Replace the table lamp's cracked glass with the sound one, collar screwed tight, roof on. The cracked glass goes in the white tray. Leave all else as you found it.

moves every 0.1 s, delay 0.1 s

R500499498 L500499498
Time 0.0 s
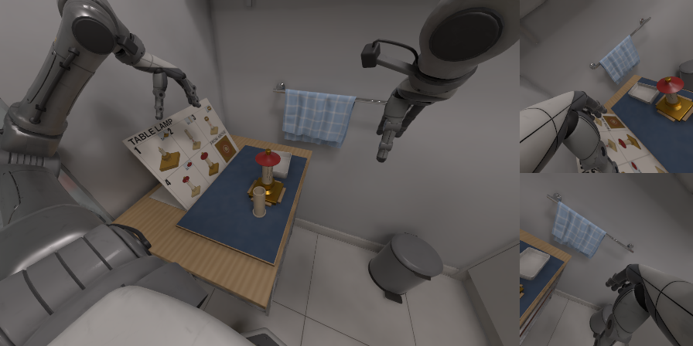C540 R566548334500600500556500583104t509490633i525612635m507613635r489613631e622509261 L440547379500600500445500417103t509510633i525388635m507387635r489387631e374556320

hold
Rr500489501
Rr499455493
Ri501500500r499437468
Rr500446443
Rr501475449
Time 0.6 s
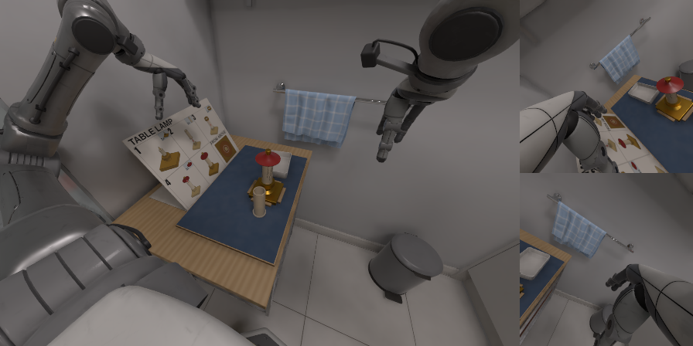C540 R566548334500600500556500583104t509490633i525612635m507613635r488556612e622509261 L440547379500600500444500417103t509510633i525388635m507387635r489387631e374556320

hold
hold
Rr500501498
R501497498 L501497498
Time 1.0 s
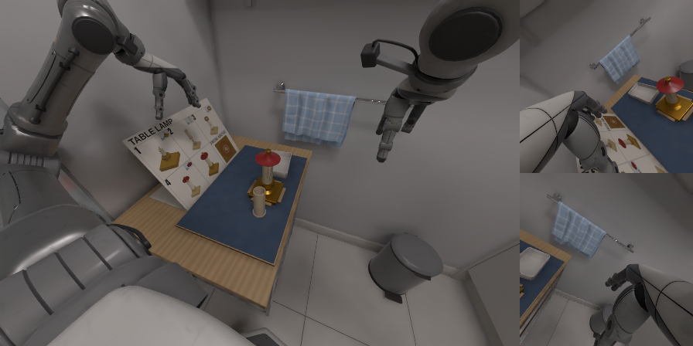C540 R566548334500600500556500583104t509490633i526612635m507613635r489543572e622509261 L440547379500600500444500417103t509510633i525388635m507387635r489387631e374556320

R501493498e500494501 L501492498e500492500
R500486499e500487502 L500485498e500485500
R500479498e499480502 L500478498e500479500
R500474498e499477501 L500474498e501475501
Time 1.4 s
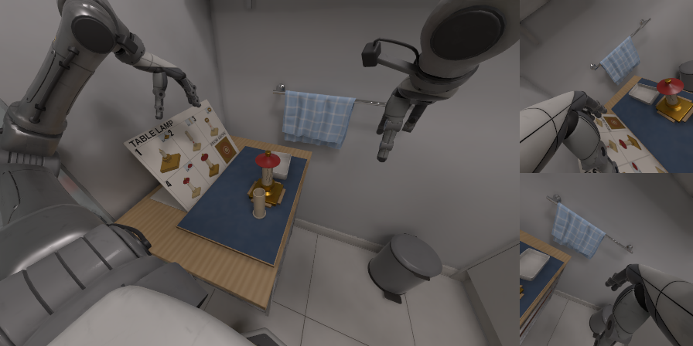C540 R566548334500600500556500583104t509490633i526612635m507613635r489544571e621508261 L440547379500600500444500417103t509510633i525388635m506387635r489387631e374555320

R500470498e498475500 L500470498e501472501
R500473498e498478501 L500473498e501474501
R501478498e499481501 L500478499e500478501
R501481499e500482502 L500480499e500481500
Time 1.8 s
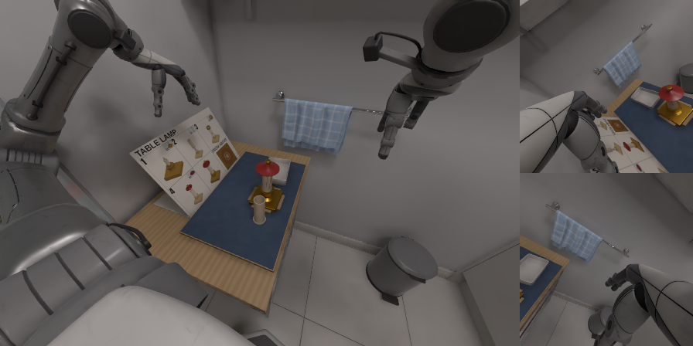C540 R566545334500600500556500583104t509490633i526612635m507613635r489544571e621507261 L440545379500600500444500417103t509510633i525388635m507387635r489387631e374553320

R500478499e500480502 L500478499e500478500
R500477498e499478502 L501477498e500477500
R500477498e500478501 L501477497e500477500
R500478498e500478501 L500477497e500478500
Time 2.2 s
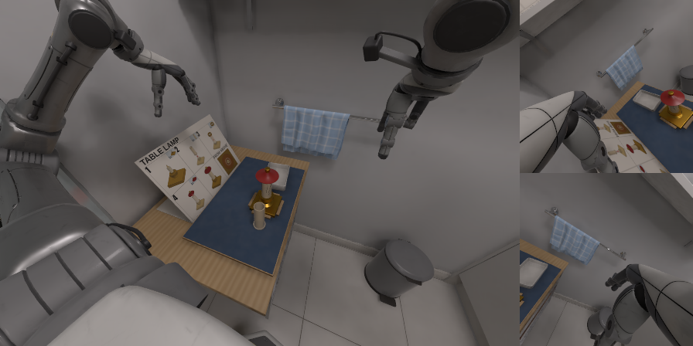C540 R566546334500600500556500583104t509490633i526612635m507613635r489544571e621507261 L440545379500600500444500417103t509510633i525388635m507387635r489387631e374553320

R500477498e499478501 L500475498e500476500
R500478498e499480501 L500477499e500478500
R501479498e500482501 L500480499e500480500
R501481498e500483502 L500482498e500482500
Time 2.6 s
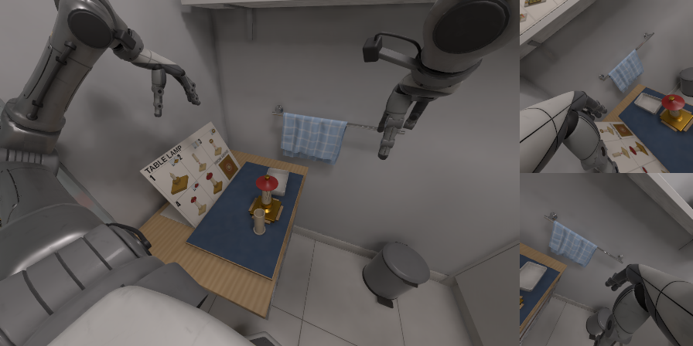C540 R566546334500600500556500583104t509490633i526612635m507613635r489544571e621507261 L440545379500600500444500417103t509510633i525388635m507387635r489387631e374553320

R500485498e501484502 L501485498e499484499
R500492498e500490502 L501491498
hold
hold
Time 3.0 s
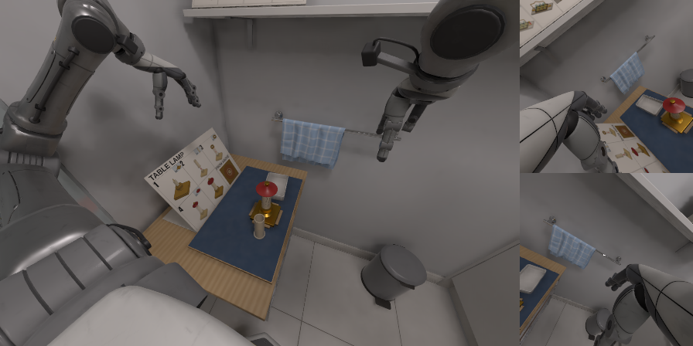C540 R566548334500600500556500583104t509490633i526612635m507613635r489544571e622509261 L440547379500600500445500417103t509510633i525388635m507387635r489387631e374556320

hold
hold
hold
B500499503
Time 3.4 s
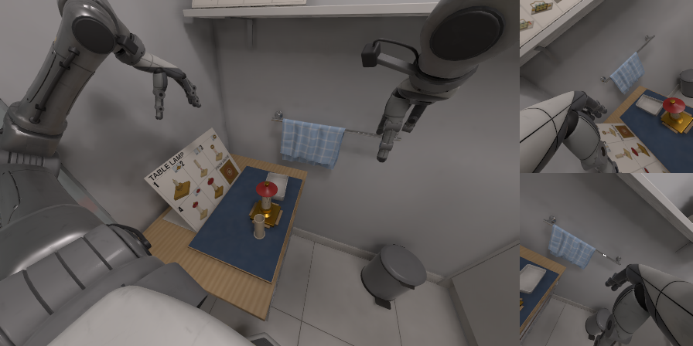C540 R566548334500600500556500583104t509490633i526612635m507613635r489544571e622509261 L440547379500600500444500417103t509510633i525388635m507387635r489387631e374556320

B500497509
B500494518
B500491527
L500498497 B500488536
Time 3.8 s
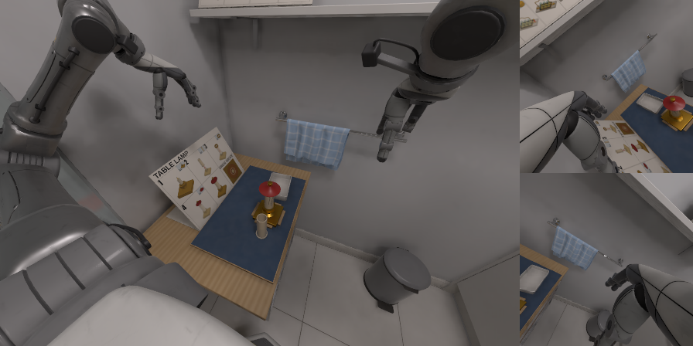C540 R566548334500600500556500583104t509490633i526612635m507613635r489544571e622509261 L440547379500600500444500417103t509510633i525388635m507387635r489387631e374556319

B500486545
B500483552
B501481559
B501479566
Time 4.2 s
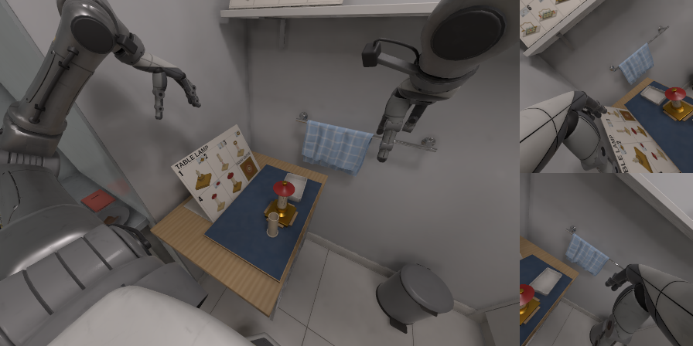C540 R566547334500600500556500583104t509490633i526612635m507613635r489544571e622509261 L440547379500600500444500417103t509510633i525388635m507387635r489387631e374556320

B501477572
B501475577
B501473580
B501472584
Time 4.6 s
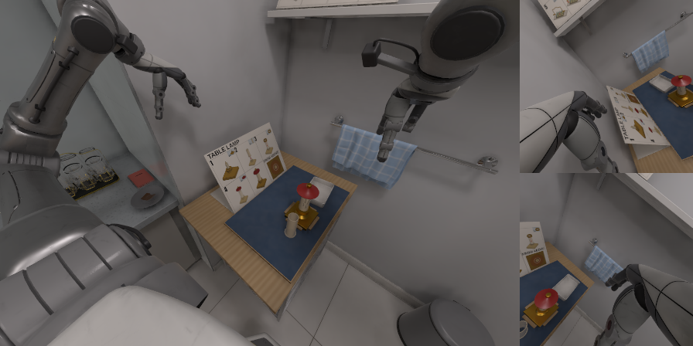C540 R566548334500600500556500583104t509490633i526612635m507613635r489544571e622509261 L440547379501600500444500417103t509510633i525388635m506387635r489387631e374556320

B502472586
B502472588
B502472587
B501472587
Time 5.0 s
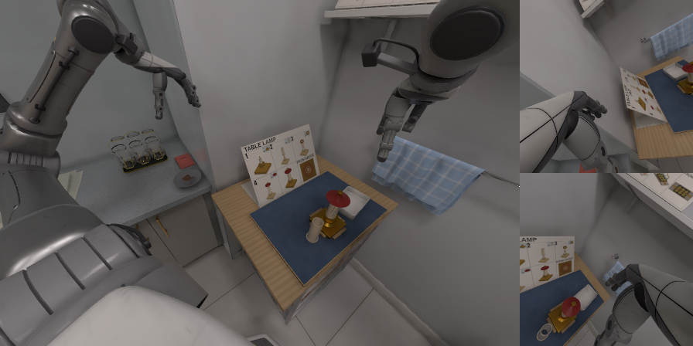C540 R566548334500600500556500583104t509490633i526612635m507613635r489544571e622509261 L440547379501600500444500417103t509510633i525388635m506387635r489387631e374556320

B501473585
B501474582
B502474579
B501475575
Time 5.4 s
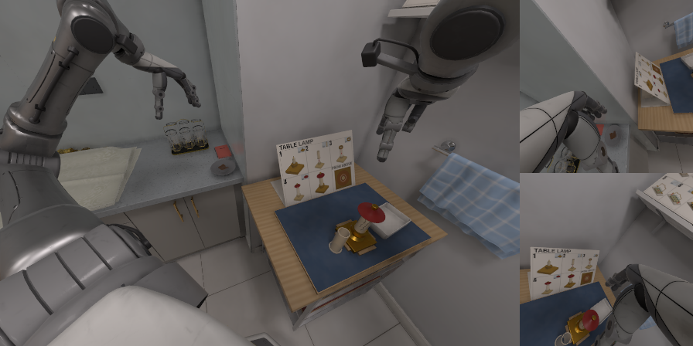C540 R566547334500600500556500583104t509490633i526612635m507613635r489544571e622509261 L440547379501600500444500417103t509510633i525388635m506387635r489387631e374556320

B501478569
B501480562
B501482556
B500484548
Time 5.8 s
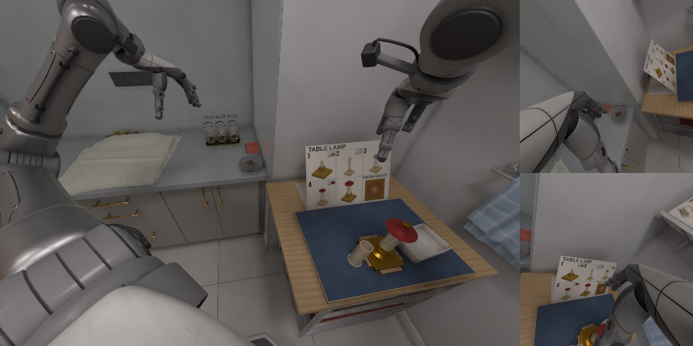C540 R566548334500600500556500583104t509490633i526612635m507613635r489544571e621509261 L440547379501600500444500417103t509510633i525388635m506387635r489387631e374556320

B500487540
B500490532
B500493523
B500495514
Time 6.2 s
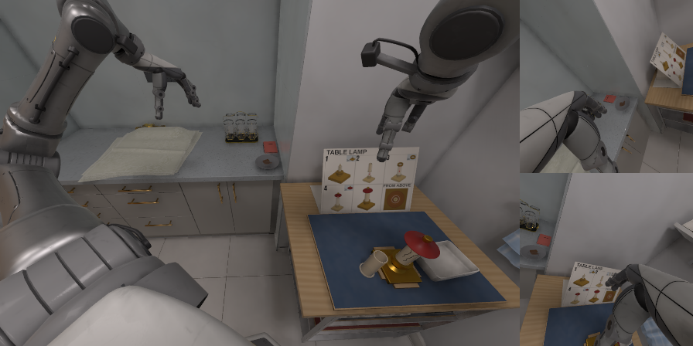C540 R566547334500600500556500583104t509490633i526612635m507613635r489544571e621509261 L440546379501600500444500417103t509510633i525388635m507387635r489387631e374556320

hold
hold
hold
hold
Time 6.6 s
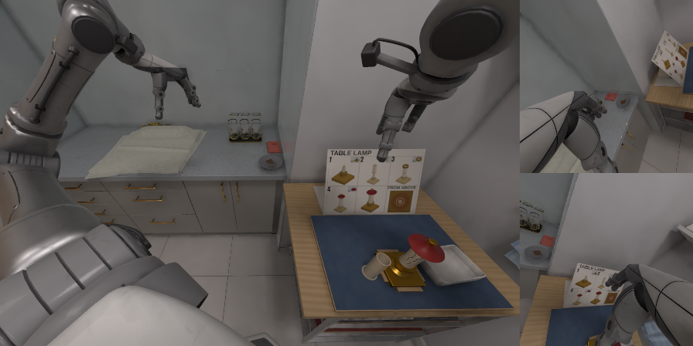C540 R566548334500600500556500583104t509490633i526612635m507613635r489544571e621509261 L440547379500600500444500417103t509510633i525388635m507387635r489387631e374556320

hold
R498500497500500501500
R495503496499499505500
R489507495499497509500e504508500
R484509493498496514500e507510498
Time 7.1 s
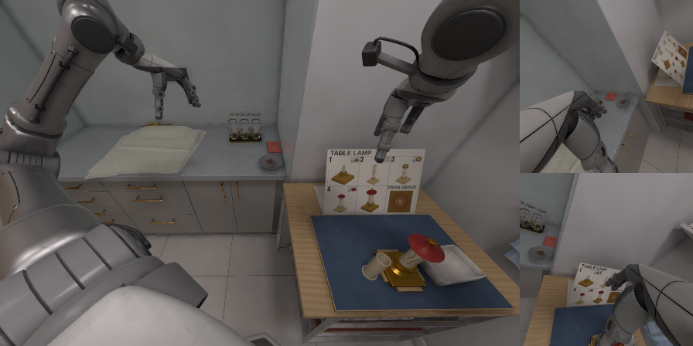C540 R564549333494600499554505584104t509490633i526612635m507613635r489544571e623510261 L440547379500600500444500417103t509510633i525388635m506387635r489387631e374556320

R477510491498495518500e509513497
R471509488497495524500e511518497
R466506485496495529500e513522495
R463500483495496534500e515525493
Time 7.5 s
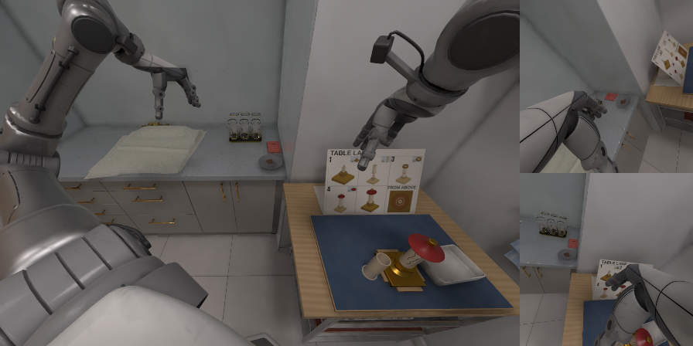C540 R551553329464593493544524587104t509490633i526612635m506613635r489544571e627516259 L440547379500600500444500417103t509510633i525388635m507387635r489387631e374556320

R461492481494498539500e516529492
R461481480493500544500e517531490
R465469481491503548500e519535487
R474456485489506552500e519539485
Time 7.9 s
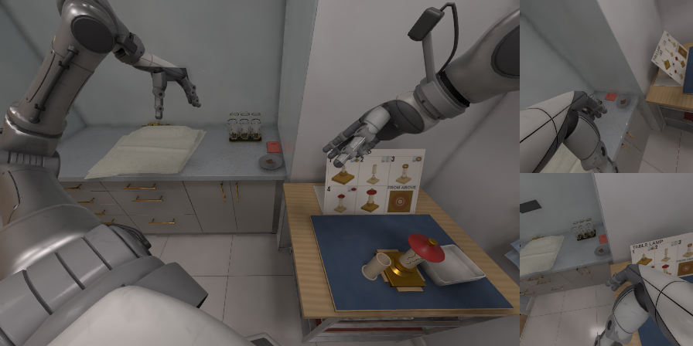C540 R533545322419557485521551583104t509490633i526612635m506613635r489544571e634528255 L440547379500600500444500417103t509510633i525388635m507387635r489387631e374556320

R488445491487510556500e519541481
R506438500484514559500e519543477
R527436511481518561500e517543475
R551441522477521562500e516545473
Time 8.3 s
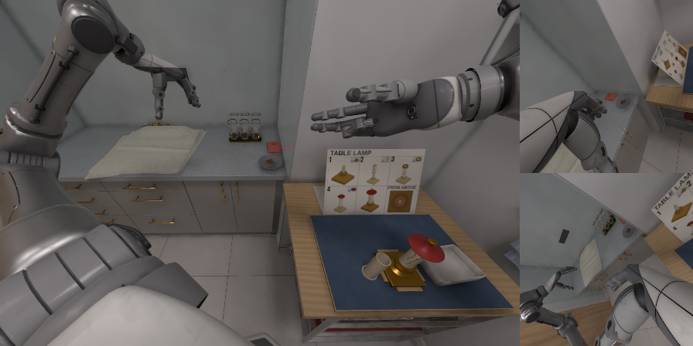C540 R532517322402480499485571568104t509490633i526612635m506613635r489544571e641542246 L440546379500600500444500417103t509510633i525388635m507387635r489387631e374556320

R574453532474524563500e513546472
R591473538469525563500e510546472
R599493539463522564500e507542474
R594510535457515567500
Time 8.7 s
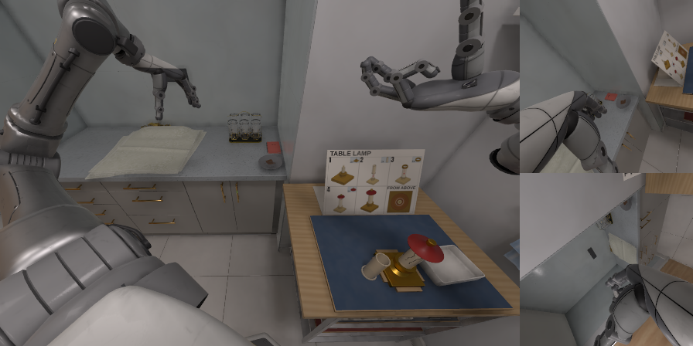C540 R568502339455425548442566549104t509490633i526612635m506613635r489544571e646557234 L440547379500600500444500417103t509510633i525388635m506387635r489387631e373556320

R580523529455505570500
R565532523456498574500
R551542517457493575500
R538551511458490575500e491540497
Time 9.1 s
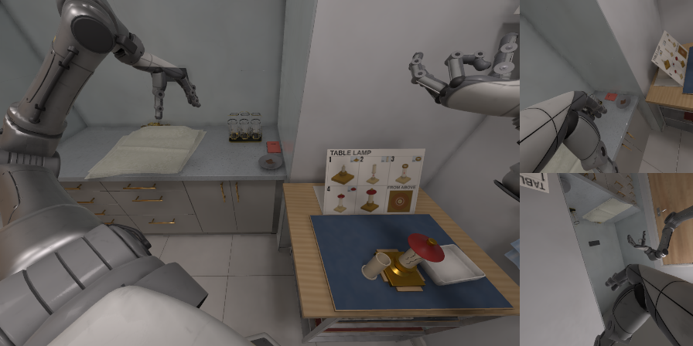C540 R599516352518461590402505521104t509490633i526612635m506613635r489544571e645572230 L440546379500600500444500417103t509510633i525388635m507387635r489387631e373556320

R525556504459489573500e490540496
R513557498459488570500e489538495
R504557491459489566500e490533493
R501561485457492559500e492526490
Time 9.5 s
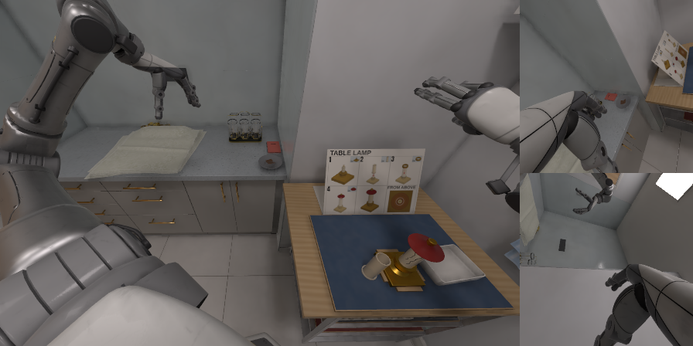C540 R605542353503534594434430528104t509490633i526612635m506613635r489544571e641586227 L440547379500600500444500417103t509510633i525388635m507387635r489387631e373556320

R506564480455497544500e497515487
R514561476457501525500e503501485
R520554472461503510500e506492487
R522547468465504503500e507489489
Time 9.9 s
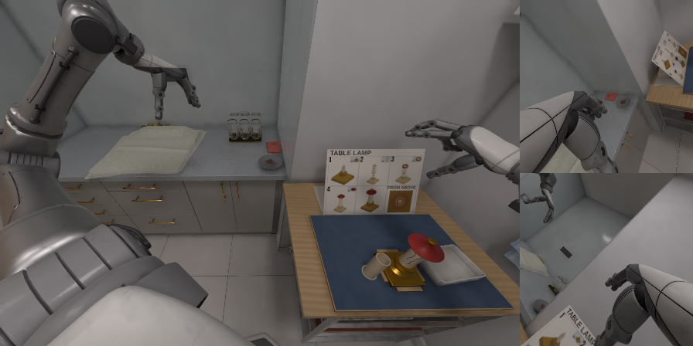C540 R608570343478577559466437570104t509490633i526612635m506613635r489544571e641589220 L440547379500600500444500417103t509510633i525388635m507387635r489387631e373556320

R521540465467504501500e507488490
R519533464471503500500e506488492
R517526465474502500500e505488493
R515521466477502499500e504490495
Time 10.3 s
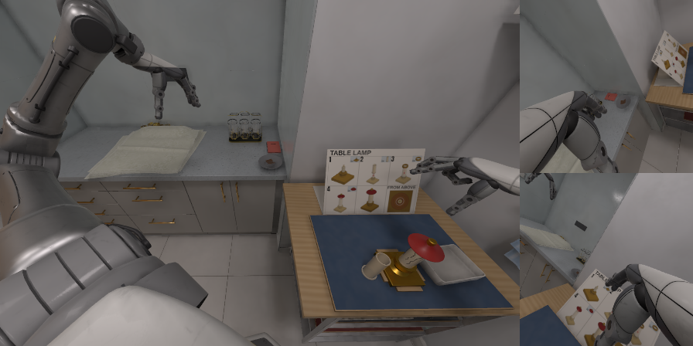C540 R616586328479595524471471591104t509490633i526612635m506613635r489544571e643586215 L440547379500600500444500417103t509510633i525388635m507387635r489387631e373556320

R513516469480502499500e504491496
R510512473483502499500e503493497
R508508478486501499500e503492498
R506505483490500499500e502494500
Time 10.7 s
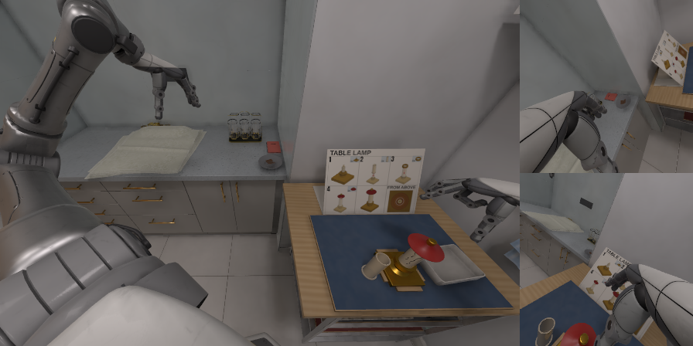C540 R620592316480598500474494596104t509490633i526612635m506613635r489544571e645583213 L440546379500600500444500417103t509510633i525388635m506387635r489387631e373556320

R504503488494500500500e501497501
R502501493497500500500
hold
hold
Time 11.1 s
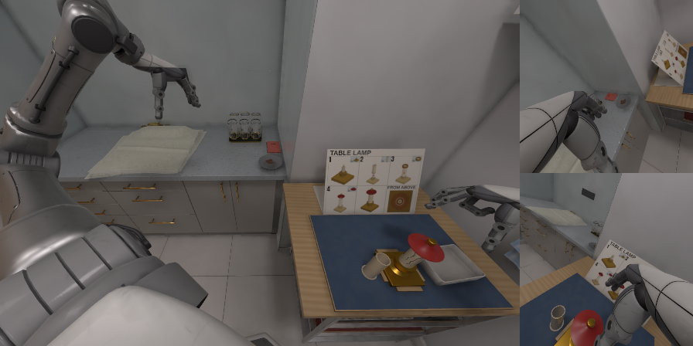C540 R621593312480598495473500596104t509490633i526612635m506613635r489544571e645582212 L440546379500600500444500417103t509510633i525388635m507387635r489387631e373556320

hold
hold
hold
R500498498
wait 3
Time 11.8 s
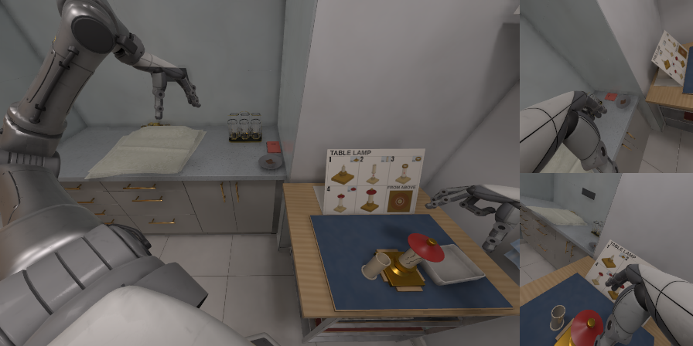C540 R621592312480598495473500596104t509490633i526612635m506613635r489544571e645582212 L440546379500600500444500417103t509510633i525388635m507387635r489387631e373556320

R500503498t501505501i500496501m500497500
R500508498t501508501i500493501m500493500
R499511498t502511500i500490500m500490500
R499511498t502510500i500490500m500489500
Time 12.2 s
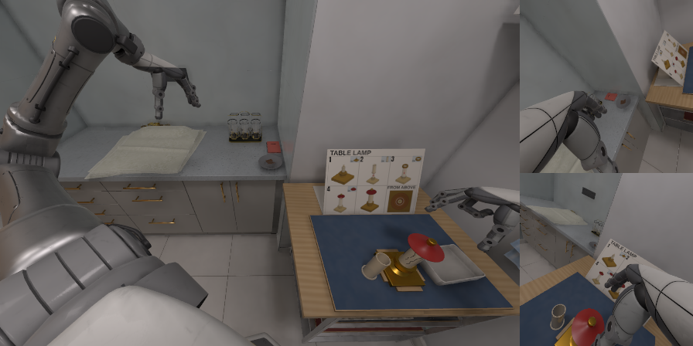C540 R621595312480598495473500596091t510498634i526604636m506606635r489544571e645583212 L440546379500600500444500417103t509510633i525388635m506387635r489387631e373556320

R499512498t502510500i500491499m500489500
R499512499t502509500i500491500m500490500
R499512499t502510500i500490500m500490500
R500512499t502511500i500489500m500489500
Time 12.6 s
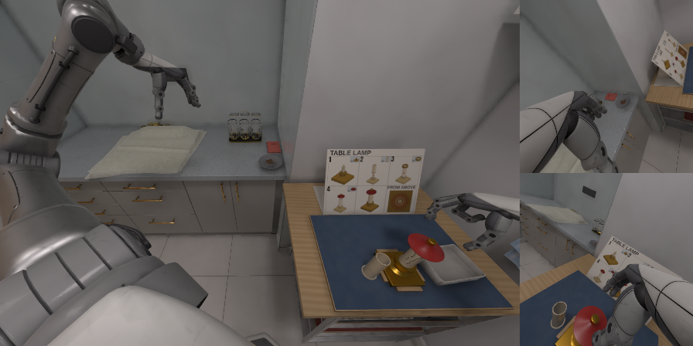C540 R621600312480598495473500596066t512510634i526592636m506593635r489544571e644586211 L440546379500600500444500417103t509510633i525388635m507387635r489387631e373556320

R500512498t502510500i500489500m500489500
R500512498t502510500i500489500m500489500
R499511498t501509500i500489500m500489500
R500512498t501509500i500494500m500495500
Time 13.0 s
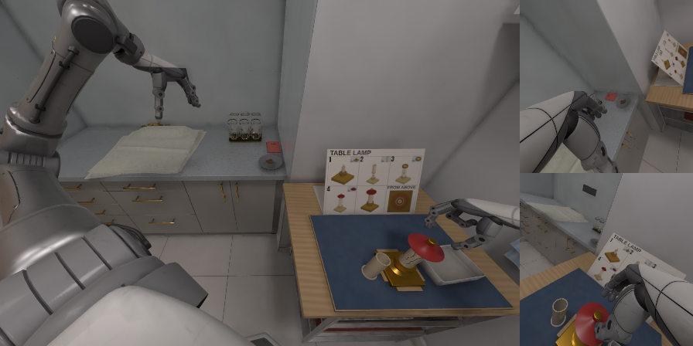C540 R621605312480598495473500596040t514523634i526578636m506579635r489544571e643589209 L440546379500600500444500417103t509510633i525388635m507387635r489387631e373556320

R500512499t500502500i500495500m500495500
R500512499t500502500m500496500
R500511499m500499500
R500512498t500508499i499495499m500497499r500500498
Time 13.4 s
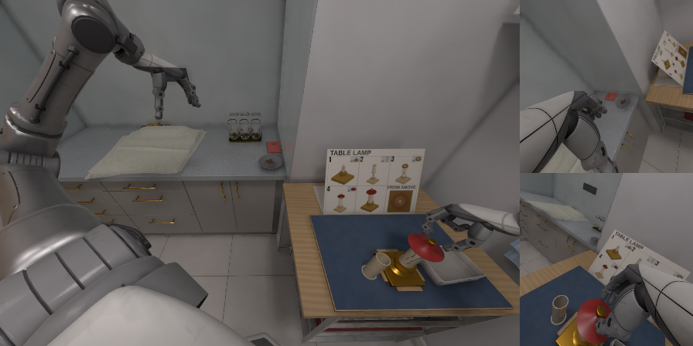C540 R621610312480598495473500596031t515526634i526573636m506573635r489544571e642591208 L440546379500600500444500417103t509510633i525388635m506387635r489387631e373556320

R500511498t500501500i500496500m500497500r501500500
R500509498t500503500i500494500m500493500r500500501
R500505499500500500500t501504500i500495500m501492500
R500502499500499500500t501509501i500495500m501495500
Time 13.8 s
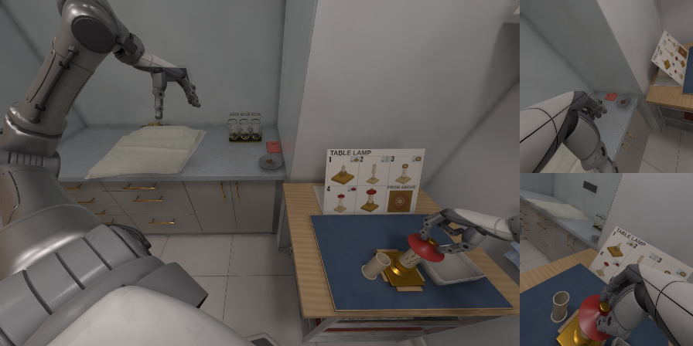C540 R621615312480598494473500596020t515531634i526567635m507567635r489544572e641593208 L440546379500600500444500417103t509510633i525388635m507387635r489387631e373556320

Rt501509501i500495500m500495500
R500499498500499500500t500500501i501500500m499500500
R500499498500499500500t500506497i499496498m499496498r500500499
R500499499500498500500t501515494i498491497m500492496r500500497
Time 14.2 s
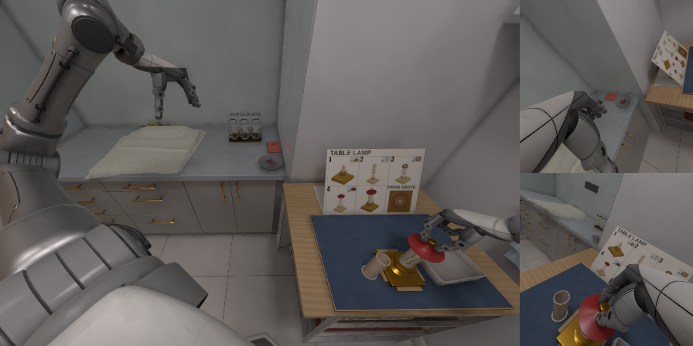C540 R621615312480598494472500596014t516535635i526565636m506565635r489544572e641593208 L440546379500600500444500417103t509510633i525388635m506387635r489387631e373556320

R500499499t502522491i498488496m500490495
R500498499500499500500t502520492i498489496m500491496r500500497
R500495498t502521492i498488496m499490496r500500497
R501491499500501500500t502520493r500500497
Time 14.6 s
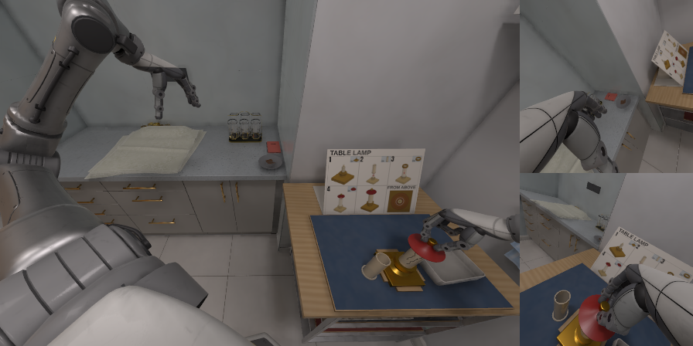C540 R621614312480598493470500595011t516537633i526564635m507563634r489544568e641592208 L440546379500600500444500417103t509510633i525388635m507387635r489387631e373556320

R502484500500504500500t502521493r500500497
R506480504500507500500t502521493r500501497
R518484516501510500500t501521492r500501497
R531493530501513500500t501521492r500501497
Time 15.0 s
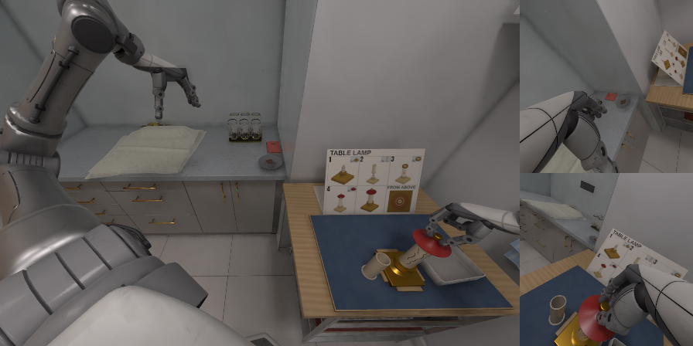C540 R624608315480598496479500598011t516537634i526564635m506563635r489545564e643589211 L440546379500600500444500417103t509510633i525388635m507387635r489387631e374556320

R539500539500515500500t501521492r500501497
R542504541500515499500t501521492i497488495
R541511540500517499500t501520492r500501498
R539520537501519499500t501520492r500501499
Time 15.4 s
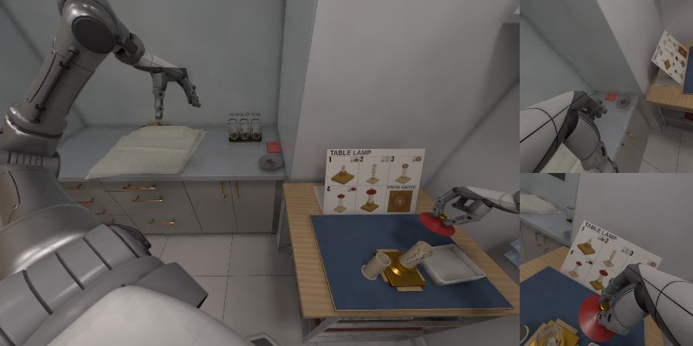C540 R640610332478598499500501600011t516537634i526564635m506563635r489546561e641588224 L440546379500600500445500417103t509510633i525388635m507387635r489387631e373556320

R531534530501520499500t501521492
R523545522501520498500t501521493i498488496
R514555511501518498500t501521493
R506559504501517498500t501521493
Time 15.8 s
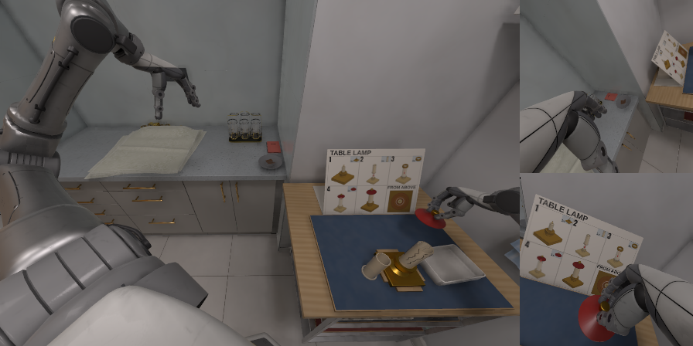C540 R650626342479598505527501596011t516536634i526564635m506563635r489547560e636595231 L440546379500600500444500417103t509510633i525388635m507387635r489387631e373556320

R501559499501515499500t501521492
R499554498501514499500t501521492
R499541498501510499500t501521492
R499529498500506499500t500521492i497487495
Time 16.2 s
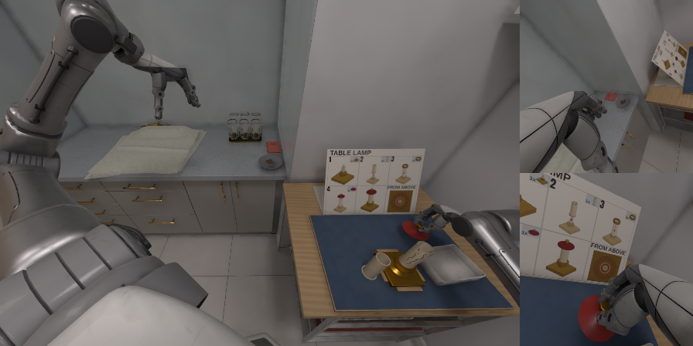C540 R651648343481598509544501590011t516537634i526564635m506563635r489547560e629607230 L440546379500600500444500417103t509510633i525388635m507387635r489387631e373556320

R500518498t500521492
R500513498t500516495i498490497m500493498
R500506498t500505498i500497499m500498499
R500501499501499500500t500499500i501500500m500501500
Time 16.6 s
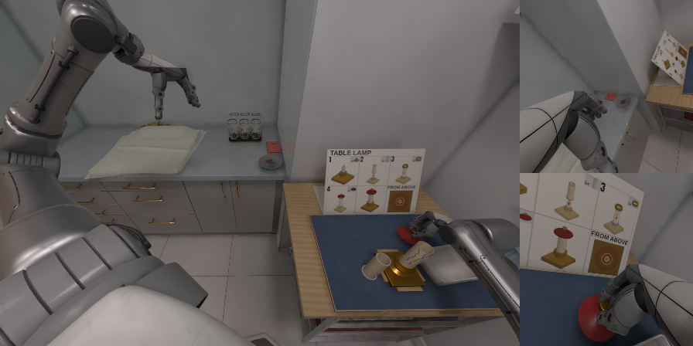C540 R651654343482598509546501589012t516536634i526564636m506563635r489547560e627610230 L440546379500600500444500417103t509510633i525388635m507387635r489387631e373556320

Ri500501500
R500499499500499500500i500501500m500501500
R500499499500499500500t500500499i499501500m500501500
Rt500498500i500503500m500503500
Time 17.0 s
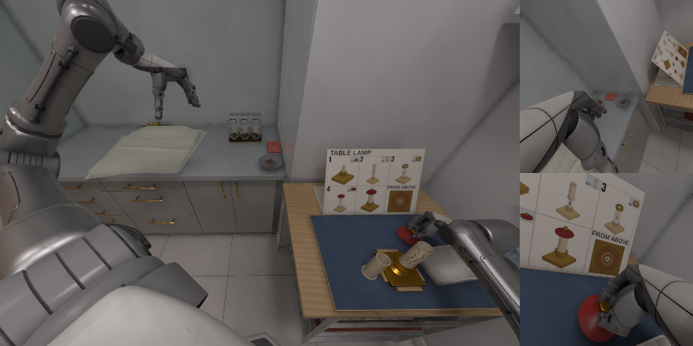C540 R651654343481598509545500589015t516534634i526566636m506565635r489547560e627609230 L440546379500600500444500417103t509510633i525388635m507387635r489387631e373556320

Rt499493500i500508500m500508500r500499503
Rt498490500i500510500m500511500r500499506
R500499498t500499500i499501500m501502500r500499506
R500493498t500499500i499501500m501501500r500499506
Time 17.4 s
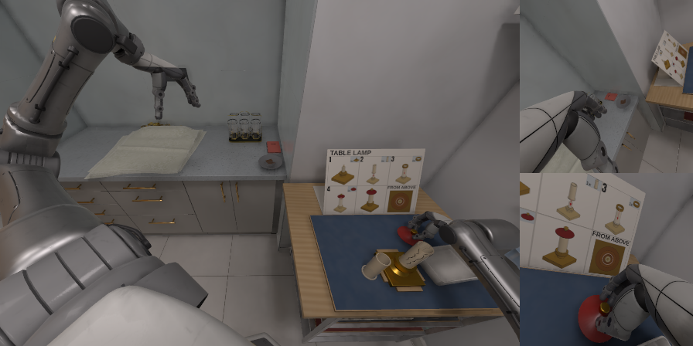C540 R651654343481598509545500589031t515526634i526574636m506574635r489545565e627609230 L440546379500600500444500417103t509510633i525388635m507387635r489387631e373556320

R500486498t500498500i500503499m501503500r500499505
R499477495500502500500t499492500i500508499m500509500r500498504
R498472488501505501500t498490500i500510500m500511500
R495476474502512503500t498489500i500511500m500511500
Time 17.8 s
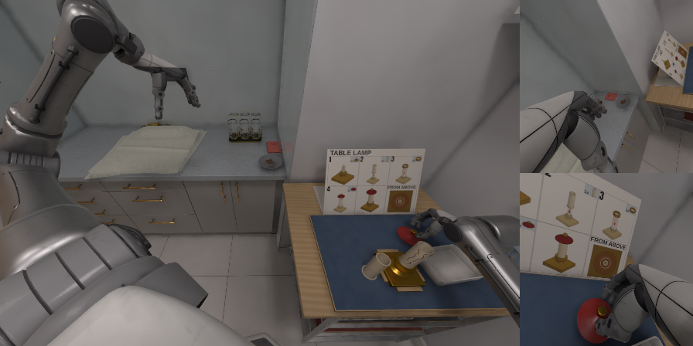C540 R651646341482598510548500588042t514521634i526580635m507580635r489543571e629608227 L440546379500600500444500417103t509510633i525388635m506387635r489387631e373556320

R491485460503519505500t498489500i500511500m500511500r500500501
R486493450504524507500t498491500i500509500m500509500
R481495448506526507500
R476498449506528506500
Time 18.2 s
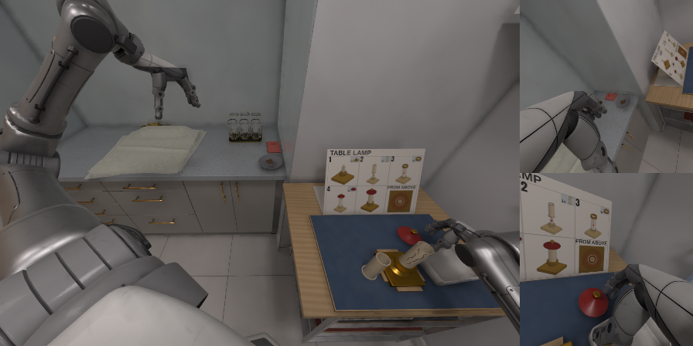C540 R645641324479595523572499569066t512510634i526591635m507592635r489543571e625618210 L440546379500600500444500417103t509510633i525388635m507387635r489387631e373556320

R472501452506528506500i500501500
R467504455506527505500
R463506458507527504500
R462507466507525503500
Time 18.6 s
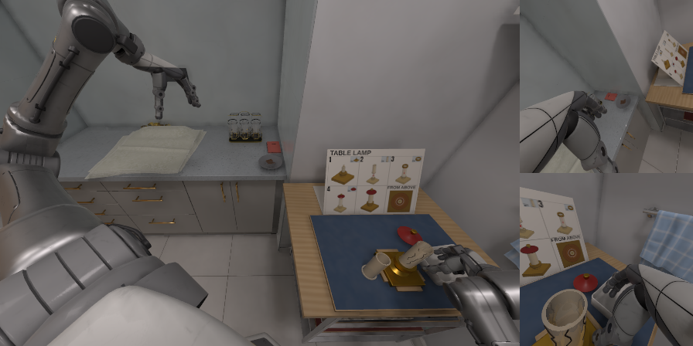C540 R633641306486591540593499536067t512509634i526592635m507592635r489543572e608633196 L440546379500600500444500417103t509510633i525388635m507387635r489387631e374556320

R465509476506522502500e455526492
R473510494503515501500
R483510511501508501500
R491509523500503501500
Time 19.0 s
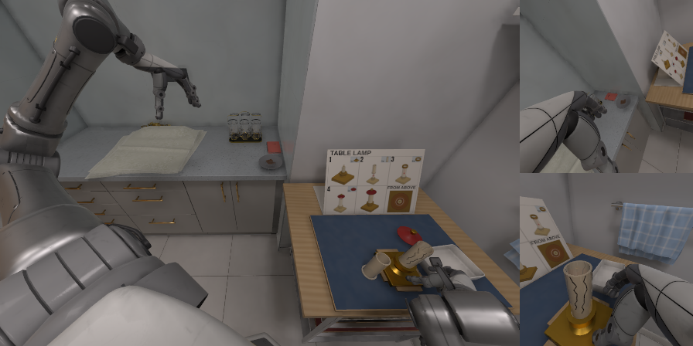C540 R623645303494588548599499513067t512509634i526592635m507592635r489543572e594641197 L440547379500600500444500417103t509510633i525388635m507387635r489387631e374556321

R495508525
R497508519
R498509510
R499506503
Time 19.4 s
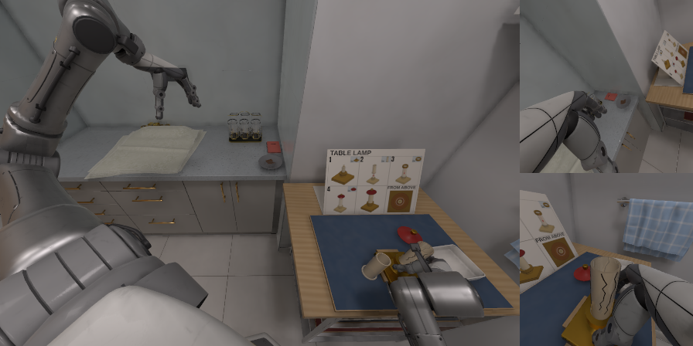C540 R621649311494588547599500513067t512509634i526592635m507592635r489543572e592642203 L440547379500600500444500417103t509510633i525388635m507387635r489387631e374556320

R500502500501500500500
hold
hold
R500499498500501500500t501503500i500496500m500497500
R500499498500502500500t501507500i500493500m500494500
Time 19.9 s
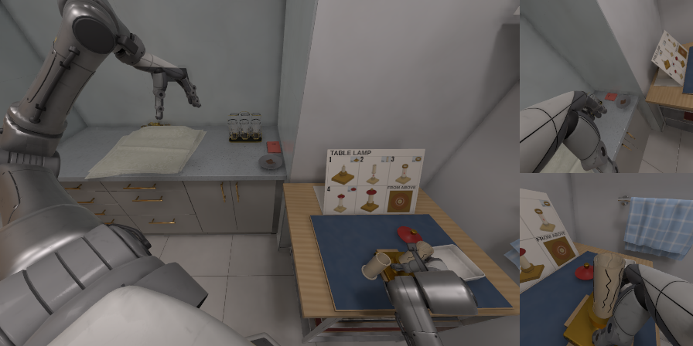C540 R621649312494588548599500513067t512509634i526592635m507592635r489543572e592642203 L440547379500600500444500417103t509510633i525388635m507387635r489387631e374556320

R500499498500502500500t502510500i500490500m500490500
R500499499t501505500i500495500m500495500
R500499499500501500500t500499500i500501500m500495500
R500499499500500500500t500505500i500497500m500498500r500500499
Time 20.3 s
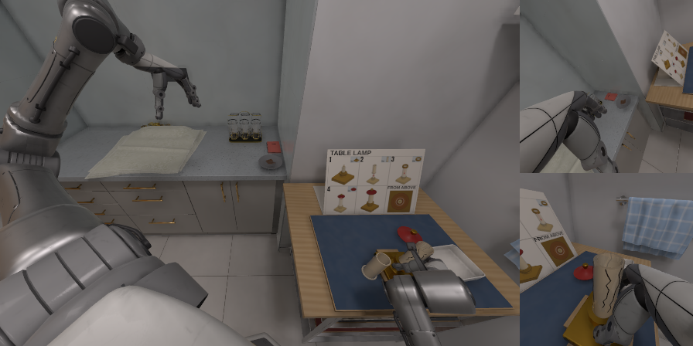C540 R621649311495588548599500510055t513514634i526585635m507585635r489543572e591642204 L440547379500600500444500417103t509510633i525388635m507387635r489387631e374556320

R501499499501491500500t501516498i499492499m500494498r500500497e512495491
R502499499501480500500t502526495i499487498m499489497
R503499499500469500500t502526495i499487498m500488497r500500497
R504499500500460500500t502527495i499486498m500487497r500500497e551468469
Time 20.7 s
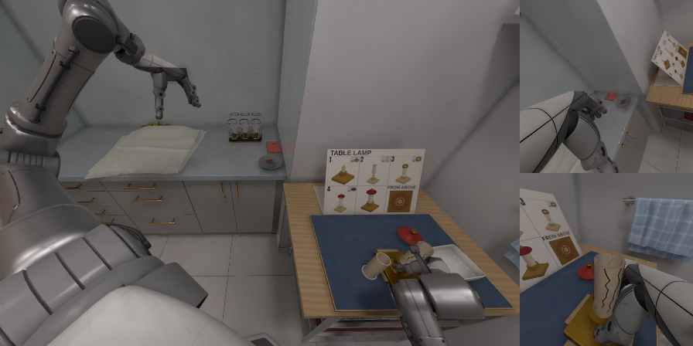C540 R621649312487588546596500528052t513516634i526585635m506585635r489543569e600638197 L440546379500600500444500417103t509510633i525388635m507387635r489387631e374556320

R504499502500453501500t502526495r500500497e563453471
R503499502500449501500t502526495r500500497
R503499503500447501500t502526495r500501497
R502500503500447501500t502526495r500501497
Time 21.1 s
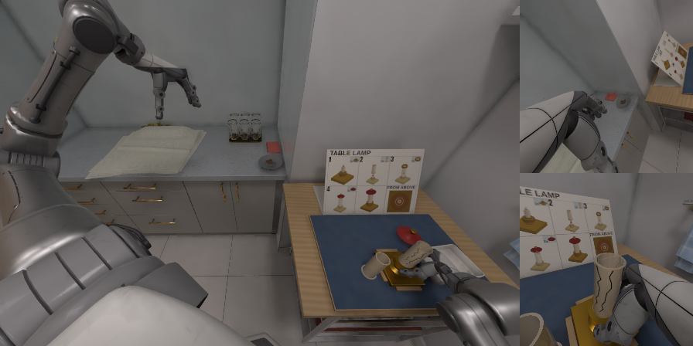C540 R621650313461588527558500582052t513517634i526585635m507585635r489543565e626616191 L440546379500600500444500417103t509510633i525388635m507387635r489387631e373556321

R502500503500449501500t502525495r500501497e544443532
R501499503500449501500t501525495
R500499504500448501500t501524496i498487499m499488498r500501498
R498498504500446501500t501524496
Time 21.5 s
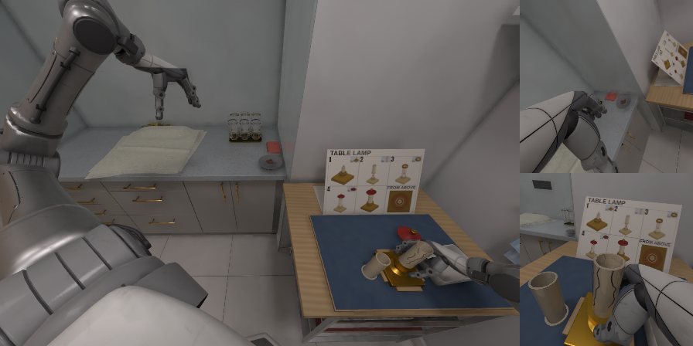C540 R621649313453588494489501599052t513516634i526584635m507584635r489545562e639598207 L440547379500600500445500417103t509510633i525388635m507387635r489387631e374556320

R497498503500448501500t501523496i498488499m499489498r500502499
R497498502500452501500t501522496
R496498501500459500500t501520497i499489498m500490498
R497498500499467500500t501518497i499490498m500491498
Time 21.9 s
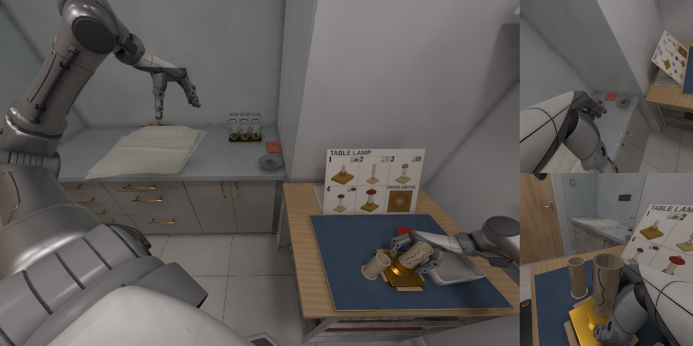C540 R621649313466588466428499569052t513516634i525585636m506584635r489547560e635594234 L440547379500600500445500417103t509510633i525388635m507387635r489387631e373556320

R498499499499478500500t500509499i500495499m500496499
R499499498499489499500t500501500i500500501m500501500
R500499498500496499500t500499500i500501500
R500499498500498500500i500501500m500501500
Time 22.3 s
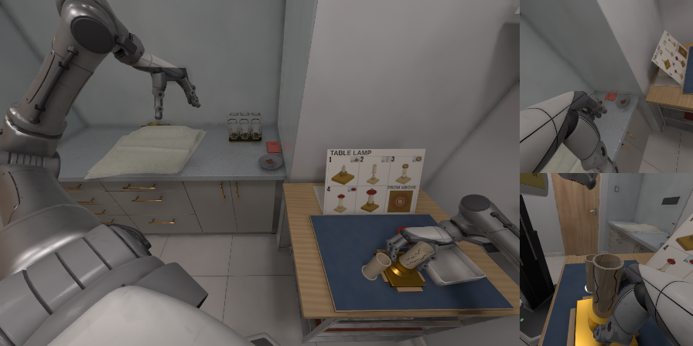C540 R621649313477588458412500548055t513515634i526586636m506585635r489547560e633592242 L440547378500600500444500417103t509510633i525388635m507387635r489387631e373556319

R500499498500505500500i500501500
R501499498500515500500t500499500i500501500m500501500
R502499496500527500500t499496500i500504500m500504500
R503500495500536500500
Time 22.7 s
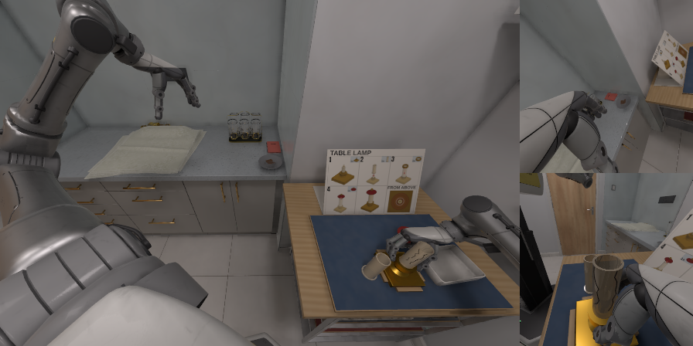C540 R621649313472587461419500559058t512513634i526587636m506587635r489547560e635594235 L440547379500600500444500417103t509510633i525388635m507387635r489387631e373556319

R504500494500544500500m500502500
R503500494501550500500t500500499r500498505e510509429
R502500493501553500500t500501500r500497507e505507427
R501500493501553500500t500502500i500499500r500497507e498509433
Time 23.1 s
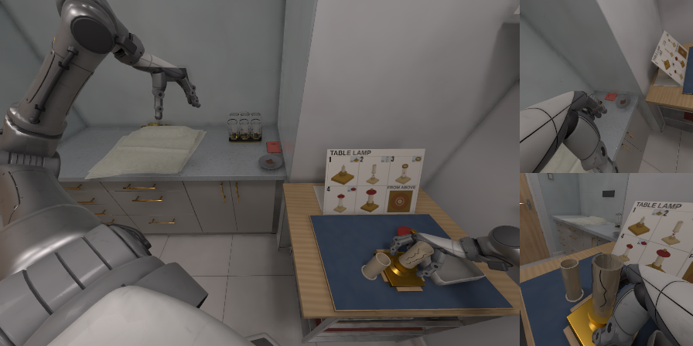C540 R621649312455588484470502595063t512510634i526590636m506589635r489545563e639597208 L440546379500600500444500417103t509510633i525388635m506387635r489387631e373556320

R499500494502552500500r500499506e487520443
R496499495503550500500e473539456
R494498495503550500500e457558471
R494499495502551500500r500500501e443569489
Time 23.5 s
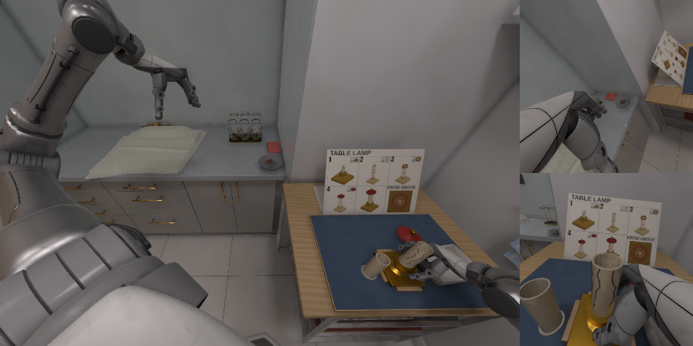C540 R621649312456588518540501592062t512512634i526590636m506589635r489544570e630611189 L440546379500600500444500417103t509510633i525388635m506387635r489387631e373556320

R496499496502553500500e435569507
R497500497501550500500e437558522
R496500498500545499500
R496500498500536499500
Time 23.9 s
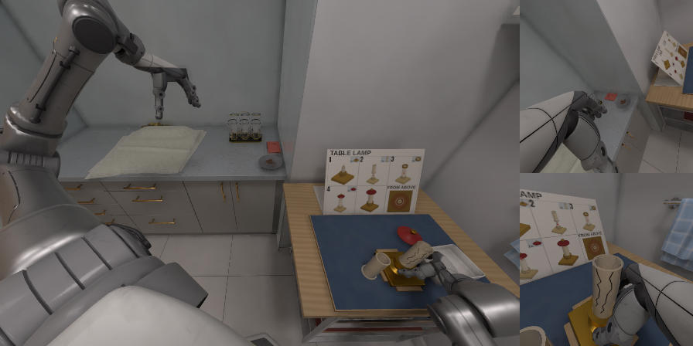C540 R621649312478587544590501544062t512512634i526590636m506589635r489544571e606634195 L440547379500600500444500417103t509510633i525388635m507387635r489387631e374556320

R496501498500528499500t500502500i500498500m501498500
R498501498500517499500t501505500i500495500m501495500
Rm500495500
R501500499499502500500t501505500i500495500m500495500
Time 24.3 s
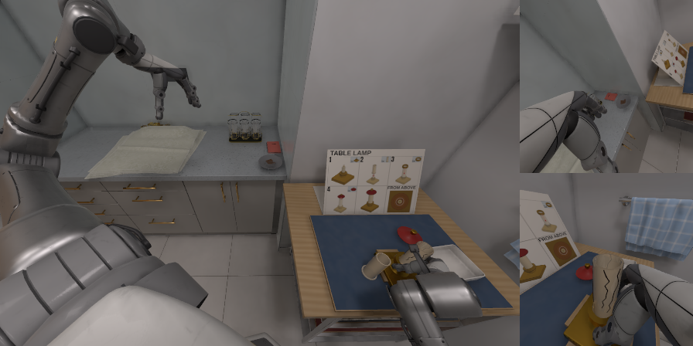C540 R621649311494587549599500512056t513514634i526587636m507587635r489544571e596640202 L440547379500600500444500417103t509510633i525388635m507387635r489387631e374556320

R501500499499499500500t500506499i500498499m500497499e505498502
R501499499500490500500t501516498i499493499m500493498r500500497e515493491
R502499500500479500500t502526495i499489498m499489497
R504499500500468500500t502526495i499488498r500500497
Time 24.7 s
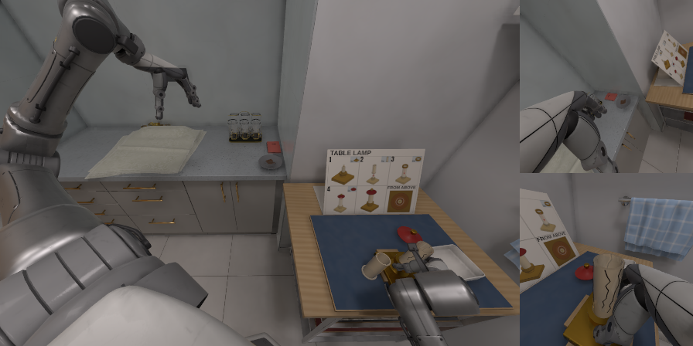C540 R621649311490588547598500520053t513516634i525585635m507585635r489544569e602637198 L440547379500600500444500417103t509510633i525388635m507387635r489387631e374556320

R504499500500460500500t502527495i499487498m500487497r500500497e549463469
R504499502500453501500t502527495r500500497
R503500503500449501500t502527495r500501497
R502500503501449501500t502527495r500501497
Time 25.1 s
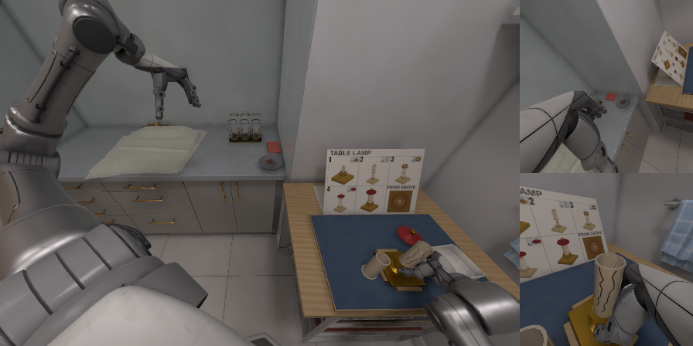C540 R621649312466588533570501571052t513516634i525584635m507585635r489544566e624618190 L440546379500600500444500417103t509510633i525388635m507387635r489387631e374556321

R502500503501451501500t501527495r500501497
R502500503500452501500t501527495r500501497e540442532
R501500503500452501500t501527495
R500499504500450501500t501526495r500501498
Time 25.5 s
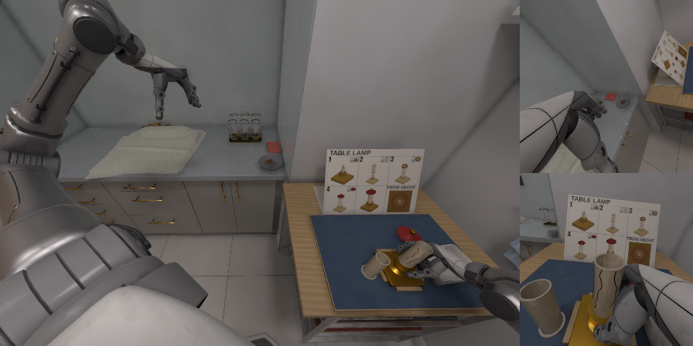C540 R621649313453588503508501600052t513516634i526584635m507584635r489545562e641595201 L440546379500600500445500417103t509510633i525388635m507387635r489387631e374556321

R498499504500448501500t501526495m499488498r500501499
R497498503500448501500t501525495r500501499
R496498503500452501500t501525495
R496498502500458501500t501525495
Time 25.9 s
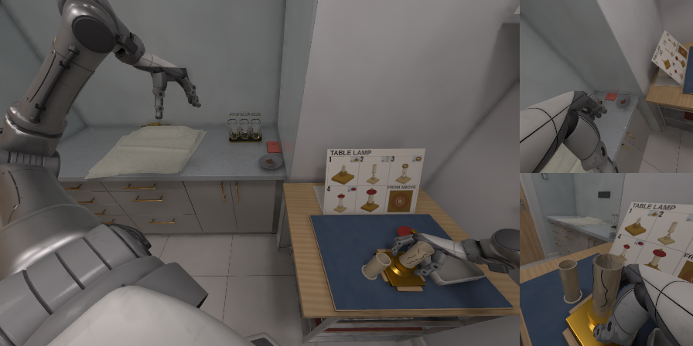C540 R621649313461588472441500581052t513517634i526585635m507585635r489546560e638592227 L440546379500600500444500417103t509510633i525388635m507387635r489387631e373556320

R496498500500465500500t501525495
R497498499500475500500t500514498i499493499m500493498
R498499499499487500500t500501500i500499500m500499500
R499499498499495500500t500499500i500501500m500501500
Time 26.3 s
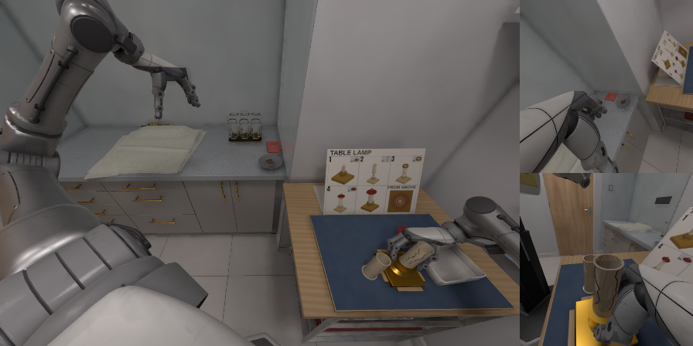C540 R621648313476588458413499549053t513516634i525585635m506585635r489546560e634590242 L440546379500600500444500417103t509510633i525388635m507387635r489387631e373556319

R500499498500498500500
R500499498500498500500i500501500m500501500
Rt500499500i500501500m500501500
Rt500497500i500504500m500504500
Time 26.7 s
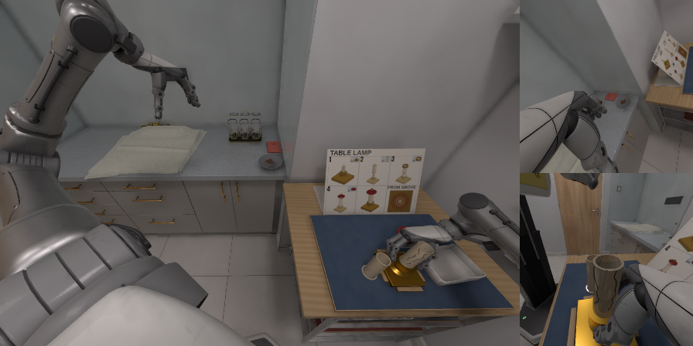C540 R620648313477587457411500546057t513514634i525587635m506587635r489546560e633590244 L440546379500600500444500417103t509510633i525388635m507387635r489387631e373556320

Rt499497500
Ri500502500m500502500r500499501
R500499498500505500500t500499500r500498505
R501499498500514500500r500499506
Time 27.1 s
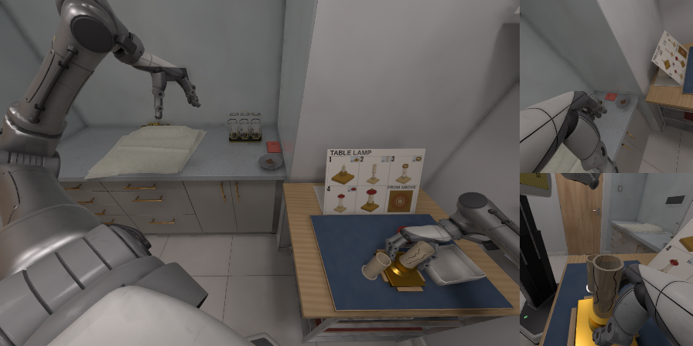C540 R620648313477587457412500547063t512511634i525590635m506590635r489546561e633590243 L440546379500600500444500417103t509510633i525388635m507387635r489387631e373556320

R502500497501525500500t500501500r500499506
R503500496501535500500r500499506
R504499494501543500500e515506438
R504499493501549500500r500499503
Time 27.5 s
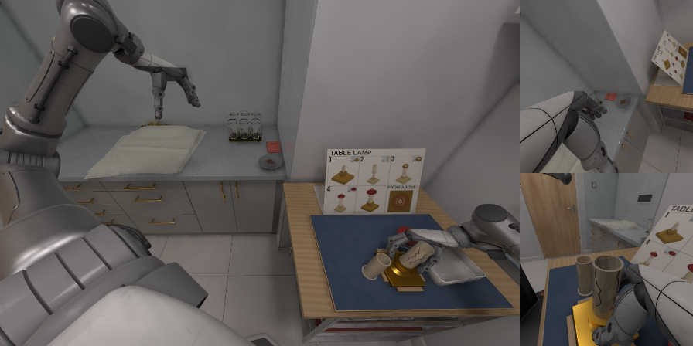C540 R621649313463588468436501577062t512512634i525590635m506590635r489544569e639592223 L440546379500600500444500417103t509510633i525388635m506387635r489387631e373556320

R503500493501551500500
R501500493501549500500
R499499494501547501500
R497499495502546501500e485525455
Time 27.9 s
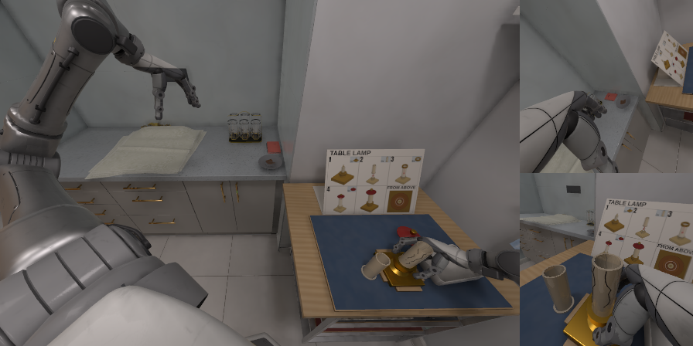C540 R622649312453588498499502600062t512512634i525590635m506590635r489543571e641593198 L440547379500600500444500417103t509510633i525388635m507387635r489387631e373556320

R495499495502545500500e470549464
R494499496502547500500
R496499496502550500500
R497499496502551499500
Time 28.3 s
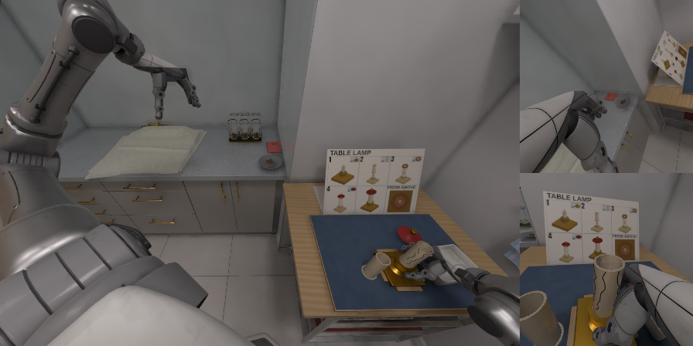C540 R621648312461588528560501580062t512512634i525590635m506590635r489543571e626616188 L440546379500600500444500417103t509510633i525388635m507387635r489387631e373556320

R496499497501549499500
R496500498500543499500
R496500499500535499500e462529532
R497500499500524499500t501503500i500497500m500497500
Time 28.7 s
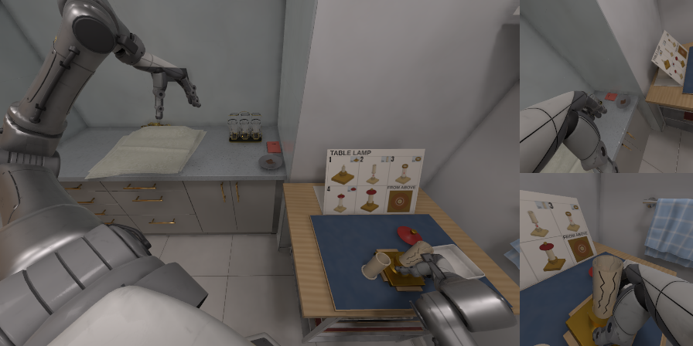C540 R621648312486587547596500528062t512512634i525590635m506590635r489543571e605635198 L440547379500600500444500417103t509510633i525388635m507387635r489387631e374556320

R499499499500513499500t501505500i500495500m501495500
R500500498499505500500t501505500i500495500
R500500498499502500500t500499500i500495500m500495500
R501499499500497500500t500508499i500497500m500497499
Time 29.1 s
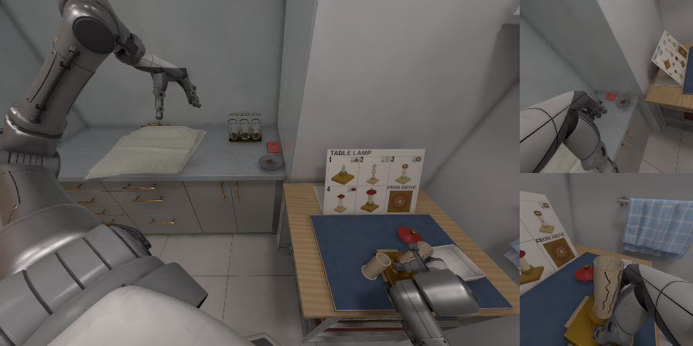C540 R620648311494587548599500511056t513515634i525586635m507586635r489543571e602637202 L440547379500600500444500417103t509510633i525388635m507387635r489387631e374556320

R501499499500487500500t501519497i499492499m499492498r500500497
R502499499500475500500t502528495i499489498m500489497
R504499500500465500500t502526495i499488498r500500497e541469470
R504499501500457500500t502527495i499486498m500487497r500500497e552455470
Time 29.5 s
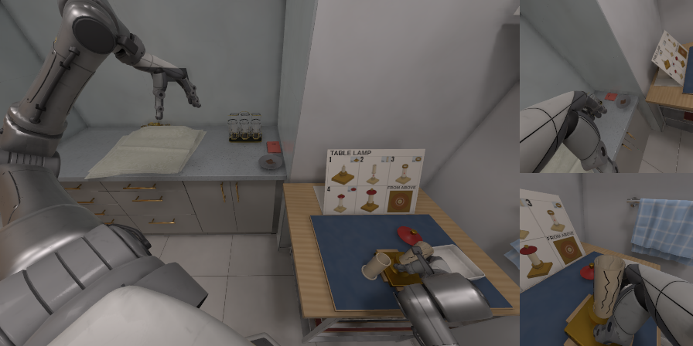C540 R621649312484588545594500534052t513517634i526585635m507585635r489543568e611630194 L440547379500600500444500417103t509510633i525388635m507387635r489387631e374556320

R504500502500451501500t502527495r500500497e559441478
R503500503501449501500t502526495r500501497e559432491
R502499503501452501500t502526495r500501497
R502499503500455501500t502527495r500501497
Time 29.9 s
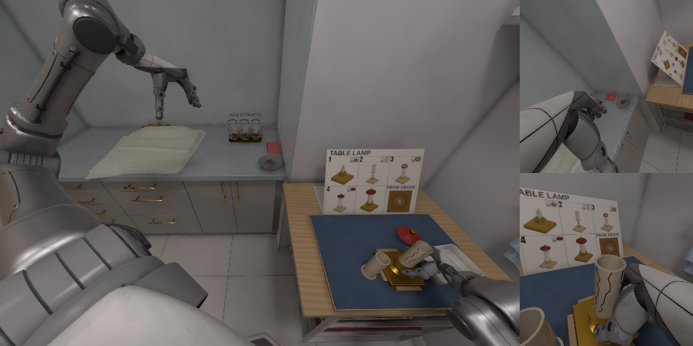C540 R621649313459588524552500586052t513517634i526585635m506585634r489544565e634604190 L440546379500600500444500417103t509510633i525388635m507387635r489387631e373556321

R502500503500457501500t502527495r500501497e532446534
R502500503500457501500t502527495
R500499504500455500500t502527495i498488499m500488498r500501498
R499499504500452500500t502526495r500502499
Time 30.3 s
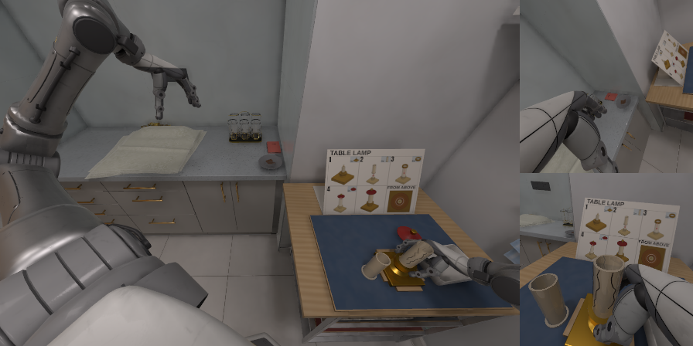C540 R621648313452588496493501600052t513516634i526584635m507585634r489545561e643589206 L440547379500600500445500417103t509510633i525388635m506387635r489387631e374556320

R498499504500450501500t502526495m500489498
R497499504500451501500t502525495
R496499503500456501500t502524496i498488498
R496499502500464500500t501523496
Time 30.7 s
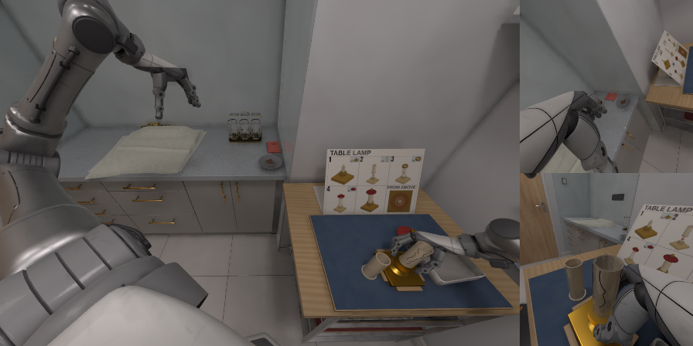C540 R621648313464588468432499573052t513516634i526585636m507585635r489547560e638589232 L440546379500600500444500417103t509510633i525388635m507387635r489387631e373556320

R497499501499473499500t501515498i499493499m500493499
R498499500499484499500t500504500i500499500m500499500
Rt500501500i500501500m500501500
R500499499500497500500t500500499i500501500m500501500
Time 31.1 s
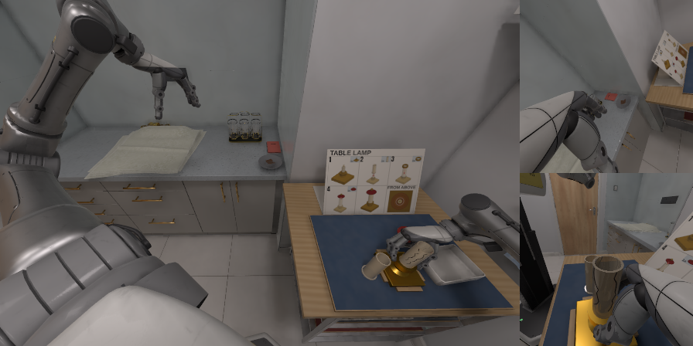C540 R620648313477588458412500548054t513515634i526585635m507585635r489547560e634588243 L440547379500600500444500417103t509510633i525388635m507387635r489387631e374556320

R500499499500501500500t500500499i500501500m500501500
R500499498500511500500i500501500m500501500
R502499497500523500500t500498500i500504500m500504500
R503499495500533500500t500498501m500503500e516504453
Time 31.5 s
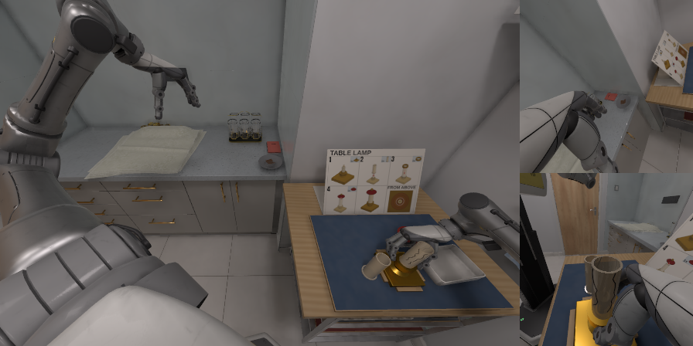C540 R620648313473588460417501556058t512513633i526587635m507587635r489547560e637588237 L440547379500600500444500417103t509510633i525388635m507387635r489387631e373556319

R503500494501541500500e517503441
R503500494501548500500t500499500
R503500493501551500500t500501500r500498505
R502500493501548500500r500499505
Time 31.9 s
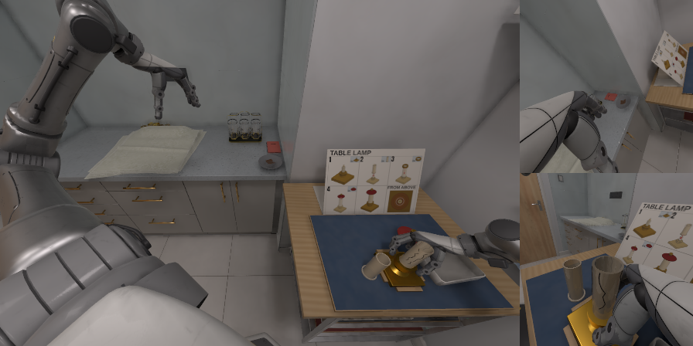C540 R621648313456588481462502593063t512511634i526590635m507589635r489547561e643589211 L440546379500600500444500417103t509510633i525388635m507387635r489387631e373556320

R501500494502545501500r500499506
R498500495502542501500r500499505
R495499495502541501500r500499505e477543462
R494499496502541500500r500498504e456575470
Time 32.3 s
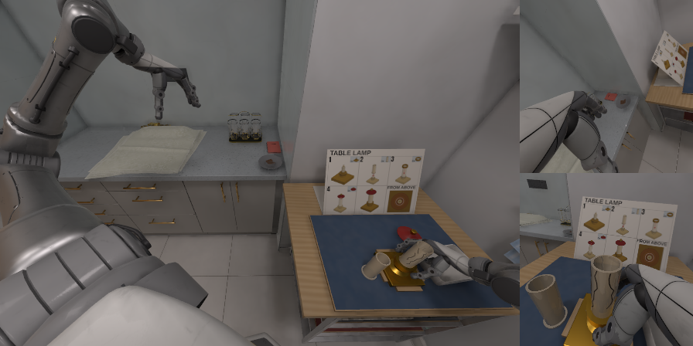C540 R621648312453588510523502597062t512512634i526590635m507589635r489545568e640594193 L440546379500600500444500417103t509510633i525388635m506387635r489387631e373556320

R497500495502545500500e441588482
R498500494501550499500e435581499
R498500495501551499500
R497500497501548499500
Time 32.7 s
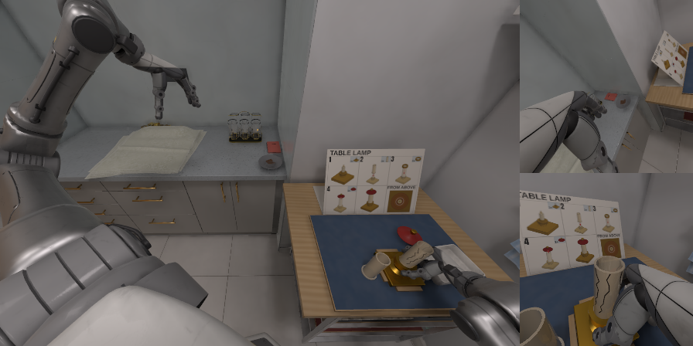C540 R621648312469587537577500564062t512512634i526590635m507589635r489543571e616625190 L440546379500600500444500417103t509510633i525388635m507387635r489387631e373556320

R496500498500540499500
R496500498499532499500t500501500i500499500e465525532
R498500499499521500500t501504500i500496500m500496500e480513523
R500500499500510500500t501505500i500495500m500495500
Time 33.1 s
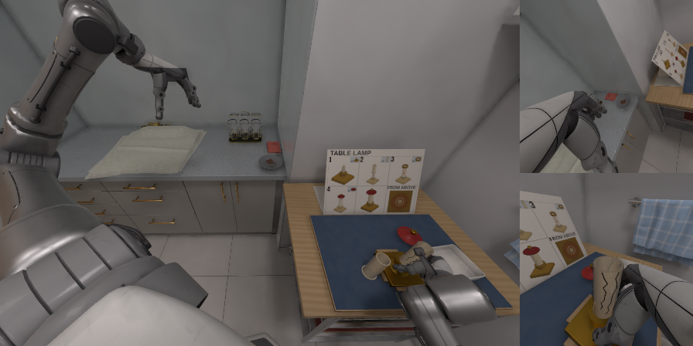C540 R621648311492587548599500517061t512512634i526590635m507589635r489543571e601637201 L440547379500600500444500417103t509510633i525388635m507387635r489387631e374556320

R500500498500504500500t501505500i500495500m500495500
R500500498t500501500i500499500m500499500
R501500499500494499500t501512499i499496500m500496499r500501498
R502500499500483499500t501521497i499491499m500491498r500500497
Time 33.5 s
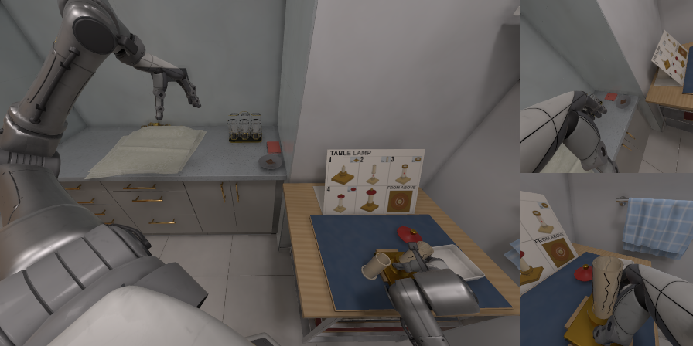C540 R621648312494587549599500512055t513514634i526586635m507586635r489543571e601637201 L440547379500600500444500417103t509510633i525388635m507387635r489387631e374556320

R503500499500472500500t502527495i499488498m500488497r500500497
R504499500500463501500t502525495i499488498r500500497e545467471
R504500502500455500500t502526495i499486498m500486497r500500497e556452473
R504500503500450500500t502526495r500500497
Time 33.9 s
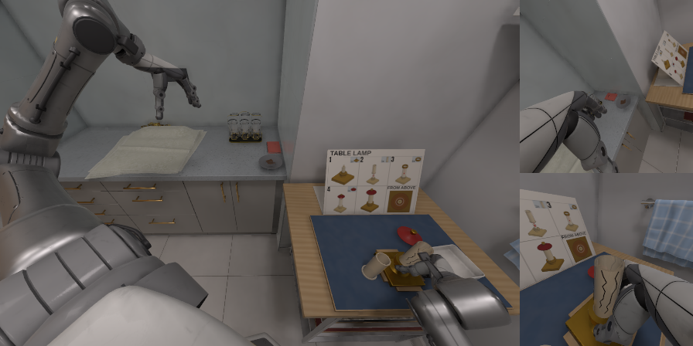C540 R621648312475588541586500552052t513517634i526585635m507585635r489544567e618625191 L440546379500600500444500417103t509510633i525388635m506387635r489387631e374556321

R503499503500449501500t502526495r500501497
R502500503500452501500t502527494r500501497
R502500503500454501500t502526495i498487498r500501497e541437525
R502500503500455501500t502526495i498488498m499488497r500501497
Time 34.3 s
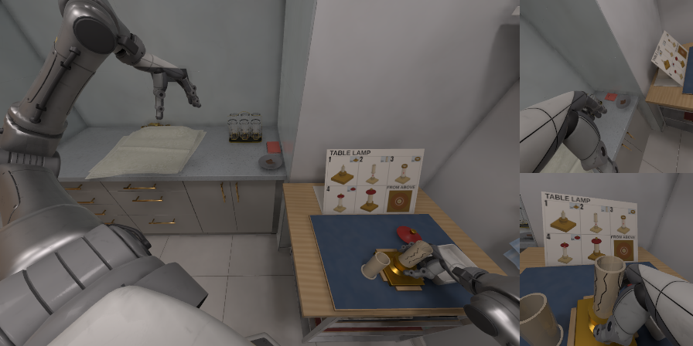C540 R621648313455588515532501595052t513516634i526584635m507584635r489545563e639597194 L440546379500600500444500417103t509510633i525388635m507387635r489387631e373556321

R501500504500455501500t502525495
R500499504500452501500t501524496i499489499m499489498r500501498
R499499504500449501500t501524496r500501499
R497499504501450501500t501524496
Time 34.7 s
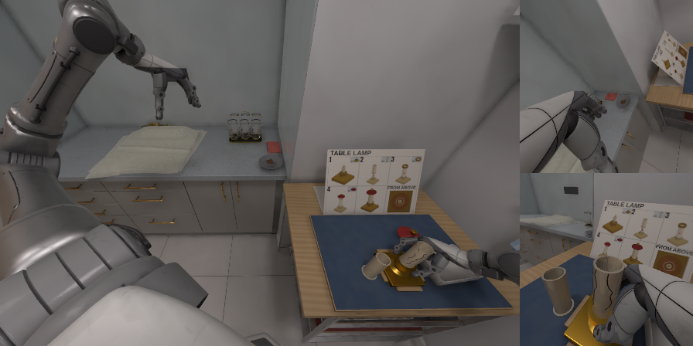C540 R621648313455588484468501595052t513516634i526584635m507584635r489546560e642590216 L440547379500600500444500417103t509510633i525388635m507387635r489387631e374556320

R496499503500453500500t501523496r500501500
R497499502500460500500t501522496i498490498m500490498
R497499501499468500500t501519497i498491499m500491498
R498499500499479500500t500509499i499496499m500496499
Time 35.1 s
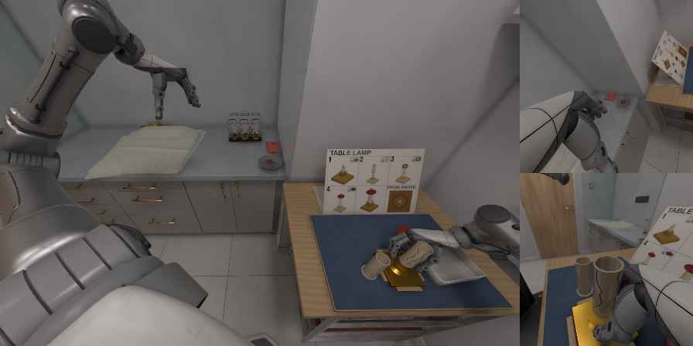C540 R621648313471588462419499559052t513516634i526584635m507584635r489547560e636589239 L440547379500600500445500417103t509510633i525388635m507387635r489387631e373556320

R499499500500489499500t500500501i501500500m499500500
Rt500499500i501501500m500501500
R500499499500498500500m500501500
Ri500501500m500501500
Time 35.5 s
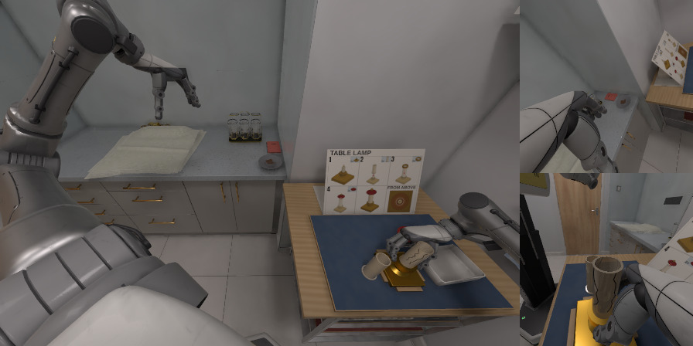C540 R620648313477588458412500547056t513514634i527586635m506585635r489547560e634588243 L440547379500600500444500417103t509510633i525388635m507387635r489387631e373556320

Rt500499500i500502500m500502500
Rt499497500i500504500m500504500
Rt499496500m500503500
Rt500498500r500499501
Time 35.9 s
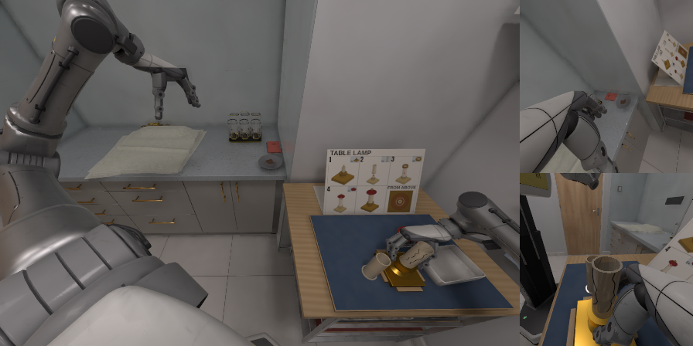C540 R620648313477587457411500547060t512512634i527588635m506588635r489547560e634588244 L440547379500600500444500417103t509510633i525388635m506387635r489387631e373556320

R500499498500507500500i499501500r500498505
R501499497500517500500t500501500r500497507
R503500496500528500500r500497507
R504500495501537500500t500501500r500499506e516505446
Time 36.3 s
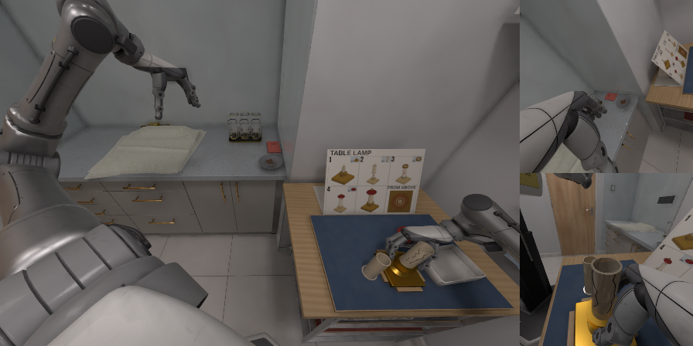C540 R620648313471587461420500559063t512511634i526590635m506589635r489544566e637590235 L440547379500600500444500417103t509510633i525388635m507387635r489387631e373556319

R504500494501545500500t500501500
R504500493501550500500
R502500493501551500500
R501499493501548500500r500500501
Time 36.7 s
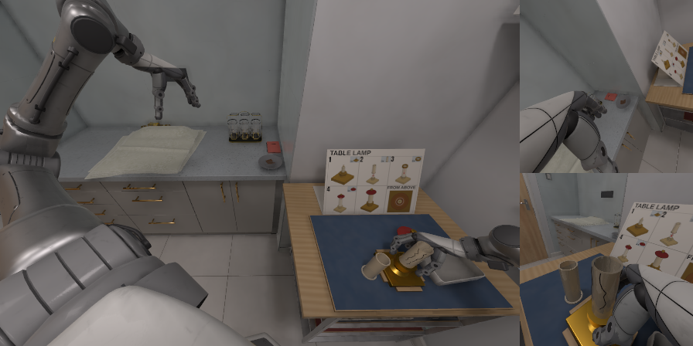C540 R621648313455588485471502596062t512512634i526590635m506589635r489544571e642590208 L440547379500600500444500417103t509510633i525388635m507387635r489387631e373556320

R499499494502545501500
R496500494502543501500e485527458
R494499495502542501500e466558466
R495499496502545500500e451576478
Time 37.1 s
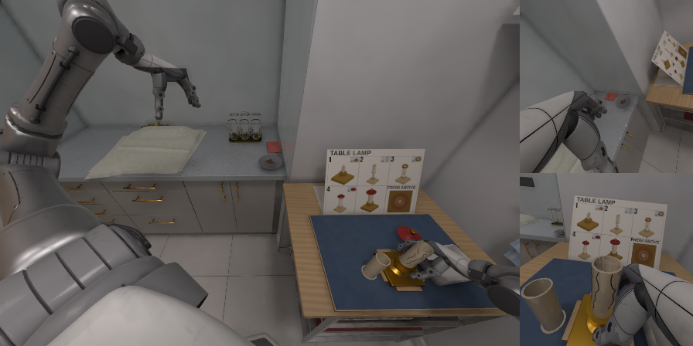C540 R621648312454588514532502595062t512512634i526590635m506589635r489543571e637600191 L440547379500600500444500417103t509510633i525388635m507387635r489387631e373556320

R497500495502549499500e441579493
R497500495501551499500e439571509
R497500496501549499500e442559524
R497500498501543499500e451544531
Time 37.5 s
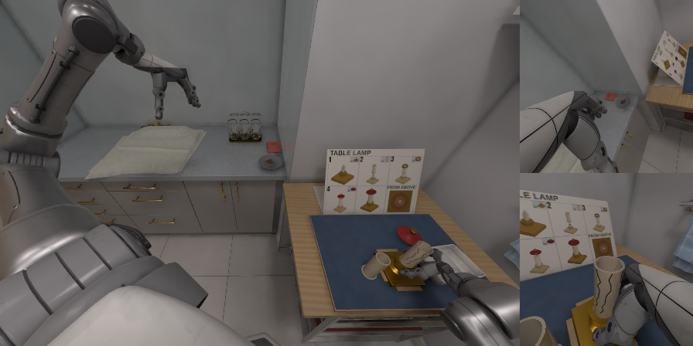C540 R621648312474587541584500554062t512512634i526590635m506589635r489543571e614628192 L440546379500600500444500417103t509510633i525388635m507387635r489387631e374556320

R496500498500534499500
R497500498499524500500t500503500i500497500m500497500
R499500498499513500500t501505500i500495500m500495500
R500500499500506499500i500495500
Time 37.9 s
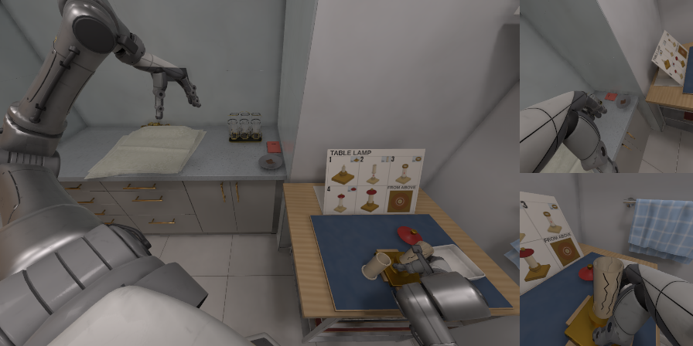C540 R621648311493587548599500514059t512513634i526588635m506588635r489543571e603636201 L440547379500600500444500417103t509510633i525388635m507387635r489387631e374556320

R500500499t500499500i500495500m500499500
R501500499500497500500t500509499m500497499r500500499
R502500499499487500500t501519497i499493499m500492498r500500497
R502500499500475500500t502528495i499489498m500488497e528480476
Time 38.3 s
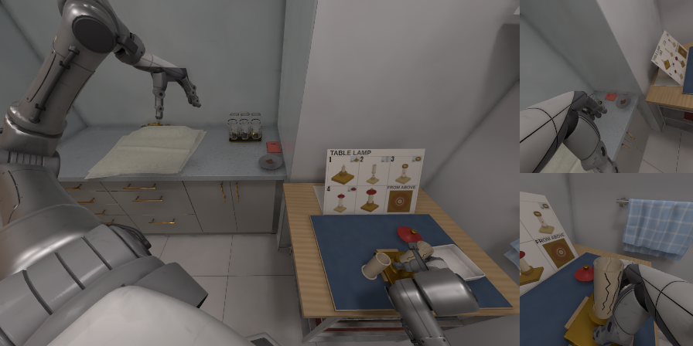C540 R621648312493587548599500515055t513515634i526585636m506586635r489543571e604636200 L440546379500600500444500417103t509510633i525388635m507387635r489387631e374556320

R504499500500465500500t502526495r500500497
R504499501500457501500t502527495i499487498m500486497r500500497
R504500502500451501500t502527495r500500497
R503500503501449501500t502527495r500501497e560430490
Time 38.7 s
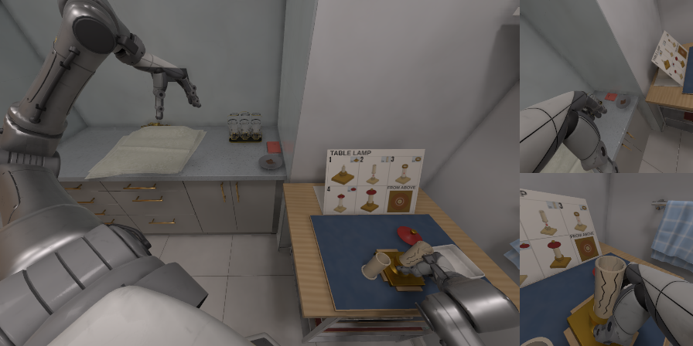C540 R621648312470588537579500562052t513516634i526584635m507585635r489544567e623619190 L440546379500600500444500417103t509510633i525388635m507387635r489387631e374556321

R502499503501452501500t502527495r500501497
R502500503500455501500t502527495r500501497e545432521
R502500503500457501500t502527495m500487498r500501497
R502500503500457500500t502528495r500501497
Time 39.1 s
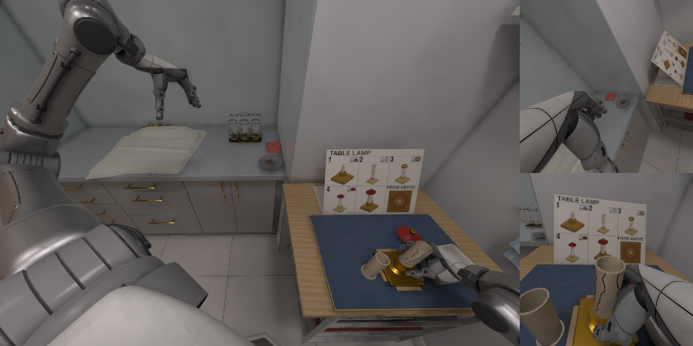C540 R621648313453588510523501597052t513516634i526584635m507584634r489545563e641592197 L440547379500600500444500417103t509510633i525388635m507387635r489387631e373556321

R501499504500455500500t502528495r500501498
R500499504500451501500t502527495i498489499r500501499
R498499504500449501500t502526495m499488498
R497499504500451501500t502525496i498489499
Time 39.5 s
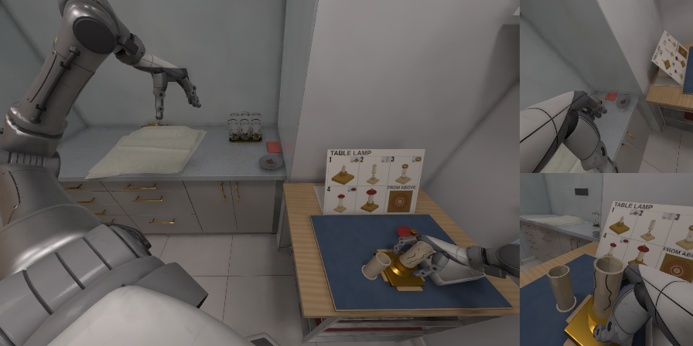C540 R621648313456588480459500591052t513516634i526584635m507585635r489546561e642589220 L440547379500600500444500417103t509510633i525388635m507387635r489387631e374556320

R497499503500456500500t502524496m499489498
R497499502500464500500t501523496i499490499
R498499501499473500500t501515498i499493499m500493498
R499499500499485499500t500504500i500499500m500498500
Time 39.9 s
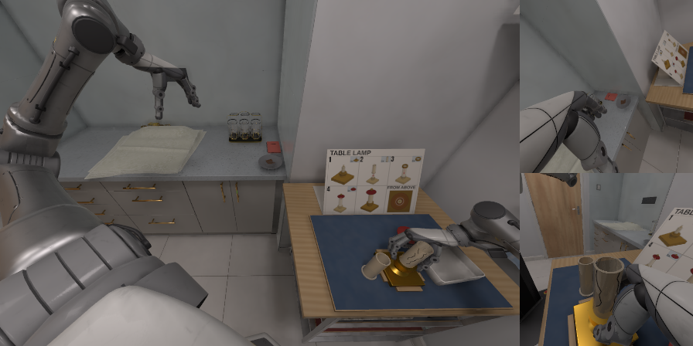C540 R621648313473588460417499555053t513516634i526584636m506585635r489546560e635588241 L440547379500600500444500417103t509510633i525388635m506387635r489387631e374556320

R499499500500493499500t500499500i500501500m500501500
hold
R500500499500501500500i500501500m500501500
R501500498500511500500t500500499i500501500m500501500
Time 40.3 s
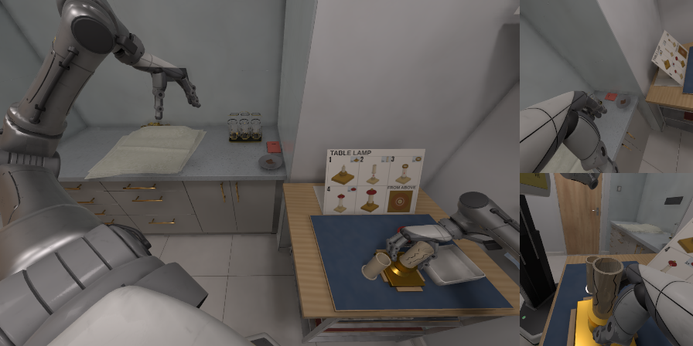C540 R620648313477588458412500547057t512513634i526585636m507586635r489546560e634587243 L440546379500600500444500417103t509510633i525388635m507387635r489387631e373556320

R502499497500522500500t500497500i500504500m500504500
R503499496500533500500
R503499495500541500500e516504441
R504500493501548500500t500501500r500498505e515502431
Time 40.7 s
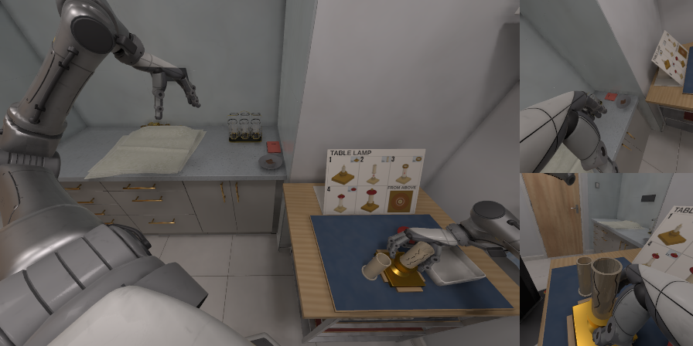C540 R621648313465588467433501574063t512510634i526589636m507589635r489546560e640589225 L440547379500600500444500417103t509510633i525388635m506387635r489387631e373556320

R503500493501551500500r500497507e511499429
R502500493502548501500r500497507e507495437
R500500494502545501500r500499506e501499448
R498500494502542501500e493513456
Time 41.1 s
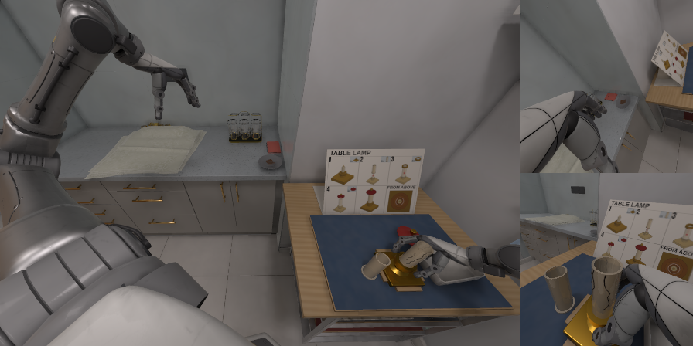C540 R622648313453588496495501600062t512511634i526589636m507590635r489543568e643588201 L440546379500600500444500417103t509510633i525388635m507387635r489387631e373556320

R494499495502541501500e478542462
R494499496502541500500e458573471
R496500496501545499500r500500501e442587484
R498500495501550499500e435582500
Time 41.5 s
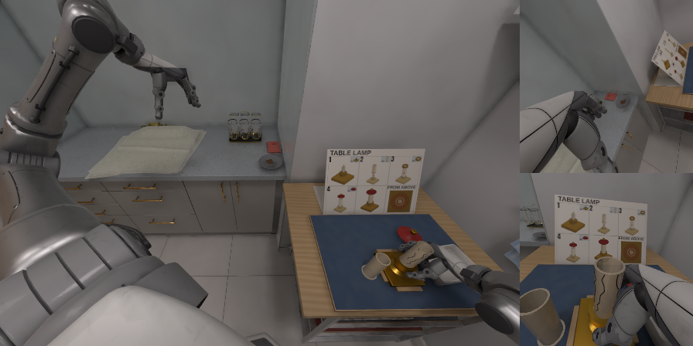C540 R620648312458588524550501586062t512511634i526589636m507590635r489543571e629611189 L440546379500600500444500417103t509510633i525388635m507387635r489387631e373556320

R498500495501551499500
R497500496501547500500
R496500498500540500500
R496500499500532499500t500501500i499499500m500499500
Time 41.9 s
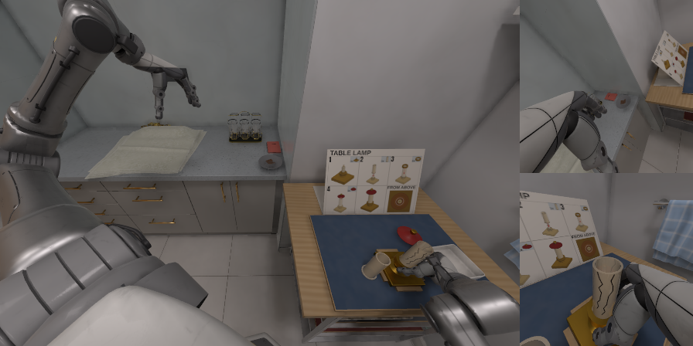C540 R621647312482587546593501536062t512512634i526589636m507590635r489543571e607634196 L440546379500600500444500417103t509510633i525388635m507387635r489387631e374556320

R498500499500521499500t501504500i499496500m500496500e479513523
R500500499499510499500t501505500i500495500m500495500
R501500498499504499500t501505500i500495500m500495500
Rt500502500i500499500m500499500
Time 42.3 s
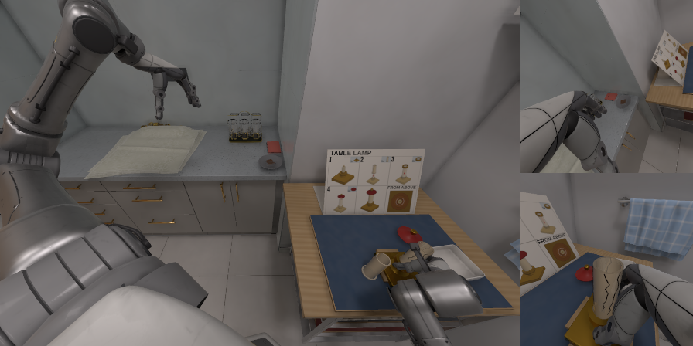C540 R621648312494587548599500512056t513514634i526586636m506586635r489543571e601637202 L440547379500600500444500417103t509510633i525388635m507387635r489387631e374556320

R500500499500494500500t501512499i499496499m500496499r500501498
R501499499500483500500t502522497i499491499m500491498r500500497
R503499499500472500500t502526495i499487498m500488497r500500497
R504499500500463500500t501525495r500500497e543467470
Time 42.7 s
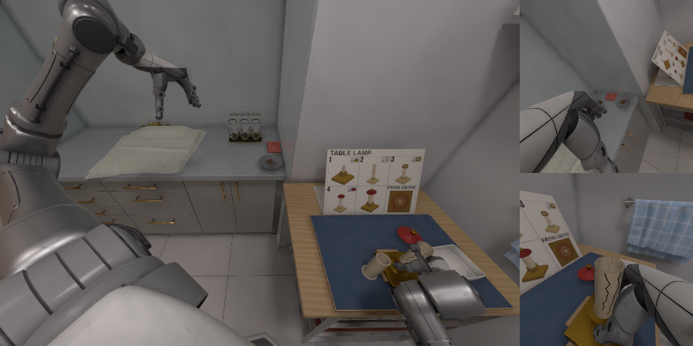C540 R621648312488588547597500526053t513517634i525585635m506585635r489544569e607634196 L440547379500600500444500417103t509510633i525388635m507387635r489387631e374556320

R505500502500455501500t502526495i499485498m500486497r500500497e554452472
R504500503500450501500t502526495r500500497e561438481
R503499503501450501500t502526495m500487497r500501497e559431495
R502500503501452501500t502526495i499487498r500501497
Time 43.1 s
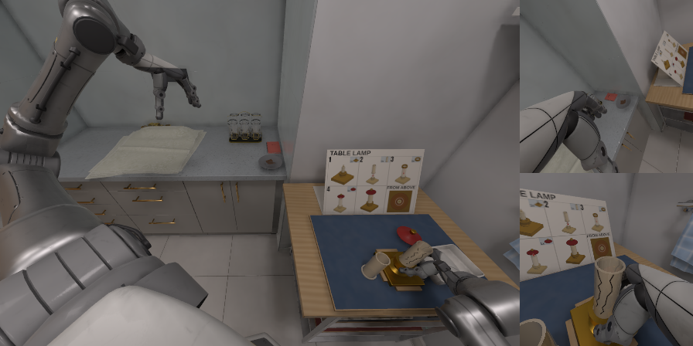C540 R621648313463588529562500579052t513516634i526584635m507584635r489544566e630611190 L440546379500600500444500417103t509510633i525388635m507387635r489387631e374556321

R502500503500454501500t502525495m500488497r500501497e542436526
R502500503500455500500t501525495i499488498r500501497
R501499504500454500500t501524496m499489498
R500499504500452501500t501524496r500501498
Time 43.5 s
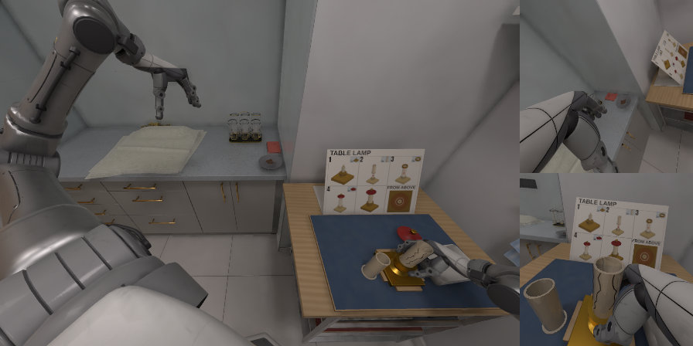C540 R621648313453588500502500600052t513516634i526584635m507584635r489545562e643590203 L440547379500600500445500417103t509510633i525388635m507387635r489387631e374556320

R498499504500449501500t501524496r500501499
R497499504500450501500t501523496r500501499
R497499503500453500500t501523496i498489499m500490498
R497498502500460500500t501523496
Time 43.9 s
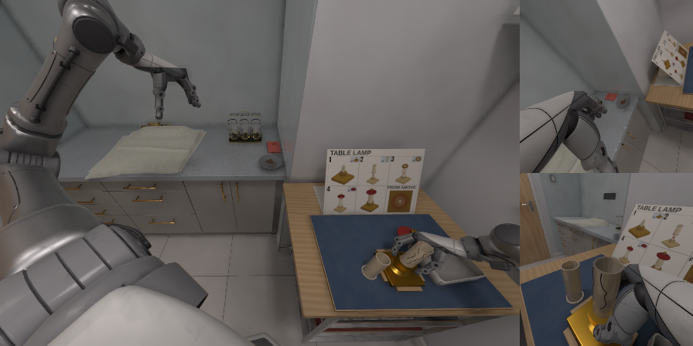C540 R621648313462588470438500578052t513516634i526584635m506584635r489546560e639590229 L440546379500600500444500417103t509510633i525388635m507387635r489387631e373556320

R497498501500468500500t501520497i499490499m500491498
R498499501499479500500t500509499i500495499m500496499
R499499500499489500500t500499500i501500500m499500500
Ri500501500m500501500
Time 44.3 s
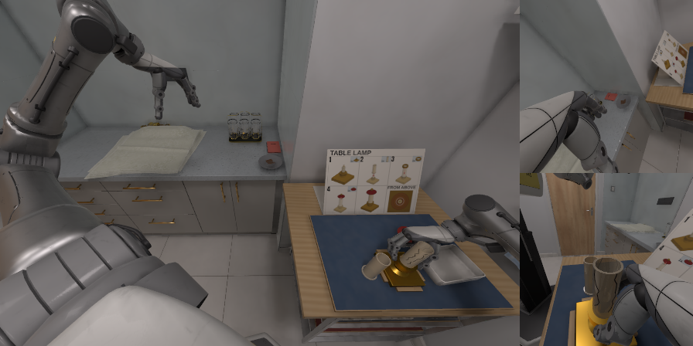C540 R620647313476587458413500549053t513515634i526585635m507585635r489546560e634588243 L440547379500600500444500417103t509510633i525388635m507387635r489387631e373556320

R500499499500498499500
Rt500500499i500501500m500501500
R499499499500499500500t500499500i500502500m500502500
Rt499496500i500504500m500504500
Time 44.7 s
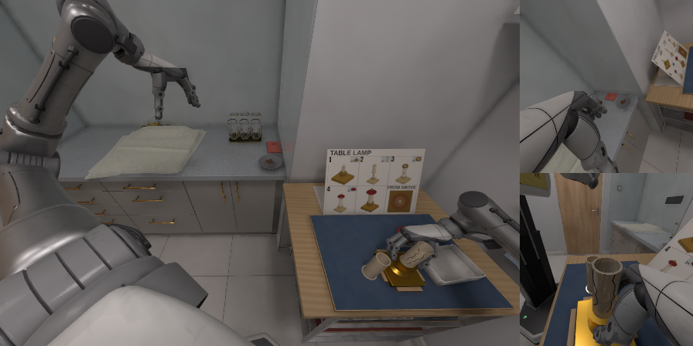C540 R620647313478588457412500547057t513514633i526586636m506586635r489546560e634588244 L440546379500600500444500417103t509510633i525388635m507387635r489387631e373556320

Ri500503500m500503500
Rr500500501
R501499498500507500500t500501500r500498505
R502500497500517500500i499500500r500497507
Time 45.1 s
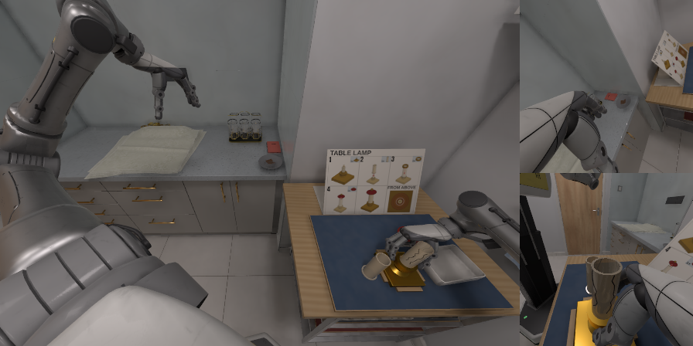C540 R620647313477587457412500547063t512510634i526590636m506589635r489546561e634588243 L440546379500600500444500417103t509510633i525388635m507387635r489387631e373556320

R503500496501529500500r500497507
R504500495501537500500r500499506
R504499494501545500500e516504435
R503500493501550500500
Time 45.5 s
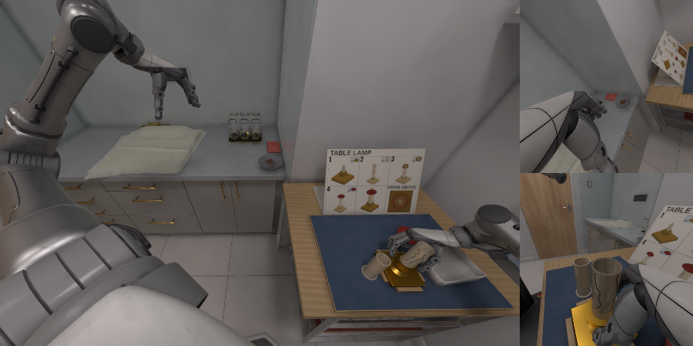C540 R621648313462588470439501579062t512511634i525590636m506589635r489543569e640590222 L440546379500600500444500417103t509510633i525388635m507387635r489387631e373556320

R502500492501550500500r500500501
R501500493501548501500
R499499494502546501500
R497500494502543501500e485526458
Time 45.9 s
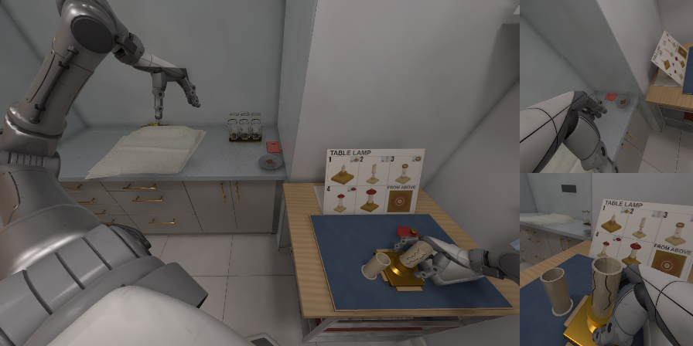C540 R622648313452588500503502600062t512512634i525590636m506589635r489543571e643590198 L440546379500600500444500417103t509510633i525388635m506387635r489387631e373556320

R494499496502542500500e467557467
R495500496502544500500e451576479
R497500495502549500500
R498500495501551500500
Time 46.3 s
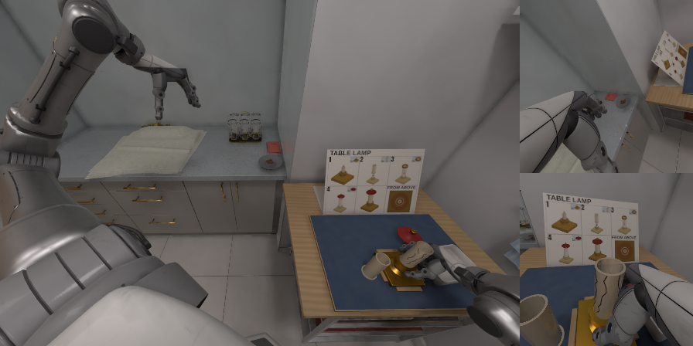C540 R621648312461588528560501580062t512512634i525590636m506589635r489543571e626615188 L440547379500600500444500417103t509510633i525388635m507387635r489387631e373556320

R497500496501549499500
R496500497500543499500
R496500498500535499500e463530532
R497500499500524499500t501503500i500497500m500497500
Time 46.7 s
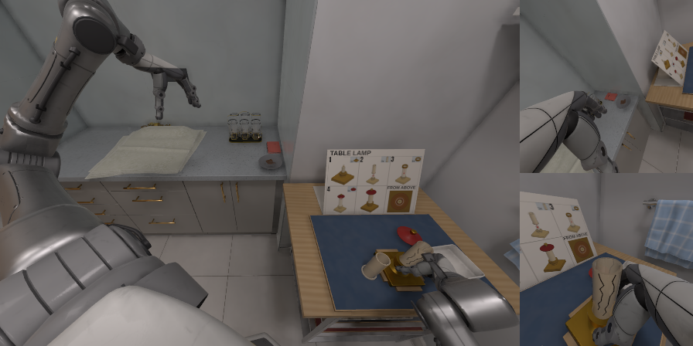C540 R621647312486587547596501528062t512512634i525590636m506589635r489543571e606634198 L440547379500600500444500417103t509510633i525388635m507387635r489387631e374556320

R499500499500513499500t501505500i500495500m500495500
R500500498499505500500t501505500
R501500498499502500500t500501500i501500500m501500500
R501500499500497500500t500509499i500497499m500497499r500500499
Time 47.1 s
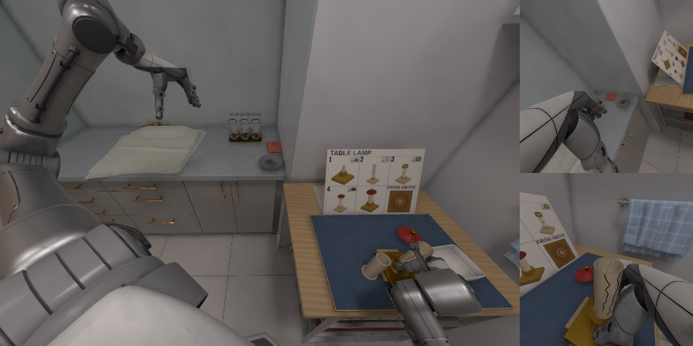C540 R621647311494587548599500512056t513514634i525586636m507586635r489543571e603636202 L440547379500600500444500417103t509510633i525388635m507387635r489387631e374556320

R501499499500487500500t501520498i499492499m500492498r500500497
R503499499500475500500t502527495i499488498m499488497
R504499500500465500500t502525496r500500497e540469470
R504500501500457500500t502527495i499486498m500487497r500500497e551455470
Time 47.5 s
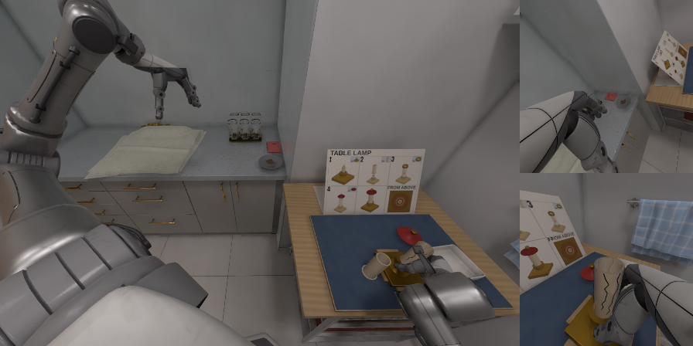C540 R621648312483588545594500534053t513516634i526585635m506585635r489543568e612630194 L440547379500600500444500417103t509510633i525388635m507387635r489387631e374556320

R504500502500451500500t502527494r500500497e558441478
R503499503501450501500t502527495r500501497
R503499503501452501500t501527495r500501497
R502499503501455501500t501527495r500501497
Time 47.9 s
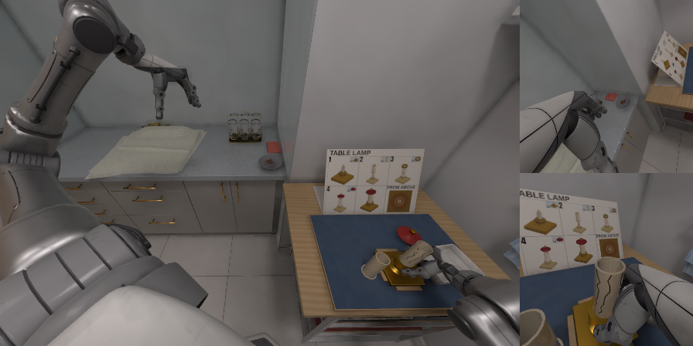C540 R621648313459588524552500585052t513516634i525584635m507584635r489544564e635604191 L440546379500600500444500417103t509510633i525388635m507387635r489387631e373556321

R502500503500457501500t501527495r500501497e531446534
R502500503500457500500t501527495i499488499m500488498
R501499504500455500500t501526495r500501499
R499499504500451501500t501525495r500502499
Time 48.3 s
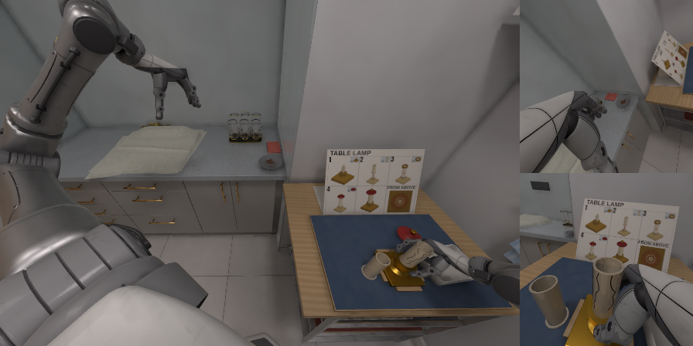C540 R621648313453588496493501600052t513516634i526584635m507584635r489545561e644589206 L440547379500600500444500417103t509510633i525388635m506387635r489387631e374556320

R498499504500449501500t501524495m499489497
R497499504500451501500t501523496i499489499m499489498
R496498503500456500500t500522496i499489498
R496498502500464500500t500521496m500490498
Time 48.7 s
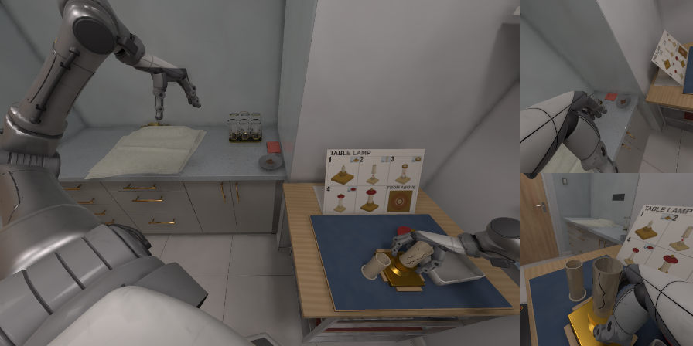C540 R621648313465588467432500573052t513516634i526585636m507585635r489547560e638588233 L440547379500600500445500417103t509510633i525388635m507387635r489387631e373556320

R497499501500473500500t500514498i499493499m500493498
R499499500499484500500t500504500i500499500m500499500
R499499499t500501500i500501500m500501500
R500499499500498500500t500501500i500501500m500501500
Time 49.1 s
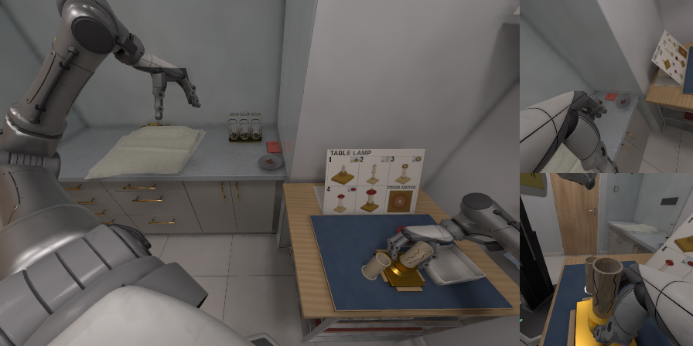C540 R621647313477587457412500548054t513515634i526585635m507585635r489547560e634587243 L440547379500600500444500417103t509510633i525388635m507387635r489387631e373556320

R500499498500501500500t500501500i500501500m500501500
R501499498500511500500t500499500i500501500m500501500
R502499497500522500500t500497500i500504500m500504500
R503499496500533500500t500497500
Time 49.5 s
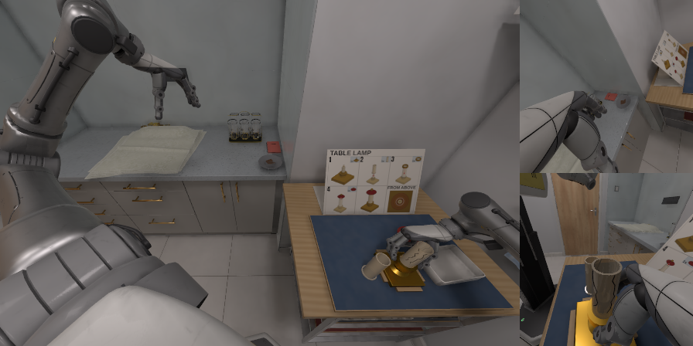C540 R621647313473587460417500556058t512513634i526587635m507586635r489547560e636588237 L440547379500600500444500417103t509510633i525388635m506387635r489387631e373556319

R503499494501541500500e517504440
R503500493501548500500t500499500r500498504e516501430
R503500492501551500500t500501500r500499505
R502500493501549500500r500499506
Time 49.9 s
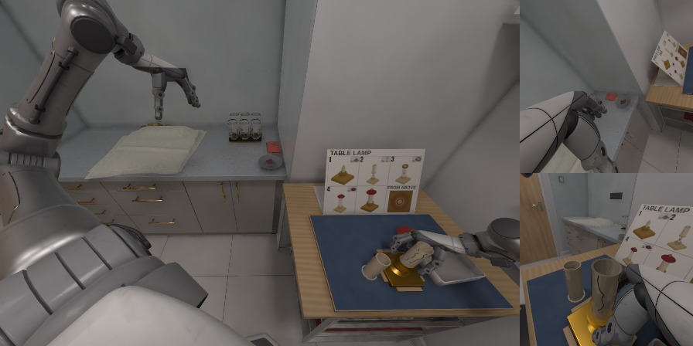C540 R621647313456588481462501592063t512510634i526590635m507590635r489546562e643588211 L440546379500600500444500417103t509510633i525388635m507387635r489387631e373556320

R500499494501545500500r500499506
R498499495502542501500r500499505e493513456
R495499495502541501500r500498504e480538462
R495499495502541501500e464564470
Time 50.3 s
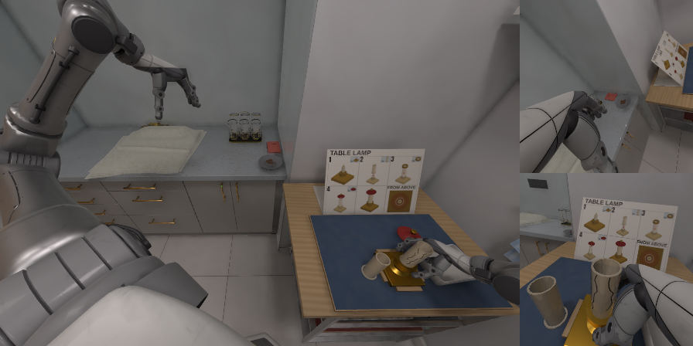C540 R622647312453588510524501597062t512511634i526590635m507590635r489544569e641593193 L440547379500600500444500417103t509510633i525388635m507387635r489387631e373556320

R496499495502545500500e451576483
R497500495501550499500
R497499496501550499500
R497499497501547499500
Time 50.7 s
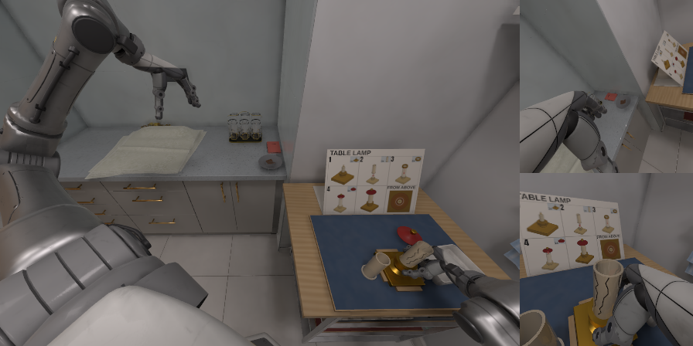C540 R621647312469587537577501564062t512512634i526590635m507590635r489543571e620622190 L440546379500600500444500417103t509510633i525388635m507387635r489387631e373556320

R496500498500540499500
R496500498500533499500t500501500i500499500m500499500e466528532
R498500499500521499500t501504500i500496500m500496500
R500500499500510499500t501505500i500495500m500495500
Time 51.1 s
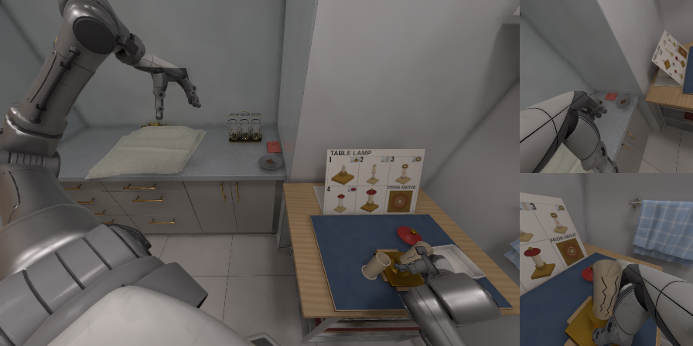C540 R621646311492587548599500517062t512512634i526590635m507590635r489543571e606634200 L440547379500600500444500417103t509510633i525388635m507387635r489387631e374556320

R500500499499504500500t501505500i500495500m500495500
Rt500502500i500499500m500499500
R501500499500494500500t501512499i499495500m500495499r500501498
R502500499500483500500t501522497i499490499m499491498r500500497
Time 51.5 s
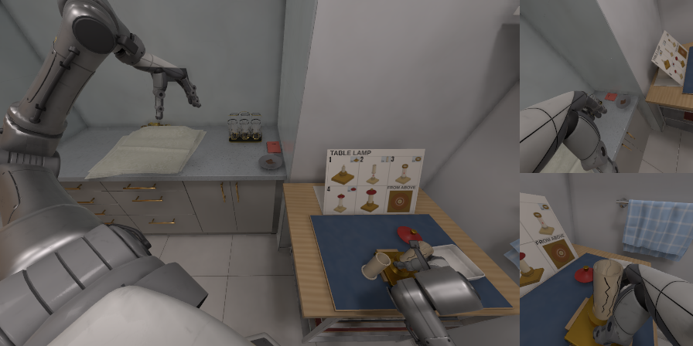C540 R621647312494587548599500512056t513514634i526586635m507586636r489543571e606634201 L440546379500600500444500417103t509510633i525388635m507387635r489387631e374556320

R503500499500472500500t502526495i499488498m499488497r500500497e530477473
R504499500500463500500t502525495r500500497
R505500501500455500500t502527495i498486498m500486497r500500497
R504500502500450501500t502527495r500501497e556437481
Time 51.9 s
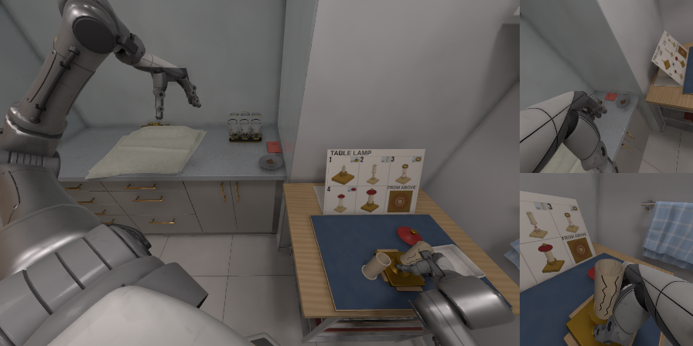C540 R621647312476588541586500552052t513516634i526584635m506585635r489544567e621622191 L440546379500600500444500417103t509510633i525388635m507387635r489387631e374556320

R503500503501450501500t502527495i498487498r500501497e556428495
R503500503501454501500t501527495r500501497
R503500502500457501500t501527495i499488498r500501497e538436524
R503500503500459501500t501528494r500501497
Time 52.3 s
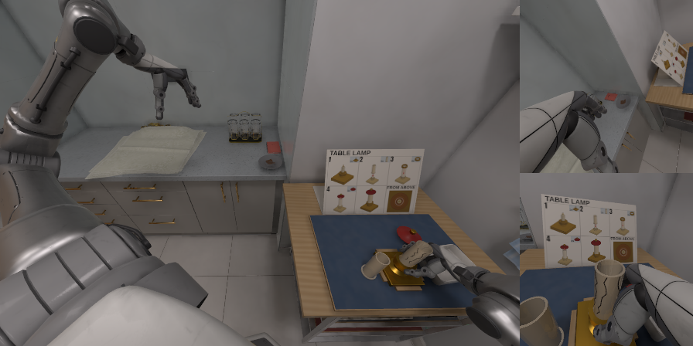C540 R621647313455588516534500594052t513516634i526583635m506584635r489545563e640594194 L440547379500600500444500417103t509510633i525388635m507387635r489387631e373556321

R502500503500459500500t501528494r500501498
R501499503500456500500t501528494r500501499
R500499504500451501500t501528494
R498499504500449501500t501527494
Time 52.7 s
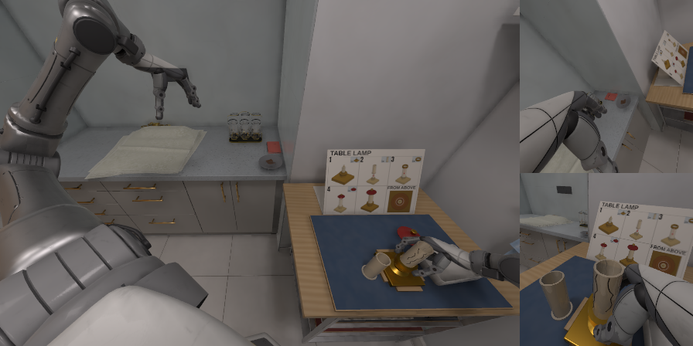C540 R621647313454588488475500597052t513516634i526584635m507584635r489546561e644587213 L440547379500600500444500417103t509510633i525388635m507387635r489387631e374556320

R497499504500452501500t501527495i498487498m500487497
R497498503500457500500t501527495
R497498502499465500500t501527495
R498498501499474499500t501527495
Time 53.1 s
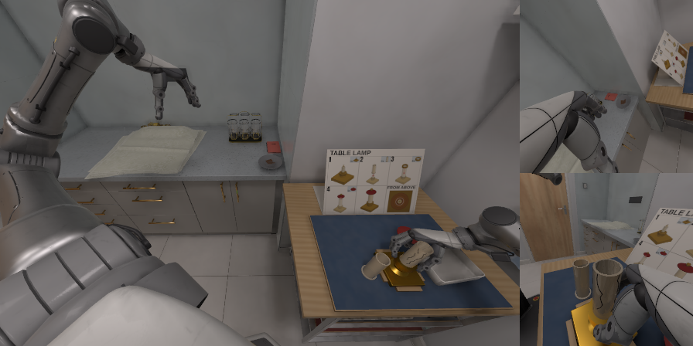C540 R621647313470588463422499562052t513516634i527584635m507584635r489546561e637587238 L440547379500600500445500417103t509510633i525388635m507387635r489387631e373556320

R499496500500485499500t501527494
R500495499t501528494
R500494499500498500500t501527494
R500495499t501527495
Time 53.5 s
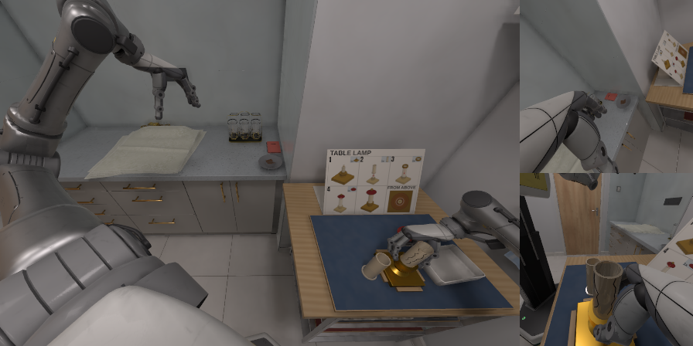C540 R621646313477588458412500547052t513516634i526584635m507585635r489546561e635586243 L440547379500600500444500417103t509510633i525388635m507387635r489387631e373556320

R500497499500499500500t501527495
Rt501527495
Rt501527494
Rt500527494
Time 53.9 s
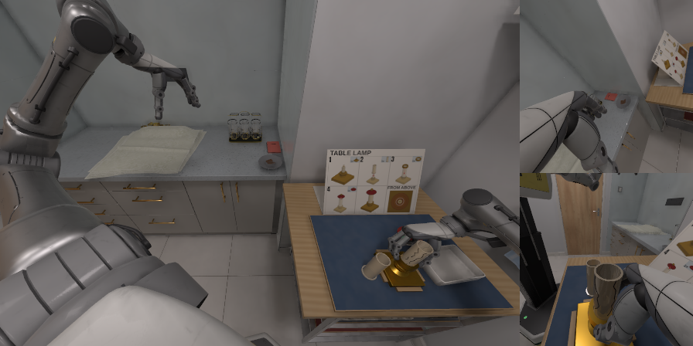C540 R621645313478588457411500546052t513516634i527584635m506584635r489546561e635585243 L440547379500600500444500417103t509510633i525388635m507387635r489387631e373556320

R500497499t500527494
R500491498t500527495
R500483497500501500500t500527495
R500474497500502500500t500527495
R500467497500504500500t500527494
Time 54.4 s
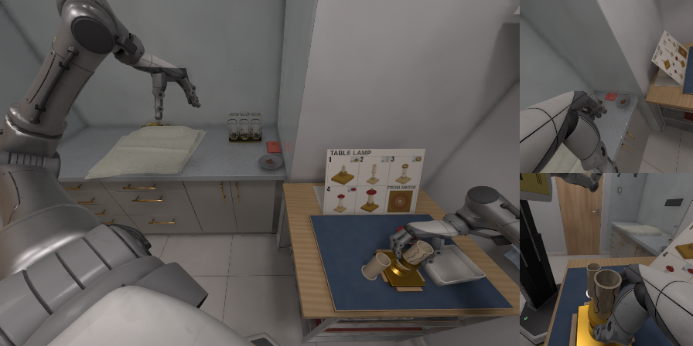C540 R620639313477588458412500547052t513516634i527584635m506584635r489546561e637583241 L440547379500600500444500417103t509510633i525388635m507387635r489387631e373556320

R500462498500505500500t500527494e510482493
R501461498500506501500t500527494e509482492
R501460498500506501500t500527494e509480493
R499460500500506501500t500527495e507482495
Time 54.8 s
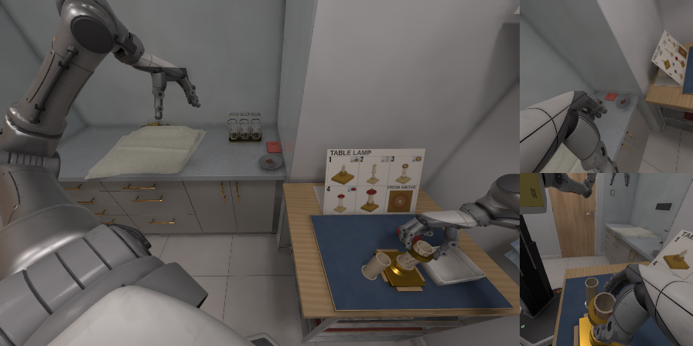C540 R620623313474588460416500554052t513517634i527584635m506585635r489546561e641575236 L440546379500600500444500417103t509510633i525388635m507387635r489387631e373556320

R494463505500506500500t500527495
R486471514500507500500t500527494
R475485527501507500500t500527494
R466498537501506500500t500527494
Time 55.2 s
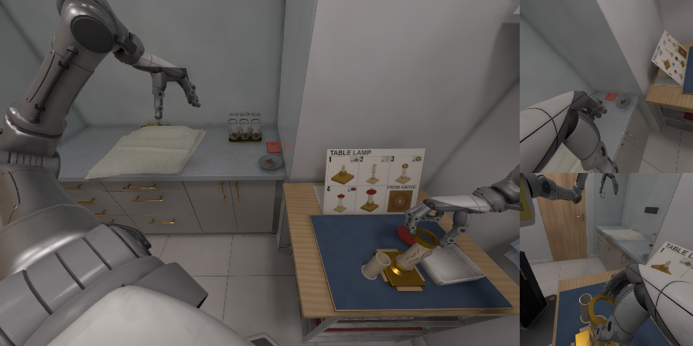C540 R615612319471588463421500562052t513516634i527584635m506584635r489546561e642571239 L440546379500600500444500417103t509510633i525388635m507387635r489387631e373556320

R462506541502506499500t500527494
R462513540502507498500t500527494m501487497e484507529
R465523536503508498500t500527494
R470533530503508498500t500527494
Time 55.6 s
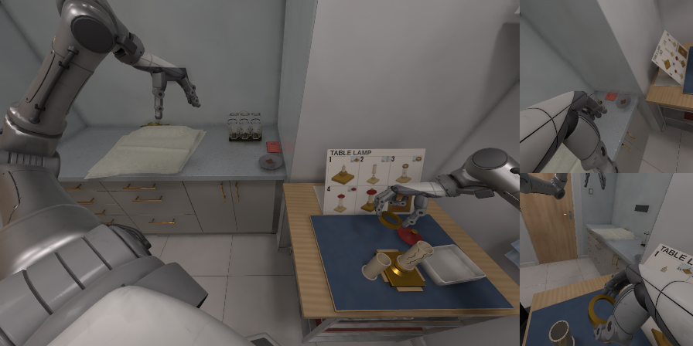C540 R600617336469589467427501569052t513516634i527584635m507585635r489546561e636574250 L440547379500600500444500417103t509510633i525388635m507387635r489387631e374556319

R477544523503508498500t499527495i497487498
R485552515503508498500t499527495
R492557507503508498500t500527494
R497556501503507498500t500527494e491526496
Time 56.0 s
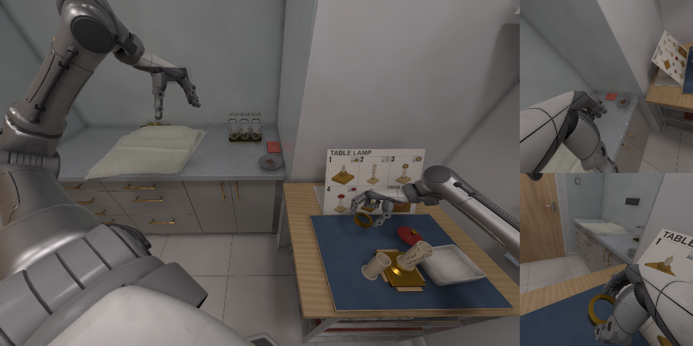C540 R592637344468591472435501576052t513516634i526584635m507585635r489546561e630585253 L440547379500600500444500417103t509510633i525388635m507387635r489387631e374556320

R499551499502506498500t500527494
R501542498502505499500t499527494
R500530497t499527494
R501519498501501499500t499527494
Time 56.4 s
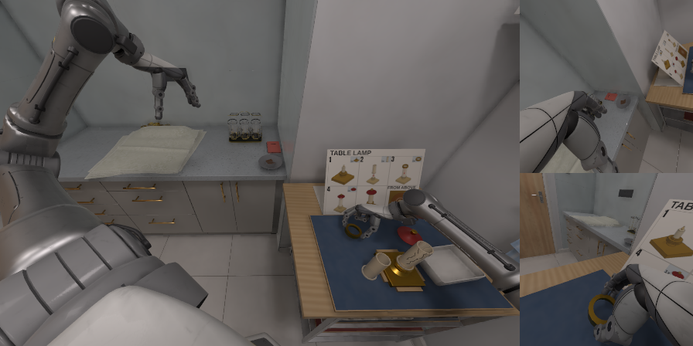C540 R592655344467591476441500580052t513516634i526584635m507585635r489546561e627593251 L440547379500600500444500417103t509510633i525388635m507387635r489387631e373556320

R500512498t499527494
R500508498t499516497i499492499m500492498
R500504498t500503500i500499500m500499500
R500501499500499500500t500499500i500501500m500501500
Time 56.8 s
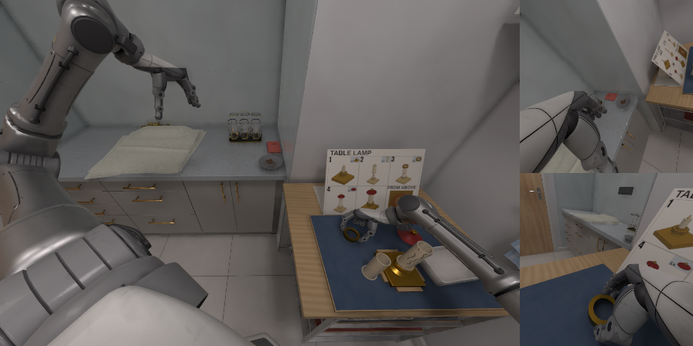C540 R592659344468592476441500580053t513515634i527584635m507585635r489546561e626595251 L440547379500600500444500417103t509510633i525388635m507387635r489387631e374556320

hold
R500499499i500501500m500502500
Rt500501500i500501500
Rt500497500i500505500m500506500
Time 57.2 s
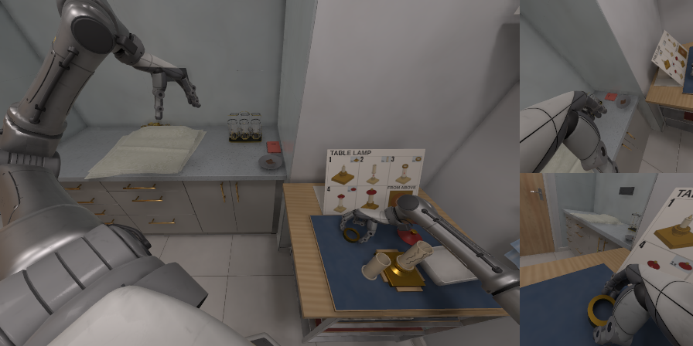C540 R592659344468592476440500580056t512513634i527586635m507586635r489546561e625595252 L440547379500600500444500417103t509510633i525388635m507387635r489387631e373556320

R500497498i499505500m500506501r500498504
R500490498i499503500m500506500r500499506
R501481497500502500500t500499500m500501500r500499506
R501471492500506501500t500501500m500498500r500499506
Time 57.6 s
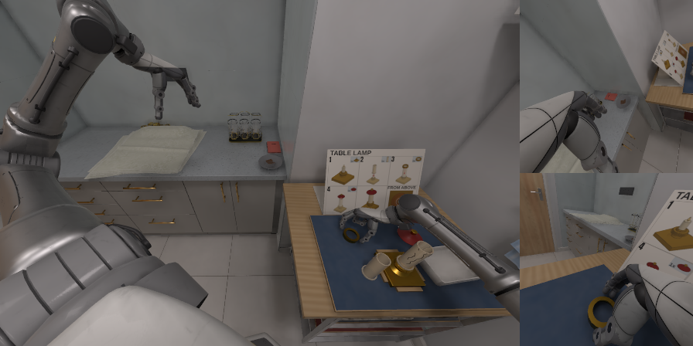C540 R592655344468592476441500581064t512511634i526590635m507592635r489545566e627594251 L440547379500600500444500417103t509510633i525388635m507387635r489387631e374556320

R503464484499511502500r500499505
R507459474498519504500
R512456467498525506500e531483447
R517456463498528507500e529480440
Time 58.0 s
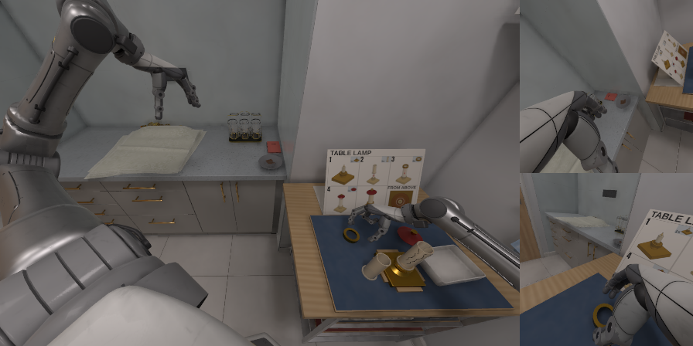C540 R595639335459590483462500593062t512512634i526590635m507590635r489544571e638588234 L440547378500600500444500417103t509510633i525388635m507387635r489387631e374556320

R522458463498529508500e524479439
R528462465499529508500
R534464466500529508500
R538467467500529508500
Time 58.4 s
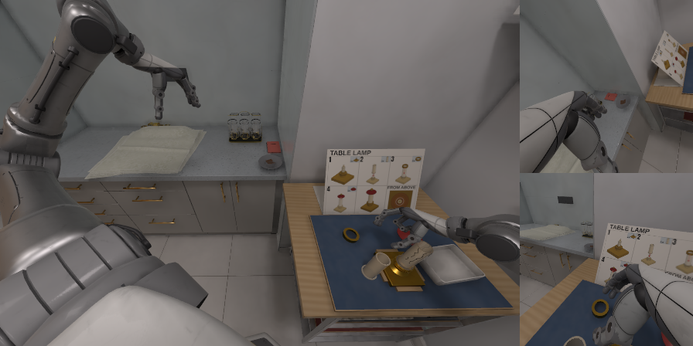C540 R605623323448585502503499600062t512512634i526590635m507590636r489544571e646579208 L440546379501600500444500417103t509510633i525388635m507387635r489387631e373556320

R540474469501527507500
R536487474501523506500
R528502480501517505500t500502500i500498500m500497500
R517518489501510503500t501505500i500495500m500495500
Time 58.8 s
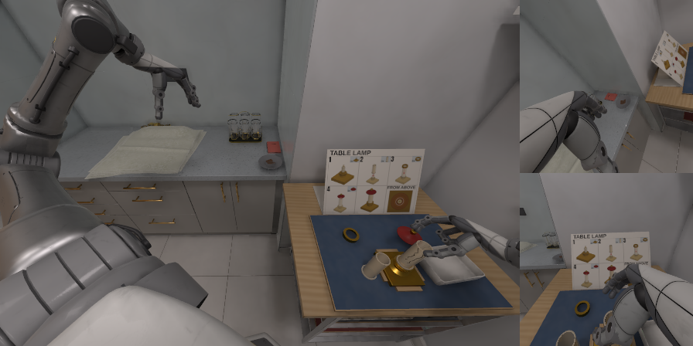C540 R619616313444580521535500594061t512512634i526590635m507589636r489544571e647575190 L440546379500600500444500417103t509510633i525388635m507387635r489387631e373556320

R508526495500505501500i500495500
R502525499t500505500i500498500
R500519499t500499500
R500510498t500499500i500499500
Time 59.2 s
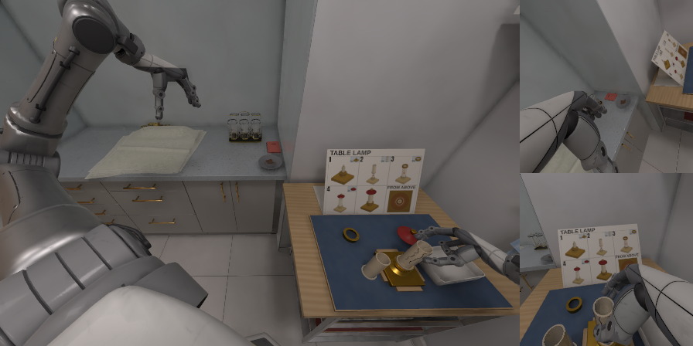C540 R621626312445580523539500592052t513517634i526586635m507585636r489544571e645581188 L440546379500600500444500417103t509510633i525388635m507387635r489387631e373556320

Rt500499500
Rt500501500
hold
Rt500502500i500498500m500497500
R500500500500499500500t501505500i500494500m500494500
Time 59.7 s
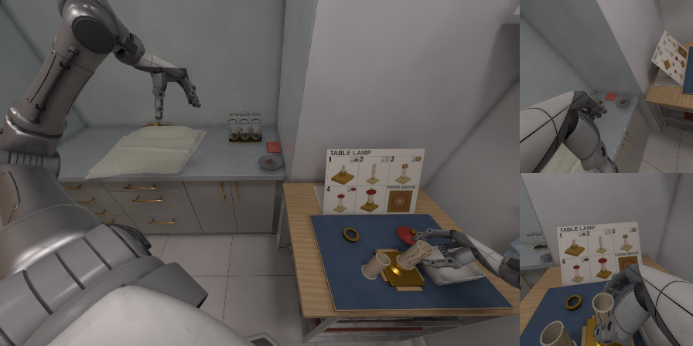C540 R621627312445580523539500592051t513517634i526584635m507584636r489544571e645581188 L440546379500600500444500417103t509510633i525388635m507387635r489387631e373556320

Rt501508500i500491500m500491500
R500499499500498500500t502511500i500489500m500495500
R500499499t501509500i500495500m500494500
R500499499501499500500t500499500i500499500m500498500
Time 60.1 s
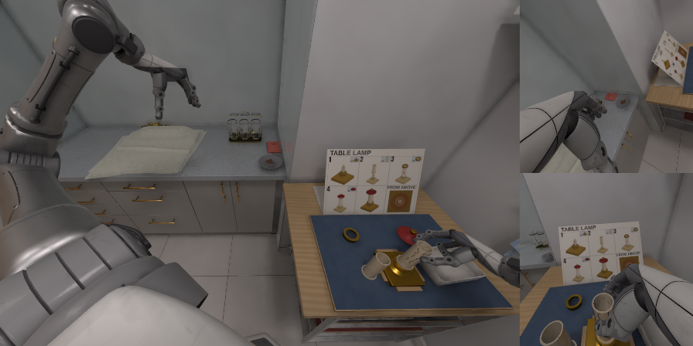C540 R621627312444580522537500593036t514524634i526576636m507577636r489544571e645580189 L440546379500600500444500417103t509510633i525388635m507387635r489387631e373556320

R500499499501499500500t500505499i499496499m500495499r500500499
R500499499500498500500t501512497i499493498m499493497r500500497
R500498499t501517496i499492498m499492497
R500493499t501517496r500500497
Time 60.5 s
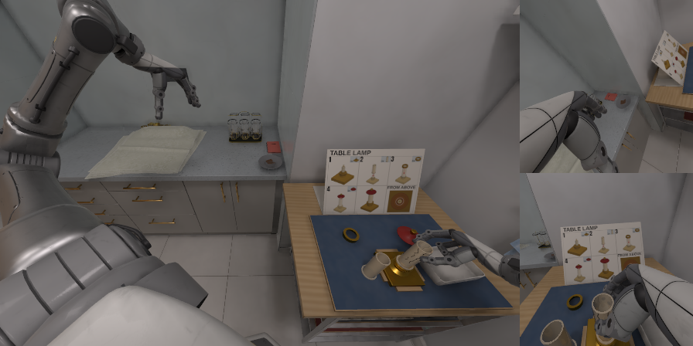C540 R621627312444580521535500594034t514524634i525574635m506575635r489544568e645580189 L440546379500600500444500417103t509510633i525388635m507387635r489387631e373556320

R500486499t501518496i499491498m500491498r500500497
R500475498t501517496r500500497
R500466498t501517496r500501497
R500460499t501518496r500501497
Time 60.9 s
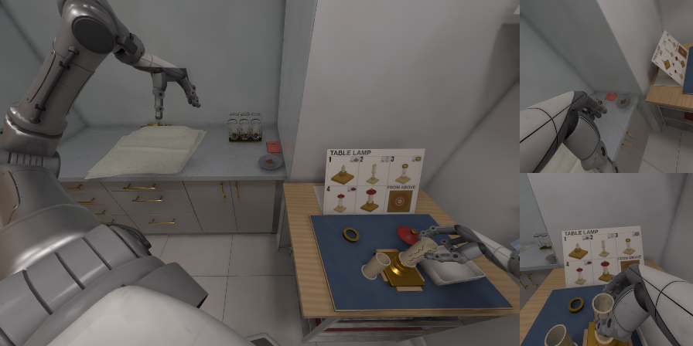C540 R621618312444580521535500594034t514525634i525574635m507574636r489544565e646575188 L440546379500600500444500417103t509510633i525388635m507387635r489387631e373556320

R505458499t501518496r500501497
R518465499500501500500t501518496r500501497
R534476499500503500500t501518496m500492497
R549492499500505500500t501518496r500501498
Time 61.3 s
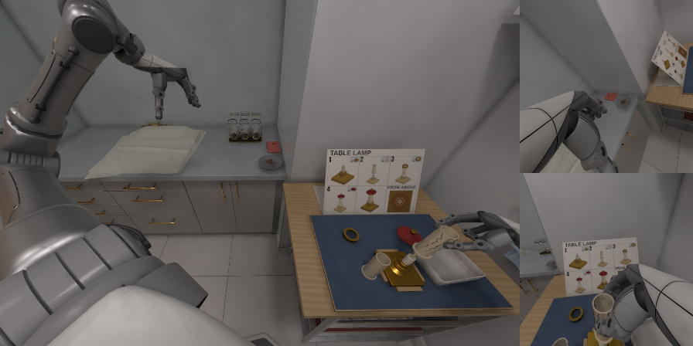C540 R628604313444580522537500593034t514524634i525574635m507574636r489546561e648566188 L440547379500600500444500417103t509510633i525388635m506387635r489387631e374556320

R557507498500506500500t501518496r500501499
R556521499500506500500t501518496
R547533499500507500500t501518496e499513507
R533544498500507500500t501518496
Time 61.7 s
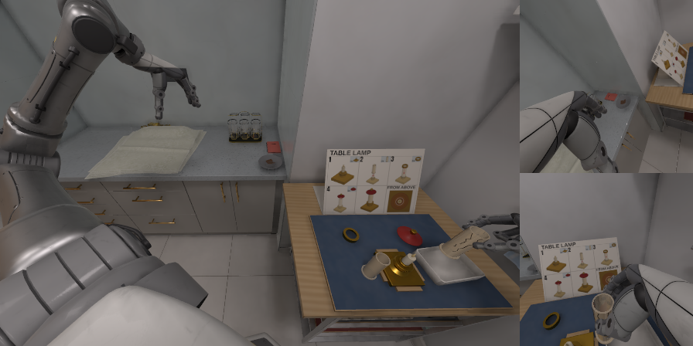C540 R650612313446580527545500590034t514524634i525574635m507574636r489547560e648568189 L440546379500600500444500417103t509510633i525388635m507387635r489387631e373556320

R520546498500507499500t501518496
R509538498500505499500t501518496
R502524498t500518496
R500511498t500518496
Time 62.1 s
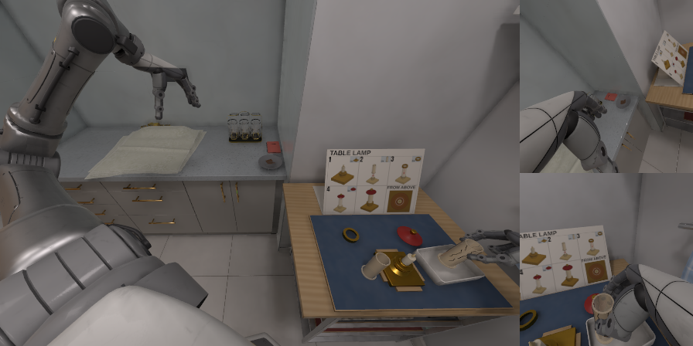C540 R656627313448580530550500586034t514524634i525574635m507574636r489547560e646576190 L440546379500600500444500417103t509510633i525388635m507387635r489387631e373556320

R499504499500501499500t500518496
Rt500518496
Rt500518496
R499501500t500518496
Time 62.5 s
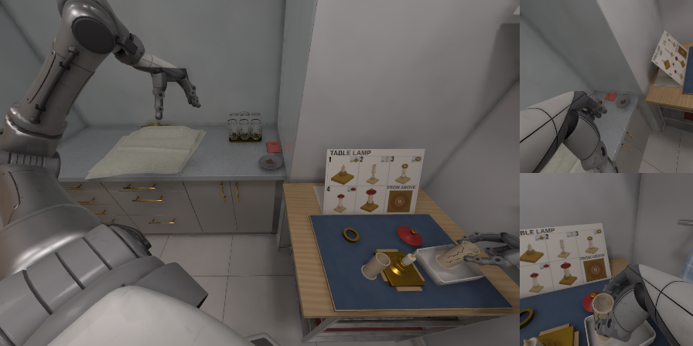C540 R656628313449580531551500586034t514524634i525574635m507574636r489547560e646576190 L440547379500600500444500417103t509510633i525388635m506387635r489387631e373556320

R499507502499500499500t500518496
R498515504498500498500t500518496
R499521503t500518496
R499522501t500518496
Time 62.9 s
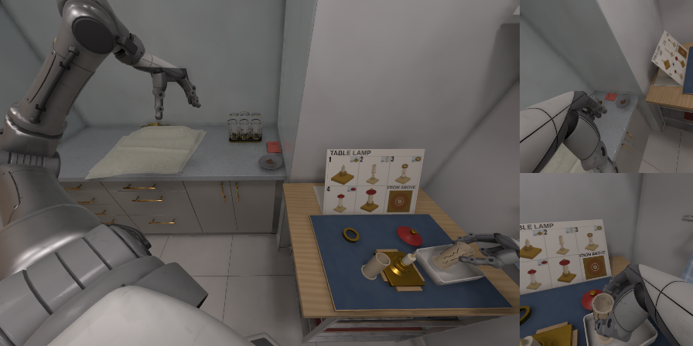C540 R655634314450582529551501586034t514524634i525574635m507574636r489547560e646579193 L440547379500600500444500417103t509510633i525388635m507387635r489387631e373556320

R499518499t500518496
R499511499t500512498i500495499m500495498
R499504499500499500500t500503500i500499500m500499500
R500500499t500499500i500501500m500501500
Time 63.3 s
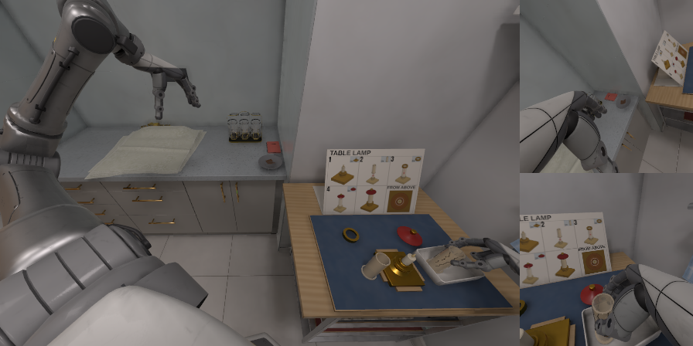C540 R655640315450581529550501586035t514524634i526574635m507575636r489547560e645583194 L440546379500600500444500417103t509510633i525388635m507387635r489387631e373556320

R500500499500499500500
R500500499500499500500t500499500i500501500m500501500
Ri500501500m500501500
Rt499497500i500504500m500504500
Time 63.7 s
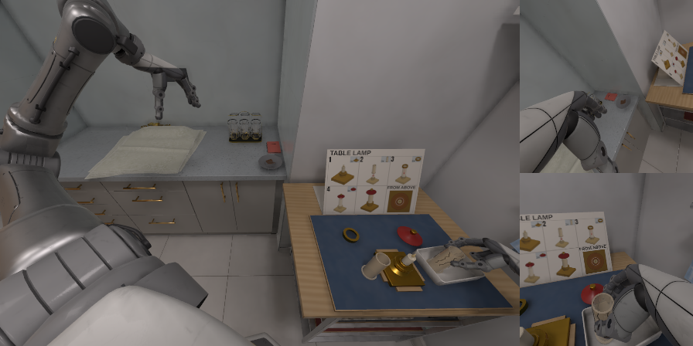C540 R655640314449581528549501587038t514522634i526576635m507576636r489547560e645582194 L440547379500600500444500417103t509510633i525388635m507387635r489387631e373556320

Rt499494500i500508500m500508500r500498504
Rt499491500i500510500m500510500r500499506
Rt499494500i500508500m500508500r500499506
R500493499r500499506
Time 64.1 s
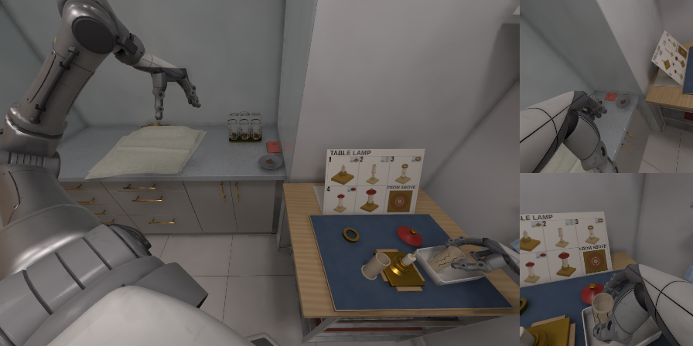C540 R655640314449581528549501587056t513514634i526586635m507586636r489545566e645582194 L440547379500600500444500417103t509510633i525388635m507387635r489387631e373556320

R500486499r500499505
R499473499r500499504
R497462498500499500500
R484462498500496499500e505479495
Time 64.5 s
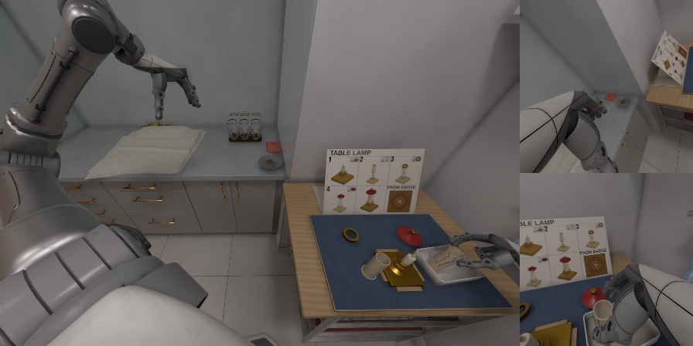C540 R655630314449582528549501587058t512514634i526587635m507588636r489544571e646578192 L440547379500600500444500417103t509510633i525388635m507387635r489387631e373556320

R467471497500493498500
R452484496499490498500
R444493496499488498500
R440499496499487498500
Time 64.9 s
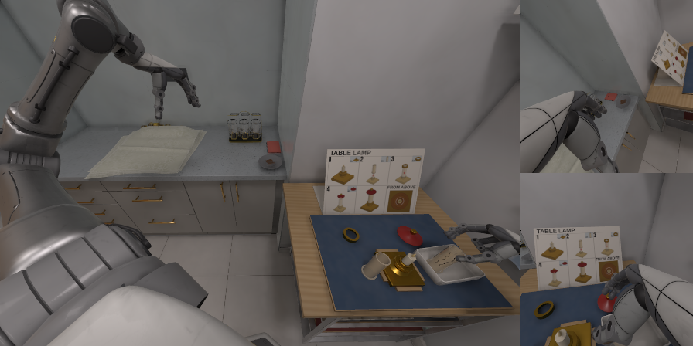C540 R638622313449584521538500593058t512514634i526587635m507588636r489544571e647573190 L440546379500600500444500417103t509510633i525388635m507387635r489387631e373556320

R439500496499487498500
R439500496499487497500
R440499496500487497500
R442502496500488498500
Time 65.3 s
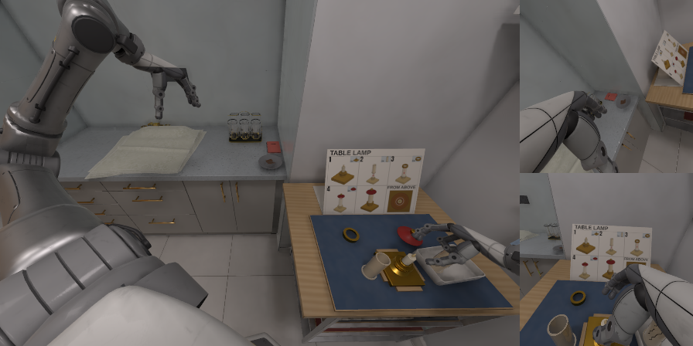C540 R613622311451586511521500598058t512514634i526587635m507588636r489544571e647576193 L440546379500600500444500417103t509510633i525388635m507387635r489387631e373556320

R446506496500489498500
R461511496500491498500
R478514497
R492510498500498500500
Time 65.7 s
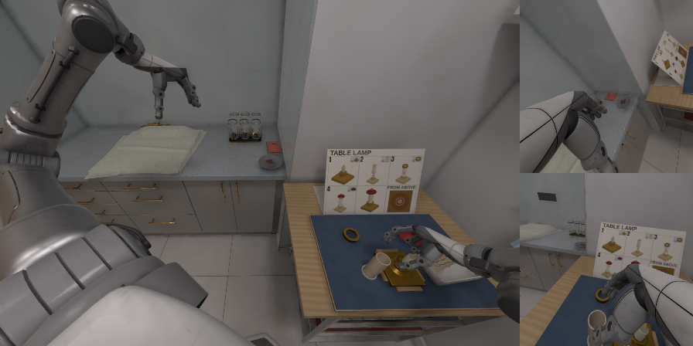C540 R597626310452588505509499600058t512514634i526587635m507588636r489544571e645583197 L440546379500600500444500417103t509510633i525388635m506387635r489387631e374556320

R498504499
R500500499
hold
Rt500501500i500499500m500499500
R499504499t501504500i500496500m500496500
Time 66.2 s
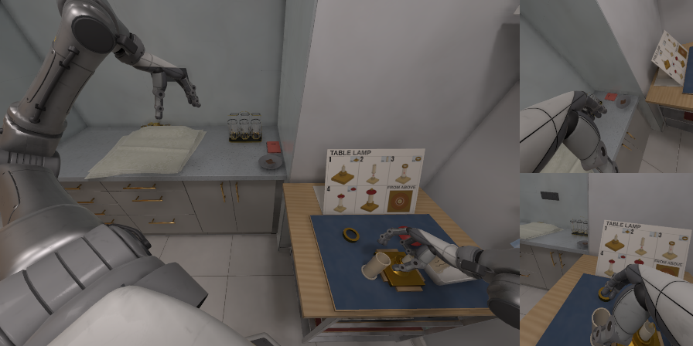C540 R596628310452588505508499600058t512514634i526587635m507588636r489544571e645584197 L440546379500600500444500417103t509510633i525388635m507387635r489387631e374556320

R498511499500500501500t500504499i500498500m500497499
R497518498t500500499m500499500
R499523498t500502500i500498500m500498500
R500523499t501505500i500494500m500495500
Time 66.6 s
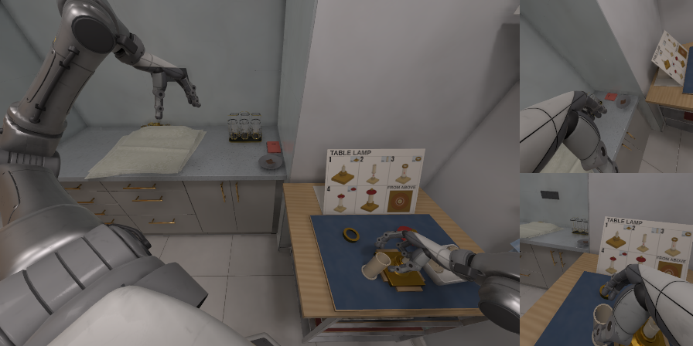C540 R595634310451587504508500600053t513516634i526585635m507585636r489544571e643588197 L440546379500600500444500417103t509510633i525388635m507387635r489387631e374556320

R500520499t501509501i500491500m500491500
R500513498t502510500i500490500m500490500
R500505499500499500500t501504500i500495500m500495500
R500499499500498499500t500501500i500499500
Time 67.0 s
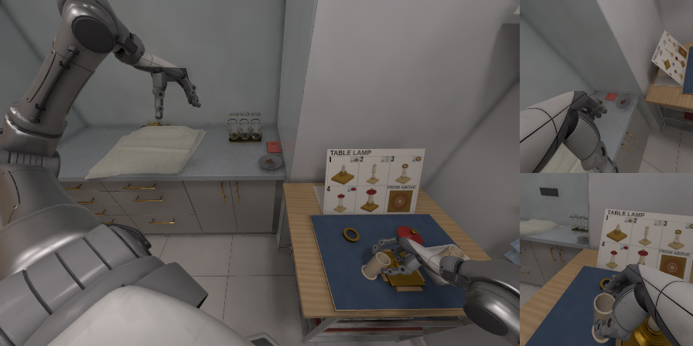C540 R595640310451587504508500600036t514524634i526575636m507576636r489544571e642591197 L440546379500600500444500417103t509510633i525388635m507387635r489387631e374556320

R500499499t500508498i499498499m499497498r500500499
R500499499500499500500t501515497i499494499m499494498r500500497
Rt501518496i499492498m499492497
R500499499500498500500t501516496r500500497
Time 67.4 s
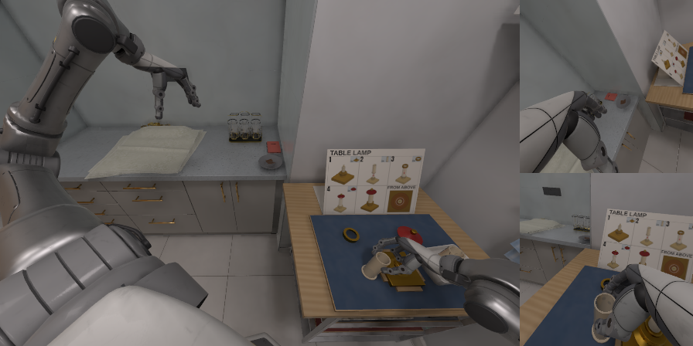C540 R595640310452587503506500600034t514526634i525575635m506576635r489544569e642590197 L440546379500600500444500417103t509510633i525388635m507387635r489387631e374556320

R500499499500498500500t501517496i499491498m500490497r500500497
R500495499t501517496r500500497
R500489499t501517496r500501497
R500480499500501500500t501517496r500501497e505487501
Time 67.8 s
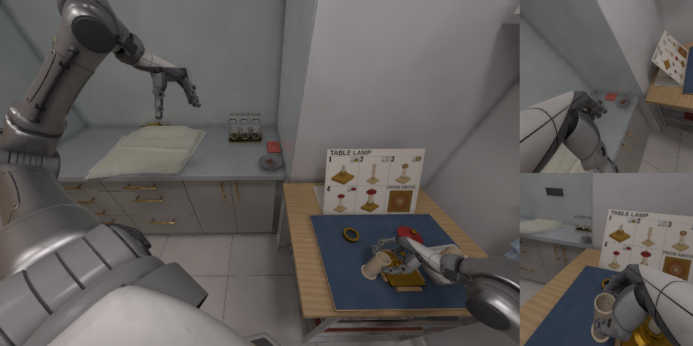C540 R595638310451587502504500600033t514526634i526574635m506575635r489544565e643589198 L440546379500600500444500417103t509510633i525388635m507387635r489387631e373556320

R500472498500503500500t501517496r500501497
R501462498500506500500t500517496r500501497
R501452498500509500500t500517496
R506446498500511500500t500517496r500501498
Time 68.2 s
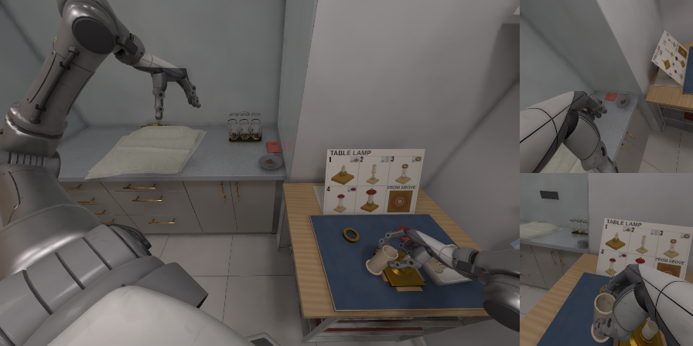C540 R595624310452587506512500599033t514526634i526574635m506575635r489546561e645582197 L440547379500600500444500417103t509510633i525388635m507387635r489387631e373556320

R512445498500513500500t500517496
R525453499500514500500t500517496r500501499
R539464501500515500500t500517496m500491498
R547480502500513501500t500517496
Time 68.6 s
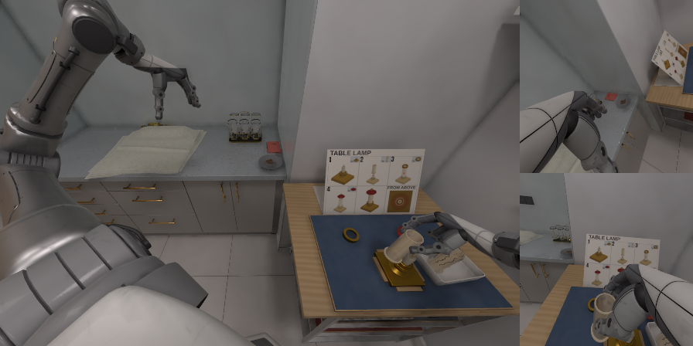C540 R605605311454588515532500595033t514526634i526574635m507575635r489547560e648572194 L440547379500600500444500417103t509510633i525388635m507387635r489387631e374556320

R548493503500511500500t500517496
R537505502500508500500t500517496m500491497
R520512500500505500500t500517496
R507511499t500517496
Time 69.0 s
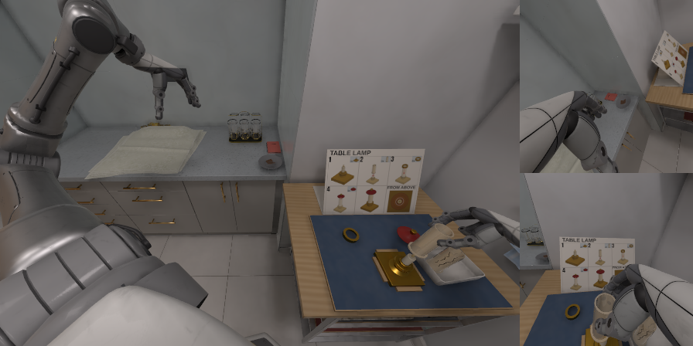C540 R620605312455587520543501590033t514526634i526574635m507575636r489547560e647570191 L440547379500600500444500417103t509510633i525388635m507387635r489387631e373556320

Rt500517496
R500500499501500499500t500517496
Rt499517496
Rt499517496
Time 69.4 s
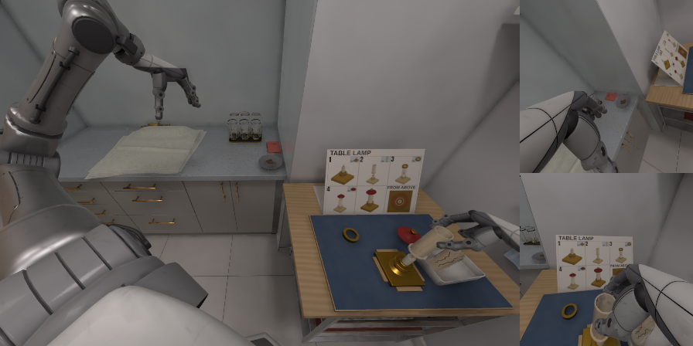C540 R621607312456587521543500590033t514525634i526574635m507575636r489547560e647571190 L440547379500600500444500417103t509510633i525388635m507387635r489387631e373556320

Rt499517496
R499503498500500498500t499517496
R498509498499500496500t499517496
R498518498499500496500t499517496
R499525499t499517496
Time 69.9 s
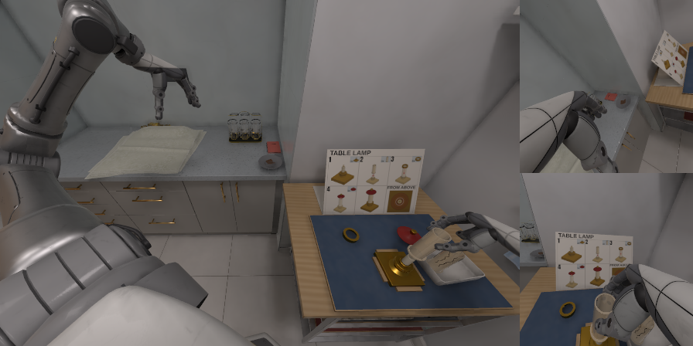C540 R620611312460589520543499590033t514525634i526574635m507575636r489547560e647574191 L440547379500600500444500417103t509510633i525388635m507387635r489387631e373556320

R500530498t499517496
R500531498t499517496
R500526498t499517496
R500517499t499517496
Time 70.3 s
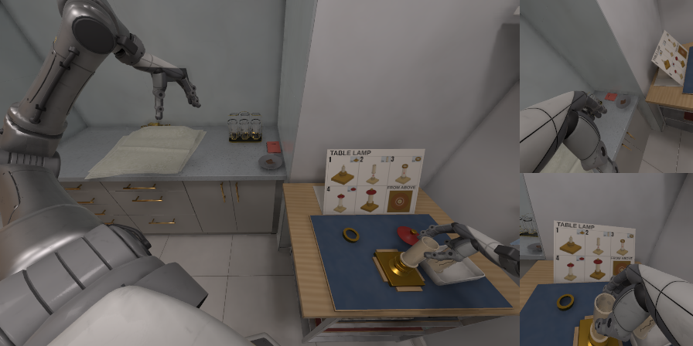C540 R620623312460589520543499590033t514525634i526574635m507575636r489547560e645582190 L440547379500600500444500417103t509510633i525388635m507387635r489387631e373556320

R500510499t499517496
R499507499t499517496
R499505498t499517496
Rt499517496
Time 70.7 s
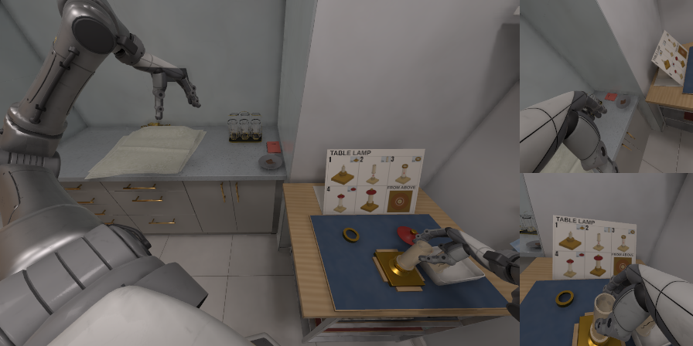C540 R620627312460589520543499590033t514525634i526574635m507575636r489547560e644584190 L440547379500600500444500417103t509510633i525388635m507387635r489387631e373556320

Rt499517496
R500500499t498517496
Rt499515496i499493498m500492497
Rt499507499i500497499m500496499
R500500499500499500500t500499500i500501500m500500501
R500500499500498500500m500501500
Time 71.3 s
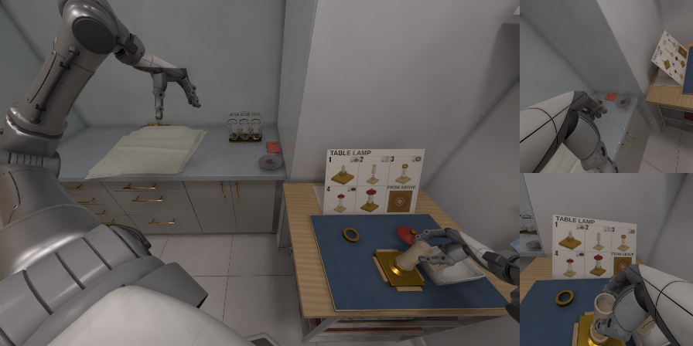C540 R620627312460590520543499590035t514525634i526575635m507576636r489547560e644584190 L440547379500600500444500417103t509510633i525388635m507387635r489387631e373556320

Ri500501500
R500500499500499500500t500499500i500501500m500501499
R500499499500499500500t500498500i500502500m500502500e502495502
R500493499t499495500i500506500m500506500r500499502
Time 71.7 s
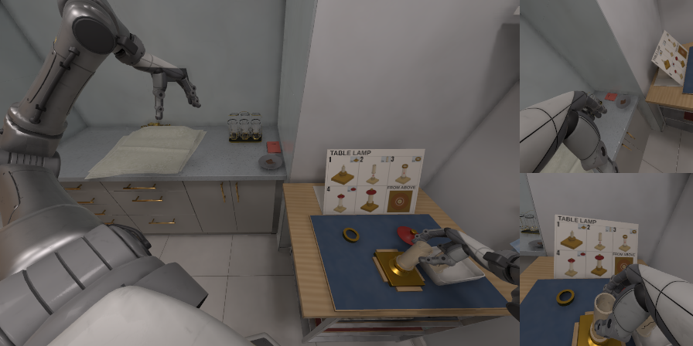C540 R620627312460590519541499591038t514523634i526576635m507578635r489547560e644583191 L440547379500600500444500417103t509510633i525388635m507387635r489387631e373556320

R500485498t499492500i500509500m500509500r500498505
R499472499500501500500t498490500i500511500m500510500r500499506
R497461502500502500500t499491500i500510500m500509500r500499506
R486467515500503499500r500499505
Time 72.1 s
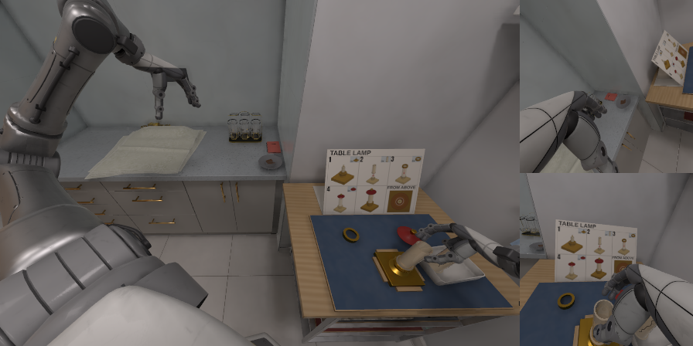C540 R620617313460590520542499591060t512513634i526588635m507589636r489545566e646577192 L440546379500600500444500417103t509510633i525388635m507387635r489387631e373556320

R472486529498503498500r500498505
R462504541498503498500
R460512545498503497500
R461521542497503497500
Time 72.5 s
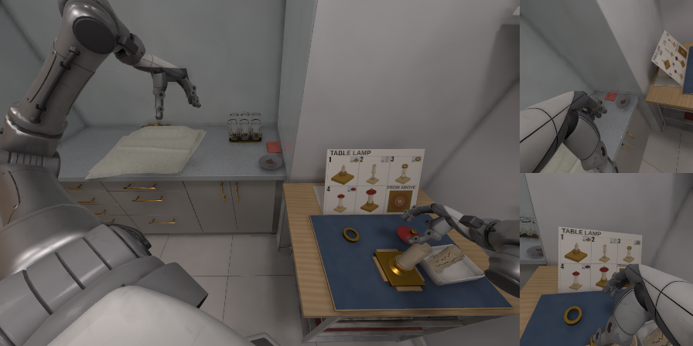C540 R607616327464591519546500589065t512510634i526591635m507591635r489543571e644586212 L440547379500600500445500417103t509510633i525388635m507387635r489387631e373556320

R463529538497503497500e479528554
R469540531498503497500e476530543
R476549524498503496500e475531532
R484555515498503496500
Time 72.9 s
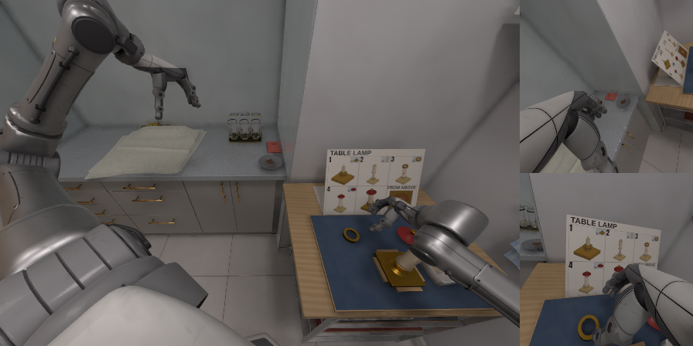C540 R594631341468594516550502587065t512510634i526591635m507591635r489543571e635597230 L440547379500600500445500417103t509510633i525388635m507387635r489387631e374556320

R491555508498503497500
R496546503498502498500
R498532499
R500517498500501499500
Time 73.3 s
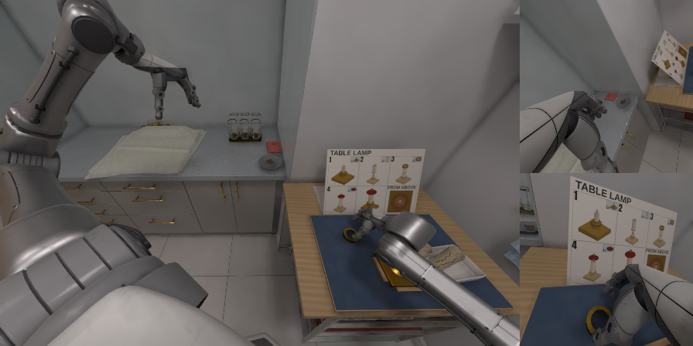C540 R592650344472595514552503585065t512510634i526591635m507591635r489543571e628607232 L440547379500600500444500417103t509510633i525388635m507387635r489387631e374556320

R500507498
hold
hold
R502505498
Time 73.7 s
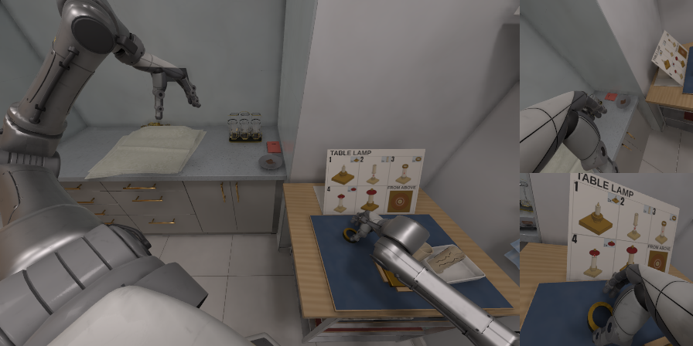C540 R592652344472595514553503585065t512510634i526591635m507591635r489543571e627608232 L440547379500600500444500417103t509510633i525388635m507387635r489387631e374556320

R502510497t500502500i500498500m500498500
R501513497t500503500
R500513498t501510499i499495500m500495499r500501498
R501513499t500502500i500499500m500499500r501500500e497503500
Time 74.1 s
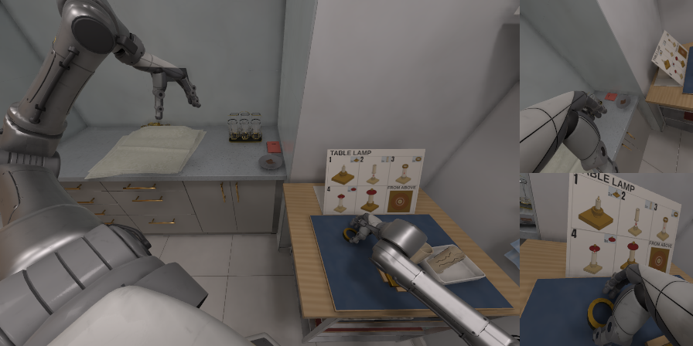C540 R592657343472595514553503585059t513514634i526589635m507589635r489543571e626611231 L440547379500600500444500417103t509510633i525388635m507387635r489387631e374556320

R500511499t500505500i500496500m500496500r500500499
R500506499t500507500i500495500m500495500r500500498
R500503498500499500500t500509499r500500497
R500503498500498500500t500510499i499495500m499493500r500500497
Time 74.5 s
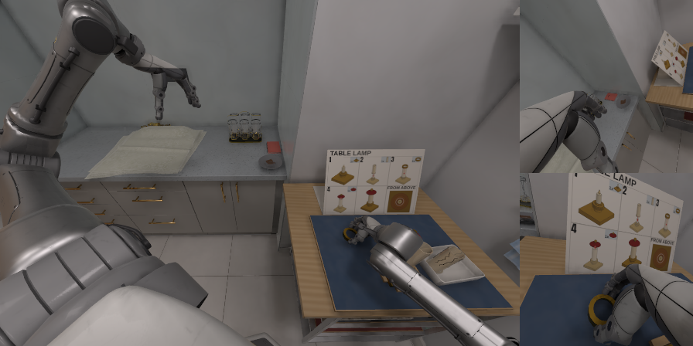C540 R592659344473595515552502585054t513516634i526586636m507587635r489544569e625611231 L440547379500600500444500417103t509510633i525388635m507387635r489387631e374556320

Rt500511498i499494499m499492499r500500497
R499503498499498501500t501513498i499492499m499492499
Rt501514498m500491499r500501498
R499503498499498501500t501515498i500491499r500501498
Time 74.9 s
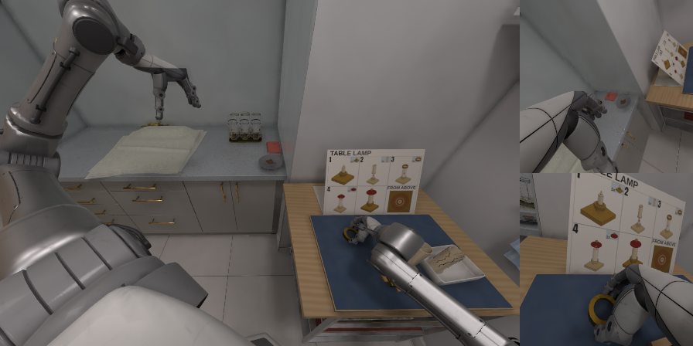C540 R592659344472595514550502586053t513517634i525585635m507586635r489544565e626611231 L440547379500600500444500417103t509510633i525388635m507387635r489387631e374556320

Rt501516498m500490499r500501498
R499503498499498501500t501518498i499490499r500501498
R499502498t501519497m500489498r500501498
R499500498499498501500t501520497i499489499r500501498
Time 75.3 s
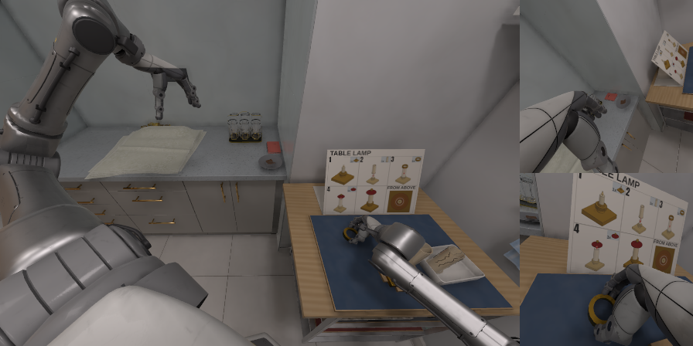C540 R593659344472595513549502587052t513517634i526585635m507586635r489545563e626610231 L440547379500600500444500417103t509510633i525388635m507387635r489387631e374556320

R499497498499497501500t501521496m500488498r500501498
R499491498500494500500t501522496i499488498
R500483499500491500500t501522496
R500471499500487500500t501522496
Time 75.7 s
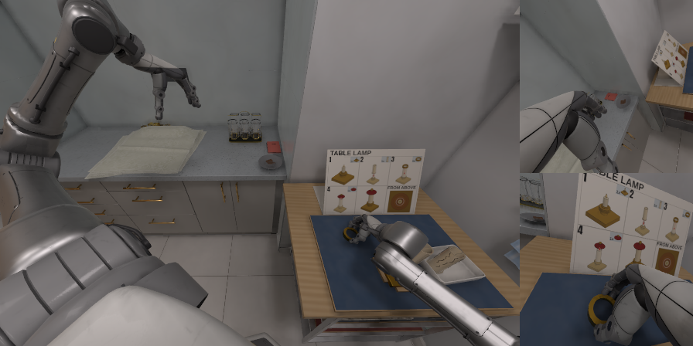C540 R592656343471595511542502591051t513517634i526584635m507585635r489546561e629607231 L440547379500600500444500417103t509510633i525388635m507387635r489387631e374556320

R501461500500483500500t501522496r500500499
R501451500500477501500t501522496e526449510
R501444500500473501500t501522496e526438513
R503440499500472500500t501522496
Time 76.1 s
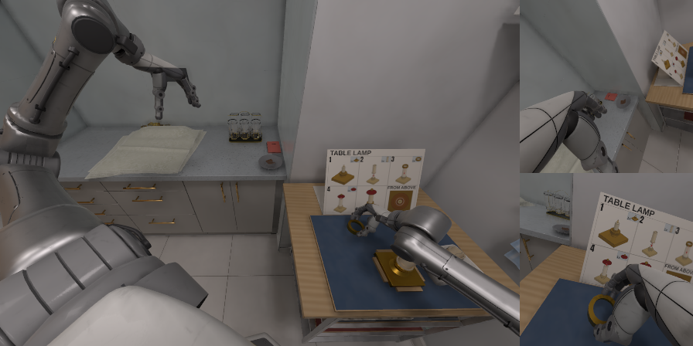C540 R592638344469595502513502599051t513517634i526584635m507585635r489546560e638588234 L440546379500600500444500417103t509510633i525388635m507387635r489387631e373556320

R504442496500471500500t501522496
R508448491499471501500t501522496
R512455486499471501500t501522496
R518463480500470501500t501522496
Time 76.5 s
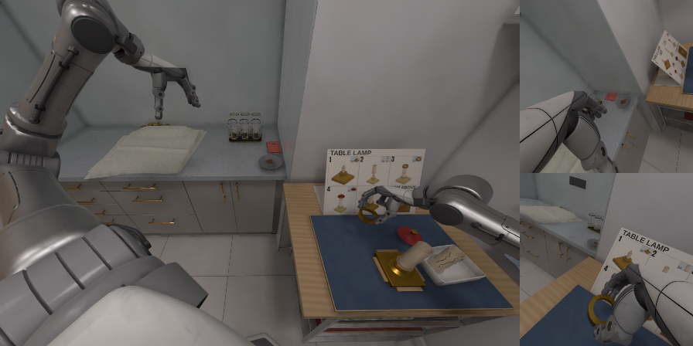C540 R595618340472595489473503596051t513517634i526584635m507585635r489546560e643566237 L440547379500600500444500417103t509510633i525388635m507387635r489387631e374556320

R522470475500470501500t501522496
R527478469499470501500t501522496
R531486464499470500500t501522496
R534492460499471500500t501522496
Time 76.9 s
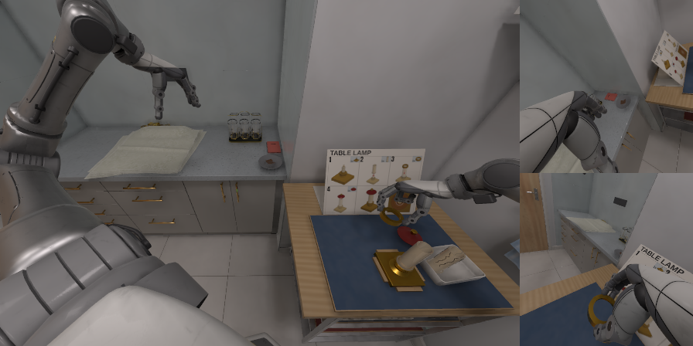C540 R606609328478595479436502577051t513517634i526584635m507585635r489546560e645561234 L440546379500600500444500417103t509510633i525388635m507387635r489387631e373556320

R535498460499473500500t501522496
R531504465499477501500t501522496
R524510473499482501500t501522496
R514514483499489500500t501522496
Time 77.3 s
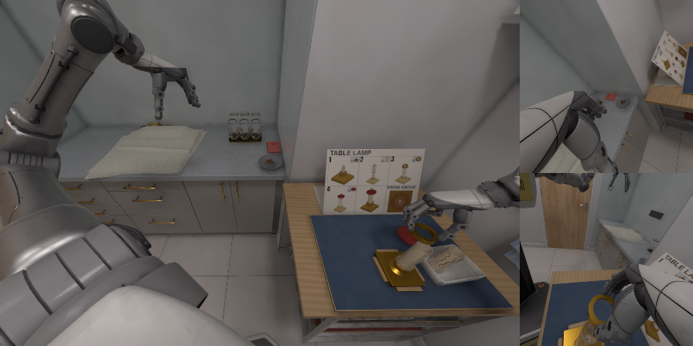C540 R618610315485595474415501552051t513517634i526584635m507585635r489546560e646562231 L440546379500600500444500417103t509510633i525388635m507387635r489387631e373556320

R507515491t501522496
R502509495499498499500t501522496
Rt501522496
R500499498499499500500t501522496
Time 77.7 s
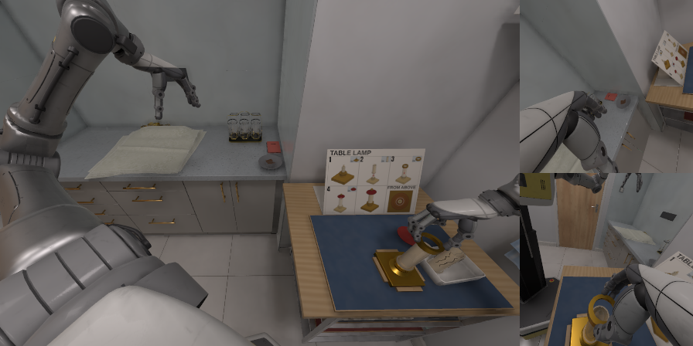C540 R620614313487595472412503548051t513517634i526584635m507585635r489546560e646564230 L440547379500600500444500417103t509510633i525388635m507387635r489387631e373556320

Rt501522496
R500500499500500500500t501522496
Rt501522496
Rt501522496
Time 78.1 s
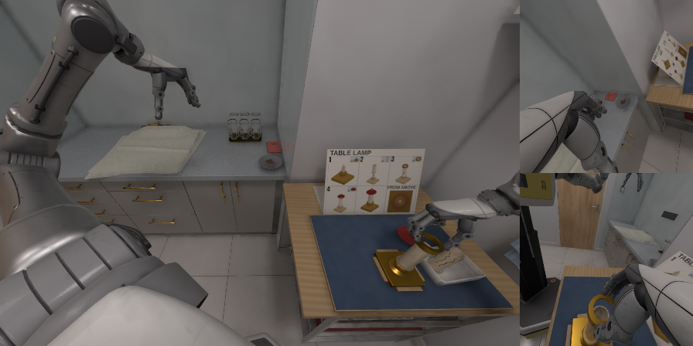C540 R620615313487595472412503548051t513517634i526584635m507585635r489546560e645564231 L440547379500600500444500417103t509510633i525388635m507387635r489387631e373556320

Rt501522496
R500504498t501522496i498489499e499501502
R501509498501500500500t501522496e499503501
R501513498t501522496e499505501
R500513498t501522496
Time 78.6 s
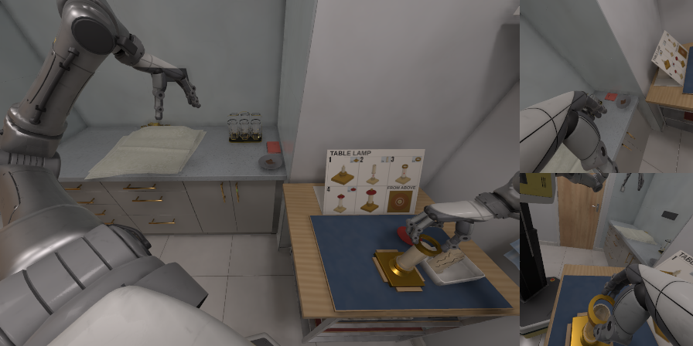C540 R620618313487595472412502548052t513517634i526584636m507585635r489546560e645566231 L440547379500600500444500417103t509510633i525388635m507387635r489387631e373556320

R500510498t501522496
R500505498t501522496
R500503498t501522496
R500503498t501522496
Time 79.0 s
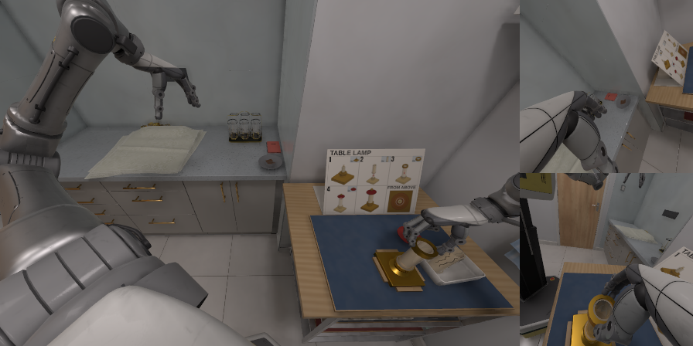C540 R620621312487595472412502548052t513517634i526584636m507585635r489546560e645567231 L440546379500600500444500417103t509510633i525388635m506387635r489387631e373556320

Rt501522496
Rt501522496
Rt500522496
Rt500522496
R500500499t500522496
R500507499t500522496
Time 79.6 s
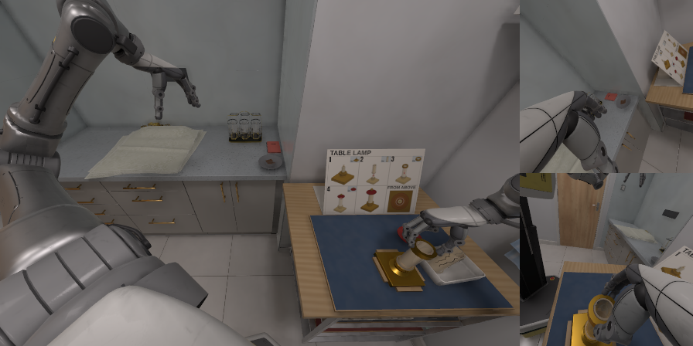C540 R620622312487595472412502548052t513517634i526584636m507585635r489546560e645567231 L440547379500600500444500417103t509510633i525388635m507387635r489387631e373556320

R500517499t500522496
R500527498t500522496
R500533498t500522496
R501534499498500501500t500522496
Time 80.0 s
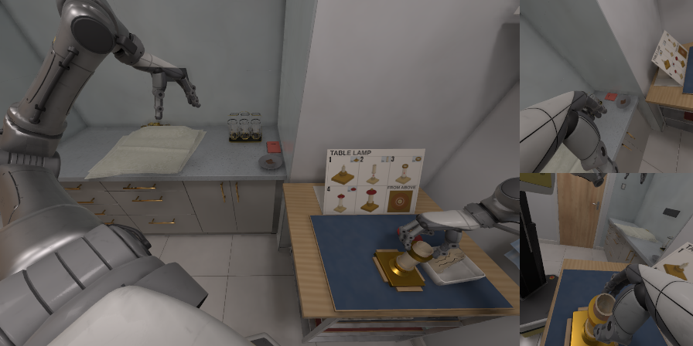C540 R620630313487595472412502548052t513517634i526584636m507585635r489546560e644573231 L440547379500600500444500417103t509510633i525388635m507387635r489387631e373556320

R501530499495500503500t500522496m500489497
R501525500493500504500t500522496
R500520500493500504500t500522496e490508522
R500514500495500502500t500522496e492505516
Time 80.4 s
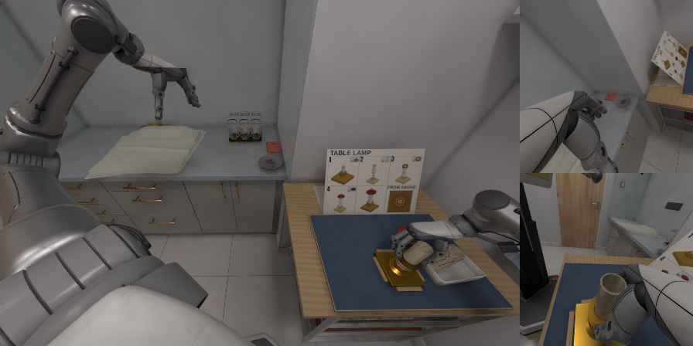C540 R620642313483592465412502548052t513517634i526584636m507585635r489546560e640579238 L440546379500600500444500417103t509510633i525388635m507387635r489387631e373556320

R501508499498502501500t500522496
R501503498500510500500t500522496
R502501497500520500500t500522496
R502500496500531500500t500523496
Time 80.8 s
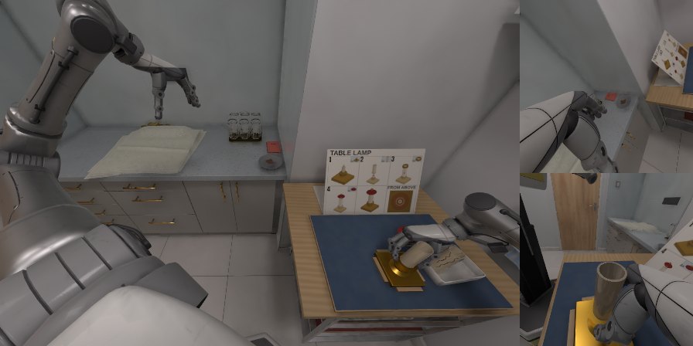C540 R620646313478591464417502556052t513516634i526584636m507584635r489546560e641580234 L440547379500600500444500417103t509510633i525388635m507387635r489387631e373556320

R503500496500539501500t500522496e514498451
R503501495501546501500t500523496e514493443
R503501494501550501500t500523496e512488441
R503501494501546501500t500522496
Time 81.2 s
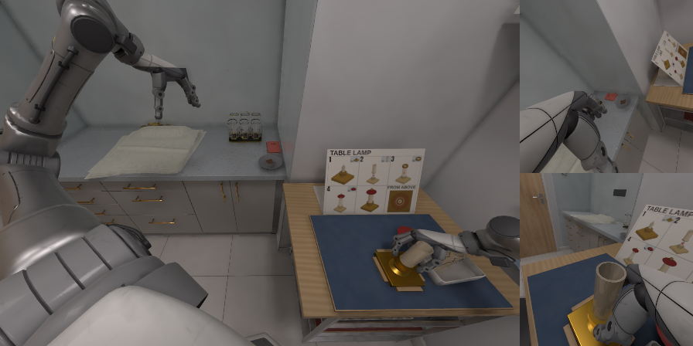C540 R621646313462590481460503592051t513517634i526584636m507585635r489546560e646577213 L440547379500600500444500417103t509510633i525388635m507387635r489387631e373556320

R502501494502540501500t500523496
R500501495502537501500t500520496i499490498m500490498
R498501495502536501500t499517497i499492498m500492498e489534464
R498501495502538501500t499515498i499493499m500493499e480556465
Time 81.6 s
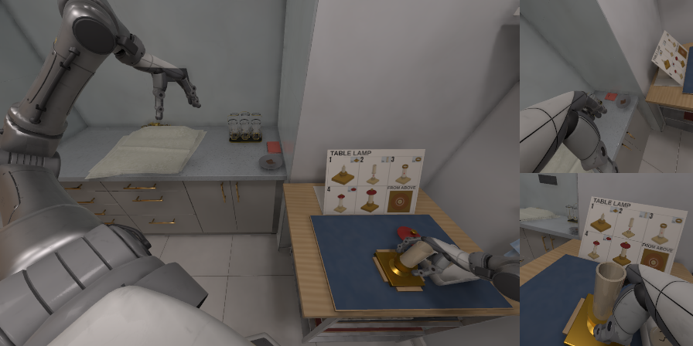C540 R621646312457590505516502599052t513516634i526584636m508585635r489546560e647579198 L440547379500600500444500417103t509510633i525388635m507387635r489387631e374556320

R498501495502540501500t499515498e473565472
R497501495502545500500t499518497i499491499m499491498
R497501496502549500500t499519497
R497500496502549500500t499518497
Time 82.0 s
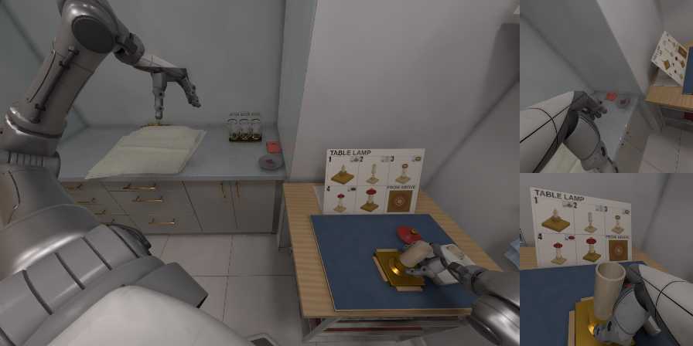C540 R621646312467590529568501573052t513517634i526585636m507585635r489546560e634605191 L440546379500600500444500417103t509510633i525388635m507387635r489387631e373556320

R496500497502545499500t499518497e462553525
R497500498501538499500t499518497e468540530
R497501498500530499500t499514498i499493499m500493499
R499501498500519500500t500505500i500497500m500497500
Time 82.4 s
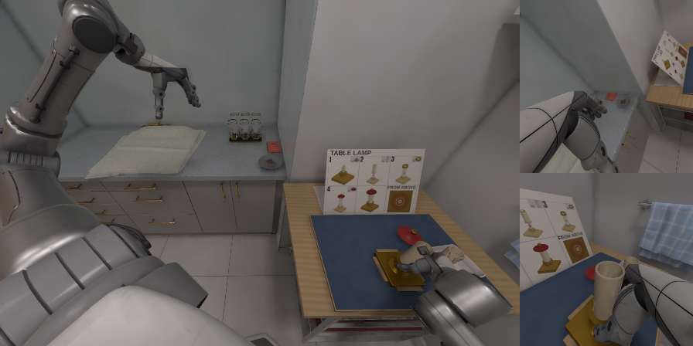C540 R621646312489589544597501524052t513517634i526584636m507585635r489546560e621623200 L440547379500600500444500417103t509510633i525388635m507387635r489387631e374556320

Rt500499500i500501500m500501500
R500500499500503499500
Ri500501500m500501500
R501500499500492500500t500499500i500501500m500501500
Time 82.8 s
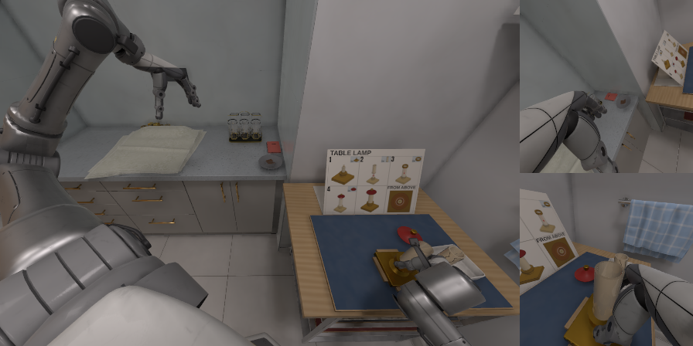C540 R620646312495589546599500511055t513515634i526586636m507586635r489546560e618625203 L440546379500600500444500417103t509510633i525388635m507387635r489387631e374556320

R502500499500481500500t500498500i500503500m500503500e518481481
R504500499500469500500t499497500i500504500m500504500
R504500499501461500500i500503500m500503500
R504500500501454501500m500501500r500499503e538447474
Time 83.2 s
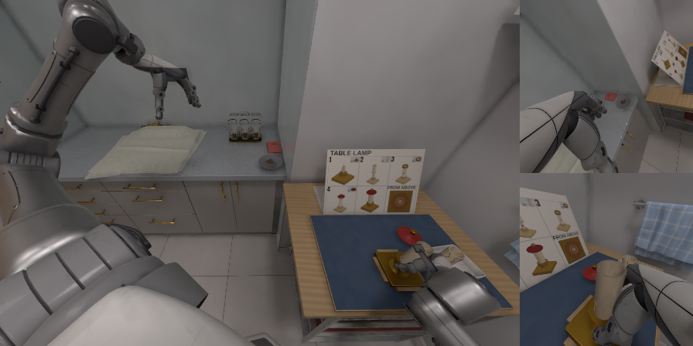C540 R621647312482589541591500541061t512512634i526589636m507590635r489546560e628614193 L440547379500600500444500417103t509510633i525388635m507387635r489387631e374556320

R503500501501450501500m500499500r500498506e542435487
R504498502501454502500i499500500r500497507
R504497502501460502500r500498507
R503497502501464502500t500501500r500500505
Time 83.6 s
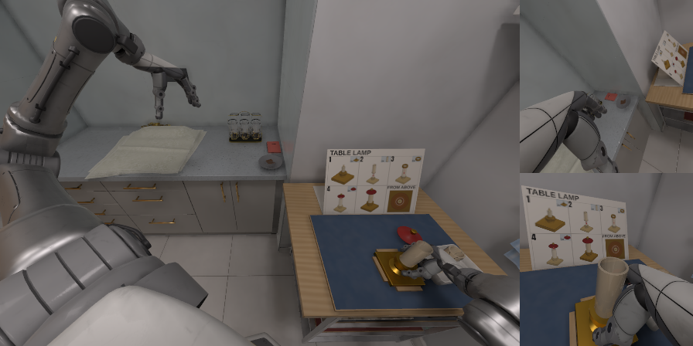C540 R620647312459589521547501588062t512511634i526590636m507590635r489543567e642589193 L440546379500600500444500417103t509510633i525388635m507387635r489387631e373556320

R504497501501467501500
R505497501501469501500r500500502e510469531
R502497502501469501500e500501528
R498497502500468501500e494520530
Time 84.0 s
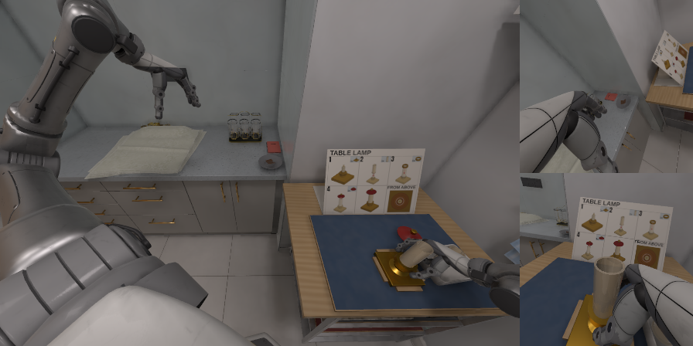C540 R621648312453588501503500600061t512512634i525590636m507589635r489543571e647576204 L440547379500600500445500417103t509510633i525388635m507387635r489387631e373556320

R498498503500461501500
R497498504500453501500
R496498505500450501500
R496498504499454501500
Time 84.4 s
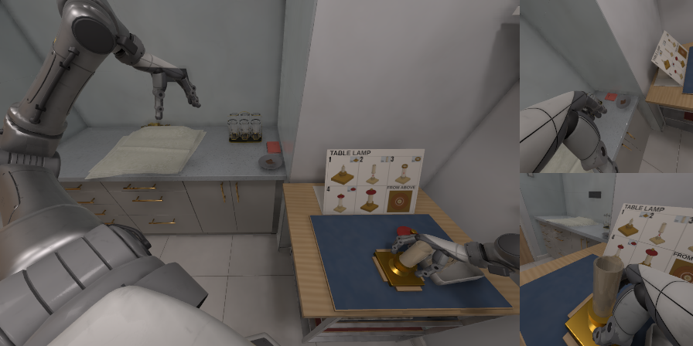C540 R621648313459588476449499586061t512512634i525590636m507589635r489543571e642584225 L440546379500600500444500417103t509510633i525388635m507387635r489387631e373556320

R496498502499462500500
R496498501499470500500t500501500i500499500m500499500
R498498499499481500500t501505500i500495500m500495500
R499498499499491500500t500501500
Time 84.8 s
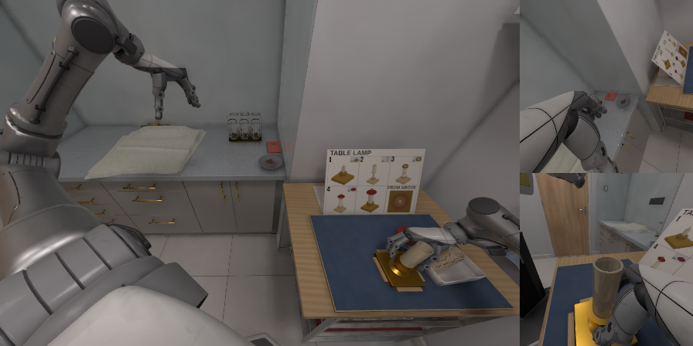C540 R620648313475588459414499551061t512512634i525589636m507589635r489543571e636584242 L440547379500600500444500417103t509510633i525388635m507387635r489387631e373556319

R500499499499496499500i500495500m500495500
R500499499500499499500t500504500i500499500m500499500
R501499498500508500500t501513499i500496499m500496499r500501498e505497492
R502499497500519500500t502522497i499492499m500493498r500500497
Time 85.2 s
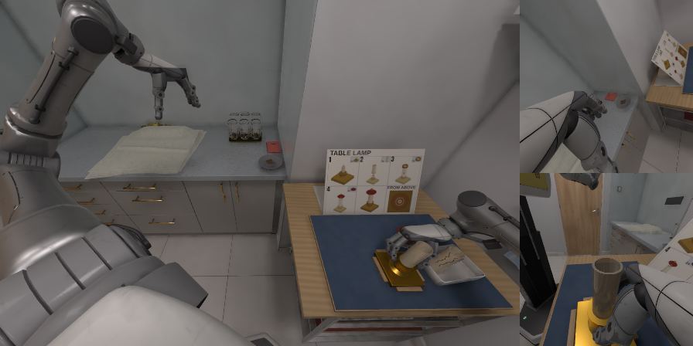C540 R620647313477588458412500548056t512513634i525585636m507585635r489543571e636583242 L440547379500600500444500417103t509510633i525388635m507387635r489387631e373556320

R503500496500530500500t502524497i499491499m499491498r500500497
R503499495501539500500t502524496i499489499m499489498r500500497
R503500494501546500500t502524496r500500497
R502500494500550500500t502523496i499489498r500500497e515490434
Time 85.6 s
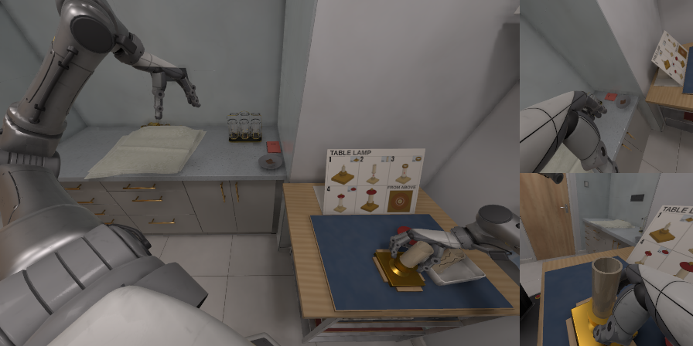C540 R621647313461588472442501581053t513516634i526584636m506584635r489544567e643583221 L440546379500600500444500417103t509510633i525388635m507387635r489387631e373556320

R501500494501546500500t501523496r500501497e511485444
R501500495501539500500t501523496r500501497e507485458
R501500495501534501500t501523496r500501497
R499500495501532501500t501523496r500501497e497509468
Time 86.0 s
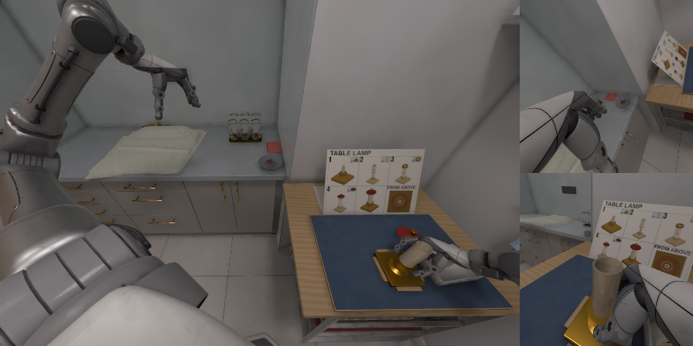C540 R621648313452588499499501600053t513515634i526584635m506584635r489545563e647577203 L440546379500600500444500417103t509510633i525388635m507387635r489387631e373556320

R497500496501532501500t501523496e485540466
R496500496501532500500t501523496r500501498e472566467
R496500496501534500500t501523496r500501499e461578474
R496500496501541500500t501523496e451581485
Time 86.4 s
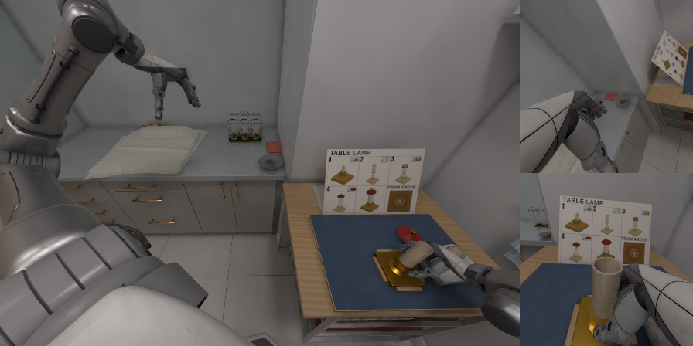C540 R620648312456588520543501590053t513516634i526584635m506584635r489546560e637598189 L440546379500600500444500417103t509510633i525388635m507387635r489387631e373556320

R496500496500548500500t501523496r500501500e445578500
R495500496500549499500t501523496e446568515
R495500497500546499500t501523496m501489497e451555528
R496499498500538500500t501522496e460540532
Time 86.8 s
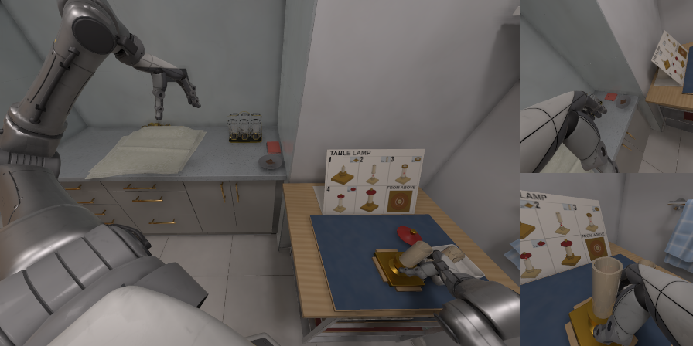C540 R621648312477587543588500547053t513516634i526585635m506585635r489547560e617625193 L440547379500600500444500417103t509510633i525388635m506387635r489387631e374556320

R497499498500530500500t501522496e469527530
R498499499500518499500t501522496
R499499499t501522496
Rt501522496
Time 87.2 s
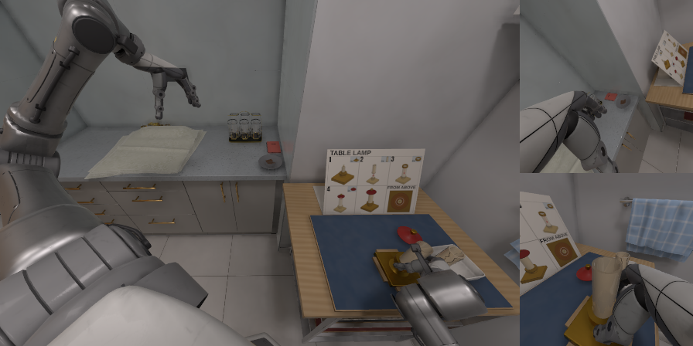C540 R620648311494587549599500513053t513516634i526585635m507585635r489547560e609632200 L440547379500600500444500417103t509510633i525388635m506387635r489387631e374556320

Rt501522496
Rt500518497i498490499m500491498
R500499499500501500500t500507500i499496500m500497500
Rt500499500i500501500m500501500
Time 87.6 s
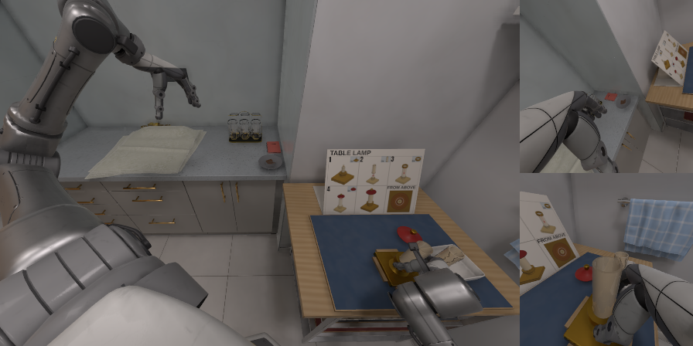C540 R620648312494587548599500513053t513516634i526585635m507585635r489547560e608633200 L440547379500600500444500417103t509510633i525388635m507387635r489387631e374556320

R500499499500502500500
R500499499500501500500i500501500
R501500499500492500500t500499500i500501500m500501500
R502500500500481500500t500498500i500502500m500502500
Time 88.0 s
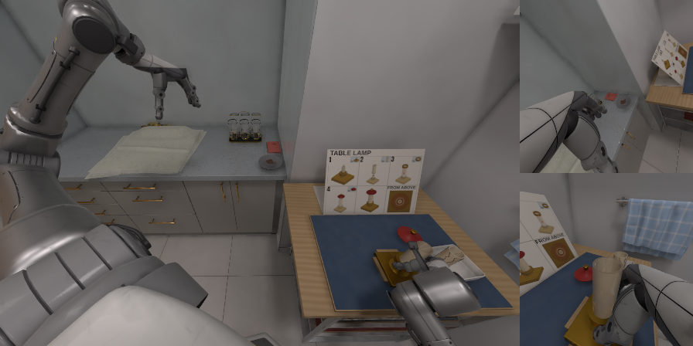C540 R620648312494587548599500512057t513514634i526587635m507587635r489547560e609632200 L440547379500600500444500417103t509510633i525388635m507387635r489387631e374556320

R504500499500469500500t499496500i500503500m500503500e532472472
R504499499500461500500t500498500e542459469
R504499500500454501500r500498504e550445474
R503499502500450501500r500497507e554434486
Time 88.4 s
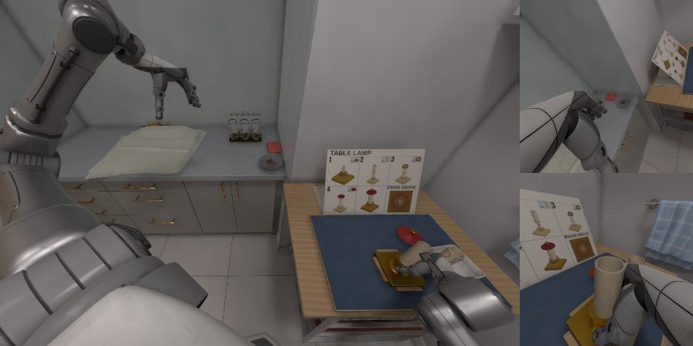C540 R620648312474588540584500555062t512511634i526589635m507590635r489547560e625617190 L440547379500600500444500417103t509510633i525388635m507387635r489387631e374556320

R504498502501452501500t500501500r500497507
R504497501501457501500r500499506
R504497501501460501500i499500500r500500504
R504497501500462501500r500500503e525447536
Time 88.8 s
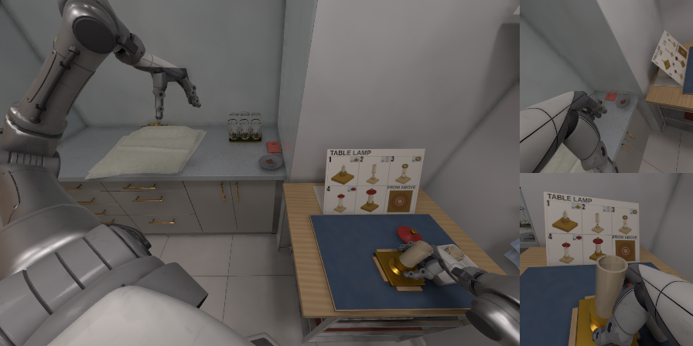C540 R620648313455588515533500594062t512512634i526590635m507590635r489543569e642590194 L440546379500600500444500417103t509510633i525388635m507387635r489387631e373556320

R504496502500463501500e511475539
R501496503500461501500e500500544
R498497504500455501500
R497497504500450501500
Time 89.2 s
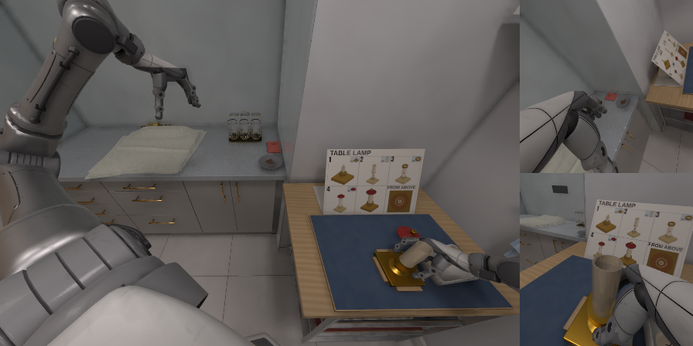C540 R621648313453588490480500598062t512512634i525590635m507590635r489543571e644586211 L440547379500600500444500417103t509510633i525388635m507387635r489387631e373556320

R496497504500450501500
R495497503500454500500
R495497501499462500500
R497498500499471499500t500502500i500498500m500498500
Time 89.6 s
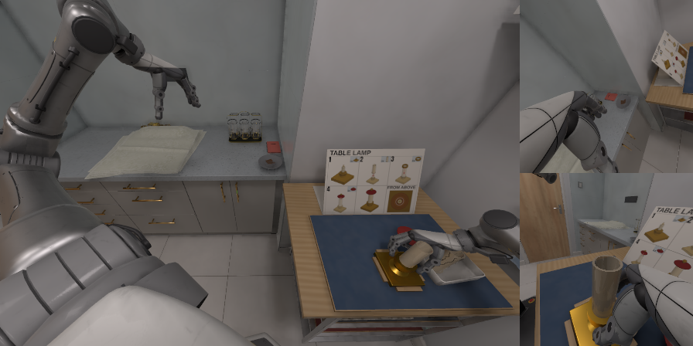C540 R620648313468588464424499565062t512512634i525590635m507590635r489543571e637586236 L440547379500600500445500417103t509510633i525388635m506387635r489387631e373556320

R499499499499482499500t500501500i500495500m500495500
Rt500501500
R500499498499497500500t500499500i500495500m500495500
R500499498500500500500t500507500i500498500m500498500
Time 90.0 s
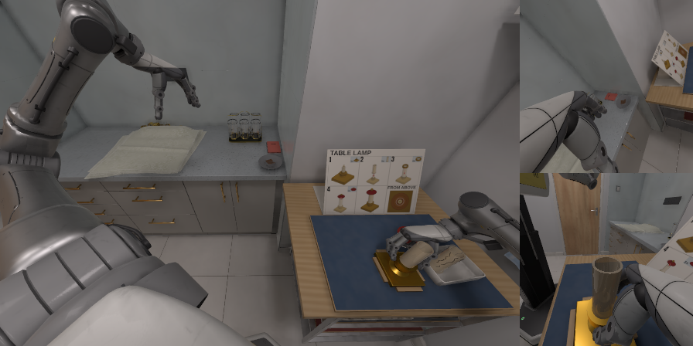C540 R620648313477588458412500548057t512512634i525586635m507586635r489543571e635586244 L440547379500600500444500417103t509510633i525388635m507387635r489387631e373556320

R500499498500509500500t501518498i500493499m500493498r500500497
R502499497500520500500t502529495i499488498m500489497e511500474
R503499496500531500500t502529494i499487498m500488497r500500497
R503499495501539500500t502530494i499485498m499486497r500500497
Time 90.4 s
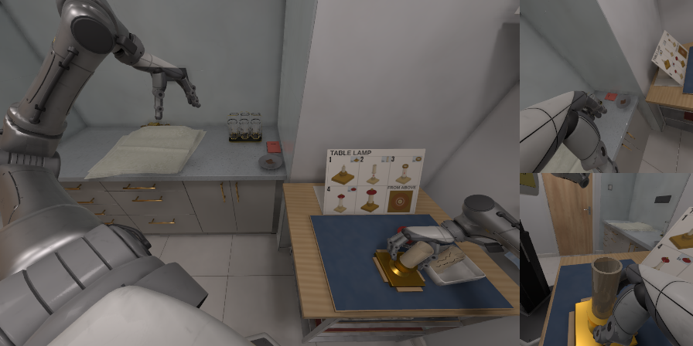C540 R620648313470587462422501562052t513515634i526584635m507583635r489543568e639586233 L440547379500600500444500417103t509510633i525388635m507387635r489387631e373556319

R503499494501547500500t502530494r500500497
R502500493501551500500t502529494r500500497e514495431
R502500493501547501500t502526495i498487498m500488497r500501497
R501500493501542501500t501522496i498490498m500491498r500501497
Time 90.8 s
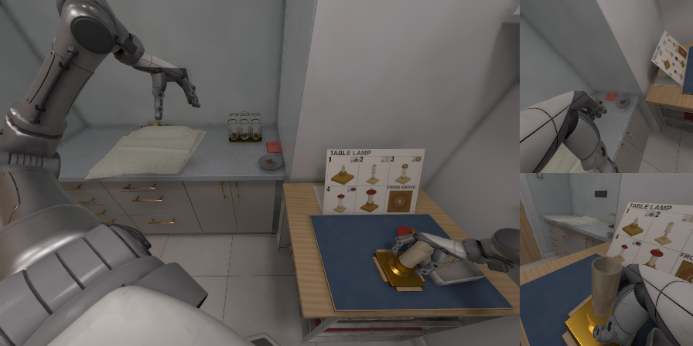C540 R621648313454588487476501597051t513516634i526583636m506583635r489544565e645584208 L440547379500600500444500417103t509510633i525388635m507387635r489387631e373556320

R500500494501539500500t501518497i499491498m500492498r500501497
R497500495501537500500t501516498i499492499m500493499e489525462
R495500495501536501500t501516498r500501498e472559466
R496500495501538501500t501519497i499490499m500491498e459577473
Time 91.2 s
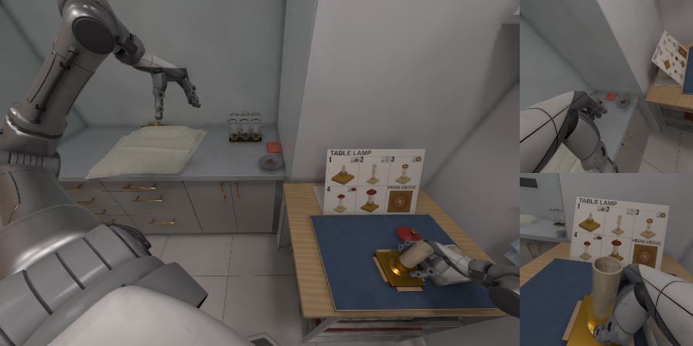C540 R621648312454588513529501596052t513515634i526584635m507584635r489545561e641593192 L440547379500600500444500417103t509510633i525388635m506387635r489387631e373556320

R496500495501544500500t501520497m500490498r500502499e449580485
R495500496501549499500t501519497i499489498e444576501
R495499496501550500500t501519497e444566516
R495499497501546500500t501519497e449553528
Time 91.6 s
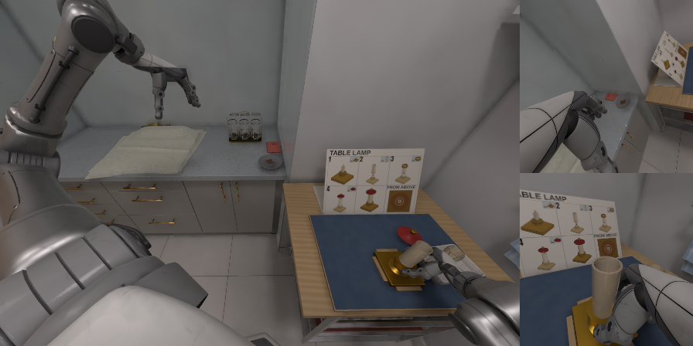C540 R621648312470588538579500561052t513516634i526584635m507584635r489547560e620622190 L440546379500600500444500417103t509510633i525388635m507387635r489387631e373556320

R495499498500538500500t501519497e458538532
R496499499500530499500t501515498i499491499m500492498e468526531
R497499499500519499500t500506500i499497500m500497500
Rt500499500i500501500m500501500
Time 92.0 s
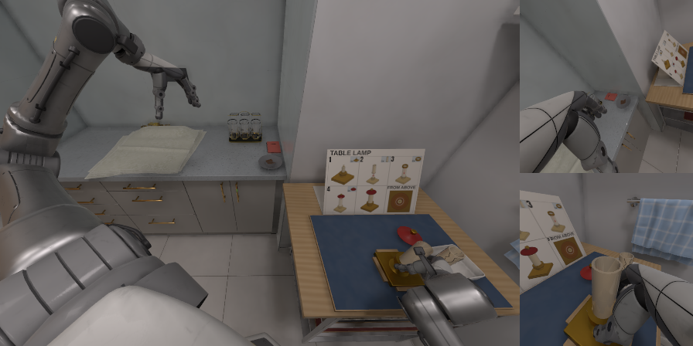C540 R620648311493587548599500515052t513516634i526584635m507584635r489547560e606634200 L440547379500600500444500417103t509510633i525388635m507387635r489387631e374556320

R500499499499503500500
R500499499500500500500i500501500m500501500
R501499500500492500500t500499500
R502500500500481500500t500498500i500502500m500502500
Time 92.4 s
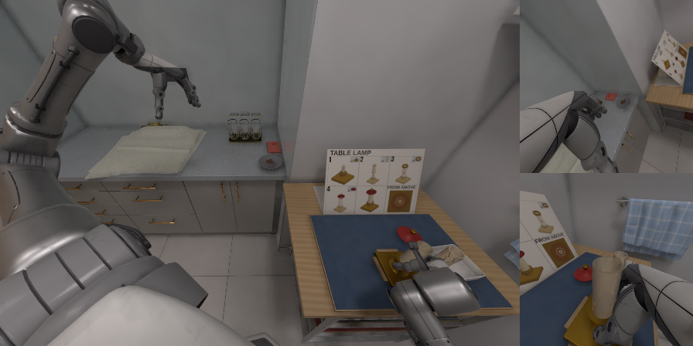C540 R620648312494587548599500513056t513514634i526586635m507586636r489547560e607634200 L440546379500600500444500417103t509510633i525388635m507387635r489387631e374556320

R504500499500470500500t499496500i500504500m500504500e533473473
R504500499500461501500t500497500i500503500e543461469
R504499501500454501500t500499500r500499502e552446474
R504498502501450501500r500498505
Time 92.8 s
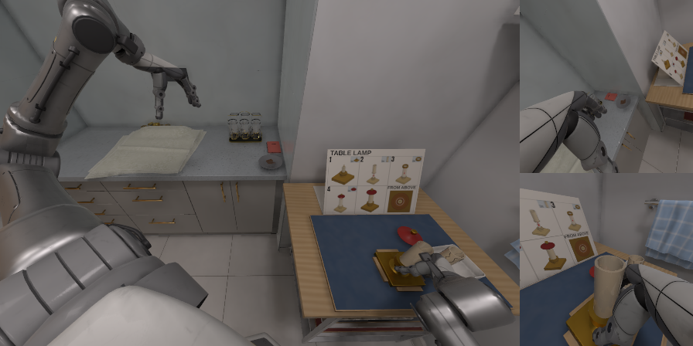C540 R620648312474588540584500555063t512511634i526590636m507590636r489547560e623619190 L440546379500600500444500417103t509510633i525388635m507387635r489387631e374556320

R504497502501452501500t500501500r500499506
R504496501501457501500m500499500r500499506e548425514
R504497501501460501500t500501500r500499505
R505497501501462501500r500498504
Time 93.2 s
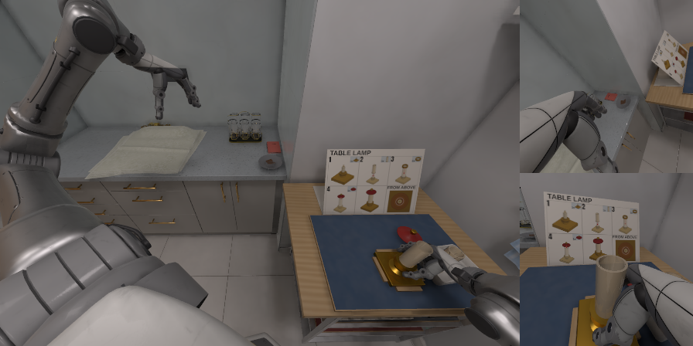C540 R620649313455588515533501594062t512511634i526590636m507590636r489545567e642591194 L440547379500600500444500417103t509510633i525388635m507387635r489387631e373556320

R504497503500462500500r500499503
R501497503500461500500
R498496504500455501500
R497496504500451501500
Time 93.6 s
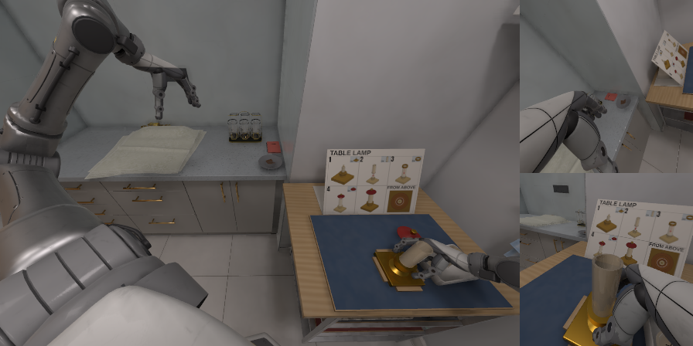C540 R621649313453588490479500598062t512512634i526590636m507590636r489544571e644584212 L440546379500600500444500417103t509510633i525388635m507387635r489387631e373556320

R495496504500451501500
R495498503500454500500
R496498502499462500500
R497498501499471500500t500502500i499498500m500498500
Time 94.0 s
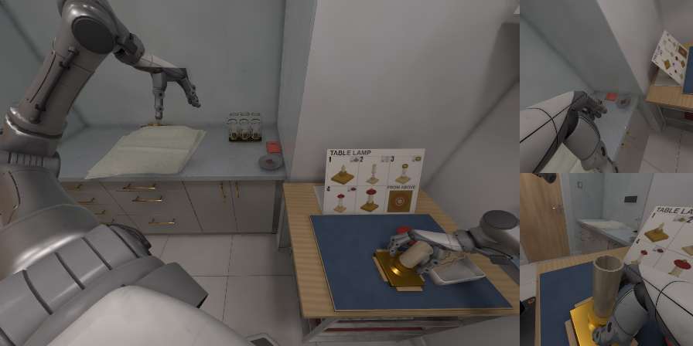C540 R620648313468588464424499565062t512512634i526590636m507589636r489544571e638586237 L440547379500600500445500417103t509510633i525388635m507387635r489387631e373556320

R498498499499482499500t501505500i499495500m500495500
Rm500494500
R500499498499497499500t500500499i500495500
R500499499500500500500t500507500i500498500m500497499
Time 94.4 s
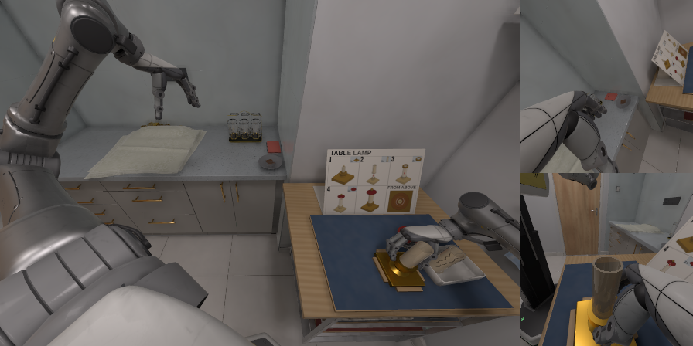C540 R620648313477588458412500548056t513514634i525586636m507585636r489544571e635585243 L440547379500600500444500417103t509510633i525388635m507387635r489387631e373556320

R501499498500509500500t501518498i500493499m500492498r500500497
R502499497500520500500t502530495i499488498m500488496
R503499496500531500500t502529494i499488498r500500497e516501459
R503499495500539500500t503531493i499485497m499486496r500500497
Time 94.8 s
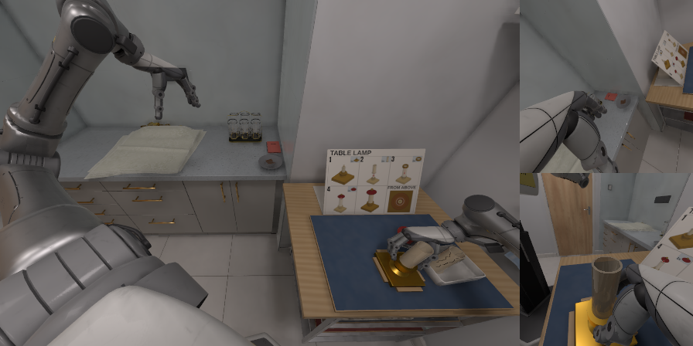C540 R620648313470587462422500562052t513515634i526584635m507583635r489544568e639585233 L440547379500600500444500417103t509510633i525388635m507387635r489387631e373556319

R503500494501546500500t502531494r500500497
R502500493501550500500t502529494i498486498m499486497r500500497
R501500493501547500500t502527495i498487498m500487497r500501497
R501500494501542501500t502523496i498489499m500489498r500501497
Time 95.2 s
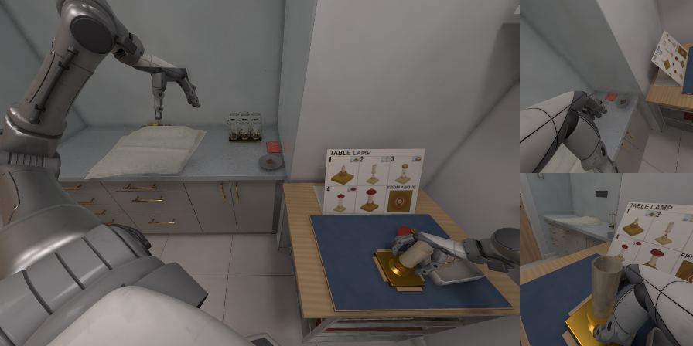C540 R621648313454588487475501597052t513516634i526584635m507583635r489544565e645584208 L440546379500600500444500417103t509510633i525388635m507387635r489387631e373556320

R500500494501538501500t501519497i499491499m500491498r500501497
R497500495501536501500t501518497e492518464
R495500496501535500500t501516498i499492499m499492499r500501498e476552466
R496500496501536500500t501516498e462573472
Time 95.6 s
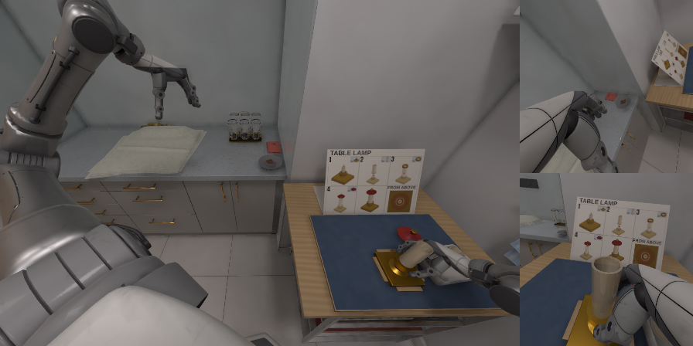C540 R621648312454588512528501596052t513516634i526584635m507584635r489545561e642591193 L440547379500600500444500417103t509510633i525388635m506387635r489387631e373556320

R496500495501541500500t501519497i499491499m500491498r500502499e452579482
R495501495501548500500t501520497i499490499m500490498e446577497
R495500496501550500500t501520497e445568512
R495500497501547500500t501521497e448556526
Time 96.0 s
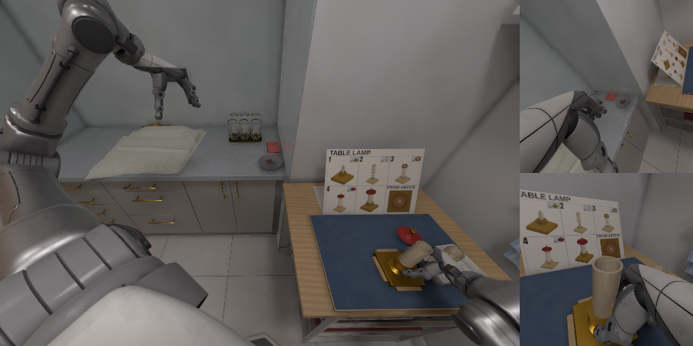C540 R621648312469587537577500563052t513516634i526585636m507584636r489547560e622620190 L440546379500600500444500417103t509510633i525388635m507387635r489387631e373556320

R495500498500540500500t501521496i499489498e456542532
R496499498500532500500t501520497e466529532
R497499499500520500500t501520497
R498499499499509500500t501520497
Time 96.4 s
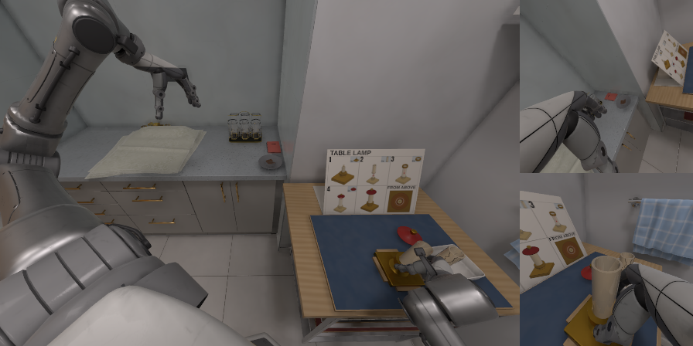C540 R621648311492587549599500517052t513516634i526585635m507584636r489547560e608633199 L440547379500600500444500417103t509510633i525388635m507387635r489387631e374556320

Rt501520497
Rt501520497
R500499499500500500500t501518498i499490499m500491498
Rt500508499i499496499m500496499
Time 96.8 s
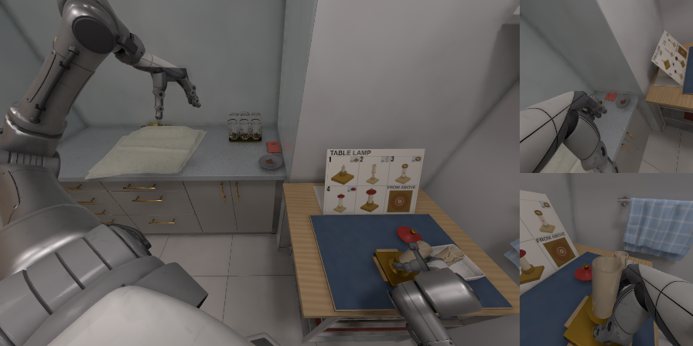C540 R620648311494587548599500513053t513516634i526585635m507584636r489547560e607634201 L440546379500600500444500417103t509510633i525388635m507387635r489387631e373556320

R500499499500501500500t500500499i500501500m500501500
Rt500499500
R500500499500501500500i500501500
R500500499500494500500t500499500m500501500
R501500499500484500500t500499500i500502500m500502500
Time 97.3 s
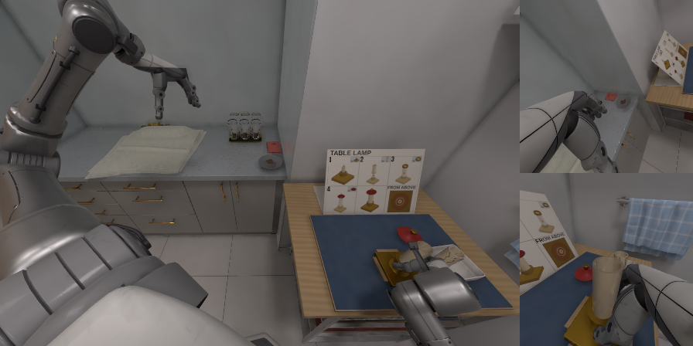C540 R621648312494587548599500512056t513514634i526587635m506586636r489547560e607633200 L440547379500600500444500417103t509510633i525388635m507387635r489387631e374556320

R503500500500472500500t499497500i500504500m500504500e530476474
R504499500500463500500m500504500
R504499501501455501500i500501500r500499501
R504499501501450501500m500501500r500498505e556435482
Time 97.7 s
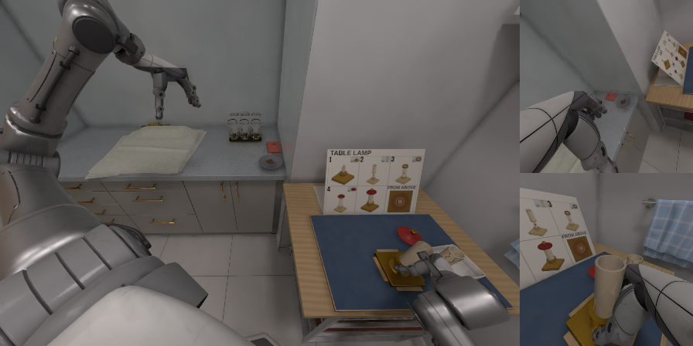C540 R620648312476588541586500552063t512511634i526590635m506590636r489547560e622620190 L440546379500600500444500417103t509510633i525388635m507387635r489387631e374556320

R504498501501451501500t500501500m500499500r500497507e555427497
R505496501501456501500r500497507
R504497502501460501500r500499506
R504497502500462501500e527447534
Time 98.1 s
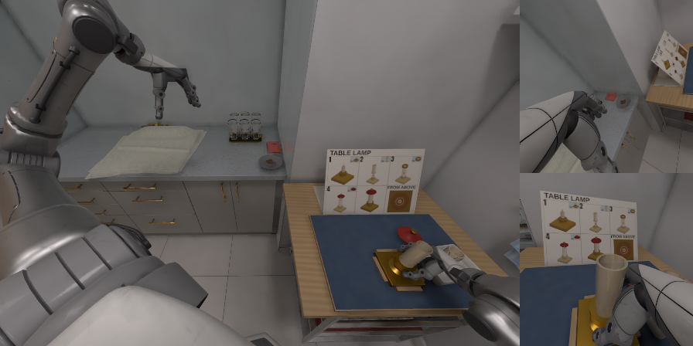C540 R620649313455588517535500594062t512512634i526589635m506590636r489543568e641592193 L440546379500600500444500417103t509510633i525388635m507387635r489387631e373556320

R504497503500462501500
R501496503500460501500r500500501
R498496504500455500500
R497496504500450500500
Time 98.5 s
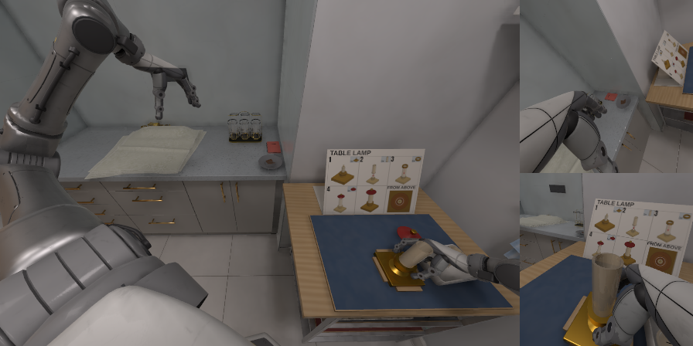C540 R621649313453588491481500598062t512512634i526589635m506590636r489544571e644585211 L440547379500600500444500417103t509510633i525388635m507387635r489387631e373556320

R496497504500450501500
R495497504500454501500
R496497502499461500500
R497497500499469500500t500501500i500498500m500498499
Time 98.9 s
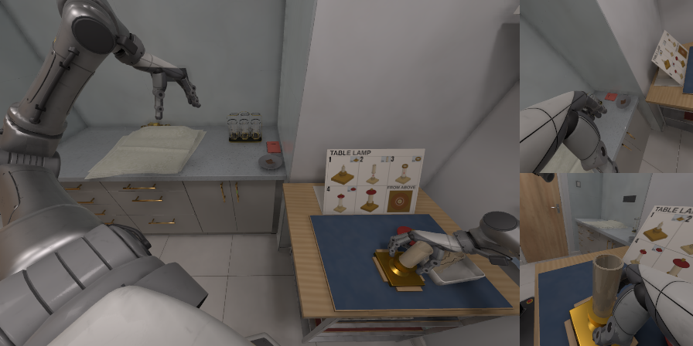C540 R620649313468588465425499566062t512512634i526589635m506590636r489544571e638586236 L440547379500600500445500417103t509510633i525388635m507387635r489387631e373556320

R498497499499481500500t501505500i500495500m500495499
R499499499499491499500i500495500m500495500
Rt500501500i500495500m500495500
Rt500506500i500498500m500499500
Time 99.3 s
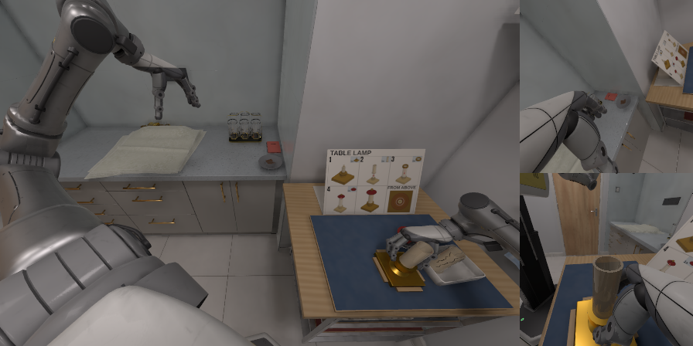C540 R620648313477588458412500547056t512513634i526585635m506586635r489544571e635586244 L440547379500600500444500417103t509510633i525388635m507387635r489387631e373556320

R500499498500508500500t501517498i499493499m500494498r500500497
R502499498500519500500t502529495i499488498m500489497e511499477
R503499496500530500500t502530494i499488498m500489497r500500497
R503499495501539500500t503531493i499486498m500487497r500500497
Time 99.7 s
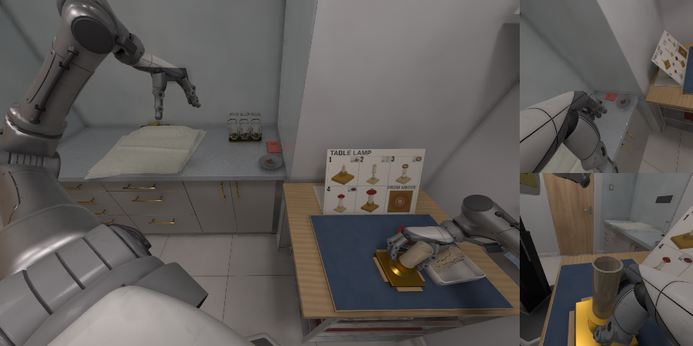C540 R620648313471587461421501562053t513515634i526584635m506584635r489544568e639585234 L440547379500600500444500417103t509510633i525388635m507387635r489387631e373556320

R503500494501546500500t502531494i498485498r500500497
R503500494501550500500t502530494r500500497
R502500494501547500500t502529494i498486498r500501497
R501500494501541501500t502525495i498488498m500489498r500501497
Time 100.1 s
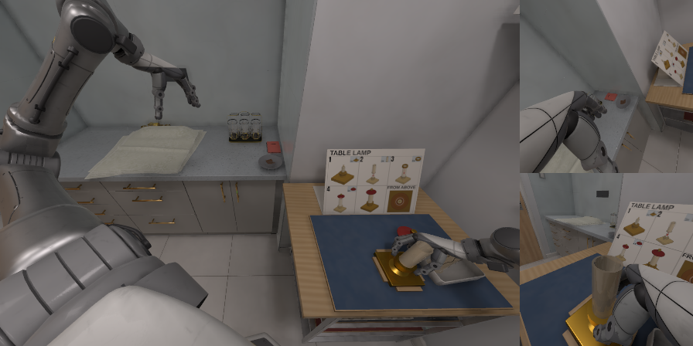C540 R621648313454588487474501597052t513516634i526584635m507584635r489544565e645584208 L440546379500600500444500417103t509510633i525388635m507387635r489387631e373556320

R500500495501538501500t501521496i498490498m500491498r500501497
R498500495501537501500t501519497e492517464
R496500495501536500500t501518498i498491499m500492499r500501498e477549466
R496500496501537500500t501520497e462573472
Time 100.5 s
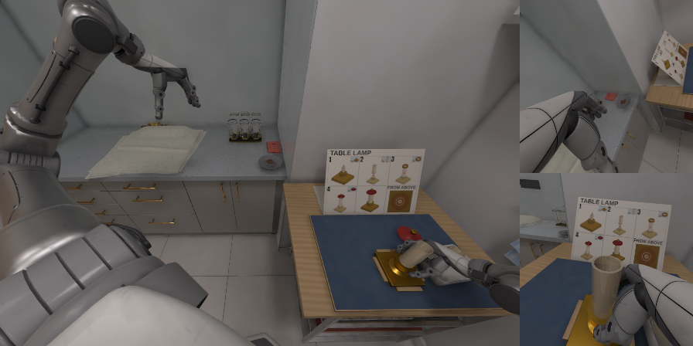C540 R621648312453588512527501596053t513515634i526584635m507584635r489545561e642591192 L440547379500600500444500417103t509510633i525388635m507387635r489387631e373556320

R496500495501542500500t502523496i499489499m500490498r500502499e451580483
R496500495501548500500t502523496i499488498m500489497
R495500496500550499500t502522496
R495500497500547499500t501522496
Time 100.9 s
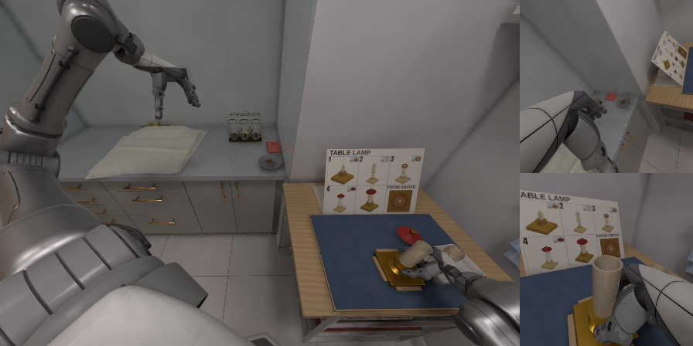C540 R621648312469587538577500564053t513516634i526585636m507585635r489547560e621621190 L440546379500600500444500417103t509510633i525388635m507387635r489387631e373556320

R496499498500540500500t502522496
R497499498500532500500t501520497i498489499m500490498e466528531
R498499499500521500500t501509499i499495499m500495499
R499499499499510499500t500501500i500501500m500501500
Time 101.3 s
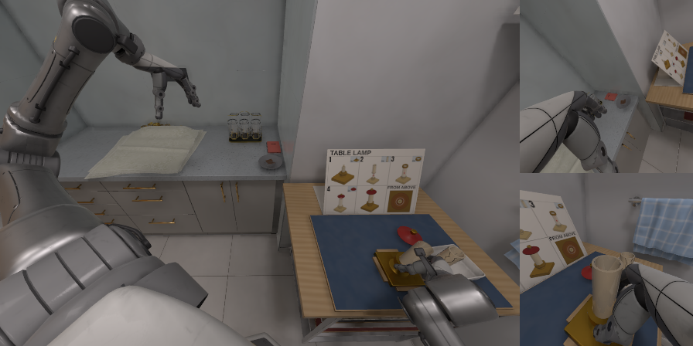C540 R620648311491587548599500517053t513516634i526585636m507585635r489547560e606634199 L440547379500600500444500417103t509510633i525388635m507387635r489387631e374556320

R500499499499504499500t500499500
Ri500501500m500501500
R501500499500494500500t500499500
R502500499500483500500t500499500i500502500m500502500
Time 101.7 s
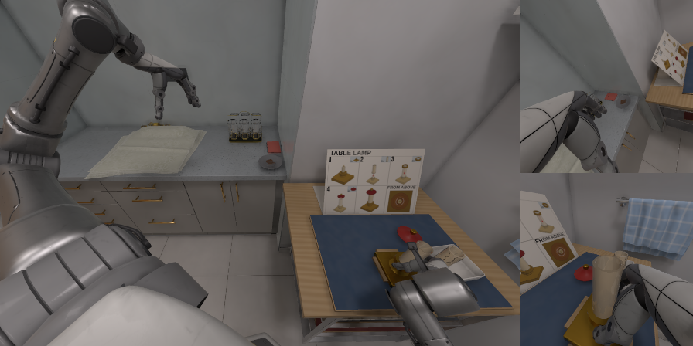C540 R620648312495587548599500512057t513514634i526586635m507587635r489547560e606634200 L440547379500600500444500417103t509510633i525388635m507387635r489387631e374556320

R503500499500472500500t499496500i500504500m500504500e531475474
R504499500500463500500t500497500i500503500
R504499501500455501500m500501500r500499503
R504499501500450501500t500501500r500499505
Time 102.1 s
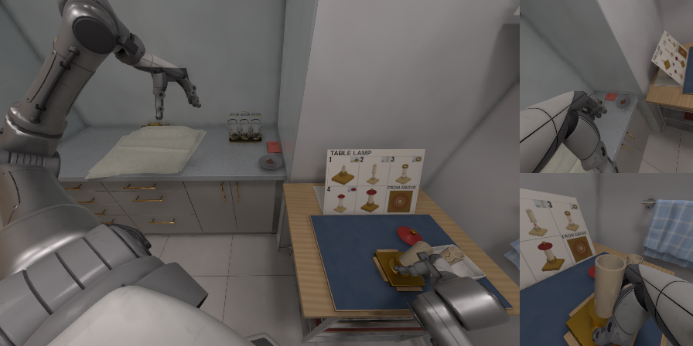C540 R620649312475588541585500552063t512511634i526590635m506590635r489547560e621621190 L440547379500600500444500417103t509510633i525388635m507387635r489387631e374556320

R504498501501451501500r500499506
R504497501501455501500i499500500r500499506
R505497502501458501500r500499505
R505497502500460501500r500498504
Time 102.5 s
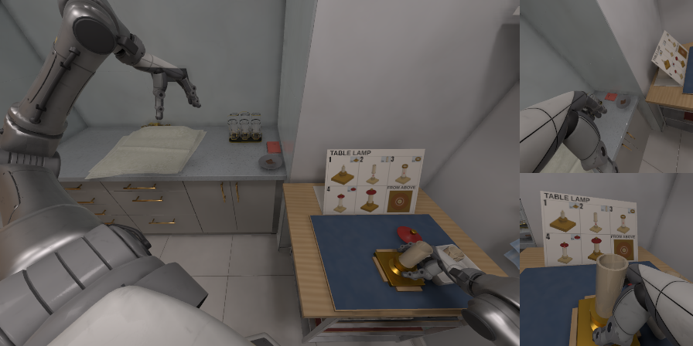C540 R620649313455588516535500594062t512512634i526590635m507589635r489545568e641593194 L440547379500600500444500417103t509510633i525388635m507387635r489387631e373556320

R504497502500462500500
R501497503500460500500r500499502
R499497503500455501500
R497496504500450501500
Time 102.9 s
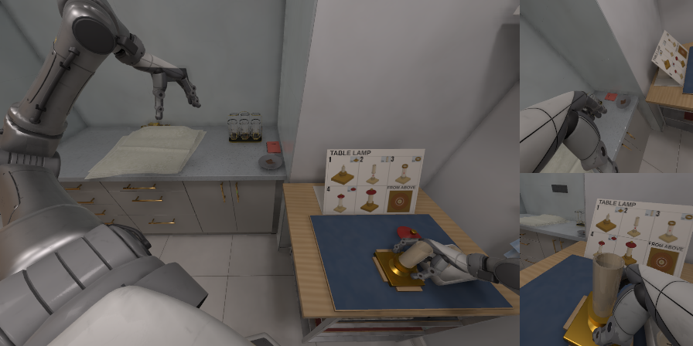C540 R621649313453588490480500598062t512512634i525590635m507589635r489544571e644586211 L440547379500600500444500417103t509510633i525388635m507387635r489387631e373556320

R496497504500450501500
R496497504500454500500
R496498502499462500500
R497498500499471500500t500502500i500498500m500498500
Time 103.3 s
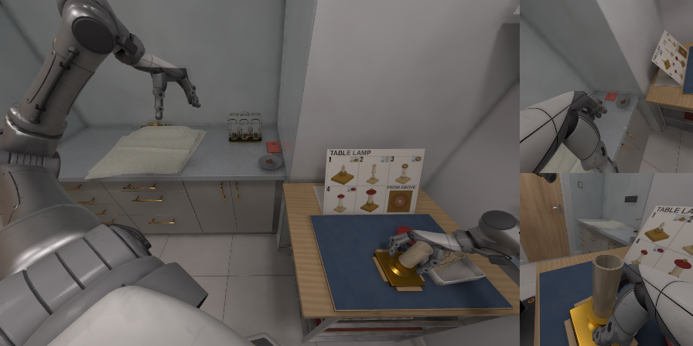C540 R620649313468588464424499565062t512512634i525590635m507589635r489544572e637587237 L440547379500600500445500417103t509510633i525388635m507387635r489387631e373556320

R498498499499482499500t501505500i500495500m500495500
R499499498499491499500t500501500
Rt500499500i500495500m500495500
R500499498500500500500t500504500i500499500m500499500r500500499
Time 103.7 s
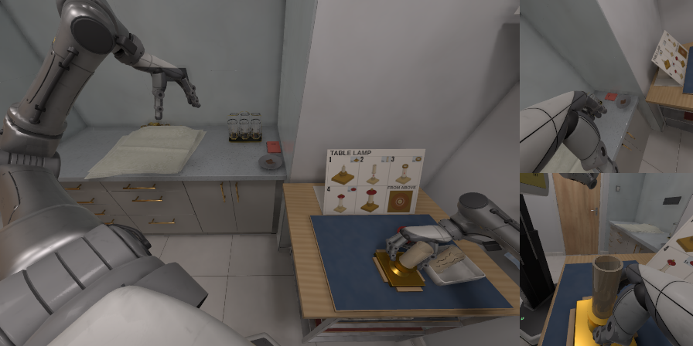C540 R620648313477588457412500547056t512513634i525585635m506585635r489544572e635586244 L440547379500600500444500417103t509510633i525388635m507387635r489387631e373556320

R501499498500509500500t501516498i500495499m500495499r500500497
R502499497500520500500t502526495i499490498m500490497
R503499496500531500500t502529494i499487498m500488496r500500497
R503499495500540500500t502531494i499485498m500486497r500500497e518501444
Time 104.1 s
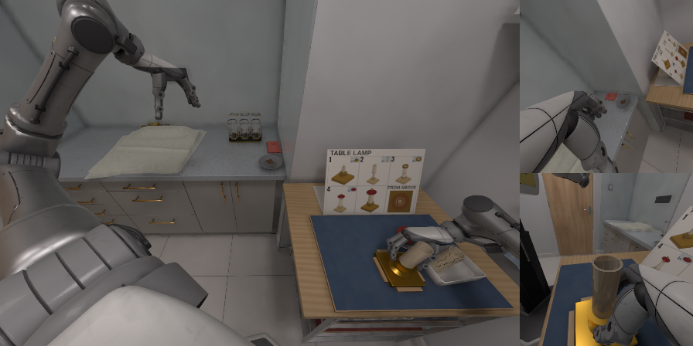C540 R620648313470587462422501562052t513515634i525584635m507584635r489544569e638587233 L440547379500600500444500417103t509510633i525388635m507387635r489387631e373556319

R503499494501547500500t502530494m500485497r500500497
R502500493501550500500t502529494r500500497
R501500493501547500500t502526495i498487498m499488497r500501497
R501500494501542501500t501522496i498490498m499490497r500501497
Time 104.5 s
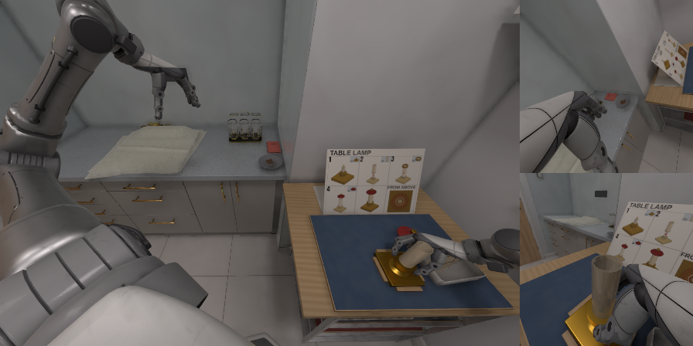C540 R621648313454588487476501597052t513516634i526583635m507583635r489544565e644585208 L440546379500600500444500417103t509510633i525388635m506387635r489387631e373556320

R500500494501539501500t501519497i499491499m499492498r500501497
R497500495501537501500t501517498i499492499m500493498r500501497e488525463
R495500495501536500500t501516498m500492498e472557466
R496500495501538500500t501517498r500501499e458576473
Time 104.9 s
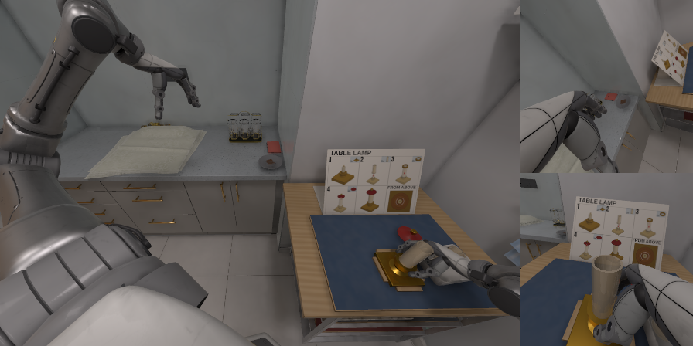C540 R621649312454588513529501596053t513515634i526584635m507584635r489545561e640594192 L440547379500600500444500417103t509510633i525388635m506387635r489387631e373556320

R496500495501544500500t501519497i499490499m500490498r500501499e448580486
R495500496501549500500t501521497i499489499m500489498e442576501
R495500496501550499500t501521497e443566516
R495499497500546499500t501521496e448553528
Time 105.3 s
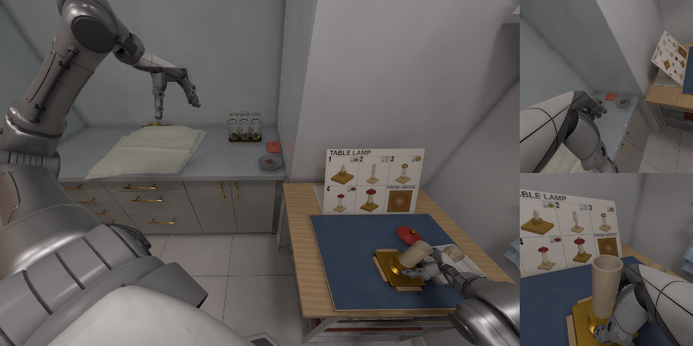C540 R621648312470587539579500561052t513516634i526584636m507584635r489546560e619623190 L440546379500600500444500417103t509510633i525388635m507387635r489387631e373556320

R495499498500538500500t501520497i499489498e457538533
R496499499500530500500t501518497m500490497e467525531
R497499499500518500500t501518497i499490498
Rt501517498m500490498
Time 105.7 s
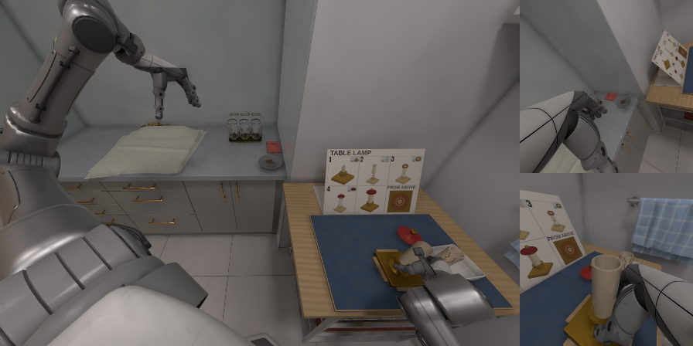C540 R620649311492587548599500516052t513516634i526584635m507584635r489546560e605635200 L440547379500600500444500417103t509510633i525388635m507387635r489387631e374556320

Rt501519497
Rt501521497i498489499m499489498
Rt501517498i499491499m500491498
R500499499500501500500t500506499i500496499m500496499
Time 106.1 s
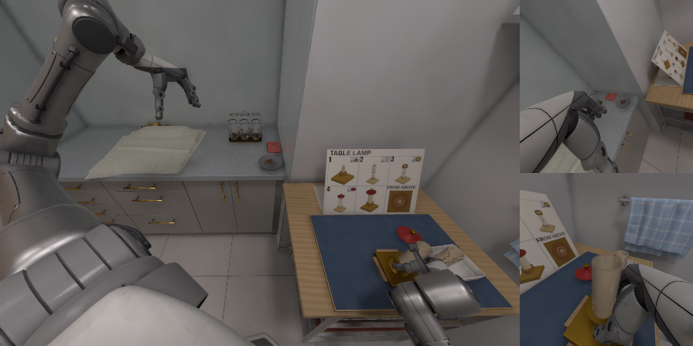C540 R620649311494587548599500513052t513516634i526584636m507584635r489546560e605635200 L440547379500600500444500417103t509510633i525388635m507387635r489387631e373556320

Rt500499500i501500500m501500500
R499499500500502500500i500501500m500501500
R499499500500500500500t500499500m500501500
R501499499500492500500i500501500m500501500
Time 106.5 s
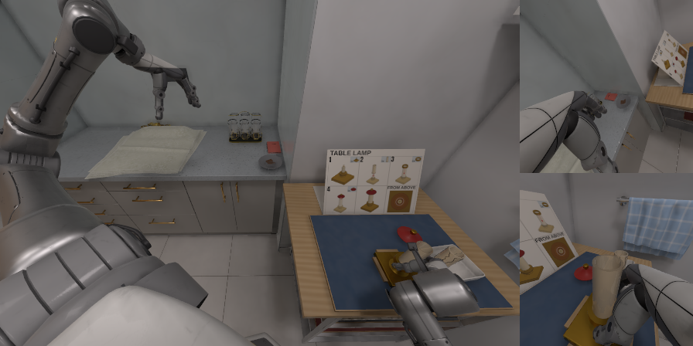C540 R620649312494587548599500511056t513514634i526586635m507586636r489546560e604635201 L440547379500600500444500417103t509510633i525388635m507387635r489387631e374556320

R502499499500481500500t500497500i500502500m500502500
R503500500500470500500t499497500i500504500m500503500e534474473
R504500500500461500500i500503500m500503500
R505499501500454500500r500500501
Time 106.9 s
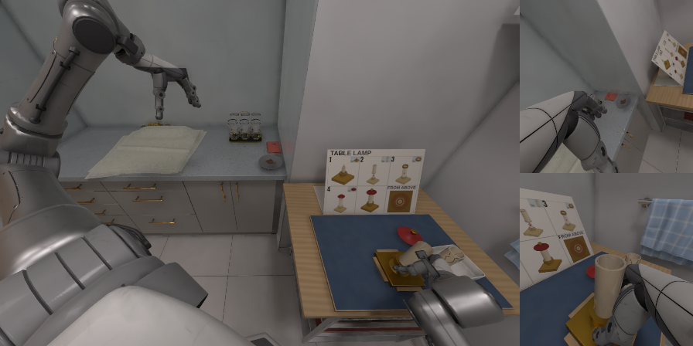C540 R620649312477588542588500548062t512511634i526590635m507589635r489546560e617626192 L440547379500600500444500417103t509510633i525388635m507387635r489387631e374556320

R504498501500450501500r500498505
R503498502501452501500t500501500r500497507e556427499
R503497502501456501500r500497507
R505497501501460501500r500499506
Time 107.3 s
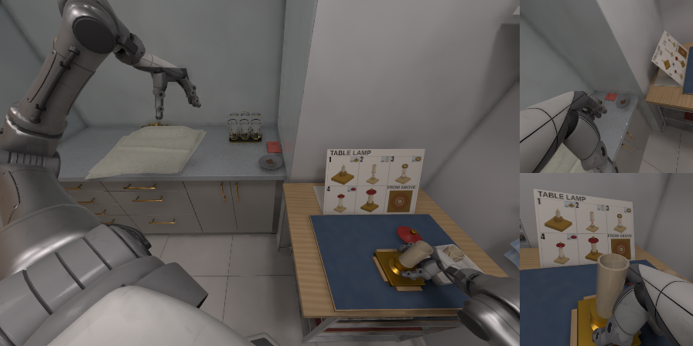C540 R620649313456588518539500592063t512511634i526590635m507590635r489543567e638599191 L440546379500600500444500417103t509510633i525388635m507387635r489387631e373556320

R505497501500462501500i499500500r500500504
R504497502500462501500
R501497503500459501500r500500501
R498497504500454501500r500500501
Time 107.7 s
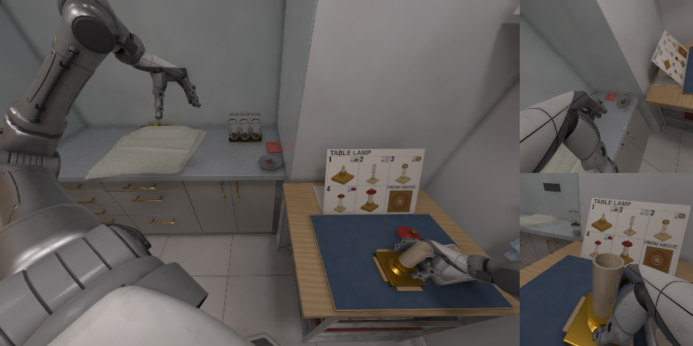C540 R621649313453588493486500599062t512512634i525590635m507590635r489543571e645585206 L440546379500600500444500417103t509510633i525388635m507387635r489387631e373556320

R497497504500450501500
R496497504500451500500
R496497503500455500500
R496497501499463500500
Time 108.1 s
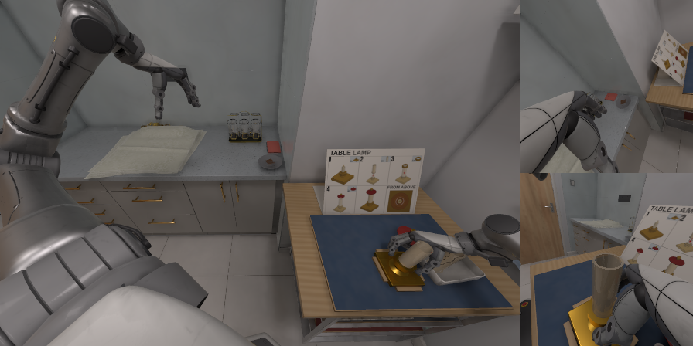C540 R620649313466588466428499569062t512512634i525590635m507590635r489543571e639587232 L440546379500600500445500417103t509510633i525388635m507387635r489387631e373556320

R497498500499472500500t500502500i500498500m500498500
R498499499499483499500t501505500i500495500m500495500
R500499498499492499500m500495500
R500499498t500499500i500495500m500495500
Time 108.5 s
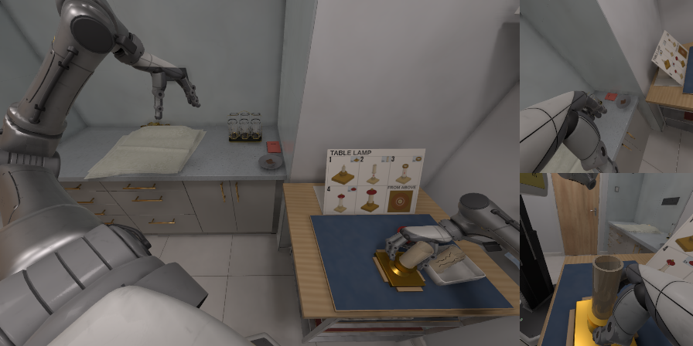C540 R620648313477588458412500547056t513514634i525586635m507586636r489543571e635586243 L440546379500600500444500417103t509510633i525388635m507387635r489387631e373556320

R500499499500501500500t500503500i500499500m500499500
R501499499500510500500t501515498i500494499m500494498r500501498
R502499497500521500500t502527495i499490498m500490497r500500497e512499474
R502500496500532500500t502530494i499488498m499488497r500500497
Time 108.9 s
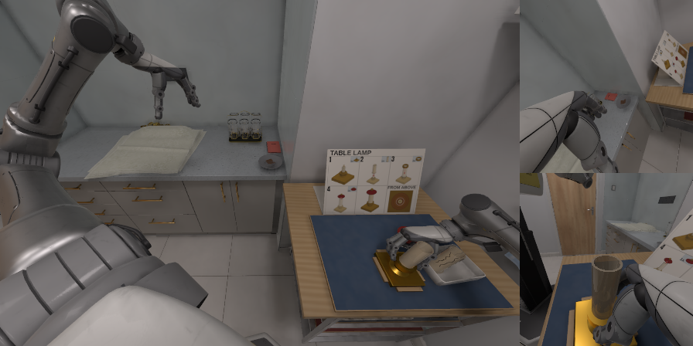C540 R620648313472587461419500559053t513515634i526584635m507583635r489544570e637586238 L440547379500600500444500417103t509510633i525388635m506387635r489387631e373556319

R503499495500540500500t503531494i499486498m499487497r500500497
R503499494501547500500t502531494r500500497
R502500493501550500500t502530494m500487497r500500497
R501500493501546500500t502528494m500488497r500500497
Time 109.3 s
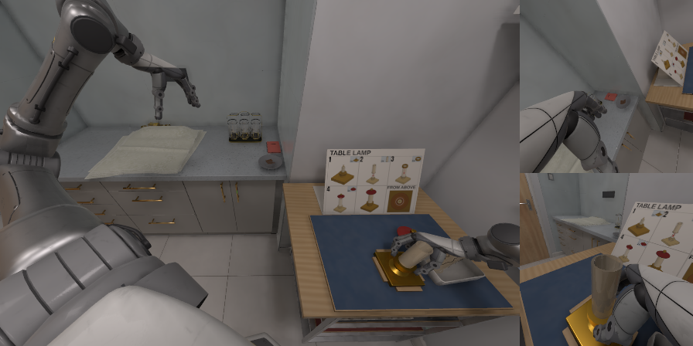C540 R621649313455588484469501595051t513516634i526584635m506583635r489544566e644585213 L440546379500600500444500417103t509510633i525388635m507387635r489387631e373556320

R500500494501541501500t502524496i498488499m500489498r500501497
R499501495501538501500t501520497i498490499m500491499r500501497
R497500495501536501500t501519497i498491499m500492499r500501497e490522464
R495500496501535500500t501517498i499492499m500493499r500501498e474555467
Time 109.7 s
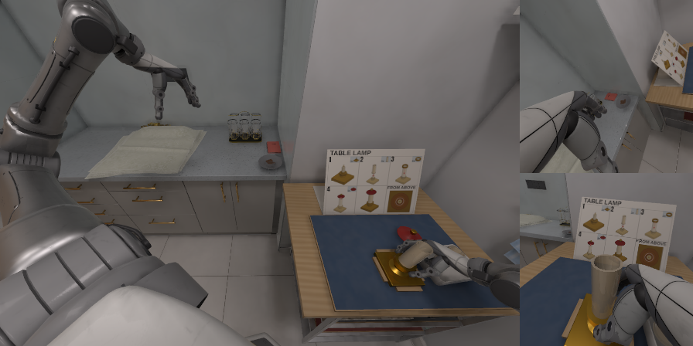C540 R621649312453588510523501597052t513516634i526584636m507584635r489545562e644586196 L440547379500600500444500417103t509510633i525388635m507387635r489387631e373556320

R496500496501536500500t501515498i499493499m500494499r500501498e460574473
R495501495501542500500t501515498r500502499e450579484
R495501496501548500500t501516498i499492499m500493498
R495500496501550500500t501517498i499491499m500492498
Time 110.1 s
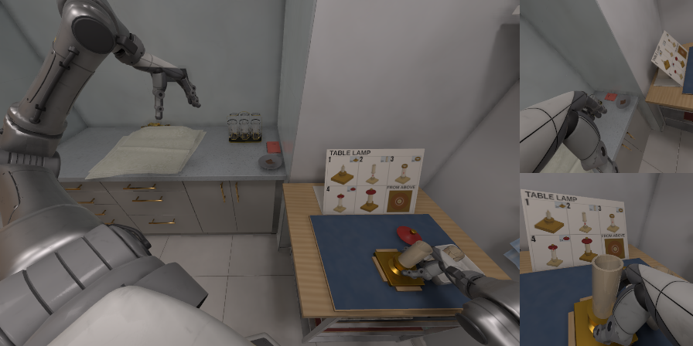C540 R621649312466588535572500569053t513516634i526585636m507584635r489547560e626615188 L440546379500600500444500417103t509510633i525388635m507387635r489387631e373556320

R495500497500547500500t501521496i499488498m500489497
R495500498500540500500t501523496e457540533
R496499499500531499500t501519497i499490499m500491498
R497499499500519499500t500508499i499496499m500496499
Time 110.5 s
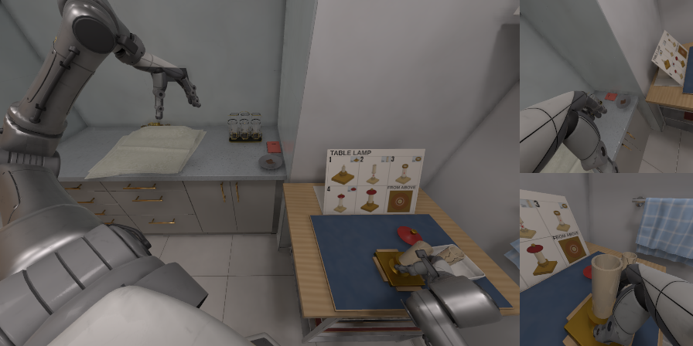C540 R621648311490587548598500520052t513516634i526584635m507584635r489547560e608633198 L440546379500600500444500417103t509510633i525388635m507387635r489387631e374556320

R499499500499509500500t500499500i500501500m500501500
R500499500499504500500
Rt500499500i500501500m500501500
R500500499500493500500i500501500m500501500
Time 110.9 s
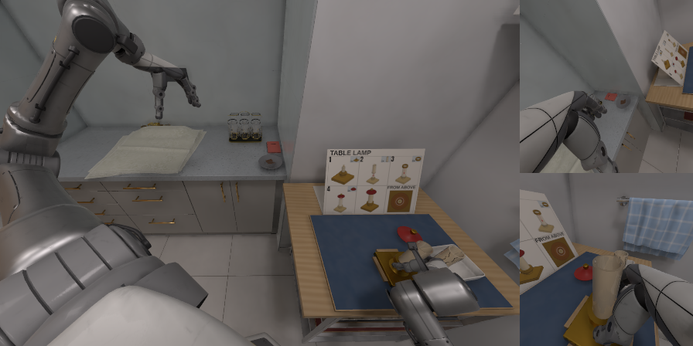C540 R621648312495587548599500511056t513514634i526586635m507586635r489547560e605635201 L440546379500600500444500417103t509510633i525388635m507387635r489387631e374556320

R502500499500482500500t500498500i500503500m500502500
R503500499500470500500t499497500i500504500m500504500e533474472
R504499500500462500500
R504499501500454501500i500501500r500499501
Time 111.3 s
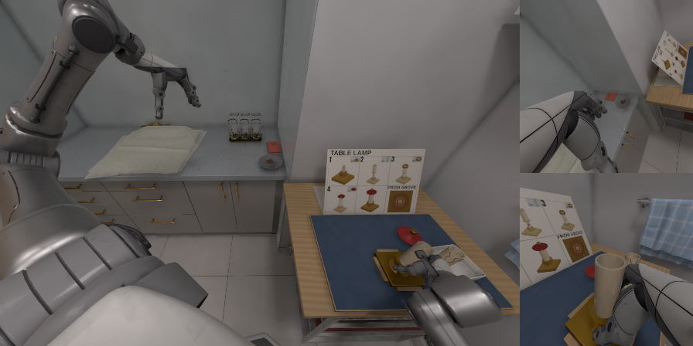C540 R620649312478588542589500546062t512512634i526590635m507590635r489547560e617626192 L440546379500600500444500417103t509510633i525388635m507387635r489387631e374556320

R504499502500450501500r500498505e557434484
R504498502501451501500t500501500m500499500r500497507
R505497501501456501500m500499500r500497507
R505497501501459501500r500499506
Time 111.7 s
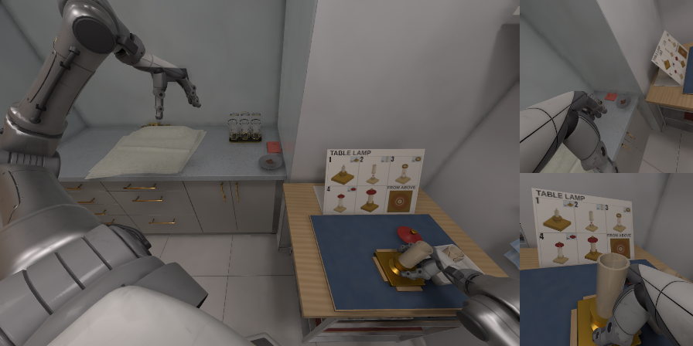C540 R620650313456588519540501592062t512512634i526590635m507590635r489544567e637599191 L440547379500600500444500417103t509510633i525388635m507387635r489387631e373556320

R505497501500460501500e527448536
R504497503500461501500
R500497503500459501500r500500501
R498496504500454500500
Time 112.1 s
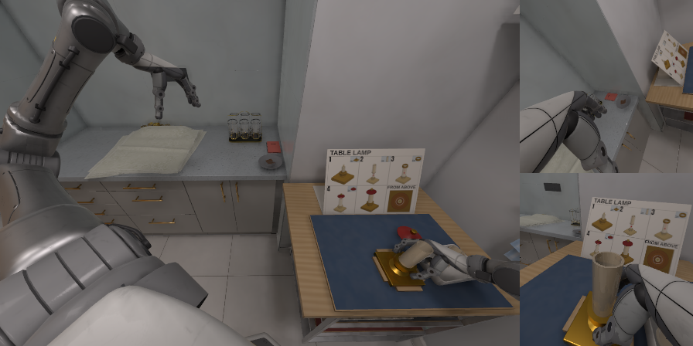C540 R621649313453588493486501599062t512512634i526590635m507589635r489544571e644585206 L440546379500600500444500417103t509510633i525388635m507387635r489387631e373556320

R497496504500450501500
R496496504500451501500
R496498503500455501500
R496498501499463500500
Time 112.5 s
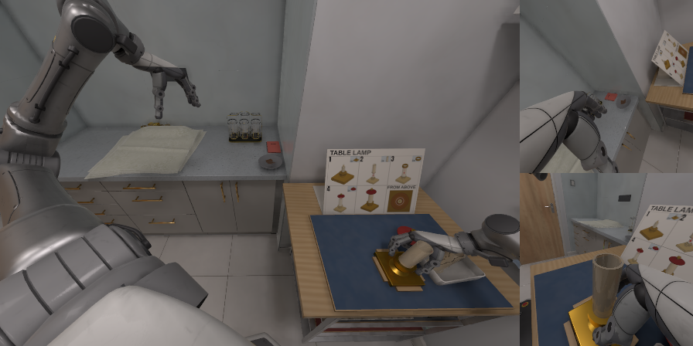C540 R620649313466588466428499569062t512512634i526590635m507589635r489543571e639587232 L440546379500600500445500417103t509510633i525388635m507387635r489387631e373556320

R497498500499472499500t500502500i500498500m500498500
R498498499499483499500t501505500i500495500m500495500
Rt500500499
R500500498499497500500t500499500i500495500m500495500
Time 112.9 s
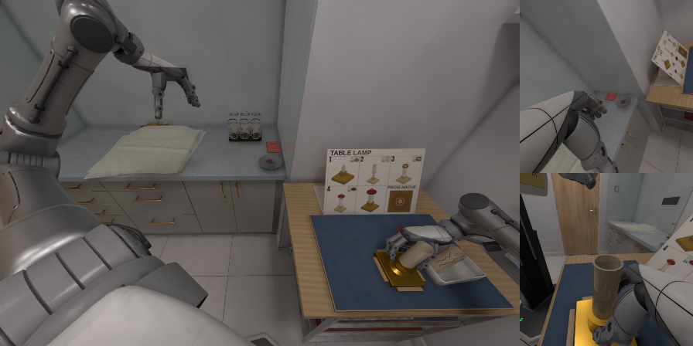C540 R620648313477588458412500548057t512513634i526586635m507586635r489543571e635586243 L440546379500600500444500417103t509510633i525388635m507387635r489387631e374556320

R500499499500500500500t500501500i500499500m500499500
R501499498500510500500t501513499i499495499m500495499r500500499
R502499497500521500500t502524497i499490499m500491498r500500497e512500472
R503500495500532500500t502531495i499486498m500487497
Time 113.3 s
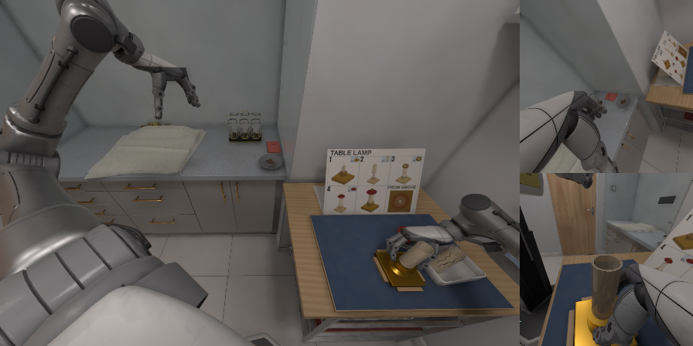C540 R620648313471587461419500559054t513514634i526584635m507583635r489544570e637586238 L440546379500600500444500417103t509510633i525388635m507387635r489387631e374556319

R503499495500540500500t502529495m500488497r500500497
R503500494500548500500t502531493i498485497m500486496r500500497
R502500493501551500500t502530493i498484497r500500497
R501500493501547500500t502530493r500500497e509490440
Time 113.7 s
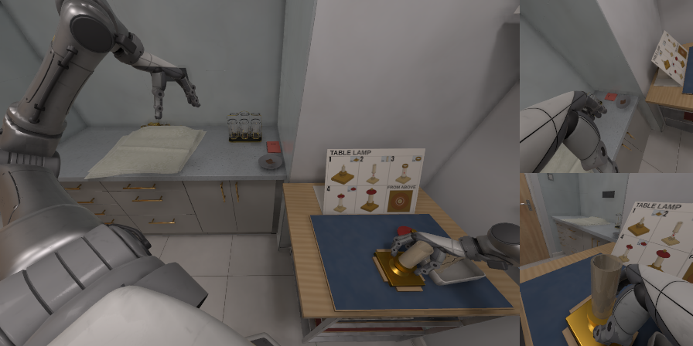C540 R621649313455588484469501595052t513515634i527583635m507583635r489544566e643586213 L440546379500600500444500417103t509510633i525388635m507387635r489387631e373556320

R501500494501542500500t502530494r500501497e505489452
R499500494501539500500t502530494r500501497e499501460
R496500495501537501500t502530494r500501497e487529462
R495500495502536501500t502530494r500501498e470561466
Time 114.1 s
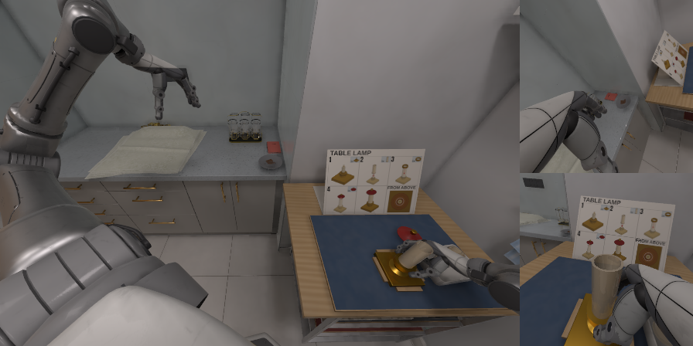C540 R621649312454588511525501597052t513515634i527583635m507583635r489545562e643588195 L440547379500600500444500417103t509510633i525388635m506387635r489387631e374556320

R496500495502538501500t502530494r500501498e457576474
R495500495501544500500t502530494r500502499e447580487
R494500496500549500500t502530494
R494499496501549500500t502530494
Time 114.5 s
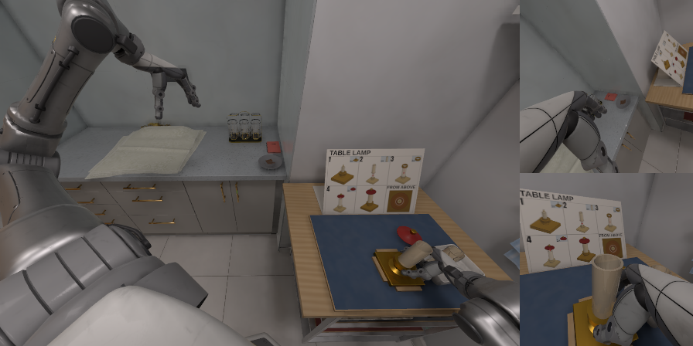C540 R621649312468588536575501567052t513516634i527583635m507583635r489547560e624617189 L440546379500600500444500417103t509510633i525388635m507387635r489387631e373556320

R495499497501546500500t502529494
R495499498500538500500t502529494e458537532
R496499498500530500500t502529494e470524530
R497500499500518499500t502528494i497485497m499485496e482512521
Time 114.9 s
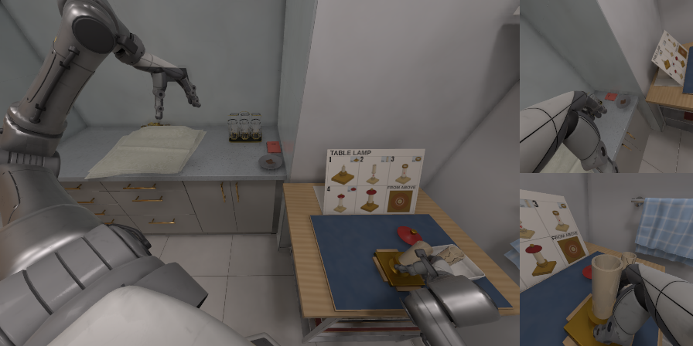C540 R621649311490587548598500520051t513516634i528583635m508584635r489547560e607634198 L440547379500600500444500417103t509510633i525388635m507387635r489387631e374556320

Rt502527495
Rt502528495
Rt502528494i496485497m498483495
Rt502522496i497488498m499487497
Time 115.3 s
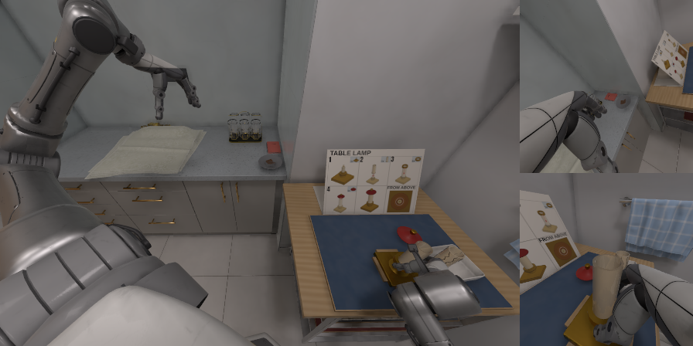C540 R620649312493587548599499515052t513516634i528583635m508585635r489547560e605635200 L440547379500600500444500417103t509510633i525388635m507387635r489387631e374556320

R500500499t500507499i499496499m500496499
R500500499500501501500t500499500i501500500m501500500
Ri500501500m500501500
R500500499500500500500t500499500
Ri499501500m499500500
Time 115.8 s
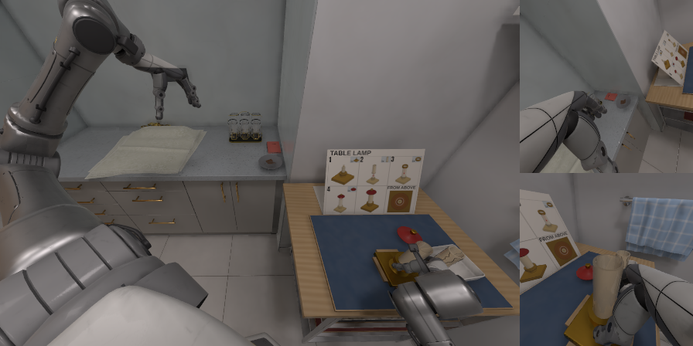C540 R620649312493587548599500515056t513514634i528585635m508587636r489547560e606635200 L440547379500600500444500417103t509510633i525388635m507387635r489387631e374556320

R501499498500499500500t500497500i500503500m500502500
R501494496t499494500i499507500m500506500r500499503
R501489493t499493500i498509500m499509499r500499506
R502488483t499496500i498506500m499505500r500499506
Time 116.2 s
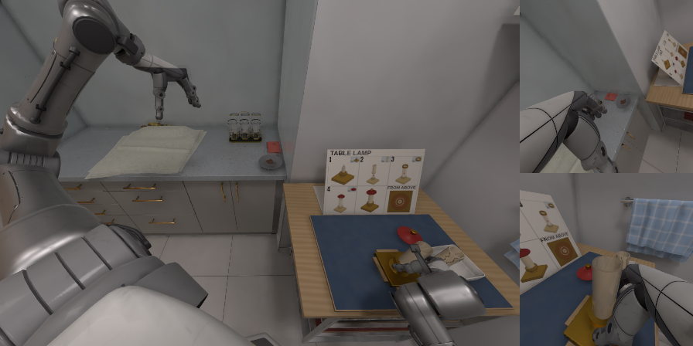C540 R621647311492587548599500516067t512509634i527592636m508592636r489546563e606634199 L440547379500600500444500417103t509510633i525388635m507387635r489387631e374556320

R503489473500499500500t500499500i499502500r500499506
R505487467499497500500r500498505
R507481469499495500500r500498504e515486473
R511470481497489499500e529476484
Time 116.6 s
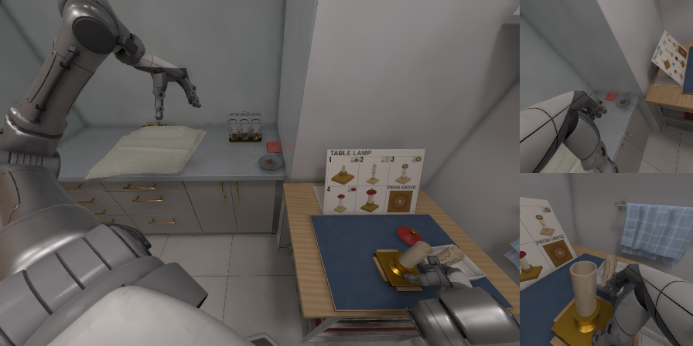C540 R622641299491588547598500520070t512508634i526594636m507594636r489544570e609631189 L440547379500600500444500417103t509510633i525388635m507387635r489387631e374556320

R516462497494482498500t500503501i500498500m500498500e540466498
R523466517492477498500t501506501i500495500m500495500e545460513
R527478532492474497500t501509500i500492500m500492500e543459523
R530491543493474496500t502510500i500490500m500490500
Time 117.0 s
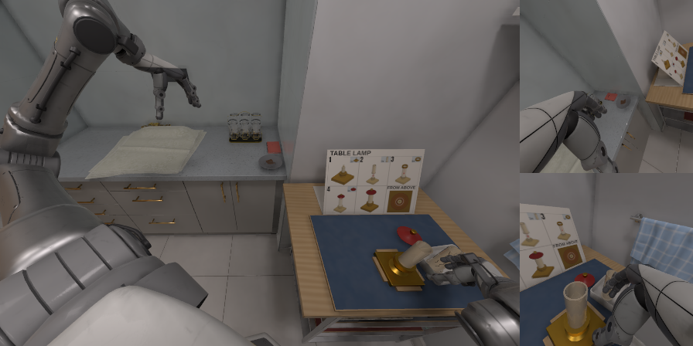C540 R630629304481592534588500548060t512513634i526589636m507589636r489543571e626616192 L440547379500600500444500417103t509510633i525388635m507387635r489387631e374556320

R530502548494476496500t502509500i500489500m500489500
R529510551495478496500t500503500i500495500m500494500
R527514551496479495500t500503500i499495500m500495500
R526516551497480495500t501503500
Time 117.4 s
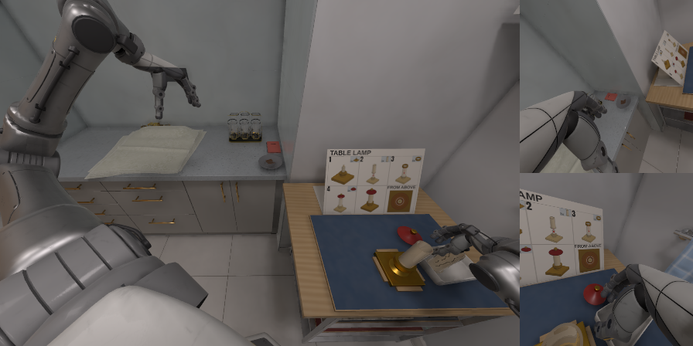C540 R641633324478596518568501574043t514520634i526580636m507579636r489543571e634606209 L440546379500600500444500417103t509510633i525388635m507387635r489387631e373556320

R524517548498481495500t500506499i499496499m500496499
R520518540499485495500t500501500i500499500m500500499
R515518529500489496500t500501500
R509518517500493497500t500499500m500501500
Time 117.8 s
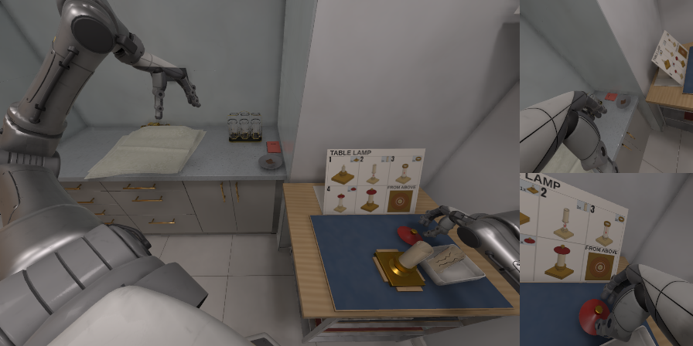C540 R650640340480597510549501587037t514524634i525577635m507577635r489543571e634600225 L440546379500600500444500417103t509510633i525388635m507387635r489387631e373556320

R505516508
R502510502
hold
hold
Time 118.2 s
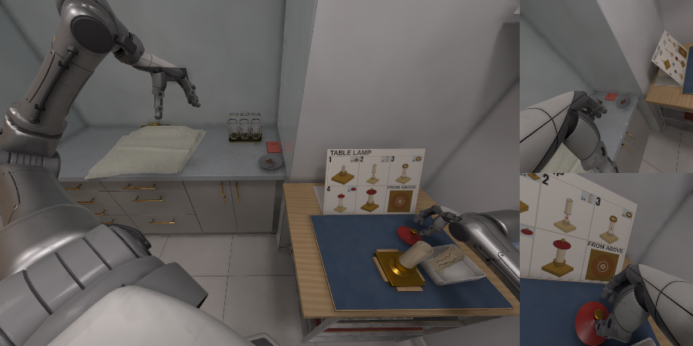C540 R651644343481598509547500588038t514524634i525577636m507578635r489543571e633601228 L440546379500600500444500417103t509510633i525388635m507387635r489387631e373556320

hold
hold
R499505499t500501500i500498500m500499500
R499510498t501504500i500495500m500496500
R499514498
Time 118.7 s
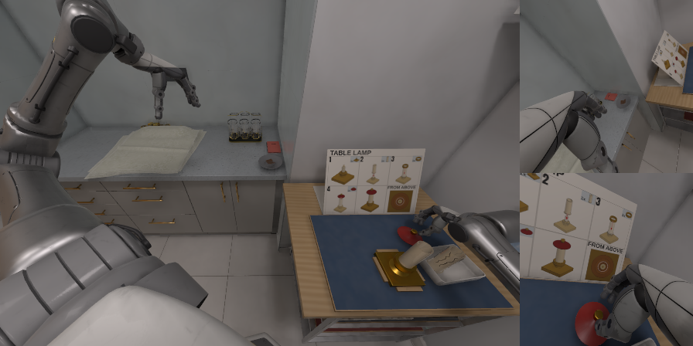C540 R651646343481598510547500588036t514524634i525576636m507577635r489543571e633602228 L440546379500600500444500417103t509510633i525388635m507387635r489387631e373556320

R500515498t501505500i500496500m500495500
R500515498t501507501i500494500m500493501
R500512499t501509501i500492500m500491501
R500506499500499500500t502510500i500494500m500490500
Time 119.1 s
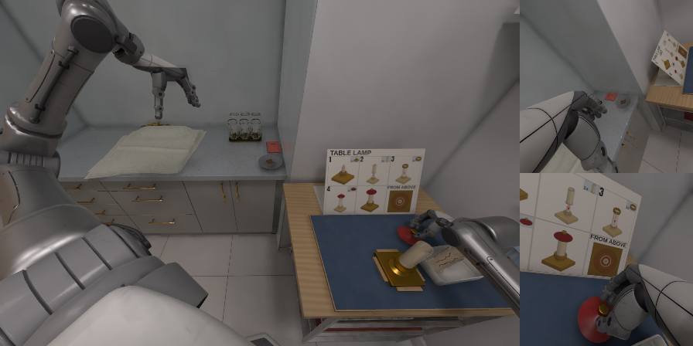C540 R651652343481598510547500588022t515531634i525569636m507570636r489543571e631605228 L440546379500600500444500417103t509510633i525388635m507387635r489387631e373556320

Rt501504500i500494500m500495500
R500499498501498500500t500504498i500498499m500497498
Rt501513496i499494498m499493497r500500498
R501499499500498500500t502522492i498491496m499490494r500500497
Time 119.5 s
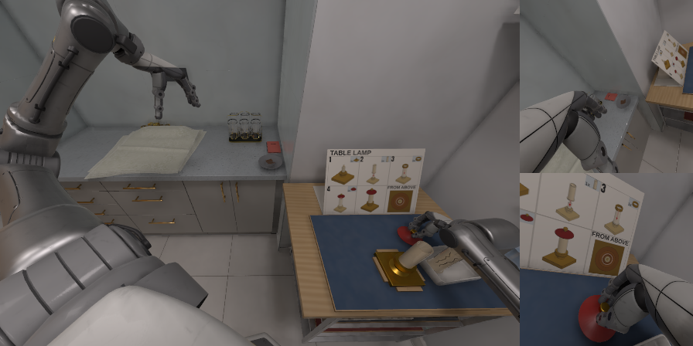C540 R651653343481598510545500589014t516535635i526564636m507565636r489543571e631605228 L440546379500600500444500417103t509510633i525388635m507387635r489387631e373556320

R501499499t502517494i499493497m499492496r500500497
R500499499500499500500t501516495r500500497
R499499498500499500500t501515495i499493498m500492497r500500497
R500495498500498500500t501515495r500500497
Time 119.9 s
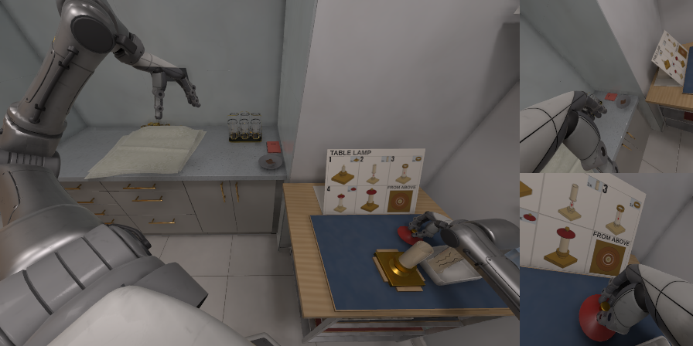C540 R651653343481598509543500590011t516537634i526564635m506565635r489543567e631604228 L440546379500600500444500417103t509510633i525388635m507387635r489387631e373556320

R501491499500498500500t501515495r500501497
R501484499501497500500t501515495r500501497e507488501
R500476499501495500500t501515495r500501497e509484501
R500463499500492500500t501516495i498492497m499491496r500501497
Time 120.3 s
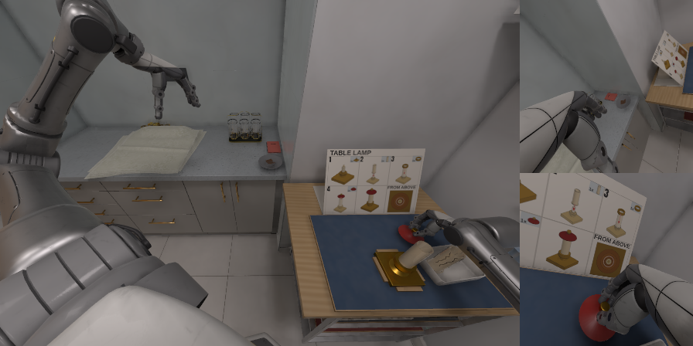C540 R651649343481598509540500592012t516537634i526564635m507565635r489544563e634600227 L440546379500600500444500417103t509510633i525388635m506387635r489387631e373556320

R500452499500490500500t501518494i498491497m499490496
R500444498500488500500t501520492i498490496m499489495r500501499
R499441497500487500500t501522492i498489496r500502499
R496441494500486501500t501522492
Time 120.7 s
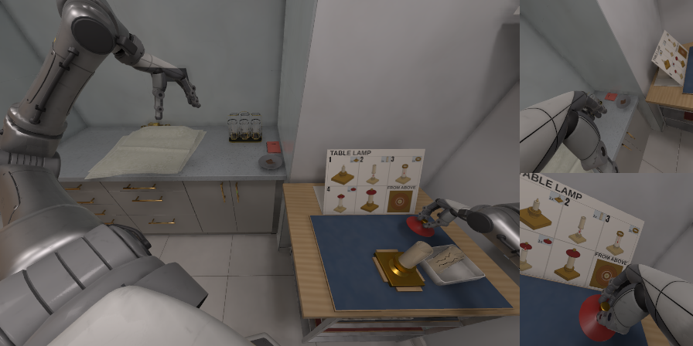C540 R650630343481598506526499597011t516537634i526564635m506564635r489546561e639589228 L440547379500600500444500417103t509510633i525388635m507387635r489387631e373556320

R490444489500485501500t501521492
R482450481499484501500t501521492
R474459472499483500500t501521492
R467471465500483500500t501521492
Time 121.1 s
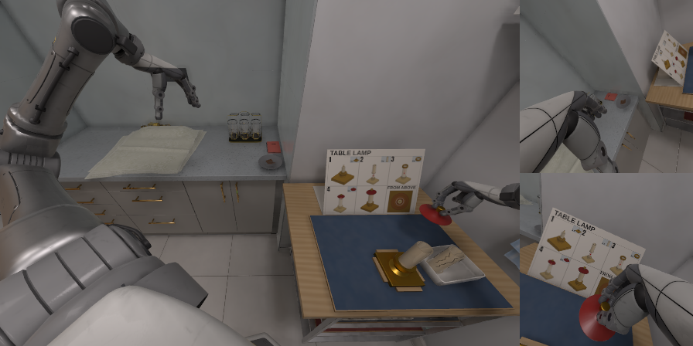C540 R645609337480598501505500600011t516537634i526564635m506564635r489547560e644579224 L440547379500600500444500417103t509510633i525388635m507387635r489387631e373556320

R462483460500484501500t501521492
R460492459499486502500t501521492
R461498460499487501500t501521492
R467505466499489501500t500521492
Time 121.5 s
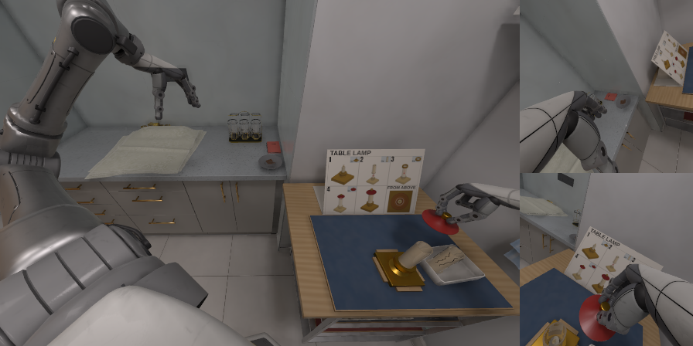C540 R630603322481598498484499599011t516537634i526564635m506564635r489547560e646578212 L440547379500600500444500417103t509510633i525388635m507387635r489387631e373556320

R475509473499492501500t500521492
R484513483499495502500t500521492
R492513491499497501500t500521492
R497509496t500521492
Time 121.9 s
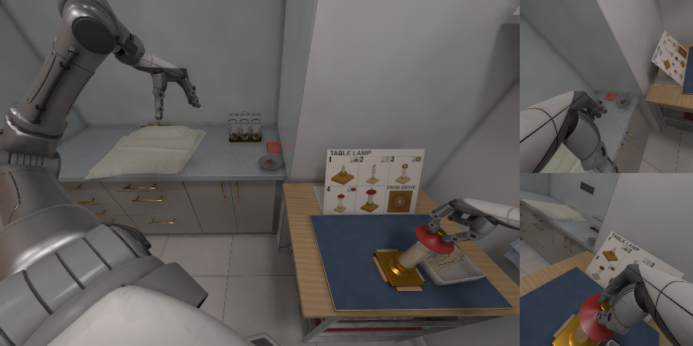C540 R621607313480598495474500597011t516537634i526564635m506564635r489547560e646581206 L440547379500600500444500417103t509510633i525388635m507387635r489387631e373556320

Rt500521492
R500500498500500501500t500521492
Rt500521492
Rt500521492
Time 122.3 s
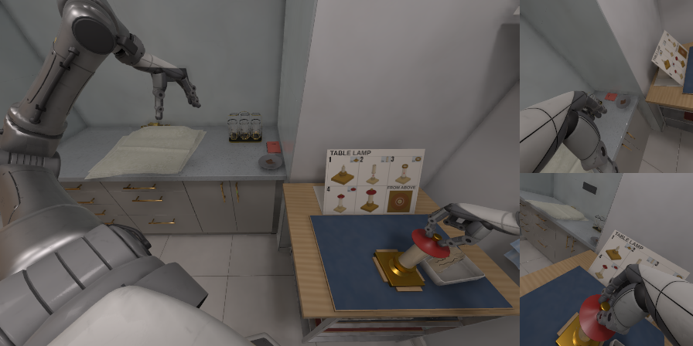C540 R620609312480598495474500596011t516537634i526564635m506564635r489547560e646581206 L440547379500600500444500417103t509510633i525388635m507387635r489387631e373556320

Rt499521492
R500503498501500499500t499521492
R499508498t499521492
R499509497t499521492
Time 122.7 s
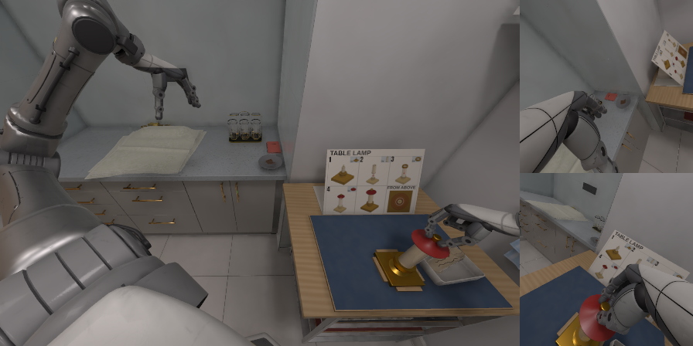C540 R620611312481598495474500596011t516537634i526564635m506564635r489547560e645582205 L440547379500600500444500417103t509510633i525388635m507387635r489387631e373556320

R499507498501500500500t499521492
R500506498t499521492
R500506499t499521492
R500505499t499521492
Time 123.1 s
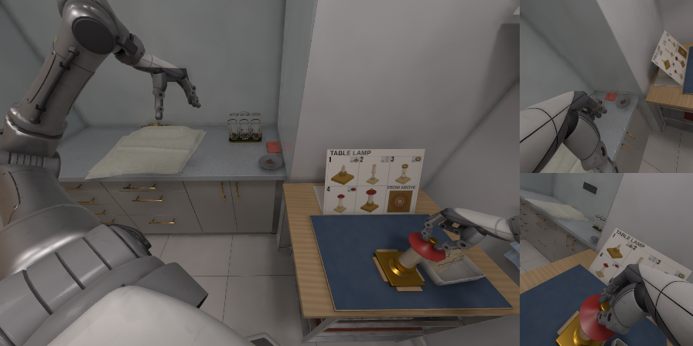C540 R620614312481598496474499596011t516537634i526564635m506564635r489547560e645584204 L440547379500600500444500417103t509510633i525388635m507387635r489387631e373556320

R500504499t499521492
R500502498t498521492
Rt498521492
Rt498520492
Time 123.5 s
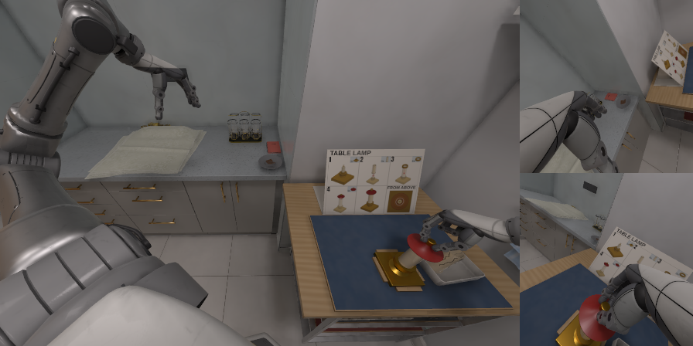C540 R620615312481598496474499596011t516537634i526564635m506564635r489547560e645585204 L440547379500600500444500417103t509510633i525388635m507387635r489387631e373556320

Rt498520492
Rt498516495i498492497m500492497
R500500499500499500500t499505499i499497499m500497499
Rt500499500i500501500m500501500
R500500499500499500500
R500500498500499500500i500501500m500501500
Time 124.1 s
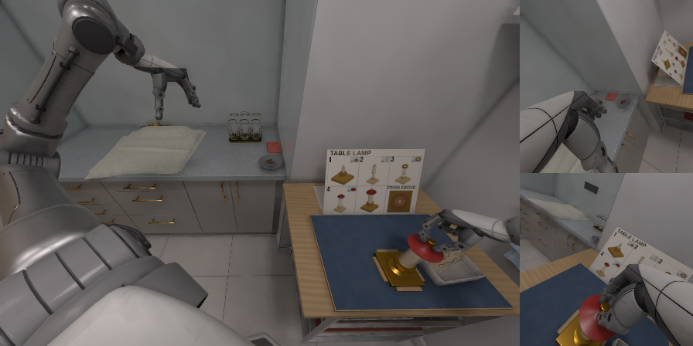C540 R620615312481598496473499596014t516535634i525566635m506566635r489547560e645584205 L440547379500600500444500417103t509510633i525388635m507387635r489387631e373556320

R500500498500498500500t500500499i500501500m500501500
R500498498t500498500i500503500m500503500
R500492499t499493500i500507500m500508500r500498503
R501483499500501500500t498490500i500510500m500511499r500497507
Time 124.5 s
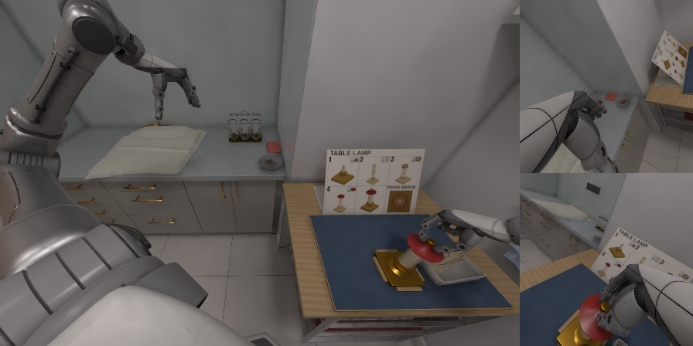C540 R620614312481598495471499596020t516533634i525569635m506569636r489547561e645584205 L440547379500600500444500417103t509510633i525388635m507387635r489387631e373556320

R503474499500502500500t498489500i500511500m501511500r500497507
R507468501t498489500i500511500m501510500r500498507
R520467504500501500500t498489500i500511500m501510500
R533468508501501500500t498489500i500511500m500510500r500500503
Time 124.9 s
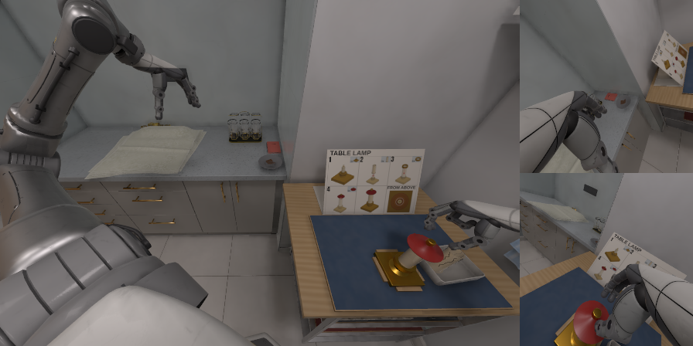C540 R624603313481598495473499596048t513519634i526583635m507583635r489543569e647578207 L440547379500600500444500417103t509510633i525388635m507387635r489387631e374556320

R542472510t498489500i500511500m500511500
R544476510t498490500i500509500m500510500r500500501
R535482508m500506500
R523487505
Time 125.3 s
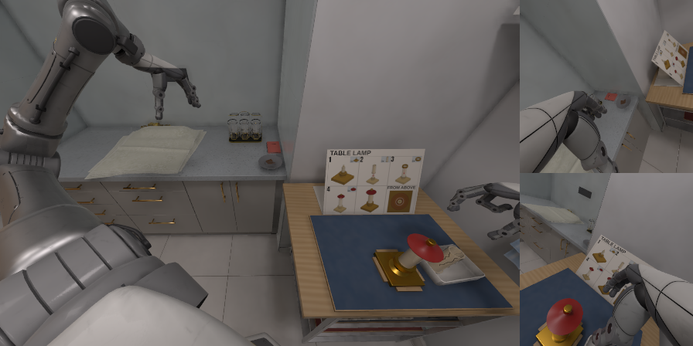C540 R640593317480598496473498596072t511507634i526595635m507596635r489543571e648571213 L440547379500600500444500417103t509510633i525388635m507387635r489387631e373556320

R510494501
R503497499
hold
hold
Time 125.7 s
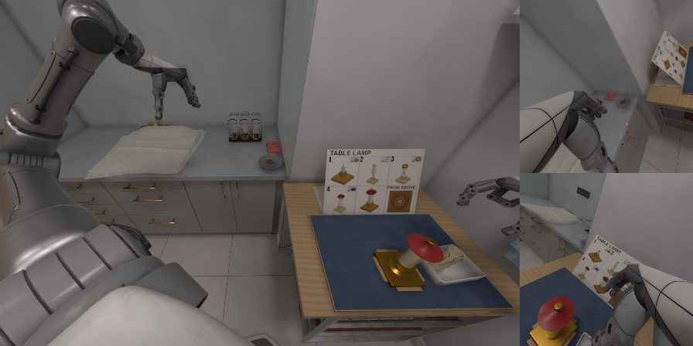C540 R643591318481598496473499596074t511506634i526596635m507596635r489543571e648570214 L440547379500600500444500417103t509510633i525388635m507387635r489387631e373556320

hold
hold
hold
hold
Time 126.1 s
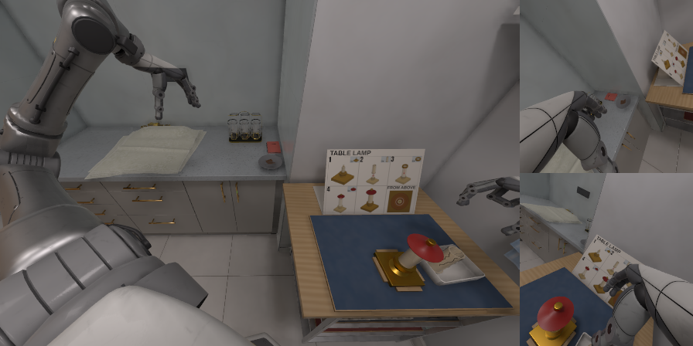C540 R643591318481598496473499596074t511506634i526596635m507596635r489543571e648570214 L440547379500600500444500417103t509510633i525388635m507387635r489387631e373556320

hold
hold
hold
hold
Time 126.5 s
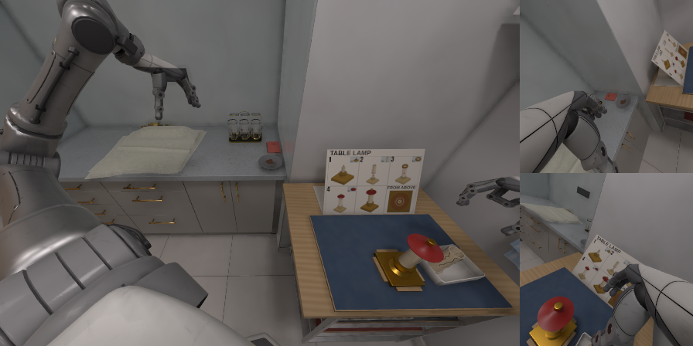C540 R643591318481598496473499596074t511506634i526596635m507596635r489543571e648570214 L440547379500600500444500417103t509510633i525388635m506387635r489387631e373556320

done
